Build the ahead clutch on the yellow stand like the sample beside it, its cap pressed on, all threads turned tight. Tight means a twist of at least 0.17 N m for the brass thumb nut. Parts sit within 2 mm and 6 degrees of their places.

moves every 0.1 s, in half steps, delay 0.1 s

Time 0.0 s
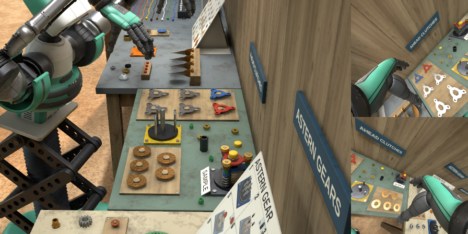C528 R467609548499600500596501471096t515488623i521606624m504606625r487607622l472604602e388605509 L497609650500600500405500530096t515512623i521394624m504394625r487393622l472396602e451609724

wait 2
R501502504502498501500
R501508512507496502500
R503512520513494503500
R504516530518492504500
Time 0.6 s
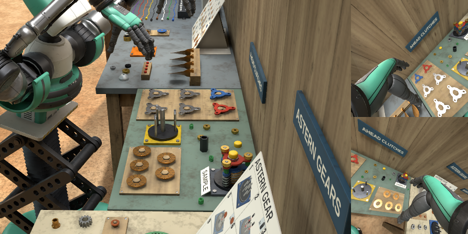C528 R467610550498600503596502473096t515488623i521606624m504606625r487607622l472604602e388606508 L497609650500600500405500530096t515512623i521394624m504394625r487393622l472396602e451609724

R506520536524488504500
R504524546531486506500
R502524553536486509500e504516493
R500522560542486509500e504516493
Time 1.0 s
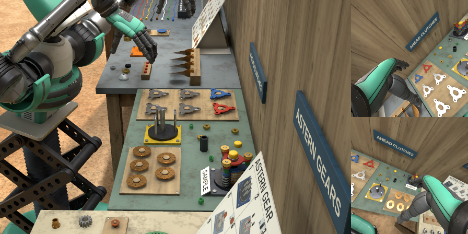C528 R468615560492597523598512484096t515488623i521606624m504606625r487607622l472604602e390609507 L497609650500600500405500530096t515512623i521394624m504394625r487393622l472396602e451609724

R498518567549486512500e504520491
R495512572556486514500 L498498501
R491504573561488517500
R491492573567490519500
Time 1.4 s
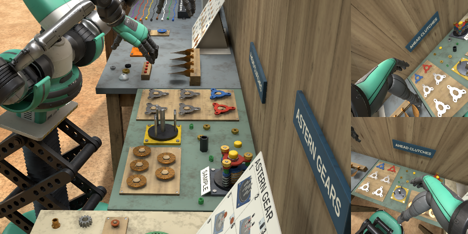C528 R467617575480581555597524499096t515488623i521606624m504606625r487607622l472604602e391614505 L496609650500600500405500530096t515512623i521394624m504394625r487393622l472396602e451609724

R490480571572494522500
R492466562578498526500e501534487
R497454551583502531500e497532488
R506442536587506536500
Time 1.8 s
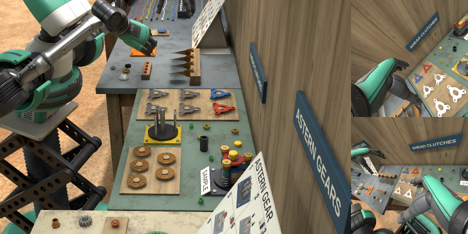C528 R465611588469546583592535515096t515488623i521606624m504606625r487607622l472604602e392619503 L497609650500600500405500530096t515512623i521394624m504394625r487393622l472396602e451609724

R515432519591510544500
R530424496594514549500
R544420471597520552500
R556422447601526558500
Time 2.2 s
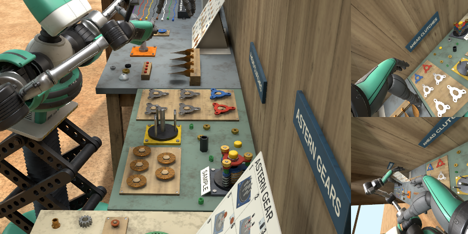C528 R469595591473479594581547534096t515488623i521606624m504606625r487607622l472604602e392627501 L497609650500600500405500530096t515512623i521394624m504394625r487393622l472396602e451609724

R563426427600530562500
R564436414596530565500
R554448411590530563500
R539462415581530561500
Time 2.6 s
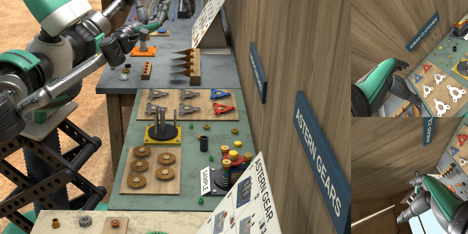C528 R483578576512421560569550552096t515488623i521606624m504606625r487607622l472604602e390635499 L496609650500600500405500530096t515512623i521394624m504394625r487393622l472396602e451609724

R523476423572530557500
R510488429565528555500
R503504435560528554500e481508497
R502522439556528555500e491510498
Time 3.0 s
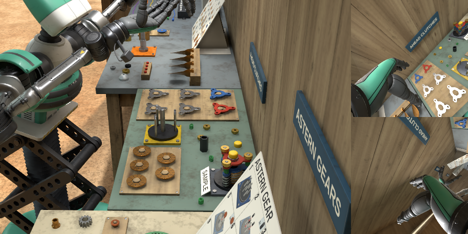C528 R489574557557418507561548564096t515488623i521606624m504606625r487607622l472604602e383637498 L496609650500600500405500530096t515512623i521394624m504394625r487393622l472396602e451609724

R503548443553526558500e496510499
R502568446550528561500e498506499
R499586451547528566500e506504500
R495604458544526571500e515506502
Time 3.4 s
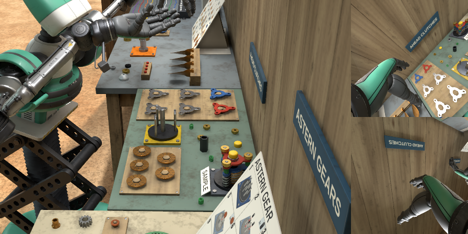C528 R491586546581447474554549569096t515488623i521606624m504606625r487607622l472604602e382639497 L497609650500600500405500530096t515512623i521394624m504394625r487393622l472396602e451609724

R487614466539524574500e521508502
R475618476536520577500e524506504
R459622486532518580500e524504504
R444620492533518582500e526510503
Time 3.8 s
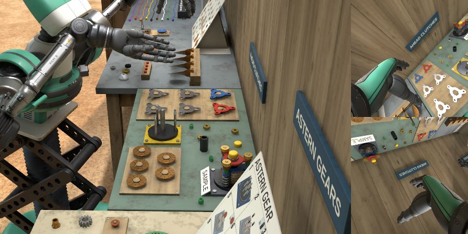C528 R487611539589503454538554575096t515488623i521606624m504606625r487607622l472604602e385640498 L496609650500600500405500530096t515512623i521394624m504394625r487393622l472396602e451609724

R429620499538520585500e528516505
R422616503550528584500e522520504
R433598504557540572500e513522503
R456576506558550555500e507522502
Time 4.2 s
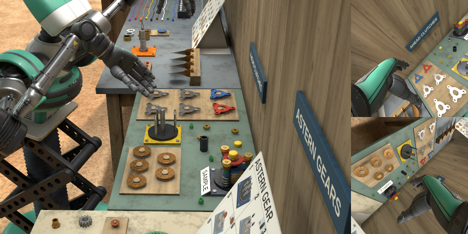C528 R472637538562561451521547586096t515488623i521606624m504606625r487607622l472604602e389643498 L497609650500600500405500530096t515512623i521394624m504394625r487393622l472396602e451609724

R481560507554554539500e502522501
R496546509551554528500e494518500
R505540509547554520500e489518499
R510532508544552515500
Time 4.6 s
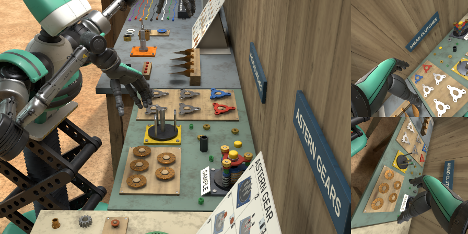C528 R467651541523591466547520586096t515488623i521606624m504606625r487607622l472604602e389648499 L497609650500600500405500530096t515512623i521394624m504394625r487393622l472396602e451609724

R514528506539548512500
R514524505534544511500
R514522505532540512500
R514518505530536511500
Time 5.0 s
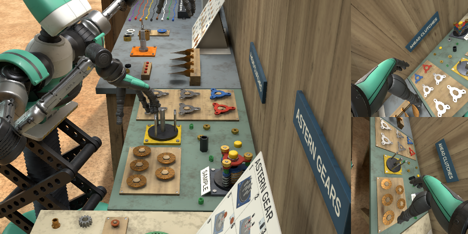C528 R469657543506599486571506570096t515488623i521606624m504606625r487607622l472604602e387651498 L496609650500600500405500530096t515512623i521394624m504394625r487393622l472396602e451609724

R513516503525532508500
R513514501522528506500
R511512501518524505500
R507508502514518505500
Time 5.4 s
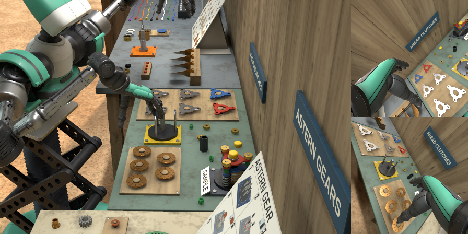C528 R471660544500600500583500556096t515488623i521606624m504606625r487607622l472604602e385652498 L496609650500600500405500530096t515512623i521394624m504394625r487393622l472396602e451609724

R504506501509514504500
R504504499507508502500
R502500499504504501500
hold
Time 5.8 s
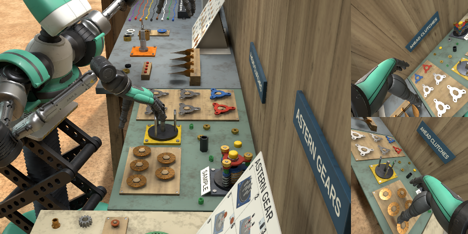C528 R472661544497600507588499548096t515488623i521606624m504606625r487607622l472604602e385652498 L496609650500600500405500530096t515512623i521394624m504394625r487393622l472396602e451609724

hold
hold
R510518491t500505501i500495501m500495500r500495500l500497502 L504514484500506500500t500495501i500505501m500505500r500505500l500503502
R523540479t500510501i500490501m500490500r500490500l500493504 L509530466500514500500t500490501i500510501m500511500r500511500l500508504
R537564467t500509502i500495501m500496500r500494500l500495503 L516548444500522500500t500488501i500512501m500512500r500512500l500509504
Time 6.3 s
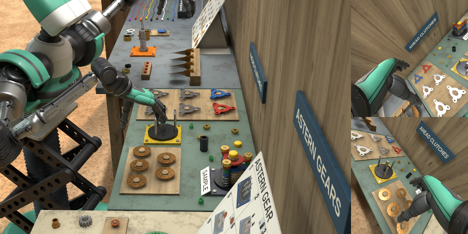C528 R474664543498600507588499548091t515493624i521599625m504601625r488601622l472601604e385653498 L497612647500600500406500534091t515506624i521401625m504399625r488399622l472399604e452610723

R543574461t500502500i500499500m500499500r500499500l500499500 L520560428500528500500t500487500i500512500m500512500r500512500l501508504
R547582458t500501500i500499500m500499500r500498500l500498501 L524570419500534500500t500488500i500511500m500512500r500512500l501506503
R547580458t500512501i500493501m500496500 L522574415500536500500t500488500i500511500m500512500r500512500l500510502
R543574461t500501500i500499500m500498500r500498500 L524574415498536501500t500495500i500502500m500501500r500506500e533512468
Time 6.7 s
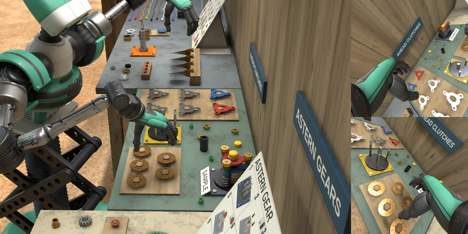C528 R483680534497600508588499548081t515500625i521595626m504598625r488597622l472597606e387659500 L502625631500600501415500553060t515491624i521416626m504416625r488415622l473411609e458613718

R537564469t500504500i500498500m500498500r500499500 L524574413498536499500t500486499i500506500m500503500r500504500l500506500e532510464
R525544477t500495499i500502499 L524574415498536499500t500498500i500503500m500503500
R515526488 L522574415499536498500t500492499i500506499m500505499
R507510494 L524574415500534500500t500504500i500500499m500502500
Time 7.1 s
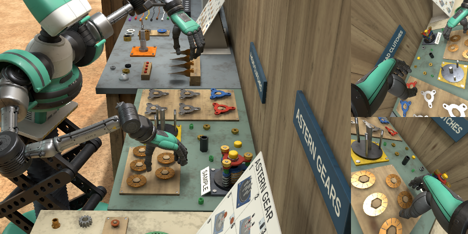C528 R488689530497600508588499548080t515501625i521595625m504596625r488597622l472597606e389662501 L506638616500600500429500571049t515483624i521420626m504419625r488419622l473417609e463615712

R503506497 L524574413500534500500i500499500
R501504498t500499500 L524576413498536501500
R501504498 L524574415498536499500e534530435
L524574415498536499500e532534427
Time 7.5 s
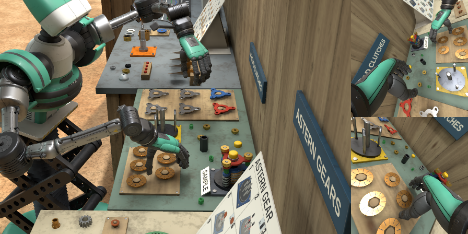C528 R489691529498600507588498548083t515498624i521596625m504596625r488596622l472597606e390662501 L511653598499600500449499586051t515486624i521420625m504420625r488419622l473417609e472620700

L524574415499536498500e528540422
R500498500 L524576413499536498500e524546415
L524572415499534498500e518546408
L524568419498532499500e511548410
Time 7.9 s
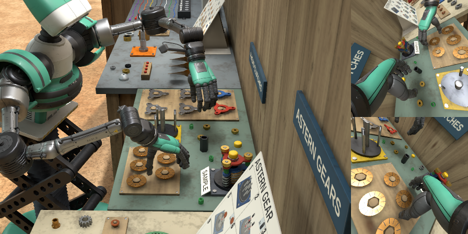C528 R490691529498600507588498548083t515498624i521596625m504596625r488596622l472597606e390662501 L515668581500600500471500596051t515486624i521420625m504420625r488419622l473417609e477628684

L520562430500528500500e503544412
L516540452499520498500
L507522473499512498500
L503508489
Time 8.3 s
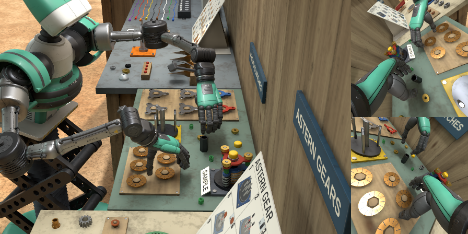C528 R490691529498600507588498548083t515498624i521596625m504596625r488596622l472597606e390662501 L519679568500600500489500599051t515486624i521420625m504420625r488419622l473417609e478636666

L501504496498502501500
L501502498
L503502495500502500500
L501502496
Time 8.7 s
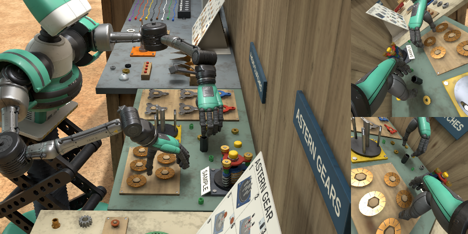C528 R489691529498600507588498548083t515498624i521596625m504596625r488596622l472597606e390662501 L519680568499600500490500600051t515486624i521420625m504420625r488419622l473417609e478637665

L501502496500502500500
L501502496
L501502496500502500500
L501504496
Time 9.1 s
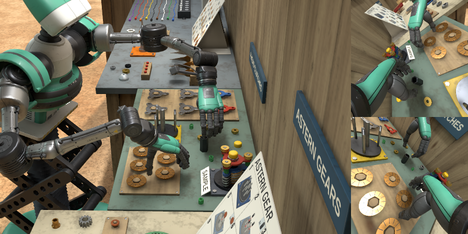C528 R489691529498600507588498548083t515498624i521596625m504596625r488596622l472597606e390662501 L520681566499600500492500600051t515486624i521420625m504420625r488419622l473417609e478638663

L499502496500502500500
L501502496
L501502498499502498500
hold
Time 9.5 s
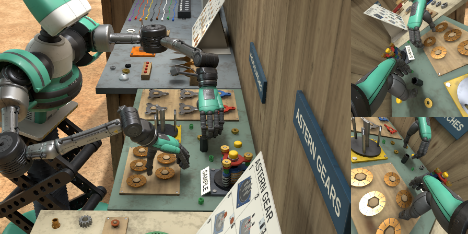C528 R489691529498600507588498548083t515498624i521596625m504596625r488596622l472597606e390662501 L520682566499600500493500600051t515486624i521420625m504420625r488419622l473417609e478638662

hold
hold
R499510502t500505500i500494500m500494500r500494500l501495502 L500512500t500494500i500506500m500506500r500506500l500506500
R499520504t500511500i500488500m500489500r500489500l501490503 L500526500498498501500t500489500i500511500m500511500r500511500l500512500
R499524502t500511500i500487500m500488500r500488500l500489502 L500532500t500488500i500512500m500512500r500512500l500512500
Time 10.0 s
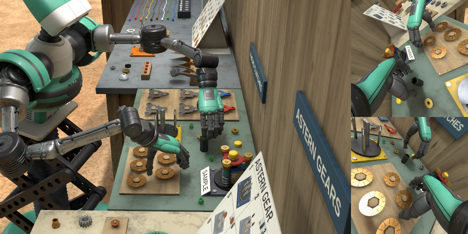C528 R489691529498600507588498548080t515499625i521594625m504594625r488595622l472595607e390663501 L520682565500600500493500600048t515485624i521422625m504421625r488421622l473418609e478639662

R501518502t500511500i500487500m500488500r500488500l500489501 L500526500t500490500i500512500m500512500r500512500l500512500
R500512500t500510500i500488500m500488500r500488500l500489500 L498514501t500491500i500505500m500505500r500505500l500505500
Rt500510500i500500501m500495500r500495500l500495500 Lt500498500i500503500m500505500r500505500l500505500
Rt500499500i500499500m500500499r500495500l500496500 Lt500501500m500501500r500505500l500504500
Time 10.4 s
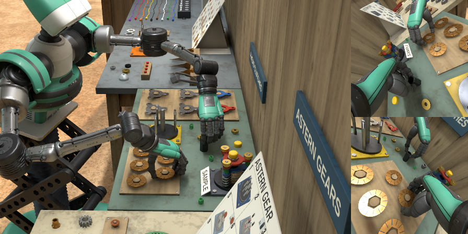C528 R490695530498600507588498548053t515511625i521579625m504579625r488578622l473580609e389664502 L520688565500600499492501600021t515472624i521435626m504436626r488435622l472433609e478642662

Rt500504499i500497499m500500499 L500500500t501497499i500505499m500502499r500506500l500506500
Rt500507499i500493499m500497499 Lt501492498i500507498m500502499
Rt501511499i500493499m500497500 Lt501490497i500507498m500502499
hold
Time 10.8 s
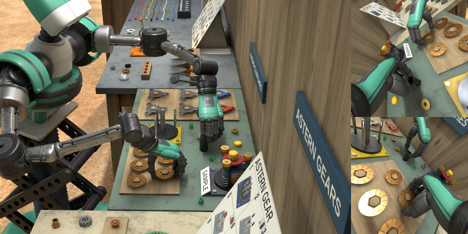C528 R489696529498600507588498548053t515511624i521579625m504579625r488574622l473576609e389664502 L520688565500600499492501600019t515471624i521436626m504438625r488441622l472439609e478642662

Rt501512499i499492499m500495500r500498500l500498500 Lt501490497i499508498m500502499r500502500l500502500
hold
Lt502491498
hold
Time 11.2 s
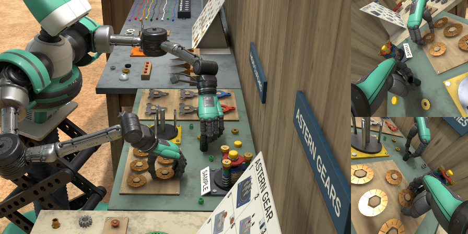C528 R489696529498600507588498548052t515512624i521579625m504578625r488572622l472574609e389664502 L520688565500600499492501600017t514470623i521436626m504439624r488443622l472441609e478642662

L500496500
L500490500
L500480500
L500472500
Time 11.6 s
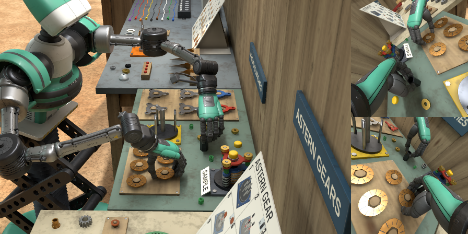C528 R489696529498600507588498548051t515512624i521579625m504578625r488572622l472574609e389664502 L520687565500600499492501600017t515470624i521436626m504439624r488443622l472442609e478641662

L493464504
L479452514500502500500e504470522
L462442527500504500500e504464546
L441436541501506502500e503462565
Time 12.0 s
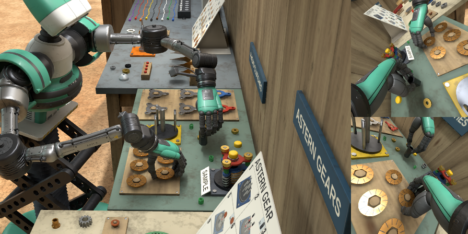C528 R489696529498600507588498548051t515512624i521579625m504578625r488572622l472574609e389664502 L518679567500600499493501600017t515470624i521436626m504439624r488443622l472442609e479636667

L429436551501506502500
L424434554501506502500
L422436555501506502500
L420442555501506502500e488472570
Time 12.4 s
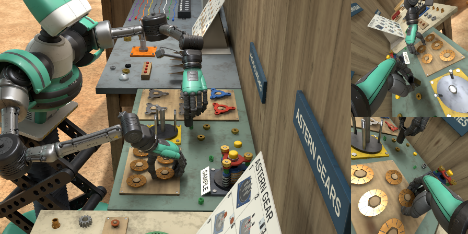C528 R489696529498600507588498548051t515512624i521579625m504578625r488572622l472574609e389664502 L506668576500600499497501600017t515470624i521436626m504439624r488443622l472442609e479631678

L423454552501506502500e486476564
L428472549501506502500e487488558
L446490538501506502500e491500542
L468504521e493498527
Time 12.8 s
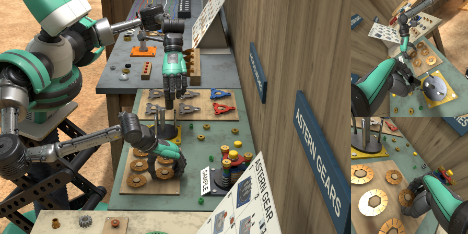C528 R489696529498600507588498548051t515512624i521579625m504578625r488572622l472574609e389664502 L490659586500600499501501600017t515470624i521436626m504439624r488443622l472442609e476627692

L488510508e498502509
hold
L500500500
hold
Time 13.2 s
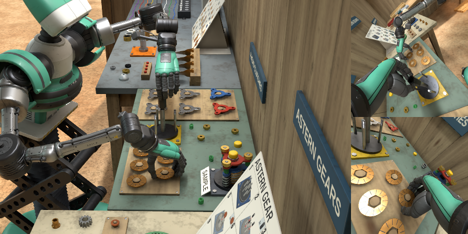C528 R489696529498600507588498548051t515512624i521579625m504578626r488572622l472574609e389664502 L486660589500600499502501600017t515470624i521436626m504439624r488443622l472442609e475627695

hold
Rt499512499 L501504502499494502500
L501510502495490505500
L501512502
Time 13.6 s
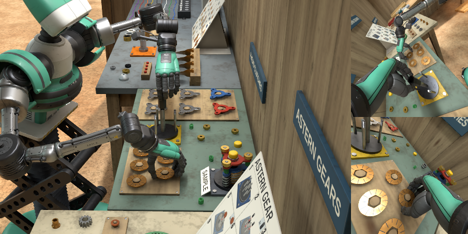C528 R489696529498600507588498548051t515512624i521579625m504578626r488572622l472574609e389664502 L486661589499600498500501600017t515470624i521436626m504439624r488443622l472442609e475627695

L501512502
L501520502
L500534500
L498550501
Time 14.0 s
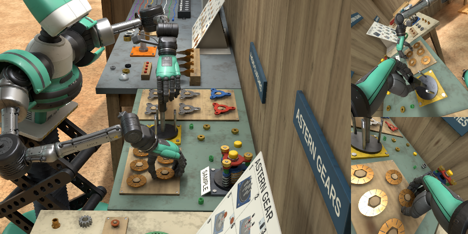C528 R489696529498600507588498548051t514512624i521579625m504578626r488572622l472574609e389664502 L486664589497600497498503600017t515470624i521436626m504439624r488443622l472442609e475629697

Rt502512499 L498560501
L500566500e502522506
L498564501e501518504
L498548501
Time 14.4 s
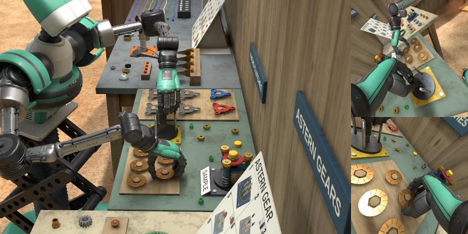C528 R489696529498600507588498548052t515512624i521579625m504578626r488572622l472574609e389664502 L486678589497600497498503600017t515470624i521436626m504439624r488443622l472441609e476635698

L498532501
L498516501
hold
hold
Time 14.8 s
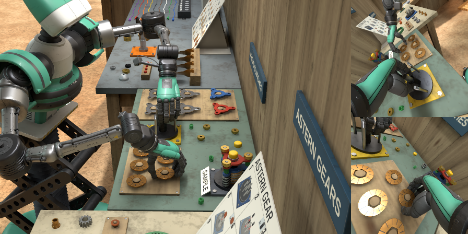C528 R489696529498600507588498548052t515512624i521579625m504578626r488572622l472574609e389664502 L486683589497600497498503600017t515470624i521436626m504439624r488443622l472441609e476636698

hold
R500492500 Lt501496499i500505499m500501500
R500486500 L501496502t501500500i500500501m500501500
R500476500 L501490502t500501500i500499500m500499500r500499500l500499500
R499470504 L500482500t500501500i500498500m500498500r500498500l500498500
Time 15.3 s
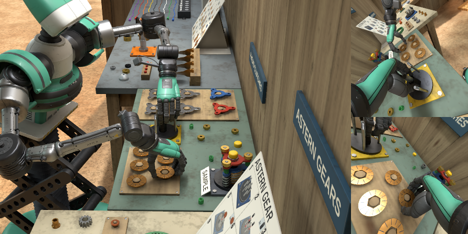C528 R490694529498600507588499548052t515512624i521579625m504578626r488572622l472574609e389664502 L486682589497600497498503600019t515471624i521435627m504439625r488443622l472441609e476636698

R498462517500492500500 L498464501t500502500i500498499m500497500r500497500l500497500
R497460536500484500500 L499450504t500503500i500497500m500497500r500496500l500497500
R496460563500472500500 L505440519t500508500i500492499m500491500r500492500l500488500
R496460586500460500500 L513444540t500513500i500488499m500486500r500480500l499485501
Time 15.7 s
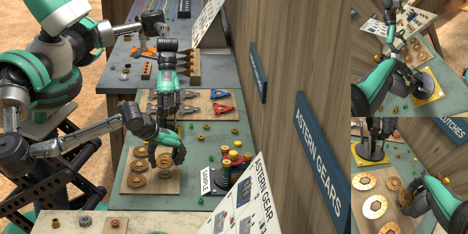C528 R489686536497600507582498557052t515512624i521579625m504578626r488572622l472574609e393663502 L486673591497600497498503600028t514476624i521430626m504433624r488438622l472434610e475634699

R496462601500454500500e557500520 L522466573t500516501i500485500m500482501r500482500l500480500e476494556
R497462602500452500500e561496525 L529494598501498502500t501518500i500483500m500483501r500480500l500481499e469508577
R497462602500452500500 L532518611t501518500i500483500m500482500r500484500l501483496e459518584
R495462603502452501500 L532530609501498504500t500512500r500485500l501489496
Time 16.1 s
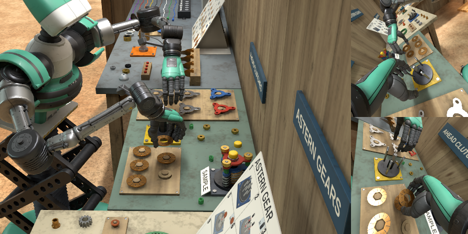C528 R488679553495600506562498578052t515512624i521579625m504578626r488572622l472574609e402663506 L491670605497600497497503600066t515494625i521412626m504413626r487415622l471411609e471633709

R494464601502454501500 L531536608t500506500l501495498
R496464601500454500500 L531536608501500504500l501499500
R496468599500454500500 L531538608
R495476597502456499500t500512499 L531538608501500502500l500499500
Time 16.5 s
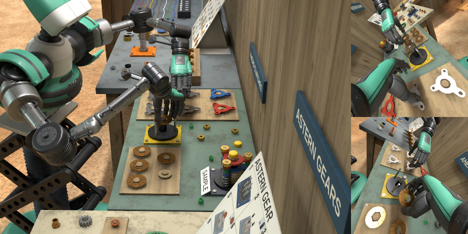C528 R487671576493600504530498595052t515512624i521579625m504578626r488572622l472574609e420661516 L498678630495600497496503600084t515503624i521404625m504404625r487403622l473404607e459640727

R496488586502460499500 L531538608501498502500
R497498571502466499500 L531536608
R498506544500478500500 L530536602503500503500
R498512521 L528532594
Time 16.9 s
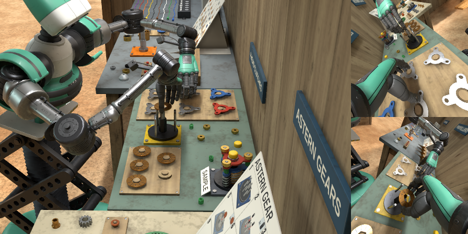C528 R486670590492600503508498600052t515512624i521579625m504578626r488572622l472574609e428661524 L504685649494600496495503600084t515503624i521404625m504404625r487403622l473404607e452643733

R499508504 L521524571
L513514546500498500500
L506508523
L503504512
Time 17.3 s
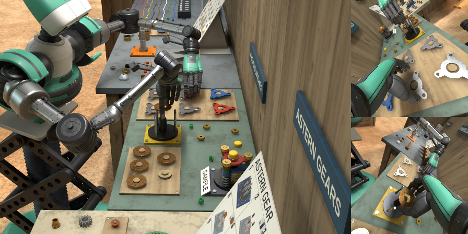C528 R486672591493600503506498600052t515512624i521579625m504578626r488572622l472574609e429661526 L508689662493600497495503600084t515503624i521404625m504404625r487403622l473404607e447644737

R500500500 L502502506
L501500504
L501500504
L501500504
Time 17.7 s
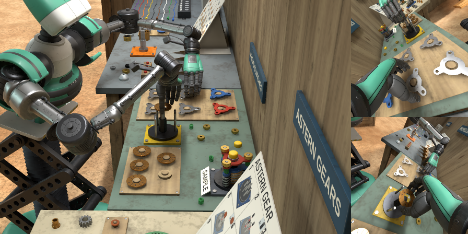C528 R486672591493600503506498600052t515512624i521579625m504578626r488572622l472574609e429661526 L508690663493600497495503600084t515503624i521404625m504404625r487403622l473404607e446644738

hold
hold
hold
R496506499498502494500 L502510501t500495500i500506500m500506500r500504500l500505502
R494516500497506490500 L502520501t500489500i500511500m500512500r500510500l500510503
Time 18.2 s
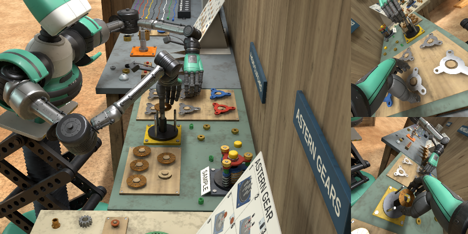C528 R486672591493600503506498600052t515512624i521579625m504578626r488572622l472574609e429661526 L509690664493600497495503600083t515503624i521404625m504404625r487404622l473404607e446644738

R496528499 L502524501t500489500i500512500m500512500r500511500l500512502
R498536499e486512487 L500518500t500489500i500512500m500512500r500511500l499511500
R499534498t500511499m501496498e489510491 L500510500t500490500i500512500m500512500r500511500e502494499
R500526500 Lt500490500i500499500m500505500r500511500l500501499
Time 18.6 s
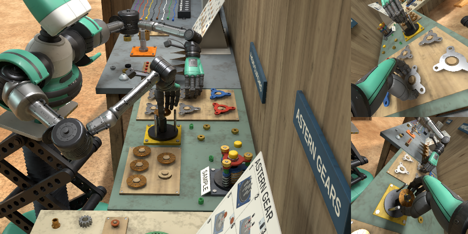C528 R486678591497600502509499600052t515512624i521579625m504578626r488572622l472574609e426664523 L509694664493600497495503600055t515489625i521419625m504420625r488417622l473421610e446645737

R498514501 Lt500501500i500501500m500499500r500505499l500503500
R498508501 Lt500497500i500503500m500500499r500503499
Lt500494499i500508499m500503499
Lt501491499
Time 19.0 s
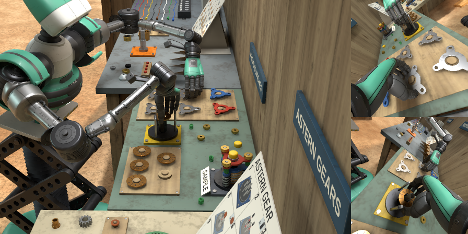C528 R486681591497600502509498600052t514511624i521579625m504578625r488572622l472574609e425665523 L509694664493600497495503600053t515489625i521420626m504422625r488425621l472424609e446644737

Lt501490499i499507499m500504500r500502500l500502500
Lt501489499
Li500507499r500502500l500502500
hold
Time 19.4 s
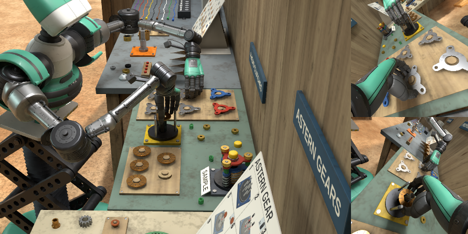C528 R486681591497600502509498600052t514511624i521579625m504578625r488572622l472574609e425665523 L509694664493600497495503600052t515488624i521421625m504423625r488428621l472426609e446644737

hold
R502498499500502506500
R502500501501502510500
R502500501501502510500
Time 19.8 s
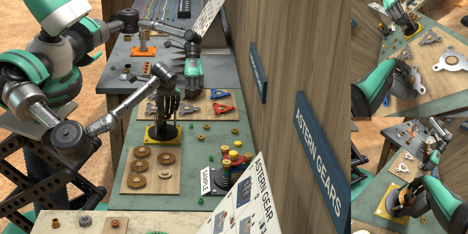C528 R486681591493600502510499600052t514511624i521579625m504578625r488572622l472574609e426665523 L509694664493600497495503600051t515488624i522421625m504423625r488428621l472426609e446644737

R500502500499500504500
R499502498
R498504501
Rt501511500m500496500
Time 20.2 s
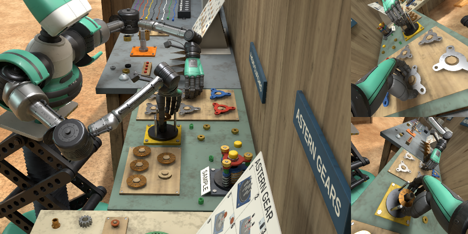C528 R486682591491600502510499600052t514511624i521579625m504578625r488572622l472574609e426665524 L509694664493600497495503600051t515488624i522421625m504423625r488428621l472426609e446644737

R500502500
hold
R500502500
hold
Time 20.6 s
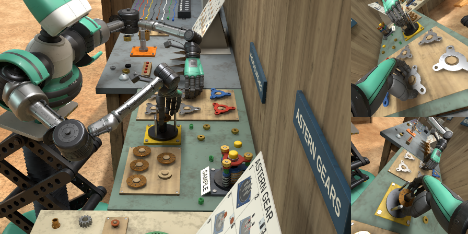C528 R486682591491600502510499600052t515511625i521579625m504578625r488572622l472574609e426665524 L509694664493600497495503600051t515488624i522421625m504423625r488428621l472426609e446644737

hold
hold
R498496499499500488500
R496494499499500480500
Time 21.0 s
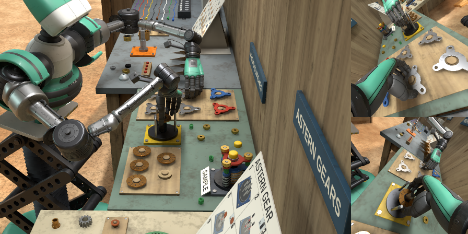C528 R486682591494600501510499600052t515511625i521579625m504578625r488572622l472574609e426665523 L509694664493600497495503600051t515488624i522421625m504423625r488428621l472426609e446644737

R494494500497500482500
hold
hold
R500502500 L500500500
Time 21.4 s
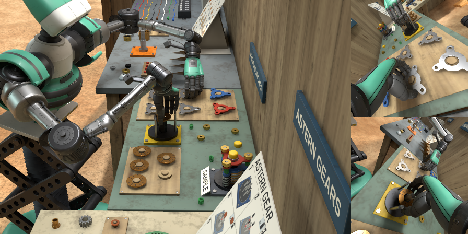C528 R486681591502600500510500600052t515511625i521579625m504578625r488572622l472574609e424666522 L509694664493600497495503600051t515488624i522421625m504423625r488428621l472426609e446644737

R500504500
R500504500
hold
hold
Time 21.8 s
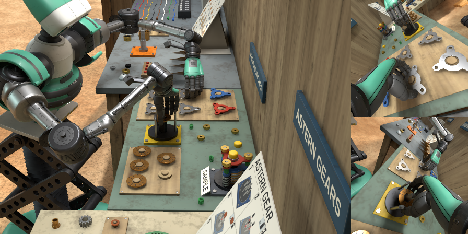C528 R486682591501600500510500600052t515511625i521579625m504578625r488572622l472574609e424666522 L509694664493600497495503600051t515488624i522421625m504423625r488428621l472426609e446644737

R498500501
hold
hold
hold
R500512500501500502500
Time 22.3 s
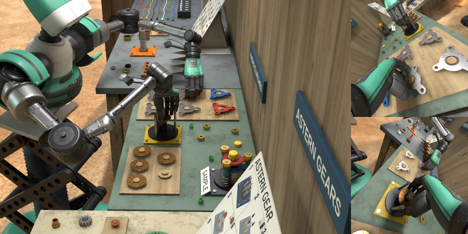C528 R486682591501600500510500600052t515511625i521579625m504578625r488572622l472574609e424666522 L509694664493600497495503600051t515488624i522421625m504423625r488428621l472426609e446644737

R500524500501500504500
R500538500500500506500t502511499i500493500
R502542499500502506500
R500538500500502506500
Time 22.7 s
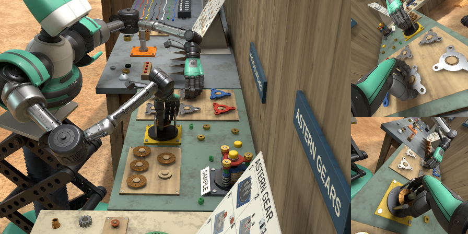C528 R486688591498600500510500600052t515511625i521579625m504578625r488572622l472574609e423668522 L509694664493600497495503600051t515488624i522421625m504423625r488428621l472426609e446644737

R500526500501500504500
R500512500
hold
R498500501 Li499508499m501504499
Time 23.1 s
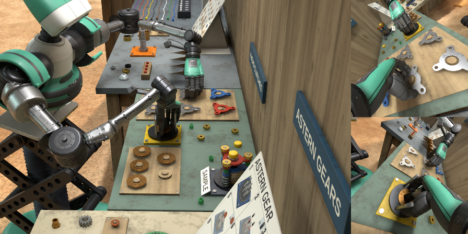C528 R486693591496600501510500600052t516511625i521579626m504578625r488572622l472574609e423670523 L509694664493600497495503600051t515488624i522421625m504423625r488428621l472426609e446644737

hold
hold
Rt500505500i500496500m500498500 L498492501
R498494501t501500500i500500501m500499500 L498484501
R498478501t500499500i500501500m500501500r500501500l500501500 L500476500
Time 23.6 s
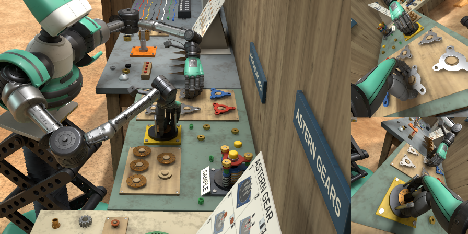C528 R486693591495600501510500600052t516511625i521579626m504578626r488572622l472574609e423670523 L509694664493600497495503600051t515488624i521421625m504423625r488428621l472426609e446644737

R498458499t500499500i500502500m500502500r500502500l500502500 L499470496
R499438498t500498500i500502499m500503500r500503500l500503500 L495464481
R500426500t500496500i500505500m500507500r500508500l500508500 L487460460
R500422500t500492500i500510500m500511500r500517500l501514500 L479462431
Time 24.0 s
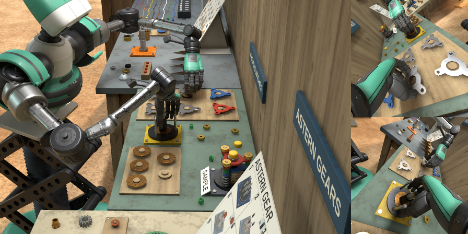C528 R486684591496600501510500600057t516509625i521582626m504581626r488574622l472577609e424668523 L508688661493600497495503600051t515488624i521421625m504423625r488428621l472426609e447643737

R500424494t499489500i500513500m500514500r500519500l500516498 L474466412
R501440466501498502500r500514500e506466492 L470468398
R505458434501496502500t499496499l500507497e493472481 L468470399
R508482407501496502500e481484474 L468470397
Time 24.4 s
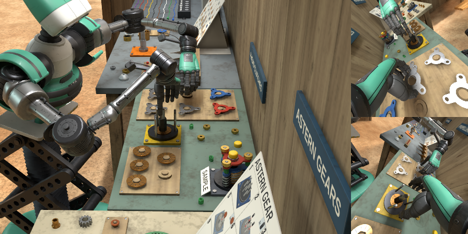C528 R486670587495600501509500600082t515498625i521595626m504595626r488595622l472594607e427661523 L503681644493600497495502600051t515488624i521421625m504423625r488428621l472426609e452642733

R509500398502494501500e476494473 L468468399
R509534402501494504500l500500501 L470468398e546478448
R507560411 L471470400
R505576420501496502500l500499500 L470470398
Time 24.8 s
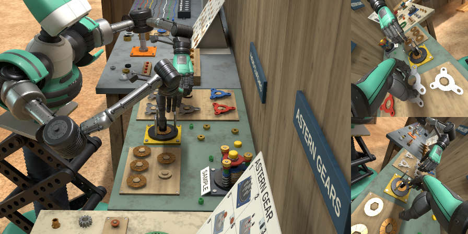C528 R488674566494600502505499600083t515497624i521595626m504596626r488596622l473596607e421660517 L496674621493600498495502600051t515488624i521421625m504423625r488428621l472426609e464637721

R506578424501496502500l500501500 L468472399
R507566434501496502500 L468472399e542476424
R504552447 L469476401500500500500e537472422
R502532468500498500500 L471486410e529478430
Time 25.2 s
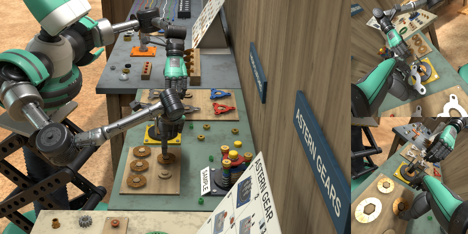C528 R489688552492600503503497600083t515497624i521595626m504596626r488596622l472597606e417664515 L490669600493600498495502600051t515488624i521421625m504423625r488428621l472426609e472633706

R500516484 L476496426e521486440
L485510454
R499504498 L492520479
L498514494
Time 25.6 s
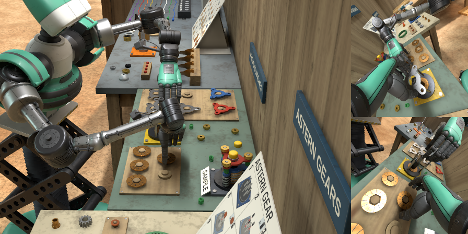C528 R489691550492600503502497600083t515497624i521595626m504596626r488596622l472597606e417665515 L486671590493600498495501600051t515488624i521421625m504423625r488428621l472426609e475632697

hold
hold
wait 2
R502508499t500505501i500499500m500498500r500498500 L499502498499500498500
R501518498t500510501i500493500m500492500r500493500l500495502 L501502496
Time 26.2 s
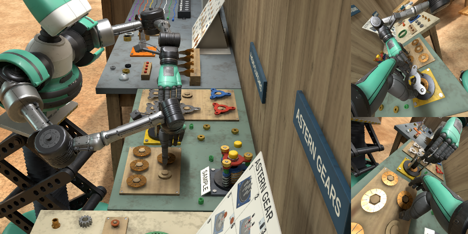C528 R490691550492600503502498600083t515498624i521595626m504596626r488596622l472597606e417665515 L486672589493600498495502600051t515488624i521421625m504423625r488428621l472426609e476632697

R501524498498498501500t500513500i500490499m500488499r500489500l500492503 L501504498
R500520500t500510500i500490500m500488500r500489500l500493503 L500502500
R501512502t500509500i500489500m500488500r500489500l500490501 L498502501
Rt500510500i500488500m500489500r500489500l500487500 L498502501
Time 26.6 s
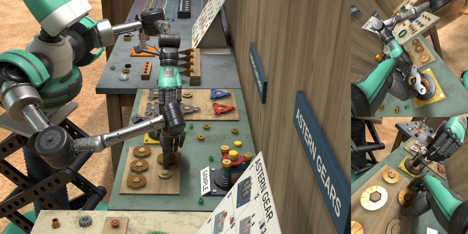C528 R490695549492600502502498600059t515510625i521585625m504584625r488585622l472590609e417666516 L487672589493600498495502600051t515488624i521421625m504423625r488428621l472426609e476633697

Rt500501500i499500500m500501500r500496500l500493499 L500504500
Rt501506499i499501499m500502499 L500504500
Rt501510499i499499499m500501499
Rt500508499
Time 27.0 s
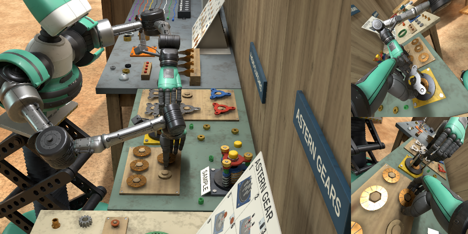C528 R490695549492600502502498600053t515513624i521582625m504581625r488577622l472579609e417666516 L487673589493600498495502600051t515488624i521421625m504423625r488428621l472426609e476633697

Rt500509499i500492500m500494500r500497500l500497500
hold
hold
Rt500509499
hold
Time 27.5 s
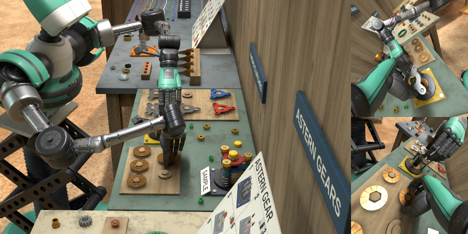C528 R490695549492600502502498600052t515513624i521581625m504580626r488575622l472577609e417666516 L487673589493600498495502600051t515488624i521421625m504423625r488428621l472426609e476633697

L500502500
L500508500
L500514500
L498514501
L499512502501500498500
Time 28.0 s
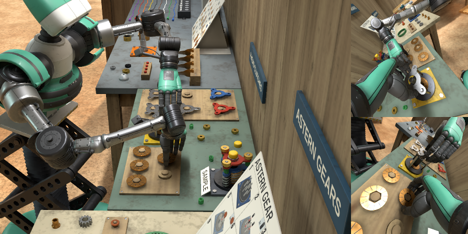C528 R490695549492600502502498600052t515513624i521581625m504579626r488575622l472577609e417666516 L487676589493600497495502600051t515488624i521421625m504423625r488428621l472426609e476634697

L501508502
L500504500
L500502500
L498502501
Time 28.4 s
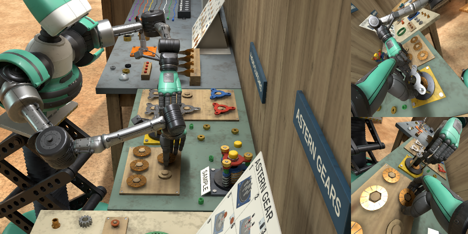C528 R490695549492600502502498600052t515513624i521581625m504579626r488575622l472577609e417666516 L487677589494600498495502600051t515488624i521421625m504423625r488428621l472426609e476634697

hold
hold
Rt499510499
hold
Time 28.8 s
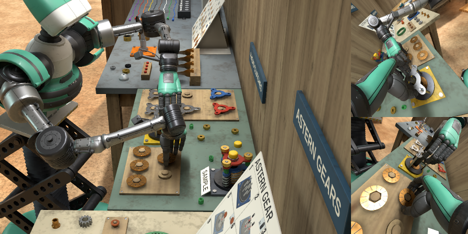C528 R490695549492600502502498600052t515513624i521581625m504579626r488575622l472577609e417666516 L487677589494600498495502600051t515488624i521421625m504423625r488428621l472426609e476634697

hold
L500516500
L500536500
L498554501
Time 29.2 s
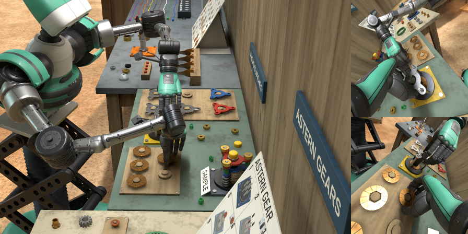C528 R490695549492600502502498600052t514513624i521581625m504580626r488575622l472577609e417666516 L487681589494600498495501600051t515488624i521421625m504423625r488428621l472426609e476636697

L498556501498500501500e501520502
L498550501e501516502
L498536501e501510502
L498520501
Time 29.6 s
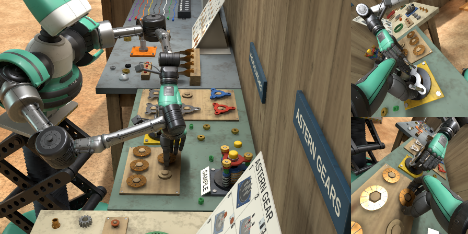C528 R490695549492600502502498600052t514513624i521581625m504580626r488575622l472577609e417666516 L487691589494600498495502600051t515488624i521421625m504423625r488428621l472426609e476639697

Li500507500m500504499
hold
hold
Lt501495500i500503500m500502500
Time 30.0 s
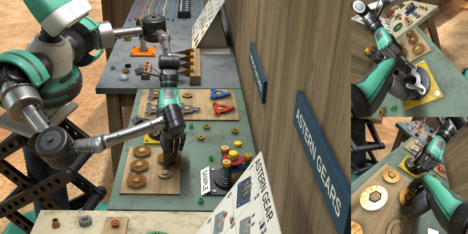C528 R490695549492600502502498600052t514513624i521581625m504580626r488575622l472577609e417666516 L487692589494600498495502600051t515488624i521421626m504423625r488428621l472426609e476640697

R500498500 L500494500t500501500i500500499m501500500
R500492500 L500478500i500499500m500499500r500499500l500499500
R500484500 L500456500t500501500i500499500m500498500r500498500l500498500
R498476501t501510499 L500436500t500502500i500498500m500498500r500497500l500497500
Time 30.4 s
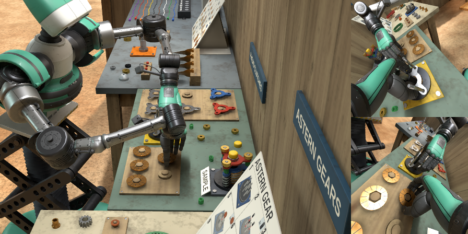C528 R490694549492600502502498600052t514513624i521581625m504580626r488575622l472577609e417666515 L487688589494600497495502600054t515490624i522419625m504422625r488427621l472425609e476638697

R497470503 L500426500t500506500i500493500m500491500r500487500l500487500
R498458517500502500500 L503420503t500511500i500488500m500486500r500484501l501484499
R497448534 L506426515t500511500i499487500m500485500r500483501l501485497e494470508
R494442562500504500500 L522446544t500507500r500488500e486480533
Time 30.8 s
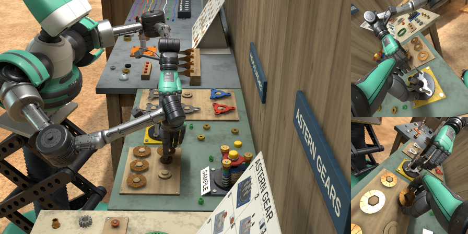C528 R490688551492600502502498600052t514513624i521581625m504580626r488575622l472577609e418664515 L487674589494600497495502600073t515498624i522409626m504410625r487413622l473410609e476635697

R491438581500504500500 L537472575501500502500l499495498e481498551
R492436593500504500500 L546498593i500499500l499496499e475518567
R491438596500504500500 L547520597e472524566
R491450598500504500500 L546542591r500499500e470530564
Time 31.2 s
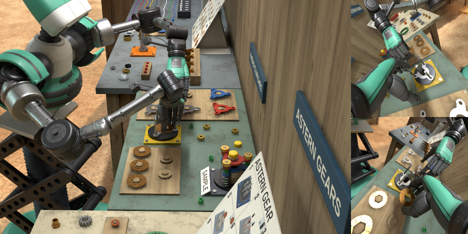C528 R488674570492600501505499600052t514513624i521581625m504580626r488575622l472577609e423661519 L496671606494600497495502600085t515503624i521403625m504404625r487404622l472403606e471635710

R491462598500506500500e527488524 L542558586e470530556
R492484591e523494525 L539568583e472530549
R492500579502504499500 L538564579500500500500e472526541
R495522549 L531554568e477522531
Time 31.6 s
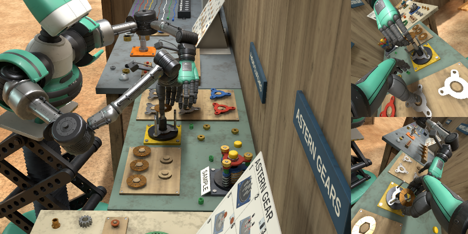C528 R486670586492600501508499600052t514513624i521581625m504580626r488575622l472577609e427659523 L503681621494600497495503600085t515503624i521403625m504404625r487403622l472404606e466639718

R498536521 L524542551e482516524
R499544502 L516526529e492508510
R499542498500500500500 L508512512
R499534498 L502504506
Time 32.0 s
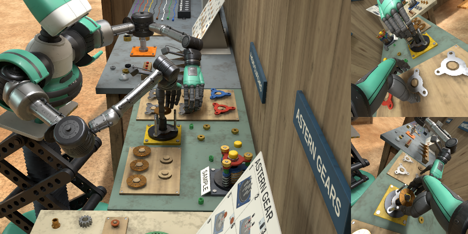C528 R486677591492600502509499600052t514513624i521581625m504580626r488575622l472577609e427663524 L508689630493600497495503600085t515503624i521403625m504404625r487403622l472404606e462643723

R500520500 L502500506500500500500
hold
hold
hold
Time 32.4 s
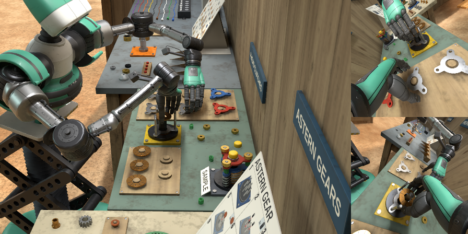C528 R486681591492600502509499600052t514513624i521581625m504580626r488575622l472577609e426665524 L508690631493600497495503600085t515503624i521403625m504404625r487403622l472404606e462643723

R498500499501500498500 L499510498t500497500i500502500m500503500r500502500l500503501
R495500497501500496500 L499520498t500492500i500508500m500508500r500508500l500508503
R498502499501500496500 L498524499t500489500i500512500m500512500r500511500l500512502
R498502501 L498518501t500489500i500511500m500512500r500511500l500512500
L498510501t500489500i500511500m500512500r500512500l500509499
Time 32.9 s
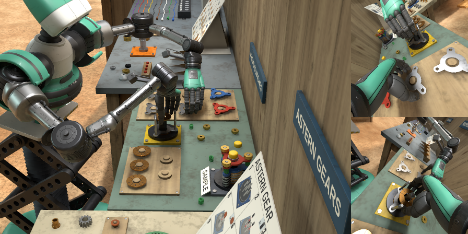C528 R486681590495600503509498600052t514513624i521581625m504580626r488575622l472577609e425666523 L508693631493600497495503600065t515494625i521414625m504414625r487413622l473416610e462644723

R500502500 L500504500t500490500i500511500m500511500r500512500l500502500
R499504498 Lt500491500i500499500m500505500r500505500l500503500
Rt502510499m501495498 Lt500498500i500500499m500499500r500503500l500501500
R498502501 Lt501493499i500503499m500499499
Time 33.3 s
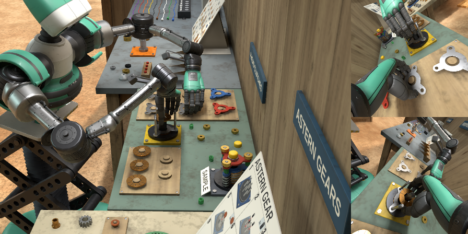C528 R486682590495600503509498600052t514513624i521581625m504580626r488575622l472577609e425666523 L508694631493600497495503600053t515489625i521420626m504422626r487424622l473422609e462645723

Lt501491499i500506500m500502499
hold
Lt500490499i500508499m500505499r500502500l500502500
Li500508499
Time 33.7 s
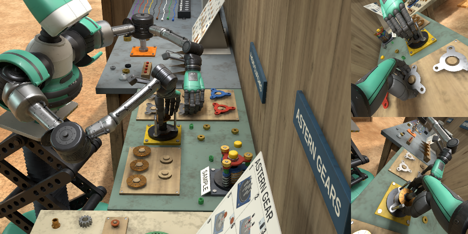C528 R485682590495600503509498600052t516513624i521581625m504579625r488575622l472577609e425666523 L508694631493600497495503600052t515487624i521419625m504421625r487426622l473423609e462645723

hold
Lm500504500
R500510500
R502530499499500504500
R502546499500498508500t499510499
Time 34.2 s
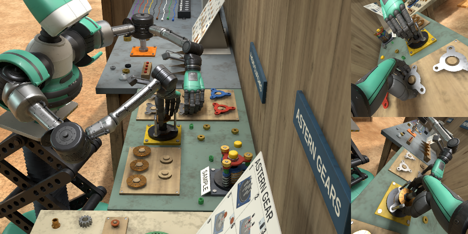C528 R486685590494600502509498600052t516513624i521581625m504579625r488575622l472577609e425667523 L508694631493600497495503600052t515487624i521420625m504422626r488427622l473425609e462645723

R502546499500498508500
R502534499500500506500
hold
R500502500500500500500
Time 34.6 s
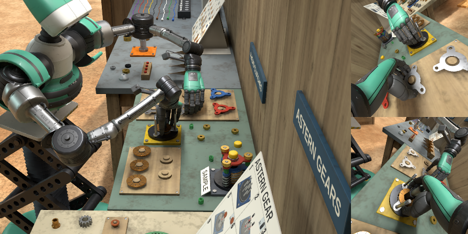C528 R486692590489599502508499600052t515513624i521581625m504579625r488575622l472577609e424670524 L508694631493600497495503600052t515487624i521420625m504422626r488427622l473425609e462645723

hold
hold
Rt500505500i500497500m500498500 L500492500
R500496500t499500500i500499500m500499500 L500486500
R500476500t500499500i500501500m500501500r500501500l500501500 L500476500
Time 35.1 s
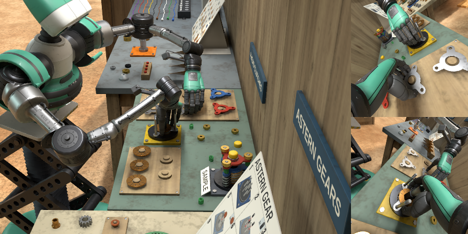C528 R486692590489599502508498600052t515512624i521581625m504580625r488575622l472577609e424670524 L508694631493600497495503600052t515487624i521420625m504422626r488427622l473425609e462644723

R498454501t500499500i500502500m500502500r500502500l500502500 L498470499
R498432501t500498500i500503500m500503500r500503500l500503500 L492458486
R498424501t500495500i500505500m500505500r500508500l500508500 L483452469
R498420492500504500500t500490500i500510500m500510500r500514500l500514499e512460497 L473448445
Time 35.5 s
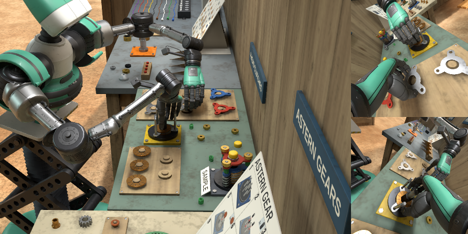C528 R486684590489599502508499600056t514511624i521583626m504581625r488576622l472579609e426667525 L508688630493600497495503600052t515487624i521420625m504422626r488427622l473425609e463643723

R492426479500510500500t500488500i500512500m500513500r500516500l501514498e500462484 L464448427
R481448445500530500500i500508500r500512499 L457446416e530474457
R469478411500550500500l500504499 L456448415e530470450
R463500388499560498500t501499500l499502499 L456446415e529470447
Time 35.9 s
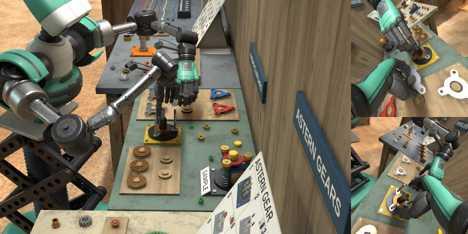C528 R484670586490599503517499599081t514499624i521595626m504595625r488594622l473595607e425660521 L501678617493600497495502600052t515487624i521420625m504422626r488427622l473425609e467639717

R461510386499560498500r500501500 L456448415e527468441
R463532396499558498500l500502499 L456466415e525476441
R468548405499556498500 L459484418e523480440
R469566409498552501500 L465504433e519490447
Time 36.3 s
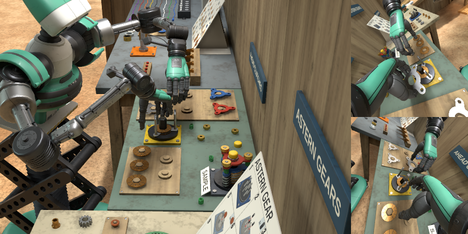C528 R477674562494600507560498580083t515497624i521596626m504596625r488596621l473594607e396661503 L491669598493600497495502600052t515487624i521420625m504422626r488427622l473425609e474632702

R469568411498550501500 L474510451
R473562422498544499500 L485512475
R476550436498536499500 L494512491
R486534458498524499500 L498508501
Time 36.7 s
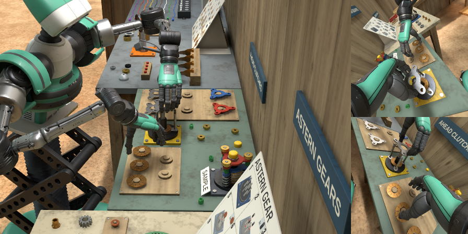C528 R472686547496600508581498559083t515497624i521596626m504596625r488596621l473595607e379658499 L487670589493600498495502600052t515487624i521420625m504422626r488427622l473425609e476632697

R494518477500514500500
R497508490500506500500
R498504492
R499502496 L500498500
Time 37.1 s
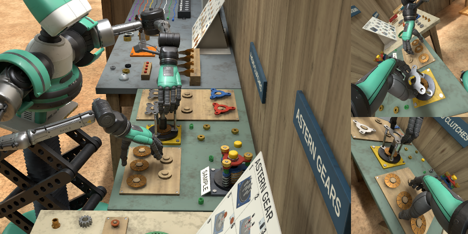C528 R470691540498600508588498548083t515497624i521596626m504596625r488596621l473595607e371654498 L486672589493600497495502600052t515487624i521420625m504422626r488427622l473425609e476632697

hold
hold
R498510501t500503500i500498500m500497500r500497500l499496502 L500502500
R498520501t500508500i500493500m500491500r500491500l499491502 L501504502501500498500
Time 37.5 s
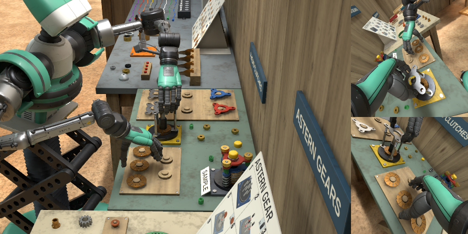C528 R470692540498600508588498548082t515498624i521595626m504595625r488596621l473593608e371654498 L486672589493600497495502600052t515487624i521420625m504422626r488427622l473425609e476633697

R498524501t500512500i500489500m500487501r500488500l500488501 L501504502
R500520500t500511500i500489500m500488501r500488500l500490500 L500502500
R500512500t500511500i500489500m500488500r500488500l500493499 L500504500
Rt500510500i500489500m500495500r500490500l500498499
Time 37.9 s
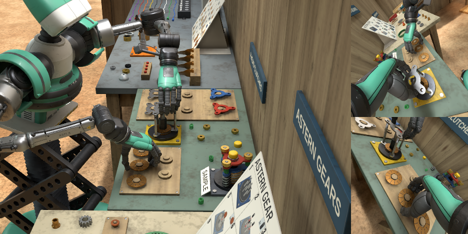C528 R470696540498600508588498548054t515512625i521582626m504580626r488580621l473579609e370655498 L487673589494600498495502600052t515487624i521420625m504422626r488427622l473425609e476633697

Rt500498500i500499500m500499500r500495500l500497500 L498502501
Rt500503499i499500499m500499499l500499500
Rt500508499i499498499m500498499 L500500500
Rt500511499i500496499 Lt502490499i498507500m501504499
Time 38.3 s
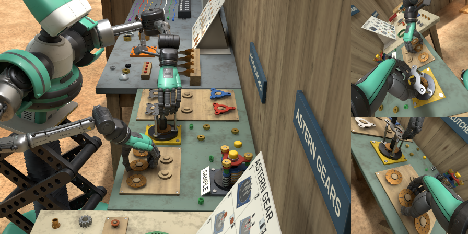C528 R469696540498600507588499548053t515511624i521581625m504579625r488575622l473577609e370655498 L486673589494600498495502600052t515487624i521420625m504422626r488427622l473425609e476633697

Rt500511500i500493500m500495500r500499500
Rr500498500l500498500
Rt501510499m500494499
Rm500495499
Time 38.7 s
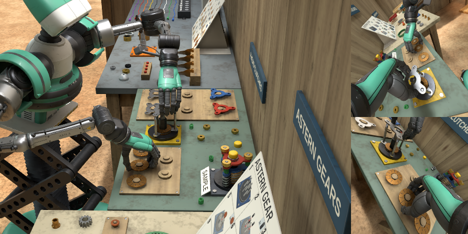C528 R469696540498600507588499548052t515513625i521580626m504579626r488573621l473575609e370655498 L487673589494600498495502600052t516488624i520420626m504422625r488427622l473425609e476633697

hold
L500502500499502502500t500489499i500507499
L500508500497504505500
L501512502498502507500
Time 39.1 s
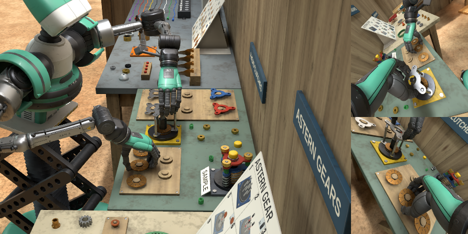C528 R469696540498600508588498548052t515512624i521580626m504578626r488573621l473575609e370655498 L487674589493600497496502600052t516488624i520420626m504422625r488427622l473425609e476633697

L501512502
L500510500
L500508500
L500504500
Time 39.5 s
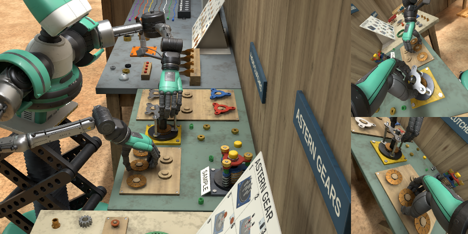C528 R470696540498600508588498548052t516512624i521580626m504578626r488573621l473575609e370655498 L487676589490599497496503600052t516488624i520420625m504422625r488427622l473425609e476635697

L498504501
L498502501500502500500t499490499
hold
L500500500
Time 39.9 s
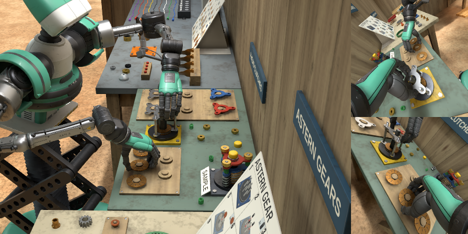C528 R470696540498600508588498548052t516512624i521580626m504578626r488573621l473575609e370655498 L487677589490599497497503600052t515488624i520420625m504422625r488427622l473425609e476636697

hold
hold
hold
L500514500
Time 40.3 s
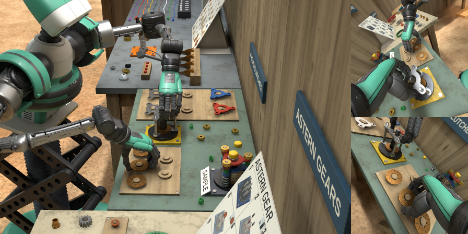C528 R469696540498600508588498548052t516512624i521580626m504578626r488573621l473575609e370655498 L487677589490599497497503600052t515488624i520420625m504422625r488427622l473425609e476636697

L498530501
L498548501501498498500e501510502
Rt499510499 L498552501e501510502
L498546501e500512500
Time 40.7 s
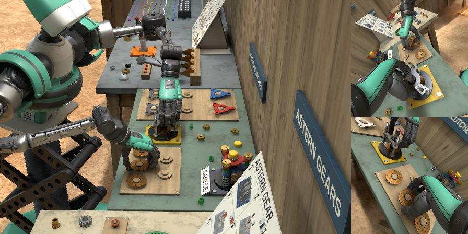C528 R470696540498600508588498548052t515512624i521580626m504578626r488573621l473575609e370655498 L487686589492600497496502600052t515488624i520420625m504422625r488427622l473425609e476638697

L498532501
L500516500
hold
hold
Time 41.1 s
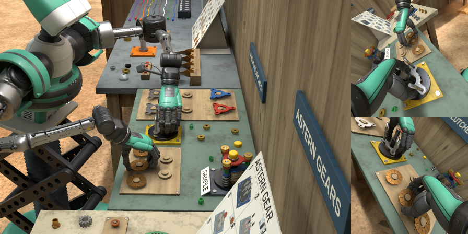C528 R469696540498600508588498548052t514512624i521580626m504578626r488573621l473575609e370654498 L487690589492600497496503600052t514488624i520420625m504422625r488427622l473425609e476640697

hold
R500492500 L498498501t500495500i500503500m500502500
R500484500 L498494501t501500500i500500501m500501500
R500476500 L500478500t500501500i500499500m500499500r500499500l500499500
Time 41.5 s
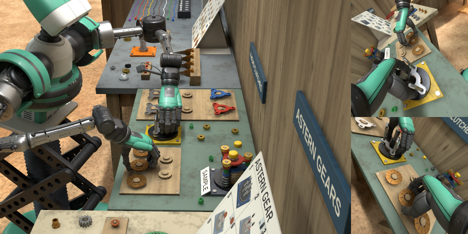C528 R470695540498600507588499548052t514512624i521580626m504578626r488573621l473575609e370654498 L487690589492600497496502600053t514488624i520420626m504422626r488427622l473425609e476640697

R499470504 L500460500t500501500i500499500m500498500r500498500l500498500
R504460515500492500500 L500438500t500502500i500498500m500497500r500497500l500497500
R509454533500482500500t501511499 L498428501t500505500i500493500m500492500r500489500l500489500
R520448559500468500500 L501424502t500510500i500489500m500488500r500485500l500487499e498466499
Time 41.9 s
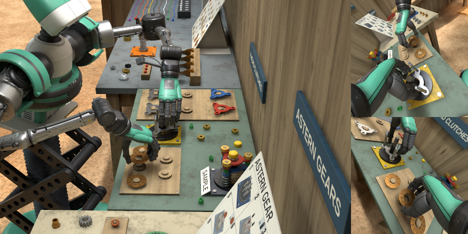C528 R470687543497600507585498553052t515512624i521580626m504578626r488573621l473575609e374656498 L486679589492600497496503600060t514491624i520416626m504417626r487422622l473419610e476636697

R526446580500456500500 L499428511t500512500i501488500m500486500r500484500l500487498
R532444593501450502500 L491450542r500487500
R532444595500448500500 L482474578500498500500l500495498
R530448595500450500500e615504543 L476492602t501501500l500496498
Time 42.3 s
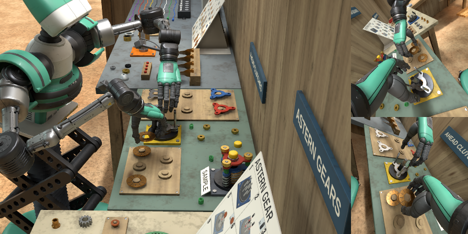C528 R475678557495600506567499574052t515512624i521580626m504578626r488573621l473575609e390662501 L485669594492600497496502600084t514503624i521404626m504404626r487404622l473406607e475632700

R528456596500450500500e609494549 L475498606
R531470597500448500500e608492560 L474514602500500500500
R534486601500444500500e604494569 L476536594
R532496595502448499500 L481560582l499497499
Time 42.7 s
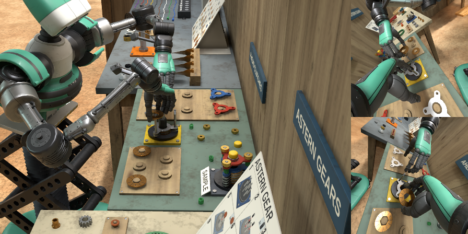C528 R482670579493600503531499595052t515512624i521580626m504578626r488573621l473575609e419661515 L480671617493600497495503600084t515503624i521404626m504403626r487403622l473406607e462636723

R526504582502456499500 L484576571
R516520550499472498500 L485576560502500499500
R506534521499488498500 L486562547
R499544502 L490542532
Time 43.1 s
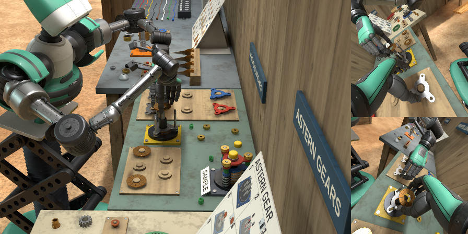C528 R486674591493600502509499600052t515512624i521580626m504578626r488573621l473575609e428662524 L478686630493600497495503600084t515503624i521404626m504403626r487403622l472403606e452642733

R499542498 L494524516
R499532498 L498512509
R500520500 L499506504
R500510500 L499502502500498500500
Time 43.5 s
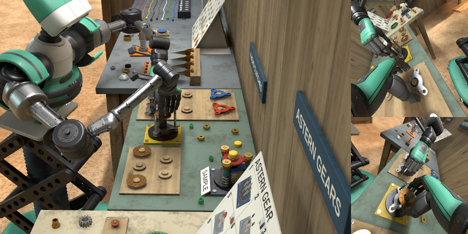C528 R486681591493600502509498600052t515512624i521580626m504578626r488573621l473575609e426666524 L477689632493600497495502600084t515503624i521404626m504403626r487403622l472403606e449643735

hold
hold
hold
R500500500 L501510502t500494500i500503500m500505500r500504499l500505502
R498502501 L501522502t500489500i500509500m500511500r500510499l500510503
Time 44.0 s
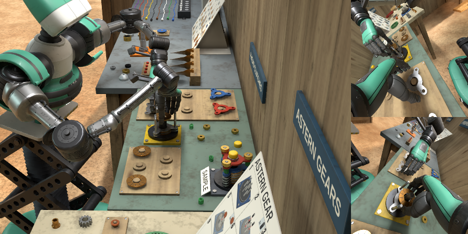C528 R486681591493600502509498600052t515512624i521580626m504578626r488573621l473575609e426666524 L477690632493600497494502600084t515503624i521404626m504404626r487403622l472403606e449643735

R498504501 L501526502t500488500i500510500m500512500r500511500l500510503
Rt502511499 L500522500t500489500i500509500m500512500r500513500l500510501
R500502500 L500512500t500489500i500509500m500512500r500512500l500512500
R500502500 Lt500490500i500510500m500505500r500510500
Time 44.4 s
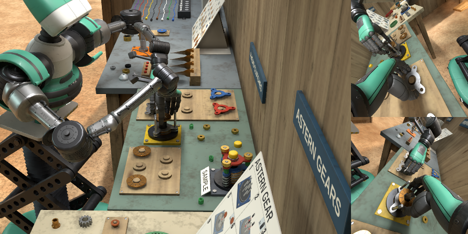C528 R486682591493600502509498600052t516512624i521580626m504578626r488573621l473575609e426666524 L477694632493600497494502600056t515489625i521416626m504419626r487418622l472417610e449644735

R500502500 L500500500t500501500i500499500m500501500r500503500l500502500
Lt500497499i500499499m500501499
Lt500491499i500502499m500502499
Lt500490499i500504499
Lt500490499i500506499m500505499r500502500l500501500
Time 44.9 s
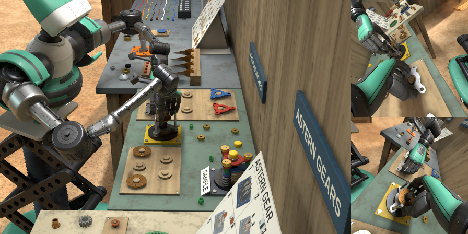C528 R486682591493600502509498600052t516512624i521580626m504578626r488573621l473575609e426666524 L477695632493600497494502600053t515487624i521418625m504420625r487423621l472422609e449644735

Li500506500m500506499l500502500
Rt499511499 Lt501490499r500502500
hold
hold
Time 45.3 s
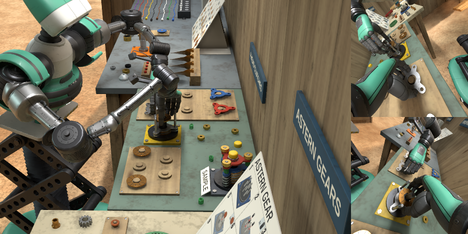C528 R486682591493600502509498600052t515512624i521580626m504578626r488573621l473575609e426666524 L477695632493600497494502600052t515486624i522418625m504421625r487426621l472424609e449644735

R500516500500498500500
R500532500500496500500
R498540501
R498532501501498498500
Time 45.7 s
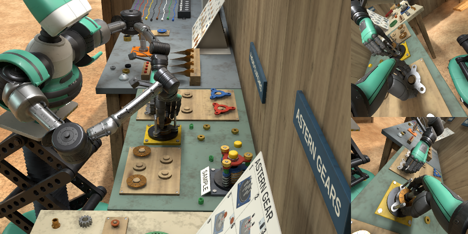C528 R486687591493600502508498600052t515512624i521580626m504578626r488573621l473575609e425669524 L477695632493600497494502600052t516486624i521418625m504421625r487426621l472424609e449644735

R500520500
hold
hold
hold
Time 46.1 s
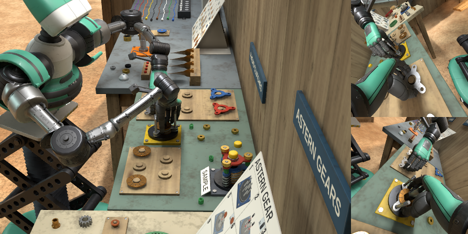C528 R486690591494600503507498600052t515512624i521580626m504578626r488573621l473575609e424670524 L477695632493600497494502600052t516486624i521418625m504421625r487426621l472424609e449644735

Rt500505500i500497500m500498500 L500492500
R498494501t500501500i500500501m500499500 L500486500
R498476501t500499500i500501500m500501500r500501500l500501500 L500476500
R500454500t500499500i500502500m500502500r500502500l500502500 L499470498e503486497
R500434500t500498500m500502500r500503500l500503500e517466502 L502456485
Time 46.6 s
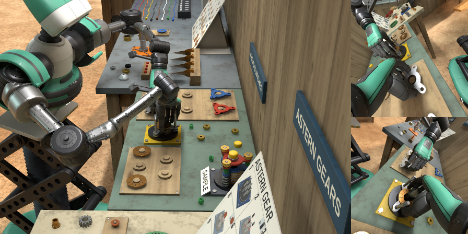C528 R486687591494600503507498600055t515511624i521581626m504580626r488574621l473575609e425668524 L477692632493600497494502600052t516486624i521418625m504421625r487426621l472424609e449643735

R498426499t500497500i500503500m500504500r500505500l500505500 L506442467
R496424485t500492500i500508500m500510500r500514500l500512500 L514430444
R491438467501498502500t500488500i500513500m500514500r500516501l500515498 L517428425
R484460434i500510499m500511499r500515500l500512497 L520428414
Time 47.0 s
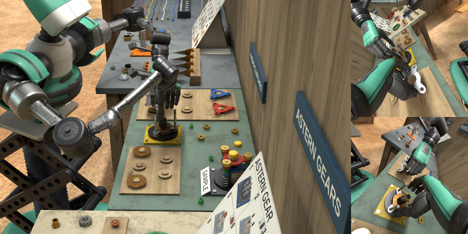C528 R486675590494600503507498600063t515507624i521586626m504585626r488581622l472583610e427663524 L478682627493600497494502600052t516486624i521418625m504421625r487426621l472424609e455639731

R476484405l500507498 L520434407
R471502388500498500500 L521456401
R471512386l500502499 L522478392
R472524389499496502500e443502458 L522496399e546484404
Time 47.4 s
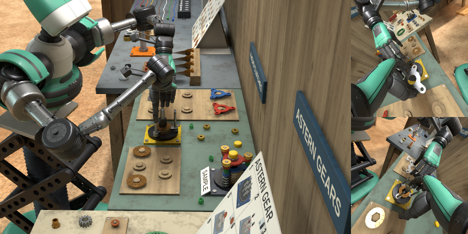C528 R482670573494600503506497600083t515497624i521596625m503596625r487596622l472595607e420661517 L482669608493600498494502600052t516486624i521418625m504421625r487426621l472424609e468634715

R475536393e442502462 L521504411500500500500e533486416
R474544397e443504466 L513512442
R474546397500498500500 L507518471
R474546397 L502516493
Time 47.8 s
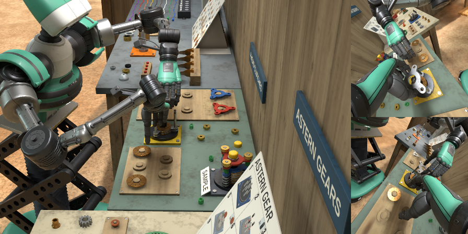C528 R476678549493600503504497600083t515497624i521596625m503596625r487596622l473595607e406663507 L486670590492600498495501600052t516486624i521418625m504421625r487426621l472424609e476632697

R474542397498498501500
R475542401498498501500
R477540407498498501500
R481532431
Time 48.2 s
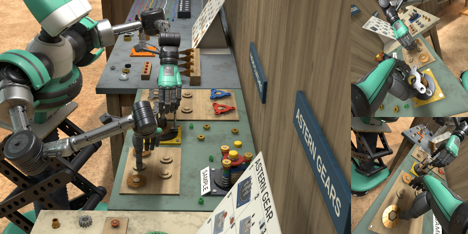C528 R471686528493600503503497600083t515497624i521596625m503596625r487596622l473595607e398663504 L486671589493600498494502600052t516486624i521418625m504421625r487426621l472424609e476632697

R488524458498498501500
R495510481
R498504494
hold
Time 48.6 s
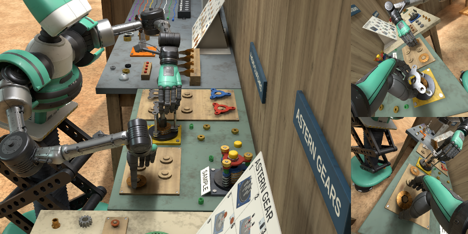C528 R469691520493600502502498600083t515497624i521596625m503596625r487596622l473594607e397663503 L486671589493600498494502600052t516486624i522418625m504421625r487426621l472424609e476632697

hold
R501510502t500506500i500493500m501494500r500495500l500494502 L501500502499502502500
R502520499t500511500i500487500m501489500r500489500l500488502 L502502501499504504500
R502526499t500512500i500487500m500488500r500488500l500487501 L502504501499504504500
R502520499t500511500i500487500m500488500r500488500l500491499 L502504499
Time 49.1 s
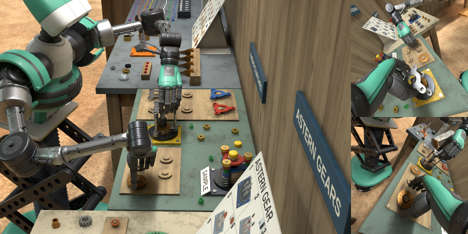C528 R469693520492600502502498600071t515503625i521588625m504590625r488590622l473587610e396664504 L487672590491600497496502600052t516486624i521418625m504421625r487426621l472424609e476633697

R500512500t500511500i500490500m500488500r500488500l499498499 L500504500
Rt500499500i500501500m500495500r500495500l499497500
Rt500499500i499500500m500501500r500495500l500497500 L498504501
Rt501504500i500497500m500500499
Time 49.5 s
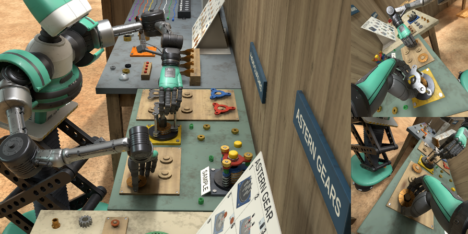C528 R469695520493600502502498600053t515510625i521579625m504578625r488576622l472578609e396665504 L487673589490599497497503600052t516486624i522418625m504421625r487426621l472424609e476634697

R498500501t501510500i500494500m500498500 L500502500
Rt501511499 L500500500
Rt500511499i500493499m500496500r500499500l500499500
Rm500495499r500498500l500498500
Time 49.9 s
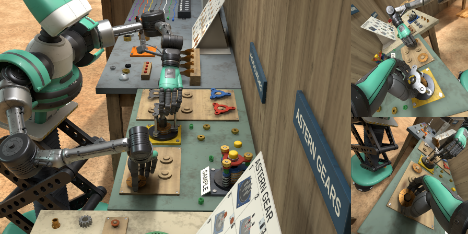C528 R469696520493600502502498600052t515512625i521580626m504578626r488573622l473576609e396665504 L487673589490599497497503600052t516486624i521418625m504421625r487426621l472424609e476634697

Ri499492499
hold
hold
L498504501
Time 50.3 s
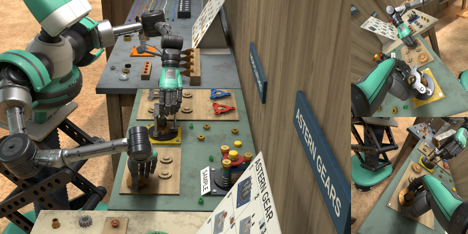C528 R469696520493600502502498600052t515511624i521579625m504577625r488572622l473574609e396665504 L487673589490599497497503600052t516486624i521418625m504421625r487426621l472424609e476634697

L500510500
L500514500
L500514500
L498510501
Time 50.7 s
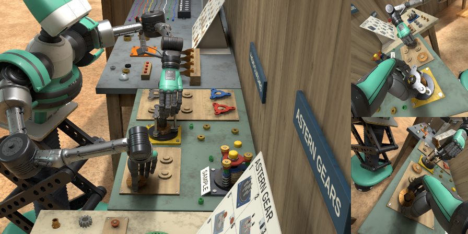C528 R469696520493600502502498600052t515511624i521579625m504577625r488572622l473574609e396665504 L487676589490599497497502600052t516486624i521418625m504421625r487426621l472424609e476635697

L498506501
L500502500
L500502500
hold
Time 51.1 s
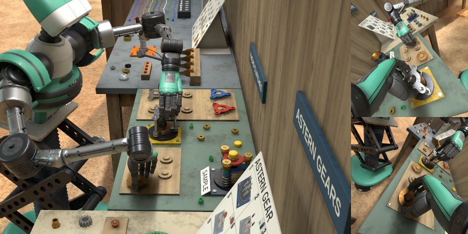C528 R469696520493600502502498600052t515511624i521579625m504577625r488572622l473574609e396665504 L487677589490599497497503600052t516486624i522418625m504421625r487426621l472424609e476636697

hold
hold
L498512501t499490499i499506500m501505500
L498526501
L498542501
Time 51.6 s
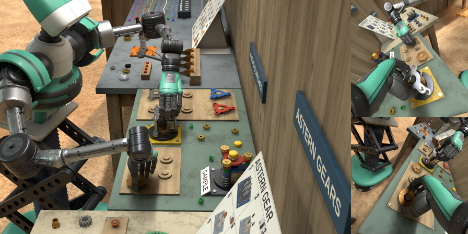C528 R469696520493600502502498600052t515511624i521579625m504577625r488572622l473574609e396665504 L487679589490599497497503600052t515486624i521419626m505421626r487426621l472424609e476637697

L500546500e500512500
L500540500
L498526501
L498514501
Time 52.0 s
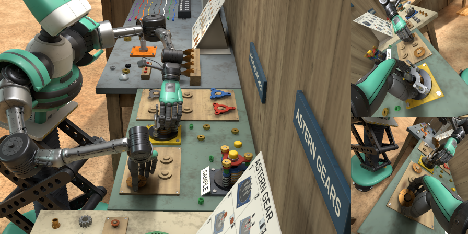C528 R469696520493600502502498600052t515511624i521579625m504577625r488572622l473574609e396664504 L487687589490599497497503600052t515486624i521419626m505421626r487426621l472424609e476640697

hold
hold
Lt501490499m500505499
hold
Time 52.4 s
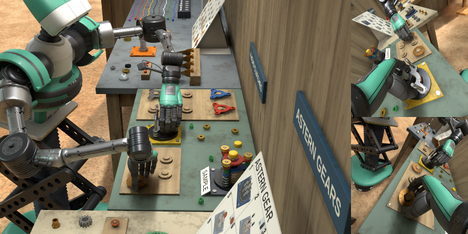C528 R469696520493600502502498600052t515511624i521579625m504577625r488572622l473574609e396664504 L487688589490599497497503600052t515486624i521419626m505421626r487426621l472424609e476640697

R500496500 Lt501495500i500503500m500502500
R500488500 Lt499500500i500501500m501500500
R500480500 L500486500t500501500i500499500m500499500r500499500l500499500
R500474500 L501468502t500501500i500498500m500498500r500498500l500498500
R501466512 L500444500t500502500i500497500m500498500r500497500l500497500
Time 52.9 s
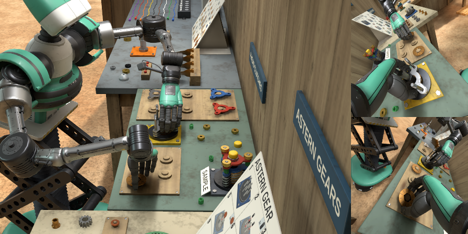C528 R469693520493600502502498600052t515511624i521579625m504577625r488572622l473574609e397664504 L487687589490599497497503600054t515488624i521418626m505420626r487425622l472423609e476639697

R507458533 L500430500t500505500i500494500m500494500r500491500l500491500
R514454560500502500500e515490502 L498426507t500510500i500490500m500489500r500485500l500485498
R521456585 L496432524t500513500i500487499m499486499r500484500l500485497e492472517
R524458603500502500500 L495450551i500492499r500488500l500490497e482476542
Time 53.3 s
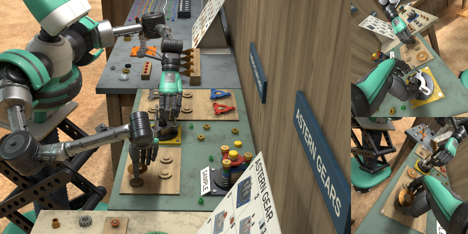C528 R471685528493600502503498600052t515511624i521579625m504577625r488571622l473574609e400662504 L487674590490599497497503600071t514496625i521408626m505411626r487412622l472410608e475634699

R526460609500502500500 L492472583i500498500
R526460609 L487494605500498500500m500499500
R526460609502504499500 L485506614
R526460609 L485516612
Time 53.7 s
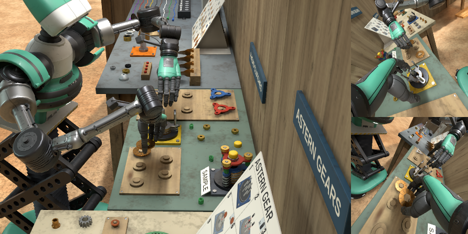C528 R476678549492600501504499600052t515511624i521579625m504577625r488571622l473574609e410662509 L485669607491600497496503600084t514503624i521404626m504403625r487404622l472403606e467635716

R525460607 L486528609502500499500
R526466609500502500500 L485538606
R526478611 L485544606
R525490607501504502500e551492544 L485544606500500500500
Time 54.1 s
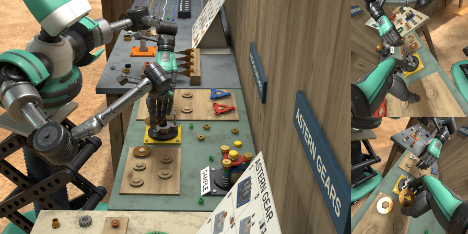C528 R481671568492600502506498600052t515511624i521579625m504577625r488571622l473574609e419661515 L483674626492600497496503600084t514503624i521404626m504404625r487404622l472403606e457639729

R524498601e545492542 L487544605
R517510578 L487542603
R510526545 L486542601502498499500
R504540515 L487536591
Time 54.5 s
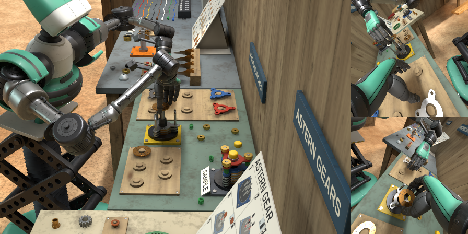C528 R486671590491600502507499600052t515511624i521579625m504577625r488571622l473574609e429661525 L480684650492600496495503600084t514503624i521404626m504404625r487404622l472403606e433642744

R501546502 L491530573
R499540498 L495520549
R499530498 L497510526
R500516500 L499504511
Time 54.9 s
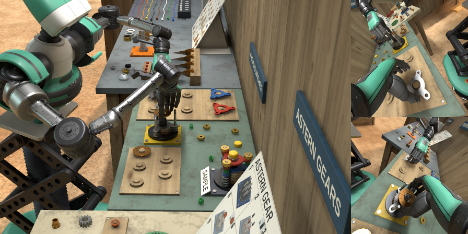C528 R486679591492600502507498600052t515511624i521579625m504577625r488571622l473574609e427664525 L478689663493600497494503600084t514503624i521404626m504404625r487404622l472403606e424642747

L499502504
L499502504
L499500504
hold
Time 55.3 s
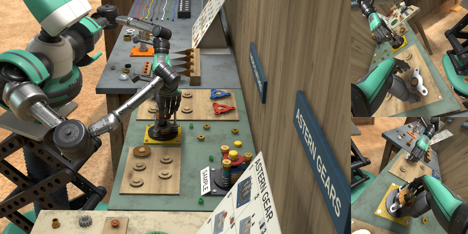C528 R486681591492600502507498600052t515511624i521579625m504577625r488571622l473574609e427666524 L478690664493600497495502600084t514503624i521404626m504404625r487404622l472403606e423642748

L501500502
L500500500499500498500
hold
hold
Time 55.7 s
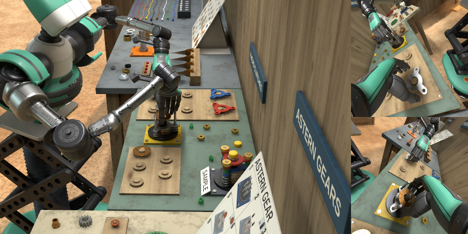C528 R486681591492600502507498600052t515511624i521579625m504577625r488571622l473574609e427665524 L478690665493600497495503600084t514503624i521404626m504404625r487404622l472403606e422642748

R500500500499504498500 L498510501t501497500i500501500m500503500r500502500l500502501
R501502502499506496500 L498520501t501492500i500507500m500508500r500508500l500507503
R501504502 L498524501t500488500i500511500m500512500r500512500l500511503
R500504500 L499518498t500488500i500510500m500512500r500512500l500511502
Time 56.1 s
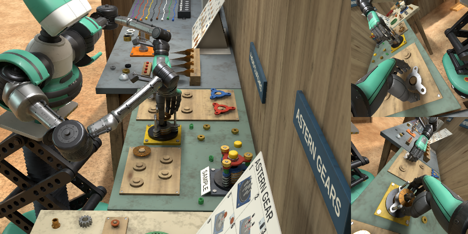C528 R486681591493600502510499600052t515511624i521579625m504577625r488571622l473574609e426666524 L478693665493600497494503600073t515497624i521409626m504409625r487409622l472408608e422642748

L499512498t500489500i500510500m500512500r500512500l500511500
R500502500 L500504500502500499500t500490500i500510500m500511500r500511500l500510500
R498502501 Lt500496500i500506500m500505500r500505500l500504500
R498504501 Lt500498500i500500499m500499500
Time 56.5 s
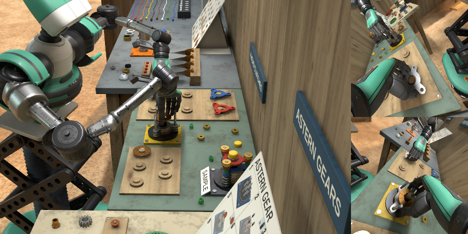C528 R486682591493600502510499600052t515511624i521579625m504577625r488571622l473574609e426666524 L478695665494600498494502600053t515489625i521420626m504422626r487425622l472423609e422642748

Lt501492499i500501499m500499499
Lt501489499i500502499m500501499
R500500500 Lt500491499i500504500
Lt500491499i500508500m500506499r500502500l500502500
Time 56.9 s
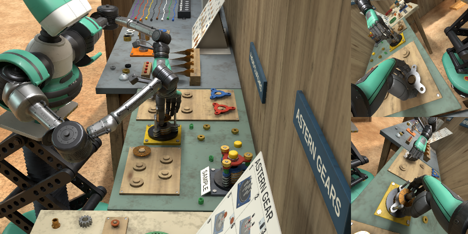C528 R486683591493600502510499600052t515511624i521579625m504577625r488571622l473574609e425666524 L478695665494600498495502600052t515486624i521418625m504420625r487424622l472422609e422642748

Lt500491499
Lr500502500l500502500
Lt500490499
R500506500
R498516501499500498500
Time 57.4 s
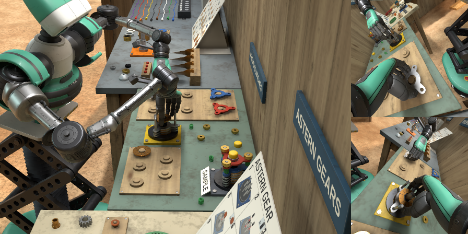C528 R486683591493600502510499600052t515511624i521579625m504577625r488571622l473574609e425666524 L478695665494600498495502600052t515487624i521419625m504421625r487426622l472424609e422642748

R498526501
R498526501
R500518500
R500508500
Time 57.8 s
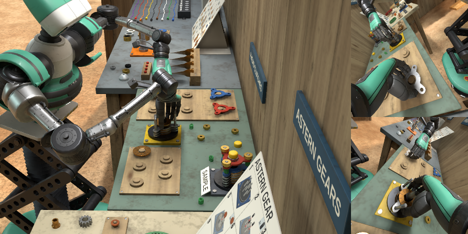C528 R486688591494600502510499600052t515511624i521579625m504577625r488571622l473574609e424669523 L478695665494600498495502600052t515487624i521419626m504421625r487426622l472424609e422642748

hold
hold
Rt500508499i500495499m500497499 L498492501
R500494500t500503500i500498500m500499500 L500486500e502508501
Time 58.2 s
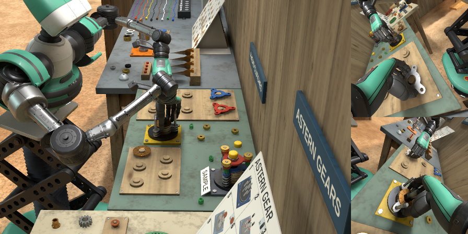C528 R486688591494600502510499600052t515511624i521579625m504577625r488571622l473574609e424669523 L478695665494600498495502600052t515487624i521419626m504421625r487426622l472424609e422642748

R498476501t500499500i500501500m500501500r500501500l500501500 L500476500
R498456501t500499500i500502500m500502500r500502500l500502500 L501470496
R498436501t500498500i500502500m500502500r500503500l500503500 L500462477
R498426494t500498500i500502500m500503500r500503500l500503500 L505456451
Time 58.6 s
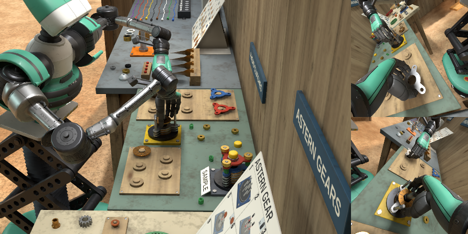C528 R486683591494600502510499600055t514510624i521580625m504579625r488573622l472575609e425667524 L478690664494600498494502600052t515487624i521419626m504421625r487426622l472424609e422643748

R492430477500502500500t500494500i500507500m500509500r500512500l500512500 L509456421
R482442455499506498500t500494500i500509500m500510500r500516500l500516499 L512460399
R469460425499510496500e457482449 L513462387
R460474405499512496500t501499500l500504499 L512460385
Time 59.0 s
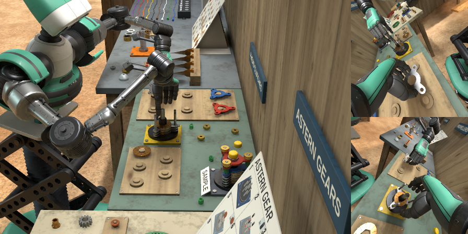C528 R483669583496600501513499599071t514503624i521590625m504589625r488589622l472592608e423661519 L480681645493600498495501600052t515487624i521419626m504421625r487426622l472424609e441641741

R455482396499514498500 L512460385
R456484398498514499500 L511460387t502489499i499506499e591474423
R457484402497514497500 L513462389
R461484409497512497500 L513462389
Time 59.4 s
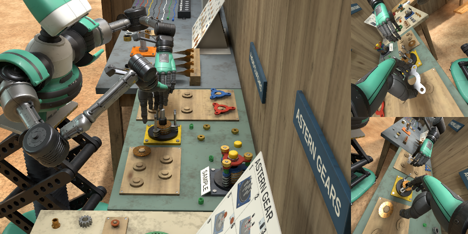C528 R475666565498600501522500598071t515503624i521590625m504590625r488590622l472592608e412660510 L482674625493600498495501600052t515487624i521419625m504422625r487426622l472424609e456639730

R469490432498510499500 L512474385
R482492455498506501500 L514482384e560478401
R492498477 L514492391e548480404
R495498489500502500500 L513500403t499489499e537486413
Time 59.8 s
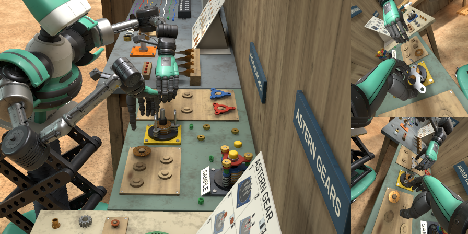C528 R470664552499600500528500596071t515503624i521590625m504590625r488590622l472592608e400658504 L485669602493600498495501600052t516487624i521419625m504422625r487426622l472424609e470634711

R496498495 L507510434
R497498497 L503518466
L504514491
L502506499
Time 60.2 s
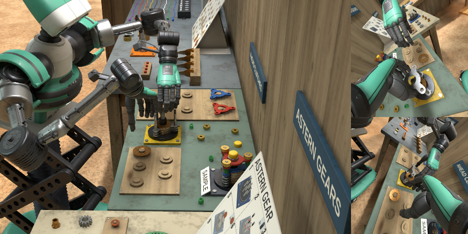C528 R469664551500600500528500596071t515503624i521590625m504590625r488590622l472592608e399658503 L486671589493600498495502600051t515487624i521419625m504422625r487426622l472424609e476633697

hold
hold
hold
L502502499500502500500
hold
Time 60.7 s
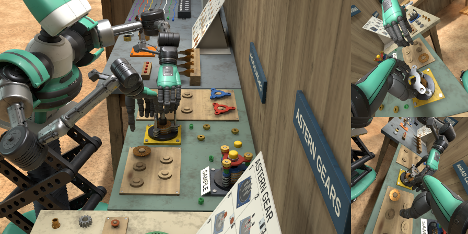C528 R469664551500600500528500596071t515503624i521590625m504590625r488590622l472592608e399658503 L486671589493600498495502600051t515487624i521419625m504422625r487426622l472424609e476633697

L502504499502502501500
L500504500
L500504500
L501504502
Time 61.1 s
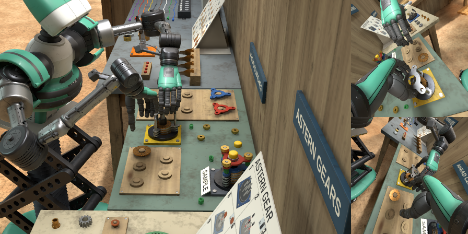C528 R469664551500600500528500596071t515503624i521590625m504590625r488590622l472592608e399658503 L487672589493600499496501600051t515487624i521419625m504422625r487426622l472424609e476634696

hold
L498502501
L498502501
hold
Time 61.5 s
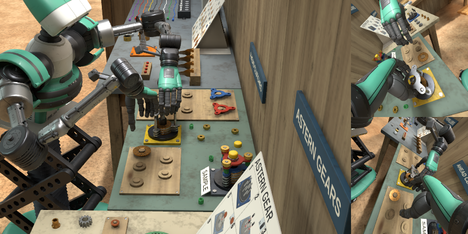C528 R469664551500600500528500596071t515503624i521590625m504590625r488590622l472592608e399658503 L486673589493600499496501600051t515487624i521419625m504422625r487426622l472424609e476634697

hold
hold
L500504500
L500510500
L500514500
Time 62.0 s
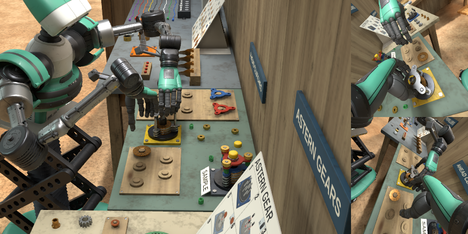C528 R469664551500600500528500596071t515503624i521590625m504590625r488590622l472592608e399658503 L487674589493600499496501600051t515487624i521419625m504422625r487426622l472424609e476634697

L500514500
L500510500
L500506500
L498502501
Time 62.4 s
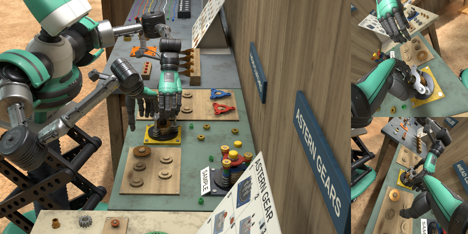C528 R469664551500600500528500596071t515503624i521590625m504590625r488590622l472592608e399658503 L487677589493600499496501600051t515487624i521419625m504422625r487426622l472424609e476636697

L498502501
hold
L500500500
L500500500
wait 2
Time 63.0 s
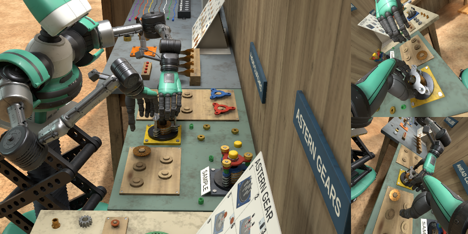C528 R469664551500600500528500596071t515503624i521590625m504590625r488590622l472592608e399658503 L487677589493600499496501600051t515487624i521419625m504422625r487426622l472424609e476636697

hold
L498518501
L498536501498500499500
L500544500e500516506
L500536500e501508502
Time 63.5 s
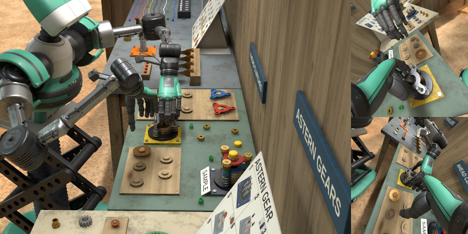C528 R469664551500600500528500596071t515503624i521590625m504590625r488590622l472592608e399658503 L487682589493600498496502600051t515487624i521419625m504422625r487426622l472424609e476638697

L500522500
hold
hold
hold
R500524508501492502500t500497500i500502500m500503500r500503500l500502499 Lt500492499i500504500m501503500
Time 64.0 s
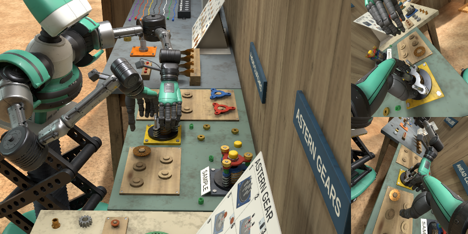C528 R469664551500600500528500596071t515503624i521590625m504590625r488590622l472592608e399659503 L487686589493600498496502600051t515487624i521419625m504422625r487426622l472424609e476639697

R501554518501484504500t500494500i500506500m500506500r500506500l500505498 L500494500t500497500i500501500m500501500
R504582528502476506500i500505500e507528511 L500476500t500501500i500499500m500499500r500499500l500499500
R505592534504472507500e511532516 L500452500t500501500i500499500r500498500l500498500
R503590532504472507500 L501432502t500502500i500498500m500498500r500497500l500497500
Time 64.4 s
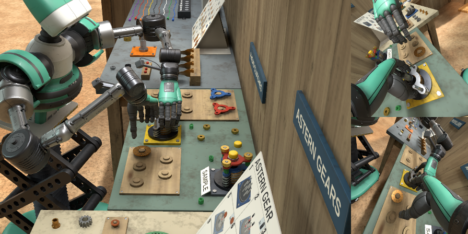C528 R470673554497600501519500598082t515498624i521595625m504595625r487595622l472597606e400662504 L487685589493600498496502600053t514488624i521418625m504421625r487426622l472424609e476638697

R501578527504474505500 L504426507t500503500i500497500m500496500r500494500l500494500
R500556516501484504500 L521440532t500508500i500491500m500490500r500486500l500486499
R500534508 L542458557500502500500t500512500i500487500m500486500r500484500l500483497
R501514504 L559486581t501511500m500488500r500485500l500488496
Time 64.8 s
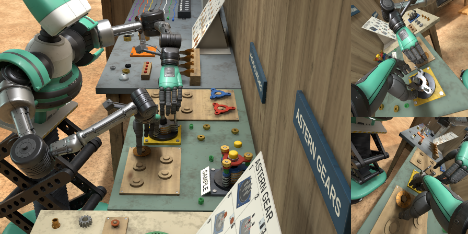C528 R470689559493600502502498600083t515497624i521596625m504596625r487596622l472597606e403668508 L488671591493600498496502600062t514492624i521414625m504415625r487418622l472415610e475634699

L565506592500504500500e479514553
L568518596i500499500e477518554
L567526594501504498500e478520548
L566530592e479520539
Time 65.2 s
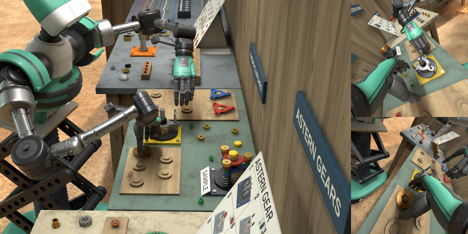C528 R470691560492600502502498600083t515497624i521596625m504596625r487596622l472597606e403669508 L503672611494600497498503600084t515503624i521404625m504404625r487403622l473406607e470638712

L566530592e482516532
R498500501 L565532592500502500500e483514528
L565534592499504498500
L566530592
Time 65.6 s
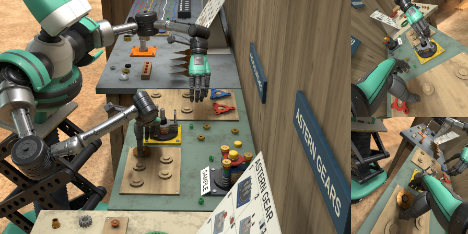C528 R470691560492600502502498600083t515497624i521596625m504596625r487596622l472597606e402669508 L514677627494600497500503600084t515503624i521404625m504404625r487403622l473406607e467641716

L566532592501502498500
L566530592501502498500
L564530590
L558526582502502499500e508504490
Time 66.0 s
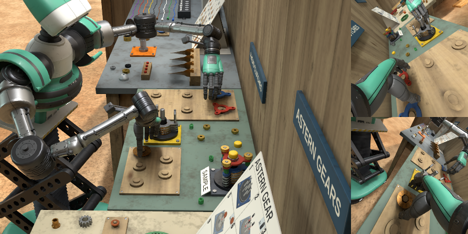C528 R470691560492600502502498600083t515497624i521596625m504596625r487596622l472597606e402669508 L530684648496600497502503600084t515503624i521404625m504404625r487403622l473406607e466645718

L547524566502504499500e510500485
L530514542
L516506521
L506500509499500498500
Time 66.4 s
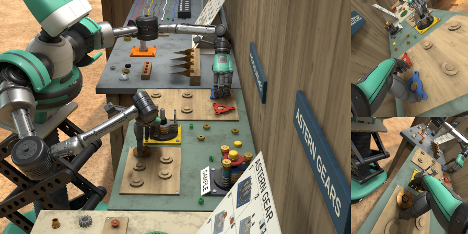C528 R470691560492600502502498600083t515497624i521596625m504596625r487596622l472597606e403669508 L538689659496600497504503600084t515503624i521404625m504404625r487403622l473406607e468645716

L504500505
L501500504
L503502503
L503502503
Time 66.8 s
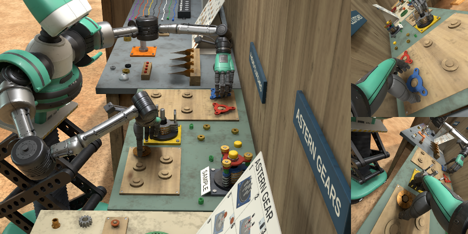C528 R470691560492600502502498600083t515497624i521596625m504596625r487596622l472597606e402669508 L539689661497600497504503600084t515503624i521404625m504404625r487403622l473406607e468645716

L503500503
hold
hold
hold
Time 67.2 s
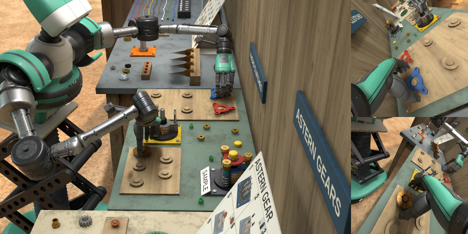C528 R470691560492600502502498600083t515497624i521596625m504596625r487596622l472597606e402669508 L540689661497600497504503600084t515503624i521404625m504404625r487403622l473406607e468645715

R500510500t500506500i500494500m500494500r500495500l500497501 L499510502t500494500i500506500m500505500r500504500l500507502
R501520502499500498500t500511500i500489500m500489500r500490500l500492503 L499520502t500489500i500511500m500511500r500510500l500512502
R501526502t500512500i500488500m500488500r500489500l500492503 L499524502t500488500i500512500m500512500r500511500l499512501
R500520500t500511500i500488500m500488500r500489500l500490502 L500518500502498499500t500489500i500512500m500512500r500511500l499507499
R500512500t500511500i500488500m500488500r500488500l501488500 L500510500t500489500i500512500m500512500r500511500l500501499
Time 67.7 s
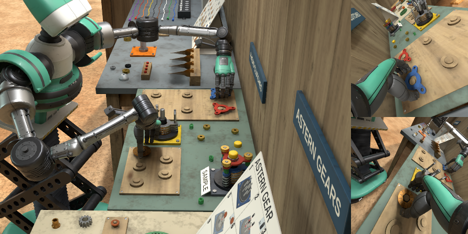C528 R470695560493600502502498600060t515509624i521583625m504584625r488585622l472589609e401671508 L540693662497600497504503600061t515492624i521416625m504415625r487414622l473420610e468646716

Rt500510500i500495500m500495500r500494500l500489500 Lt500490500i500499500m500505500r500511500l500503500
Rt500499500i500499500m501500500r500494500l500497500 Lt500502500m500502500r500505500
Rt500505499i500498499l500498500 Lt500497500i500503500r500503499
Rt501509499i500495499m500498499 Lt500493499i500507500m501503499
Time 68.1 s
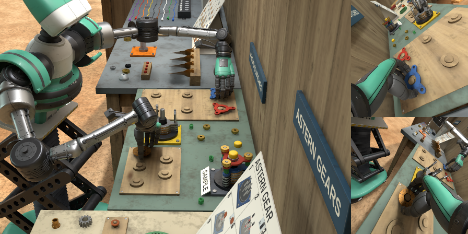C528 R470695560493600502502498600053t515511625i521580626m504578626r488576622l472578610e401671508 L540693662497600498503502600054t515488625i521417625m504421626r487425622l472423609e468647716

Rt501512499i500494499m500497499 L500500500t500489499i500508500m501504499r500501500
Li500506499
Rt501512499i500492499m500495499r500498500l500498500 Lt501488499i500508499m500505499r500502500l500502500
hold
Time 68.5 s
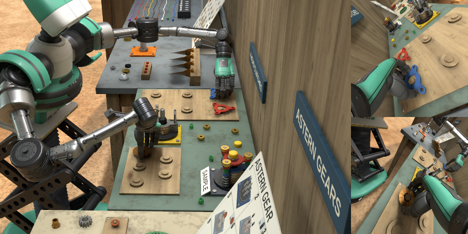C528 R470695560493600502502498600052t515512624i521580625m504578625r488574622l473576609e401671508 L540694662497600498503502600052t515487624i521420626m504422625r487426622l472424610e468647716

hold
R500492500
R500486500
R500476500
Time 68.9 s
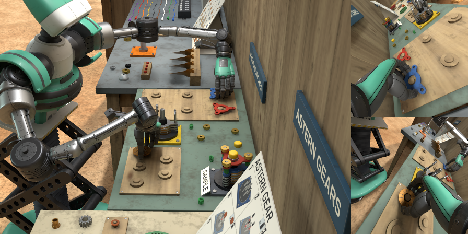C528 R470695560493600502502498600051t515512624i521579625m504578625r488572622l473574609e401671508 L540694662497600498503502600051t515487625i522420625m504422625r487428621l472426610e468647716

R499470502
R502452508
R506434515e526476503
R513412525e540468510
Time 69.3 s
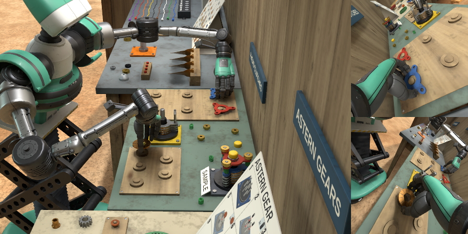C528 R471687561493600502502498600051t515512624i521579625m504578625r488572622l473574609e403669508 L540694662497600498503502600051t515487625i522420625m504422625r487428621l472426610e468647716

R519404538500502500500e553464519
R528418559500504500500
R539444576501504502500
R548472593501504502500
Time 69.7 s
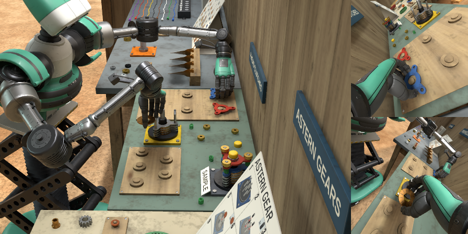C528 R476670572493600502504499600051t515512624i521579625m504578625r488572622l473574609e417662514 L540694662497600498503502600051t515487625i522420625m504422625r487428621l472426610e468646716

R549490596500506500500
R542504586
R532514566
R520528536
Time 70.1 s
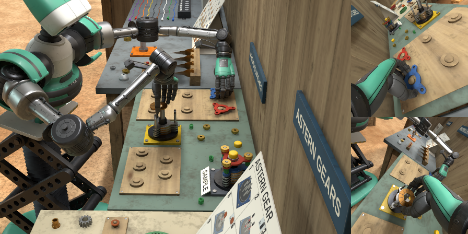C528 R485669589492600501507499600051t515512624i521579625m504578625r488572622l473574609e428661524 L540694662497600498503502600051t515487625i522420625m504422625r487428621l472426610e468646716

R508540512500502500500
R500546500
R499544498
R500534500e489512491
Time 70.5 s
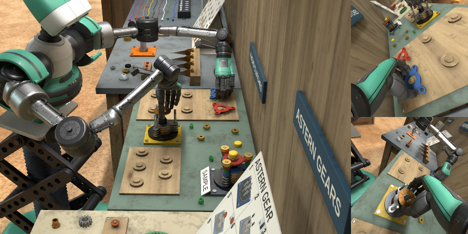C528 R486678591492600502507499600051t515512624i521579625m504578625r488572622l473574609e427665525 L540694662497600498503502600051t515487625i522420625m504422625r487428621l472426610e468646716

R500520500
R498508501 Lt502488498i499507499
hold
hold
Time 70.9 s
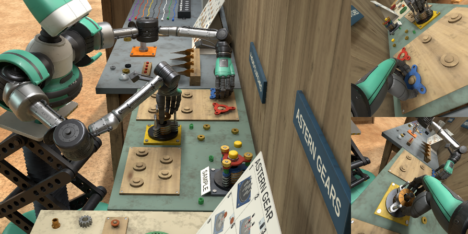C528 R486681591492600502507499600051t515512624i521579625m504578625r488572622l473574609e426665524 L540694662497600498503502600051t516487624i521420625m504422625r487428621l472426610e468646716

R500498500
hold
R500500500499502498500
R500502500
R500502500499504498500
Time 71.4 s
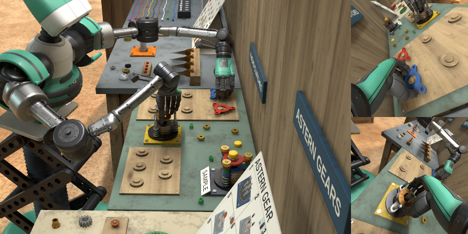C528 R486681591493600501508499600051t515512624i521579625m504578625r488572622l473574609e426665524 L540694662497600498503502600051t516487624i521420625m504422625r487428621l472426610e468647716

R500502500500502500500
R500504500 Lt500488499
R500504500
hold
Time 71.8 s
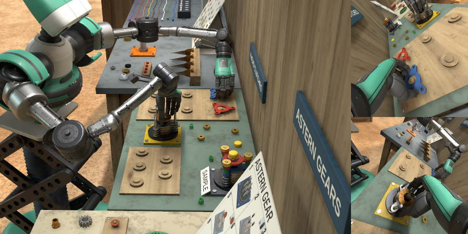C528 R486682591493600501509499600051t515512624i521579625m504578625r488572622l473574609e426666524 L540694662497600498503502600051t516487624i521420625m504422625r487428621l472426610e468647716

R500500500
hold
hold
R498508501
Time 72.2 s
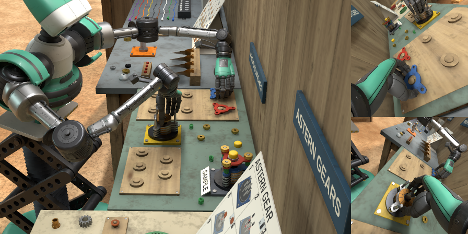C528 R486682591493600501509499600051t515512624i521579625m504578625r488572622l473574609e426666524 L540694662497600498503502600051t516487624i521420625m504422625r487428621l472426610e468647716

R498514501
R498518501499500498500
R500514500
R498510501
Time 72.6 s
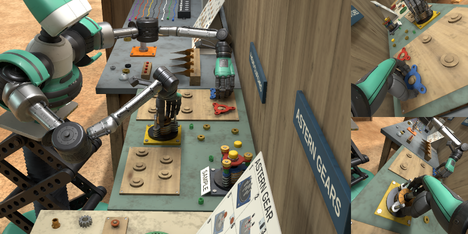C528 R486685591494600501509499600051t515512624i521579625m504578625r488572622l473574609e425667524 L540694662497600498503502600051t516487624i521420625m504422625r487428621l472426610e468647716

Lt499488499
hold
R500498500
hold
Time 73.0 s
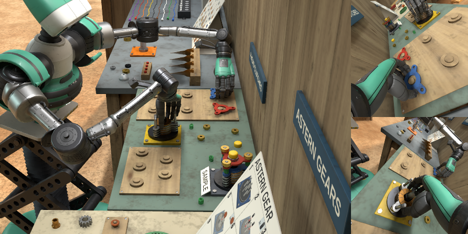C528 R486686591494600501509499600051t515512624i521579625m504578625r488572622l473574609e425668523 L540694662497600498503502600051t515487624i521420625m504422625r487428621l472426610e468647716

Rt501506500i499496500m500498500 L498496501
Rt499500500i500499500m500499500 L498490501
R500484500t500499500i500501500m500501500r500501500l500501500 L500480500
R498464501t500499500i500502500m500502500r500502500l500502500 L500472500
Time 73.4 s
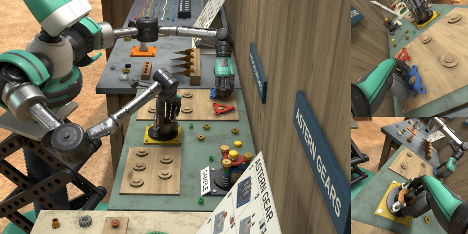C528 R486685591494600501509499600054t515510624i521580625m504578625r488572622l473575609e425667524 L540692662497600498503502600051t515487624i521420625m504422625r487428621l472426610e468646716

R499442498t500498500i500502500m500503500r500503500l500503500 L491466488
R499430496t500496500i500505500m500507500r500508500l500508500 L478460471
R504432476500508500500t500492500i500509500m500510500r500517500l500514499 L460458445
R509452442500520500500t500494500r500514500 L444464422498498501500e490486515
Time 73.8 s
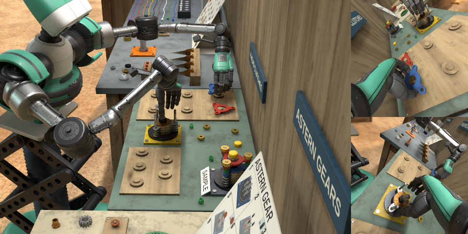C528 R487673589494600501511499599065t515506624i521586625m504586625r487582622l472584609e427662524 L536685657497600498503502600051t515487624i521420625m504422625r487428621l472426610e467644717

R515480409500532500500t500497500r500509499 L432470409498496501500e493486512
R519500393499536498500m500502500 L428470404e494486508
R519516389499536498500r500501500 L428470404500496500500
R521522388498536499500 L431470405
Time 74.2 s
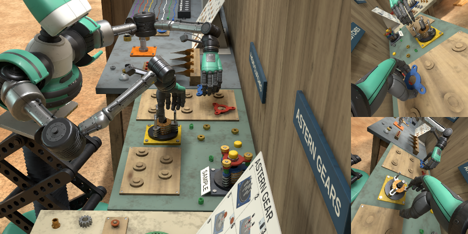C528 R490671572495600502530499595072t515503624i521590625m504590625r487591621l472590608e422661518 L524680640497600498501502600051t515487624i521420625m504422625r487428621l472426610e465642719

R519526389498538499500 L431470405501496502500
R521526388498538499500 L431470405t502488499e515482477
R521526387498538499500e457496470 L431470405498496501500e517478472
R521526387498538499500e462492475 L429470405e520478466
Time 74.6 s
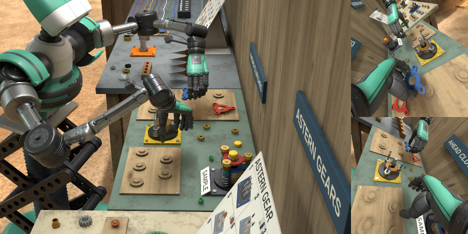C528 R495677547497600502557500582072t515503624i521590625m504591625r487591622l472590608e410661509 L508674619497600498498502600051t516487624i521420625m504422625r487428621l472426610e468638714

R519524389498538499500 L429472405498498501500e521478457
R519526389498538499500 L429472405500498500500
R519526389498538499500 L432480409500496500500
R521526388498538499500 L437488414
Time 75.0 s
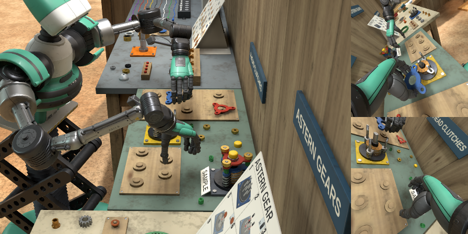C528 R499682527498600502574500567072t515503624i521590625m504591625r487591622l472590608e406660507 L495669602497600498497502600051t516487624i521420625m504422625r487428621l472426610e472635707

R521524393498536499500 L451500433498498501500
R519522402498532499500 L468512457
R515518425498526499500 L485516481
R508510454498516499500 L495510495
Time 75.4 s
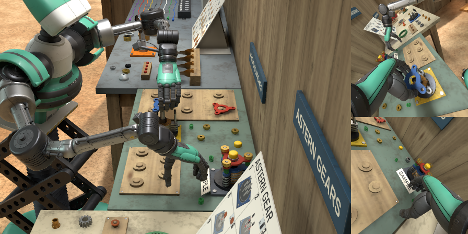C528 R503687506498600502588501547072t515503624i521590625m504591625r487591622l472590608e404660506 L486670590496600498495502600051t516487624i521420625m504422625r487428621l472426610e475633698

R504504478498508499500
R501500489498504499500
R501500496 Lt499488499
R501500496500502500500
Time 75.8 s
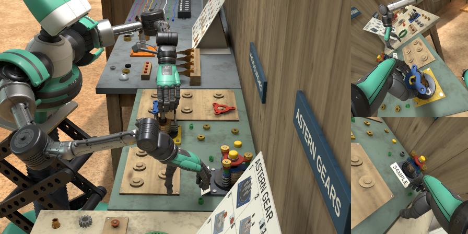C528 R504688501499600501591500541072t515503624i521590625m504591625r487591622l472590608e405660506 L486671590496600498495502600051t516487624i521420625m504422625r487428621l472426610e476634698

R501500496500502500500
R501500496
R501500496
R501500496500502500500
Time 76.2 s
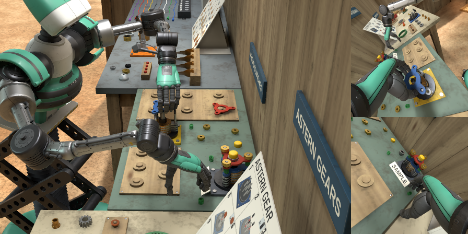C528 R504688500499600501591500541072t515503624i521590625m504591625r487591622l472590608e405660506 L486671590496600498495502600051t515487624i521420625m504422625r487428621l472426610e476634698

hold
R499500498
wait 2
Lt502488499
hold
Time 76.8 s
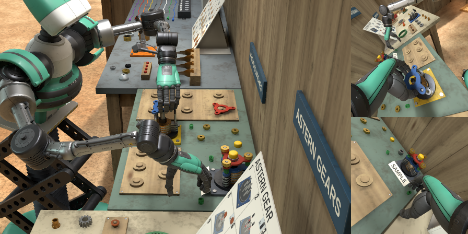C528 R505688500499600501592500540072t515503624i521590625m504591625r487591622l472590608e405659506 L486671590496600498495502600051t515487624i521420625m504422625r487428621l472426610e476634698

Rt500499500i499503501m500494499r500499500
Rt500494500i497508500m500478491r500484497l501495502
Rt500489500i496510500m501458470r501462482l503474500
Rt500487499i495510499m502463456r502455459l507450480
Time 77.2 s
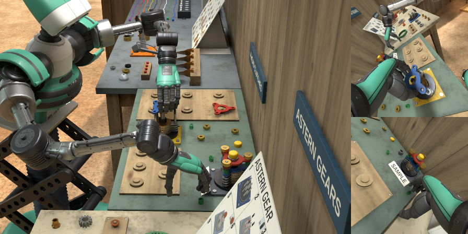C528 R504688500499600501592501540070t515496625i518599626m505563613r488570616l474580611e405659506 L486671590496600498495502600051t516487624i521420625m504422625r487428621l472426610e476634698

Ri497507498r502470451l506457455
Rl502481455
Rm501498493l499499474
R500498500m501500495r500501497l500501494
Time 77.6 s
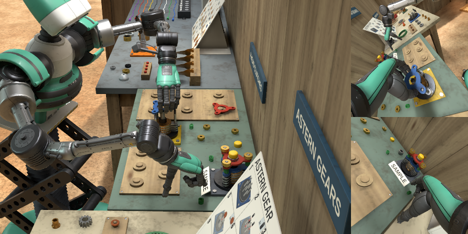C528 R504688500499600501592501540070t515488623i516604624m506544579r490540568l479538564e405659506 L486671590496600498495502600051t516487624i521420625m504422625r487428621l472426610e476634698

Rr500500498l501500498
Rr500500499
Rt500508501i500497501l500501498 L500498500
R502500501t500513501i500491501 L501500498t499488499i500507500
R506500500t500515501i500488501 L503502497502500501500e502492491
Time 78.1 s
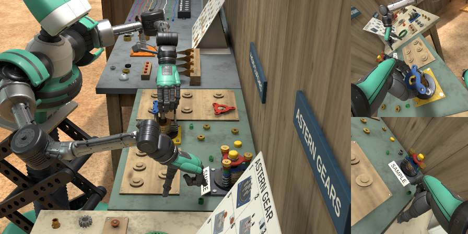C528 R505688500499600501592501540068t515490624i516603625m507544574r490540566l479538560e405659506 L486671590496600498495502600051t516487624i521420625m504422625r487428621l472426610e476634698

R508502500t500513500i500491499
R510502499t500513500i500495498 L502500499
R513502501t500514500i500493499 L500500500
R515502502t500506500i500489500 L500502500
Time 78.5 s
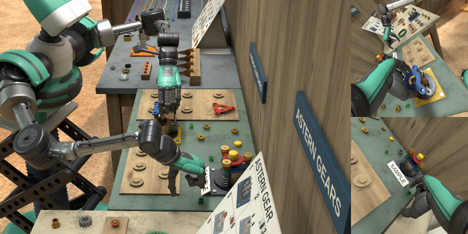C528 R507689500499600501592501540040t515511624i516589625m507544574r490540566l478539560e408659507 L487672589496600499495501600051t515487624i521420626m504422625r487428621l472426610e476633697

R516502500t500503500i500487500 L500504500
R518502499t500502500i500495500 Lt502488499
R516504500i500495500
R515504500t500503500 L498498501
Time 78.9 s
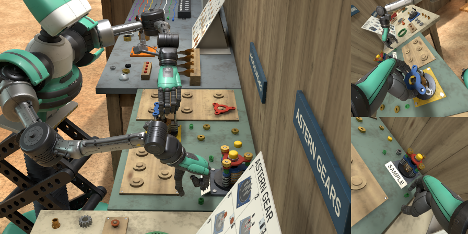C528 R510689500499600501592501540029t515517624i516577625m507544574r490540566l478539560e412659509 L487673589496600499495501600051t515487624i521420626m504422625r487428621l472426610e476633697

R515502500t500501500
R515500500t500507499i500493499m500500498r500500498l501500498
R513502501t500502500i500499500m499500500r501500500l501500500
R508502498t500499500i500502500r500500501
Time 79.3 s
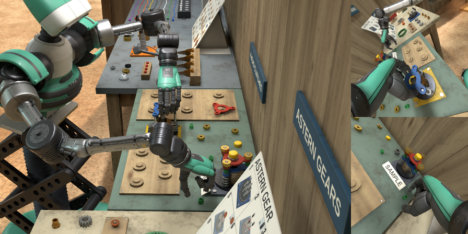C528 R513690500499600501592500540023t515520624i516572625m507544574r490540566l479539559e414658511 L487673589496600499495501600051t516487624i521420626m504422625r487428621l472426610e476633697

R506500500t500498500m500500501r500500501l500500501
R504500501i499502500
hold
hold
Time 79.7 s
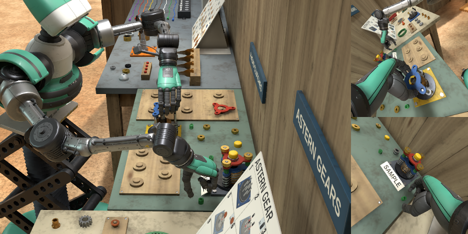C528 R515691500499600501592500540024t515520624i515574625m506544574r490540566l479539560e416658512 L487673589496600499495501600051t516487624i521420626m504422625r487428621l472426610e476633697

R500498500
hold
R500502500t500503500i500498500 L500500500
R500514500498502499500t500505500i500496500 L501506502499502502500
R500524500 L501512502498502507500
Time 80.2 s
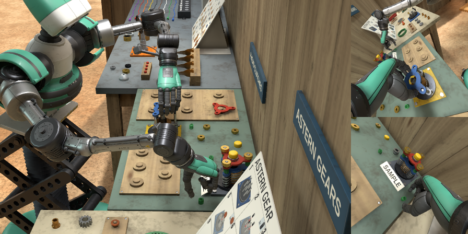C528 R515692500499600500592500539021t515522624i515573625m506544574r490540566l479539560e416658512 L487673589495600498496501600051t516487624i521420626m504422625r487428621l472426610e476634697

R500528500t500504500i500496500 L501514502
R500522500i500496500 L500512500
R500514500t500503500i500496500 L500508500
Rt500503500i500496500 L500504500
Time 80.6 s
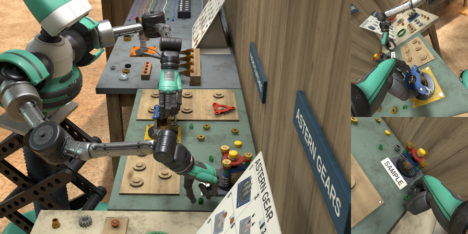C528 R515696499500600500592500539015t515526624i515568625m506544574r490540566l479539560e415660512 L487676589492600498496502600051t516487624i521420626m504422625r487428621l472426610e476636697

Rt500503500i500496500 L498502501
Rt500503500i500496500 L498502501
Rt499503500i500496500 L498502501
Rt499503500i500496500
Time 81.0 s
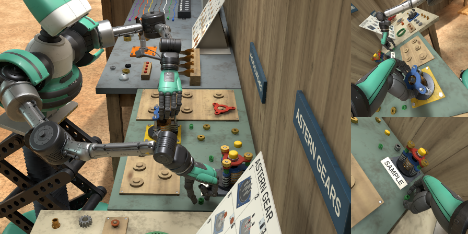C528 R515696499500600500592500539009t515529624i515564625m506544574r490540566l479539560e415660512 L487676589493600498496502600051t516487624i521420626m504422625r487428621l472426610e476636697

Rt500503500i501496500
Rt500504500i500496500
Rt500504500i500496500 L500498500
Rt500501500i500499500
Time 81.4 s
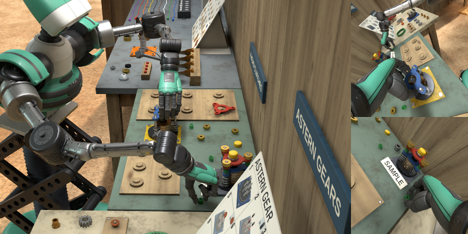C528 R515696499500600500592500539004t515533624i516560626m506544574r490540566l479539560e415660512 L487677589493600498496502600051t516487624i521420626m504422625r487428621l472426610e476636697

Rt501504498i501495498m500500499r500500499l500500499
Rt501509497i502490496m500500497r500500497l501500497 L500508500
Rt501511496i502490496 L500522500
Rt501511497m500500497r500500497l501501497 L498532501
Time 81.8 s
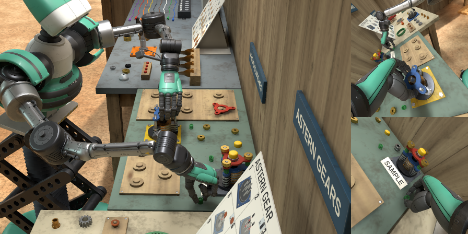C528 R515696499500600500592500539003t515533624i516558625m506544572r490540564l479539558e415660512 L487678589493600498496502600051t516487624i521420626m504422625r487428621l472426610e476636697

Ri501491497m500500497r500500497l501500497 L498530501
Rm500500497r500500497l500500498 L498520501
Rm500500497r500500497l500500498
L500500500
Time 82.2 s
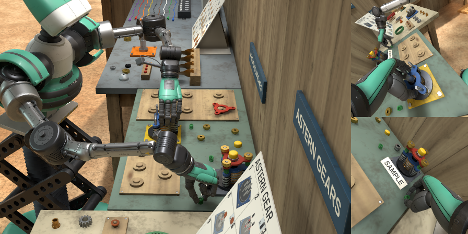C528 R515696499500600500592500539002t515534624i516559625m507544568r490540560l479539554e415660512 L487683589492600498496502600051t516487624i521420626m504422625r487428621l472426610e476639697

Rm500500497r500501497l500501498
hold
R498496501m500500497l500501498 Lt500491500i500505500m500503500
R498486501m500500497r499501499 Lt500498500i500502500m500501500
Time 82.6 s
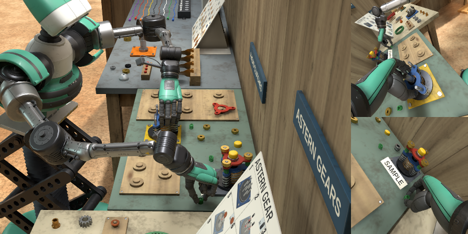C528 R515696499500600500592500539002t515534624i516559625m507544565r490541558l479540552e415660512 L487683589492600498496502600051t516487624i521420626m504422625r487428621l472426610e476639697

R499474502 L500492500t500501500i500499500m500499500r500499500l500499500
R496462509 L500472500t500501500i500499500m500499500r500498500l500498500
R490456524m500501499r500502499l500501499 L501450502t500502500i500498500m500498500r500497500l500497500e498476501
R479460551500502500500e467498478 L504436505t500503500i500497500m500496500r500495500l500495500e498470501
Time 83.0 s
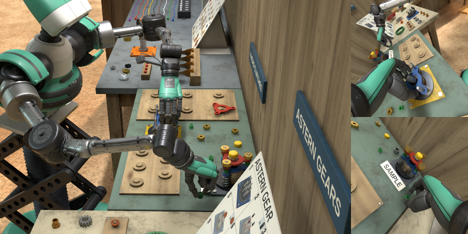C528 R514690501500600500592500539002t515534624i516559625m507545563r490542557l478541551e414659511 L487679589492600498496502600055t515489625i521418626m504421626r487426621l472424610e476637697

R467468577 L516434514t500507500i500492500m500490500r500486500l500488500e495472505
R460474596500502500500 L542454534t500511500i500487500m500486500r500484501l500485498
R459472602500502500500 L569478554499498498500t500511500m500488500r500484500l501488497
R458472605501504502500 L582504567499496498500r500490500l500492497
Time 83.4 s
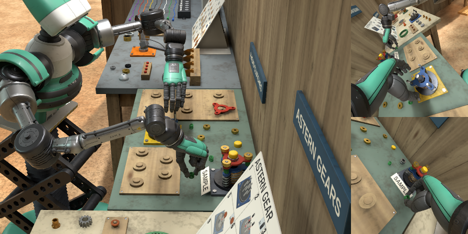C528 R508685516500600499593500538003t515534624i516559625m507545562r490543556l478542550e407659507 L493669593493600498496502600076t515498625i522407626m504408626r487410622l472410609e475633698

R458472605 L587516569499496498500
R458472605502502501500 L587528568501496498500
R458474605502502499500 L584538566501496498500e493516521
R458474605502504499500 L582542567501496498500t500499500
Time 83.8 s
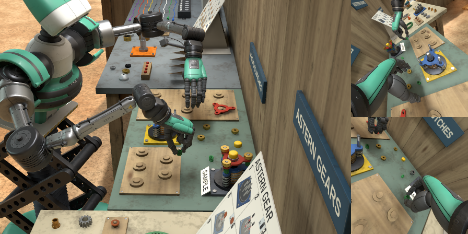C528 R499679537500600499593501536003t515534624i516559625m507545562r490543556l478542550e402660505 L510673607494600497493502600084t515503625i522404626m504404626r487403622l472403606e474638704

R458474605e509494502 L582544567
R460472604501502502500 L582542565499496498500
R458472603501502502500 L579544563
R458474603501502502500 L574540559501496496500
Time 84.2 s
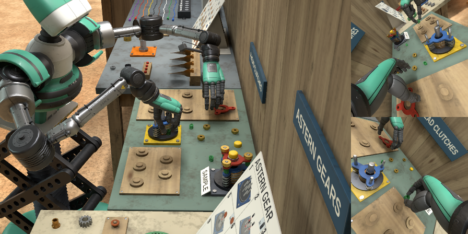C528 R491674558500600499594501533003t515534624i516559625m507545562r490543556l478542550e403660505 L527682620495600497491503600083t515502625i522404626m504404626r487403622l472403606e473641706

R459474600501502502500 L564536551
R463478593501502502500 L545522535
R469484577 L527514522
R480496549 L513506511
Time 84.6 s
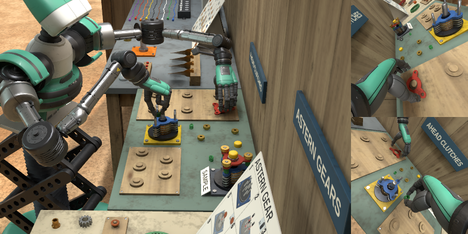C528 R482669579499600499595501532003t515534624i516559625m507545562r490543556l478542550e413659510 L539689630497600497489503599083t515502625i522404626m504404626r487403622l472403606e474645704

R489508522 L505502505
R495510505 L504500501
R498504501 L502500501
hold
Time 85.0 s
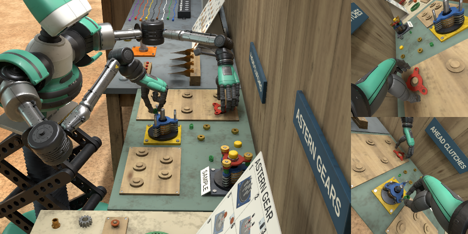C528 R480670582499600499595501532003t515534624i516559625m507545562r490543556l478542550e414659511 L540689630497600497489503599083t515502625i522404626m504404626r487403622l472403606e474646704

L501500502500498500500
hold
hold
R500500500502502499500 Li499499500
R498500501501502496500 L500510500t500495500i499504500m500505500r500505500l500505502
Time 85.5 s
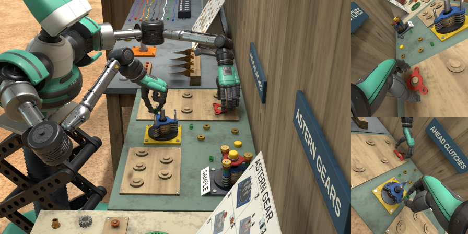C528 R480670582499600499595501532003t515534624i516559625m507545562r490543556l478542550e414660511 L540689630497600497489503599083t515502625i521404626m504404626r487403622l472403606e474646704

R496502499502500493500t502509497i501491497 L500520500t500489500i500510500m500511500r500511500l500510503e500500500
R498504499500500494500 L498524499t499489500m500511500r500511500l500510502
R498506499 L498518499t499490500i500509500m500512500r500511500l500510501
R500506500 L498512501t500490500i500510500m500512500r500511500l500511500
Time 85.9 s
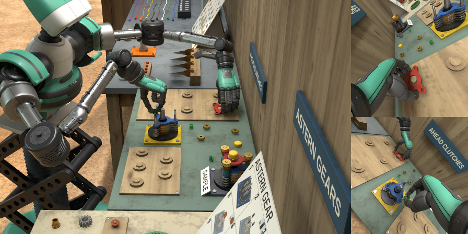C528 R480671582502600500595498531003t515534624i516559625m507545562r490543556l478542550e412660510 L540693630497600497489503599062t515492625i521413626m504415626r487414622l472414609e474646704

R500506500t501508498 Lt500491500i500510500m500506500r500510500l500506500
L500500500t500501499i500498499m500501499r500504500
Ri501492498 Lt500496499i500498499m500501499
Lt501491499i500501499m500502499
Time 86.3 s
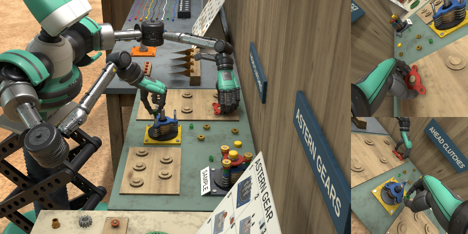C528 R480672582502600500595498531003t515534624i516559625m507545562r490543556l478542550e412661510 L540694630497600497489503599053t515489625i521419626m504421626r487424622l472422609e474647704

Li500504500
Lt500490499i500506500m500506499r500502500l500502500
Lr500503500l500503500
Li500506500m501507499
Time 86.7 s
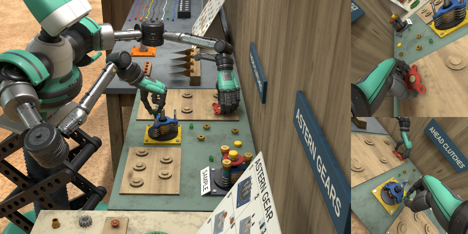C528 R480672581502600500595498531003t515534624i516559625m507545562r490543556l478542550e412661510 L540694630497600497489503599052t515487624i521419625m503421625r487426622l472423609e474647704

hold
hold
R498518501499500498500
R498536501
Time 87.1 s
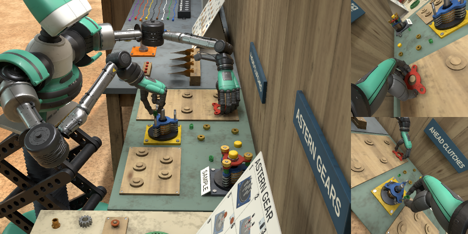C528 R480672581502600500595498531003t515534624i516559625m507545562r490543556l478542550e412661510 L540694630497600497489503599052t515487624i521419625m504422625r487427622l472424609e474647704

R498544501501500498500
R500536500501500498500
R498522501
hold
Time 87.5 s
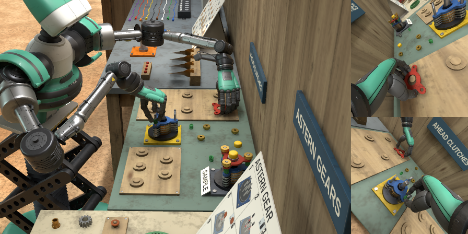C528 R480680582504600501595496531003t515534624i516559625m507545562r490543556l478542550e408665509 L540694630497600497489503599052t515487624i521419625m504422625r487427622l472425609e474647704

hold
hold
R500498500t501504499i501495499
R500496500t501500500i500499500
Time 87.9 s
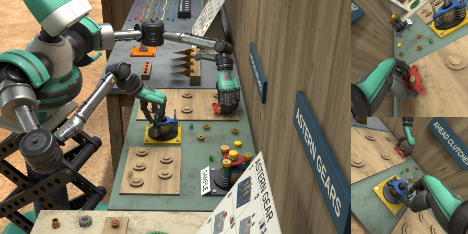C528 R480680582504600501595496531003t515534624i516559626m507545562r490543556l478542550e408665509 L540694630497600497489503599052t515487624i521419625m504422625r487427622l472425609e474647704

R500490500t500499500i500501500
R500484500t500498500i500501500
R498468501t500498500i500502500e510480499
R502456499500498500500t500498500i500503500
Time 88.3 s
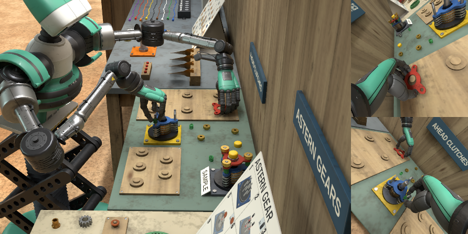C528 R480678582504600501595496531006t515532624i516561626m507545562r490543556l478542550e409664509 L540694630497600497489503599052t515487624i521419625m504422625r487427622l472425609e474647704

R521456486500494500500t500492500i499509500m500499504r500498503l500499503
R544472471501488502500t500489500i499512499r500497504
R566500455499482502500m500499507r500498506l501498506
R578526445499478502500t500495500i500505500m499500506l501499503
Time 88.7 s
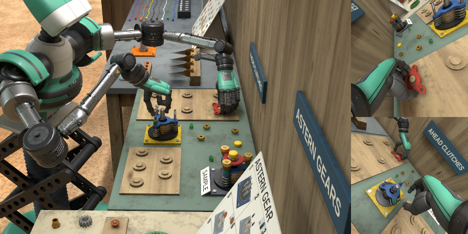C528 R486671578503600501593497536020t515523624i515571625m507544566r490540559l478541553e411660510 L540694630497600497489503599052t515487624i521419625m504422625r487427622l472425609e474647704

R583542440499476502500m499500506
R586544441501476502500m500500504r500500502l500500502
R586544441500476500500r500500502l500500503
R586544441500476500500m500500502r500500502l500500502
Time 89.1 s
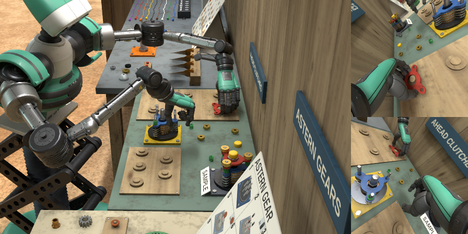C528 R503679567501600501586499551024t515520624i515574625m506544573r490540563l478540557e414662512 L540694630497600497489503599052t515487624i521419625m504422625r487427622l472425609e474647704

R582542442498478501500r500500502l500500502
R579540447498478501500
R563532458498482501500
R545524469498488501500
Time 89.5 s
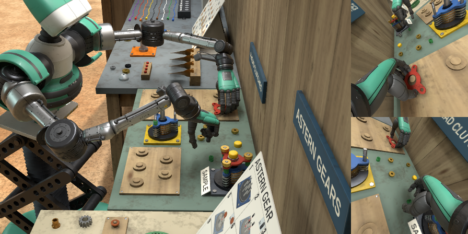C528 R521688555499600501576500565024t515520624i515574625m506544574r490540566l478539560e425662521 L540694630497600497489503599052t515487624i521419625m504422625r487427622l472425609e474647704

R524512483500494500500
R510504491
R503500497499498498500
R503500497
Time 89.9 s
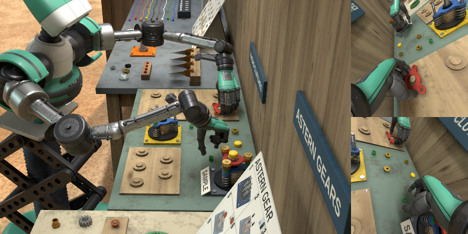C528 R524690552499600501574500568024t515519624i515574625m506544574r490540566l478539560e428661524 L540694630497600497489503599052t515487624i521419625m504422625r487427622l472425609e474647704

R504502499
R504502499
hold
hold
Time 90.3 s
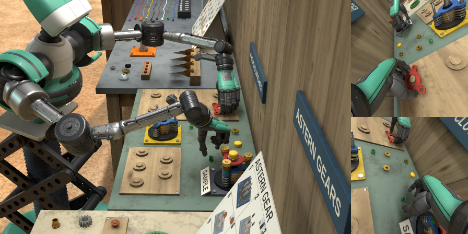C528 R525690552500600500573500568024t515519624i515574625m506544574r490540566l478539560e428661524 L540694630497600497489503599052t515487624i521419625m504422625r487427622l472425609e474647704

hold
R500514500t500505500i500495500
R502528499498498501500
R500534500i500495500
R500526500t500503500i500495500 Lt500489499m500505499
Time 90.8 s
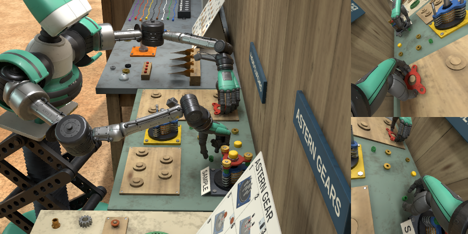C528 R525694552499600500573501569018t515524624i515570626m506544574r490540566l478539560e428662525 L540694630497600497489503599052t515487624i521419625m504422625r487427622l472425609e474647704

R499514498t500503500i500495500
R499506498t500503500i500494500
Rt500504500i500494500
Rt500504500i500494500
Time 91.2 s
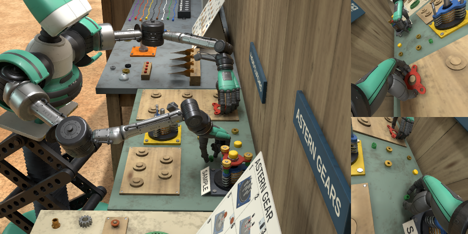C528 R525697552499600499573501569011t515528624i515563626m506544574r490540566l478539560e428663525 L540694630497600497489503599052t515487624i521419625m504422625r487427622l472425609e474647704

Rt500504500i501494500
Rt500504500i501495500
Rt499504500
Rt500501500i500497499
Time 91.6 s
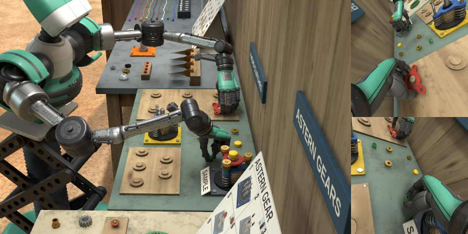C528 R525697552499600499573501569005t515531625i516558626m506544574r490540566l478539560e428663525 L540694630497600497489503599052t515487624i521419625m504422625r487427622l472425609e474647704

Rt501505498i501492497m500500498r500500498l501500498
Rt501506498i501492497m500500497r500500497
Rt501508498i501492498m500500497r500500497l501500497
R500492500i501493498m500500497r500500497
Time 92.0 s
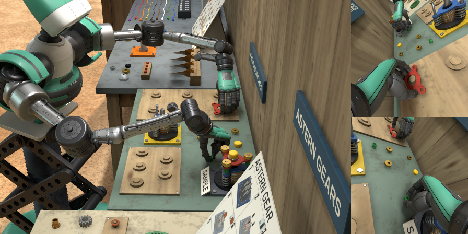C528 R525697552499600499573501569004t515531624i516556625m506544572r490540563l479540557e428663525 L540694630497600497489503599052t515487624i521419626m504422625r487427622l472425609e474647704

R501482502m500500497r500500497l500500498
R497468505m500500497r500500497l500500498e500482494
R491456511
R478450525m500500497r500501498l500501498
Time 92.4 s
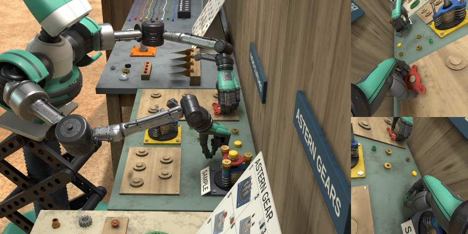C528 R525693552499600499573501569004t515531624i516556626m506544569r490540560l479540555e428662525 L540694630497600497489503599052t515487624i521419625m504422625r487427622l472425609e474647704

R457450549500498500500
R439450566500496500500m500500497r500501498l500501498
R430450577
R428452580501496502500
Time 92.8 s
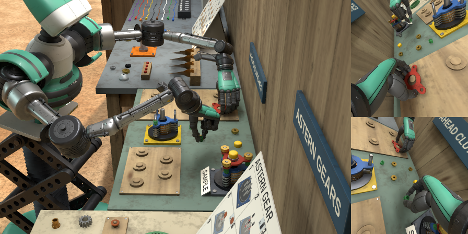C528 R514681564500600499571501570004t515531624i516556626m506544565r490541558l478541552e424661520 L540694630497600497489503599052t515487624i521419626m504422625r487427622l472425609e474647704

R429452582501494502500r499501499
R429452582
R429452582502496501500e499486496
R427460582502496501500
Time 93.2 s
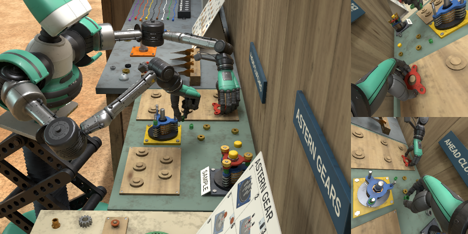C528 R499672580500600499569501572004t515531624i516556626m506544565r490542557l478541552e423660518 L540694630497600497489503599052t515487624i521419626m504422625r487427622l472425609e474647704

R424474587501494502500
R427490582
R437496573501496502500
R454502552
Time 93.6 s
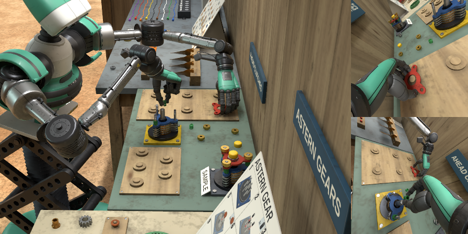C528 R486669595499600499568501574004t515531624i516556626m506544565r490542557l478541552e424659519 L540694630497600497489503599052t515487624i521419626m504422625r487427622l472425609e474647704

R473510530500498500500
R489512511500498500500
hold
hold
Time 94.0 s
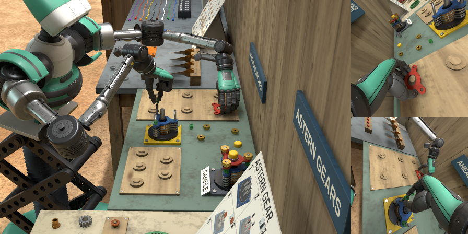C528 R481671600499600499566501575004t515531624i516556626m506544565r490542557l478541552e424660520 L540694630497600497489503599052t515487624i521419626m504422625r487427622l472425609e474647704

hold
R499502498505500505500
R501504496508500506500
R501506496508500506500
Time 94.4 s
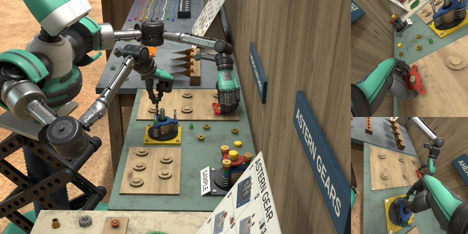C528 R481671600497600501566501575004t515531624i516556626m506544565r490542557l478541552e424661520 L540694630497600497489503599052t515487624i521419626m504422625r487427622l472425609e474647704

R500506500
R498506501
R498506501
hold
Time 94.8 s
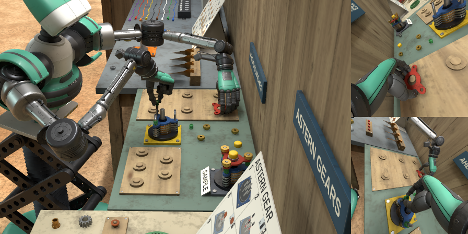C528 R481672600495600504566500575004t515531624i516556626m506544565r490542557l478541552e423662520 L540694630497600497489503599052t515487624i521419626m504422625r487427622l472425609e474647704

hold
hold
R500518500
R501536502498500501500
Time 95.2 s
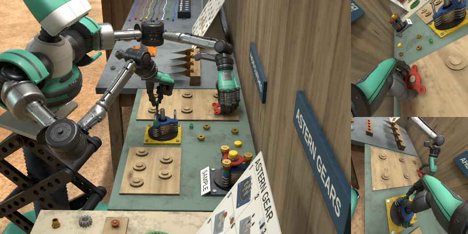C528 R481674600495600504566500575004t515531624i516556626m506544565r490542557l478541552e423663519 L540694630497600497489503599052t515487624i521419626m504422625r487427622l472425609e474647704

R500544500
R500536500
R498522501
hold
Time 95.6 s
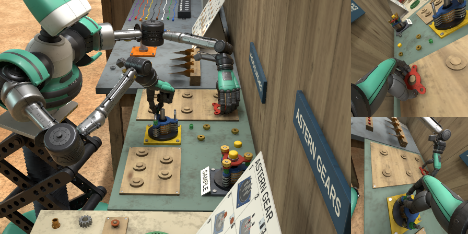C528 R481681600495600503566501575004t515531624i516556626m506544565r490542557l478541552e421666519 L540694630497600497489503599052t515487624i521419626m504422625r487427622l472425609e474647704

Rt502508498i501494498
Lt501489499i499505499
hold
R500498500t501504499i501497499
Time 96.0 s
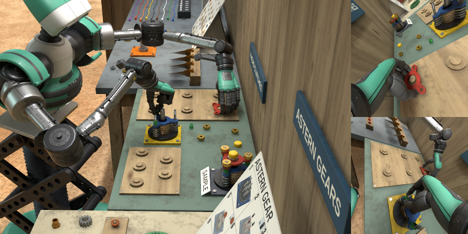C528 R481681600495600503566501575004t516531624i516556626m506544565r490542557l478541552e421666519 L540694630497600497489503599052t515487624i521419625m504422625r487427622l472425609e474647704

Rt499500500i500499500
R500494500t500499500i500501500
R500488500t500498500i500501500
R500474500t500498500i500502500
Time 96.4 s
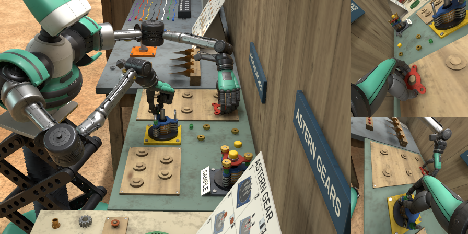C528 R481680600495600503566501575006t515529624i516558626m506544565r490542557l478541552e421666519 L540694630497600497489503599052t515487624i521419625m504422625r487427622l472425609e474647704

R498460501t500497500i499503500
R511452501t500492500i499511500m500499503r500499502l500499502
R536456503498498499500t500488500i499515500m500498504r501497503l500499504
R566470507498494499500t500492500m500500507r500499506l500499503e541470530
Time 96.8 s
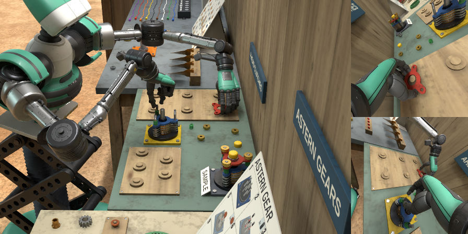C528 R483673600495600503566501575015t515524624i516565626m506543567r490541558l478540553e423663520 L540694630497600497489503599052t515487624i521419625m504422625r487427622l472425609e474647704

R591490508497492497500t500498500
R598518509496492495500m500501504r500500503l501500502
R591544506496492495500r500500502
R572568505499494496500m500500502r500500502
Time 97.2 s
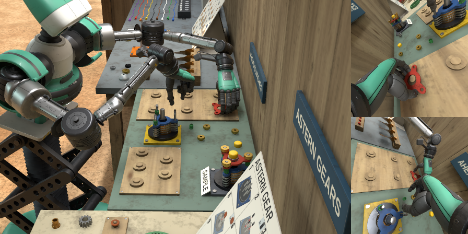C528 R503674602497600500561502579024t515519624i515574626m506543573r490540564l478540557e433659530 L540694630497600497489503599052t515487624i521419625m504422625r487427622l472425609e474647704

R549584503499496496500r500500502l500500502
R527580501
R513560501
R506534500499500498500
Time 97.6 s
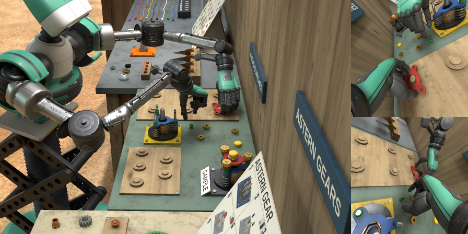C528 R510689602498600500560501580024t515519624i515574626m506543574r490540566l478540559e434664534 L540694630497600497489503599052t515487624i521419625m504422625r487427622l472425609e474647704

R502514501l501499501
R500504500 Lt499490500
hold
hold
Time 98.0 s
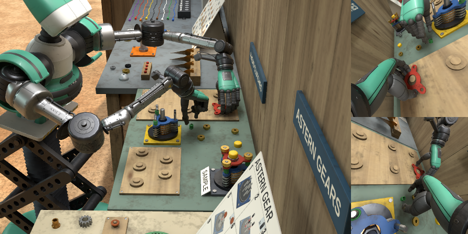C528 R510691603499600499560501580024t515519624i515574626m506543574r490540566l479539560e434665534 L540694630497600497489503599052t515487625i521419625m504422625r487427622l472425609e474647704

R500512500t500503500i500495500
R498526501501500498500t500505500i500493500
R498532501t500505500i500493500
R498526501t500505500i500493499
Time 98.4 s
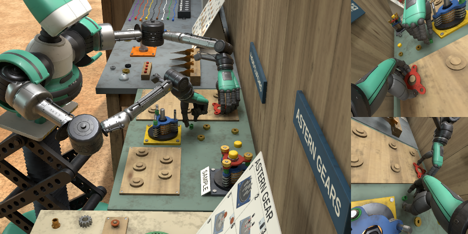C528 R510694603500600500560500580018t515523624i515569626m506543574r490540566l479539560e433667534 L540694630497600497489503599052t514487625i521419625m504422625r487427622l472425609e474647704

R500516500t500504500i500493500
Rt499504500i500494500
Rt500505500i501494500
Rt500505500i501494500
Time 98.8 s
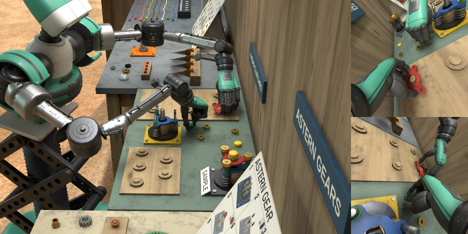C528 R510697603500600500560500580009t515528625i515561626m506543574r490540566l479539560e432669534 L540694630497600497489503599052t514487625i521419625m504422625r487427622l472425609e474647704

Rt500505500 Lt501489499i500504500m500504500
Rt500503500
Rt500504499i500494498m500500499l500500499
Rt501507498i501491497m500500497r500500497l500500497
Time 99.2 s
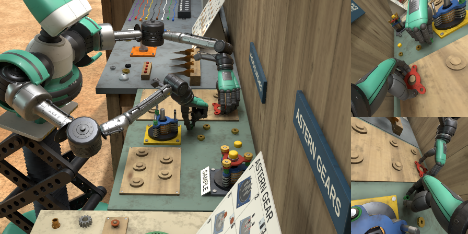C528 R510697603500600500560500580004t515531625i516558626m506543574r490540566l479539560e432669534 L540694630497600497489503599052t514487625i521419625m504421626r487427622l472425609e474647704

Rl501500497
Rt501510497i502491497m500500497r500500497
Rm500500497r500500497l501501497
R500492500t500509498m500500497
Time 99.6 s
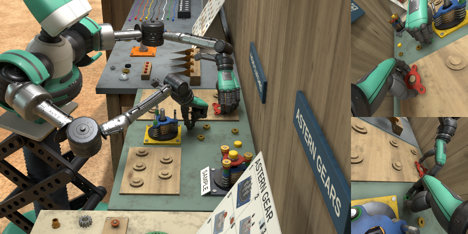C528 R510697603500600500560500580003t515532624i516557626m506544571r490540563l479539557e432669534 L540694630497600497489503599052t515487625i521419625m504421626r487427622l472425609e474647704

R500482500m500500497r500500497l500500498
R498468501m500500497r500501498l500501498
R496456499
R493440496t502509497m500500497r500501499e507468494
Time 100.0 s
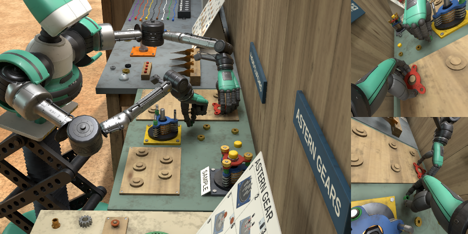C528 R510693603500600500560500580003t515532625i517556626m506544567r490540559l479540553e433667534 L540694630497600497489503599052t515487625i521419625m504421626r487427622l472425609e474647704

R489420491501502502500
R478408479500504500500t502509498m500501499r500501499l500501499
R462408469500508500500
R451428457500510500500
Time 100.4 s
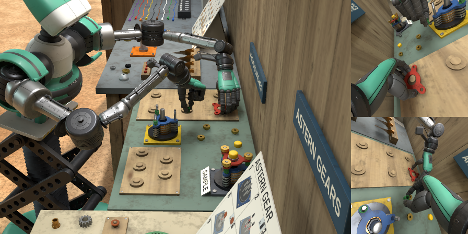C528 R506675599500600500562500578003t515532625i517556626m506545565r490541558l479541552e433659530 L540694630497600497489503599052t515487625i521419625m504421626r487427622l472425609e474647704

R444458453501510502500r499501499
R452486459499508502500
R472506474
R489512491
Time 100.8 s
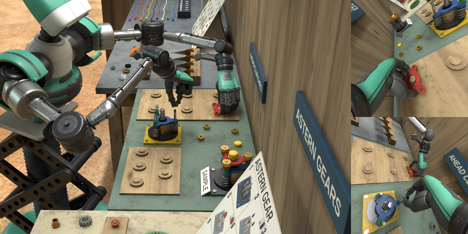C528 R497670591500600500566500575004t515532625i517556626m506545565r490542557l478542552e427659522 L540694630497600497489503599052t515487625i521419625m504421626r487427622l472425609e474647704

hold
hold
hold
R499500498503500495500
R499502498504500491500
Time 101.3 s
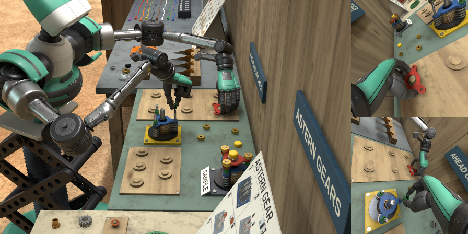C528 R497671591499600499566501575004t515532625i517557626m506545565r490542557l478542552e426659522 L540694630497600497489503599052t515487625i521419625m504421626r487427622l472425609e474647704

R499504498
R500504500501500496500
R502506499
R500506500 Lt500490499m500506499
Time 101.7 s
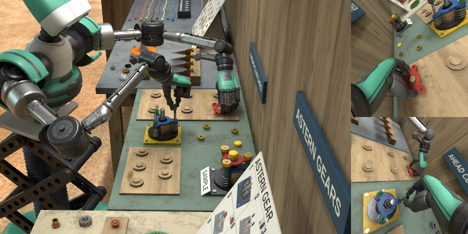C528 R497671591504600501566497575004t515532625i517557626m506545565r490542557l478542552e424661520 L540694630497600497489503599052t515487625i521419625m504421626r487427622l472425609e474647704

R500506500
R498506501
hold
hold
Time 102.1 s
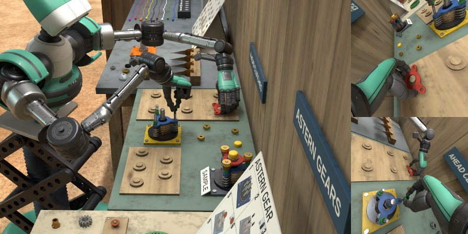C528 R497673591504600501566496575004t515532625i517557626m506545565r490542557l478542552e424662520 L540694630497600497489503599052t515487625i521419625m503422626r487427622l472425609e474647704

hold
R500518500
R500536500
R500544500
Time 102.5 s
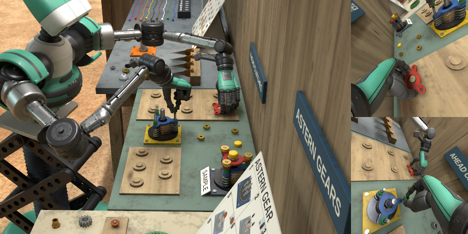C528 R497677591504600501566496575004t515532625i517557626m506545565r490542557l478542552e423663520 L540694630497600497489503599052t515487625i521419625m503422626r487427622l472425609e474647704

R500534500e490510494
R500522500
hold
hold
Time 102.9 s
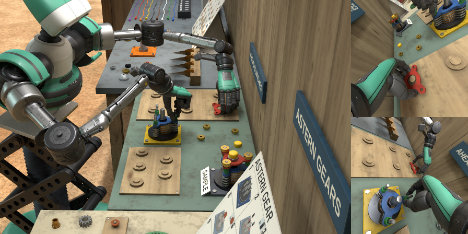C528 R497681591504600501566496575003t515532625i517557626m506545565r490542557l478542552e422665519 L540694630497600497489503599052t515487625i521419625m503422626r487427622l472425609e474647704

hold
R500498500t501505499i500496499 L500494500
R500496500t499500500i500499500 L500486500
R500492500t500499500i500501500 L500476500
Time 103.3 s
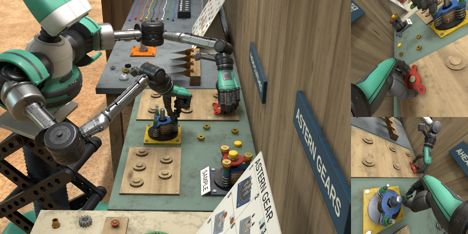C528 R497681591504600501566496575004t515532625i516557626m506545565r490542557l478542552e422665519 L540694630497600497489503599052t515487625i521419625m503422626r487427622l472425609e474647704

R500484500t500498500i500501500 L498468499
R500468500t500498500i500502500 L484460488
R499454496t500498500i500503500 L466456474
R500448477500492500500t500493499i499510499m500499503r500499502l500499502 L443458458500502500500
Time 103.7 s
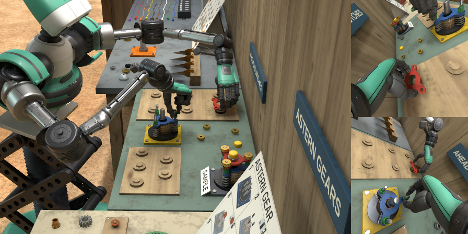C528 R497676590504600501566496575008t515529625i517559626m506545565r490542557l478542552e423663519 L537686628497600497489503599052t515487625i521419625m503422626r487427622l472425609e473644705

R501450452499484502500t500495499m500499505r500499504l501497503 L427460445
R504462424499478502500t500498500m500501504l501498503 L418462435500504500500e493480512
R505476405499472502500m500501504l500500502 L416462434e499476502
R505484395499468504500t500501500m500500502r500500502l500500502 L416462434499504502500e499478498
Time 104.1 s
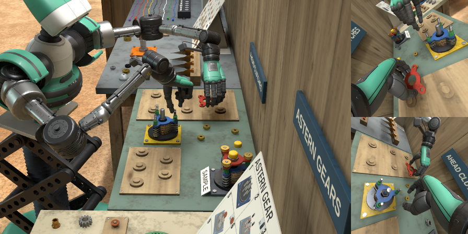C528 R498668580503600501557497582017t515524625i516568625m507545569r490541561l479539555e423659518 L524680618497600497491502600052t515487625i521419625m503422626r487427622l472425609e473641707

R505484395499468504500m500500502r500500502 L416462436
R504482401497470503500m500500502r500500502l500500502 L416462436500504500500
R505486412497472503500r500500502 L416462436
R503488435499478502500r500500502l500500502 L414470434500504500500
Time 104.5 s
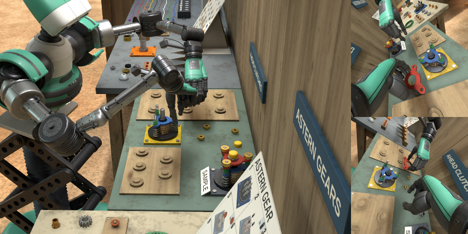C528 R499665559500600501538499592016t515525624i516569625m507544572r490541564l478539558e421656516 L507672605497600498493502600052t515487625i521419625m503422626r487427622l472425609e473637706

R502492456499486502500m500499501r500500502 L416478436e509474471
R502496477498492501500l501500501 L422488441499504502500
R501498489m500499501l501500501 L432496450
R499498496498498501500 L454508467
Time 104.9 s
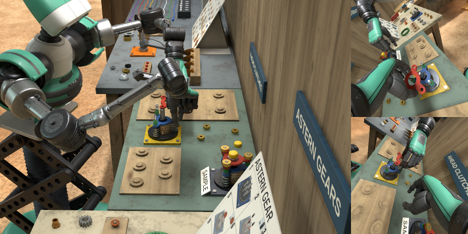C528 R500664550499600500529500596016t515525624i516569625m507543574r490541566l479539559e423653517 L489669591496600498495502600052t515487625i521419625m503422626r487427622l472425609e475632698

R499498496 L477516484
L493514496
hold
hold
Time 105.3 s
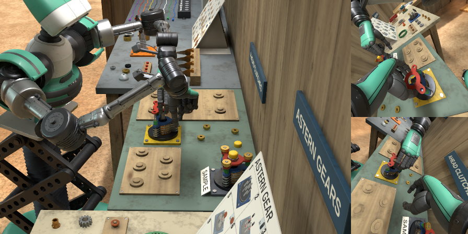C528 R500664550499600500529501596016t515525624i516569625m507543574r490541566l479539560e423652517 L486671589496600498495502600052t515487625i521419625m503422626r487427622l472425609e476633697

L500498500
hold
L500500500501500498500
L502500501501502496500
L502502501500502494500
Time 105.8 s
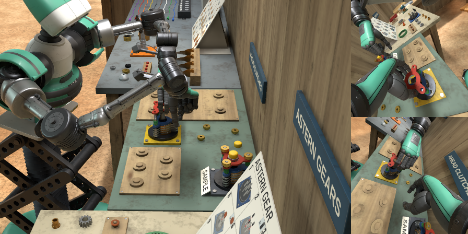C528 R500664550499600500529501596016t515525624i516569625m507543574r490541566l479539560e423652517 L486671589497600498496502600052t515487625i521419625m503422626r487427622l472425609e476633697

L502502499501500496500
L498502501
L498502501
L498504501
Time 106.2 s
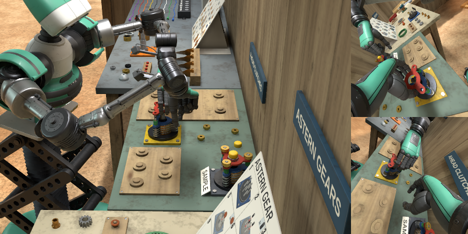C528 R500664550499600500529501596016t515525624i516569625m507543574r490541566l479539560e423652517 L487672589499600498496502600052t515487625i521419625m503422626r487427622l472425609e476633697

L500504500
hold
L500500500
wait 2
L498506501
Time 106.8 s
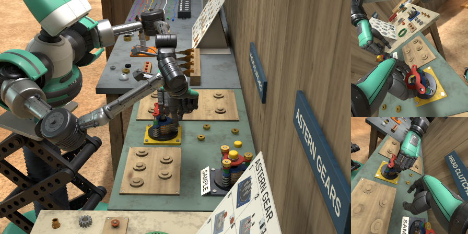C528 R500664550499600500529501596016t515525624i516569625m507543574r490541566l479539560e423652517 L487673589499600498496502600052t515487625i521419625m503422626r487427622l472425609e476633697

L498512501
L499514502
L501512502
L500510500
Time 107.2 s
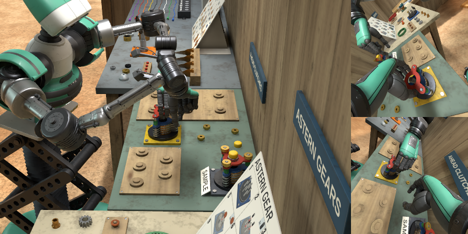C528 R500664550499600500529501596016t515525624i516569625m507543574r490541566l479539560e423652517 L487675589499600498496502600052t515487625i521419625m503422626r487427622l472425609e476634697

L500506500
L500502500
L500502500
hold
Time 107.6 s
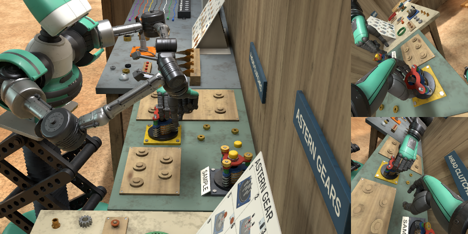C528 R500664550499600500529501596016t515525624i516569625m507543574r490541566l479539560e423652517 L487677589499600498496502600052t515487625i521419625m503422626r487427622l472425609e476635698

hold
hold
L498502501
L498502501501500502500
L498502501
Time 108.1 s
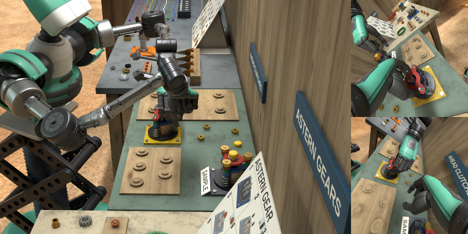C528 R500664550499600500529501596016t515525624i516569625m507543574r490541566l479539560e423652517 L487677589499600498496502600052t515487625i521419625m503422626r487427622l472425609e476635698

hold
hold
R509514518t500494500i500506500 Lt500495500i500503500m501503499
R520530536t500489500i500511500 L500494500t501500500i500501500m500501500
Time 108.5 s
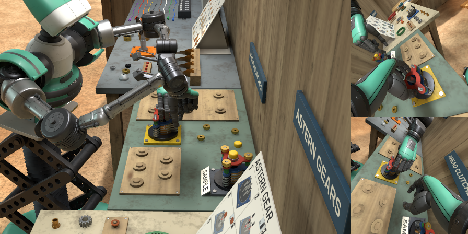C528 R500664551499600500529501596018t515524624i516570625m507543574r490541566l479539560e423653517 L486678589498600499496501600052t515487625i521419625m504421626r487427622l472425609e476635697

R532548558i499509500 L501476502t500501500i500499500m500499500r500499500l500499500
R540554570 L504456507t500501500i500498500m500498500r500498500l500498500e496480507
R542562578 L516450529500494500500t500502500i500497500m500497500r500497500l500497500e490478524
R542562578 L533458551500486500500t500506500i500493500m500492500r500488500l500488500e484484540
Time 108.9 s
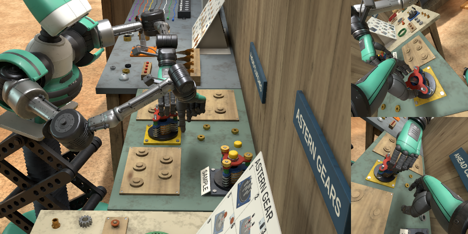C528 R506673562499600500529501596031t515515624i515579625m507543574r490541566l479539560e427656522 L487672590498600498495502600055t515489625i521417625m504420626r487425622l472423609e476634698

R542564578 L545472575500480500500t500508500i500492500m500490499r500484500l501488500e476496558
R541560576 L553480589500476500500i500495500e469498569
R534552565 L557486594502474499500i500499500m500497499r500495499
R526538549 L559486594502476499500l500497499
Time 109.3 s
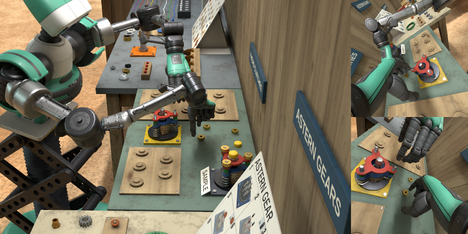C528 R515686577498600499529501596031t515514624i515579625m507543574r490541566l479539560e434660531 L497667605499600498481502598071t515496625i521410625m504410625r487410622l473410609e471632708

R514522529501500498500 L558488592502476499500
R508510512 L556488592502476499500
R504504505 L554488591502476499500
L552488585502478499500e469496538
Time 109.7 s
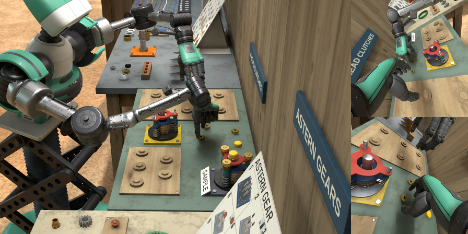C528 R518691583499600500529500596031t515514624i515579625m507543574r490541566l479539560e437661537 L510664626500600499463501593072t515497625i521410625m504410625r487410621l473408608e463634722

R501502504 L543490567502482499500e478496525
L529492546502488499500
R501502502 L515498525502494499500
L507498511
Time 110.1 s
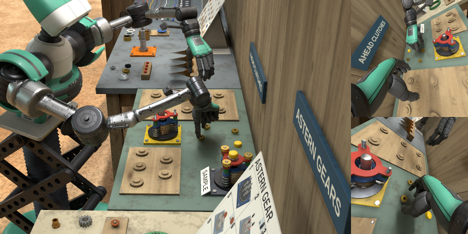C528 R518691583499600500529500596031t515514624i515579625m507543574r490541566l479539560e437661537 L516663637500600499454500589072t515497625i521410625m504410625r487410621l473408608e460634725

L501498504500498500500
L501498504
L501498504
L503498503
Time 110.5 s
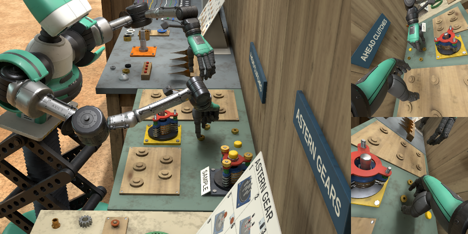C528 R518691583500600500529500596031t515514624i515579625m507543574r490541566l479539560e437661537 L517662638500600499453500588072t515497625i521410625m504410625r487410621l473408608e459634726

L501498504
hold
hold
hold
Li500499500
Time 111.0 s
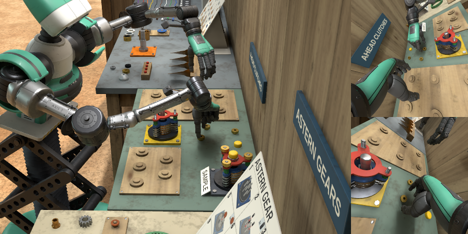C528 R518691583500600500529500596031t515514624i515579625m507543574r490541566l479539560e437661537 L517662638500600499453500588072t515497625i521410625m504410625r487410621l473408608e459634726

Lt500503500i501495501m501497501r500507499l500502501
Lt500509500i501491501m501492501r501531490l502520503
Lt500513499i502488499m502487500r502547467l506545491
Lt500511498i502491498m502488499r502538451l507550464
Ll503527453
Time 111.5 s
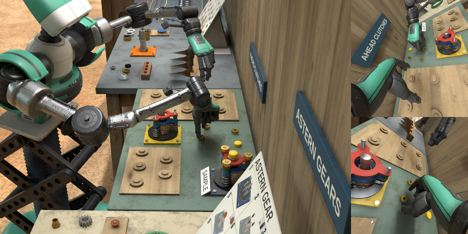C528 R518691583500600500529500596031t515514624i515579625m507543574r490541566l479539560e437661537 L517662638500600499453500588095t515508624i523398625m505399626r489453598l477445605e459634726

Lm501496500l501506467
Ll499498485
Lr501500498l500499496
Lr501500498l500499497
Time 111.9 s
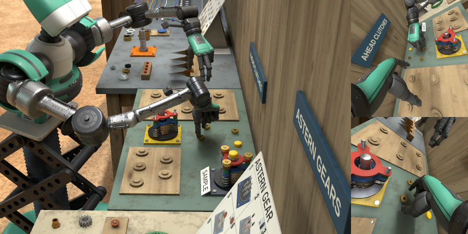C528 R518691583500600500529500596031t515514624i515579625m507543574r490541566l479539560e437661537 L517662638500600499453500588096t515512623i524395624m507393625r490461570l478461561e459634726

R498508501t500507500i500494500 Lt500490502i500505501m500506500r500499497
R498520501t500513500i500489500 Lt500484502i500510501m500512500
R499530498t500513500i501488500e495508495 Lt500485501i500513501m500511500
R500530500t500511500i501488500 Lt500490500i500511500m500512500
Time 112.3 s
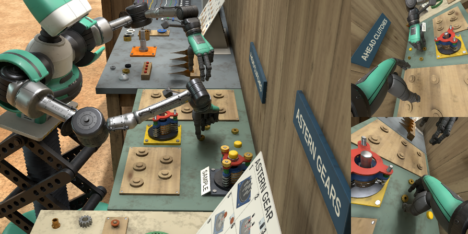C528 R518694584500600500529500596018t515523624i515571625m507543574r490541566l479539560e436662537 L517662638500600499453500588082t515500625i524403626m507402625r490460567l478461560e459634726

R500522500t500501499i500497499 Lt500491500i500510500m500512500
Rt500504498i500494498m500500498r500500498l500500498 Lt500488500i500510500m500512500
R500504500498500499500t501508497i501492497m500500497r500500497 Lt500489500i500510500m500512500
Rt501509498m500500497r500500497l501500497 Lt500491500i500511500m500512500
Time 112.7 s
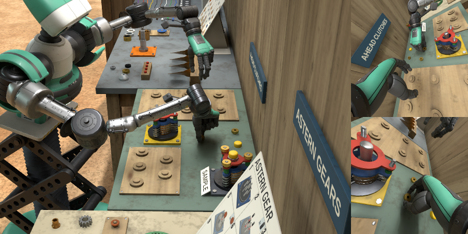C528 R518697583500600500529500596010t515528624i515564625m507543573r490541565l479539559e436663537 L517662638500600499453500588054t515486625i524417626m506417626r490460567l478461560e459634726

R500500500500500500500m500500497r500500497 Lt500491500i500512500m500512500
Ri501494499m500500497r500500497l501501498 Lt501499499i500502499m500502499r500500499
Rm500500497r500500497l500500498 Lt501493498i500505499m500504499r500500497l501500498
Ri501493498m500500497r500500497l500500498 Lt500497500i500503500m500503500r500500499l501500500
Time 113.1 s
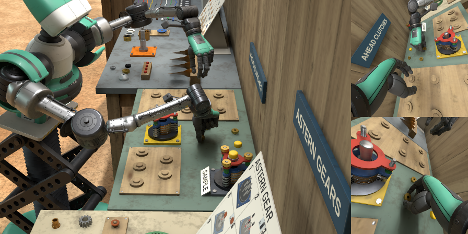C528 R518697583500600500529500596009t515529624i516564625m507543569r490541561l479540556e436663537 L517662638500600499453500588036t515479624i524427625m506428625r490460566l478461559e459634726

Lt500498500i500503500m500502500
R498500501i501492498m500500497r500501497l500501498 Lt500494499i499504499m500503499r500499498l500500499
Lt499500500i500501500m500501500r500500501l500500501
Lt500497500i500502500m500502500r500499500l500501500
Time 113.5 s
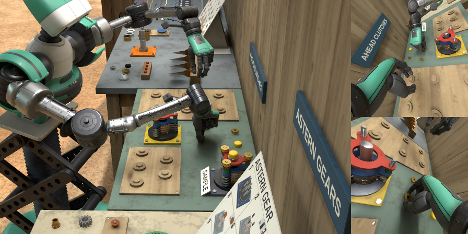C528 R518697583500600500529500596009t515529624i516564625m507543565r490541557l478541553e436663537 L517662638500600499453500588026t515473624i523432625m506432625r490460565l479461559e459634726

R500498500m500501498r500501499l500501498 Lt500503501i500498501m500499501r500500502l500500501
R500488500 Li500499500
R500476500
R496462501m500501499r499501499
R491454505500498500500
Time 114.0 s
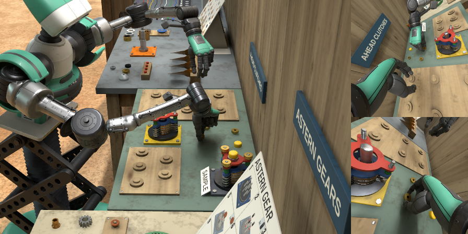C528 R518695583500600500529500596010t515529624i515564625m507544563r490542557l478541551e436663536 L517662638500600499453500588029t515475624i523431625m506431625r490460566l479461560e459634726

R478440510500490500500
R463430516500482500500
R450422522500476500500 L500500500
R442420524500472500500
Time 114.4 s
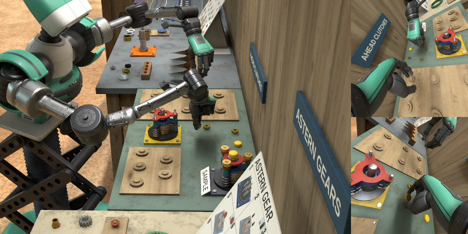C528 R513682586500600500521500598010t515529624i515564625m507545562r489543556l478542551e436658535 L517662638500600499453500588029t515475624i523431625m506431625r490460566l479461560e459634726

R435426528501468502500e500476492
R426440533501464502500
R415462538499460502500
R409484539499456502500
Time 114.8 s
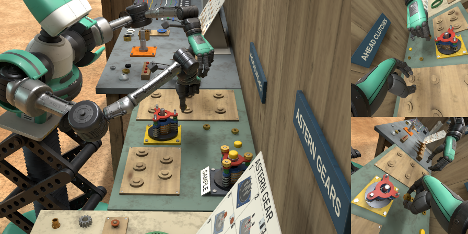C528 R501670591500600500502500600010t515529624i515564625m507545562r489543556l478542551e436655533 L517662638500600499453500588029t515475624i523431625m506431625r490460566l479461560e459634726

R412498536501458502500
R424504533501464502500
R448512522501476502500
R473518514501486502500
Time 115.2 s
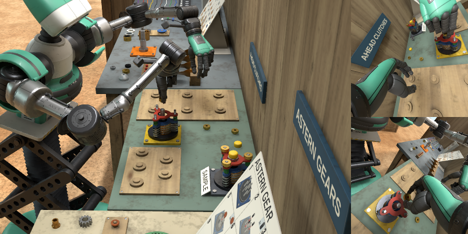C528 R483668598500600499472501596010t515529624i515564625m507545562r489543556l478542551e435659533 L517662638500600499453500588029t515475624i523431625m506431625r490460566l479461560e459634726

R491514505
R496506501
hold
hold
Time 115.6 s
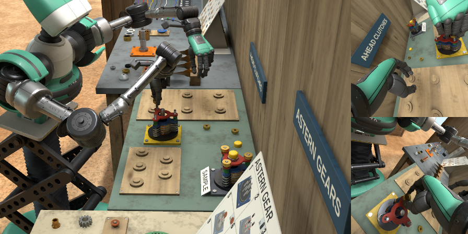C528 R481671599500600499468501595010t515529624i515564625m507545562r489543556l478542551e434661533 L517662638500600499453500588029t515475624i523431625m506431625r490460566l479461560e459634726

hold
R500502500504500499500
R500506500505500496500
R500508500505502496500
R500508500
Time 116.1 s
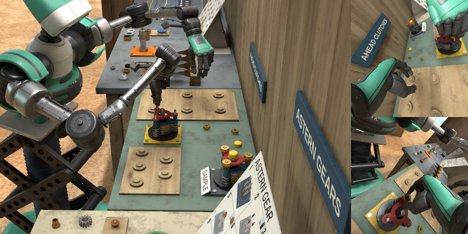C528 R481672599501600502468499595010t515529624i515564625m507545562r489543556l478542551e433662532 L517662638500600499453500588029t515475624i523431625m506431625r490460566l479461560e459634726

R498510501
R498512501
R500512500
R500510500
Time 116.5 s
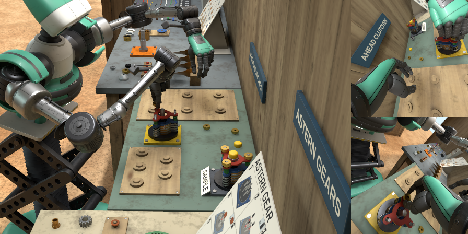C528 R481674600501600502469498595010t515529624i515564625m507545562r489543556l478542551e433664531 L517662638500600499453500588029t515475624i523431625m506431625r490460566l479461560e459634726

R500506500
Re499494496
hold
hold
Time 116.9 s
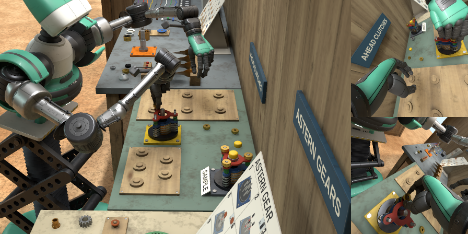C528 R481675600501600502469498595010t515529624i515564625m507545562r489543556l478542551e432663531 L517662638500600499453500588029t515475624i523431625m506431625r490460566l479461560e459634726

hold
R500500500496526501500t501512497i502488497
R500500500495554504500t501513496i502487496
R500500500495586504500t501514496i502486496
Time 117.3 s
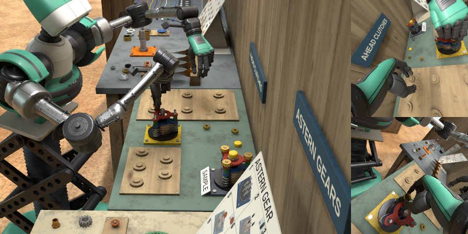C528 R481675600500600500486500599010t515530624i516564625m507545562r489543556l478542551e431664528 L517662638500600499453500588029t515475624i523431625m506431625r490460566l479461560e459634726

R499502498499604502500
R499502498500614500500
R498502499502616499500
R498502501500616500500
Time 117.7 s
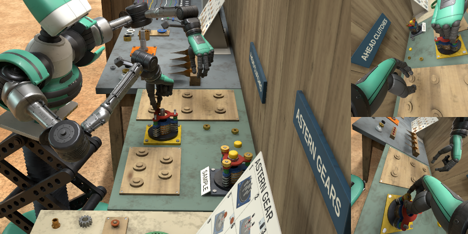C528 R481675600499600499549501587009t514530623i516564625m507545562r489543556l478542551e424665522 L517662638500600499453500588029t515475624i523431625m506431625r490460566l479461560e459634726

R498500501500618500500
R498500501500618500500
R498500501500618500500
R498498501500618500500e557452549
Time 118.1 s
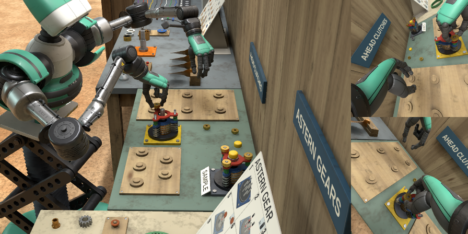C528 R481675600499600501597501525009t514530623i516564625m507545562r489543556l478542551e424662521 L517662638500600499453500588029t515475624i523431625m506431625r490460566l479461560e459634726

R498498501498618501500e559412550
R498498501498618501500t504513497e557384557
R497498503499616502500e547356566
R499498502499616502500e531342575
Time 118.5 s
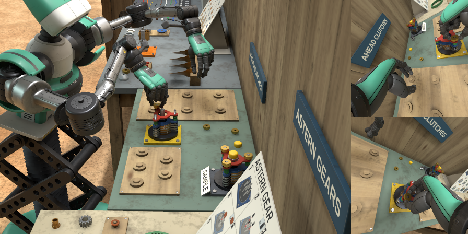C528 R481675599500600501585501447009t515531624i516564625m507545562r489543556l478542551e435648530 L517662638500600499453500588029t515475624i523431625m506431625r490460566l479461560e459634726

R498496501499618502500e517354586
R498496501500618500500e510386591
R498498501500616500500e503420586 Le500502500
R499498502500606500500e497434580
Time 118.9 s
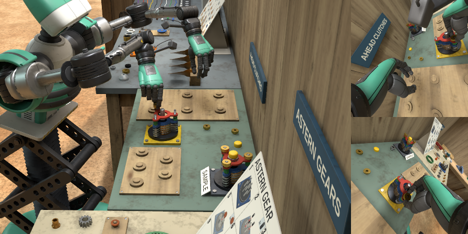C528 R481675599500600500520500402009t516530624i516564625m507545562r489543556l478542551e440620546 L517663638500600499453500588029t515475624i523431625m506431625r490460566l479461560e459634726

R497498503501590502500e491446567
R497498503502556499500
hold
R498498501
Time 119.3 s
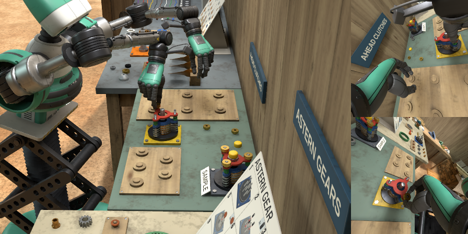C528 R481675599501600499467499406009t517530624i516564625m507545562r489543556l478542551e439610559 L517662638500600499453500588029t515475624i523431625m506431625r490460566l479461560e459634726

hold
hold
R501498502501480502500t500507498i501492498e488474508
R501500502501458502500t499500500i500499500e476454511
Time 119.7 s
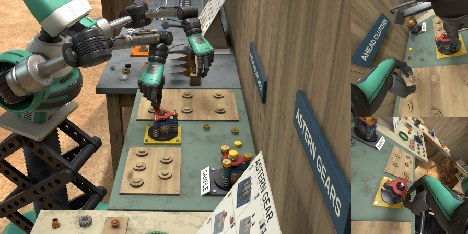C528 R481675599500600500471500404009t517530624i516564625m507545562r489543556l478542551e438609559 L517662638500600499453500588029t515475624i523431625m506431625r490460566l479461560e459634726

R501498502500426500500t500499500i500501500e465444495
R500498500500402500500t500498500i500501500
R500496500500388500500t500498500
R498498501502386499500
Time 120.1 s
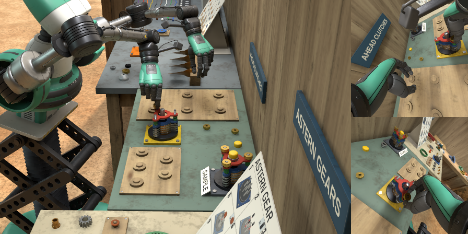C528 R481675599499600500522500402012t516529624i515567626m507545562r489543556l478542551e433601557 L517662638500600499453501588029t515475624i523431625m506431625r490460566l479461560e459634726

R498498501501386498500
R499498502499386498500i501499499
R499498502499386498500e455518402
R498498501500386500500
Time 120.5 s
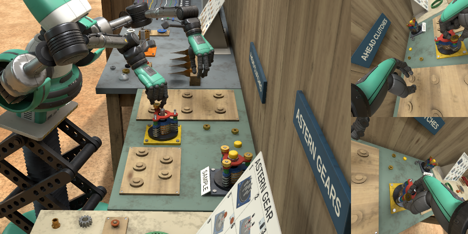C528 R481675600499600500590501456013t516528624i516567625m507545562r489543556l478542551e424602535 L517662638500600499453500588029t515475624i523431625m506431625r490460566l479461560e459634726

R498498499500386500500i500499500e449540404
R498500499500388500500
R499500498502394499500
R501500498502400499500i500498500e478556448
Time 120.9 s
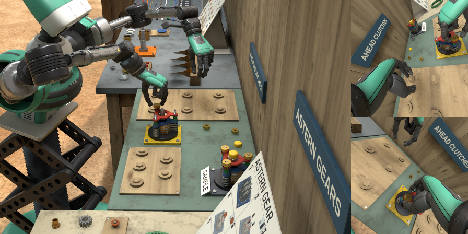C528 R480675600499600499595502532013t516528624i516567625m507545562r489543556l478542551e415611519 L517662638500600499453500588029t515475624i523431625m506431625r490460566l479461560e459634726

R503502497502404499500i500499500
R501502498500406500500e512576474
R501502498501404502500t500499500m500499502r500499502l500499501e531610485
R503502495501396502500
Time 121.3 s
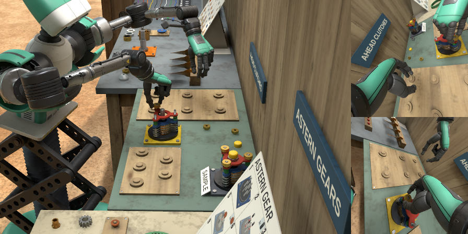C528 R480675600499600499561501579013t516528624i516566625m507545562r489543556l478541551e415620514 L517662638500600499453500588029t515475624i523431625m506431625r490460566l479461560e459634726

R503500497501390502500l500500501
R500500500500386500500m500500501r500500501l501500501
R499500502500388500500m500500501
R500500500500396500500e560516567
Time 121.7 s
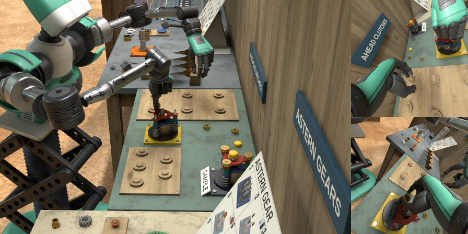C528 R480675599499600499490501600013t516527624i516566625m507544565r490542558l478541552e425636518 L517662638500600499453500588029t515475624i523431625m506431625r490460566l479461560e459634726

R500500500501416502500t499500500i499501500m500499504r500499503l500499503
R500498500500452500500m500500506r500499505l500499504
R498500501m499500506
Rm499499503r500499503l501499502
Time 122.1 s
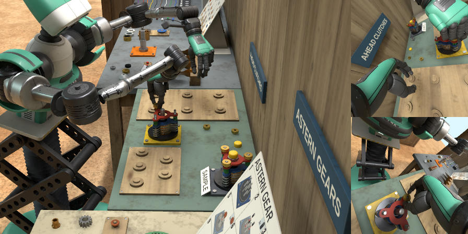C528 R481675600499600500445500584013t516527624i515567625m507544570r490541562l478540556e434639529 L517662638500600499453500588029t515475624i523431625m506431625r490460566l479461560e459634726

Rm500500502r500500502l501500502
Rm500500503r500500503l501500503
R500502500498502501500t499504500i500496500
R500502500498506501500
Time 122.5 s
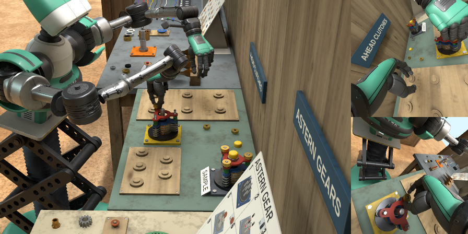C528 R480675599499600499445500584012t515527624i515567625m506543574r490541566l479539559e434639529 L517662638500600499453500588029t515475624i523431625m506431625r490460566l479461560e459634726

R500502500498518501500t500501500i500495500
R500500500500532500500t500501500i500498500
R502500499499558498500t501508498i501493498m500500499r500500498l500500499e465490456
R502500499499586498500t502514496i502488496m500500497r500500497l500500497
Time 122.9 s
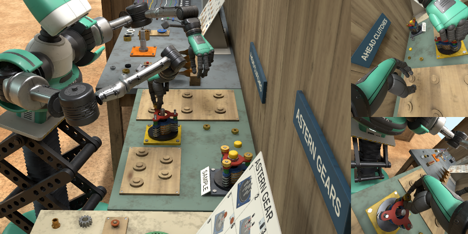C528 R481675600499600498465501594010t515528624i515564626m506543574r490541566l479539559e431638524 L517662638500600499453500588029t515475624i523431625m506431625r490460566l479461560e459634726

R499498498501604498500t502516495i502486495l501500497e439474438
R499498498502608499500i502485495m500500497r500500497l501501497
R498498501502606499500m500500497r500500497
R499498502501604498500m500500497r500500497l500500498e456450475
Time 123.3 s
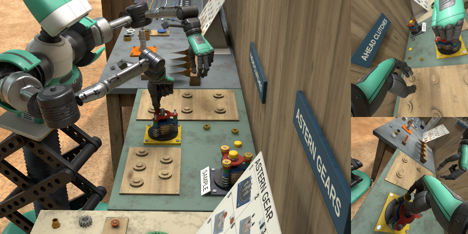C528 R481676599498600498536502593008t515530624i515564625m506543570r490541562l479540556e420632514 L517662638500600499453500588029t515475624i523431625m506431625r490460566l479461560e459634726

R499498502501600498500m500500497r500500497l500500498
R499496502502600499500
R499498502502602499500t502515496m500500497r500501497l500501498e504446522
R499496502500606500500
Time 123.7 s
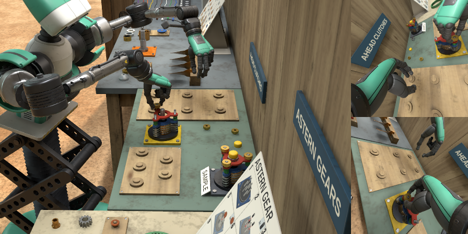C528 R480676599498600500588501548008t514530624i515564625m506543567r490541559l478540553e416622514 L517662638500600499453500588029t515475624i523431625m506431625r490460566l479461560e459634726

R499496502500610500500t503515496m500500497r500501498l500501498
R499496502500612500500e549450572
R501496502498612501500
R501496502498610501500t504515496m500501499r500501499e557464594
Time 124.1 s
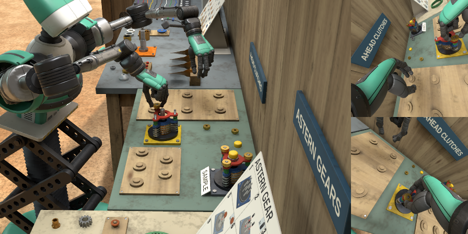C528 R481676599499600501599501484008t514530624i515564625m507544564r490542557l478541551e422615522 L517662638500600499453500588029t515475624i523431625m506431625r490460566l479461560e459634726

R501498502498610501500
R500498500499612502500e548486593
R500498500499612502500e542492592
R501500502499612502500e528480594
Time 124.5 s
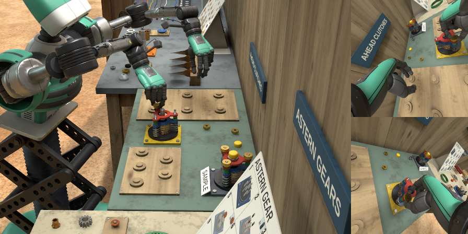C528 R481676599500600501560501420009t514530624i515564625m507544563r490542556l478541551e432610539 L517662638500600499453500588029t515475624i523431625m506431625r490460566l479461560e459634726

R499500502499598502500e515474587
R499498502499570502500e506480559
R499498502499544502500e502488539
R501500502501530502500e498486532
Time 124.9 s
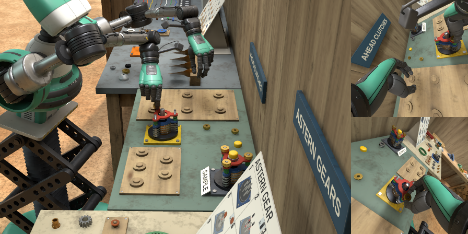C528 R481676599500600500506500400009t514530624i515564625m507544563r490542556l478541551e436606555 L517662638500600499453500588029t515475624i523431625m506431625r490460566l479461560e459634726

R501498502501528502500
R499498502501528502500
R499500502501524502500
hold
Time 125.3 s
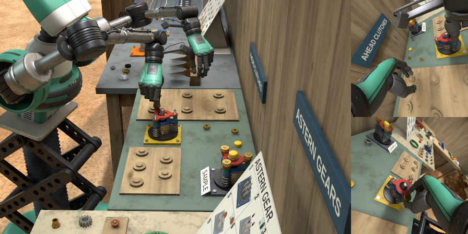C528 R481676599500600500486500401009t514530624i515564625m507544563r490542556l478541551e436605559 L517662638500600499453500588029t515475624i523431625m506431625r490460566l479461560e459634726

R501500502500504500500
hold
hold
R500498500501482502500t503512496i502487496
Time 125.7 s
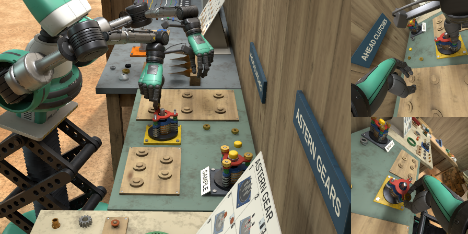C528 R481676599500600499483499402009t515530624i515564625m507544563r490542556l478541551e436605560 L517662638500600499453500588029t515475624i523431625m506431625r490460566l479461560e459634726

R500498500500462500500t502505499i501495499
R500498500500430500500t499500500i500501500e479478470
R501498502500406500500t499499500i500501500
R499498502500394500500t499498500i500501500
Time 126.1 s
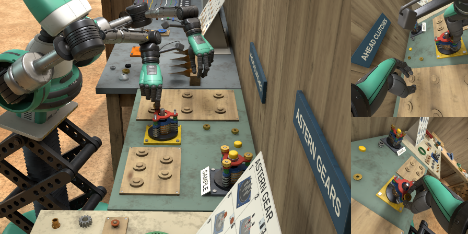C528 R481676599499600500525500403011t515529624i515566625m507544563r490542556l478541551e433602554 L517662638500600499453500588029t515475624i523431625m506431625r490460566l479461560e459634726

R496496501500392500500e463486425
R498498501500390500500
R498498501500390500500e455504411
R498498501502390499500
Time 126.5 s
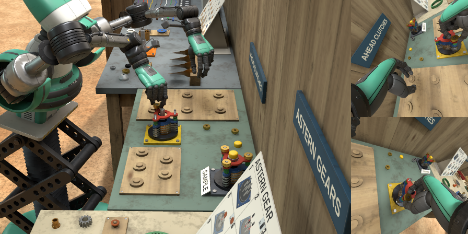C528 R481675599499600500580501440013t515528624i515567625m507544563r490542556l478541551e427601543 L517662638500600499453501588029t515475624i523431625m506431625r490460566l479461560e459634726

R498498501502390499500e451532404
R498500499502390499500
R499500498500392500500
R499502498502396499500e469554440
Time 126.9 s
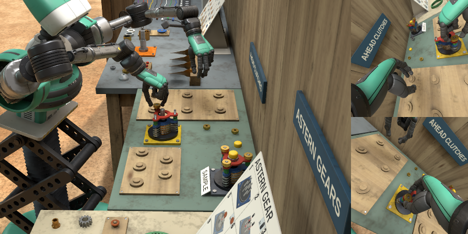C528 R480675600498600499599502512013t515528624i515567625m507544563r490542556l478541551e418606524 L517662638500600499453501588029t515475624i523431625m506431625r490460566l479461560e459634726

R501502498502402499500
R501502498502406499500t500499500m500499504r500498502l500499503e497566466
R503500497500406500500m500500506r500498506e518594476
R503500497501402502500t500499500m500501504
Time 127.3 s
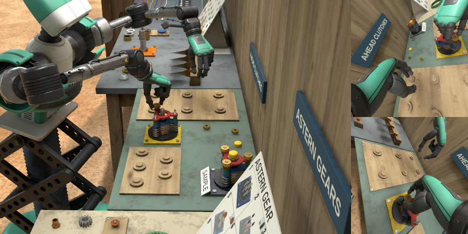C528 R480675600499600499569501572013t515527624i515567625m507544565r490541558l478541553e414618514 L517662638500600499453500588029t515475624i523431625m506431625r490460566l479461560e459634726

R503502495501398502500m500501503l500500502
R502500499501392502500r500500502
R500500500500390500500m500500502r500500502l501500502
R499500502500394500500m500500502r500500502
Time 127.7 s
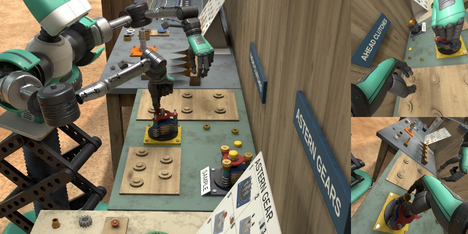C528 R481675599499600499504501600014t515527624i515567625m507544569r490540563l478540555e422633516 L517662638500600499453500588029t515475624i523431625m506431625r490460566l479461560e459634726

R498502501500404500500i500501500r500500502l500500502
R498502501500426500500m499500502l500500502e544504554
R500500500500460500500r500500501
Ri500499500m500500502r500500501
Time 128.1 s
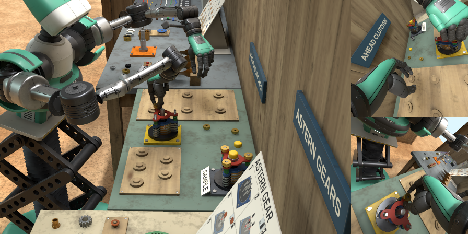C528 R481675599499600500448500585014t515526624i515568625m506544572r490540565l478540558e433638527 L517662638500600499453500588029t515475624i523431625m506431625r490460566l479461560e459634726

Ri500499500l500499501
hold
Rt500502500i500498500m500499502l501499501
R500500500498504501500t500505500i500495500
R500500500498510501500i500495500
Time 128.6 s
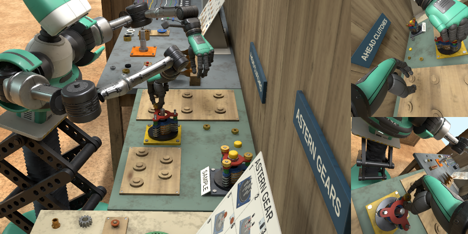C528 R481675599499600499446500584013t515527624i515567626m506544573r490540566l478539559e434637529 L517662638500600499453500588029t515475624i523431625m506431625r490460566l479461560e459634726

R498498499500522500500t501500500i500498500
R498498499499534498500t501505498i501493498m500500499r500500499
R500500500499562498500t502512496i502488496m500500497r500500497l500500498
R502498499499588498500t501516496i502484495e447482442
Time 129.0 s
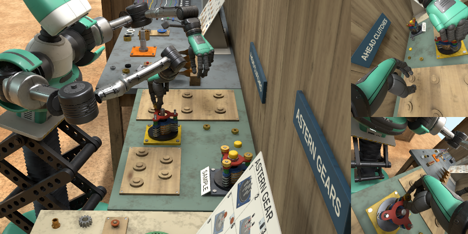C528 R480675599499600498462501593009t515529624i515564626m507543574r490540565l479539559e430637524 L517662638500600499453500588029t515475624i523431625m506431625r490460566l479461560e459634726

R500498500502606499500i502486495m500500497r500500497l501500497
R500498500502608499500t501515496i502485495m500500497r500500497e438460448
R500498500501606498500m500500497r500500497l501501498
R498498501501602498500m500500497r500500497l500500498
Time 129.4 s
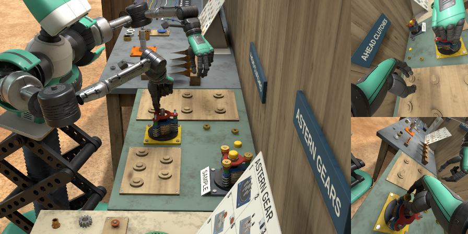C528 R480676599498600498523502597008t514530624i515564625m507543570r490540562l479539556e421633515 L517662638500600499453500588029t515475624i523431625m506431625r490460566l479461560e459634726

R499498502502600499500e474442495
R499498502502600499500m500500497r500501497l500500498
R499498502502602499500
R499496502500606500500t503515495m500500497l500501498e524446543
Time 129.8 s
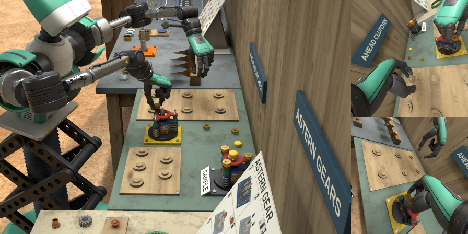C528 R480676599498600499581502559008t514530624i515564625m507543567r491540559l479539554e415621514 L517662638500600499453500588029t515475624i523431625m506431625r490460566l479461560e459634726

R501496502500608500500t504515496r499501498
R501496502500610500500e548450576
R500498500500612500500t504514496m500501498r499501499l500501499
R500498500498612501500e554464597
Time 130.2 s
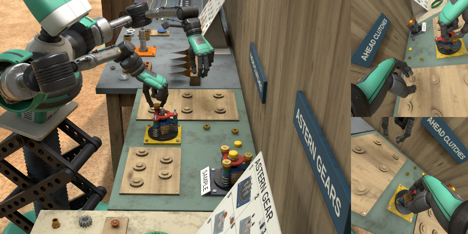C528 R481676599499600501600501490008t513530624i515564625m507543564r490541556l479540552e422612524 L517662638500600499453500588029t515475624i523431625m506431625r490460566l479461560e459634726

R501498502498612501500
R498498501498610501500
R498500501499610502500e542502586
R498500501499610502500e532496589
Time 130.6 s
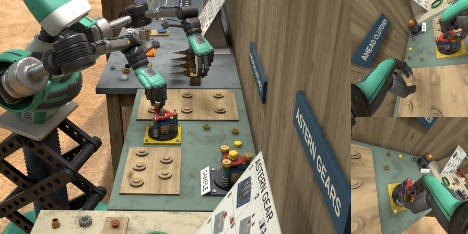C528 R481676599500600500565500424009t514530624i515564625m507544563r490542556l478541551e432608541 L517662638500600499453500588029t515475624i523431625m506431625r490460566l479461560e459634726

R499500502499604502500e515480587
R499500502499594502500e504476576
R499500502501570502500
R499500502500536500500
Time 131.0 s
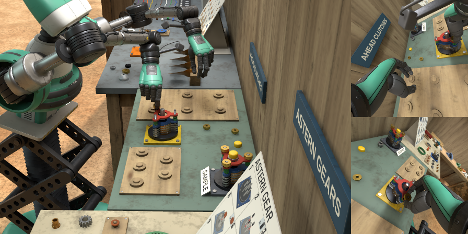C528 R481676599500600499492499400009t515530624i515564625m507544563r490542556l478541551e436605560 L517662638500600499453500588029t515475624i523431625m506431625r490460566l479461560e459634726

R498500501
Re497494505
hold
hold
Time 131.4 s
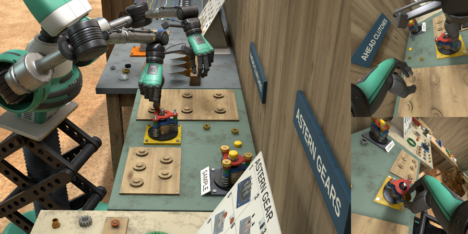C528 R481676599500600499483499401009t515530624i515564625m507544562r490542556l478541551e436605561 L517662638500600499453500588029t515475624i523431625m506431625r490460566l479461560e459634726

R498500501501482502500t502511497i502489497r500501500
R499498502501462502500t500504499i500496499
R499498502502432499500t500499500i500501500r500499500
R500498500502408499500t499498500i500501500r500499500
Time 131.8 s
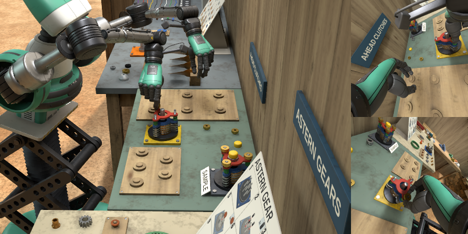C528 R481676599499600499500499400010t516530624i515566626m507544562r490542556l478541551e434603558 L517662638500600499453500588029t515475624i523431625m506431625r490460566l479461560e459634726

R498498501500394500500t499497500i500501500e466478435
R498496501500390500500
R499496502499390498500e458494416
R498498501501392498500
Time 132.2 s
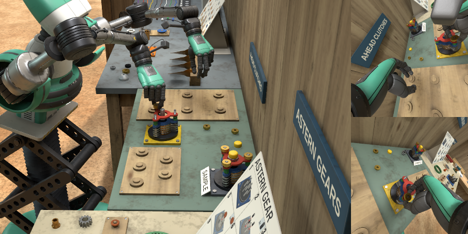C528 R481676599499600500560501420013t515528624i515568626m507544562r490541556l478541551e429600547 L517662638500600499453500588029t515475624i523431625m506431625r490460566l479461560e459634726

R498498501500392500500e453520405
R498500499500392500500
R499500498500390500500e453542411
R499500498502392499500
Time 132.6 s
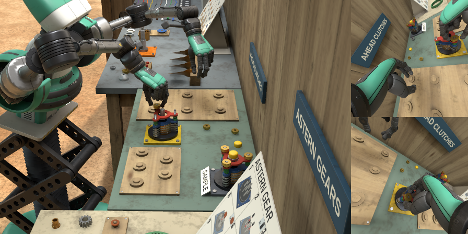C528 R480676600499600499599501483014t515527624i515568626m507544562r490541556l478541551e420604529 L517663638500600499453500588029t515475624i523431625m506431625r490460566l479461560e459634726

R501500498502396499500
R501502498502402499500m500499505r500499502l501498502
R503500497500406500500t500499500m500498507r500499506l500498505
R503500497501406502500m500499507r500499505l500499504e516592475
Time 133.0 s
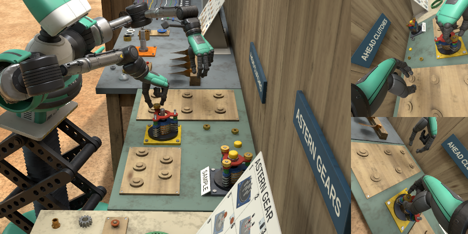C528 R480676600499600499580501560013t515527624i515568626m507543565r490541558l479540552e414617514 L517662638500600499453500588029t515475624i523431625m506431625r490460566l479461560e459634726

R501502498501404502500m500500502
R501504496501398502500m500500502r500500502l501500502
R502500499500392500500m499500502r500500502
R500500500500390500500r500500502
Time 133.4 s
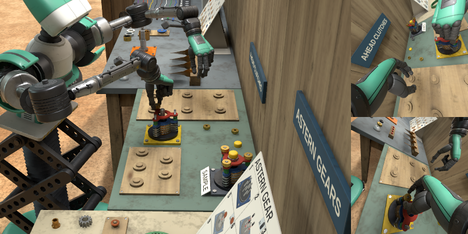C528 R480676599498600499533502594013t515526624i515568626m507543570r490540562l478539556e419630514 L517662638500600499453500588029t515475624i523431625m506431625r490460566l479461560e459634726

R500500500500394500500m500500502r500500502l500500502
R500500500500404500500m500500502r500500502e557514563
R500500500501428502500r500500502l500500502
R498500501500462500500m500501502
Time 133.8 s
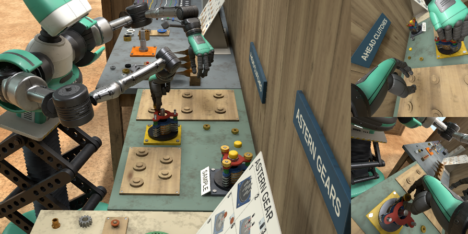C528 R481675599499600499462500593013t515526624i515568626m506542572r490540565l478539558e431637525 L517662638500600499453500588029t515475624i523431625m506431625r490460566l479461560e459634726

hold
R499500498
hold
Rt500501501i500497500
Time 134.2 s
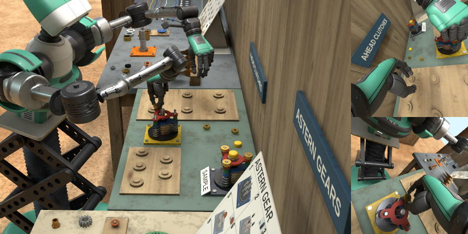C528 R480675599499600500447500585014t515526624i515568626m506543574r490540566l478539560e434638528 L517662638500600499453500588029t515475624i523431625m506431625r490460566l479461560e459634726

R500500500498504501500t500504501i501494500
R502500499498508501500t500505500i501494500
R502498499499520498500t500506500i500499500
R502498499499536498500t500505498i500494498
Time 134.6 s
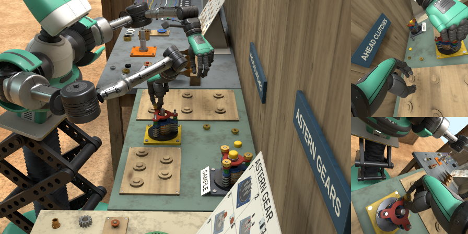C528 R481676599499600499450500586010t515529625i515565626m506543574r490540566l478539560e434637528 L517662638500600499453500588029t515475624i523431625m506431625r490460566l479461560e459634726

R500498500500562500500t500510497i501487496m500500498r500500498l501500498e463486456
R500498500500588500500t501515495i502482494m500500497r500500497
R500498500501606498500t502516495i503482494m500500497r500500497l501501497
R500498500501610498500m500500497r500500497e439462450
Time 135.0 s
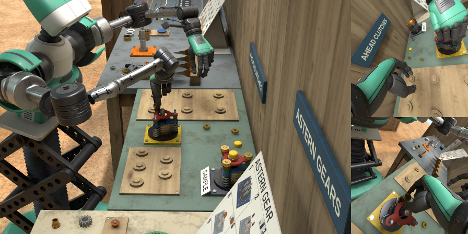C528 R481676599498600498496502600008t515530624i515564626m507543572r490540564l479539558e424634517 L517662638500600499453500588029t515475624i523431625m506431625r490460566l479461560e459634726

R498496501501606498500m500500497r500500497l501500498
R499498502502602499500m500500497r500500497l500500498
R499498502502600499500m500500497r500500497l500500498e474442497
R499496502502598499500
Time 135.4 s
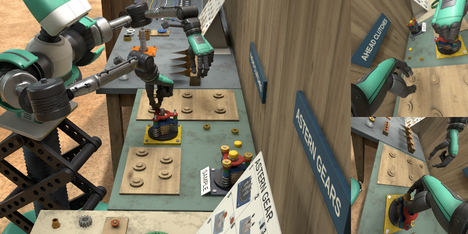C528 R481676599499600499557502582008t515530624i515563625m507544569r490540561l479540555e417627513 L517662638500600499453500588029t515475624i523431625m506431625r490460566l479461560e459634726

R499496502500600500500t502517495m500500497r500501497l500501498
R499496502500606500500e525444547
R499496502500610500500m500500497l500501498
R499496502499612498500e546446579
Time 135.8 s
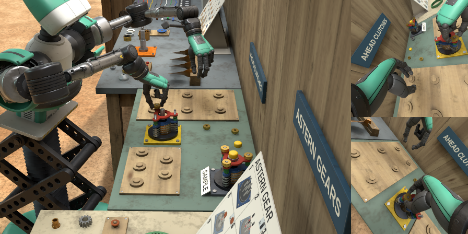C528 R481676599498600500599502517008t513530624i515563625m507544565r490541557l478541552e419613520 L517663638500600499453500588029t515475624i523431625m506431625r490460566l479461560e459634726

R501496502498612501500t505516495m500501498r500501499l500501499
R501496502498612501500
R501498502498610501500e551480596
R501498502498610501500i502484495m500501500r499502499 L500500500
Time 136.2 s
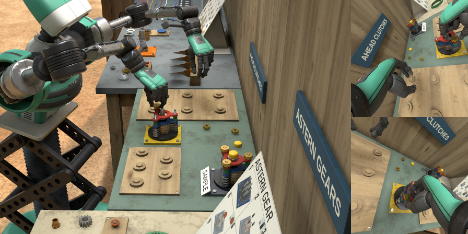C528 R481676599500600500583501444009t514530624i515563625m507545563r490542556l478542551e429607538 L517662638500600499453500588029t515475624i523431625m506431625r490460566l479461560e459634726

R501498502499612502500
R501500502499612502500e535506584
R501500502499604502500e518488582
R501498502501594502500e506478575
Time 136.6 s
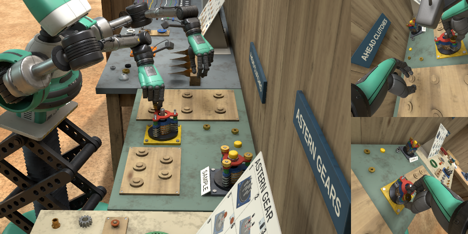C528 R481676599500600500531500405009t514530624i515563625m507545562r490543556l478542551e435608550 L517662638500600499453500588029t515475624i523431625m506431625r490460566l479461560e459634726

R501498502501570502500
R501498502501536502500
R501500502501512502500
hold
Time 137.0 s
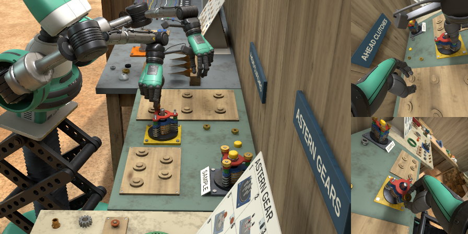C528 R481676599500600499482499402009t513530624i515564626m507545563r490543556l478542551e436606560 L517662638500600499453500588029t515475624i523431625m506431625r490460566l479461560e459634726

Rt506516496
R500500500500500500500
hold
hold
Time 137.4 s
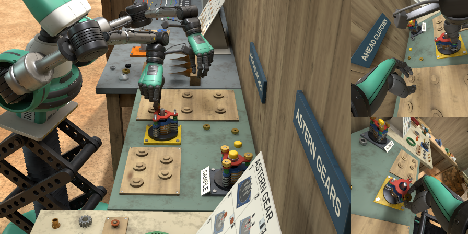C528 R481676599501600499482499402009t514530624i515564626m507545563r490543556l478542551e436605560 L517662638500600499453500588029t515475624i523431625m506431625r490460566l479461560e459634726

hold
R501500502501482504500t505514496i502486496
R501498502501460504500t502506499i501494499
R501498502501430504500t499500500i500501500
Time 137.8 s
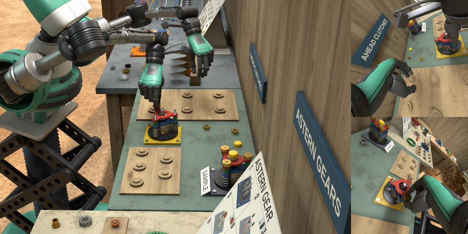C528 R481676599501600499485499401009t515530624i515564626m507545563r490543556l478542551e436605560 L517662638500600499453500588029t515475624i523431625m506431625r490460566l479461560e459634726

R501498502501408502500t499499500e475478453
R499498502501394502500t499498500i500501500
R496498501500390500500t499498500i500502500e461484426
R496498501500390500500t500497500i500502500
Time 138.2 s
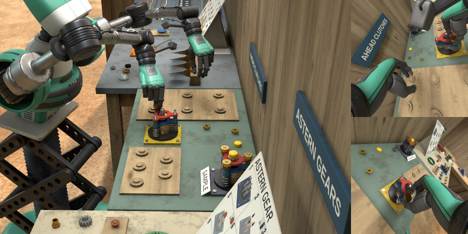C528 R481676599499600500550500414013t515528625i515566626m507545563r490543556l478542551e430601547 L517662638500600499453501588029t515475624i523431625m506431625r490460566l479461560e459634726

R498498501500390500500
R498496501500390500500t500499500m500499505r500499502l500500503e453520405
R498498501500390500500m500499506r500498506l501498505
R498500501502390499500t500501500r500499504l501497504e451540412
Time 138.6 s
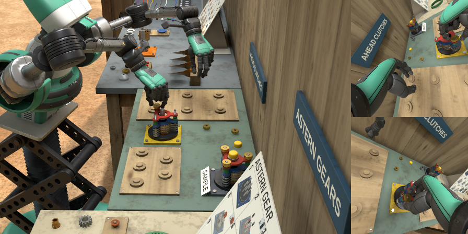C528 R481676599499600499596501473016t514525625i515568626m507544566r490542557l478542553e421605529 L517662638500600499453500588029t515475624i523431625m506431625r490460566l479461560e459634726

R499502498502392501500m499501504r500499506l501498504
R499500498502398501500m499501503r500499505l500499504
R501500498502402499500m500500502r500498503l500500502
R501500498500404500500m500500502r500500502l500500502
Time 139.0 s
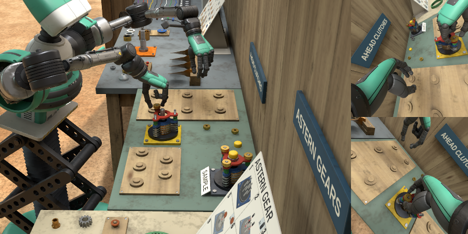C528 R480676600499600499589502545015t515526625i515568626m506545570r490540564l478539559e414615516 L517662638500600499453500588029t515475624i523431625m506431625r490460566l479461560e459634726

R503500497500406500500m500500502r500500501l501500501e515582479
R504500499501404502500m500500502e533598493
R501502498501398502500
R501504498501392502500m500499501
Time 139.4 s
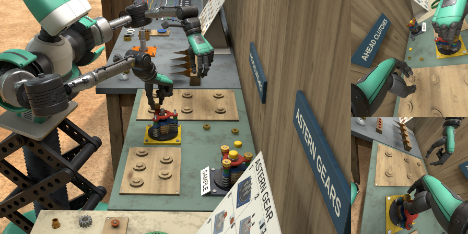C528 R481675600499600499550502587015t515526625i515568626m506545572r490540566l479539560e417627513 L517662638500600499453501588029t515475624i523431625m506431625r490460566l479461560e459634726

R502500499500390500500m500499501e562536552
R500500500500394500500
R498500501500404500500m500500501e557512563
R498500501501426502500
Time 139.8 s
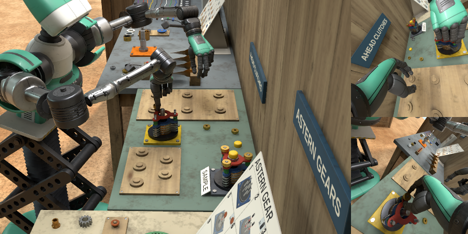C528 R481676599499600499478501598014t515526625i515568626m506543574r490540566l479539560e429637522 L517662638500600499453500588029t515475624i523431625m506431625r490460566l479461560e459634726

R498500501500460500500
hold
hold
hold
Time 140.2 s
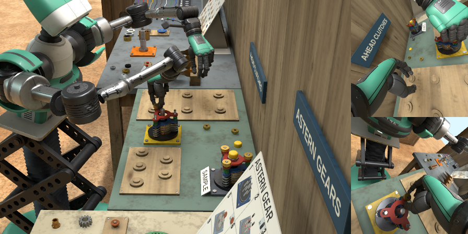C528 R481676599499600499447500585014t515526625i515568626m506544574r490540566l479539560e434638528 L517662638500600499453500588029t515475624i523431625m506431625r490460566l479461560e459634726

R500500500498504501500t500504500i500496500
R500500500498510501500t500507500i500493500
R500498500500522500500i500493500
R500498500500538500500t501504499i501495499
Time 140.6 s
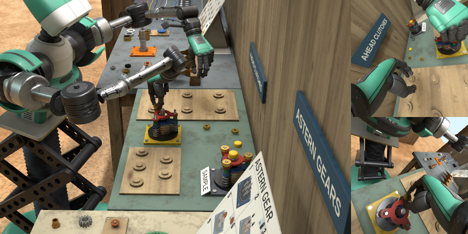C528 R481676599499600498449501586011t515529625i515566626m506544574r490540566l479539560e434638528 L517662638500600499453500588029t515475624i523431625m506431625r490460566l479461560e459634726

R500500500499566498500t502509497i502489496m500500498r500500499l500500499e460488453
R500498500499590498500t502515495i502484494m500500497r500500497l500500497
R500496500501604498500t502517494i502483494m500500497l501500497e439468442
R500498500502608499500m500500497r500500497l501501497
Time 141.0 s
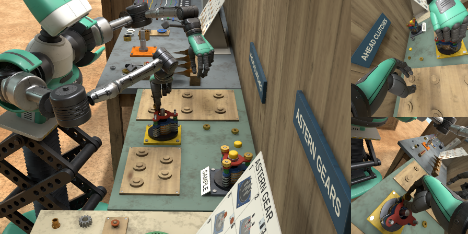C528 R481676599499600498489502599009t514530625i515564626m507544572r490540564l479539558e427636520 L517662638500600499453500588029t515475624i523431625m506431625r490460566l479461560e459634726

R498498501501606498500m500500497r500500497l501501497
R499496502501602498500m500500497e460442482
R499496502502598499500m500500497r500500497l500500498
R499496502502598499500
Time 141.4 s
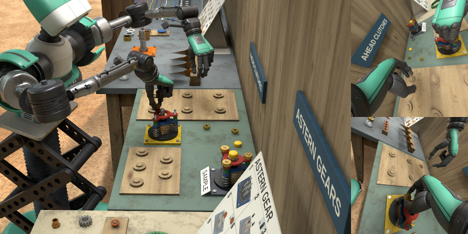C528 R481676599499600498558502582009t514530624i515564625m507544569r490540561l479540555e417627513 L517662638500600499453500588029t515475624i523431625m506431625r490460566l479461560e459634726

R499496502500602500500t504517495m500500497r500501497l500500498
R499496502500606500500e527446546
R501496502500610500500m500500497l500501498
R499496502500610500500e548450578
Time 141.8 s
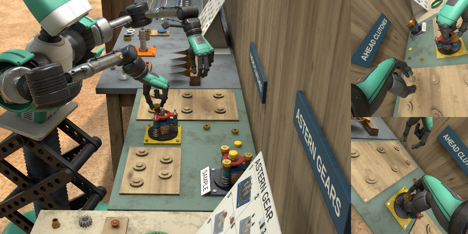C528 R481676599498600500597502525009t513530624i515564625m507544565r490541557l479540552e418617517 L517662638500600499453500588029t515475624i523431625m506431625r490460566l479461560e459634726

R501496502498610501500m500501498r500501499l500501499
R501496502498610501500
R501496502498610501500e551480596
R501498502498610501500t505517495r499502499l500501500
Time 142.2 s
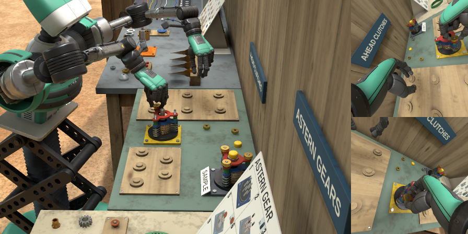C528 R481676599499600500588501452009t513530624i515563625m507545563r490542556l478541551e427609533 L517662638500600499453500588029t515475624i523431625m506431625r490460566l479461560e459634726

R501498502498610501500
R499498502499610502500e530494587
R499498502499604502500e514476588
R501498502499594502500e505474578
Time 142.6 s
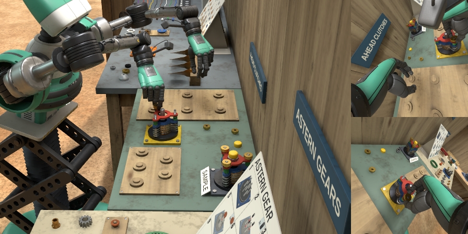C528 R481676599500600500531500405009t513530624i515563625m507545563r489543556l478542551e435608550 L517662638500600499453500588029t515475624i523431625m506431625r490460566l479461560e459634726

R501498502501566502500
R501498502501534502500
hold
hold
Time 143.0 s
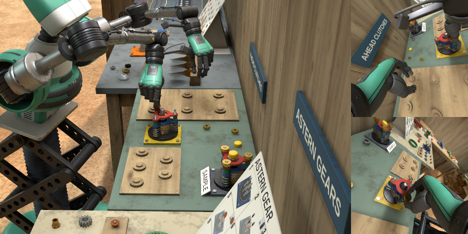C528 R481676599500600499485499401009t513530624i515564625m507545563r489543556l478542551e436605560 L517662638500600499453500588029t515475624i523431625m506431625r490460566l479461560e459634726

R500500500500500500500
hold
hold
hold
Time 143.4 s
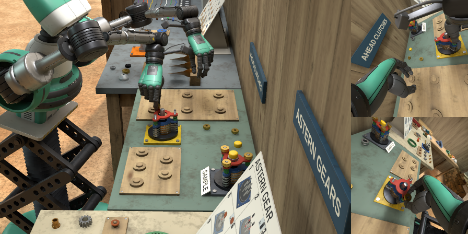C528 R481676599501600498484498401009t513530624i515564625m507545563r489543556l478542551e436605560 L517662638500600499453500588029t515475624i523431625m506431625r490460566l479461560e459634726

hold
R501498502503482503500t503509498i501491498
R501498502503462503500t500501500i500499500
R501498502501432504500t500499500i500501500
R499498502501408502500t500499500e473476454
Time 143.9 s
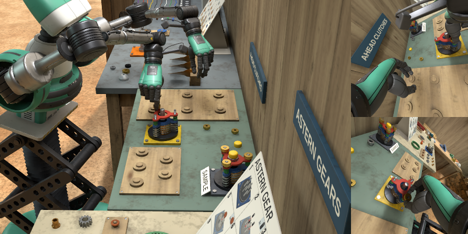C528 R481676599500600499501499400011t513529624i515565626m507545563r489543556l478542551e435604557 L517662638500600499453500588029t515475624i523431625m506431625r490460566l479461560e459634726

R497496503501394502500t500498500i500502500
R496496501500390500500
R496498501500392500500e460498414
R498498501500392500500m500499502r500499501l500499501
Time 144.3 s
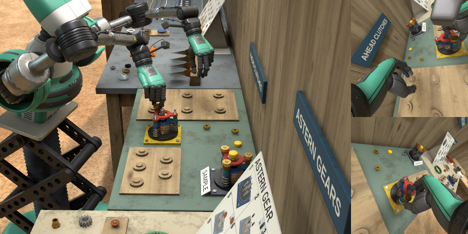C528 R481676599499600499568500426014t513527624i515567626m507545563r489543556l478542551e428601542 L517662638500600499453501588029t515475624i523431625m506431625r490460566l479461560e459634726

R498498501500392500500t501499500m500499505r500499502l500500503e453520405
R498498501502392499500m500500506r501497504l501498505
R498500499502392499500m500500504r500498505l501499503e451542410
R499500498502392499500t501500500l501498503
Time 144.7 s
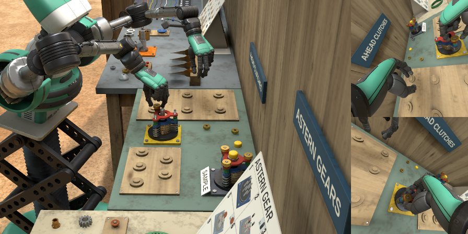C528 R480676600499600499600501492015t514526624i515568626m507544568r490541559l478540555e419607524 L517662638500600499453501588029t515475624i523431625m506431625r490460566l479461560e459634726

R501502498500398500500m499500502r500500502l501498503
R503500497500402500500r500500502l501499503
R501502498501406502500m500500502r500500502
R502500499502406501500m500500502r500500502e515582479
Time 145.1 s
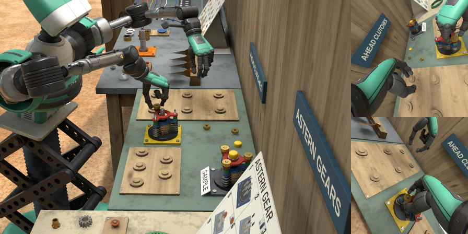C528 R480676600499600498585502553015t515526625i515568626m506544570r490540563l479539558e415615516 L517662638500600499453500588029t515475624i523431625m506431625r490460566l479461560e459634726

R502500499502404501500m500500502r500500502l500500501e531598492
R503502495501398502500m500500502r500500502
R501502498500394500500m500500502
R500500500500390500500m500500502
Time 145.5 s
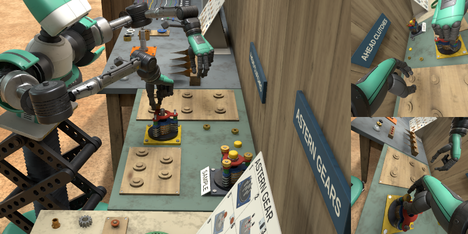C528 R480676599498600499534502594015t515526625i515568626m506544572r490540565l479539559e420632514 L517662638500600499453500588029t515475624i523431625m506431625r490460566l479461560e459634726

R500500500500394500500e559522558
R500500500500404500500
R500500500500428500500
R498502501500462500500
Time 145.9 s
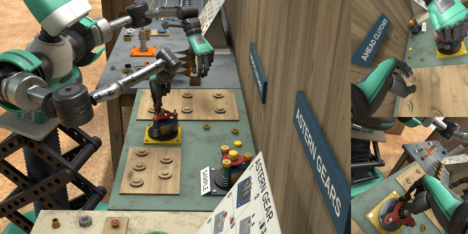C528 R481676599499600499463500593015t515526625i515568626m506544574r490540566l479539559e431638524 L517662638500600499453500588029t515475624i523431625m506431625r490460566l479461560e459634726

hold
R499500498498500501500
hold
hold
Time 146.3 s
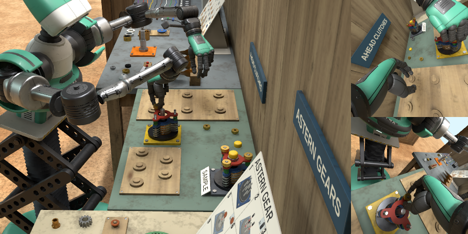C528 R481676599499600499448500586015t515526625i515568626m506544574r490540566l479539559e434638528 L517662638500600499453500588029t515475624i523431625m506431625r490460566l479461560e459634726

R499498502500504500500t500503500i500495500
R499498502500510500500t500506500i500493500
R500498500499522498500i501492499
R500498500499538498500t501503499e478490471
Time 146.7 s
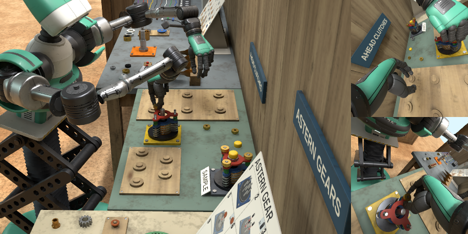C528 R481676600499600499452500588011t515528625i515565627m506544574r490540566l479539559e433638527 L517662638500600499453500588029t515475624i523431625m506431625r490460566l479461560e459634726

R500498500499566498500t501509497i502489496m500500498r500500499l500501499
R500498500500590500500t502515495i502484494m500500497r500500497l501500497
R500498500502604499500t502517495i502483494m500500497l501501497e439472442
R498498501501608498500m500500497r500500497
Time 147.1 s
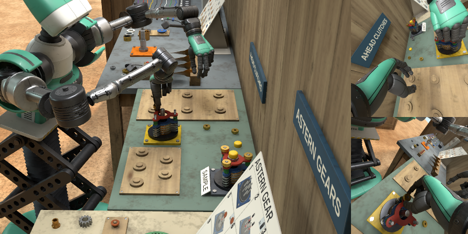C528 R481676600499600498490502599009t514529624i515563626m506544572r490540564l479539558e427636520 L517662638500600499453500588029t515475624i523431625m506431625r490460566l479461560e459634726

R498498501501606498500m500500497r500500497l501500498
R498498501501602498500m500500497l500500498e460444482
R499496502502598499500t504516496m500500497r500500497l500500498
R497496503502598499500
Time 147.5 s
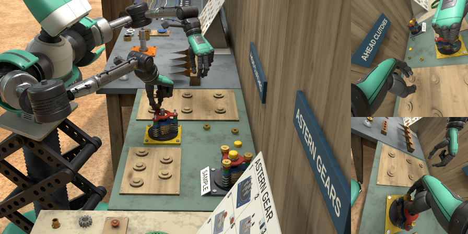C528 R481676600499600499566502575009t513529624i515563625m507544568r490540560l479540555e416624513 L517662638500600499453500588029t515475624i523431625m506431625r490460566l479461560e459634726

R497498503500602500500m500500497r500501497l500501498
R499496502499606498500e528444548
R499496502499608498500t505515496m500500497l500501498
R499496502499610498500m500501498r500501499
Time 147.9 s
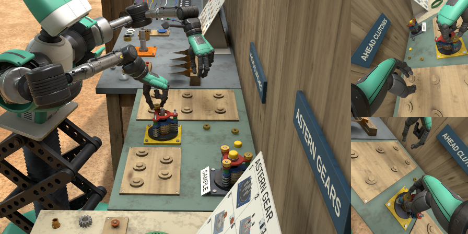C528 R481676599499600500599501514009t513529624i515563626m507544565r490541557l478541552e420615520 L518662638500600499453500588029t515475624i523431625m506431625r490460566l479461560e459634726

R499498502498610501500e555460589
R499498502498610501500
R499498502498610501500t506515495r499501499l500501499e551480596
R499498504498610501500
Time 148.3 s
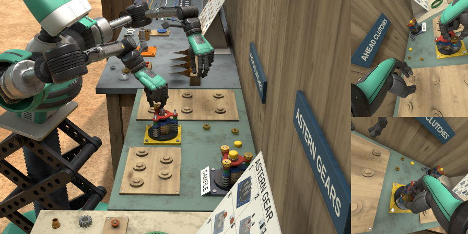C528 R481676599499600501587501450009t514529624i515563626m507545563r490542557l478541551e428609533 L517662638500600499453500588029t515475624i523431625m506431625r490460566l479461560e459634726

R499498502499610502500e542504586
R499500504499608502500e528490588
R499500504499602502500e510470589
R499498504499592502500e505474578
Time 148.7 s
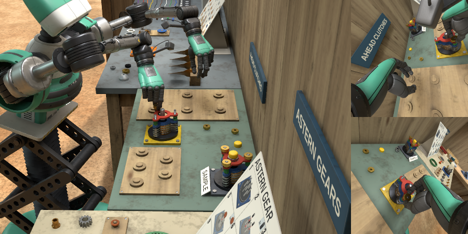C528 R481676599500600500529500404009t515529624i515563626m507545563r490542556l478542551e436609550 L517662638500600499453500588029t515475624i523431625m506431625r490460566l479461560e459634726

R501498504501566502500
R501498504501532502500
hold
hold
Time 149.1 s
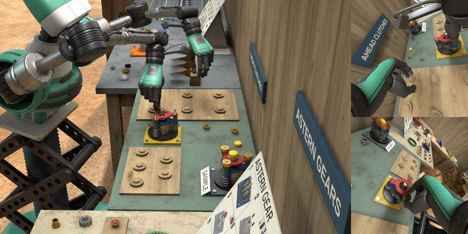C528 R481676599500600499483499402009t515530624i515564626m507545563r490542556l478542551e437606560 L517662638500600499453500588029t515475624i523431625m506431625r490460566l479461560e459634726

R501498502500496500500t503514496i503483495r500501500
R501498502500482500500t501507499i501492498
R501498502500462500500t499500500i500501500r500499500
R501498502501430502500t500499500r500499500e479478470
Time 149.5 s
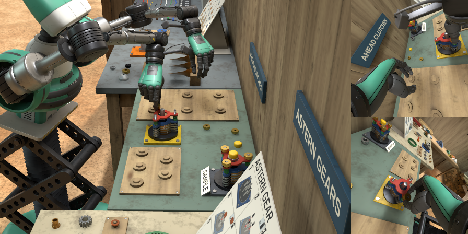C528 R481676599500600499487499401010t515530624i515564626m507545563r490543556l478542551e436605559 L517662638500600499453500588029t515475624i523431625m506431625r490460566l479461560e459634726

R499498502501402502500t500498500i500501500
R499496502500388500500t500498500i500501500
R497496503499386498500t500498500e460484422
R498498501499386498500t500499500
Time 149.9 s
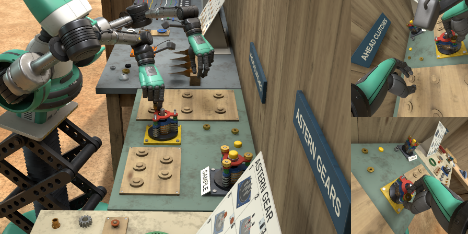C528 R481676599499600500554500416013t515527624i515567626m507545563r490542556l478542551e429601546 L517662638500600499453500588029t515475624i523431625m506431625r490460566l479461560e459634726

R498498501500386500500e451506405
R498500501500388500500t500501500
R498498501500388500500
R499500498500388500500i500501500m500500501r500500501l500500501e455550411
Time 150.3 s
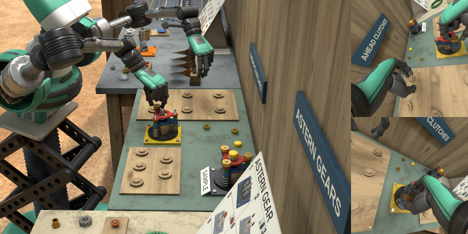C528 R481676600499600499595501470014t515527624i515567626m507545563r490542556l478542551e422603532 L517662638500600499453500588029t515475624i523431625m506431625r490460566l479461560e459634726

R499500498500392500500m500500502r500500502
R501502498502398499500t500499500i500500499m500498504r500499504l501498503
R501502498502402501500m500497505r500499503l501498505
R503502497501404502500m500498505r500499506l500499503
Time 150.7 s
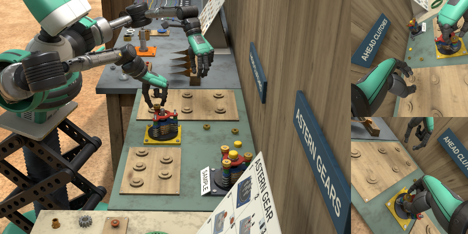C528 R480676600499600499590501543013t515527624i515568626m507544565r490541558l478541552e415613517 L517662638500600499453500588029t515475624i523431625m506431625r490460566l479461560e459634726

R503500497501404502500m500499504l500500502e522594482
R503500497501402502500r500500504l500500502
R501502496501394502500m500500502r500500502
R502500499500388500500l500500502
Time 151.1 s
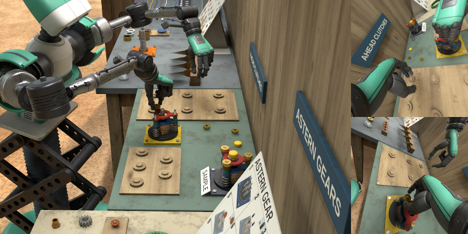C528 R480676600499600499544502590013t515526624i515568625m507542571r490540564l478540556e418629513 L517662638500600499453500588029t515475624i523431625m506431625r490460566l479461560e459634726

R501500502501386502500m499501502r500500501
R500500500501390502500l501500501e566522569
R498502501501398502500
R498502499500418500500m500501501
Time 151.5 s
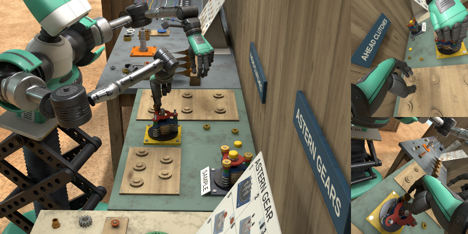C528 R481676599499600499460500592014t515526624i515568625m506542573r490540566l478540558e433638527 L517662638500600499453500588029t515475624i523431625m506431625r490460566l479461560e459634726

R498502501498452501500l500499501
Rm500501501
Rm500501501
hold
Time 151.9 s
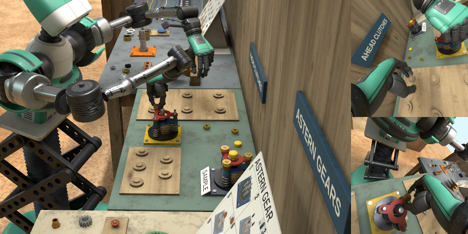C528 R481676599499600499435500576014t515526624i515568625m506543573r490540566l478539559e436639532 L517662638500600499453500588029t515475624i523431625m506431625r490460566l479461560e459634726

hold
R500498500500502500500t500504500i501494500
R499498498499508498500i501490500
R499498498499518498500t500504500i500496500e489492484
R499498498499532498500i500497498
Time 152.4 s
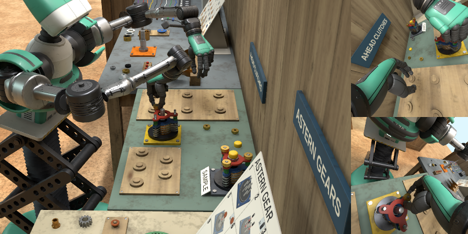C528 R481676599499600499437500578011t515528624i515565626m506544574r490540566l478539559e436638531 L517662638500600499453500588029t515475624i523431625m506431625r490460566l479461560e459634726

R502498499500556500500t501510497i501490496m500500498r500500498l501500498
R502498499502584499500t502516495i502484495m500500497r500500497e450492437
R500498500501602498500m500500497r500500497l501501497
R500496500501608498500t502515495i503483495m500500497r500500497e433470435
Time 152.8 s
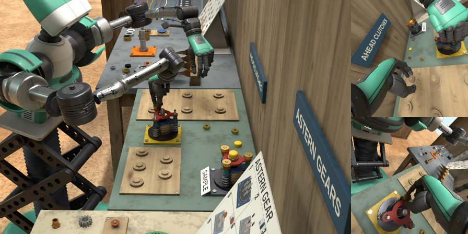C528 R481676599499600498478501597008t515530624i515564625m506544572r490540564l479539557e427636520 L517662638500600499453500588029t515475624i523431625m506431625r490460566l479461560e459634726

R500496500502608499500m500500497r500500497l501500498
R501498502502606499500m500500497r500500497l500500498
R499498502501602498500m500500497r500500497l500500498e459446480
R499496502501600498500
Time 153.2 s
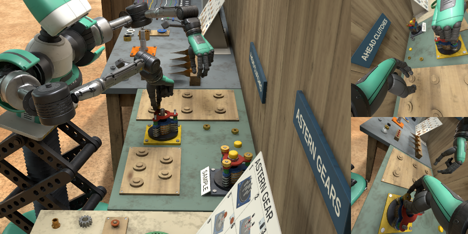C528 R481676599498600499541502591009t515530624i516563625m506544569r490540561l479540555e419630513 L517662638500600499453500588029t515475624i523431625m506431625r490460566l479461560e459634726

R499496502502600499500t503517495i502485495m500500497r500501497l500501498
R499496502502602499500e507444527
R499496502502604499500m500500497l500501498
R499496502500608500500e537444558
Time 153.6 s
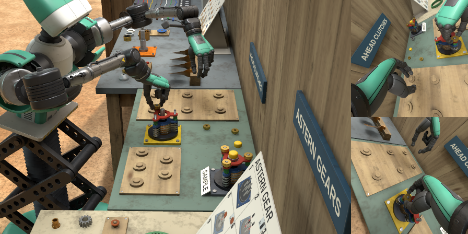C528 R481676599499600500594501535009t513530624i517563625m506544565r490541557l478541552e417617517 L517662638500600499453500588029t515475624i523431625m506431625r490460566l479461560e459634726

R499498502500610500500t506516496m500501498r500501499l500501499
R501496502498610501500
R501496502498610501500e554468593
R498498501501610502500t507517495i501485495r499501499
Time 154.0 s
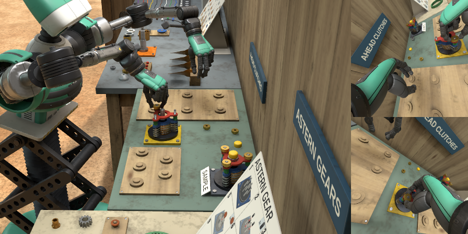C528 R481676599500600500596500471009t513530624i517563625m506545563r490542556l478542551e424611528 L517662638500600499453500588029t515475624i523431625m506431625r490460566l479461560e459634726

R498498501501610502500e546490593
R500500500499610502500
R501500502499606502500e533498584
R499500502499598502500e517484578
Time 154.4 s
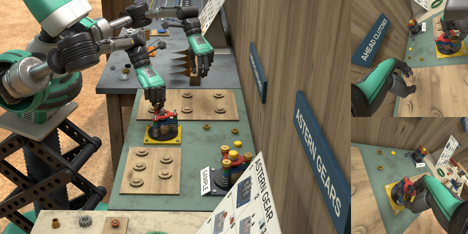C528 R481676599500600500550500414009t514530624i516563625m506545562r490543556l478542551e434608545 L517662638500600499453500588029t515475624i523431625m506431625r490460566l479461560e459634726

R499498502499576502500e504474569
R499500502501544502500
hold
hold
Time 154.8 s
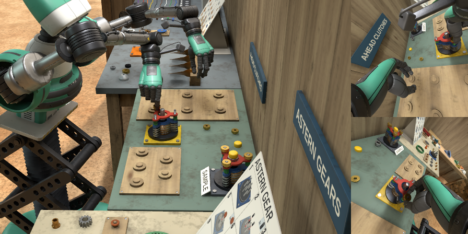C528 R481676599501600499501499400009t514530624i516564625m506545562r490543556l478542551e436605557 L517662638500600499453500588029t515475624i523431625m506431625r490460566l479461560e459634726

R498498501t506514496i502487496
R501496502t502506499i500495499
R501490502t499500500i500501500
R500482500t500499500i500501500
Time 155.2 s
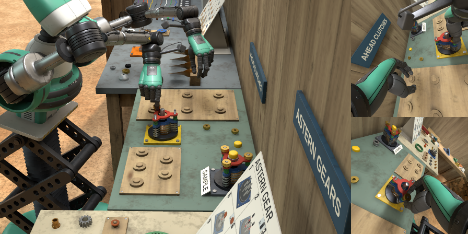C528 R481676599500600500499500400010t514530624i515565626m506545562r490543556l478542551e436605557 L517662638500600499453500588029t515475624i523431625m506431625r490460566l479461560e459634726

R500470492500498500500t500498500i500501500
R504464484500492500500t500497500i500501500
R507472479500472500500t501493500i500506500m500499504r500500503l500499503
R508484477500450500500t501491500i500509500m500498507r500499503e475480461
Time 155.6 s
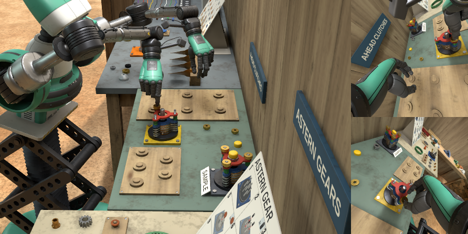C528 R482670596500600500507500400015t514526624i516568626m506545564r490542556l478542552e433603554 L517662638500600499453500588029t515475624i523431625m506431625r490460566l479461560e459634726

R511492470498436501500m500498507r500498507l501498505
R513492463498432499500m500500506r500499504l501499503 L497500497500496500500
R512494461499434498500m500501505r500500504l500500503 L485502483500474500500
R514494459500434500500r500500502l500500502 L471504469502452499500
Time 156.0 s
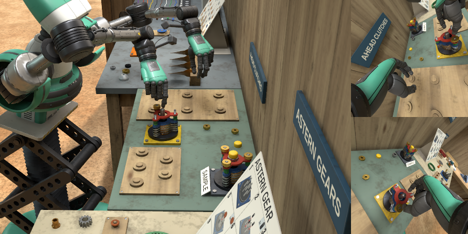C528 R484669591500600499545500411025t515519624i515575626m506543572r490541562l478540556e429600546 L517663638499600499451500587029t515475624i523431625m506431625r490460566l479461560e459634726

R514492459500434500500m500500502r500500502e454508421 L462504459501438498500
R514492459500434500500r500500502l501500501e450512422 L459504455499434498500
R514494459499434498500l501500501e448520423 L461504455500432500500
R516496458499434498500e448530423 L461504457500432500500
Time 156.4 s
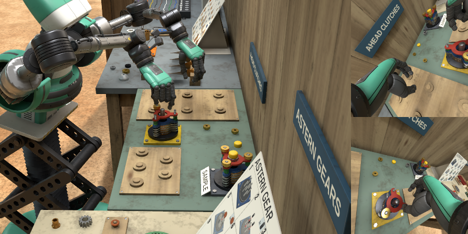C528 R487668583500600500580500440025t515519624i516575626m506544574r490541565l478540558e420602530 L510664630500600500419501559029t515475624i523431625m506431625r490460566l479461560e460632725

R515496456500434500500r500499501l500499501e447536427 L461506457500432500500
R513494457500434500500e449540435 L461506457500434500500
R514494459499432498500e451542443 L461506457500434500500
R514494459499432498500 L461506457500432500500
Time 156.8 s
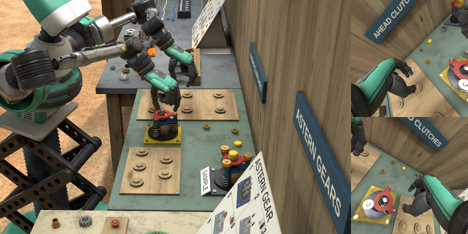C528 R490667575499600500599501483025t515519624i516575626m506544574r490540566l478539559e410609516 L502665621500600500401500517029t515475624i524431625m506431625r490460566l479461560e467626713

R516494458500434500500 L461508457500432500500e531468400
R516494458500434500500 L461506457500434500500e521460393
R516494458500432500500 L461506457500434500500e505444397
R514492459499432498500 L461502457500432500500e490432395
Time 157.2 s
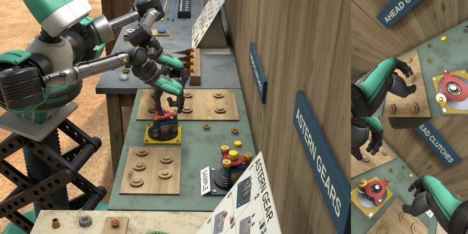C528 R494665566499600501594501535025t515519624i516575626m506544574r490540566l478539559e402619507 L493667612500600500406500465029t515475624i524431625m506431625r490460566l479461560e473616689

R512496459498434499500 L462506459500432500500e475428395
R514496459498434499500 L464504458500434500500e466434397
R516496460500432500500 L467506463498434501500e464450404
R514496461500432500500 L470506467498436501500e466466414
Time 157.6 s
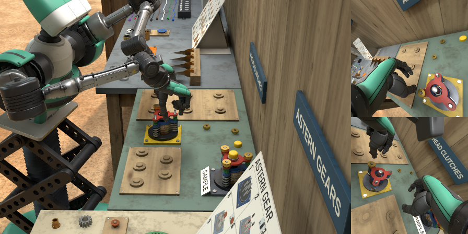C528 R496665558499600500568501573025t515519624i516575626m506544574r490540566l478539559e405625506 L485668603500600500432500427029t515475624i524431625m506431625r490460566l479461560e467603668

R514496461500432500500 L476514473500448500500e478488435
R513494465498436501500 L480520479500464500500e491504451
R510498476498454501500 L486532485500482500500e500514471
R507496488499474498500 L491532490498494501500
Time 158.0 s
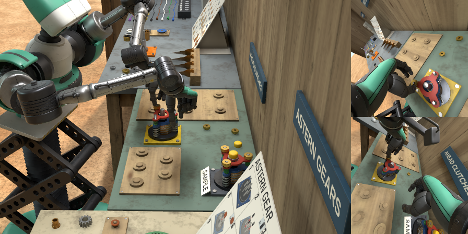C528 R499664551498600500535500593025t515519624i516575626m506544574r490540566l478539559e413628510 L481671599500600500454500411029t515475624i524431625m506431625r490460566l479461560e464602658

R500500494500490500500 L495522497
hold
hold
L500500500
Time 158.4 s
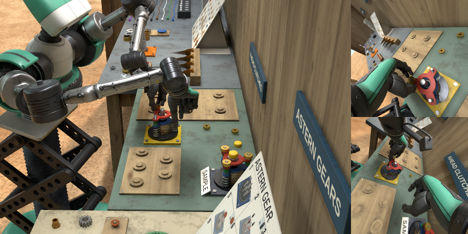C528 R499664550499600500529500596025t515519624i516575626m506544574r490540566l478539559e416628512 L481675598500600500455500411029t515475624i524431625m506431625r490460566l479461560e465604656

hold
Lt500494500i500504500m500506500
L498500499t500489500i500510500m500511500
L497500497501500502500t500496499i500501500m500502499r500500499
Lt501488496i499504498m499505497r500500498l500500498
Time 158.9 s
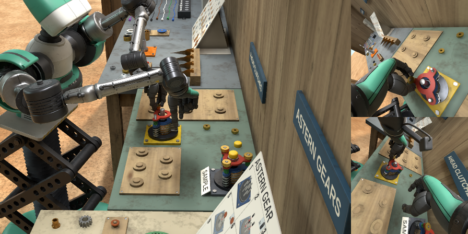C528 R499664550499600500529500596025t515519624i516575626m506544574r490540566l478539559e416628512 L481675598500600500455500411019t515470625i524437626m507436626r490460566l479461560e465604656

L499502498t502479492i498508497m499511495r500500497
L500500500t502475490i498512496m499514494r500500497l501500497
Lt501484495i499508498m500510496r500500497
Lt501485495r500500497l501499498
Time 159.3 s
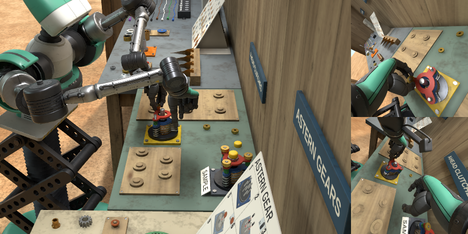C528 R499664550499600500529500596025t515519624i516575626m506544574r490540566l478539559e416628512 L481676598499600500455500411016t516467623i523436625m506436625r490460563l479461557e465604656

Lr500500497l501500498
Lt500488496i499505498m500507497l500500498
Lt500496499i500502499m500502499r500500501l500500501
Lt500501500i500499500m500499500
Lt500501500i500499500m500499500
Lt500501500i500498500m500498500
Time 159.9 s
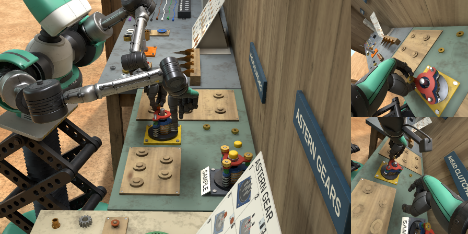C528 R499664550499600500529500596025t515519624i516575626m506544574r490540566l478539559e416628511 L481675598499600500455500411021t516470624i524434625m506434625r490460562l479460556e465604656

Lt500501500m500499500
hold
L496498501i500501500
L495498504
Lt500501500
hold
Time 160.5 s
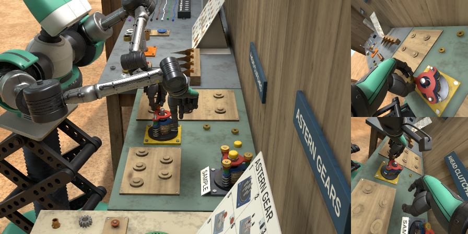C528 R499664550499600500529500596025t515519624i516575626m506544574r490540566l478539559e416628511 L480675598499600500455500411022t515471624i524434625m506433625r490460562l479460556e465604656

Li499502500
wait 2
Lt500497500i500498500m500505500r500500504l500501504
hold
Lm500505500
Li500501500m500502499
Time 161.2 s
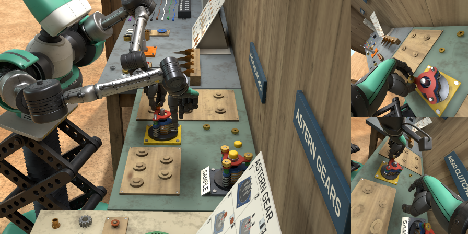C528 R499664550499600500529500596025t515519624i516575626m506544574r490540566l478539559e416628512 L480675598499600500455500411021t515470624i523433625m506436625r490460565l479461559e465604656

Lt500491498i500505499m500505498r500499498l500500498
Lt501485496i499507499m500507497r500500497l501500497
Lm500507497r500500497
Lt502484494i499507498m500508496r500500497l501499497
Lt502483494i499508497m500509496r500500497
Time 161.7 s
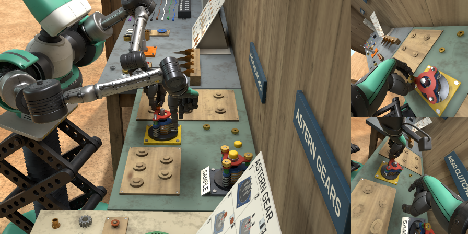C528 R499664550499600500529500596025t515519624i516575626m506544574r490540566l478539559e416628511 L480675598499600500455500411017t515468624i523434625m506437625r490460562l479461556e465604656

Lt502482494i499509497m499510496r500500497l500500498
L500498500498500499500r500500497l500500498
hold
Lr499499497l500499498
hold
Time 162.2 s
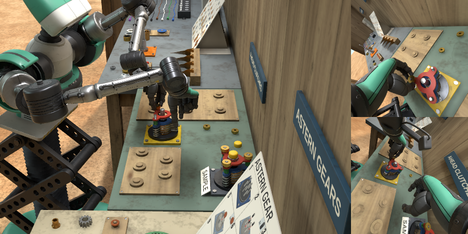C528 R499664550499600500529500596025t515519624i516575626m506544574r490540566l478539559e416628511 L480675598500600499455499411016t515468624i523435625m505438625r490459558l479460553e465604656

hold
Li499509498r500499499l500499499
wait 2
L500498500500514500500r500498499
L500498500500526500500
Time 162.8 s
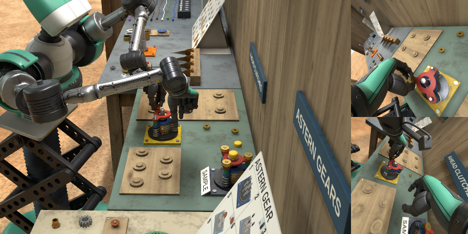C528 R499664550499600500529500596025t515519624i516575626m506544574r490540566l478539559e416628512 L480675598500600499454499411016t515468624i523435625m505438625r490458556l478458551e465604656

L500498500500534500500
L500498500500532500500
L499498498500530500500
L499498498500526500500t500480493i499511497
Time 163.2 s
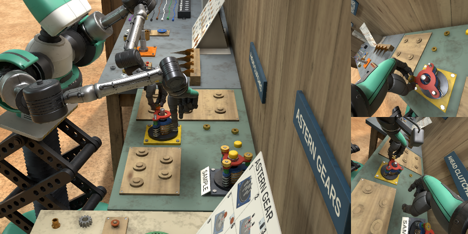C528 R499664550499600500529500596025t515519624i516575626m506544574r490540566l478539559e416628512 L480675598500600499436499423016t517467624i523435625m505438625r490457556l478458551e465603659

R500500500 L499498498500518500500t499477491i499513496m500511496
Lt500475490i498514496m500512495
hold
hold
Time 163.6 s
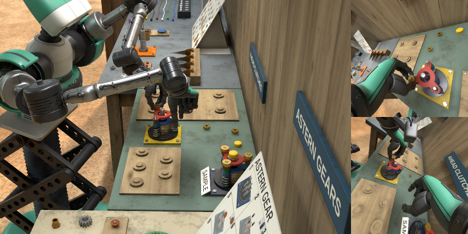C528 R499664550499600500529500596025t515519624i516575626m506544574r490540566l478539559e416628512 L480675598500600499428499430015t517467624i523434625m505439625r490457556l478458551e466602662

L499498498500510500500
L499498498500520500500
L499498498500524500500t499476490e498492515
L499498498500524500500
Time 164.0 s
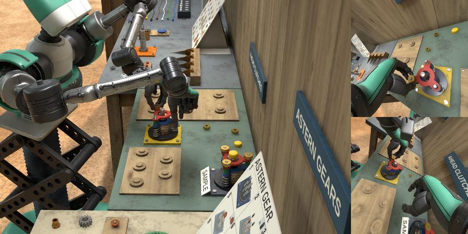C528 R499664550499600500529500596025t515519624i516575626m506544574r490540566l478539559e416628512 L480675598500600499423499437015t517467624i523434625m505439625r490457556l478458551e466602663

L499498498500524500500
L499498498500526500500
L499498498500526500500
L499498498500526500500
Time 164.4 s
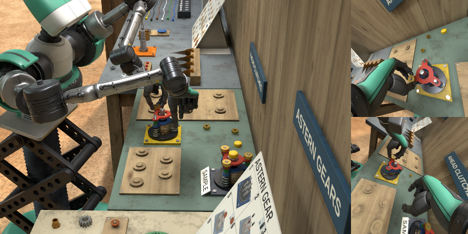C528 R499664550499600500529500596025t515519624i516575626m506544574r490540566l478539559e416628512 L480675598500600500412500453015t517466624i523434625m505439625r490457556l478458551e466601667

L499498498498526501500t498476490i499515495
L499498496498526501500
L499498496500526500500
L499498496500526500500e499496519
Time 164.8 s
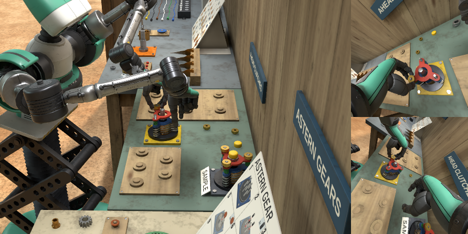C528 R499664550499600500529500596025t515519624i516575626m506544574r490540566l478539559e416628512 L480675598500600500406500467015t516466624i524435625m505438625r490457556l478458551e466601670

L499498496501526502500
L499498496500526500500
L499498496498524501500
L499498496498524501500
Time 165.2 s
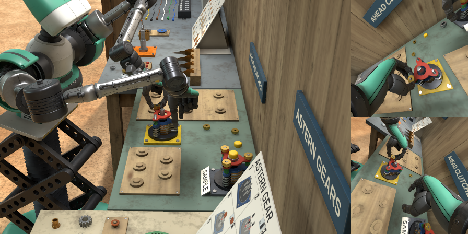C528 R499664550499600500529500596025t515519624i516575626m506544574r490540566l478539559e416628512 L480675599500600500401500484015t515467624i524435625m505438625r490457556l478458551e466601674

L499498496498526501500
L497498497500526500500
L497498497500526500500
L497498497501524502500
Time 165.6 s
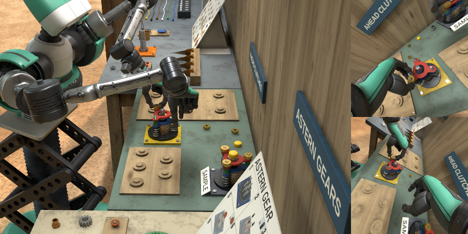C528 R499664550499600500529500596025t515519624i516575626m506544574r490540566l478539559e416628512 L480675599500600500400500500015t515467624i524435625m505438625r490457556l478458551e467602679

L497498497498516501500
L496498495498508501500
hold
hold
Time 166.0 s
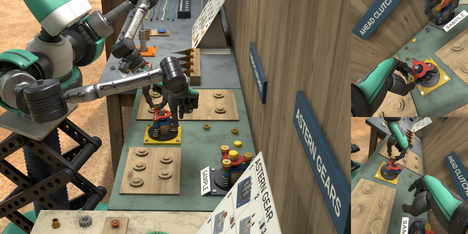C528 R500664550499600500529500596025t515519624i516575626m506544574r490540566l478539559e416628512 L480675599500600500400500510015t515467624i524435625m505438625r490457556l478458551e467603683

L499500498500500500500
hold
hold
hold
L500500500500500500500
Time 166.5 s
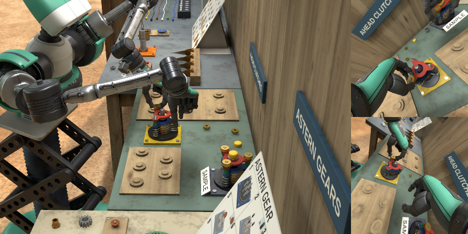C528 R499664550499600500529500596025t515519624i516575626m506544574r490540566l478539559e416628512 L480675599500600500400500510015t515467624i524435625m505438625r490457556l478458551e467603683

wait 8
Lt500486495i498508497m501507497
Lt500499500i500501500m500501500
Lt500501500i500499500m500499500
Lt500501500i500498500m500498500
Lt499501500i500498500m500498500
Lt500502500i500498500m500498500
Lt500505500i500496500m500495500r500501502l500501502
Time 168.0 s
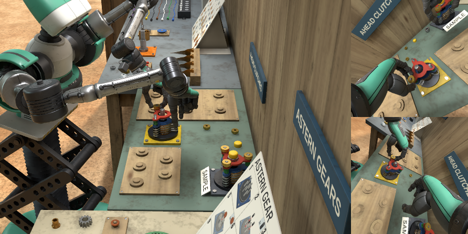C528 R499664550499600500529500596025t515519624i516575626m506544574r490540566l478539559e416628512 L480675599500600500400500510020t515470624i524433625m505436625r490457556l478458551e467603683

Lt500505500i500498500m501495500r500502506l500501503
Li499500500m501497500r500501504l501503504
Li500501500r500503504l501501505
L498498501500498500500i500501500r500502504
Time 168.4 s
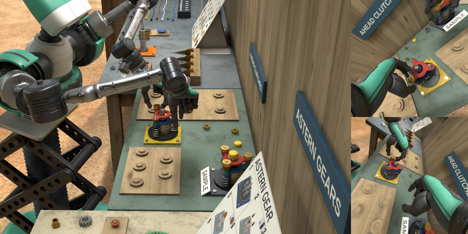C528 R499664550499600500529500596025t515519624i516575626m506544574r490540566l478539559e416628512 L480675599500600500400500510029t515475624i524430625m506431625r490458560l478460554e467603683

L497498497500496500500l500499503
L499496496500492500500r500500502l500500502
L501498498498486501500r500500502
L502498499498464501500
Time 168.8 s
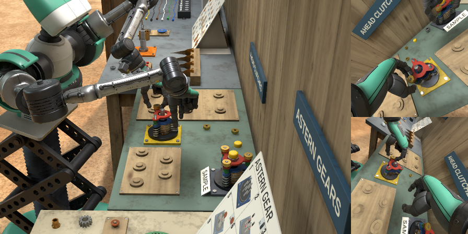C528 R499664550499600500529500596025t515519624i516575626m506544574r490540566l478539559e416628512 L480675598500600500400500507029t515475624i524431625m506431625r490460564l478460559e467603682

L502500499498428501500r500499501e494490433
L501500498500400500500
L501500498502388499500
L499500498502390499500e493512415
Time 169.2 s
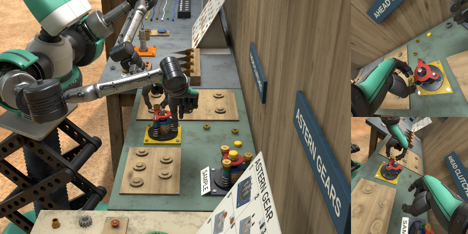C528 R499664550499600500529500596025t515519624i516575626m506544574r490540566l478539559e416628512 L480675598500600499407499464029t515475624i524431625m506431625r490460566l478461559e467602671

L502500499500400500500
L500498500500424500500e489504451
L500498500500460500500
L500498500
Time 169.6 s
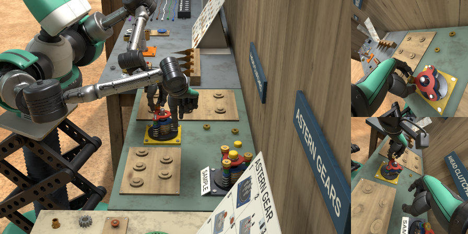C528 R500664550499600500529500596025t515519624i516575626m506544574r490540566l478539559e416628512 L480675598500600499453499412029t515475624i524431625m506431625r490460566l479461559e465604656

hold
hold
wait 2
L498500501501500502500t500496500i500504500m501505500
Lt500490500i500510500m501511500
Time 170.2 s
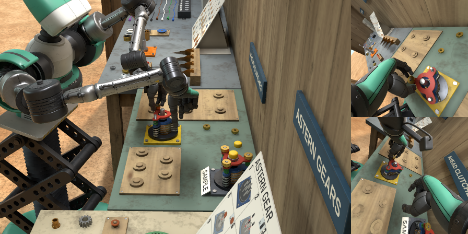C528 R499664550499600500529500596025t515519624i516575626m506544574r490540566l478539559e416628512 L481675598500600499455499411029t515475624i524431625m506431625r490460566l479461559e465604656

L499502502t500497499i500501500m500502499
Lt501491497i499503498m499504497r500500498l500500498
Lt502481493i498507497m499508495r500500497
Lt503476491i498511497m500511496l501500497
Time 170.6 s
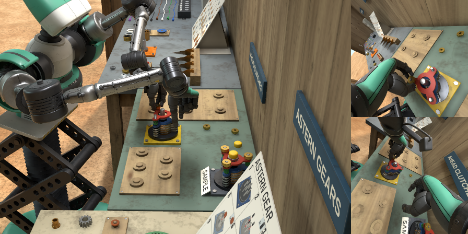C528 R499664550499600500529500596025t515519624i516575626m506544574r490540566l478539559e416628512 L480676598499600499455499411018t515469623i524436625m506436624r490460565l478461558e465604656

Lm500510496r500500497
Lt502477491i498513496m500511496r500500497l501499498
L500498500r500500497l501499498
L500498500500508500500r500500497l500500498
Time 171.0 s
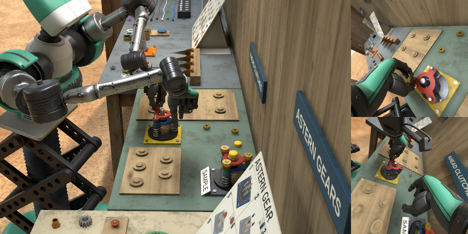C528 R499664550499600500529500596025t515519624i516575626m506544574r490540566l478539559e416628511 L480676598499600499455499411016t515468623i524436625m506437624r490460561l479460556e465604656

L500498500500520500500l500500498
L498498501500530500500r500499497l500500498
L500498500500534500500
L500498500500532500500r499499498l500499498
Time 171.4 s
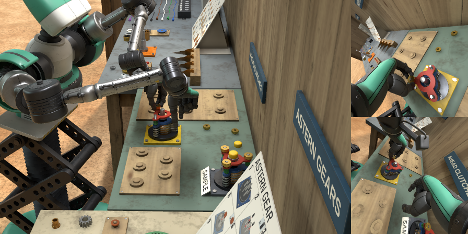C528 R499664550499600500529500596025t515519624i516575626m506544574r490540566l478539559e416628512 L480675598499600500442499418016t516468623i523436625m506437624r491459558l479460553e465603659

L500498500500530500500e496488518
L500498500500522500500
Lt500476491r500498499l500499499
hold
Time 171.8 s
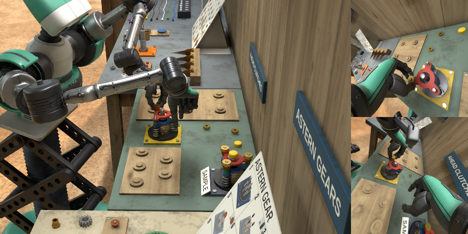C528 R499664550499600500529500596025t515519624i516575626m506544574r490540566l478539559e416628512 L480675598499600500429499429016t516468623i523436625m506437624r490459556l478459551e465602661

hold
L500498500498510501500
L500498500498520501500
L499498498500526500500
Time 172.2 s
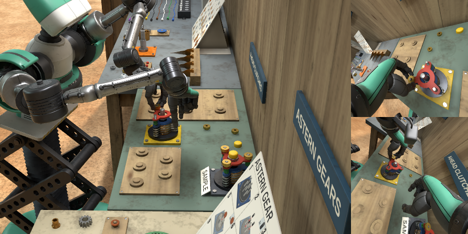C528 R499664550499600500529500596025t515519624i516575626m506544574r490540566l478539559e416628512 L480675598499600500427499431016t516468623i523436625m506437624r490457556l478458550e465601661

L499498498500526500500
L499498498500526500500t499476491
L499498498500524500500
L499498498500524500500
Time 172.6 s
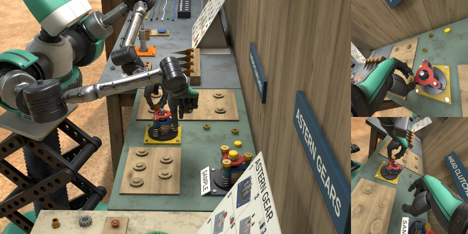C528 R499664550499600500529500596025t515519624i516575626m506544574r490540566l478539559e416628512 L480675598499600500415499447016t516468623i523436625m506437625r490457556l478458550e466601666

L499498498500526500500
L500498500500526500500
L498498499500526500500
L499498498498526501500e498494521
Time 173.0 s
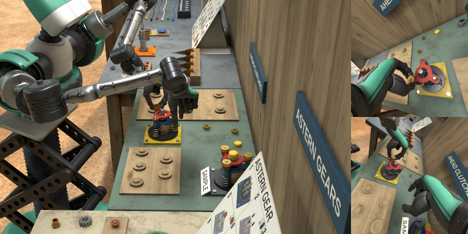C528 R499664550499600500529500596025t515519624i516575626m506544574r490540566l478539559e416628512 L480675598499600500407499462016t515468624i523436625m506437625r490457556l478458550e466601670

L499498498498526501500
L498498499500526500500t499477491
L499500498500524500500
L499500498500524500500
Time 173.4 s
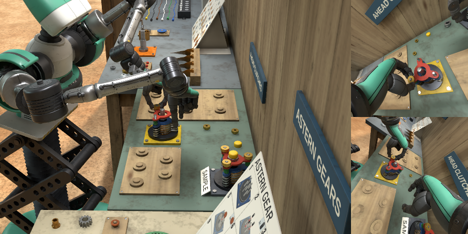C528 R499664550499600500529500596025t515519624i516575626m506544574r490540566l478539559e416628512 L480675598499600500403499477016t515467624i523436625m506436625r490457556l478458550e466600673

L498498499500526500500
L498498499500526500500
L499500498498526501500
L498500499498526501500
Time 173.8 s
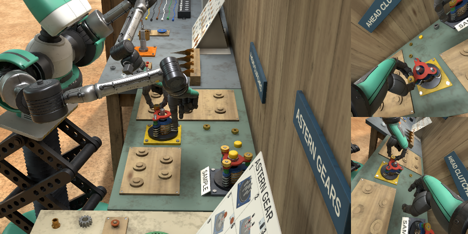C528 R500664550499600500529500596025t515519624i516575626m506544574r490540566l478539559e416628512 L480675598499600500400499494016t515467624i523436625m506436625r490457556l478458550e467601678

L498498499500524500500
L498500499500516500500
L499500498500508500500
Lt496477491m500510497
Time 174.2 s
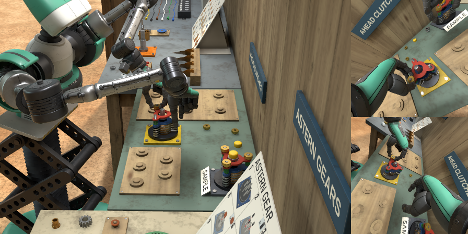C528 R500664550499600500529500596025t515519624i516575626m506544574r490540566l478539559e416628512 L480675598499600500400499509016t517467624i523436625m506437625r490457556l478458550e467602682

L498500499500498500500
L500500500500498500500
hold
hold
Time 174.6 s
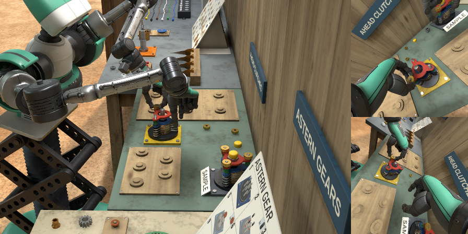C528 R499664550499600500529500596025t515519624i516575626m506544574r490540566l478539559e416628512 L480675598500600500400500509016t516467624i523436625m506437625r490457556l478458550e467602682

hold
Lt497487495i499507498m500506498
Lt500499500i500501500m500501500
Lt500501500i500499500m500499500
L498500499t500501500i500498500m500498500
Lt499501500i500498500m500498500
Lt499502500i500498500m500497500
Lt499503500i500497500m500497500
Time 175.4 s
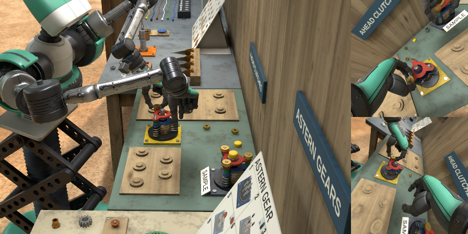C528 R499664550499600500529500596025t515519624i516575626m506544574r490540566l478539559e416628512 L480675598499600500400499509022t517470624i523433625m505433626r490457556l478458550e467602682

Li500499500
Lt500503500r500501502l500501501
Lt499502500r500502506l501502505
Lt499502500m501500500r500501504l500501504
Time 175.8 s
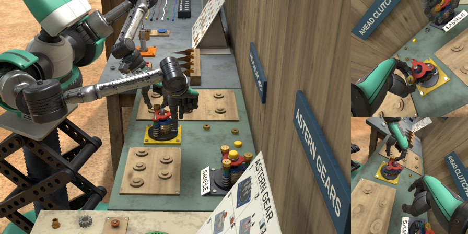C528 R499664550499600500529500596025t515519624i516575626m506544574r490540566l478539559e416628512 L480675598499600500400499509027t516474624i523432625m506431626r490458558l478459552e467602682

L501498502500496500500r500503504l501502504
L500498500500492500500i500499500r500502504l500501504
L500498500500488500500l501501504
L502500499499472498500l500500502
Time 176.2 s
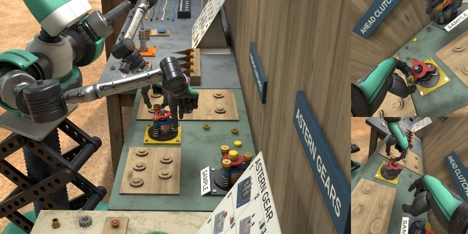C528 R499664550499600500529500596025t515519624i516575626m506544574r490540566l478539559e416628512 L480675598499600500400499506028t515475624i523432625m506431626r490461563l478461557e467602682

L502500499499442498500r500500502l500500502
L501500498500418500500r500499501e494492423
L499498496500408500500r500499501
L499498498500410500500r500499501
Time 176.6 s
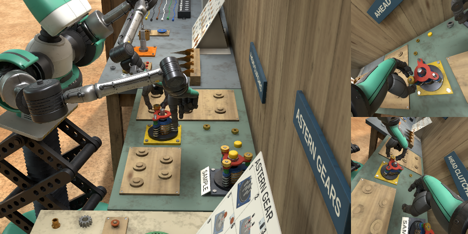C528 R499664550499600500529500596025t515519624i516575626m506544574r490540566l478539559e416628512 L481675598500600499410499456028t515475624i523431625m506431626r490460565l478461560e466601668

L500500500500418500500e496512439
L502500499500438500500
L500500500500468500500
hold
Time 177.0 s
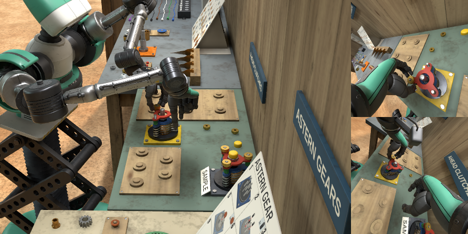C528 R500664550499600500529500596025t515519624i516575626m506544574r490540566l478539559e416628512 L480675597500600499436499423028t515475624i523431625m506431626r490460566l478461560e466603660

hold
hold
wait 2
Lt500496500i500504500m500506499
Lt500491500i500510500m500511499
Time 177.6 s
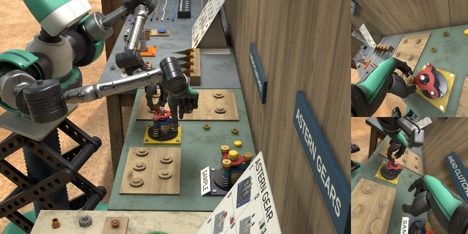C528 R499664550499600500529500596025t515519624i516575626m506544574r490540566l478539559e416628512 L480675598500600499437499422028t515475624i523431625m506431626r490460566l478461560e466603659

Lt500498500i500501500m500502500
Lt501492498i499502499m499504498r500500498l501500498
Lt502481493i499507497m499508495r500500497
L498500501t502475490i499511496m499512494r500500497l501500497
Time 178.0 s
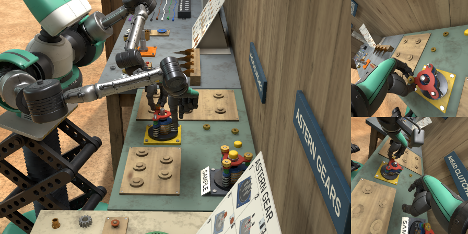C528 R499664550499600500529500596025t515519624i516575626m506544574r490540566l478539559e416628512 L481675598500600499437499422020t515470624i523435625m506435625r490460566l479461559e466603659

Lt502478491r500500497
Lt502479492i498511496m500513495r500500497l501500497
Lt502478492i498512497m500514495r500500497
L501498502501508502500t502476490i498512496r500500497l500500498
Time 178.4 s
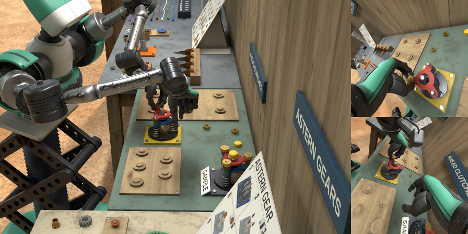C528 R499664550499600500529500596025t515519624i516575626m506544574r490540566l478539559e416628511 L480676598500600499437499423016t516467623i524436624m506436625r490460561l479461555e466603659

L499498502502520501500t501483494i499509498m500511496r500500497l500500498
L499498502500530500500t501484495i499508498m500510497l500500498
L498498501500532500500r499499498l500499498
L498498501500532500500t499483494m500509496
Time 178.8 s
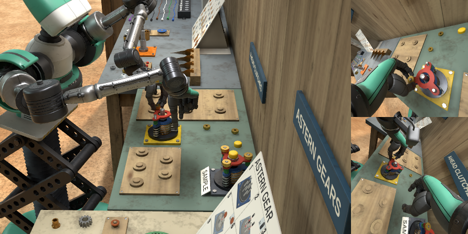C528 R499664550499600500529500596025t515519624i516575626m506544574r490540566l478539559e416628512 L480675598499600500426499433016t517468624i524437625m506437625r491460558l479461553e466603663

L500498500500530500500e497490519
L500498500500522500500t497480493i498510497m500510496r500499499l500499499
L499498498500512500500t496478491i498511496m500510495
Lt496475490i498512496m499511495r500498499l500499499
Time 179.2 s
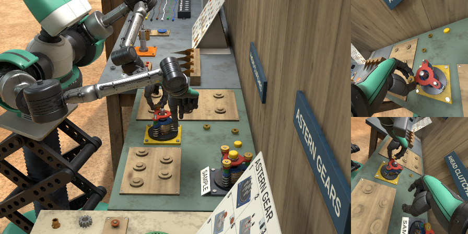C528 R499664550499600500529500596025t515519624i516575626m506544574r490540566l478539559e416628512 L480675598499600500416499446016t520468624i524437625m506438625r490459557l478459552e466601665

hold
Lt495476490
Lm501512495
L500498500498508501500
L500498500498516501500
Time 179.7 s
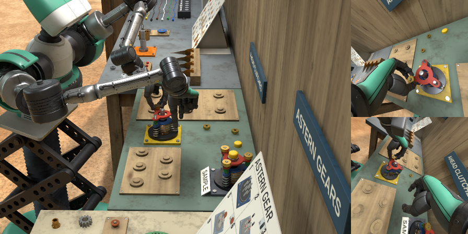C528 R499664550499600500529500596025t515519624i516575626m506544574r490540566l478539559e416628512 L480675598499600500415499447015t519467623i524437625m505437625r490457556l478459551e466601666

L500498500500522500500t494476490
L499498498500522500500
L499498498500516500500
Lt491476490m500511495
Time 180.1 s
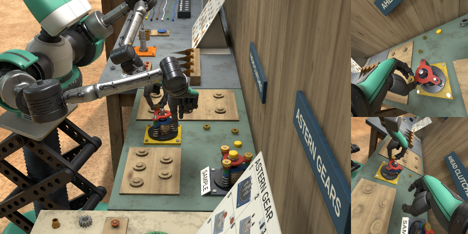C528 R499664550499600500529500596025t515519624i516575626m506544574r490540566l478539559e416628512 L480675598499600500409499459015t520467623i524437625m506437625r490457556l478459551e466601669

hold
hold
Lt491477490m500513494
L499500502500504500500
L497500503500512500500
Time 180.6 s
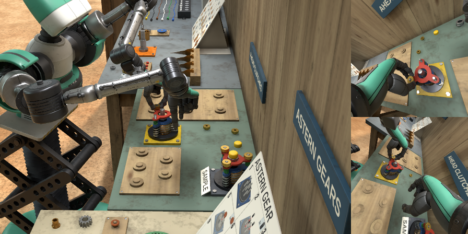C528 R499664550499600500529500596025t515519624i516575626m506544574r490540566l478539559e416628511 L480675598499600500408499460015t519467623i524438625m506436625r490457556l478459551e466601669

L497498503500520500500
L497498503500524500500
L499498502498520501500
hold
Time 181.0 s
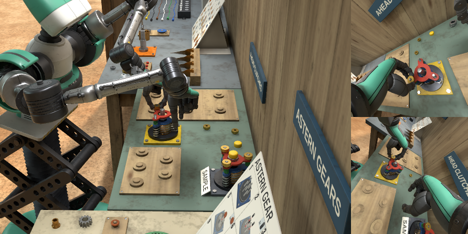C528 R499664550499600500529500596025t515519624i516575626m506544574r490540566l478539559e416628511 L480675598499600500405499470015t516467623i524437625m506437625r490457556l478459551e467601671

hold
L498500501500508500500
L498500501500516500500
L498500501500522500500t493477490
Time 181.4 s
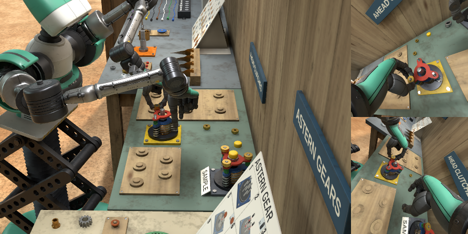C528 R499664550499600500529500596025t515519624i516575626m506544574r490540566l478539559e416628512 L480675598499600500403499475015t516467623i524437625m505437625r490457556l478459551e467602673

L500500500500522500500
L499500498500516500500t498478491i498514495
Lt506481493i497514495m500510496
Lt515481493i497514495m500512495
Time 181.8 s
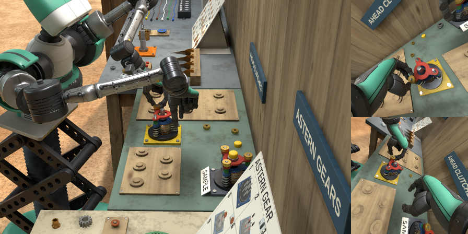C528 R500664550499600500529500596025t515519624i516575626m506544574r490540566l478539559e416628512 L481675599499600500401500488004t502458619i525437625m506441624r490457556l478459551e467602677

Li497514496
hold
R505506509t500496500i499504500 L496500493t512487496i498512496m499509495r500500501l500500501
R514516527 L496500493t508501501i499503498m499500498r500502503l501501503
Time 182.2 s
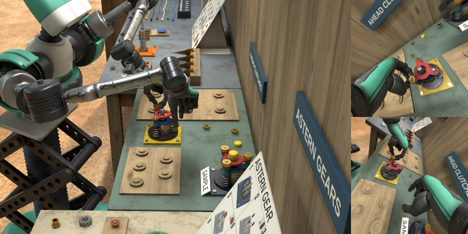C528 R500664550499600500529500596026t515519624i515575626m506544574r490540566l478539559e416629512 L481675599500600500401500488002t503456618i524437625m507441624r490457556l478459551e467602677

R524528551i500503500 L496498493t505517505i500493500m500490501r500502505l501502507
R535538574 L496496493t504523505i500490500m500487501r500502508l500501504e495492497
R542546586 L498490494t506523504i500491500m501487501l500501502
R546550591499500498500e548510545 L499482498t510513502i499495500m500493500r500500504l500500502
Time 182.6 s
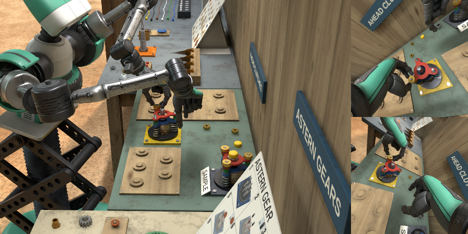C528 R504669560498600500529500596031t514515624i515579626m506544574r490540566l478539559e421630515 L480675598499600500401499489023t506470622i524431625m506432625r490460562l478460556e467602677

R544550594e551512550 L506474509500506500500t508504501i499499500m500498500
R543548596e551514557 L518470522500516500500m500501500
R545548596e550520563 L536472542500532500500t500498500i500501500l501500501
R547548595e549518572 L556476561498550501500
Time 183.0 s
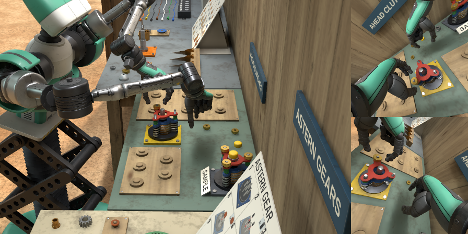C528 R513679578499600500529501596031t514515624i515579626m506544574r490540566l478539559e431633526 L481670600499600500400499494040t515481624i523426625m506426625r490460566l478460558e466601681

R543548588 L567484577498564501500
R536540577 L572486580498568501500l500500501
R525530555 L570488581499568498500
R515516531 L571488578499568498500
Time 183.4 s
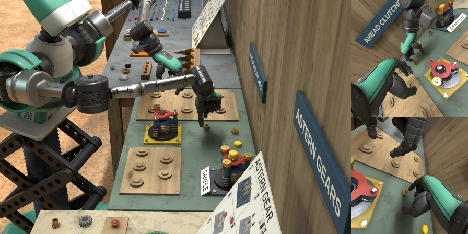C528 R521688596499600500529501596031t514515624i515579626m506544574r490540566l478539559e441637540 L494666613499600500406499533038t515480624i523427625m506426625r490460566l479461559e464609707

R508506512 L571486578499568498500e464556580
R504502505 L571486578499566498500
R501502504499500498500 L565486569499560498500
R501502504 L551492557502548499500
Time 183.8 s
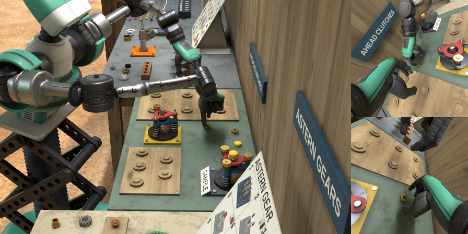C528 R523691600499600500529500596031t514515624i515579626m506544574r490540566l478539559e443639545 L510663631500600499434500575038t515480624i523427625m506426625r490460566l479461560e456623726

R501502504 L533494537502534499500
R501500504 L515496519501518498500
L506498509499508498500
L504498505
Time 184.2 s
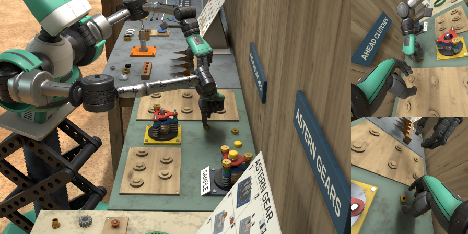C528 R524691602500600500529501596031t514515624i515579626m506544574r490540566l478539559e443639546 L516662638500600500451500587038t515480624i523427625m506426625r490460566l479461560e456626727

R500500500 L503498503500502500500
L503498503502504499500
hold
L500500500500502500500
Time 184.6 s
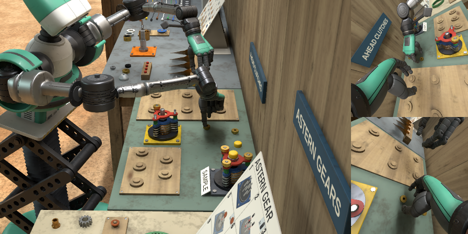C528 R524691602500600500529500596031t514515624i515579626m506544574r490540566l478539559e443639546 L517662638500600499452501588038t515480624i523427625m506426625r490460566l479461560e456626727

hold
hold
hold
R499514498t501506500i500494500
R499528498501500502500t501512500i500489500
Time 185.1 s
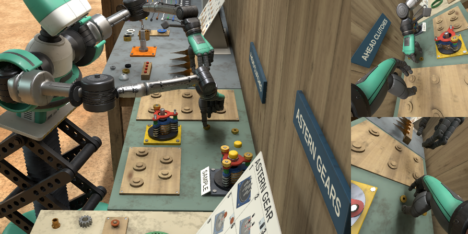C528 R524691602500600500529500596031t514515624i515579626m506544574r490540566l478539559e443640546 L517662638500600499453501588038t515480624i523427625m506426625r490460566l479461560e456626727

R499532498t501512500i500487500
R500526500t500511500i500487500
R500514500t500508500i500493500
R498506501t499500500i500498499
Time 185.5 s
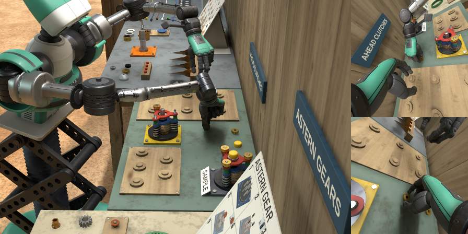C528 R524697601499600500529500596011t515528625i515564626m506544574r490540566l478539559e443643546 L517662638500600499453501588038t515480624i523427625m506426625r490460566l479461560e456626727

R498502501t500502499i501494498m500500499
Rt501507498i502489497m500500497r500500497l501501498
Rt501510497i501489497
Rt501511497i501490497m500500497r500500497l501501497
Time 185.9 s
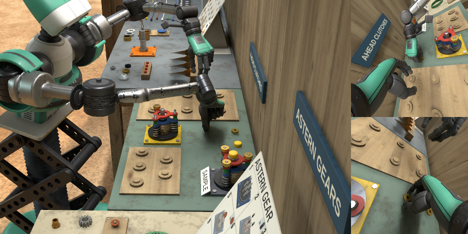C528 R524698601499600500529500596010t515528624i516562625m507544572r490540564l479540558e443643546 L517662638500600499453501588038t515480624i523427625m506426625r490460566l479461560e456626727

Rm500500497r500500497
Rt501510498m500500497r500500497l500500498
Rm500500497r500500497l500500498
hold
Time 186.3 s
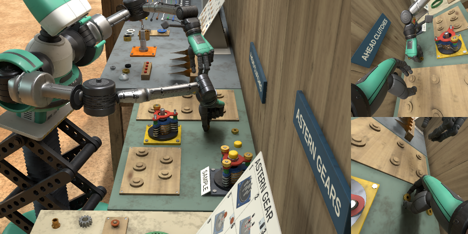C528 R524698601499600500529500596010t515528624i515562625m507544569r490540561l479540555e443643546 L517662638500600499453501588038t515480624i523427625m506426625r490460566l479461560e456626727

Rt501511497m500500497r500501497l500501498
R500494500
R500482500t501510497m500500497r500501498l500501498
R498470499
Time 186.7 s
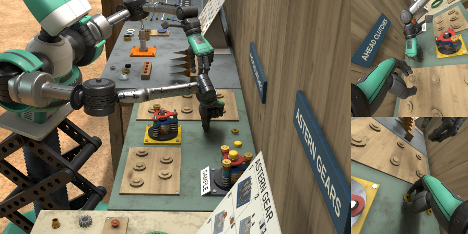C528 R524697601499600500529501596010t515528624i515562625m507544566r490541558l478541553e443643546 L517662638500600499453501588038t515480624i523427625m506426625r490460566l479461560e456626727

R493460498e495472489
R481450493500492500500m500501498r500501499l500500499
R463444487500476500500
R447438479500462500500
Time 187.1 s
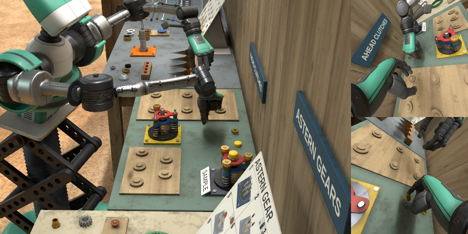C528 R521689600499600500525501597010t515528624i515562625m507545563r490542557l478542551e442638544 L517662638500600499453501588038t515480624i523427625m506426625r490460566l479461560e457626727

R434434472500456500500r500501499
R428432470500454500500
R426434471501452502500e479474468
R431444473499452502500e481478476
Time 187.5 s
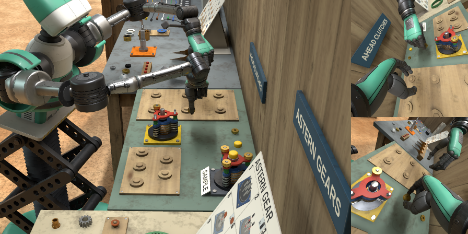C528 R508676595500600500496500600010t515528624i515562625m507545562r490543556l478541551e439634537 L517662638500600499453501588038t515480624i523427625m506426625r490460566l479461560e457626727

R435462476499456502500e486482481
R449486481501468502500
R470502488501484502500
R488510495501494502500 L500498500
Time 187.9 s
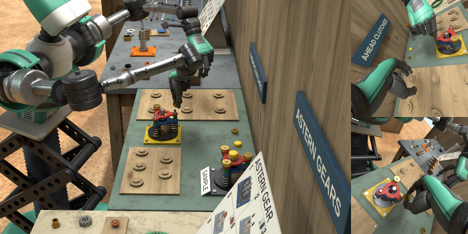C528 R497670590500600500470500595010t515528624i515562625m507545562r490543556l478541551e435631531 L517662638500600499453501588038t515480624i523427625m506426625r490460566l479461560e456626727

hold
hold
hold
hold
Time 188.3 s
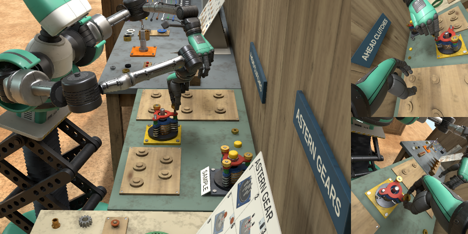C528 R496671590499600500469500595010t515528624i515562625m507545562r490543556l478541551e435631531 L517662639500600499453501588038t515480624i523427625m506426625r490460566l479461560e456626727

R498502501502500501500
R498504501504500501500
R498508501
R500508500502500499500
R500510500
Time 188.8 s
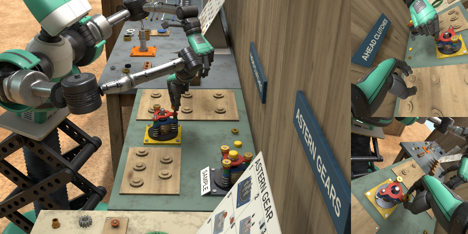C528 R496672590498600501469498595010t515528624i515562625m507545562r490543556l478541551e435633530 L517662638500600499453501588038t515480624i523427625m506426625r490460566l479461560e456626727

R500510500
R498512501
R500510500t502511498
R500506500
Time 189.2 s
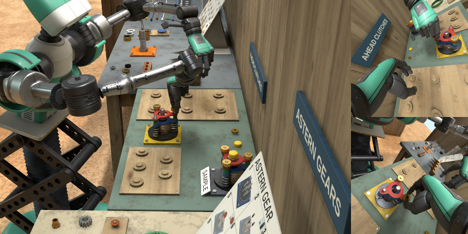C528 R496674590499600502469498595010t515528624i515562625m507545562r490543556l478541551e435634530 L517662638500600499453501588038t515480624i523427625m506426625r490460566l479461560e456626727

R500502500
hold
hold
R498500499498526499500t502515495i502486496
R498500499496556499500t502516495i502485496e465482456
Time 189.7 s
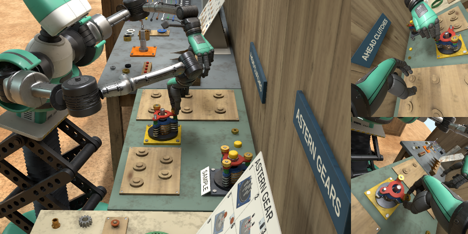C528 R496675590499600502469498595010t516528624i515562625m507545562r490543556l478541551e435634530 L517662638500600499453501588038t515480624i523427625m506426625r490460566l479461560e456626727

R498498499496586499500t502516495
R498498499498604501500
R498498501502608499500i503484495e436454449
R499498502502606499500e445430472 Le500502500
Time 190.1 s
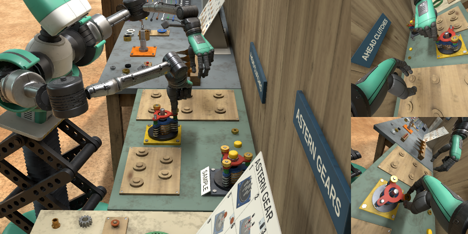C528 R496675590499600499520502598009t515529624i515563626m507545562r490543556l478541551e426630520 L517662639500600499453501588038t515480624i523427625m506426625r490460566l479461560e456626727

R497498503502600499500
R497498503502596499500e466414511
R497498503500594500500
R495496505500594500500
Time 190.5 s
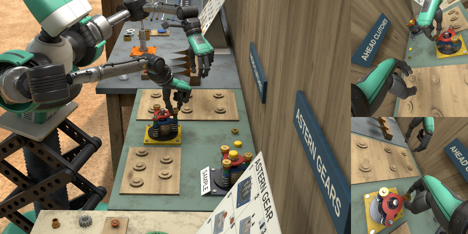C528 R496675590499600500583501555009t514529624i516563626m507545562r490543556l478541551e416611519 L518662638500600500453500588038t515480624i523427625m506426625r490460566l479461560e457626727

R497496505500596500500
R497498505500602500500t506515496e519436576
R497498505498610501500
R497498505498616501500e539454605
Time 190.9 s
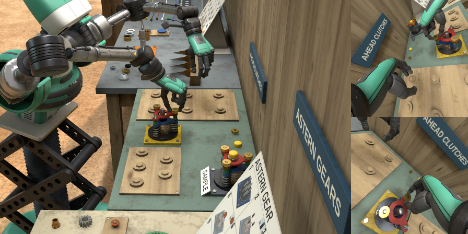C528 R496675589499600501599501490009t513530624i516563626m507545562r490543556l478541551e419599532 L518662638500600500453500588038t515480624i523427625m506426625r490460566l479461560e457626727

R499498504498618501500e551486596
R499498502498618501500e568530573
R499500502498618501500e571552563
R499500502501620502500 L500500500
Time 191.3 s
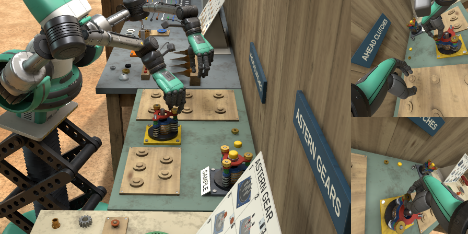C528 R496675589500600500562500421009t515530624i516563626m507545562r490543556l478541551e430602547 L517662638500600500453501588038t515480624i523427625m506426625r490460566l479461560e456626727

R499500502501618502500
R501500504501610502500
R501502502499598502500e541564543
R501502502499568502500e531560521
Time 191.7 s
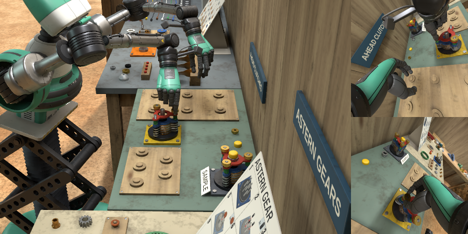C528 R496675589500600500497500400009t516530624i516563626m507545562r490543556l478541551e437608557 L517662639500600500453501588038t515480624i523427625m506426625r490460566l479461560e456626727

R500502500501532502500
R500500500500508500500
hold
Rt504515495
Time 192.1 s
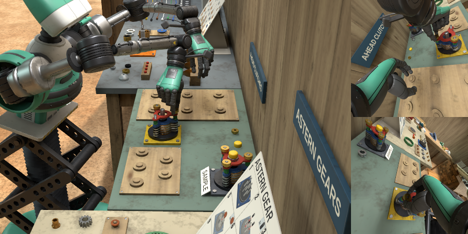C528 R496675589500600500467500405009t516529624i516563626m507545562r490543556l478541551e441615560 L517662639500600499453501588038t515480624i523427625m506426625r490460566l479461560e456626727

R502502501500496500500t503510498i501489497
R502500501500478500500t500502499i500497499e492486492
R502500501502454499500t500499500i500501500e484466488
R501500502502422499500t500498500
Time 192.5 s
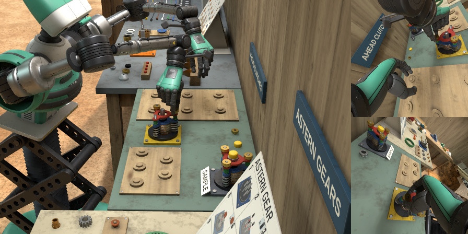C528 R496675589500600499473499404010t516529624i515564626m507545562r490543556l478541551e441614560 L517662639500600500453501588038t515480624i523427625m506426625r490460566l479461560e456626727

R501500502500400500500t500498500i501501500
R498498501499388498500t499497500i500501500
R498496501499386498500t500498500i500502499
R498496501500386500500t500499500
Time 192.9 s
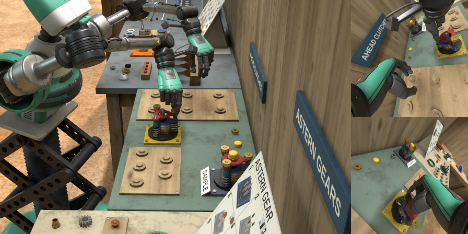C528 R496676590500600500544500410015t516526624i516567626m507545562r490543556l478541551e433607545 L517662639500600499453501588038t515480624i523427625m506426625r490460566l479461560e456626727

R498496501500386500500t500501500i500501500m500500501e450504408
R498498501500386500500m500499505r500497503l500499501
R498500501500386500500t499500500m500498507r500498506l501498505e449530410
R500500500502386499500m500498507r500499505l501499504
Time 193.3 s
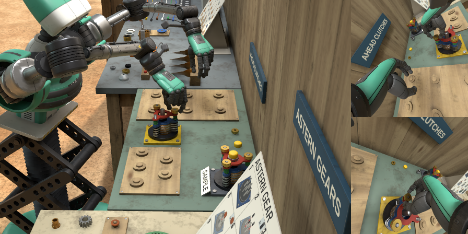C528 R496675590499600500591501459015t516526624i516568626m507544564r490542557l478541551e425608531 L517662639500600499453501588038t515480624i523427625m506426625r490460566l479461560e456626727

R499500498502388499500m499500506r500500503e461548432
R501500496502394499500m499501504r500500502l501499503
R503500497502402499500i499499499m500500502r500500502
R503502497502406499500m500500502r500500502l500499503
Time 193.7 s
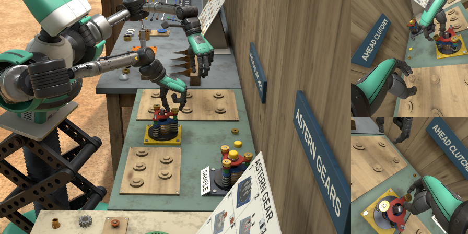C528 R496675590499600499594501535014t515526624i516568626m506543572r490540562l479540556e418617517 L517662638500600499453501588038t515480624i523427625m506426625r490460566l479461560e456626727

R501502498500406500500r500500502l500500502e523584492
R501502496500402500500r500500502
R501504498501394502500r500500502
R502500499501388502500
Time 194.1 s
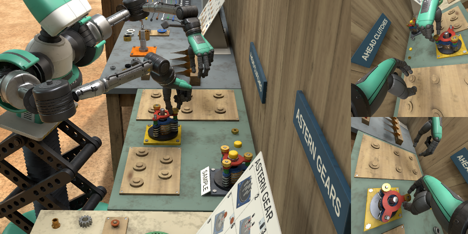C528 R496675590499600499552501585014t515526624i515567625m506543574r490540565l479539559e421632515 L517662639500600500453501588038t515480624i523427625m506426625r490460566l479461560e456626727

R501502502500384500500e567522571
R500500500500390500500
R498502501500400500500e559496586
R498502501498424501500
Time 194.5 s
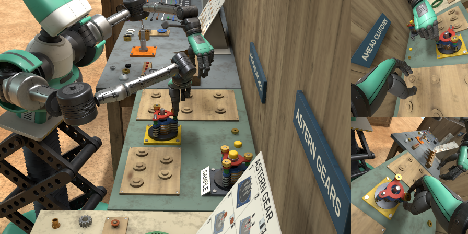C528 R496675590499600500469500595014t515526624i515568625m506543574r490540566l479539559e436638532 L517662639500600500453501588038t515480624i523427625m506426625r490460566l479461560e456626727

R498500499498458501500
hold
R499498498
hold
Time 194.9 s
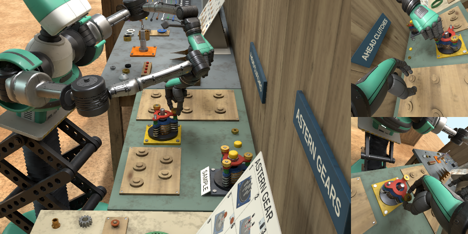C528 R496676590498600500445499584014t515526624i515568625m506543574r490540566l479539559e439637537 L517662639500600499453501588038t515480624i523427625m506426625r490460566l479461560e456626727

Rt500501500i500499500
R501498502498504499500t500507500i501493500
R502498501498510499500t500501500i500499500
R502498499499520498500t501506499i501494499m500500499r500500499l500500499
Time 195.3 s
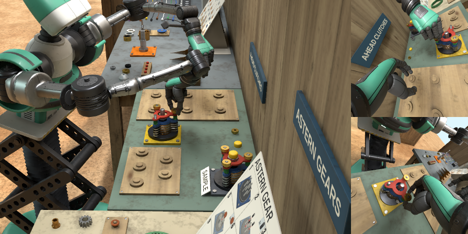C528 R496675590499600499446500584011t515528624i515566625m506543574r490540566l479539559e439637537 L517662639500600499453501588038t515480624i523427625m506426625r490460566l479461560e456626727

R500498500499536498500t501511497i502489496m500500497r500500497l500500498e480494464
R499498498499564498500t501514496i502485496l501500497
R500498500501590498500m500500497r500500497e445490422
R500496500501604498500t502514496m500500497r500500497l501501497
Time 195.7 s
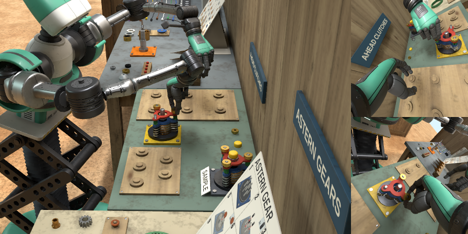C528 R496675590499600498469502595008t515530624i516564625m506543572r490540564l479539557e435636530 L517662639500600499453501588038t515480624i523427625m506426625r490460566l479461560e456626727

R500496500502608499500m500500497e436474432
R500496500502608499500i502486495m500500497r500500497l500500498
R499498502503606497500m500500497l500500498e449446466
R499496502503602497500m500500497r499500497l500500498
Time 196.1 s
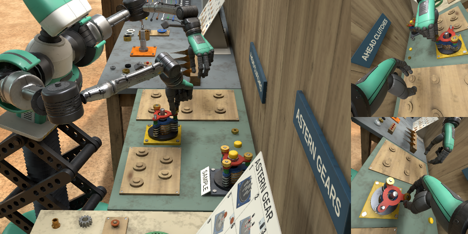C528 R496676590499600498549502587008t515530624i516563625m506543568r491540560l479539554e421629515 L517662638500600499453501588038t515480624i523427625m506426625r490460566l479461560e456626727

R497496503502600499500
R499496504502602499500i501487496m500501497r500501498l500501499
R499496504502604499500e509440535
R499496504502606499500
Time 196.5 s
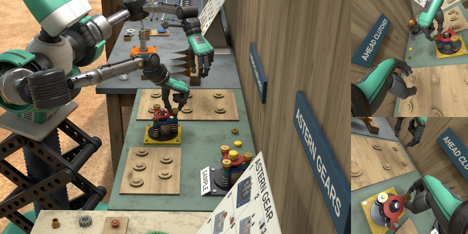C528 R496676590499600499590501543009t514530624i516563625m506544565r490540557l479540552e418620516 L517662638500600500453500588038t515480624i523427625m506426625r490460566l479461560e456626727

R501496504500608500500t504515496m500501499r499501499l500501499
R501496504498610501500e546458579
R501496502498610501500
R501496502498612501500t505514496r500502499e551476594
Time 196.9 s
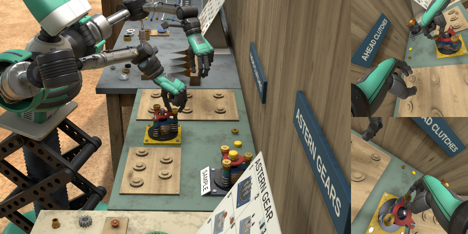C528 R496676590500600500593501463009t514530624i515564625m506545563r490542556l478541551e426609531 L517662638500600500453500588038t515480624i523427625m506426625r490460566l479461560e457626727

R501496502500612500500
R501498502500612500500
R501498502501610502500e545514587
R501498502499604502500
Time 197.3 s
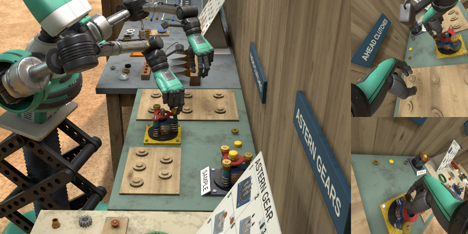C528 R496676589501600500541500409009t514530624i515564625m506545563r490543556l478541551e435609548 L517662639500600500453501588038t515480624i523427625m506426625r490460566l479461560e456626727

R501498502499596502500
R501498502501570502500e520516551
R501498502501536502500
R501498502501512502500
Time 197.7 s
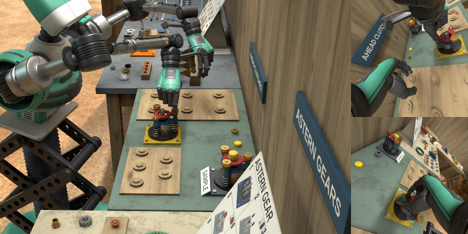C528 R497675589501600499486499401009t514530624i515564625m506545563r490543556l478541551e440612558 L517662639500600500453501588038t515480624i523427625m506426625r490460566l479461560e456626727

hold
R501498502
R500500500500500500500
hold
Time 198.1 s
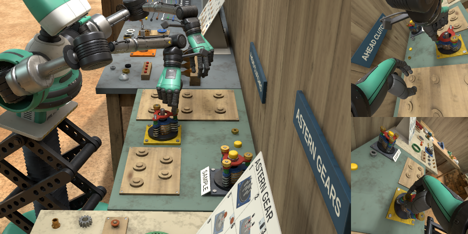C528 R497676589501600499484499401009t514530624i515564625m506545563r490543556l478541551e440612558 L517662639500600500453501588038t515480624i523427625m506426625r490460566l479461560e456626727

hold
hold
R501498502501484504500t505513497i502489497
R501498502501462504500t502505499i501495499
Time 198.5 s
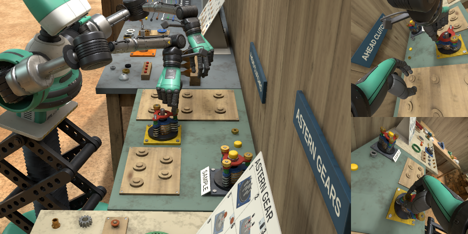C528 R496676589502600499484499401009t514530624i515564625m506545563r490543556l478541551e440612558 L517662639500600499453501588038t515480624i523427625m506426625r490460566l479461560e456626727

R501496502501432504500t500499500i500501500
R501496502501408502500e470472444
R499498502501394502500t499499500i500501500
R496498501498390501500t499499500i500501500
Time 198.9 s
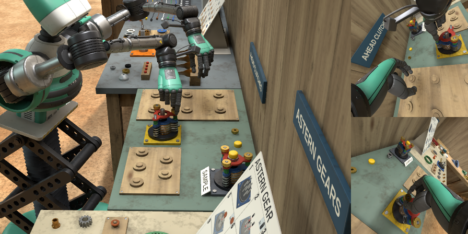C528 R497675590500600500525500403012t515528624i515565625m506545563r490543556l478541551e436609551 L517662639500600499453501588038t515480624i523427625m506426625r490460566l479461560e456626727

R496498501500390500500e454494413
R498498501500390500500
R498498501501390502500m500500501r500499501l500500501
R498500501500390500500e452534416
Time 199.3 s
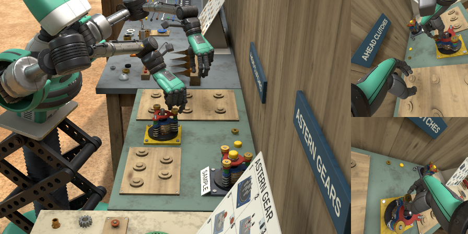C528 R496675590500600499590500456013t514527624i515566625m506545563r490543556l478541551e425609530 L517662639500600499453501588038t515480624i523427625m506426625r490460566l479461560e456625727

R500500500500390500500t500499500m500499504r500499502l501499502
R499500498500392500500t501499500m500500502r500498503l501499503
R499500498500398500500m500498504r500499506l500500503e477548454
R501502498502402501500m500498505r500499505l500499503
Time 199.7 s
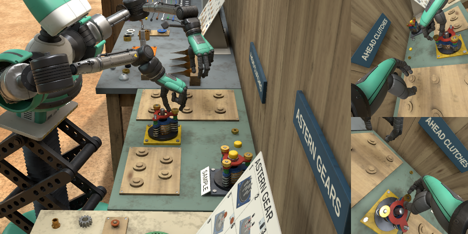C528 R496675590499600499598501521014t514527624i515567625m506544565r490541558l478541553e419615519 L517662639500600499453501588038t515480624i523427625m506426625r490460566l479461560e456626727

R502500499502402501500i500501500m500500504r500500504l500500503e512572482
R501502498501400502500m500500502l500500502
R501502496501396502500m500500502r500500502l500500502
R501502498501392502500m500500502r500500502
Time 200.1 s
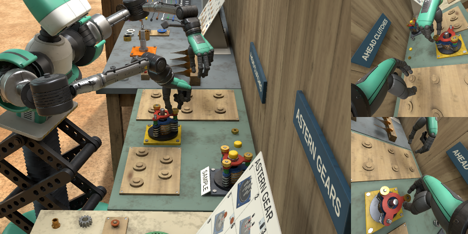C528 R496675590499600499555502583014t515526624i515568625m507543570r490541564l478540557e422630516 L517662639500600499453501588038t515480624i523427625m506426625r490460566l479461560e456626727

R500500500501390502500m500500502
R501500502500390500500m500500502l501500501
R500500500500398500500m500500502e563510578
R500502500501408502500
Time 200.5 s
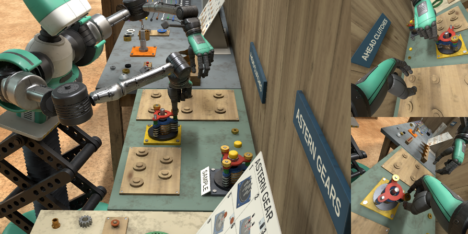C528 R497675590500600499483501599014t515526624i515568625m507543572r490541566l479540558e434637529 L517662638500600500453500588038t515480624i523427625m506426625r490460566l479461560e456626727

R498500501498434501500m500501501l500499501e538488562
R498500501498466501500
hold
hold
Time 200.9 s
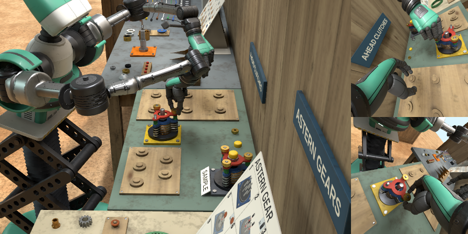C528 R497675590499600499447500585014t515526624i515568625m507543574r490541566l479539559e439636537 L517662639500600499453501588038t515480624i523427625m506426625r490460566l479461560e456626727

hold
R500500500500504500500t500503500i500497500
R499500502500510500500t500505500i500495500
R498500501500522500500i500495500
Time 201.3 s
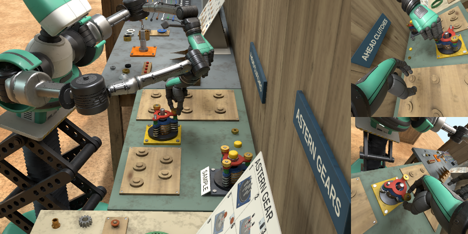C528 R496675590499600499449500586012t515528624i515567626m507543574r490541566l478539560e438636536 L517662639500600499453501588038t515480624i523427625m506426625r490460566l479461560e456626727

R499500498499538498500t500501500i500499500
R499500498499566498500t501506498i501494498r500500499l500500499e461492440
R500498500499592498500t502512496i502488496m500500497r500500497l501500497
R498496501502606499500t502515495i502484495
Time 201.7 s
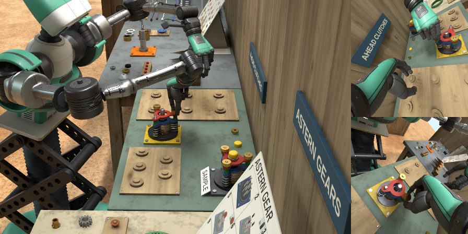C528 R496676590499600498472501596010t514529624i515565626m507544574r490541566l478539559e434636529 L517662639500600499453501588038t515480624i523427625m506426625r490460566l479461560e456626727

R498498501502608499500t502514496m500500497r500500497l501501497e437470436
R499496502501606498500m500500497r500500497
R499496502501604498500t503514496m500500497l500500498e450442470
R499496502503600497500t503515496m500500497r500500497l500500498
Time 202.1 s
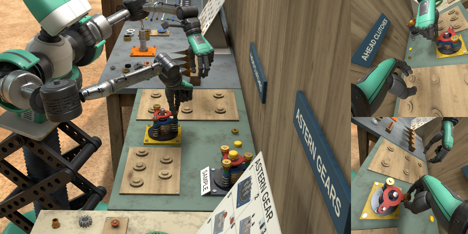C528 R496676590498600498544502590009t514530624i515564625m507544570r490541562l479540556e422630517 L517662638500600500453500588038t515480624i523427625m506426625r490460566l479461560e456626727

R499496502502598499500e476432504
R499496504502598499500i502486496m500500497r500501497l500501498
R499496504500600500500
R499494504499604498500m500500497r500501498l500501498e523442554
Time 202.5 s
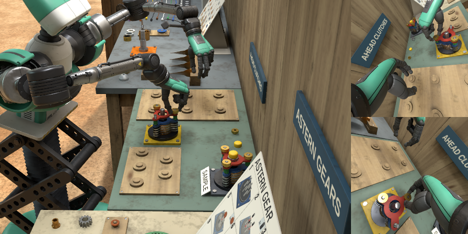C528 R496676590498600500591502542009t513530624i515564625m507544566r490541559l479540553e417618517 L517662638500600500453500588038t515480624i523427625m506426625r490460566l479461560e456626727

R499496504498608499500
R501496504498610499500e545456581
R501496502498610501500t505514496m499501499r499501499l500501499
R501496502498610501500e549476595
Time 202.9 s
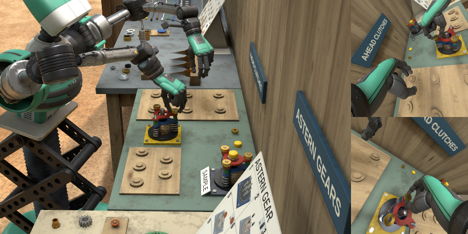C528 R496676590499600501596501470008t513530624i515564625m507544564r490541557l478541551e423608528 L517662638500600500453500588038t515480624i523427625m506426625r490460566l479461560e456626727

R501498502498610501500
R501496502498610501500
R501498502498610501500e544518585
R501498502500604500500
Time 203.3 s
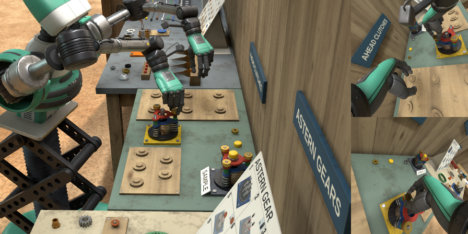C528 R496676589500600500549500413009t514530624i515564625m506545563r490542556l478542551e433607546 L517662639500600500453500588038t515480624i523427625m506426625r490460566l479461560e456626727

R501498502501594502500
R501498502501570502500e521522546
R501498502499536502500
hold
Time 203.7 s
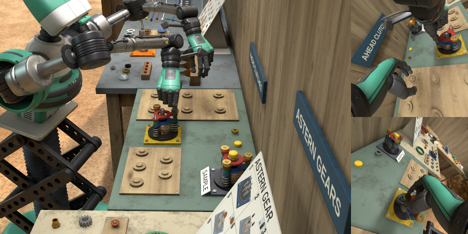C528 R496676590500600500488500401009t514530624i515564625m506545563r490542556l478542551e439611558 L517662639500600500453501588038t515480624i523427625m506426625r490460566l479461560e456626727

hold
hold
R501498502501482502500t504511497i502489497r500501500
R501498502501462502500t501504499i500496499r500501500
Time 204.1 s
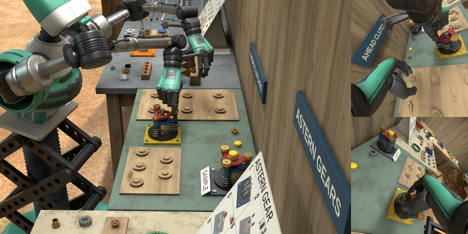C528 R496676590500600499484499401009t514530624i515564625m506545563r490542556l478542551e439611559 L517662638500600499453501588038t515480624i523427625m506426625r490460566l479461560e456626727

R500496500500432500500t500499500i500501500r500499500
R500496500500406500500t499498500i500501500r500499500e469472440
R500496500500392500500t499498500i500501500
R498498501500392500500t499498500i500501500e458482420
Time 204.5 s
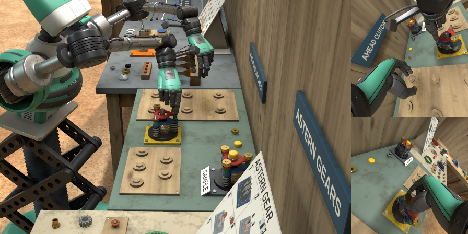C528 R497676590500600500526500403012t515529624i515566626m506545563r490542556l478542551e436608551 L517662639500600499453501588038t515480624i523427625m506426625r490460566l479461560e456626727

R498498501500392500500
R498498501500392500500t500499500m500500502r500500502l500499501e451506410
R498498501500392500500m500499505r500500504l500499503
R500498500500392500500m500497506r500497504l501497504e452530416
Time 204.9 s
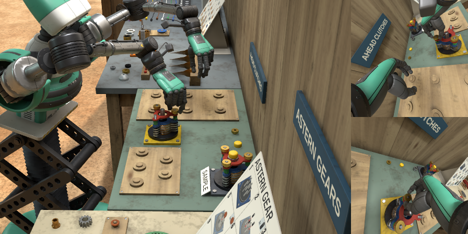C528 R496676590499600500585501448014t514527624i515567626m506545563r490542557l478542551e427606535 L517662639500600499453501588038t515480624i523427625m506426625r490460566l479461560e456626727

R500500500500392500500t501499500m500499506r500499506l501498505
R499500498502392499500m500501504l500499502
R499502498502396499500m500501504r500501503l500500502e476552451
R503500497502402499500m500500502r500500502l501500502
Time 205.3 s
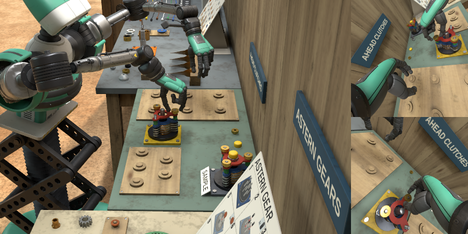C528 R496676591499600499598501520014t515526624i515568626m506543570r490540563l478539556e419614520 L517662639500600499453501588038t515480624i523427625m506426625r490460566l479461560e456625727

R504500499500404500500m500500502r500500502l501499502e511580478
R501502498501400502500m500501502l500500502e529600492
R501504496501396502500
R501502496501392502500
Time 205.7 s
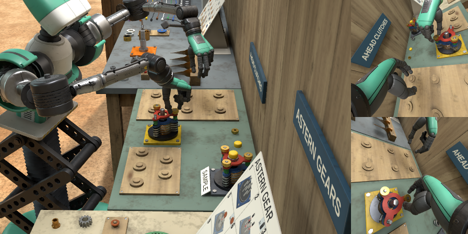C528 R496675590499600499563501578015t515526624i515568626m506543573r490541566l479539558e420629515 L517662639500600499453501588038t515480624i523427625m506426625r490460566l479461560e456626727

R500498500500390500500l501500501
R498500501501390502500
R500502500501398502500e561508581
R500502500500408500500e553490579
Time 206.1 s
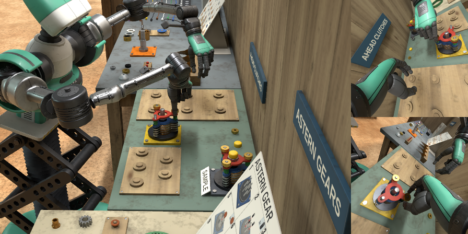C528 R496675590499600499493501600015t515526624i515568626m506544574r490541566l479539560e431638524 L517662638500600500453501588038t515480624i523427625m506426625r490460566l479461560e456626727

R498500501498434501500
R498500501498468501500
hold
hold
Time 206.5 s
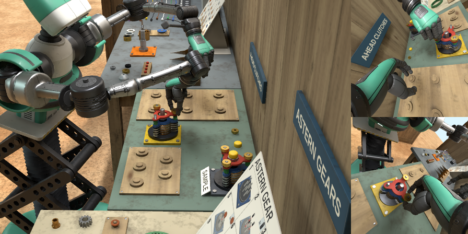C528 R496676590499600500448500586015t515526624i515568626m506544574r490541566l479539560e439637536 L517662639500600499453501588038t515480624i523427625m506426625r490460566l479461560e456626727

hold
R500500500499504498500t500503500i500495499
R500500500499510498500t500508500i501493499
R500500500499522498500t500504500
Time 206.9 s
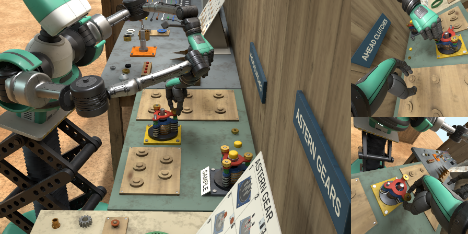C528 R496676590499600499449500586014t515526624i515567626m506544574r490541566l479539560e438637536 L517662639500600499453501588038t515480624i523427625m506426625r490460566l479461560e456626727

R500498500500536500500t500499500i500498500
R500498500500564500500t501505498i501493498m500500499r500500499l500500499e462492444
R500500500500590500500t502512496i502487496m500500497r500500497l500500497
R498498499499606498500t502515496i502485495l501500497
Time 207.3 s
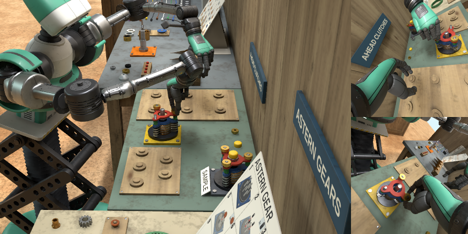C528 R496676590499600499473501596011t515528624i515565626m506544574r490541566l479539559e434637529 L517662639500600499453501588038t515480624i523427625m506426625r490460566l479461560e456626727

R498498499501608498500m500500497r500500497l501501497e434470433
R498498501501606498500t502514496m500500497r500500497l501501497
R499498502504604499500m500500497
R497498503502602499500m500500497r500500497l500500498e468442488
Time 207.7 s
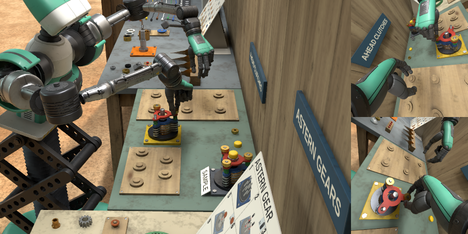C528 R496676590499600498552502586009t514530624i516564625m506544569r490541561l479540555e420629515 L517662638500600499453501588038t515480624i523427625m506426625r490460566l479461560e456626727

R497496503502600499500
R499496502499600498500t504514496m500500497r500501497l500500498
R499496502499602498500e511444534
R499496504499606498500m500500497r500501498l500501499
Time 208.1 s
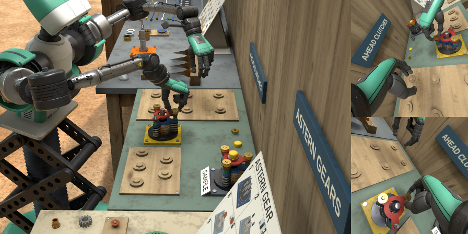C528 R496676590499600500595501532009t514530624i515564625m506544566r490541558l479540553e419618518 L517662638500600500453500588038t515480624i523427625m506426625r490460566l479461560e456625727

R499496504500608500500
R499496504500610500500e548460578
R499496502498610501500t505514496m500501499r499501499l500501499
R499496502498610499500e551474594
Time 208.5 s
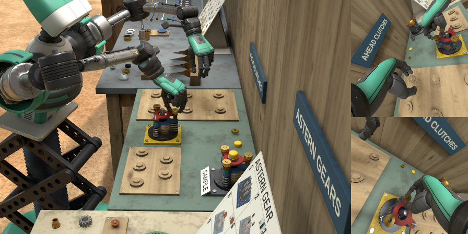C528 R496676590499600501595502468009t514530624i515564625m507544564r490542557l479541552e425612527 L517662638500600500453500588038t515480624i523427625m506426625r490460566l479461560e456626727

R501498502498610501500
R501498502498610501500
R501498502498608501500e545516587
R501498502498602501500
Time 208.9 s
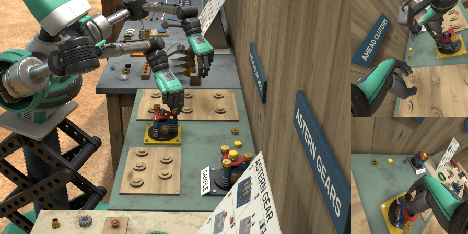C528 R496676589500600501547501412009t515530624i515564625m507545563r490542556l478542551e434610544 L517662639500600500453500588038t515480624i523427625m506426625r490460566l479461560e456625727

R501500502499592502500e525514570
R501498502501566502500e515502556
R501498502500532500500
hold
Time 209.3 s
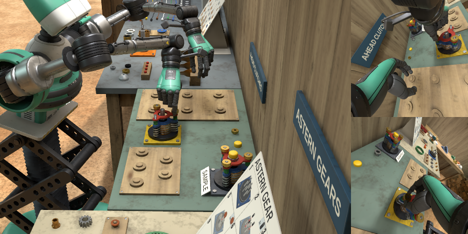C528 R496676590500600500488500401009t515530624i515564625m507545563r490542556l478542551e440613557 L517662639500600500453500588038t515480624i523427625m506426625r490460566l479461560e456626727

hold
R501498502500484500500t503510497i501490497
R501498502498462501500t500503499i500497499
R501498502498430501500t499499500i500501500
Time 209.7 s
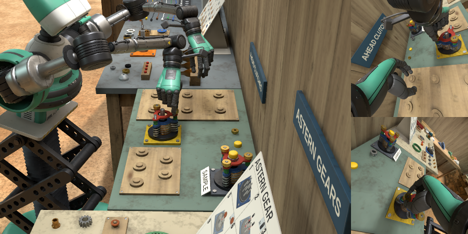C528 R496676590500600500487500401009t515530624i515564625m507545563r490542556l478542551e439612558 L517662639500600500453501588038t515480624i523427625m506426625r490460566l479461560e456626727

R501496502500406500500t499498500e470472442
R500496500500394500500i501500500
R498496501500392500500t500499500e456480421
R498498501500392500500
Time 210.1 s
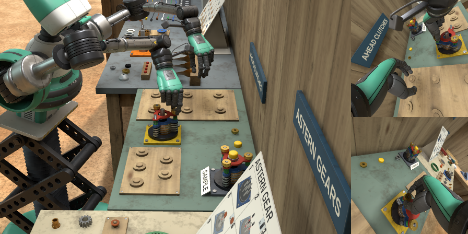C528 R496676590500600500552500415012t515528624i515567625m507545563r490542556l478542551e432607543 L517662639500600499453501588038t515480624i523427625m506426625r490460566l479461560e456626727

R498498501500392500500
R498498501500392500500e451520412
R498498501500392500500
R499500498500392500500e455536427
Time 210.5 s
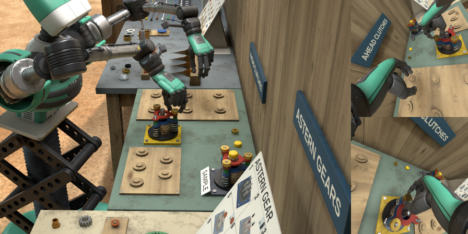C528 R496676590499600500594501465013t515528624i516567625m507545563r490542556l478542551e425609530 L517662639500600499453501588038t515480624i523427625m506426625r490460566l479461560e456626727

R499502498500392500500
R501502498500398500500i499499500
R501500498502402499500m500500501
R501500498502404501500e511576480
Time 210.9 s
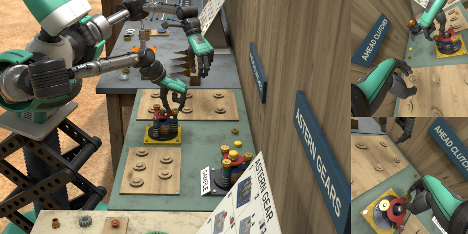C528 R496676590499600498589501545013t515528624i515566625m507545563r490542556l478542551e418620516 L517662639500600499453501588038t515480624i523427625m506426625r490460566l479461560e456626727

R501502498501400502500e528594495
R503502497501396502500
R501504498501394502500
R502500499501392502500
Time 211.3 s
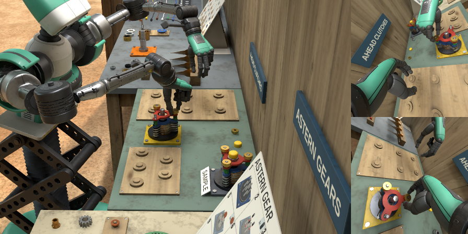C528 R496676590499600499548502588013t515527624i515566625m507545564r490542556l478542551e422633516 L517662638500600500453501588038t515480624i523427625m506426625r490460566l479461560e456625727

R500500500501390502500
R498500501501396502500e563508578
R498502501500408500500e555492578
R500500500498436501500
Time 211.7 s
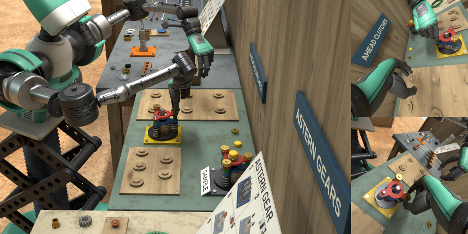C528 R496676590499600500468500595013t515528624i515567626m507545564r490542556l478542551e436638532 L517662639500600500453500588038t515480624i523427625m506426625r490460566l479461560e456626727

R500498500498468501500
hold
hold
hold
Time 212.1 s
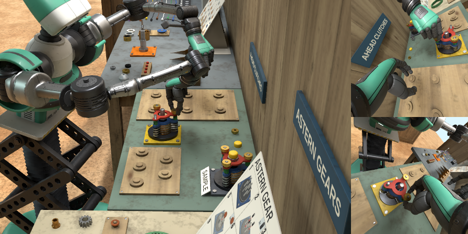C528 R496676590499600499448500586013t515528624i515567626m507545564r490542556l478542551e439637536 L517662639500600499453501588038t515480624i523427625m506426625r490460566l479461560e456626727

R500500500500504500500t500502501m500498511r501498510l501498509
R499498498500510500500t500503501
R499498498499524498500t500504500r500499507
R498498499499542498500t500503499i501496499e473496455
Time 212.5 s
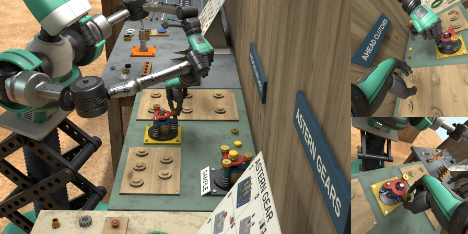C528 R496676590499600499451500587011t515529625i515567626m507543572r490540564l479539558e438637536 L517662639500600499453501588038t515480624i523427625m506426625r490460566l479461560e456626727

R498500501502572499500t501507498i502490498m500501498r500500499l500500499
R498498501502600499500t502513496i502484496m500500497r500500497l500500497e439486419
R500498500502616499500t503515495i502484495m500500497
R498498501501618498500m500500497r500500497l501500497
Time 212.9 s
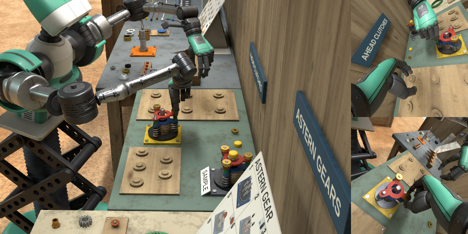C528 R496676590499600499505502600008t514530624i515564625m507543572r490540564l479539558e427635520 L517662639500600499453501588038t515480624i523427625m506426625r490460566l479461560e456626727

R499498502501612498500t502515496m500500497r500500497e443444458
R499496502501606498500m500500497l501501498
R499496502502600499500m500500497r500500497l500500498e472428497
R499496502502598499500
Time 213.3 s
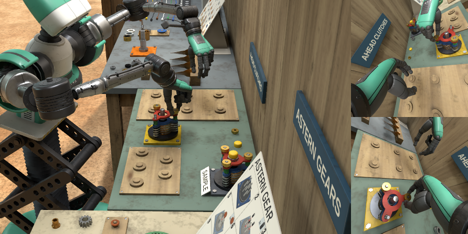C528 R496676590499600499573502569008t514530624i515564625m507543568r490540561l479540555e418624515 L517662638500600499453501588038t515480624i523427625m506426625r490460566l479461560e456626727

R499496502502598499500t504516495m500500497r500501497l500500498
R499496502499604498500e518444543
R501496502499610498500t505515495m500500497l500501498
R501496504500616500500e547452581
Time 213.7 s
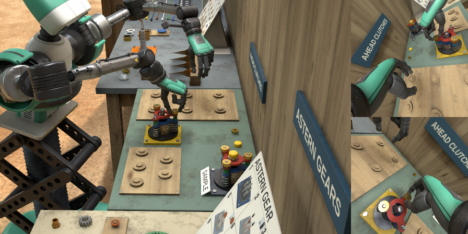C528 R496676590499600500600501506008t513531624i515564625m507544565r490541558l479540553e421613522 L517662638500600500453500588038t515480624i523427625m506426625r490460566l479461560e456626727

R501496502500620500500m500501498r499501499l500501499
R501496502498622501500e556474601
R501498502498622501500
R501498502499620502500t505515496r500502499l500501499e549496605
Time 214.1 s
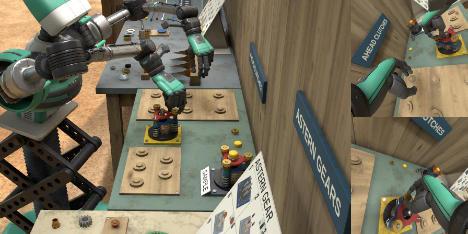C528 R496676589500600501579501439009t514530624i515564625m507544563r490542557l478541551e428608535 L517662638500600500453500588038t515480624i523427625m506426625r490460566l479461560e456625727

R501498502499618502500
R501498502499610502500e536516586
R501498502499594502500
R498498501498558501500
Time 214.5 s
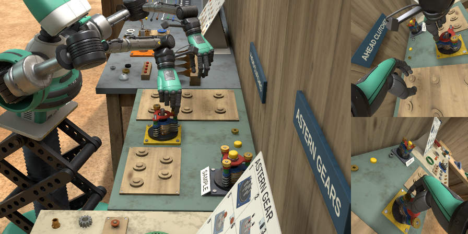C528 R496676589500600500503500400009t514530624i515564625m507545562r490543556l478542551e439611556 L517662639500600500453501588038t515480624i523427625m506426625r490460566l479461560e456625727

R498498501500524500500
hold
hold
R501498502501482502500t503512497i501489497
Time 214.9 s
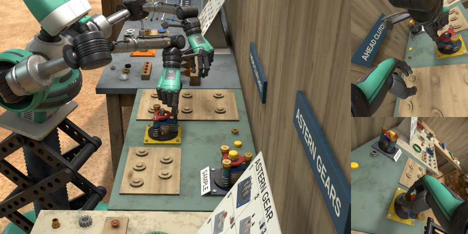C528 R496676589501600500485500401009t515530624i515564625m507545562r490543556l478542550e439612558 L517662639500600500453501588038t515480624i523427625m506426625r490460566l479461560e456626727

R501498502501462504500t501504499i500496499
R501496502501432502500t499499500i501500500e477474463
R500498500500410500500t499498500i500501500
R498498501499396498500t499498500i500501500
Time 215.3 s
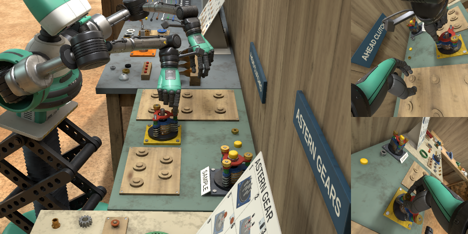C528 R496676590499600500510500400010t516530624i515566625m507545562r490543556l478542550e437610554 L517662639500600499453501588038t515480624i523427625m506426625r490460566l479461560e456626727

R498498501500392500500e457484418
R498496501500392500500t500499500
R498498501500392500500
R498498501502392499500t500498500m500500502r500499501l500499501e451522410
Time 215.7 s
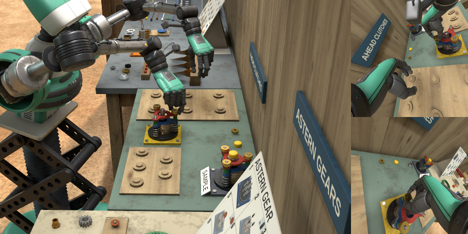C528 R496676590499600500580501440013t515528624i515567626m507545562r490543556l478542550e427607534 L517662639500600499453501588038t515480624i523427625m506426625r490460566l479461560e456626727

R500500500502392499500
R499500498502392499500t500499500e455536427
R499500498502394499500m500499503r500499502l501499502
R499500498502398499500m499501504r500497503l501497503
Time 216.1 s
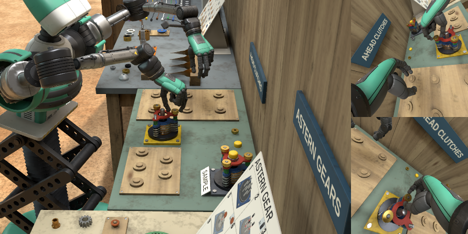C528 R496676590498600500600502503014t515526624i515567625m507544564r490542557l478541551e420612522 L517662639500600499453501588038t515480624i523427625m506426625r490460566l479461560e456626727

R501502498502400499500m499500505r500499506l501499505
R503502497500400500500m500500504e511580478
R503502497501400502500m500501503r500499503l501500503
R501502498501398502500m500500502r500500502l500500502
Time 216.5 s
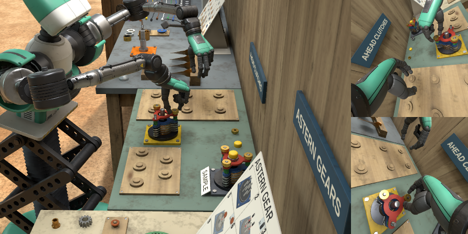C528 R496676590499600499574501567014t515526624i515568626m506544569r490541562l479539556e418624515 L517662639500600499453501588038t515480624i523427625m506426625r490460566l479461560e456626727

R499500498502394501500m500500502r500500502l500500502
R500500500502390501500m500500502r500500502l500500502
R500502500501390502500m500500502e563522570
R500502500500398500500r500500501
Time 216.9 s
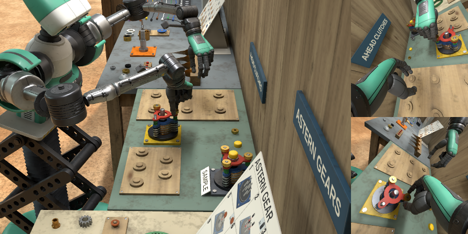C528 R496676590498600500501500600014t515526624i515568626m506544572r490540565l478539559e431637525 L517662638500600500453501588038t515480624i523427625m506426625r490460566l479461560e456626727

R500500500500410500500m500500502
R498500501500438500500m500500501
hold
hold
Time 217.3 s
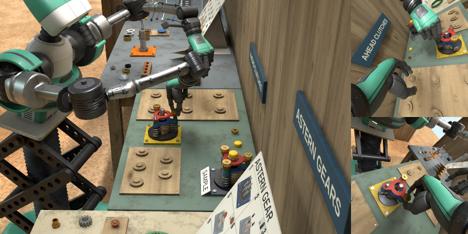C528 R496676590498600500450499587014t515526624i515568626m506544574r490540566l479539560e438638536 L517662639500600499453501588038t515480624i523427625m506426625r490460566l479461560e456626727

hold
R499498498498500501500
hold
hold
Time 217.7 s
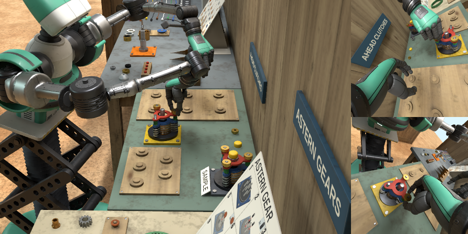C528 R496676590498600499450500586014t515526624i515568626m506544574r490540566l479539560e438637536 L517662638500600500453501588038t515480624i523427625m506426625r490460566l479461560e456626727

R502500501499504498500t500504500i500496500
R502500501499510498500t500505500i500494500
R500500500499524498500i500494500e487494476
R500500500499542498500i500496499
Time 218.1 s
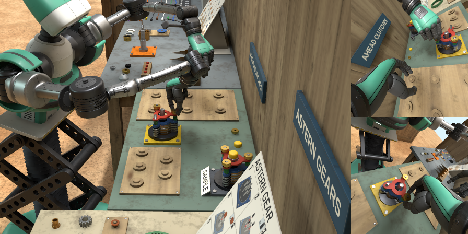C528 R496676590499600499452500588011t515529624i515566626m506544574r490540566l479539560e438637535 L517662639500600499453501588038t515480624i523427625m506426625r490460566l479461560e456626727

R500500500499572498500t501508498i501491497m500500498r500500498l500500499
R500500500500598500500t502514496i502485495m500500497r500500497l501500497e439490421
R499498498502614499500t503516495i503484495m500500497r500500497
R498498501501618498500t504516495m500500497r500500497l501501497e430462434
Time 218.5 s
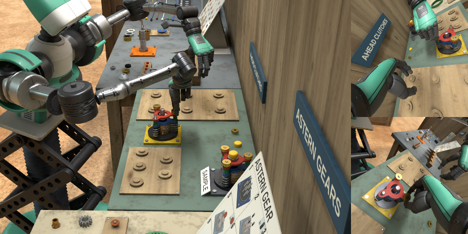C528 R497676590499600498495502600009t513530624i515564625m507544572r490540564l479539558e431636524 L517662639500600499453501588038t515480624i523427625m506426625r490460566l479461560e456626727

R496498501503612497500i503484495m500500497r500500497
R497498503503604497500i502484495m500500497r500500497l500500498e456440477
R497498505502600499500t506516496m500500497r500500497l500500498
R497496505502600499500
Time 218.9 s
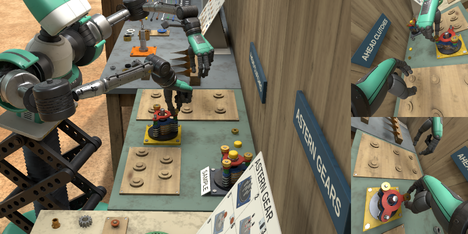C528 R496676590499600499573501569008t511530624i516563625m507544568r490540560l479540555e418624515 L517662638500600500453500588038t515480624i523427625m506426625r490460566l479461560e456625727

R497496505502602499500t508516495m500500497r500501497l500501498
R497496505500606500500e520444544
R498498507500612500500m500500497l500501498
R500498506498616501500m500501498r499501499e548454578
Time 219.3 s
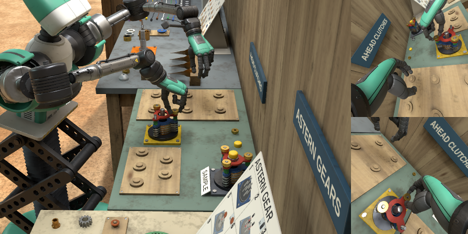C528 R496677589499600501600501504008t512530624i516563626m507544565r490541557l478541552e421614522 L517662638500600500453500588038t515480624i523427625m506426625r490460566l479461560e457626727

R500496506498618501500
R502496506498620501500e557472603
R502498506498620501500t509516495r500502499
R502498506498620501500
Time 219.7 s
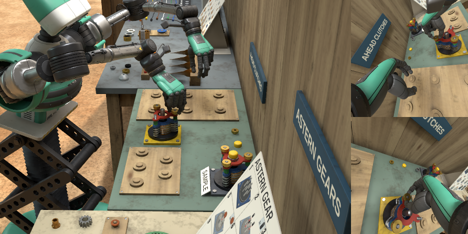C528 R496676589499600501572501430009t512530624i516563626m507545563r490542556l478541551e432609540 L517662638500600500453500588038t515480624i523427625m506426625r490460566l479461560e456626727

R501500504498618501500e545518589
R503498503500608500500
R503498503498590501500t510516495i502485495l500501500e527518567
R503500503498554501500
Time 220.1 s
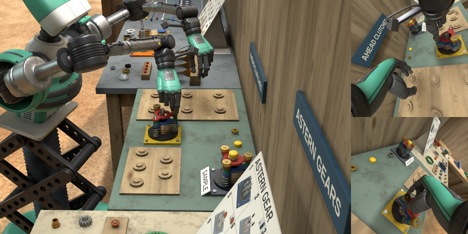C528 R496676589500600500503500400009t512530624i516563626m507545563r490543556l478541551e439613555 L517662639500600500453501588038t515480624i523427625m506426625r490460566l479461560e456626727

R503498503500522500500
hold
hold
R502500499
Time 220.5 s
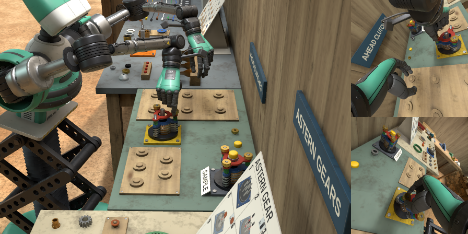C528 R496676590500600500487500401009t514531624i515564626m507545563r490543556l478542551e440614557 L517662639500600500453501588038t515480624i523427625m506426625r490460566l479461560e456626727

hold
hold
hold
hold
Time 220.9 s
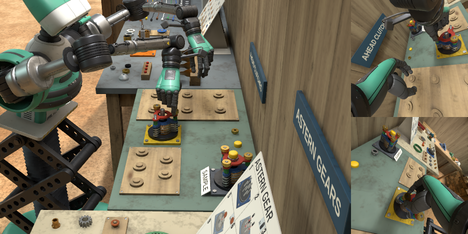C528 R496676590500600500487500401009t515530624i515564626m507545563r490543556l478542551e440613556 L517662639500600499453501588038t515480624i523427625m506426625r490460566l479461560e456626727

R504498501500484500500t504509498i501491498
R504498501500462500500t500501500i500499500
R504498501500432500500t500499500i500501500
R504498501498408501500t500499500i500501500e471474446
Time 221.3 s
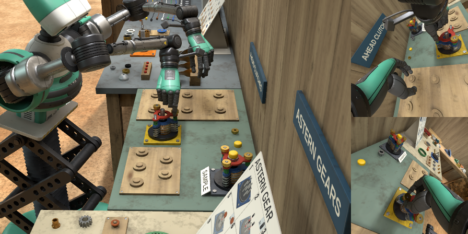C528 R496676590500600500504500400011t514529624i515566626m507545563r490543556l478542551e439613555 L517662639500600499453501588038t515480624i523427625m506426625r490460566l479461560e456626727

R501498502498394501500t500498500i500501500
R498498501500392500500
R498498501500392500500e454496415
R498496501499392498500
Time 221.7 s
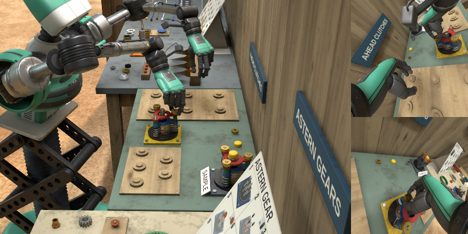C528 R497676590499600500575501434013t515527624i515567626m507545563r490543556l478542551e430609537 L517662639500600499453501588038t515480624i523427625m506426625r490460566l479461560e456626727

R498498501499392498500i500501499m500498503r500498504l501498503
R498498501500392500500t500499500m500499503l500499503e451530418
R499500498500392500500m500498508r500498506l500499504
R501500498502394499500m500499507l500499502
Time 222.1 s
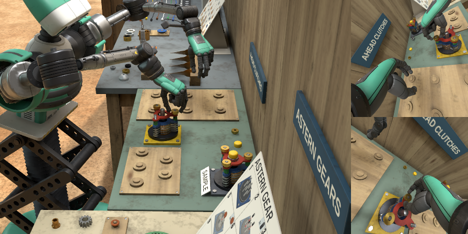C528 R496676590499600499600501504013t514527624i515568625m507543567r490541560l478541554e421614522 L517662639500600499453501588038t515480624i523427625m506426625r490460566l479461560e456625727

R501502498502396499500m499500505r500500504l500500502
R501500498502400499500i500499500m499501503r500500502l501498503
R502500499501400502500r500500502e510570485
R502500499501400502500m500501502r500500502l501499503
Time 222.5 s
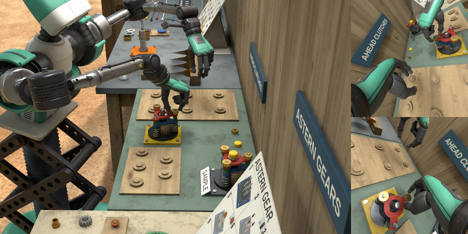C528 R496676590499600499573501568014t514527624i515568625m506543573r490541564l479539558e419626515 L517662638500600499453501588038t515480624i523427625m506426625r490460566l479461560e456626727

R501502498501396502500r500500502
R501500498500394500500m500500501
R500500500500392500500
R500500500500392500500e565518571
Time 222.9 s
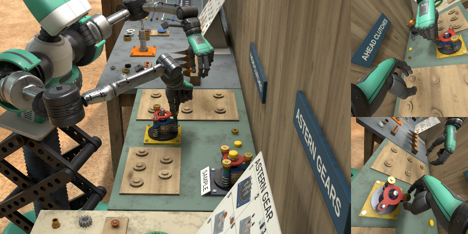C528 R496676590499600499510501600014t514526624i515568625m506543574r490541566l479539560e428636521 L517662638500600500453501588038t515480624i523427625m506426625r490460566l479461560e456626727

R500502500501398502500
R500502500498408501500e553496581
R498500501498438501500
R499498498498472501500
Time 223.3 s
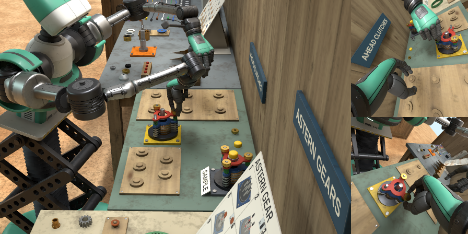C528 R497676590499600500453500589014t514526624i515568625m506543574r490541566l479539560e437638533 L517662639500600500453500588038t515480624i523427625m506426625r490460566l479461560e456626727

hold
R499500498
hold
Rt501503500i500497500
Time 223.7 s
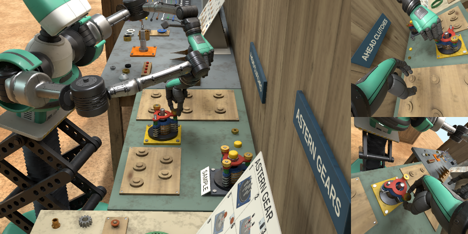C528 R496676590499600499448500586014t514526624i515568625m506543574r490541566l479539560e439637536 L517662638500600500453501588038t515480624i523427625m506426625r490460566l479461560e456626727

R498500501499504498500t501504500i501491500
R498500501499512498500t500504500i500496500
R499500498499526498500t500501500i500499500e484492473
R499500498500546500500t501507498i501493498m500500499r500500499l500500499
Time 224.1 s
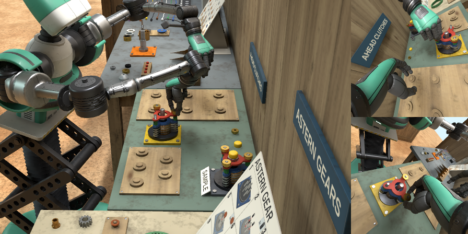C528 R496676590500600499453501588010t515528624i515565626m506543574r490541566l479539560e438637535 L517662639500600499453501588038t515480624i523427625m506426625r490460566l479461560e456626727

R500498500500578500500t502513496i502486496m500500497r500500497l500500497
R501498502499602498500t502516495i502483494l501500497e439486421
R500498500501614498500t504516495m500500497r500500497l501501497
R498496501503616497500t505517495i502484494m500500497r500500497l501501497e434456439
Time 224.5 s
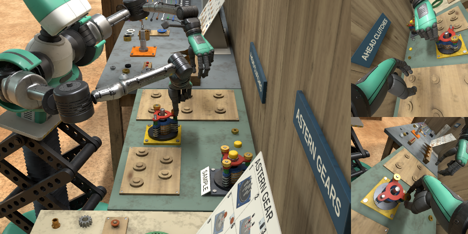C528 R496676590499600498507502600008t513530624i516563625m506544572r490541563l479539557e430635524 L517662638500600499453501588038t515480624i523427625m506426625r490460566l479461560e456626727

R499496502503610497500m500500497r500500497e444440461
R497496503501602498500m500500497r500500497l500500498
R497496505501596498500e471430500
R499496504502596499500t507517495m500500497r500501497l500501498
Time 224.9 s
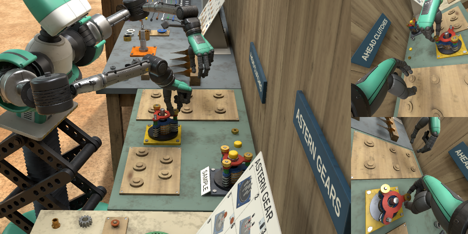C528 R496677590499600499572502569008t512530624i515563625m506544568r490541560l479540554e419625515 L517662638500600499453501588038t515480624i523427625m506426625r490460566l479461560e456626727

R499494504502596499500e501432533
R499494502501602498500t508518495i502485495m500500497r500501498
R501494502499606498500r500501498l500501499
R501496502499612498500e542454578
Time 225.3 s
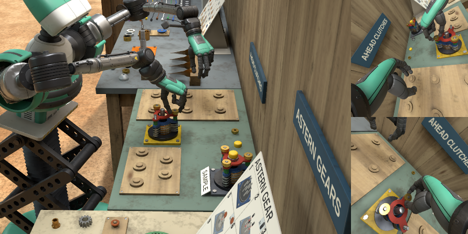C528 R496677590499600501600501508008t512530624i515564625m506544564r490542557l479541552e418612520 L518662638500600500453500588038t515480624i523427625m506426625r490460566l479461560e456626727

R501496502498616499500t508517495m500501499r499501499
R501496502498620499500e553470602
R501496502500620500500
R501496502500620500500e550502600
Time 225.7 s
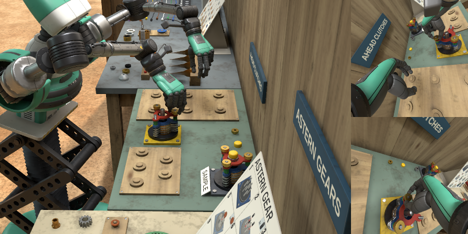C528 R496677590500600501568501427009t512530624i515564625m506545563r490543556l478542551e430605541 L517662639500600500453501588038t515480624i523427625m506426625r490460566l479461560e456625727

R499498502498616501500
R499498502498606501500e536514588
R499498502498588501500
R499496502500554500500t509517495
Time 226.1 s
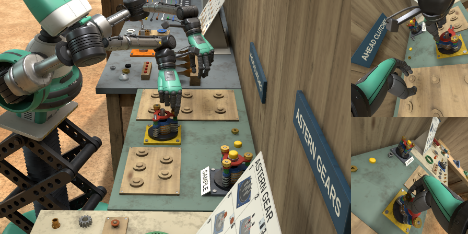C528 R497677589501600500503500400009t513531624i515564625m506545563r490543556l478542551e437608557 L517662638500600500453500588038t515480624i523427625m506426625r490460566l479461560e456626727

R499498502
hold
hold
Rt507516495i502484495
R499496502t503508498i501492498 Lt500495500i500504500m500505500
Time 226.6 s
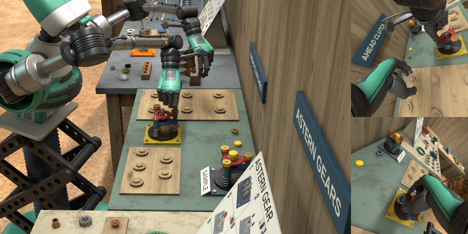C528 R496677590501600500494500400009t514531624i515564625m506545563r490543556l478542551e438609558 L517662638500600500453501588038t515480624i523427625m506426625r490460566l479461560e456626727

R499494502t500499500i500499500
R499490502i500501500 Lt500498500i500501500m500501500
R500482500t500498500i500501500 Lt501489498i500505499m500504499r500500498l500500498
R502470493t500498500i500501500 Lt500498500i500501500m500501500r499500500l500501500
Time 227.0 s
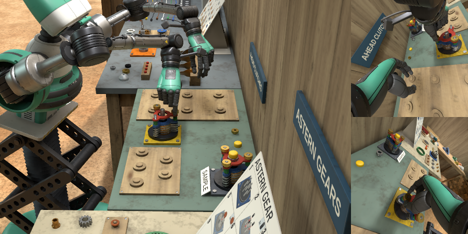C528 R497676590501600500494500400011t514529624i515567626m506545563r490543556l478542551e438609558 L517662639500600500453500588030t515475624i523430625m506430625r490460566l479461560e456626727

R506462484500496500500t500496500i500502499 Lt501492499i500504500m500505499r500500499l500500499
R509470479500474500500t501490500i500508500m500499504r500499504l500499503e484478479 Lt500505501i500499501m500499501r500500501l501500501
R512484474498450501500m500500506e475474461
R514492467498436501500m500500506r501497504l501497504e470480442
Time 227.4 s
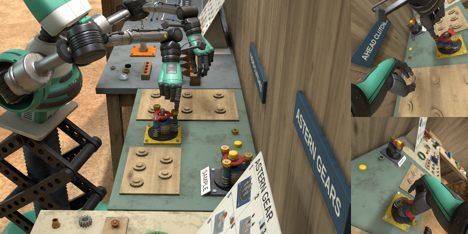C528 R498669586500600500511500401023t515521624i515573625m506544567r490541559l478541553e435605554 L517662639500600499453501588026t515473624i523432626m506432625r490460566l479461559e456626727

R516492458500434500500i500502500m500500506r500499505l501499504e467486432 Lm500499500
R519492455500434500500m500499505l501499504e465490431
R520490453500434500500r500501503 L499498496500498500500
R519490455500434500500r500500502l500500502 L489500476500484500500
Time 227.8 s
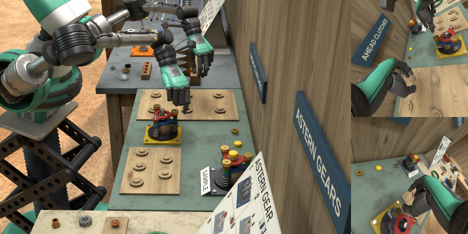C528 R502668578500600500554500416025t515519624i515575625m506543573r490540564l479539558e428603540 L517662638500600499453501588029t515475624i523432626m506431625r490460566l479461560e456626727

R519490455500434500500m500500501r500500502 L479502452500468500500
R518492454499434498500e458516431 L467504424500452500500
R520492451499434498500e457518435 L461506409500442500500
R520490453500434500500 L456506400500436500500
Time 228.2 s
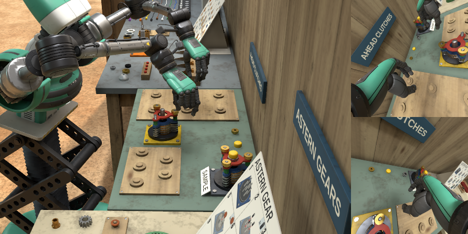C528 R506667569499600500586500449026t515519624i515576625m506543574r490540566l478539559e419606526 L512663625500600500429500570029t515475624i523432626m506431625r490460566l479461560e460620721

R518492454500436500500 L456504400500434500500e534432404
R518492454500436500500 L458506399500434500500e532432381
R518492454500434500500 L458506399500434500500e526438367
R520492453500434500500 L459504403500436500500e519452358
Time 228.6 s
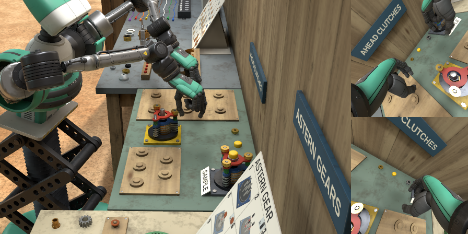C528 R510665560498600500600502492026t515519624i515576625m506543574r490540566l478539559e413613516 L503665605500600500405499532029t515475624i523432626m506431625r490460566l479461560e466607698

R519492455499436498500 L461504409498440499500e508464361
R516494460499444498500 L468512430498450499500
R511496470499456498500 L479522452500464500500
R508496483498472501500 L489530474500480500500
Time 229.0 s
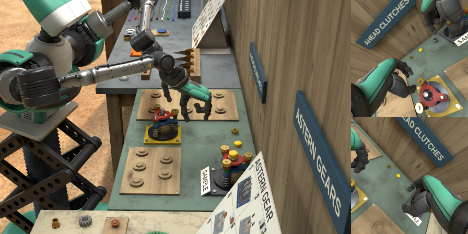C528 R513664552499600500596501527026t515519624i515576625m506543574r490540566l478539559e413619513 L497667591500600500400500500029t515475624i523432626m506431625r490460566l479461560e467602679

R504498493498484501500 L492538488
R501498498500490500500 L497536497
R501498496500494500500 L498528499
R501498496500496500500 L500516500
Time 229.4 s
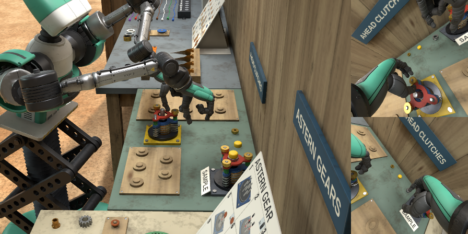C528 R514663550499600500592501539026t515519624i515576625m506543574r490540566l478539559e414622512 L496674589500600500400500494029t515475624i523432626m506431625r490460566l479461560e469605671

R500500500 L500506500
hold
hold
hold
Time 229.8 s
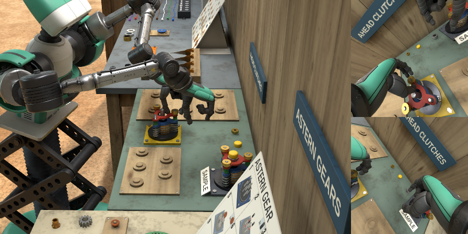C528 R514664550499600500592501539026t515519624i515576625m506543574r490540566l478539559e414622512 L496675589500600500400500495028t515475624i523432626m506431625r490460566l479461560e469605671

L498498501t499495500i500506500m500506500
L497500503499500502500t500490500m500511500
Lt500495500i500506500m500505500
Li500501499m500500499
Lt501490497i499507498m499507497r500500499l500500499
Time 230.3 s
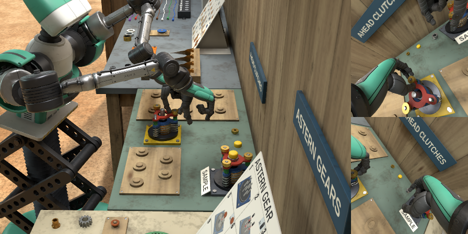C528 R515664550499600500592501539026t515519624i515576625m506543574r490540566l478539559e414622512 L496675589499600499400499494020t515470625i524436626m507435626r490460566l479461560e469605672

Lt502480493i498512496m499512495r500500497l500500497
Lt502476490i498515495m499515494
L498498501t502474489i498516494m500515493r500500497l501500497
Lm500514494r500500497
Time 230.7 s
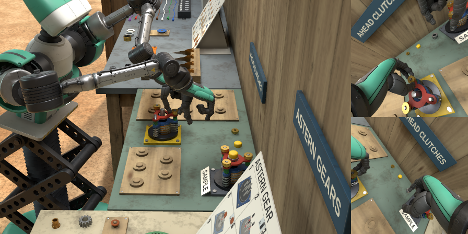C528 R514664550499600500592501539026t515519624i515576625m506543574r490540566l478539559e414622512 L496675589499600499400499495015t516468624i525437625m506437625r490460563l479461556e469605672

L498498501500508500500t502475490l501499498
L498498501500520500500r500500497l500500498e497494513
L498498501500530500500
L498498501500534500500i496515495r500499497l500500498
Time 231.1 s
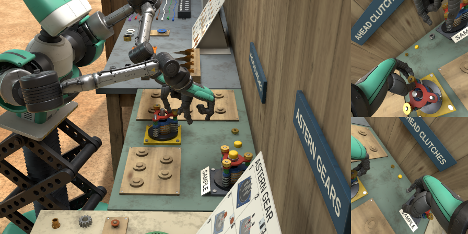C528 R515663550499600500592501539026t515519624i515576625m506543574r490540566l478539559e414622512 L496675589499600499400499506015t517468624i525437625m506437625r490460559l479461554e469605674

L498498501500532500500
L498498501500530500500
L496498499500524500500t498475489r500499499l500499499
L496498499
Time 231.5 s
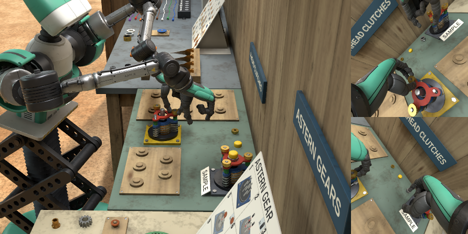C528 R515664550499600500592501539026t515519624i515576625m506543574r490540566l478539559e414622512 L496675589499600500403499524015t519468624i524436626m506438625r490459557l479460552e470606679

hold
R498498499 Lt496476490i498517494r499499499l500499499
hold
L498498499500502500500
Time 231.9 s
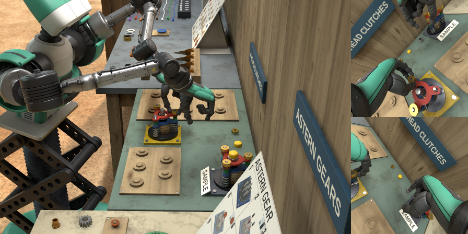C528 R515664550499600500592501539026t515519624i515576625m506543574r490540566l478539559e414622512 L496675589499600500404499527015t519467624i524436626m506438625r490458556l478459551e470606680

L498498499500510500500t495475490r500499499
L498498499500520500500
L496498499500524500500
L496498499500526500500
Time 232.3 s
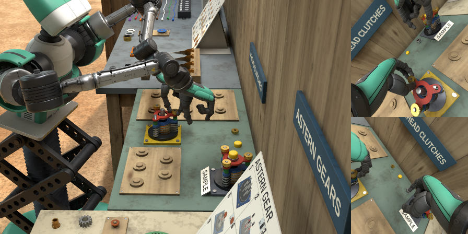C528 R514664550499600500592501539026t515519624i515576625m506543574r490540566l478539559e414622512 L496675589499600500406499535015t518468624i525437625m506438625r490457556l478458551e470607681

L496500499498526501500
L496498499499526502500t495475490
L496498499501526502500e500506516
L496500499500526500500
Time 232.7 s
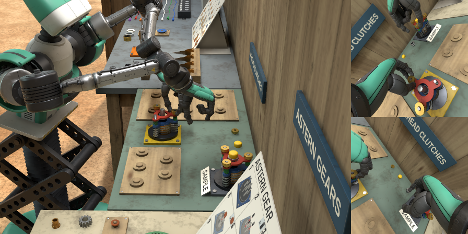C528 R515664550499600500592501539026t515519624i515576625m506543574r490540566l478539559e414622512 L496675589499600500415499552015t516467624i525437625m506437625r490457556l478458551e471610687

L496500501500526500500
L496500501500526500500
L496500501501526502500
L496500501501526502500
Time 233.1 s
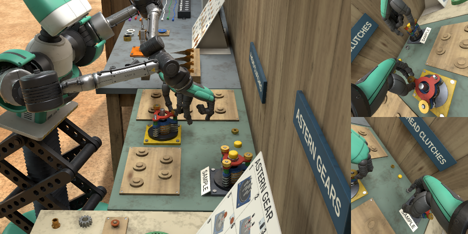C528 R515664550499600500592501539026t515519624i515576625m506543574r490540566l478539559e414622512 L496675589499600500425499566015t516467624i525437625m505437625r490457556l478458551e471612690

L496500501500526500500
L498498501500492500500
Lt495475490
hold
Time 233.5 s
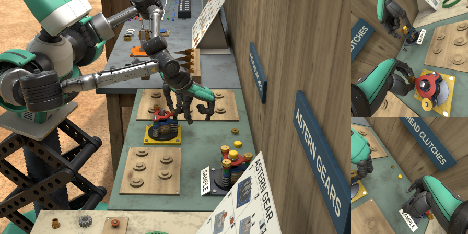C528 R515664550499600500592501539026t515519624i515576625m506543574r490540566l478539559e414622512 L496675589499600500426499567015t513467624i525437625m506438625r490457556l478458551e471612690

hold
Lt501475490
L496498499500504500500
L493500498500512500500
L493500498498518501500t503475490
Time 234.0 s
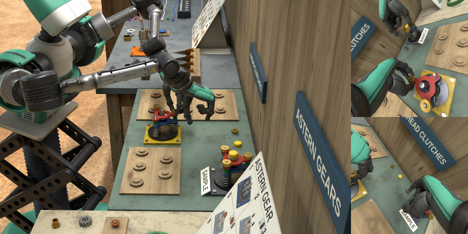C528 R515664550499600500592501539026t515519624i515576625m506543574r490540566l478539559e414622512 L496675589500600500426499567015t511467624i525437625m506438625r490457556l478458551e471612690

L493500498499522502500
L493500498501520502500
hold
Lm500511495
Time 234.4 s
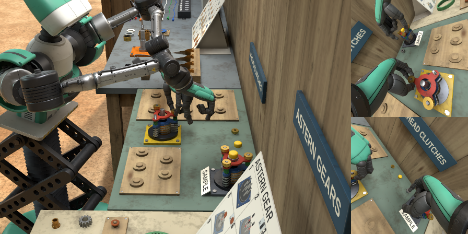C528 R515664551499600500592501539026t515519624i515576625m506543574r490540566l478539559e414622512 L496675589499600500435500576015t514468624i525437625m506439625r490457556l478458551e472615692

hold
hold
Rt500496500i500504500 L491498498t500486495i498510497m500506497
R501500502 Lt500499500i500501500m500501500
R511508516 L491496498t500501500i500499500m500499500
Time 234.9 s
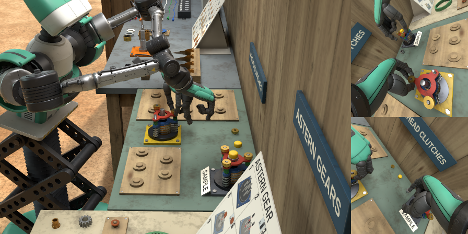C528 R515664550499600500592501539029t515517624i515578625m506543574r490540566l478539559e414622512 L496675589499600500436499577016t514468624i525436626m505438625r490457556l478458551e472615693

R524520535 L493492498t500502500i500499500m500499500
R540534555 L493484498i500499499m501499499e495488497
R552542569 L496476501t500503500i500498500m501499499
R558548577e566512559 L508468521500504500500t500508500i500493500m501494499r500501502l500501501
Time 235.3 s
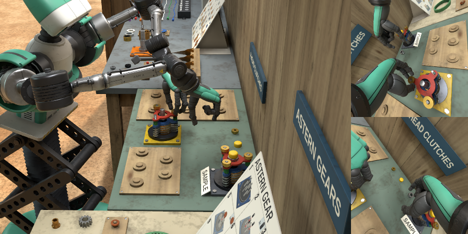C528 R522670560498600500592502539031t515515624i515579625m506543574r490540566l478539559e422624519 L495672589499600500436499577021t514470624i525434625m505434625r490457556l478458551e471613693

R561548581e564514566 L525466547500506500500t501509500i499493500m501492499r500502506l501502505
R561550581e561520570 L541470576498510501500m500494500r500501505l500501504
R561552581e560530577 L551478596498514501500m500498500r500501503l500501503
R561552579e556534584 L556482605500516500500r500500502l500500502
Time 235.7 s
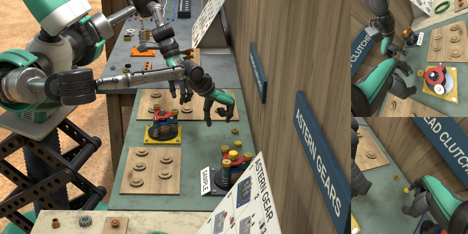C528 R533679574498600500592502540031t515515624i515579625m506543574r490540566l478539559e432626529 L501667599499600500441500580037t515479624i524427625m506427625r490459561l478460555e469614701

R559550579e550536592 L556482605500514500500r500500502
R552542569 L553482597500514500500r500500502l501500502
R542536557 L547486589500514500500r500500502
R528522536 L534490565502510499500r500500502l500500502
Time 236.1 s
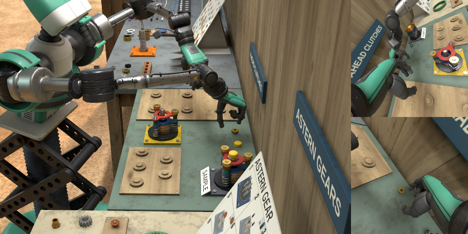C528 R544688589498600500592502540031t515515624i515579625m506543574r490540566l478539559e443633547 L512664620499600499449501586037t515479624i524427625m506427625r490459563l478460557e464621716

R515512519 L521492540502506499500r500500502l500500502
R507504504 L509494516
R504502501 L504496507r500501501
R503500503499500498500 L501498504
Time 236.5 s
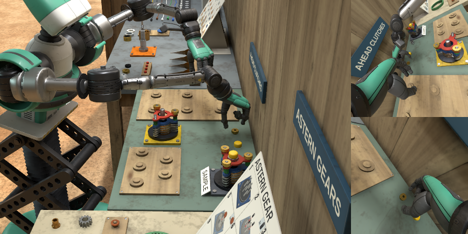C528 R547691592499600500592501539031t515515624i515579625m506543574r490540566l478539559e446638556 L516662627500600499453500588037t515479624i524427625m506427625r490459565l478460559e462624720

R504500505 L504500505
R503502503 L501500504500502500500
hold
R501502502
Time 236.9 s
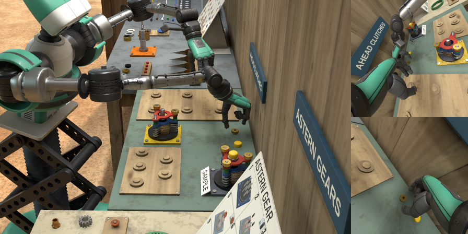C528 R548691593500600499592501539031t515515624i515579625m506543574r490540566l478539559e446638558 L517662628500600500453500588037t515479624i524427625m506427625r490460566l478460559e461624721

hold
hold
hold
R499512502t500506500i500494500
R499526502502502499500t500512500i500489500
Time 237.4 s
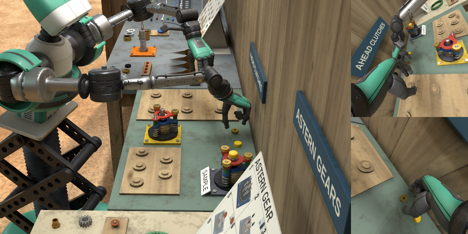C528 R548692594500600499592501539031t515515624i515579625m506543574r490540566l478539559e446638558 L517662628500600500453500588037t515479624i524427625m506427625r490460566l478460559e461624721

R499534502t500512500i500488500
R500528500t500510500i500487500
R500516500t500508500i500494500 L500498500
Rt500502500i500494499
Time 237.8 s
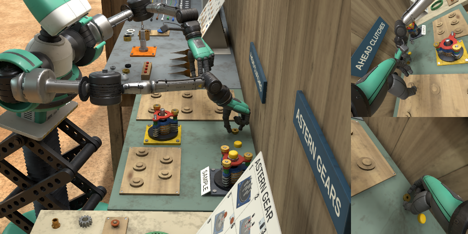C528 R548697594500600500592500539012t515528624i515566626m506543574r490540566l478539559e446641558 L517662628500600500453500588037t515479624i524427625m506427625r490460566l478460559e461624721

Ri501495498
Rt501505498i501491497m500500497r500500497l500500498
Rt502509497i502490497l501500497
Rm500500497r500500497
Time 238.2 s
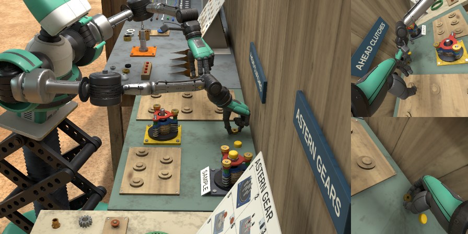C528 R548698594500600500592500539010t515528624i515563625m506543574r490540565l478539559e446642558 L517662628500600500453500588037t515479624i524427625m506427625r490460566l478460559e461624721

Rt501510498m500500497r500500497l501501497
Rt501509498m500500497r500500497
Rm500500497r500500497l500501498
Rm500500497r500500497l500500498
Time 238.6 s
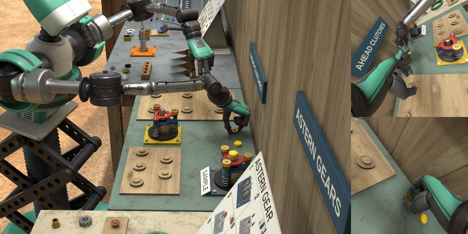C528 R548698594500600500592500539010t515528624i516563625m507544569r490540561l479540555e446642558 L517662628500600500453500588037t515479624i524427625m506427625r490460566l478460559e461624721

hold
R500494500m500500497r500501497l500501498
R498482501
R496468499
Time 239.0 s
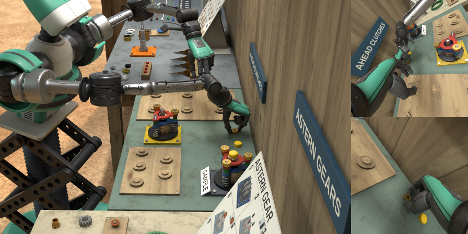C528 R548698594500600500592500539010t515528624i516563625m507544566r490541558l479540553e446641558 L517662628500600500453500588037t515479624i524427625m506427625r490460566l478460559e461624721

R489458499m500501498r500501499l500501499
R471454493500488500500
R448458491500464500500e479470429
R425460485500446500500r499501499
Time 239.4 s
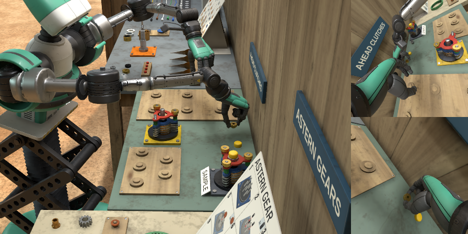C528 R544690593500600500590500544010t515528624i516563625m507545563r490542556l478542551e444636549 L517662628500600500453500588037t515479624i524427625m506427625r490460566l478460559e461624721

R408460482500438500500
R399454480501434502500
R395456481501434502500
R396458483501434502500e463496442
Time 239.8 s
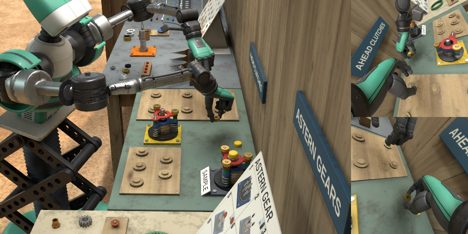C528 R529682590500600500568500573010t515528624i516563625m507545563r490543556l478542551e438634535 L517662628500600500453500588037t515479624i524427625m506427625r490460566l478460559e462625721

R397458480499434502500
R399458480499434502500
R400462482501436502500
R402470483501438504500
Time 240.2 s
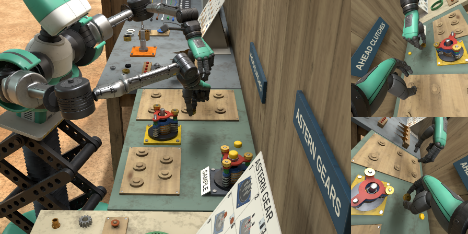C528 R508674586500600499530501595010t515528624i516563625m507545563r490543556l478542551e430633524 L517662628500600500453500588037t515479624i524427625m506427625r490460566l478460559e461624721

R402480483499438504500e476504473
R407490484499438502500e480502479
R417494485499442502500e483500484
R437498490501456502500
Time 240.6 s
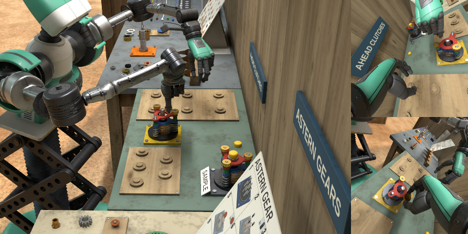C528 R489670583500600499488501599010t515528624i516563625m507545563r490543556l478542551e425634518 L517662628499600500453500588037t515479624i524427625m506427625r490460566l478460559e462625721

R463508494
R485512498501492502500
hold
hold
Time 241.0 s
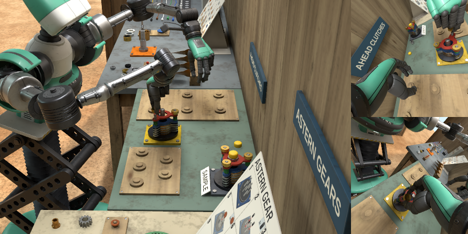C528 R480670581500600499469501595010t515528624i516563625m507545563r490543556l478542551e422635516 L517662628500600500453500588037t515479624i524427625m506427625r490460566l478460559e461624721

hold
hold
R498504501499500498500
R499508502498502494500
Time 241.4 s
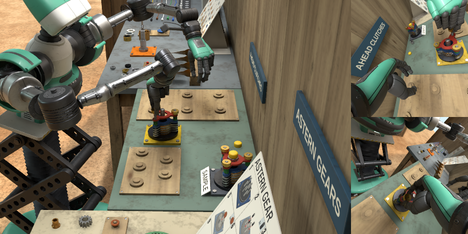C528 R480671581499600499468501595010t515528624i516563625m507545563r490543556l478542551e423636516 L517662628500600500453500588037t515479624i524427625m506427625r490460566l478460559e461624721

R499510502
R498508501
R500510500
R500512500
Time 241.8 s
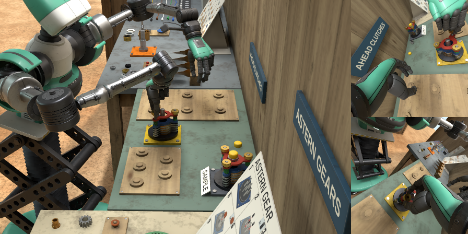C528 R480673582502600498469502595010t515528624i516563625m507545563r490543556l478542551e422636515 L517662628500600500453500588037t515479624i524427625m506427625r490460566l478460559e461624721

R500510500
R500508500
R500506500
hold
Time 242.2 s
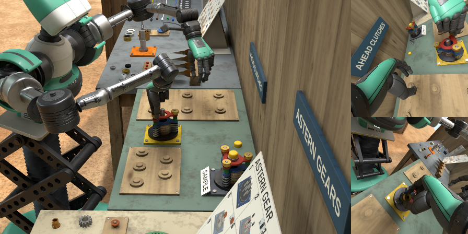C528 R480675582502600498469502595010t515528624i516563625m507545563r490543556l478542551e422637515 L517662628500600500453500588037t515479624i524427625m506427625r490460566l478460559e461624721

hold
hold
R499500498501526504500t502514496i501487496
R501498498504554505500t502515496i501486496e465494472
R499498498503586503500i502486496
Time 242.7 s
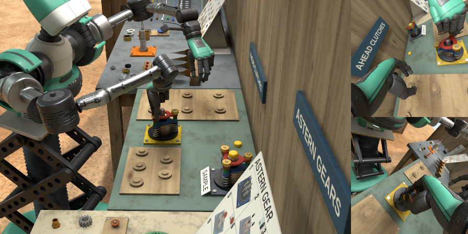C528 R480675582500600499480501598010t515529624i515563625m507545563r490543556l478542551e419637512 L517662628500600500453500588037t515479624i524427625m506427625r490460566l478460559e461624721

R499498498502604499500i502485496
R498498501502610499500e429472461
R498498501502608499500
R498498501500604500500
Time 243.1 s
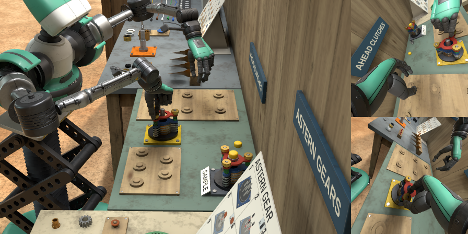C528 R480675581499600500547501588009t516530624i515563626m507545563r490543556l478542551e406632505 L517662628500600500453500588037t515479624i524427625m506427625r490460566l478460559e461624721

R499498502500602500500
R497498503500604500500
R497498503500606500500e520456521
R499498502500608500500
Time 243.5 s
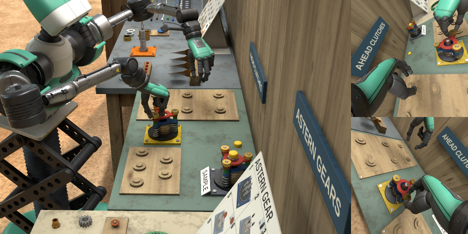C528 R480675581498600500590502544009t515530624i515564626m507545563r490543556l478542551e404628505 L517662628500600500453500588037t515479624i524427625m506427625r490460566l478460559e461624721

R499498502498612501500
R499498502498616501500e576456566
R499498502498618501500
R499498502498618501500e580466588
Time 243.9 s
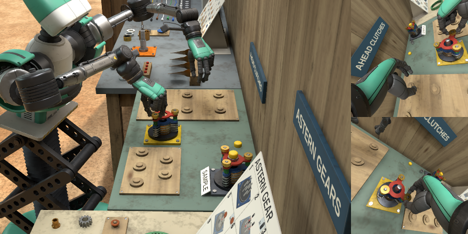C528 R480675581499600502595502469009t514530624i515564626m507545563r490543556l478542551e414619513 L517662628500600500453500588037t515479624i524427625m506427625r490460566l478460559e462625721

R499500502497618503500e571464595
R499500502497618503500e554442606
R499500502499618502500e534424615
R499498502498614501500e525444601
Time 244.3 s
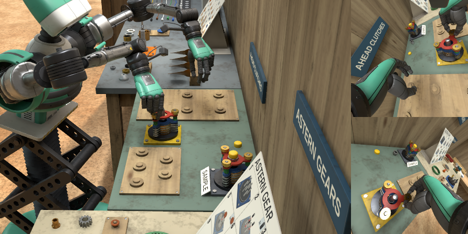C528 R480675581500600501533501406009t515530624i515564626m507545563r490543556l478542551e428607536 L517662628500600500453500588037t515479624i524427625m506427625r490460566l478460559e461624721

R499500502499604502500e527482576
R501500502501580502500e521500548
R501500502501544502500
hold
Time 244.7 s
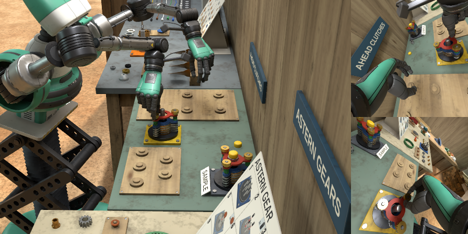C528 R480675581500600500474500403009t515530624i515564626m507545563r490543556l478542551e432604546 L517662628500600500453500588037t515479624i524427625m506427625r490460566l478460559e461625721

hold
hold
R501500502501482502500t502511497i502486496
R501500504501460502500t501505499i501494499
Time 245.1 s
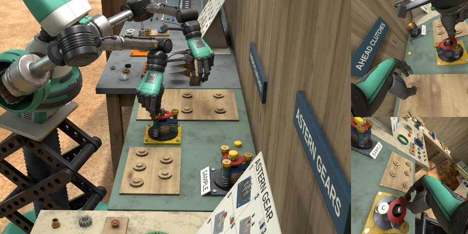C528 R480675581500600500468500405009t515530624i515564626m507545563r490543556l478542551e432604547 L517662628500600500453500588037t515479624i524427625m506427625r490460566l478460559e462625721

R499498504500428500500t499500500i500501500e476482473
R499498502499402498500t499498500
R499498502499388498500t499497500i500500499e452480438
R498498501500386500500t500497500i500500499
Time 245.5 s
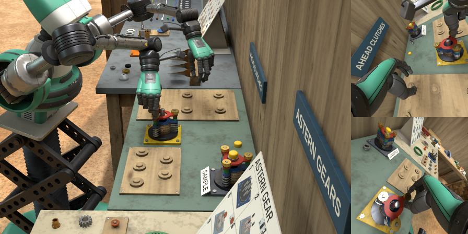C528 R480675581499600500511500401011t516529624i515567626m507545563r490543556l478542551e428602542 L517662628500600500453500588037t515479624i524427625m506427625r490460566l478460559e461625721

R500496500500386500500i500501500e441502419
R500498500502386499500t500500499
R498498501501386498500t500501500e432532409
R498498501499386498500t500500501m500499504r500500503l501498502
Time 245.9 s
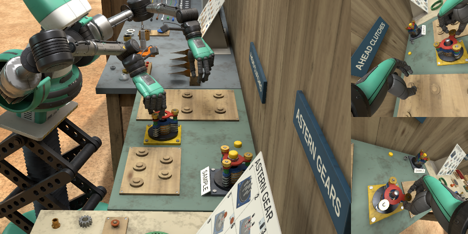C528 R480675582499600500585501447014t515527623i515568626m507545563r490543556l478542551e414604522 L517662628500600500453500588037t515479624i524427625m506427625r490460566l478460559e462625721

R498498499499388498500m500499506r500499504l500499503e436550424
R499500498500390500500m500500503r500498507l501498506
R501500498502396499500t500499500m500500506l500500504
R503500497502400499500i501499499r500500503l500500502e477548467
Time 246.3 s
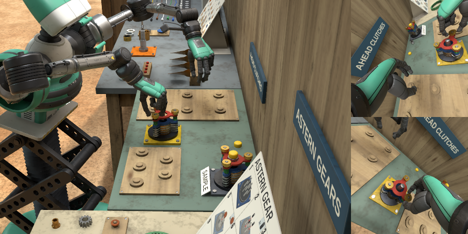C528 R480675582499600499599501513014t515527625i515568626m507544568r490541560l478540555e405612511 L517662628500600500453500588037t515479624i524427625m506427625r490460566l478460559e461625721

R503502495502404499500m499500505r500500502l500500502e498558478
R501500498500404500500i500499500r500500502e520582482 Le500498500
R501502496501400502500m500500502e540590495
R501502496501394502500r500500502l501500501
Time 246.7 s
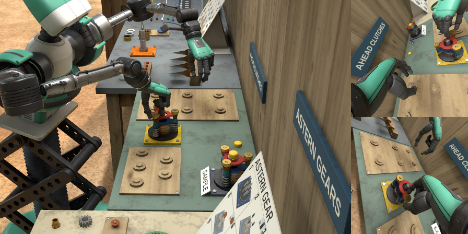C528 R480675582499600499569501572014t515526624i516568625m506543573r490541564l478540558e403624506 L517662628500600500453500588037t515479624i524427625m506427625r490460566l478460559e461624721

R501502498501388502500
R501502502500386500500
R501502502500388500500l500499501
R500502500500398500500e572508557
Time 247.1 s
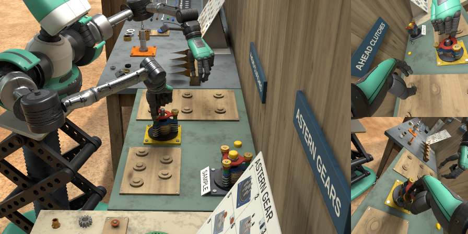C528 R480675581499600499500501600014t515526624i515567626m507543574r490541566l479540559e416635510 L517662628500600500453500588037t515479624i524427625m506427625r490460566l478460559e461624721

R499500498501416502500
R500498500498452501500
R498498501498482501500
hold
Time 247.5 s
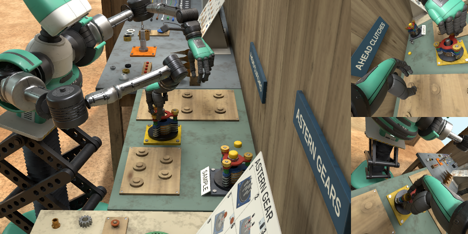C528 R480675581499600500446500584014t515526624i515567626m507543574r490541566l478539560e427636520 L517662628500600500453500588037t515479624i524427625m506427625r490460566l478460559e461624721

hold
R500502500500504500500t500501500i500497500
R502500499499510498500t500505500i501493500
R500500500498522499500
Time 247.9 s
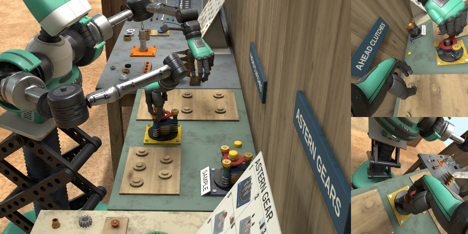C528 R480675581499600500447500584013t515527624i515566626m507543574r490541566l478539560e427637520 L517662628500600500453500588037t515479624i524427625m506427625r490460566l478460559e461624721

R500498500498538499500t500505500i500498499
R500498500500566500500t500504499i500492498r500500499e454492459
R502498499502592499500t501510497i501486496m500500497r500500497l501501498
R499498498501606498500t503516495i503481494
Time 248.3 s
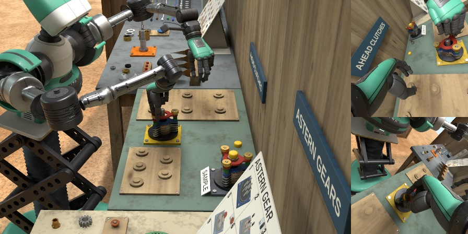C528 R480675581499600499478501598010t514529625i515564626m507543574r490541566l478539560e419635513 L517662628500600500453500588037t515479624i524427625m506427625r490460566l478460559e461625721

R498498499501608498500m500500497r500500497l501500497e425476454
R498498501501608498500m500500497r500500497l501500497
R498498501502606499500m500500497r500500497
R499498502502602499500m500500497r500500497l500500498
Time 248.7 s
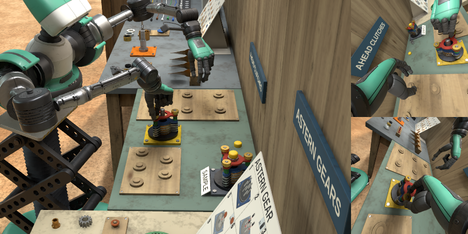C528 R480676581499600499550501587009t514529624i516563626m507543570r490541562l479539556e406630505 L517662628499600500453500588037t515479624i524427625m506427625r490460566l478460559e462625721

R497498503502600499500m500500497r500500497l500500498e482458503
R497496503500602500500
R497496503500604500500m500500497r500501497l500501498
R499498502499606498500
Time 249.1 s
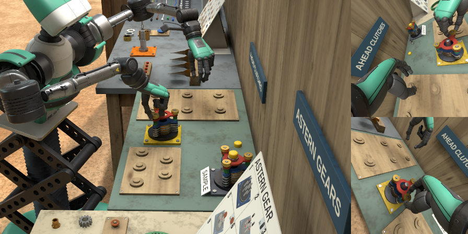C528 R480676581498600500591502542009t513529624i516563626m507544567r490540559l479540554e403624506 L517662628500600500453500588037t515479624i524427625m506427625r490460566l478460559e461624721

R499498502499608498500t506516495m500501497l500501498e557454551
R499498502498610501500
R499498502498610501500r500501499l500501499e575456579
R499498504498610501500
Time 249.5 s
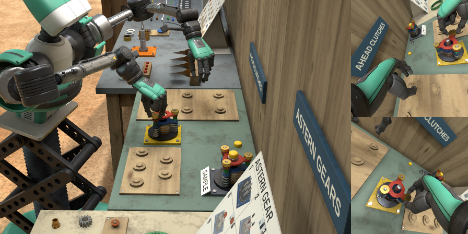C528 R480676581499600501592501461009t514529624i516563626m507545563r490541557l478541551e417615518 L517662628500600500453500588037t515479624i524427625m506427625r490460566l478460559e461624720

R499498504498610501500e571478584
R499498504499610502500e557462594
R499500504499610502500e537438606
R501498504498604501500e527446598
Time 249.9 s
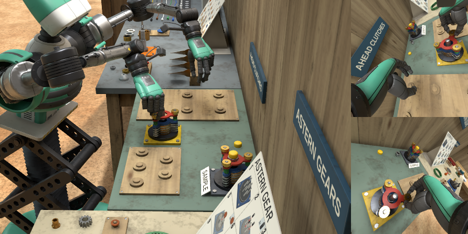C528 R480676581500600501540501408009t514530624i516563626m507545563r490542556l478542551e428607535 L517662628500600500453500588037t515479624i524427625m506427625r490460566l478460559e461624720

R501498504498594501500
R501498504499566502500
R502500501501534502500
hold
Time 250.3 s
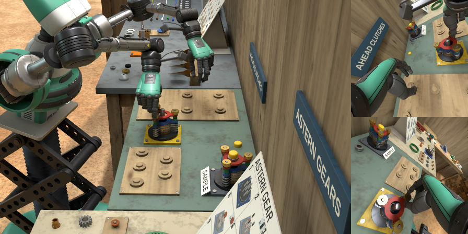C528 R480676581499600499486499401009t514530624i516564626m507545563r490542556l478542551e432605545 L517662628500600500453500588037t515479624i524427625m506427625r490460566l478460559e461624721

R501498502t506515496r499501499
hold
R500500500
hold
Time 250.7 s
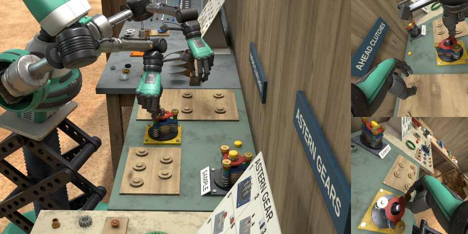C528 R480676581500600500484499401009t515530624i516563626m507545563r490543556l478542551e432605545 L517662628500600500453500588037t515479624i524427625m506427625r490460566l478460559e461624721

hold
R502500501
R502500501500498500500t503512497i502486496
R502498501500484500500t501505499i500495499
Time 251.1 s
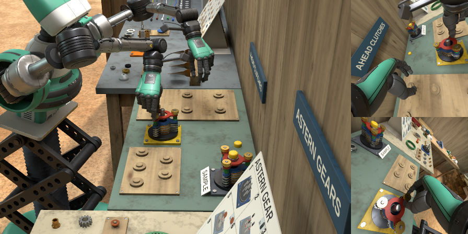C528 R480676581500600500484500401009t516530624i516563626m507545563r489543556l478542551e432605544 L517662628500600500453500588037t515479624i524427625m506427625r490460566l478460559e461624721

R503498503500466500500t500499500i500501500
R503498503500436500500t500499500e471470483
R502498501500410500500t500498500i500501500e456464466
R498496501500394500500t500497500i500501499
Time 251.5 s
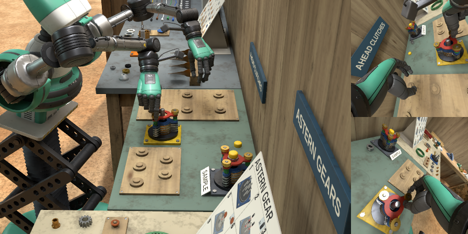C528 R481676581500600500515500401012t516528624i515566626m507545563r489543556l478542551e429603542 L517662628499600500453500588037t515479624i524427625m506427625r490460566l478460559e461624721

R496498501500390500500
R498498501499390498500t500499500i500501500
R500498500499392498500
R498498501500392500500i500501500m500500502r500499501l500499501e435536414
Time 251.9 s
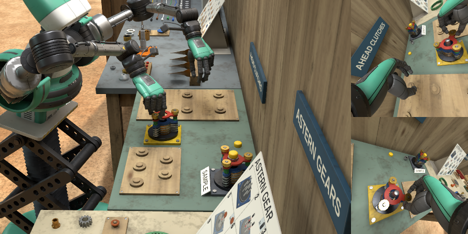C528 R480676581499600500579501439015t516526624i515568626m507545563r489543556l478542551e419602529 L517662628500600500453500588037t515479624i524427625m506427625r490460566l478460559e461624721

R498498501500392500500m500499506r500499502
R498500499500392500500i500500499m500498507r500500505l501498505
R499500498500394500500m499499507r500499504l501499503e449550443
R501502496500398500500i500499500m500500502r500499507l501499505
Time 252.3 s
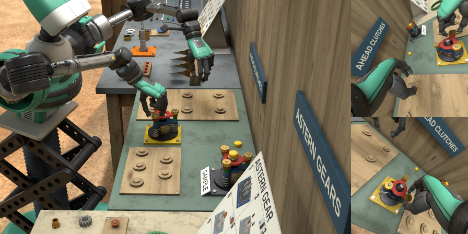C528 R480676582498600499598502518014t516526624i515568625m507543570r490542560l478540555e404613510 L517662628500600500453500588037t515479624i524427625m506427625r490460566l478460559e461624721

R503500497502404499500m500500502l501499504
R503502497502406499500m500500502r500499504l501500504e502562479
R503500497500404500500r500500502e522570488 Le500500500
R501502498501400502500m500501502l500500501
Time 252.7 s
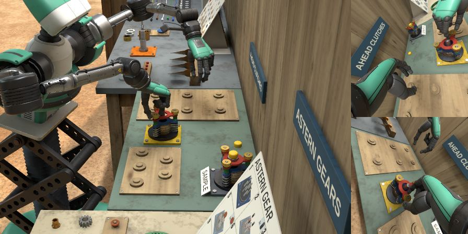C528 R480676582499600499572501570014t516526624i515568626m506543573r490540565l479539559e402621506 L517662628500600500453500588037t515479624i524427625m506427625r490460566l478460559e461624721

R499500498501396502500
R500500500500392500500t499500500
R500500500500390500500e574524544
R500502500501394502500
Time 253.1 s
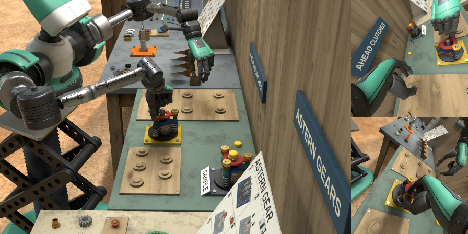C528 R480675581499600499508501600014t515526624i515568626m507543574r490541566l478539560e412631508 L517662628500600500453500588037t515479624i524427625m506427625r490460566l478460559e461624721

R500502500501404502500
R498502501498424501500e554506547
R500500500498458501500
hold
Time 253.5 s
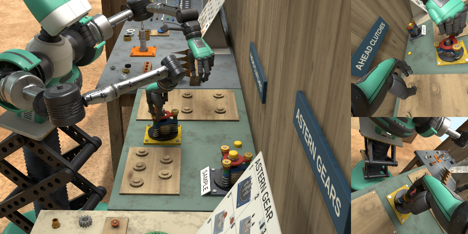C528 R480676581499600499448500586014t515526624i515568626m507543574r490541566l478539560e426634520 L517662628499600500453500588037t515479624i524427625m506427625r490460566l478460559e461624721

R499498498500498500500
hold
hold
R500500500498504499500t500501500i500498500
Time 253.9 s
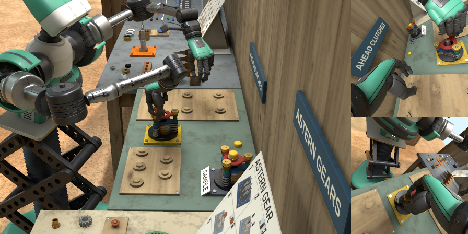C528 R480675581499600500447500585014t515526624i515568626m507543574r490541566l478539560e427634520 L517662628500600500453500588037t515479624i524427625m506427625r490460566l478460559e461624721

R498500501498512499500t500505500i500495500
R498500501499524498500i500495500
R500500500502542499500t500504500i500499500e470494473
R500500500502572499500t501503499i501495499
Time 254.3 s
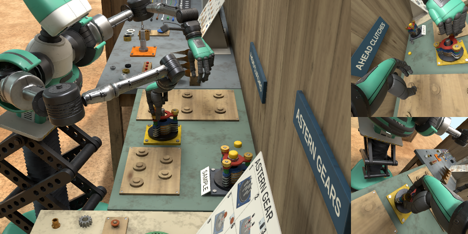C528 R480676581499600499462501592010t514529625i515566626m507543574r490541566l478539560e423634517 L517662628500600500453500588037t515479624i524427625m506427625r490460566l478460559e461624721

R500498500500600500500t502509498i501489497m500500498r500500498l501500498e429484447
R498498501499616498500t502514496i502483495m500500497r500500497l501500497
R498498501501618498500t502515495m500500497r500500497e422466459
R499496502503610497500t503516495i503483494m500500497r500500497l501500497e434452472
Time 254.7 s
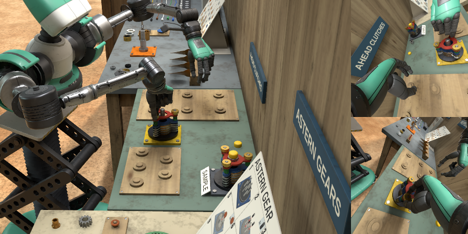C528 R480676581499600498534502594009t514530624i515563626m507544571r490540563l479539557e409630507 L517662628499600500453500588037t515479624i524427625m506427625r490460566l478460559e461624721

R497496503501602498500m500500497r500500497
R497498503502596499500i502484495m500500497r500500497l501500498
R499496502502596499500m500500497r500500497l500500498e486450510
R499496502500596500500
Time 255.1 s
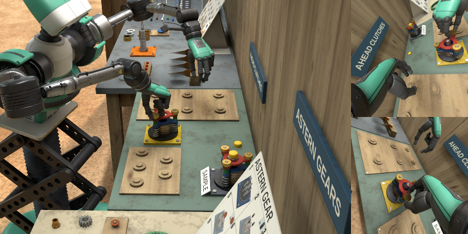C528 R480676581498600500586501551009t513530624i515563625m507544568r490540560l479539554e402620506 L517662628499600500453500588037t515479624i524427625m506427625r490460566l478460559e461624721

R497496505499602498500m500500497r500501497l500501498
R499496504499606498500e545446550
R499496504500612500500m500500497
R499496502498618501500t506516496m500501498r500501499l500501499e573446584
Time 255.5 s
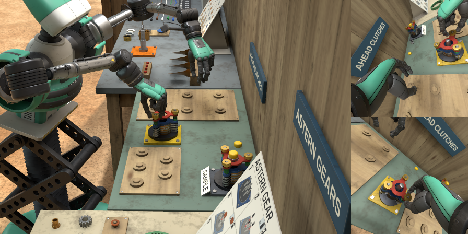C528 R480676581499600501598501481008t513530624i515564626m507544564r490541557l479540552e409610515 L517662628500600500453500588037t515479624i524427625m506427625r490460566l478460559e461624720

R499498504498620501500
R499498504498620501500e572460603
R501498502498620501500r499501499l500501499e563468603
R501498502499620502500
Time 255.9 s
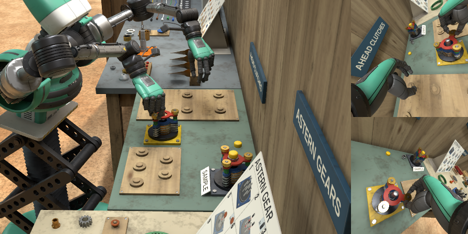C528 R480676581500600501552501415009t514530624i515564626m507545563r490542557l478541551e423602533 L517662628500600500453500588037t515479624i524427625m506427625r490460566l478460559e461624720

R501500502499612502500
R501500502499598502500e542516557
R501498502499564502500
R501498502499530502500
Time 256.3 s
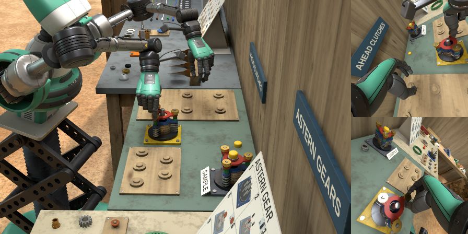C528 R480676581500600500489500401009t514530624i515564626m507545563r489542556l478542551e431604544 L517662628500600500453500588037t515479624i524427625m506427625r490460566l478460559e461624721

hold
hold
R501498502500482500500t503513496i502486495r500501500
R501498502500462500500t502506499i501494499
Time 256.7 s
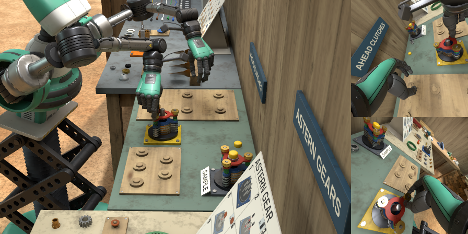C528 R480676581500600499486499401009t514530624i515564626m507545563r489542556l478542551e431605545 L517662628500600500453500588037t515479624i524427625m506427625r490460566l478460559e461624721

R501498502500434500500t500499500i500501500r500499500
R501498502500408500500r500499500e463484454
R501498502500394500500t499498500i500501500
R498498501500392500500t499498500i500501500
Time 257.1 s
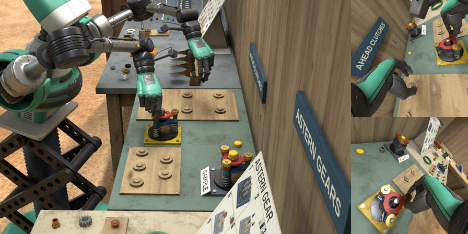C528 R480676581500600500545500411012t515529624i515567626m507545563r490542556l478542551e425602536 L517662628500600500453500588037t515479624i524427625m506427625r490460566l478460559e461624721

R498498501500392500500t500497500i500502500e441512419
R498496501500392500500
R498496501500392500500m500500502r500500501l500499501e435532420
R498498501500392500500i500500499m500499506r500498503
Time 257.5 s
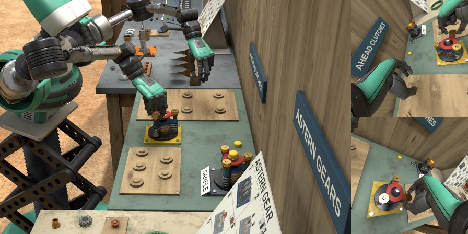C528 R480676582499600500590501457015t514526624i515569626m507545563r490542556l478542551e416605523 L517662628500600500453500588037t515479624i524427625m506427625r490460566l478460559e461624721

R499500498500392500500i500499499r500499506l500499504
R499502498500392500500l501499503e450550445
R501500498502398499500m499500502r500500503l501499506
R501500498502402499500m499500502r500500502
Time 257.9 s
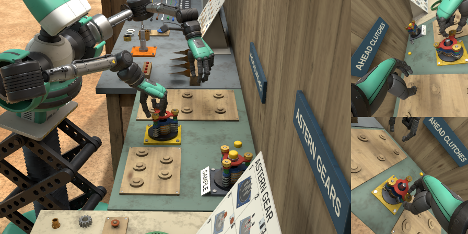C528 R480676582499600499595502530015t515526624i515568625m507544569r490541562l478540555e404614510 L517662628500600500453500588037t515479624i524427625m506427625r490460566l478460559e461624721

R501500498502404499500m500500502r500500502l501499504e507568479
R501502498501402502500i500499500m500500502r500500502l500500502e528580490
R501502498501398502500m500500502r500500502l500500501
R501502498501394502500m500500502r500500502
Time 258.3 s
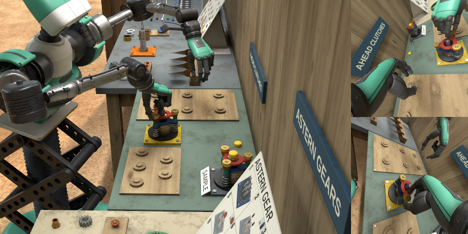C528 R480676581499600499548502588014t515526624i515568625m506543571r490540565l478539559e407629506 L517662628500600500453500588037t515479624i524427625m506427625r490460566l478460559e461624721

R502500499500392500500m500500502
R500500500500390500500m500500502e573518546
R498500501501396502500
R498500501501408502500
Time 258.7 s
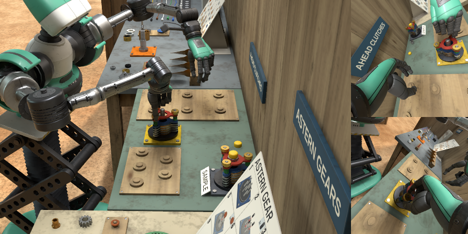C528 R480675581499600499476501597014t515526624i515568625m506543573r490540566l478539559e420634514 L517662628500600500453500588037t515479624i524427625m506427625r490460566l478460559e461624721

R498502501501436502500
R500500500500468500500
hold
hold
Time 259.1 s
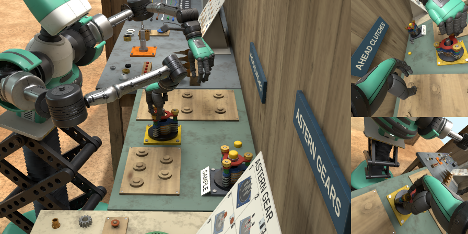C528 R480676581499600500449499586014t515526624i515568625m506543574r490540566l478539559e426636519 L517662628500600500453500588037t515479624i524427625m506427625r490460566l478460559e461624721

hold
R500500500498504499500t500504500i500497500
R502500499498510499500t500505500i500495500
R501498498499522498500t500505500e483492484
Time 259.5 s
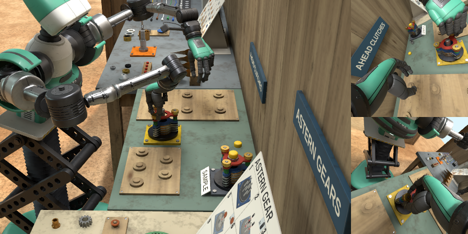C528 R480676581499600499451501587011t515528625i515566625m506543574r490540566l478539559e426635519 L517662628500600500453500588037t515479624i524427625m506427625r490460566l478460559e461624721

R499498498500538500500t500501500i500499500
R500498500500566500500t501506498i501493498m500501499r500500499l501500499
R500498500499592498500t502512496i502487496m500500497r500500497l501500497e434488449
R498498501501604498500t502515495i502484495m500500497
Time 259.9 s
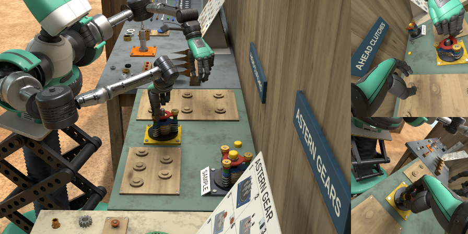C528 R480676581499600498491502600009t515530624i515565625m507544572r490540565l479539558e418634512 L517662628500600500453500588037t515479624i524427625m506427625r490460566l478460559e461624721

R498496501501608498500m500500497r500500497l501500497e426470458
R499496502501606498500t502515496m500500497r500500497
R499496502501604498500m500500497l500500498
R499496502502602499500m500500497r500500497l500500498
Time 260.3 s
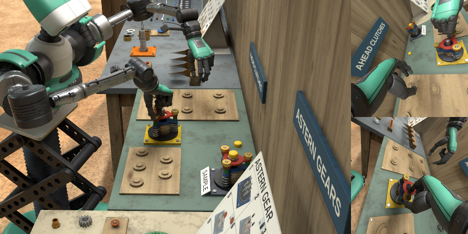C528 R480676581499600498560502580008t514530624i515564625m507544568r490540561l479539555e405628505 L517662628500600500453500588037t515479624i524427625m506427625r490460566l478460559e461624721

R499496502502600499500e485454506
R499496502501600498500m500500497r500501497l500501498
R499496504499602498500
R499496504500606500500
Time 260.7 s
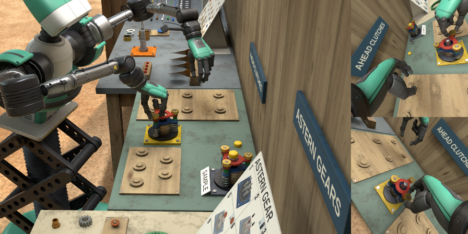C528 R480676581499600500595501531008t513530624i515564625m507544565r490541558l479540553e403622506 L517662628500600500453500588037t515479624i524427625m506427625r490460566l478460559e461624721

R501496502500610500500t504515495m500501498r500501498l500501499e559448556
R501496502498610499500
R501498502498610499500
R501498502498610501500t505515495r499501499l500501499e575474583
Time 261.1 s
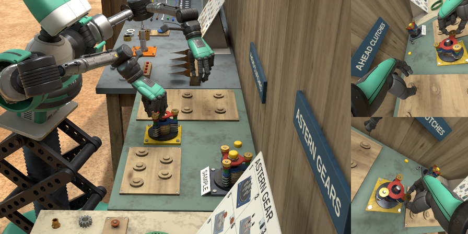C528 R480676581499600500591501458009t513530624i515564625m507545563r490542556l478541552e413613516 L517662628500600500453500588037t515479624i524427625m506427625r490460566l478460559e461624721

R501498502498612501500
R501498502498610501500e558476590
R501498502498610501500e541460597
R501498502499602502500e523446599
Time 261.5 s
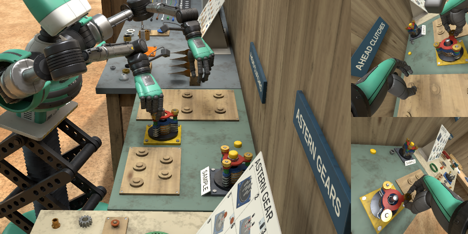C528 R480676581500600500528500404009t514530624i515564625m507545563r489542556l478542551e428606536 L517662628500600500453500588037t515479624i524427625m506427625r490460566l478460559e461624721

R502498501499592502500e520468582
R502498501501566502500
R502498501501534502500
hold
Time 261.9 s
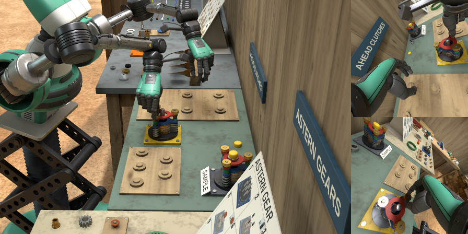C528 R480676581500600499483499401009t514530624i515564625m507545563r489542556l478542551e430602546 L517662628500600500453500588037t515479624i524427625m506427625r490460566l478460559e461624721

hold
R501498502
R500500500500500500500
hold
hold
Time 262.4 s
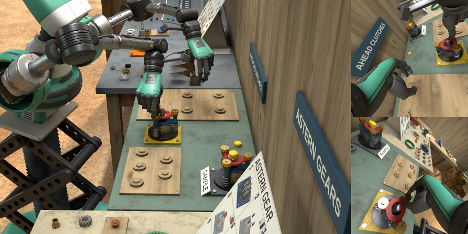C528 R480676581500600499481499402009t514530624i515564625m507545563r489542556l478542551e431603547 L517662628500600500453500588037t515479624i524427625m506427625r490460566l478460559e461624721

hold
R502498501501482502500t503512497i502488496
R502498501499462502500t501505499i500495499
R502496501501432502500t500499500i500501500
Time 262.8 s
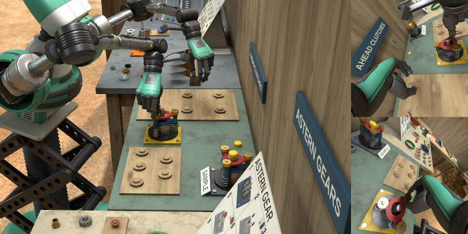C528 R480676581500600499488499401009t515530624i515565625m507545563r489542556l478542551e430602546 L517662628500600500453500588037t515479624i524427625m506427625r490460566l478460559e461624721

R501496502500408500500t500499500i500501500e464486452
R498498501500392500500t500498500i500501500
R496498501498390501500e445494428
R498498501500390500500
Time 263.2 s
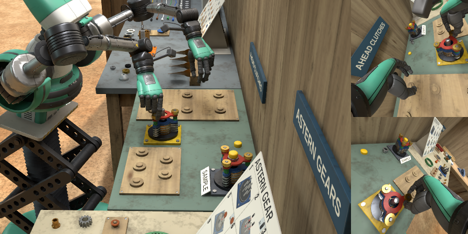C528 R480676581499600500550500413012t515528624i515567625m507545563r489542556l478542551e422601534 L517662628500600500453500588037t515479624i524427625m506427625r490460566l478460559e462625721

R498496501500390500500e438520417
R498498501500390500500
R498498501500392500500e434542416
R499500498500394500500m500500501r500500501l500500501
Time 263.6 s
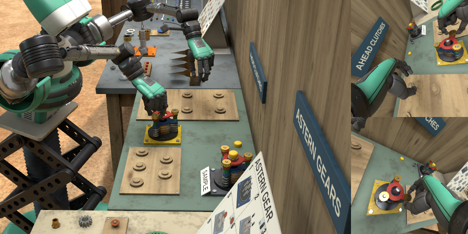C528 R480676582499600499596501472013t515528624i515567625m507545563r489542556l478542551e409606517 L517662628500600500453500588037t515479624i524427625m506427625r490460566l478460559e461624721

R499500498500394500500e451552443
R501500498502400499500
R501500498502406499500t500499500m500498503r500500502l500500501
R503502497501408502500l500500501e504560478
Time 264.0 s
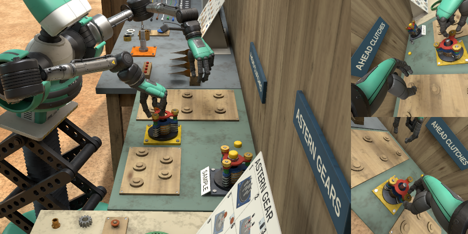C528 R480676582499600499591501542013t515527624i515567625m507544564r490542557l477542552e402617508 L517662628500600500453500588037t515479624i524427625m506427625r490460566l478460559e461624721

R503502497501404502500m500499503l500500501e523578485 Le500500500
R501502498501400502500r500500502l500500501
R501502498501396502500
R500500500501392502500m500500502r500500502l501500501
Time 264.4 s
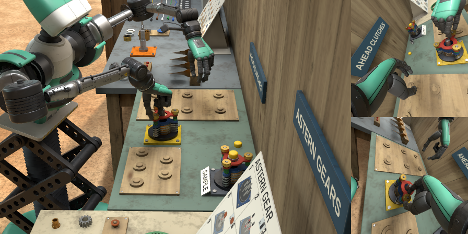C528 R480676581499600499545501589013t515526624i515567626m507543567r490542559l477542553e408629507 L517662628500600500453500588037t515479624i524427625m506427625r490460566l478460559e461624721

R500500500501390502500m499501504r500500502l501498503
R500500500500394500500m499501504e574518550
R500502500500404500500m500501504r500500502l501497504
R498502501500424500500r500500502l501499503
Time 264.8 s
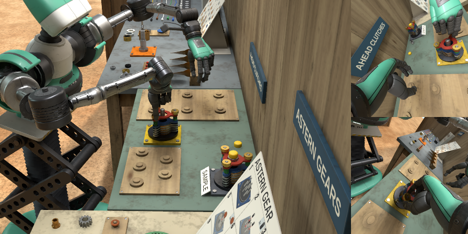C528 R480676581499600499473501596013t515526624i515567626m506543571r490542562l478540556e422634516 L517662628500600500453500588037t515479624i524427625m506427625r490460566l478460559e461624721

R498500501498458501500m500500502r500500502
R498498499498486501500l500500501
Rm500500501r500499501l500500501
R499500498500500500500r500499501
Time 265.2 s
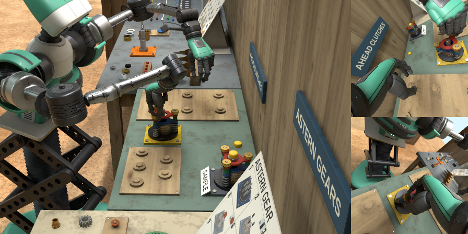C528 R480676581499600499449501586013t515527624i515567626m506543573r490542564l478539559e426635519 L517662628500600500453500588037t515479624i524427625m506427625r490460566l478460559e461624721

hold
Rr500499501
Ri500498500r500499501
R501500502500504500500t500504501i500494500
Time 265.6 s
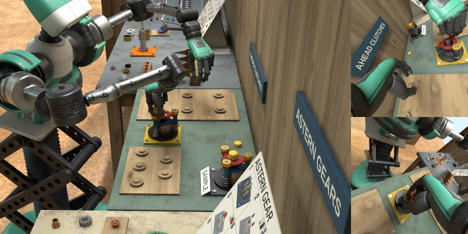C528 R480676581499600499448500586013t515527624i515567626m507543574r490540565l478539559e426635519 L517662628500600500453500588037t515479624i524427625m506427625r490460566l478460559e461624721

R501500502500508500500i500499500
R500500500500522500500t500504500e486492487
R500500500500536500500t501504498i501493498
R500498500500566500500t501509497i502486497m500500498r500500498l501500498
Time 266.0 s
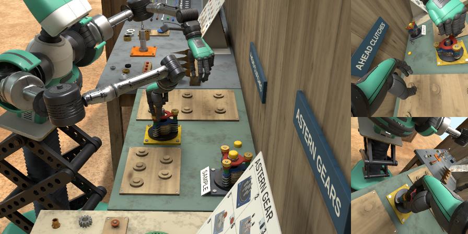C528 R480676581499600499457501591010t514529625i515566626m507544574r490540566l478539559e425634518 L517662628500600500453500588037t515479624i524427625m506427625r490460566l478460559e461624721

R498498501499594498500t502515496i503482495m500500497r500500497e432486448
R498498501501614498500t502516496m500500497r500500497l501501497
R498496501501618498500m500500497r500500497
R498498501501612498500t503516495m500500497r500500497l501500498e433466468
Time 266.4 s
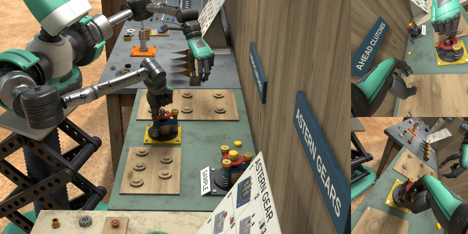C528 R480676581499600499521502598009t513529624i516563626m507544571r490540563l479540557e414632510 L517662628500600500453500588037t515479624i524427625m506427625r490460566l478460559e461624721

R499498502502604499500t504516495m500500497r500500497l500500498
R497496503502600499500t505516495m500500497l500500498
R497496503502598499500m500500497r500501497l500500498e486452508
R497496505499598498500
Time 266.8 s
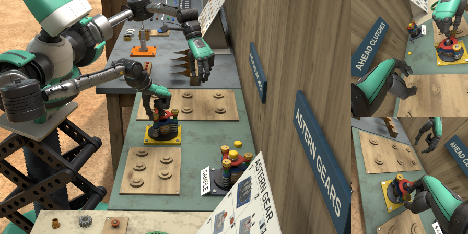C528 R480676581498600500585502552009t513530624i516563626m507544566r490540559l479540554e403623506 L517662628500600500453500588037t515479624i524427625m506427625r490460566l478460559e461624721

R497496505499602498500m500500497r500501498l500501498
R497496505499610498500e546448548
R499496504500616500500
R499498504498618501500t507515496m500501499r500501499l500501499e574446581
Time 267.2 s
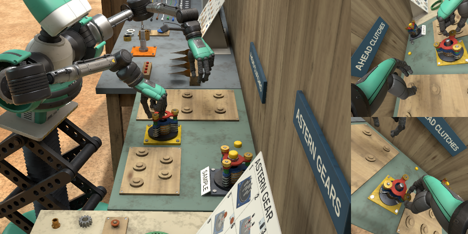C528 R480676581499600501600501491008t513530624i516564626m507544564r490541557l478541552e407616511 L517662628500600500453500588037t515479624i524427625m506427625r490460566l478460559e461624720

R499498504498620501500
R499498504498620501500e576468597
R501498504498620501500
R501498504498620501500e557480596
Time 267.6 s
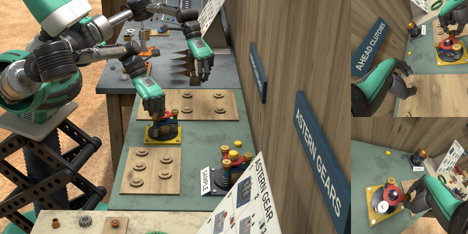C528 R480676581499600501561501421009t514530624i516564626m507545563r490542556l478542551e421607526 L517662628500600500453500588037t515479624i524427625m506427625r490460566l478460559e461624720

R502500506498610501500e541472597
R501498504498598501500e527474584
R501498504498564501500
R503498503501530502500
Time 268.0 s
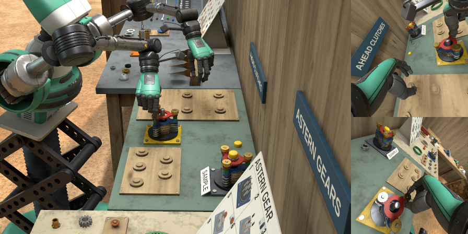C528 R480676581500600499490499401009t515530624i516564626m507545563r490542556l478542551e430603546 L517662628500600500453500588037t515479624i524427625m506427625r490460566l478460559e461624721

hold
R502498501500500500500
hold
hold
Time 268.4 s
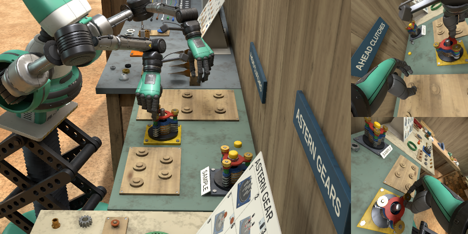C528 R480676581500600499487499401009t515530624i516564626m507545563r490542556l478542551e431603546 L517662628500600500453500588037t515479624i524427625m506427625r490460566l478460559e461624721

R500500500
hold
hold
hold
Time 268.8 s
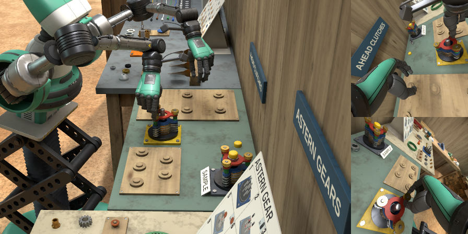C528 R480676581500600499487499401009t516530624i516564626m507545563r490542556l478542551e431603546 L517662628500600500453500588037t515479624i524427625m506427625r490460566l478460559e461624721

R502498501500482500500t503511497i501488496r500501500
R503498503500460500500t501503499i500497499r500501500
R503498503500426500500t500499500i500501500r500499500
R502498501500398500500t500498500r500499500e458486445
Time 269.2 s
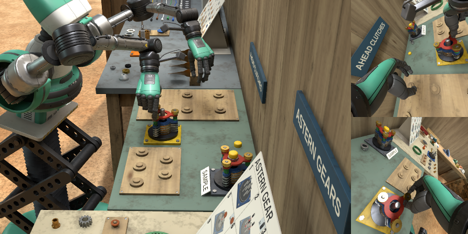C528 R480676581500600499513499401011t516529624i515566626m507545563r490542556l478542551e428602542 L517662628500600500453500588037t515479624i524427625m506427625r490460566l478460559e461624721

R501496502500382500500t500498500i501500500
R499496502500380500500t500497500i501501500e438502415
R498496501500382500500t500498500i501502500
R498498501500382500500e429532405
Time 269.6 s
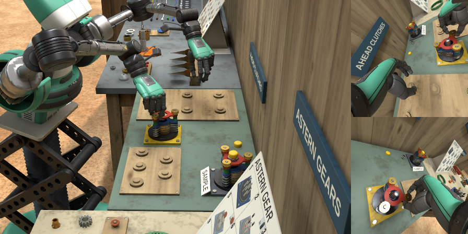C528 R480676581499600500575501434014t516527624i516567626m507545563r490542556l478542551e420601531 L517662628500600500453500588037t515479624i524427625m506427625r490460566l478460559e461624721

R498500501500380500500i500501500m500499502r500500502l500499501
R498500501502382499500t499500500i499500499m500499506r500500504l500498504e433554421
R499500498502390499500m500498507r500499503l500499503
R501500498502400499500i499499500m499500506r500499506l501499505
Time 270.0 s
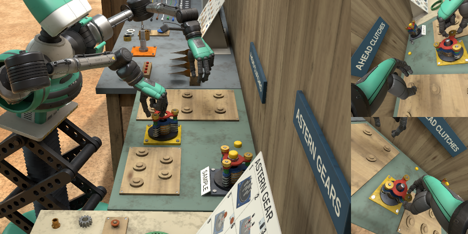C528 R480676582498600499599502510014t515526624i516568625m507543567r490541559l478540554e407610513 L517662628500600500453500588037t515479624i524427625m506427625r490460566l478460559e461624721

R503500497500404500500m499500505l501499504
R503500497500406500500m500500502r500500504l501499504e504562478
R501500498502404499500m500500502e522582484 Le500498500
R501502496500396500500m500501502r500500502e541586497
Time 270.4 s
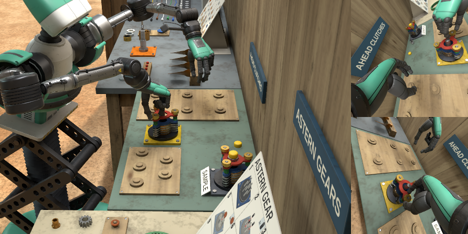C528 R480676582499600499572502570014t515526624i515568626m506543572r490541565l479539559e403621507 L517662628500600500453500588037t515479624i524427625m506427625r490460566l478460559e461624721

R501502496501386502500
R502500499501382502500
R501500502501382502500
R499502502500392500500e577518556
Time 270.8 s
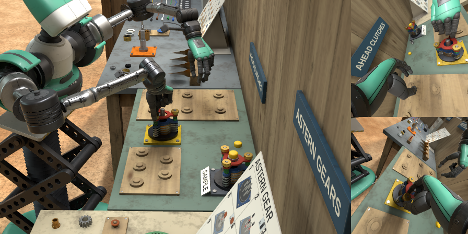C528 R480676581499600499492501600014t515526624i515568626m506544574r490540566l479539559e417636511 L517662628500600500453500588037t515479624i524427625m506427625r490460566l478460559e461624721

R498502501501408502500
R499500498499442502500
R500500500498476501500
hold
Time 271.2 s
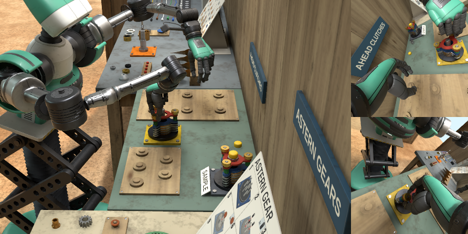C528 R480676581499600500451500587014t515526624i515568626m506544574r490540566l479539559e426637519 L517662628500600500453500588037t515479624i524427625m506427625r490460566l478460559e461624721

hold
hold
R498498499500504500500t500505500i500494500
R498498499500510500500
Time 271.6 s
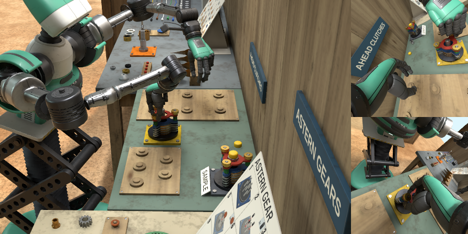C528 R480676581499600499451500587012t515527624i515566626m506544574r490540566l479539559e426637519 L517662628500600500453500588037t515479624i524427625m506427625r490460566l478460559e461624721

R498498499500524500500t500504500e481494482
R500498500500542500500t501503499i501494498
R500498500500572500500t502509497i502488496m500500498r500500497l500501498
R500498500499598498500t502515495i503483494m500500497l501500497e430484449
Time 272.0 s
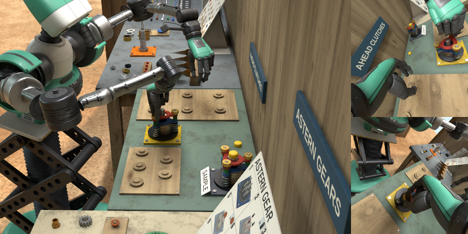C528 R480676581499600499478501598010t515529624i516564626m506544574r490540565l479539559e420636514 L517662628500600500453500588037t515479624i524427625m506427625r490460566l478460559e461624721

R499496498501614498500m500500497r500500497l501500497
R498496501501616498500t502515496m500500497r500500497l501500498
R498496501502612499500m500500497l500500498e438468471
R498496501502604499500m500500497r499500497l500500498
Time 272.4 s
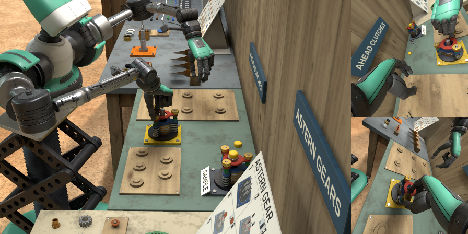C528 R480676581499600499545502589009t514530624i516563625m506544570r491540562l479539556e409633507 L517662628500600500453500588037t515479624i524427625m506427625r490460566l478460559e461624721

R498496501501600498500m500500497l500500498e474458497
R499496502501598498500t504514496m500500497r500501497l500501498
R499496502500600500500
R499496502500606500500m500500497r500501498l500501498e537450536
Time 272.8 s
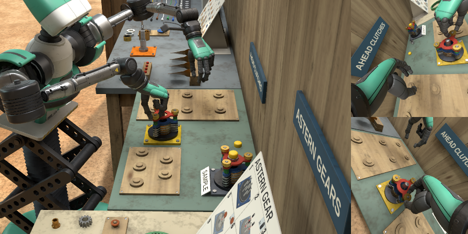C528 R480676581498600501595502532009t514530624i516564626m506544566r490541558l479540553e404624506 L517662628500600500453500588037t515479624i524427625m506427625r490460566l478460559e461624721

R499496502498612501500
R499496502498616499500
R499496502498620499500t505514496m500501499r500501499l500501499e579456578
R498496501498620501500
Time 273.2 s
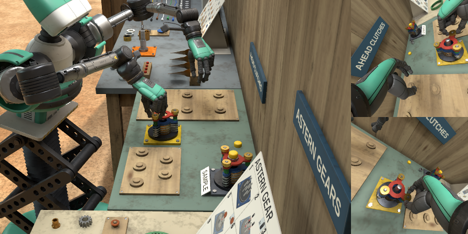C528 R480676581499600501589501455009t514530624i516564626m506544564r490542557l478541551e416615517 L517662628500600500453500588037t515479624i524427625m506427625r490460566l478460559e461624720

R498498501498620501500e575474592
R499498502498620501500e561468595
R499498502497616503500e544448606
R499498502499606502500e527446600
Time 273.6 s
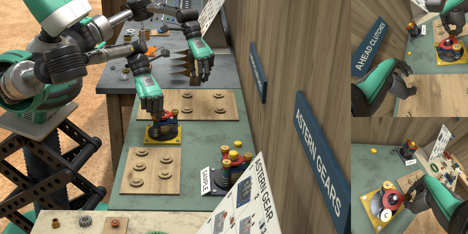C528 R480676581500600501537501407009t515530624i516563625m506545563r490542556l478542551e426611530 L517662628500600500453500588037t515479624i524427625m506427625r490460566l478460559e461624720

R501496502498590501500
R501498502498554501500
R501498502
R501496502500504500500
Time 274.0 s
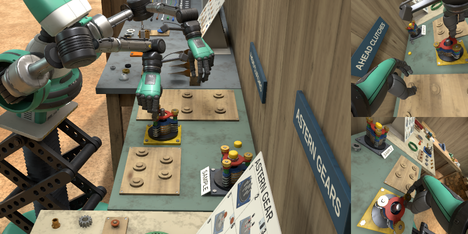C528 R480676581500600499488499401009t515530624i516563625m506545563r490542556l478542551e431605544 L517662628500600500453500588037t515479624i524427625m506427625r490460566l478460559e461624721

hold
Ri501485496r499501499
R501498502500488500500t502507498i500493498
R499496502500472500500t500499500i501500500r500499500e490490492
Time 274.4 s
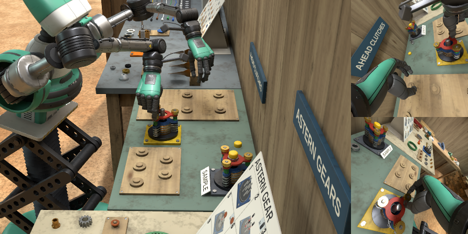C528 R480676581500600500489500401009t515530624i515564626m506545563r490543556l478542551e431605544 L517662628500600500453500588037t515479624i524427625m506427625r490460566l478460559e461624721

R499496502500444500500i501500500r501499501
R499498502500414500500t500498500i501500499e466484458
R498498501500394500500t500497500i500501499
R498498501500388500500t500498500
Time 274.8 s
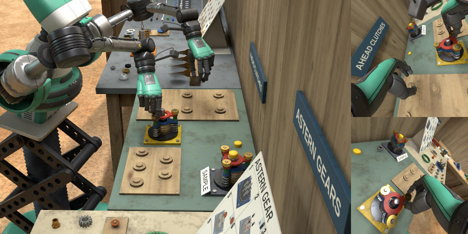C528 R480676581499600500541500409013t515528624i516567625m506545563r491542557l478542551e425602536 L517662628500600500453500588037t515479624i524427625m506427625r490460566l478460559e461624721

R498498501500388500500e441510419
R498498501500388500500
R498498501499388498500e429532416
R498500501500388500500
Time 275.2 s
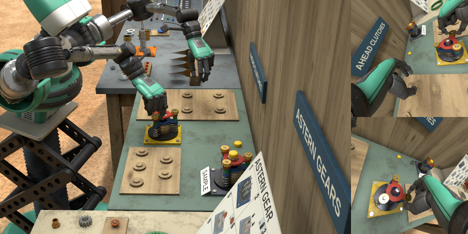C528 R480676582499600500593501464014t515527624i516568625m506545563r491542557l478542551e413606520 L517662628500600500453500588037t515479624i524427625m506427625r490460566l478460559e461624721

R499500498500390500500
R501498498502394499500e449552443
R501500498502398499500m500499503r500499502l500499502
R501500498502404499500m500500506l500499503
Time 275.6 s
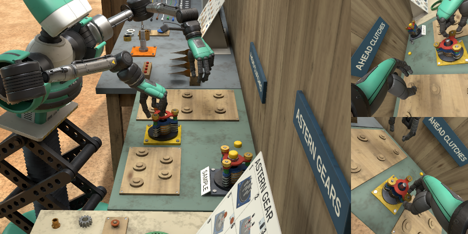C528 R480676582499600499593501538014t515527624i516567625m506545564r491541557l478541551e403616508 L517662628500600500453500588037t515479624i524427625m506427625r490460566l478460559e461624721

R501502498500406500500i499500500m500500506r499499505l500500504e509568481
R501502498501402502500m500500506l500499504e526580489
R501502498501396502500m500499504
R501500498502392501500m500499503r500500502l500500502
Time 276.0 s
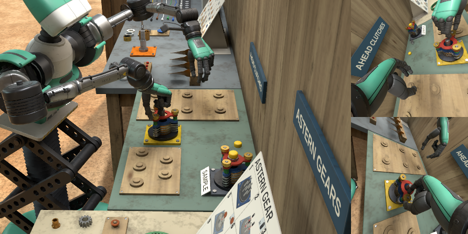C528 R480676581499600499548502588014t515527624i515568625m507544572r490540562l478540556e407629506 L517662628500600500453500588037t515479624i524427625m506427625r490460566l478460559e461624721

R500500500500388500500r500500502l501500502
R500502500500386500500m500500502r500500502e577522547
R500502500500388500500r500500502
R500502500501398502500r500500502l500500501
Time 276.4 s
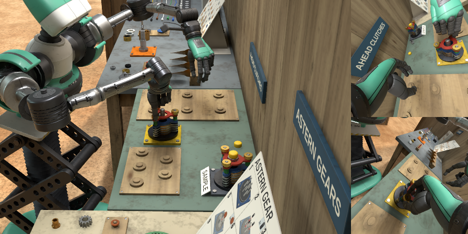C528 R480676581499600500473500596014t515527624i515568625m507543574r490540565l479540558e421635514 L517662628500600500453500588037t515479624i524427625m506427625r490460566l478460559e461624721

R498500501498410501500e562500560
R498500501498442501500l500499501
hold
R499500498498496501500
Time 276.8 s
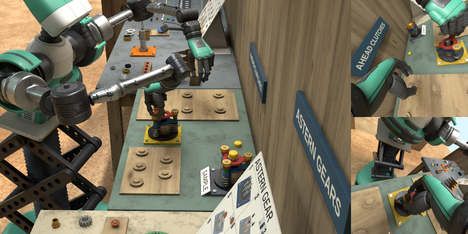C528 R480676581499600500436499577014t515527624i515568625m507543574r490540566l478539559e429635522 L517662628500600500453500588037t515479624i524427625m506427625r490460566l478460559e461624721

hold
hold
R500500500500504500500t500504500i500496500
R502500499499512498500i500491500
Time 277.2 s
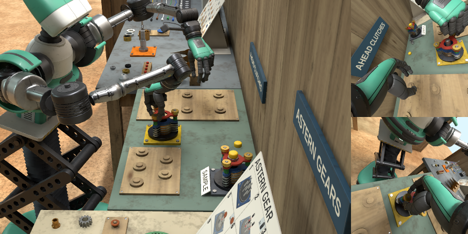C528 R480676581499600499436500577012t515527624i515567625m507543574r490540566l478539559e429635522 L517662628500600500453500588037t515479624i524427625m506427625r490460566l478460559e461624721

R502500499499524498500i500496500
R500500500500540500500
R500500500500572500500t501508498i502491497m500500498r500500498l501500498e452494455
R502500499500600500500t502515496i503485495m500500497r500500497
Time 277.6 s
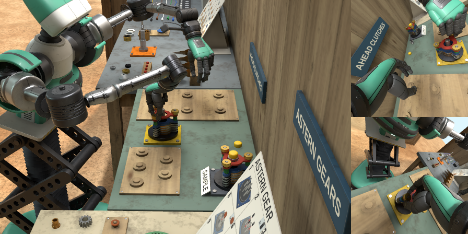C528 R480676581499600499461501592010t514529624i515564626m507544574r490540565l479539559e424635517 L517662628500600500453500588037t515479624i524427625m506427625r490460566l478460559e461624721

R499498498499614498500t503516495i502484494m500500497r500500497l501501497e417480438
R498498499501616498500t504517495i502483494m500500497r500500497
R498496501501614498500m500500497r500500497l501500498
R499496502501610498500m500500497r500500497l500500498e439464473
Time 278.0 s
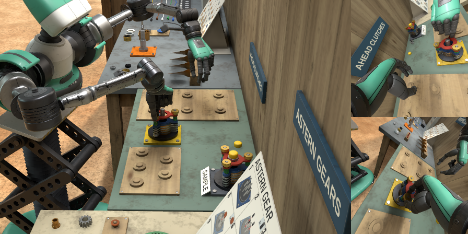C528 R480677581499600498528502596008t513530624i516564625m507544570r490540562l479540556e412632508 L517662628500600500453500588037t515479624i524427625m506427625r490460566l478460559e461624721

R499496502501606498500m500500497r500500497l500500498
R499496502501602498500
R499496502502600499500t506517495i502484495m500500497r500501497l500501498e494456510
R499496502502602499500
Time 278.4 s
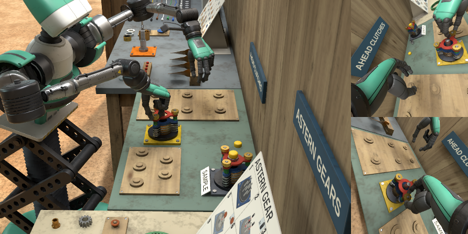C528 R480677581499600499585502553008t512530624i516563625m507544567r490540559l479540554e403625505 L517662628500600500453500588037t515479624i524427625m506427625r490460566l478460559e461624721

R499496502500604500500t507517495m500500497l500501498e535450536
R499496502499610498500
R501496502498616499500m500501498r500501499l500501499e571448570
R501498502498620501500
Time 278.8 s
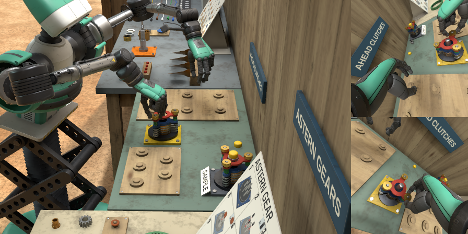C528 R480677581499600501599501483008t512531624i516564625m507544563r490541557l478541551e409616511 L517662628500600500453500588037t515479624i524427625m506427625r490460566l478460559e461624720

R501498502498614501500e576462587
R501498502498588501500t508517495r499502499
R501498502498560501500
R498498501498544501500
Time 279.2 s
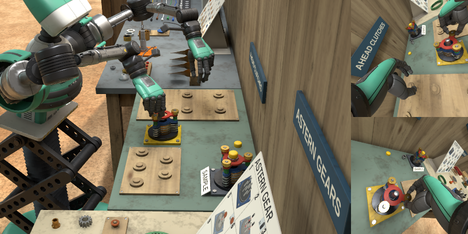C528 R480677581500600500563500422009t512530624i516564625m507545562r490543556l478542551e423609528 L517662628500600500453500588037t515479624i524427625m506427625r490460566l478460559e461624721

R498498501498540501500t509517495
R500498500501540502500
R501498502501540502500e518496528
R501498502500536500500e513486532
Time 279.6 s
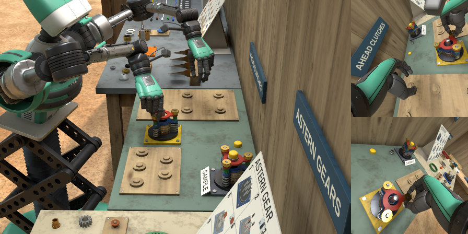C528 R480677581500600500539500408009t514530624i516564625m507545562r490543556l478542551e428609533 L517662628500600500453500588037t515479624i524427625m506427625r490460566l478460559e461624721

R501498502498532501500e508476535
R498498501500530500500e503474532
R500498500501530502500e503476532
R501498502500530500500
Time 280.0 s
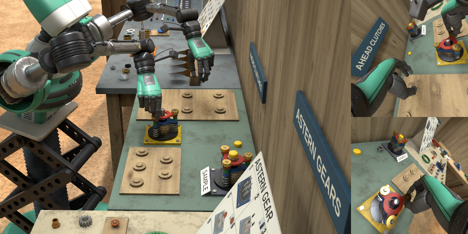C528 R480676581500600500518500402009t514530624i516564625m507545562r490543556l478542551e429605539 L517662628500600500453500588037t515479624i524427625m506427625r490460566l478460559e461624721

R501498502500528500500e506492523
Rt508517495i501484495
hold
hold
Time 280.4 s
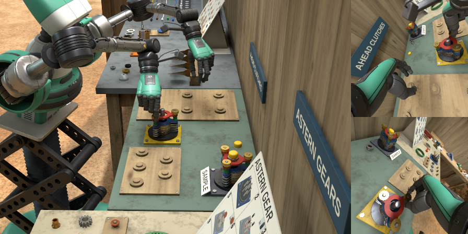C528 R480676581500600500506500400009t515531624i515564625m507545562r490543556l478542551e429604542 L517662628500600500453500588037t515479624i524427625m506427625r490460566l478460559e461624721

R498498501500502500500t506511497i502489497 Lt500498500i500503500m500503500
R500496500t501503499i500497499 Lt500496500i500505500m500504500
R500490500t499499500i500501500e497492505 Li500504500
R500482500t500499500i500501500e492482508 Lt501494499i500503499m500502499
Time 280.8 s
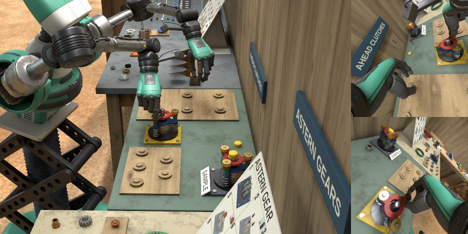C528 R480676581500600500505500400011t515529624i515566626m507545562r490543556l478542551e429603543 L517662628500600500453500588030t515476624i524431625m506431625r490460566l478460559e461624721

R505470496500496500500t500498500i500501500e485472512 Lt500500501i500501500m500501500
R516466491500490500500t500498500i500502500e485478504 Lt500497500i500502500m500502500
R538474479498470501500t500492500i500507500m500499505r500498504l501498503e487490489 Lt501490498i499506499m500505499r500500497l501500498
R558490468498450501500t500487500i500512500m500499506l500499503e489502474 L497498497500498500500t500501500i500499500m500499500r500500501l501500500
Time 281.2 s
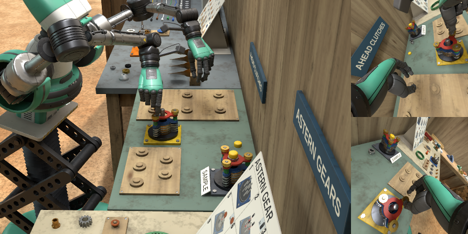C528 R483671580500600499510500401014t515527624i515568626m507545563r490543556l478542551e427600544 L517662628500600500453500588025t515473624i524433625m506432625r490460566l478460559e461624721

R567504463500440500500t500486500i500513500m499500507r500498506l500498505e490520457 L484502479500494500500r500500501
R565514464499438498500t500490500m499500506 L468506459500490500500
R566520461499436496500m500500505r500500504l501500502 L454508436500484500500
R570522460499434496500r500500502l501500502 L441508421499480498500
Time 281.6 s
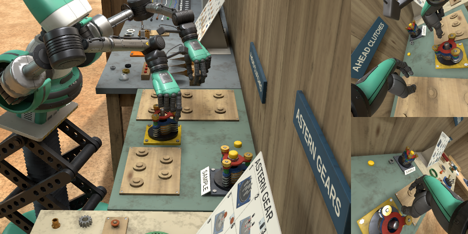C528 R498672572500600499554499416035t515512624i515582626m506544572r490541563l478539557e425604535 L511663621499600500447500585029t515475624i524432625m506431625r490460566l479460559e463623718

R574526459499434498500m500500502r500500502 L433510415500478500500e518462452
R574528459499434498500r500500502l500500502 L431512413500478500500e520460443
R574528459499434498500 L433512413500478500500e519456433
R574526459499434496500 L433514413498476501500e520462422
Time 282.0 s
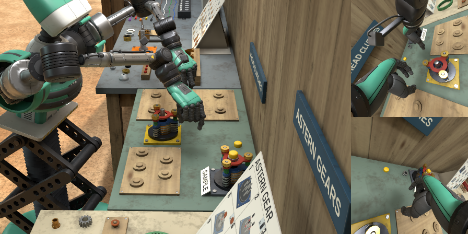C528 R512678564500600499585500448036t515511624i515582626m506544574r490541565l478540559e424611526 L498666604500600500435500576029t515475624i524431625m506431625r490460566l479460559e466615707

R575526457499434496500 L435512412498474501500e516458413
R575526457501434496500r500499501 L435512414500474500500e513462403
R573528457501434498500l501499501 L440516423500478500500e508468407
R573528457499436498500 L449518433500484500500e505480418
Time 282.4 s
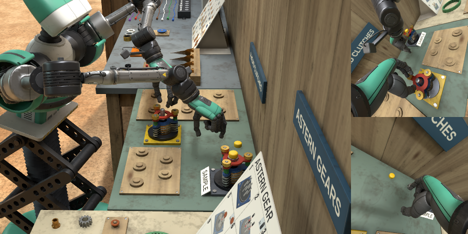C528 R527683556501600500600499491036t515511624i515582626m506544574r490540566l478539559e426621523 L485669587500600500423500564029t515475624i524431625m506431625r490460566l479460559e469607688

R574526459499438498500 L465526454498490501500e502490439
R569526463499442498500 L479530475498494501500e504502462
R551520474501456498500 L491524490
R529514486501472498500 L498514499
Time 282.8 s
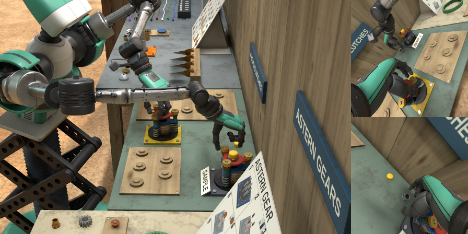C528 R540687549501600500596499527036t515511624i515582626m506544574r490540567l479539560e432632527 L480674580500600499420500560029t515475624i524431625m506431625r490460566l479460559e470606680

R512506492499486496500
R505502496499492498500 L498500501
R504502499
R506502498500496500500
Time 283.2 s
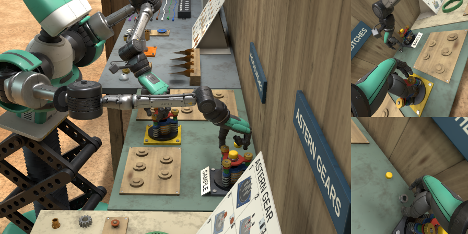C528 R543688548502600501593498537036t515511624i515582626m506544574r490540567l479539560e436638531 L480675580500600499420500560029t515475624i524431625m506431625r490460566l479460559e470607679

R505502496
R504500499500496500500
hold
hold
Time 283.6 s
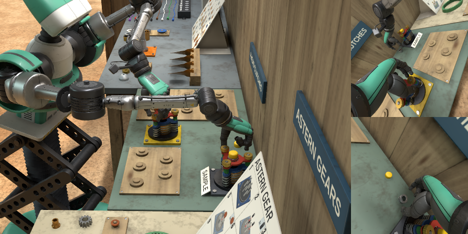C528 R544689548502600501592498539036t515511624i515582626m506544574r490540567l479539560e437639533 L480675580500600499420500560029t515475624i524431625m506431625r490460566l479460559e470607679

hold
L501500504t500495500i500505500m500504500
L502500506502500499500t500489500i500510500m500510500
R500500500 Lt500494500i500505500m500505500
Lt501495498i499502499m500500499r500500499l500500499
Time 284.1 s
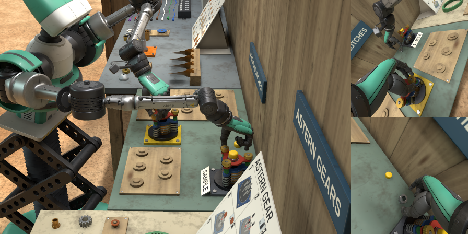C528 R544689548502600501592498539036t515511624i515582626m506544574r490540567l479539560e438639534 L480675581500600500420500560019t515469625i524436626m506436625r490460566l479460559e470607679

Lt501486495i498507497m500504497r500500497l500500497
Lt503476490i498512495m500510495
Li498513496r500500497l501500497
Lt502476491i498515495m500511496r500500497
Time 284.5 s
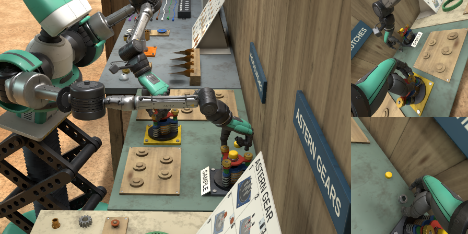C528 R544689548502600501592498539036t515511624i515582626m506544574r490540567l479539560e438639534 L480675581500600500420500560016t516467623i524435625m506436624r490460563l479460556e470607679

Lt502477491r500500497l500500498
L500498500500506500500r500500497l500500498
L500498500500520500500t501484495i498511497m500507498r500499497l500500498
L500498500498530501500t501481493m499508497l500499498
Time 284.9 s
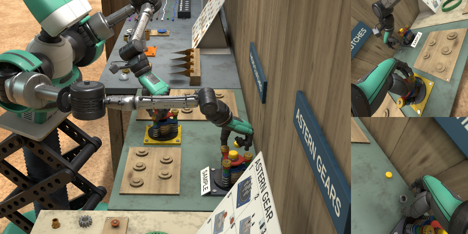C528 R544689548502600501592498539036t515511624i515582626m506544574r490540567l479539560e438639534 L480675581500600500422500562016t516467623i524436625m506437624r490460559l479460554e470607680

L500498500498534501500t501478492i497513496m499509496r500499498l500499498
L500498500500532500500t501476490i497514495m500510495
L500498500500530500500i498515495m500510496r499499499l500499499
L500498500500522500500t499476490i498515495l500499499
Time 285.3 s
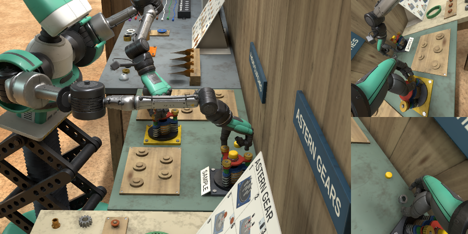C528 R544689548502600501592498539036t515511624i515582626m506544574r490540567l479539560e438639534 L480675581500600500439500579016t518467623i524436625m506438624r490459557l478459552e472611685

L498498501500512500500r500499499
hold
Lt497477491m501509496r500498499
hold
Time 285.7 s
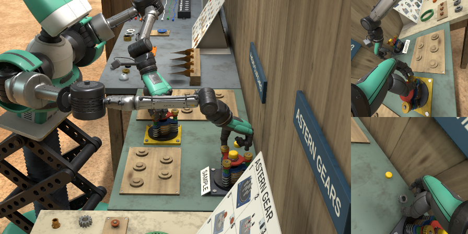C528 R544689547502600501592498539036t515511624i515582626m506544574r490540567l479539560e438639534 L480675581500600500443500582015t518467623i524436625m505438624r490458556l478458551e472612686

hold
hold
Lt496476490
L496498499
hold
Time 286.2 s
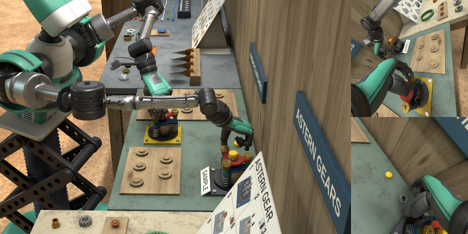C528 R544689548502600501592498539036t515511624i515582626m506544574r490540567l479539560e438639534 L480675581500600500443500582016t518467623i524436625m506438624r490457556l478458551e472612686

Lt496477491
hold
hold
L498498501501510502500
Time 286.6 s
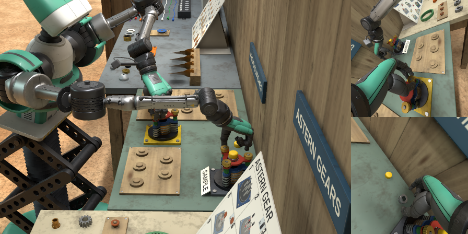C528 R544689548502600501592498539036t515511624i515582626m506544574r490540567l479539560e438639534 L480675581500600500443500582016t516467624i524436625m506437624r490457556l478458551e472612686

L498498501501520502500e502508508
L498500501500526500500
L496500501500526500500
L496498501500526500500
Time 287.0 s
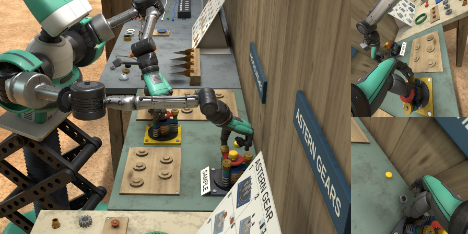C528 R544689548502600501592498539036t515511624i515582626m506544574r490540567l479539560e438639534 L480675581500600500456500590016t516467624i524436625m506437624r490457556l478458551e473614688

L498500501500526500500
L498500501500526500500
L496500501500526500500
L496500501501526502500
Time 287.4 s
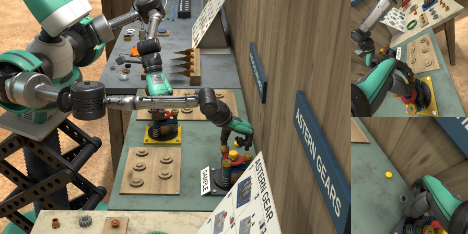C528 R544689548502600501592498539036t515511624i515582626m506544574r490540567l479539560e438639534 L480675581500600500470500595016t515467624i524436625m506437624r490457556l478458551e474617689

L496500501501526502500
L496500501500526500500e506516500
L496500501500526500500
L496500501500526500500
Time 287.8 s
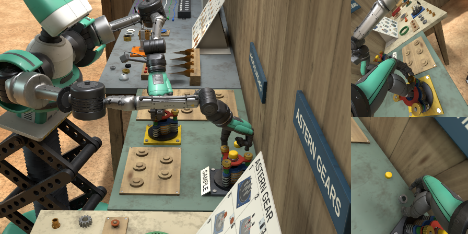C528 R544689547502600501592498539036t515511624i515582626m506544574r490540567l479539560e438639534 L480675581500600500489500599016t515467624i524436625m506437624r490457556l478458551e475622689

L496500501501526502500
L494500500501526502500
L494500500502524499500
L498498501500500500500
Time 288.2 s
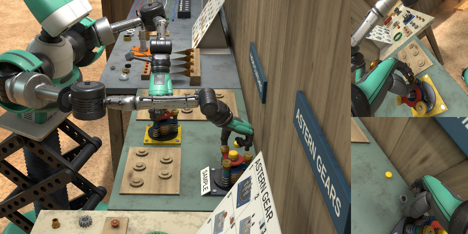C528 R544689548502600501592498539036t515511624i515582626m506544574r490540567l479539560e438639534 L481675581499600500504500600015t514467623i524436625m506438624r490457556l478458551e476625689

hold
Lm500507497
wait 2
L496498501500502500500
L492500500502508499500
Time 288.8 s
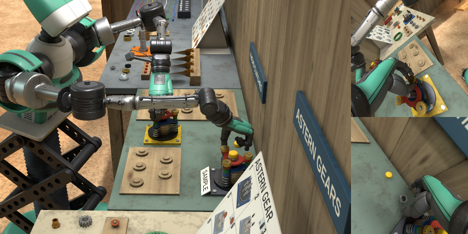C528 R544689548502600501592498539036t515511624i515582626m506544574r490540567l479539560e438639534 L481675581499600500502500600015t514467623i524436625m506438624r490457556l478458551e476625689

L490500501502516499500
L490500501502522499500
L492500500500522500500
L490500501500516500500
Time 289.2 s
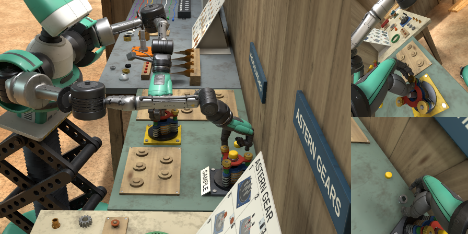C528 R544689548502600501592498539036t515511624i515582626m506544574r490540567l479539560e438639534 L481675581500600500510500599015t514467623i524435625m505438624r490457556l478458551e477627688

hold
hold
L498498501500500500500
hold
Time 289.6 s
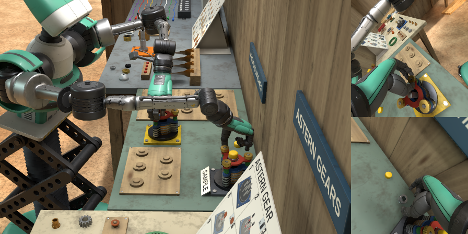C528 R544689548502600501592498539036t515511624i515582626m506544574r490540567l479539560e438639534 L481675581500600500516500599015t515467624i523436625m505438624r490457556l478458551e477628688

L496498501
hold
L498498501500500500500
hold
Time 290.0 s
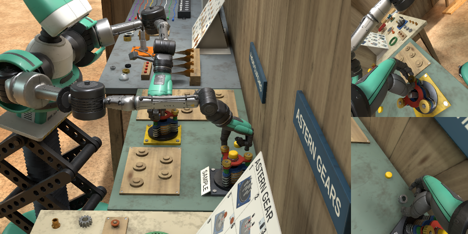C528 R544689548502600501592498539036t515511624i515582626m506544574r490540567l479539560e438639534 L481675581500600500515500599015t515467624i524435625m505439624r490457556l478458551e477628688

hold
hold
L498498501500500500500
hold
hold
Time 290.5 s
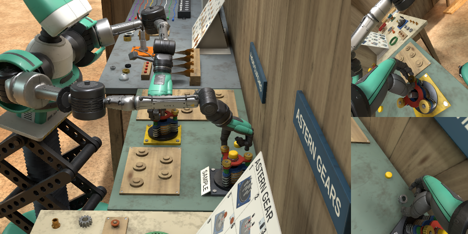C528 R544689548502600501592498539036t515511624i515582626m506544574r490540567l479539560e438639534 L481675581500600500514500599016t515468624i524435626m505438624r490457556l478458551e477628688

Lt497477491
hold
Lt498487496i499509498m500504499
Lt500499500i500501500m500501500
Lt500501500i500499500m500499500
Lt500501500i500499500m500498500
L498500501t499501500i500498500m500498500
Lt499502500i500498500m500497500
Lt499503499i500497499m500497499
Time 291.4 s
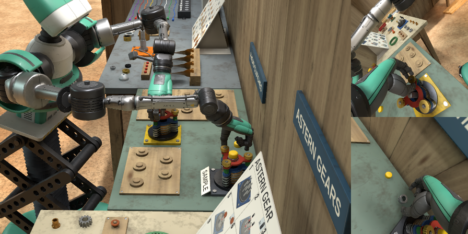C528 R544689548502600501592498539036t515511624i515582626m506544574r490540567l479539560e438639534 L481675581500600500515500599021t515470624i524433626m505436625r490457556l478458551e477628688

Li500499499m500497499
Lt500503500m500499500r500502502l500501502
Lm501499501r500501504l500501503
Lt500502501r500503504l501503504
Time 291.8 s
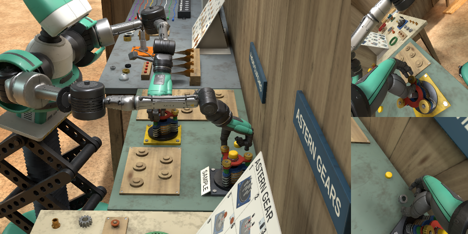C528 R544689548502600501592498539036t515511624i515582626m506544574r490540567l479539560e438639534 L481675581500600500515500599027t515474624i524431625m505433624r490458558l478459553e477628688

Lm501499501r500501505l501501505
Lr500500504
Lr500500504l500500503
Lr500500502
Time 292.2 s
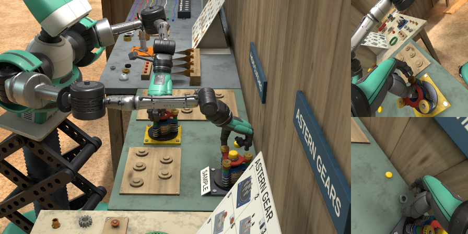C528 R544689548502600501592498539036t515511624i515582626m506544574r490540567l479539560e438639534 L481675581500600500515500599029t515475624i524431625m506431625r490459564l479461558e477628688

Lr500500502l500500502
Lr500500502
L500500500500502500500
L502500499502504501500
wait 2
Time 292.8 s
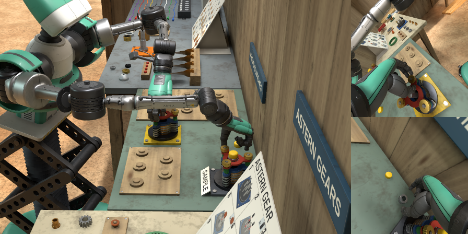C528 R544689548502600501592498539036t515511624i515582626m506544574r490540567l479539560e438639534 L481675581500600501516499599029t515475624i524431625m506431625r490459566l478461560e477628687

hold
L494498502498494501500
L490498503498488501500
L492498502498486499500
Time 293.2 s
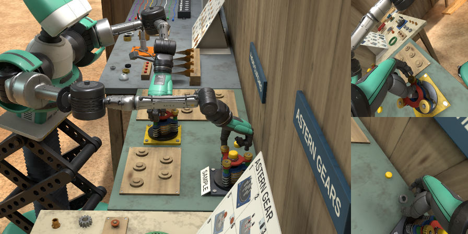C528 R544689548502600501592498539036t515511624i515582626m506544574r490540567l479539560e438639534 L480675581499600500514500599029t515475624i524431625m506431625r490459566l478461560e477628687

L498498501499490498500
L500500500500494500500
hold
hold
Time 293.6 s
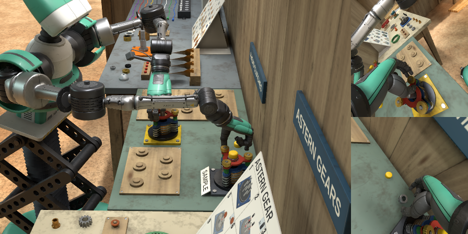C528 R544689548502600501592498539036t515511624i515582626m506544574r490540567l479539560e438639534 L480675581500600500508500600029t515475624i524431625m506431625r490459566l478461560e477627689

hold
L502498499t500497500i500501500m500503500
L504498499502500499500t500492500i500507500m500508500
Lt500490500i500510500m500510500
Lt500496500i500509501m500499500
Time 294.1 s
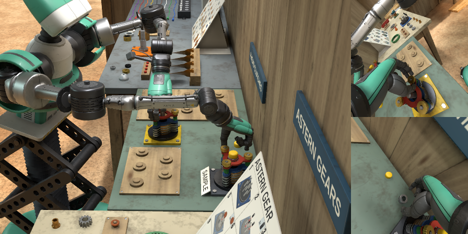C528 R544689548502600501592498539036t515511624i515582626m506544574r490540567l479539560e438639534 L480675581500600500508500600020t515470624i524435625m506435626r490459566l478461560e477627689

Lt501496498i499501499m500503498
Lt502484494i498505497m499509496r500500498l501500498
Lt503474490i497511495m499514494r500500497
Lt502481494i498510497m499511496r500500497l501500497
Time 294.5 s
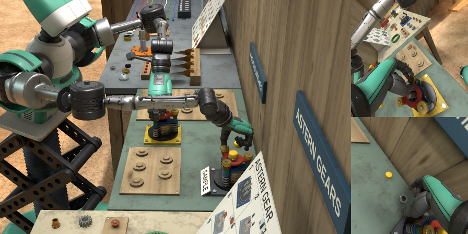C528 R544689548502600501592498539036t515511624i515582626m506544574r490540567l479539560e438639534 L480675581500600501508500600017t515468624i524436625m506436625r490459565l479461559e477627688

Lr500500497
L500500500500508500500t502481493m500511496r500500497l501500498
L500500500500520500500t502480493i498511497r500500497l500500498
L500500500500530500500t502479492r500500497l500500498
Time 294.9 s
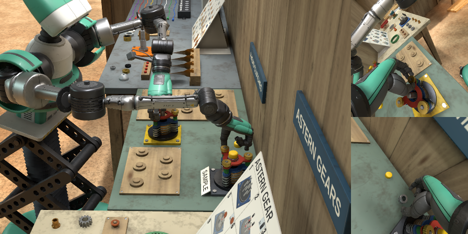C528 R544689548502600501592498539036t515511624i515582626m506544574r490540567l479539560e438639534 L481675581500600500511500599016t515468624i524436625m506437625r490460561l479461556e477627688

L500500500500532500500t501479492i499512496m500511495l500500498
L500500500500532500500t500478492i499512496r500499497l500499498
L498500501500530500500l500499498e504512484
L498500501500524500500t498476490i498513495m500512495l500499498
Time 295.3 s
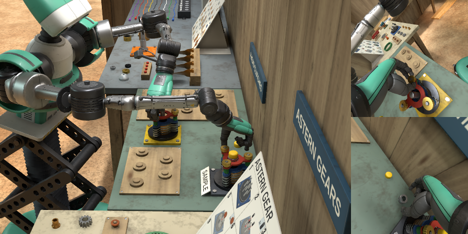C528 R544689548502600501592498539036t515511624i515582626m506544574r490540567l479539560e438639534 L481675581500600500532500595016t518468624i524436625m506438625r490459558l479460553e478632686

Lt498474489i497514495r499499499
Lt497474489m500512495r499499499l500499499
hold
Lr500499499
L498500501501502502500
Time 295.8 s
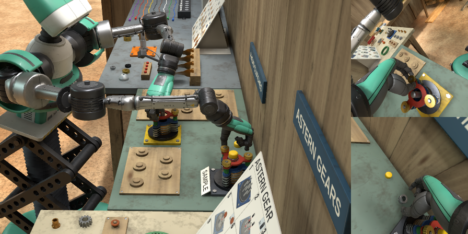C528 R544689548502600501592498539036t515511624i515582626m506544574r490540567l479539560e438639534 L481675581500600500540500592015t518467624i523436625m506438625r490458556l478458551e478632684

L498500501501508502500
L496500501500516500500t496474489
L496500501500520500500
L496500501500520500500
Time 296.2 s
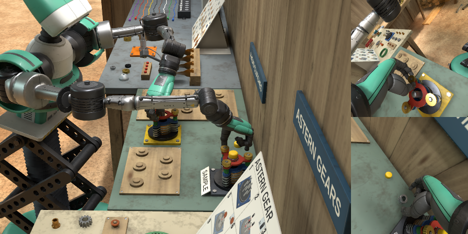C528 R544689547502600501592498539036t515511624i515582626m506544574r490540567l479539560e438639534 L481675580500600500547500588015t517467624i523435625m506439625r490457556l478458551e479634682

L496498501500514500500
hold
Lt496474489i499516495m500510496
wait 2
R499514502t500506500i500495500 Lt497487496i498508498m500505498
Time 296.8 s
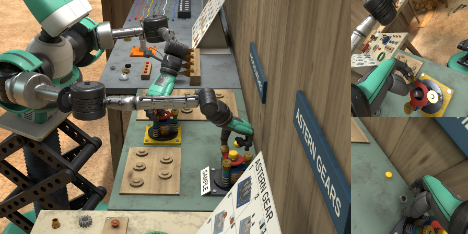C528 R544689547502600501592498539036t515511624i515582626m506544574r490540567l479539560e438639534 L481675580500600500552500585015t516467624i524435625m506439625r490457556l478458551e479635681

R499528502499500498500t500511500i500490500 L495496504502502499500t501500500i499500500m500501500
R499534502t500512500i500488500 L494494502t501501500i499499500m500499500
R499524498t500510500i500487500 L496492501t500501500i500499500m500499500
R498514501t500510500i500493500 L497484503t500501500i500498500m500498500
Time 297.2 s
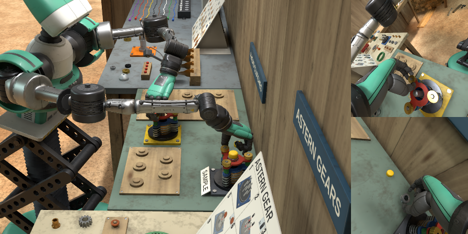C528 R544694548502600501592498539022t515521624i515573626m506544574r490540567l479539560e437641533 L481675580500600500553500585018t517469624i524433626m505438625r490457556l478458551e479634681

Rt500503500i500494499 L497474505t500502500i500497500m500498500
R498500501t501500499i501495498 L500460515t499509500i500492500m501491499r500500503l500501503e496478509
Rt501504498i501490497m500500498r500501498l500501498 L504454530500496500500t499510500m501490500r500501504
R500500500t501510497i501488497m500500497r500500497l501500497 L509462562500490500500t499507500i500497500r500502507l501502506
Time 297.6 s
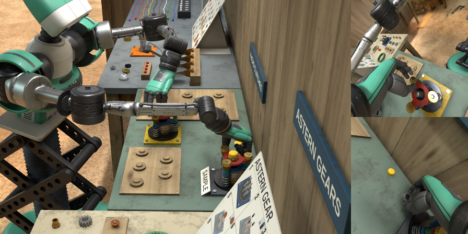C528 R544695548503600501592497539015t515525625i515566625m506544574r490540567l479539560e437642533 L481670582500600500553500585027t517473624i523429626m505433625r490458557l478459552e479632681

Rt501512498m500500497r500500497l501500497 L512478590500484500500t499503500
Rt501511498m500500497r500500497l501500497 L515488610498482501500r500499503l500500503e474502609
Rm500500497r500500497 L515490614499482502500r500500502l500500502e464502611
Rm500500497r500500497l500500498 L513490615501484502500r500500502
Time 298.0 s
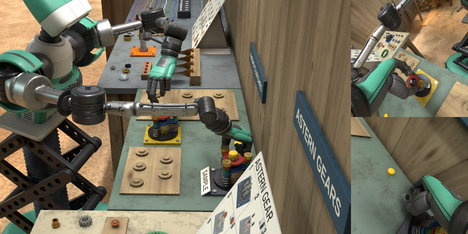C528 R544695548503600501592497539014t515525624i515564625m506544570r490540562l479539556e438642533 L483664601500600499543501590039t515480624i523426626m506426625r490459564l478460558e473631703

Rm500500497r500500497l500500498 L514492612502484501500
L513490602502484499500r500501501l501500501
Rm500500497r500501497l500501498 L512492588500486500500
L508496560500492500500
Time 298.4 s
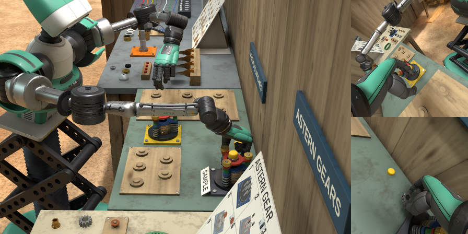C528 R544695548503600501592497539014t515525624i515565625m506544567r490540560l479539554e438642533 L486663620500600499534500594039t515480624i523426626m506426625r490459565l479461559e466633717

Ri502490497m500500497l500501498 L505498534502496501500
Rm500501498r500501499l500501499 L502498514502498501500
L502498506
L499498504e497494503
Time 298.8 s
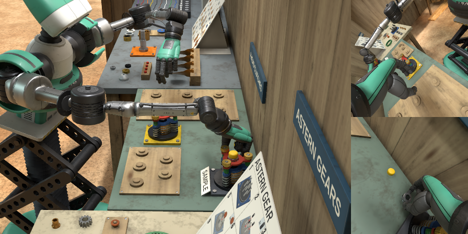C528 R544696548503600501592497539014t515525624i516564625m506544564r490541557l478541552e437642533 L487662629500600500530500595039t515480624i523426626m506426625r490460566l479461560e462635723

Rm500500499r500501499l500501499 L499500504e497496503
Le497494503
L501500502
hold
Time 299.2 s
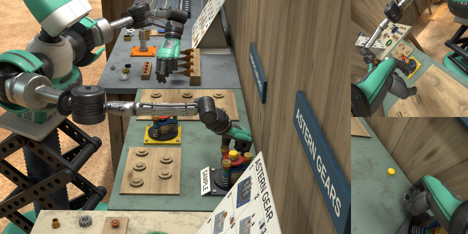C528 R544696548503600501592497539015t515525624i516564625m506545562r490542556l478542551e438642533 L487662630500600500530500595039t515480624i523426626m506426625r490460566l479461560e461634724

hold
hold
R500488500
R498476501
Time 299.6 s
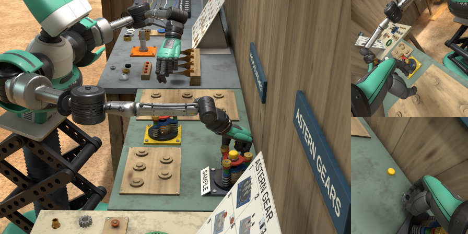C528 R544695548503600501592497539015t515525624i516564625m506545562r490542556l478542551e438642533 L487662630500600500530500595039t515480624i523426626m506426625r490460566l479461560e461634724

R493462506
R485456512500498500500
R464454528
R442456545500496500500e454454444
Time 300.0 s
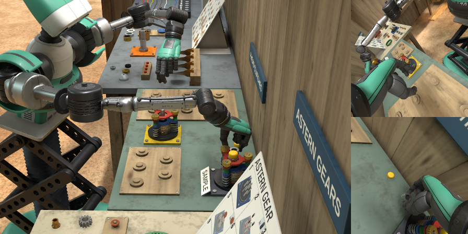C528 R542688549503600500592497539015t515525624i516564625m506545562r490542556l478542551e436639531 L487662630500600500530500595039t515480624i523426626m506426625r490460566l479461560e461634724

R422462556e446450440
R415462562501496502500e447454450
R416464564501496502500e452464459
R416462564502494501500e456462468
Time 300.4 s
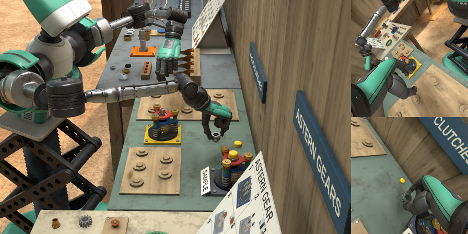C528 R527681560503600500591498541015t515525624i516564625m506545562r490542556l478542551e426630520 L487662630500600500530500595039t515480624i523426626m506426625r490460566l479461560e461634724

R416464564
R416462564501496502500
R416462564501496502500
R416462564501496502500
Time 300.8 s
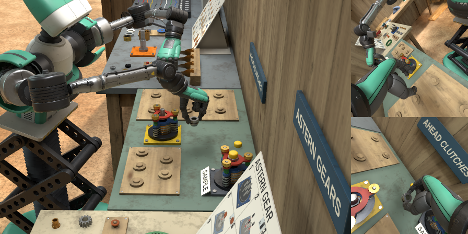C528 R508673574502600501590498544015t515525624i516564625m506545562r490542556l478542551e416622514 L487662630500600500530500595039t515480624i523426626m506426625r490460566l479461560e461634724

R414466565501496502500e471470491
R416472564501494502500e477468498
R425480558
R438490548501496502500
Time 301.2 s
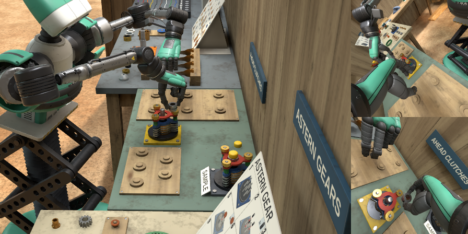C528 R491667587502600501588498547015t515525624i516564625m506545562r490542556l478542551e411616512 L487662630500600500530500595039t515480624i523426626m506426625r490460566l479461560e461634724

R462500529
R483508513
R495508504
hold
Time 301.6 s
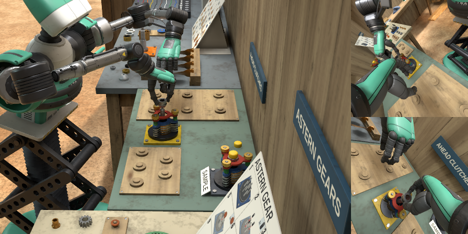C528 R486668591502600501588498547015t515525624i516564625m506545562r490542556l478542551e410616512 L487662630500600500530500595039t515480624i523426626m506426625r490460566l479461560e461634724

hold
hold
R500504500499500502500
R501508498
R501510498498500501500
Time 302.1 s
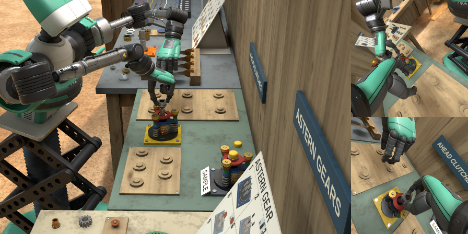C528 R486669590501600500588499547015t515525624i516564625m506545562r490542556l478542551e410616512 L487662630500600500530500595039t515480624i523426626m506426625r490460566l479461560e461634724

R501510498
R498520501
R498532501
R501536502
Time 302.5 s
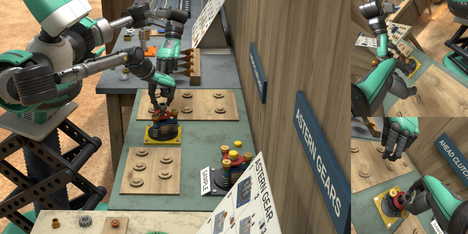C528 R486672590501600500588500548015t515525624i516564625m506545562r490542556l478542551e411617512 L487662630500600500530500595039t515480624i523426626m506426625r490460566l479461560e461634724

R501530502
R501518502e502500501
hold
R500502500
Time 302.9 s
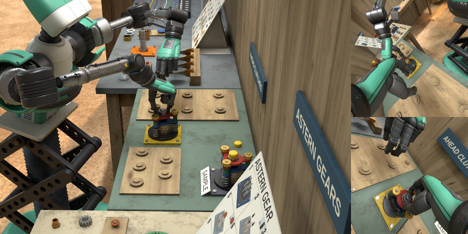C528 R486677590501600500588499547015t515525624i516564625m506545562r490542556l478542551e412618512 L487662630500600500530500595039t515480624i523426626m506426625r490460566l479461560e461634724

hold
Rt503511498i501491498r499501500
Rt501506499i500496499r500501500
Rt499500500i500499500r500499500
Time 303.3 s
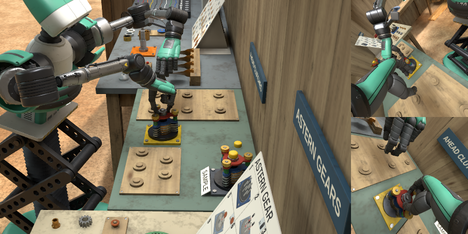C528 R486677590501600500588500548015t515525624i515564625m506545562r490543556l478542551e412618512 L487662630500600500530500595039t515480624i523426626m506426625r490460566l479461560e461634724

R501498502t499499500i500501500r500499500
R500490500t500498500i501501500
R502476499500502500500t500498500i500502500
R506460498500504500500t500498500i500503500
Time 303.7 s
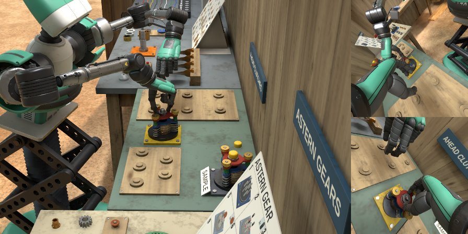C528 R486676590501600500588500547018t514522624i516566625m506545562r490542556l478542550e412618512 L487662630500600500530500595039t515480624i523426626m506426625r490460566l479461560e461634724

R529460492500516500500t501492500i500510500m500499504r500500503l501499503
R566476482500534500500t501491500i500512500m500499506r500499503l500499503e527476530
R595496474500550500500t500494500m500500506r500499507l501498506
R606508471500554500500m500500506l500499503
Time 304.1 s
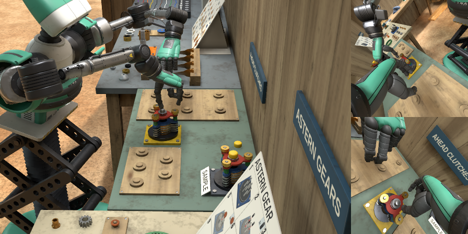C528 R498670587500600500596500528032t515514624i516578625m506544568r490541560l478540554e416614518 L487662630500600500530500595039t515480624i523426626m506426625r490460566l479461560e461633724

R604522472502554499500i500502500m500500506r500500504
R600536471502554499500r500500502l500500502e559506558
R598546471499554498500r500500502e564512568
R598550471499554498500e563520572
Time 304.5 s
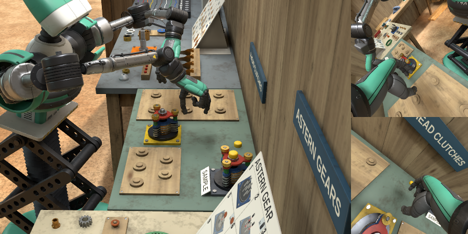C528 R516675582499600501600501496033t515513624i515580625m506544574r490541565l478540557e425615525 L487662630500600500530500595039t515480624i523426626m506426625r490460566l479461560e461633724

R600552473499554498500l500500501
R600554471499554498500l500500501
R594550472499552498500
R582544475499546498500
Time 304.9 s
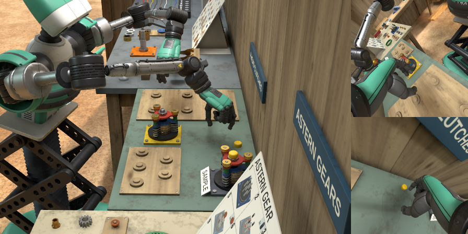C528 R536685577500600500592500460033t515513624i515580625m506544574r490541566l478540559e438621541 L487662630500600500530500595039t515480624i523426626m506426625r490460566l479461560e461633724

R562532483499534498500
R537520490499520498500l501499501
R517510493499510498500
R509506495499506498500
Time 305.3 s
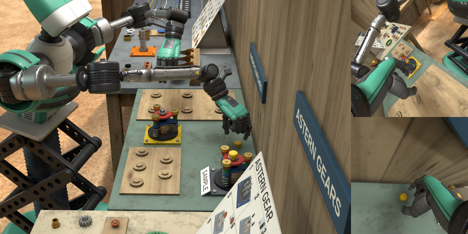C528 R547691574500600501581500442033t515513624i516580625m506544574r490541566l479539560e446633558 L487662630500600500530500595039t515480624i523426626m506426625r490460566l479461560e461633724

R505504496
R504504499498504501500e503516510
R504502499e500518506
Re500510506
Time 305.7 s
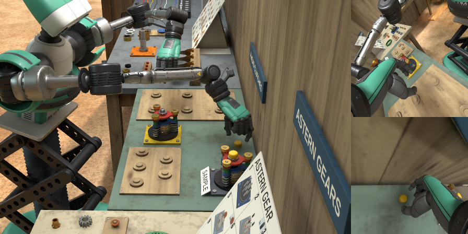C528 R548692573500600500580500440033t515513624i516580625m506544574r490541566l479539560e447636561 L487662630500600500530500595039t515480624i523426626m506426625r490460566l479461560e461634724

hold
hold
hold
R499514498t500503500i499497500
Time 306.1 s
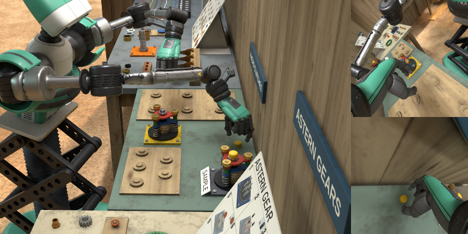C528 R548692573500600500580500440033t515513624i516580625m506544574r490541566l479539560e447636561 L487662630500600500530500595039t515480624i523426626m506426625r490460566l479461560e461633724

R499528498t500509500i499492500e501522496
R499534498t500512500i500488500e501528498
R499526498t500511500i500488500e501524498
R500514500t500510500i500488500e500514500
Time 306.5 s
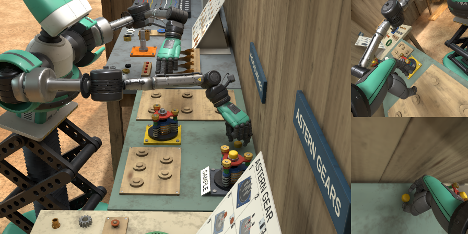C528 R548697573500600500580500440019t515523624i515570626m506544574r490541566l479539560e447640561 L487662630500600500530500595039t515480624i523426626m506426625r490460566l479461560e461634724

R498506501t500508500i500494500e501510498
Rt500500499i500498500
Rt501503498i501494498m500500499l500500499
Rt501508498i502489497m500500497r500500497l500500497
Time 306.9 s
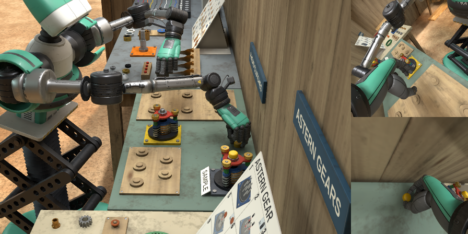C528 R548698573500600500580500440012t515527624i515564626m506544574r490541566l479539559e447642560 L487662630500600500530500595039t515480624i523426626m506426625r490460566l479461560e461634724

Rt501510498l501500497
Rt501511498m500500497r500500497
Ri501491497m500500497r500500497l501501497
R500500500i501490497m500500497
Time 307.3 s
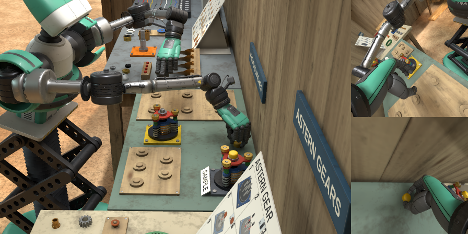C528 R548698573500600500580500440011t515528624i515563625m507544570r490540562l479539556e447642560 L487662630500600500530500595039t515480624i523426626m506426625r490460566l479461560e461633724

Rm500500497r500500497l500500498
Rm500500497r500500497l500500498
R500494500
R500482500m500500497r500501498l500501498
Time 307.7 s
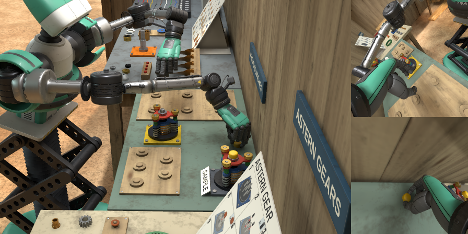C528 R548698573500600500580500440011t515527624i515563625m507544566r490540559l479540553e447642560 L487662630500600500530500595039t515480624i523426626m506426625r490460566l479461560e461633724

R494468502
R486456504e496484476
R471452506501490502500m500501498r499501499l500501499
R450456514501472502500
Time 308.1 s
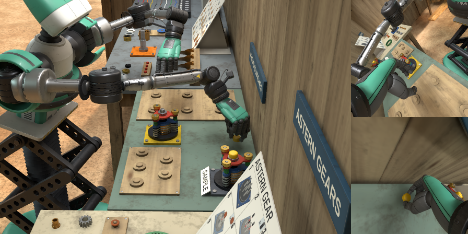C528 R546690574500600500581500442011t515527624i515563625m507544563r490541557l479541551e446638555 L487662630500600500530500595039t515480624i523426626m506426625r490460566l479461560e461633724

R430460517500458500500
R411458524502450499500r500501499l500501500
R398454528502446501500e445470397
R392452529501442502500e440472409
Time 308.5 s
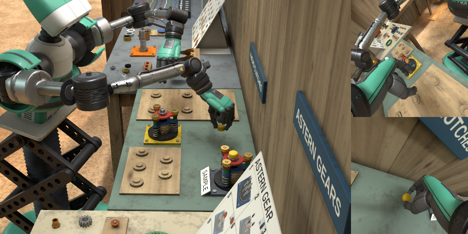C528 R529682578501600500595499470011t515527624i515563625m507545562r490542556l478542551e436633533 L487662629500600500530500595039t515480624i523426626m506426625r490460566l479461560e461633724

R392454529501442502500e439482419
R394454529501442502500e440484431
R394456531501444502500
R394464531501444502500
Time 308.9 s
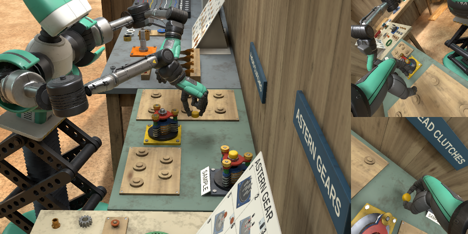C528 R511674583500600500600500504011t515527624i515563625m507545562r490543556l478542551e427630522 L487662630500600500530500595039t515480624i523426626m506426625r490460566l479461560e461633724

R396474530501446504500
R404484526501448504500
R419492522501454502500
R446506515501470502500
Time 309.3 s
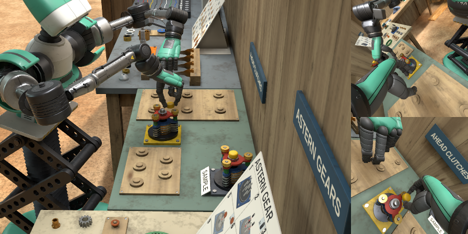C528 R491669589500600500592500539011t515527624i515563625m507545562r490543556l478542551e417630512 L487662630500600500530500595039t515480624i523426626m506426625r490460566l479461560e461633724

R474512509
R491510505
R499504502
Re498494499
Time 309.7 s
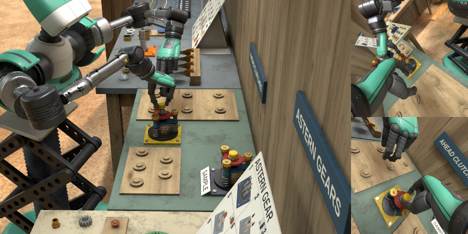C528 R485671590499600500588501547011t515527624i515563625m507545562r490543556l478542551e414632510 L487662630500600500530500595039t515480624i523426626m506426625r490460566l479461560e461633724

hold
hold
hold
R500502500496500495500
R500506500494500491500
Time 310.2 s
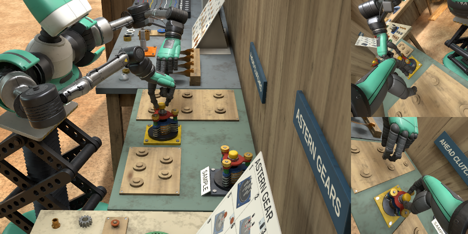C528 R485671590499600500588501547011t515527624i515563625m507545562r490543556l478542551e414631510 L487662630500600500530500595039t515480624i523426626m506426625r490460566l479461560e461633724

R501508502
R500508500
R500510500
R500512500
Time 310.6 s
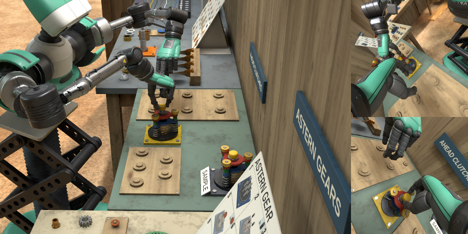C528 R486672590503600498588499547011t515527624i515563625m507545562r490543556l478542551e414631510 L487662630500600500530500595039t515480624i523426626m506426625r490460566l479461560e461633724

hold
R498504501499500498500
hold
hold
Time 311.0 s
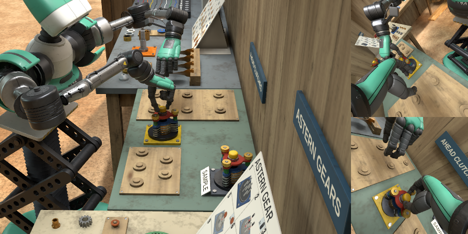C528 R486674590503600497588498547011t515528624i515563625m507545562r490543556l478542551e414632510 L487662630500600500530500595039t515480624i523426626m506426625r490460566l479461560e461633724

hold
R500498500t501505499i501495499
Rt499500500i500500501
R500496500t500499500i500501500
R500494500t500498500i500501499
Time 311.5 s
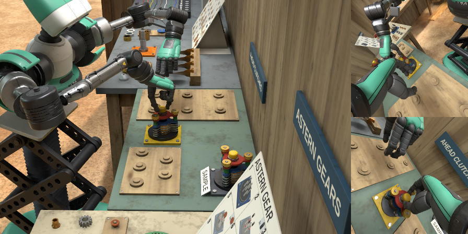C528 R486674590504600497588498547013t515527624i515565626m507545562r490543556l478542551e414632510 L487662630500600500530500595039t515480624i523426626m506426625r490460566l479461560e461633724

R500486500t500498500i500502499
R498482501502500499500t500498500
R495482497511498493500t500499500i500502500m500500501r500500501l500500501
R494486493519498486500t501500500m500499505r500500503l501498503
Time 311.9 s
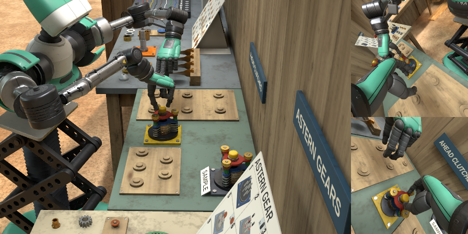C528 R486671590504600498588497547016t515524624i515567625m507545562r490543556l478542551e413632509 L487662630500600500530500595039t515480624i523426626m506426625r490460566l479461560e461633724

R494488491524498481500i500501500m500498507r500499503l501497504
R492490492525498479500t500501500m500498508r500498506l500499504
R492490494525498479500m500498504l500500503
R492492494524498481500m499500502r500500504l500500503
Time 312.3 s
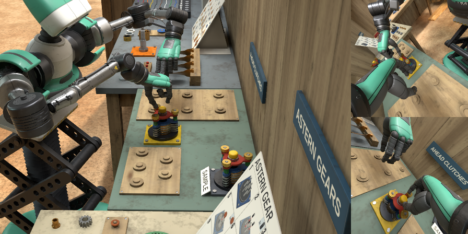C528 R485669590515598513586481547016t515525624i515568625m507543570r490541560l478540555e405636504 L487662630500600500530500595039t515480624i523426626m506426625r490460566l479461560e461633724

R495494497516498489500m499500502r500500502
R498498499r500500502l500500502
Rm500501502
Rr500500501l501500501
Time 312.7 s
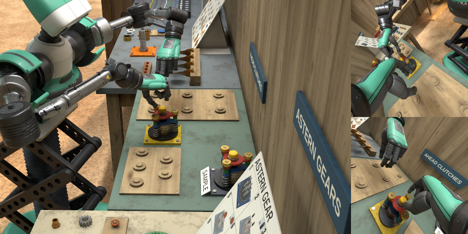C528 R484668589523594524583468545015t515525624i515568625m506542573r490541565l478540558e399639501 L487662630500600500530500595039t515480624i523426626m506426625r490460566l479461560e461633724

hold
Rt504502500i500504501m500501502
Rt527514498i500521500m500500514r500499507l500499501
Rt547533485i503549491m498528545r498507532l499500516
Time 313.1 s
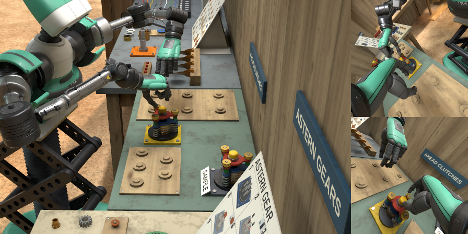C528 R484668589523594524584468545016t518527625i515572626m506543575r490540566l479540559e399639501 L487662630500600500530500595039t515480624i523426626m506426625r490460566l479461560e461633724

Rt545550469i505559478m495580544r494547553l492520540
Rt519558458i509548473m499600513r490591531l483564536
Rt495547463i509525481m501573485r493588499l480576510
Rt485527479i506510491r500550482l488554488
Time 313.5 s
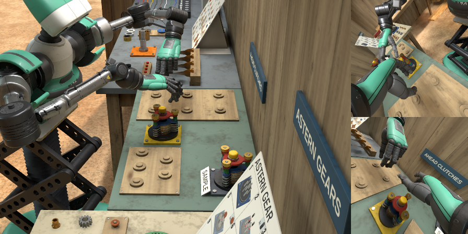C528 R484668589523594524584468545031t568594580i524640600m504641614r481624614l462598603e399639501 L487662630500600500530500595039t515480624i523426626m506426625r490460566l479461560e461633724

Rt490508495i501499502m501506495r502514491l497519489
Rt497494506i494479518m500480511r502494504l500503497
Rt495479513i491448529m499433515r503454516l503480510
Rt486466512i493421521m501406482r506414495l512440506
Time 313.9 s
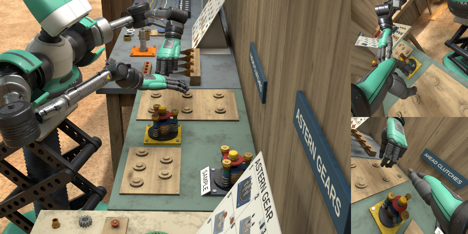C528 R484668589523594524584468545017t557598579i522628612m504632618r483631609l459615592e399639501 L487662630500600500530500595039t515480624i523426626m506426625r490460566l479461560e461633724

Rt473458502i497434507m502427456r506419457l517428478
Rt471463493i500463498m503468459r504456452l512450461
Rt482477494i501486497m501494482l508484466
Rt491490498i500496499m500498493r501499493
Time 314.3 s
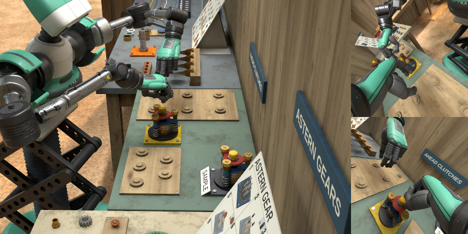C528 R484668589523594524584468545000t528551583i516554626m506544581r490540574l476539570e399639501 L487662630500600500530500595039t515480624i523426626m506426625r490460566l479461560e461633724

Rt496496499m500500495r500500494l501500494
R500504500t497497498i500497499
R499514502
R499520502e500502500
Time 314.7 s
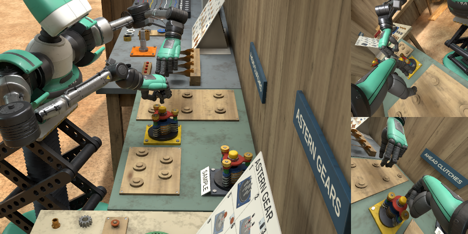C528 R485669589523594524584468545000t521544581i517550625m506544575r490540567l478538560e399639501 L487662630500600500530500595039t515480624i523426626m506426625r490460566l479461560e461633724

R499518502i500498500e500500500
R500516500
R500516500i500499500
R499518498
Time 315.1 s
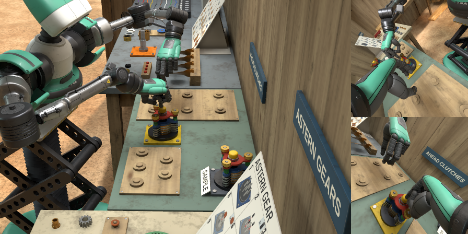C528 R484672590523594524583468545000t521544580i517547624m506544575r490540566l478538560e399640501 L487662630500600500530500595039t515480624i523426626m506426625r490460566l479461560e461634724

R499524498
R500530500i500501500
R502534499
R502536499i500499500
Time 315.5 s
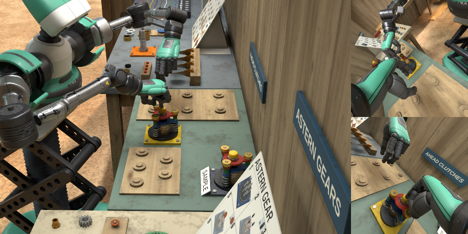C528 R484672590525594525583466545000t521544580i517549625m506544575r490540566l478538560e398641501 L487662630500600500530500595039t515480624i523426626m506426625r490460566l479461560e461634724

Ri500497499
hold
Ri500498499
R502536499
Ri500499500
R502526499i500501500
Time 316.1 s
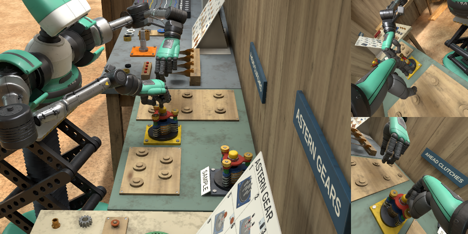C528 R484672590526593525583465545000t521544580i517549625m506544575r490540566l478538560e398641501 L487662630500600500530500595039t515480624i523426626m506426625r490460566l479461560e461634724

R502514499i500499500
R504496501i501497499
R502478499i501494498
R500460492i500497499
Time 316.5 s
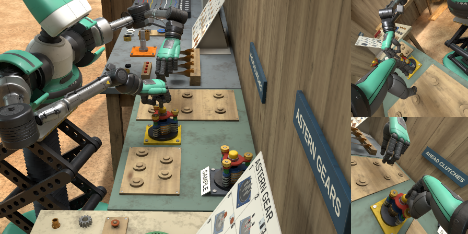C528 R484672590523594524584468545000t521544580i517548624m506544575r490540566l478538560e398641501 L487662630500600500530500595039t515480624i523426626m506426625r490460566l479461560e461634724

R498454478498500501500i500501500
R498468449492502508500
R501484421484502517500i500502501e478478496
R504494401481502522500
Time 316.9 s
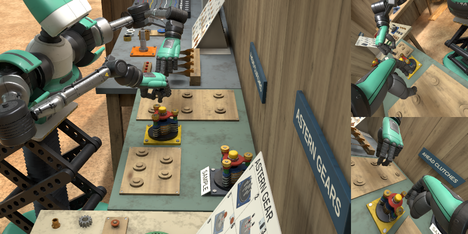C528 R484665580518597519585475546000t521544580i518548624m506544575r490540566l478538560e395637500 L487662630500600500530500595039t515480624i523426626m506426625r490460566l479461560e461634724

R503496396479500522500
R501498396481500520500
R501496404482500517500
R502498425485502514500
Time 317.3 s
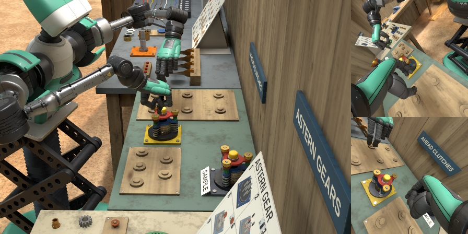C528 R484664561506600507588491548000t521544580i518548625m506544575r490540566l478538560e392636499 L487662630500600500530500595039t515480624i523426626m506426625r490460566l479461560e461634724

R500498448489500511500
R501500473
R500498485497500503500
R500500494
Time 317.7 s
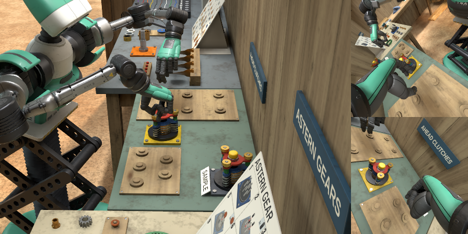C528 R484664551499600501588500548000t521544580i518548625m506544575r490540566l478538560e392635499 L487662630500600500530500595039t515480624i523426626m506426625r490460566l479461560e461634724

R501500496
hold
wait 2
Rt500501502i499503501
Rt500500515i498517504m500501511r500499505l500500501
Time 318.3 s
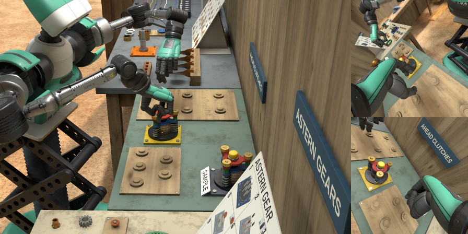C528 R485664551499600500588501548000t521544580i518548625m506544575r490540566l478538560e392635499 L487662630500600500530500595039t515480624i523426626m506426625r490460566l479461560e461634724

Rt497483537i500538504m499511532r499502526l501498514
Rt495455540i503547500m498541546r498529550l499511538
Rt495449524m499554536r498557547l495544545
Rt498463505i504521495m499542515r499556525l494564525
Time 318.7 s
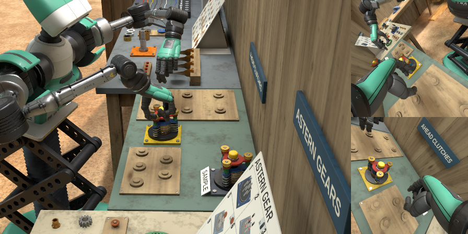C528 R485664551499600500588501548050t517515623i518591628m504569619r489555610l477542591e392635499 L487662630500600500530500595039t515480624i523426626m506426625r490460566l479461560e461634724

Rt499483498i502511497m500521501r500532505l497546504
Rt500493499m500512500r500515498l499524493
Rm500508500r500509498l500509496
Rt500499500m500504500
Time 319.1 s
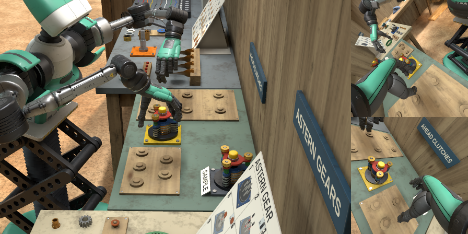C528 R485664551499600500588501548096t515489623i521604625m504602625r488601623l473599605e392635499 L487662630500600500530500595039t515480624i523426626m506426625r490460566l479461560e461634724

Rl500502499
hold
hold
hold
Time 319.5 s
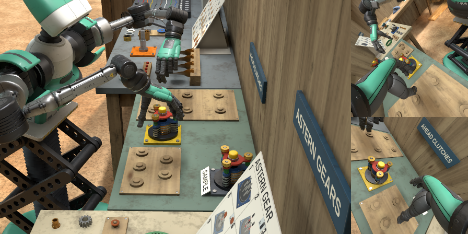C528 R485664551499600500588501548096t515488623i521606624m504606625r488607621l472604602e392635499 L487662630500600500530500595039t515480624i523426626m506426625r490460566l479461560e461634724

hold
hold
hold
hold
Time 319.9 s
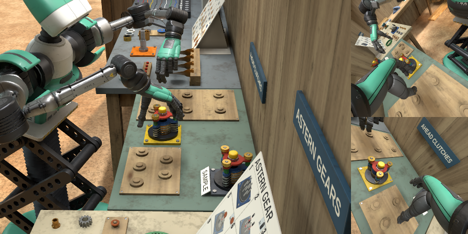C528 R485664551499600500588501548096t515488623i521606624m504606625r488607621l472604602e392635499 L487662630500600500530500595039t515480624i523426626m506426625r490460566l479461560e461634724

done
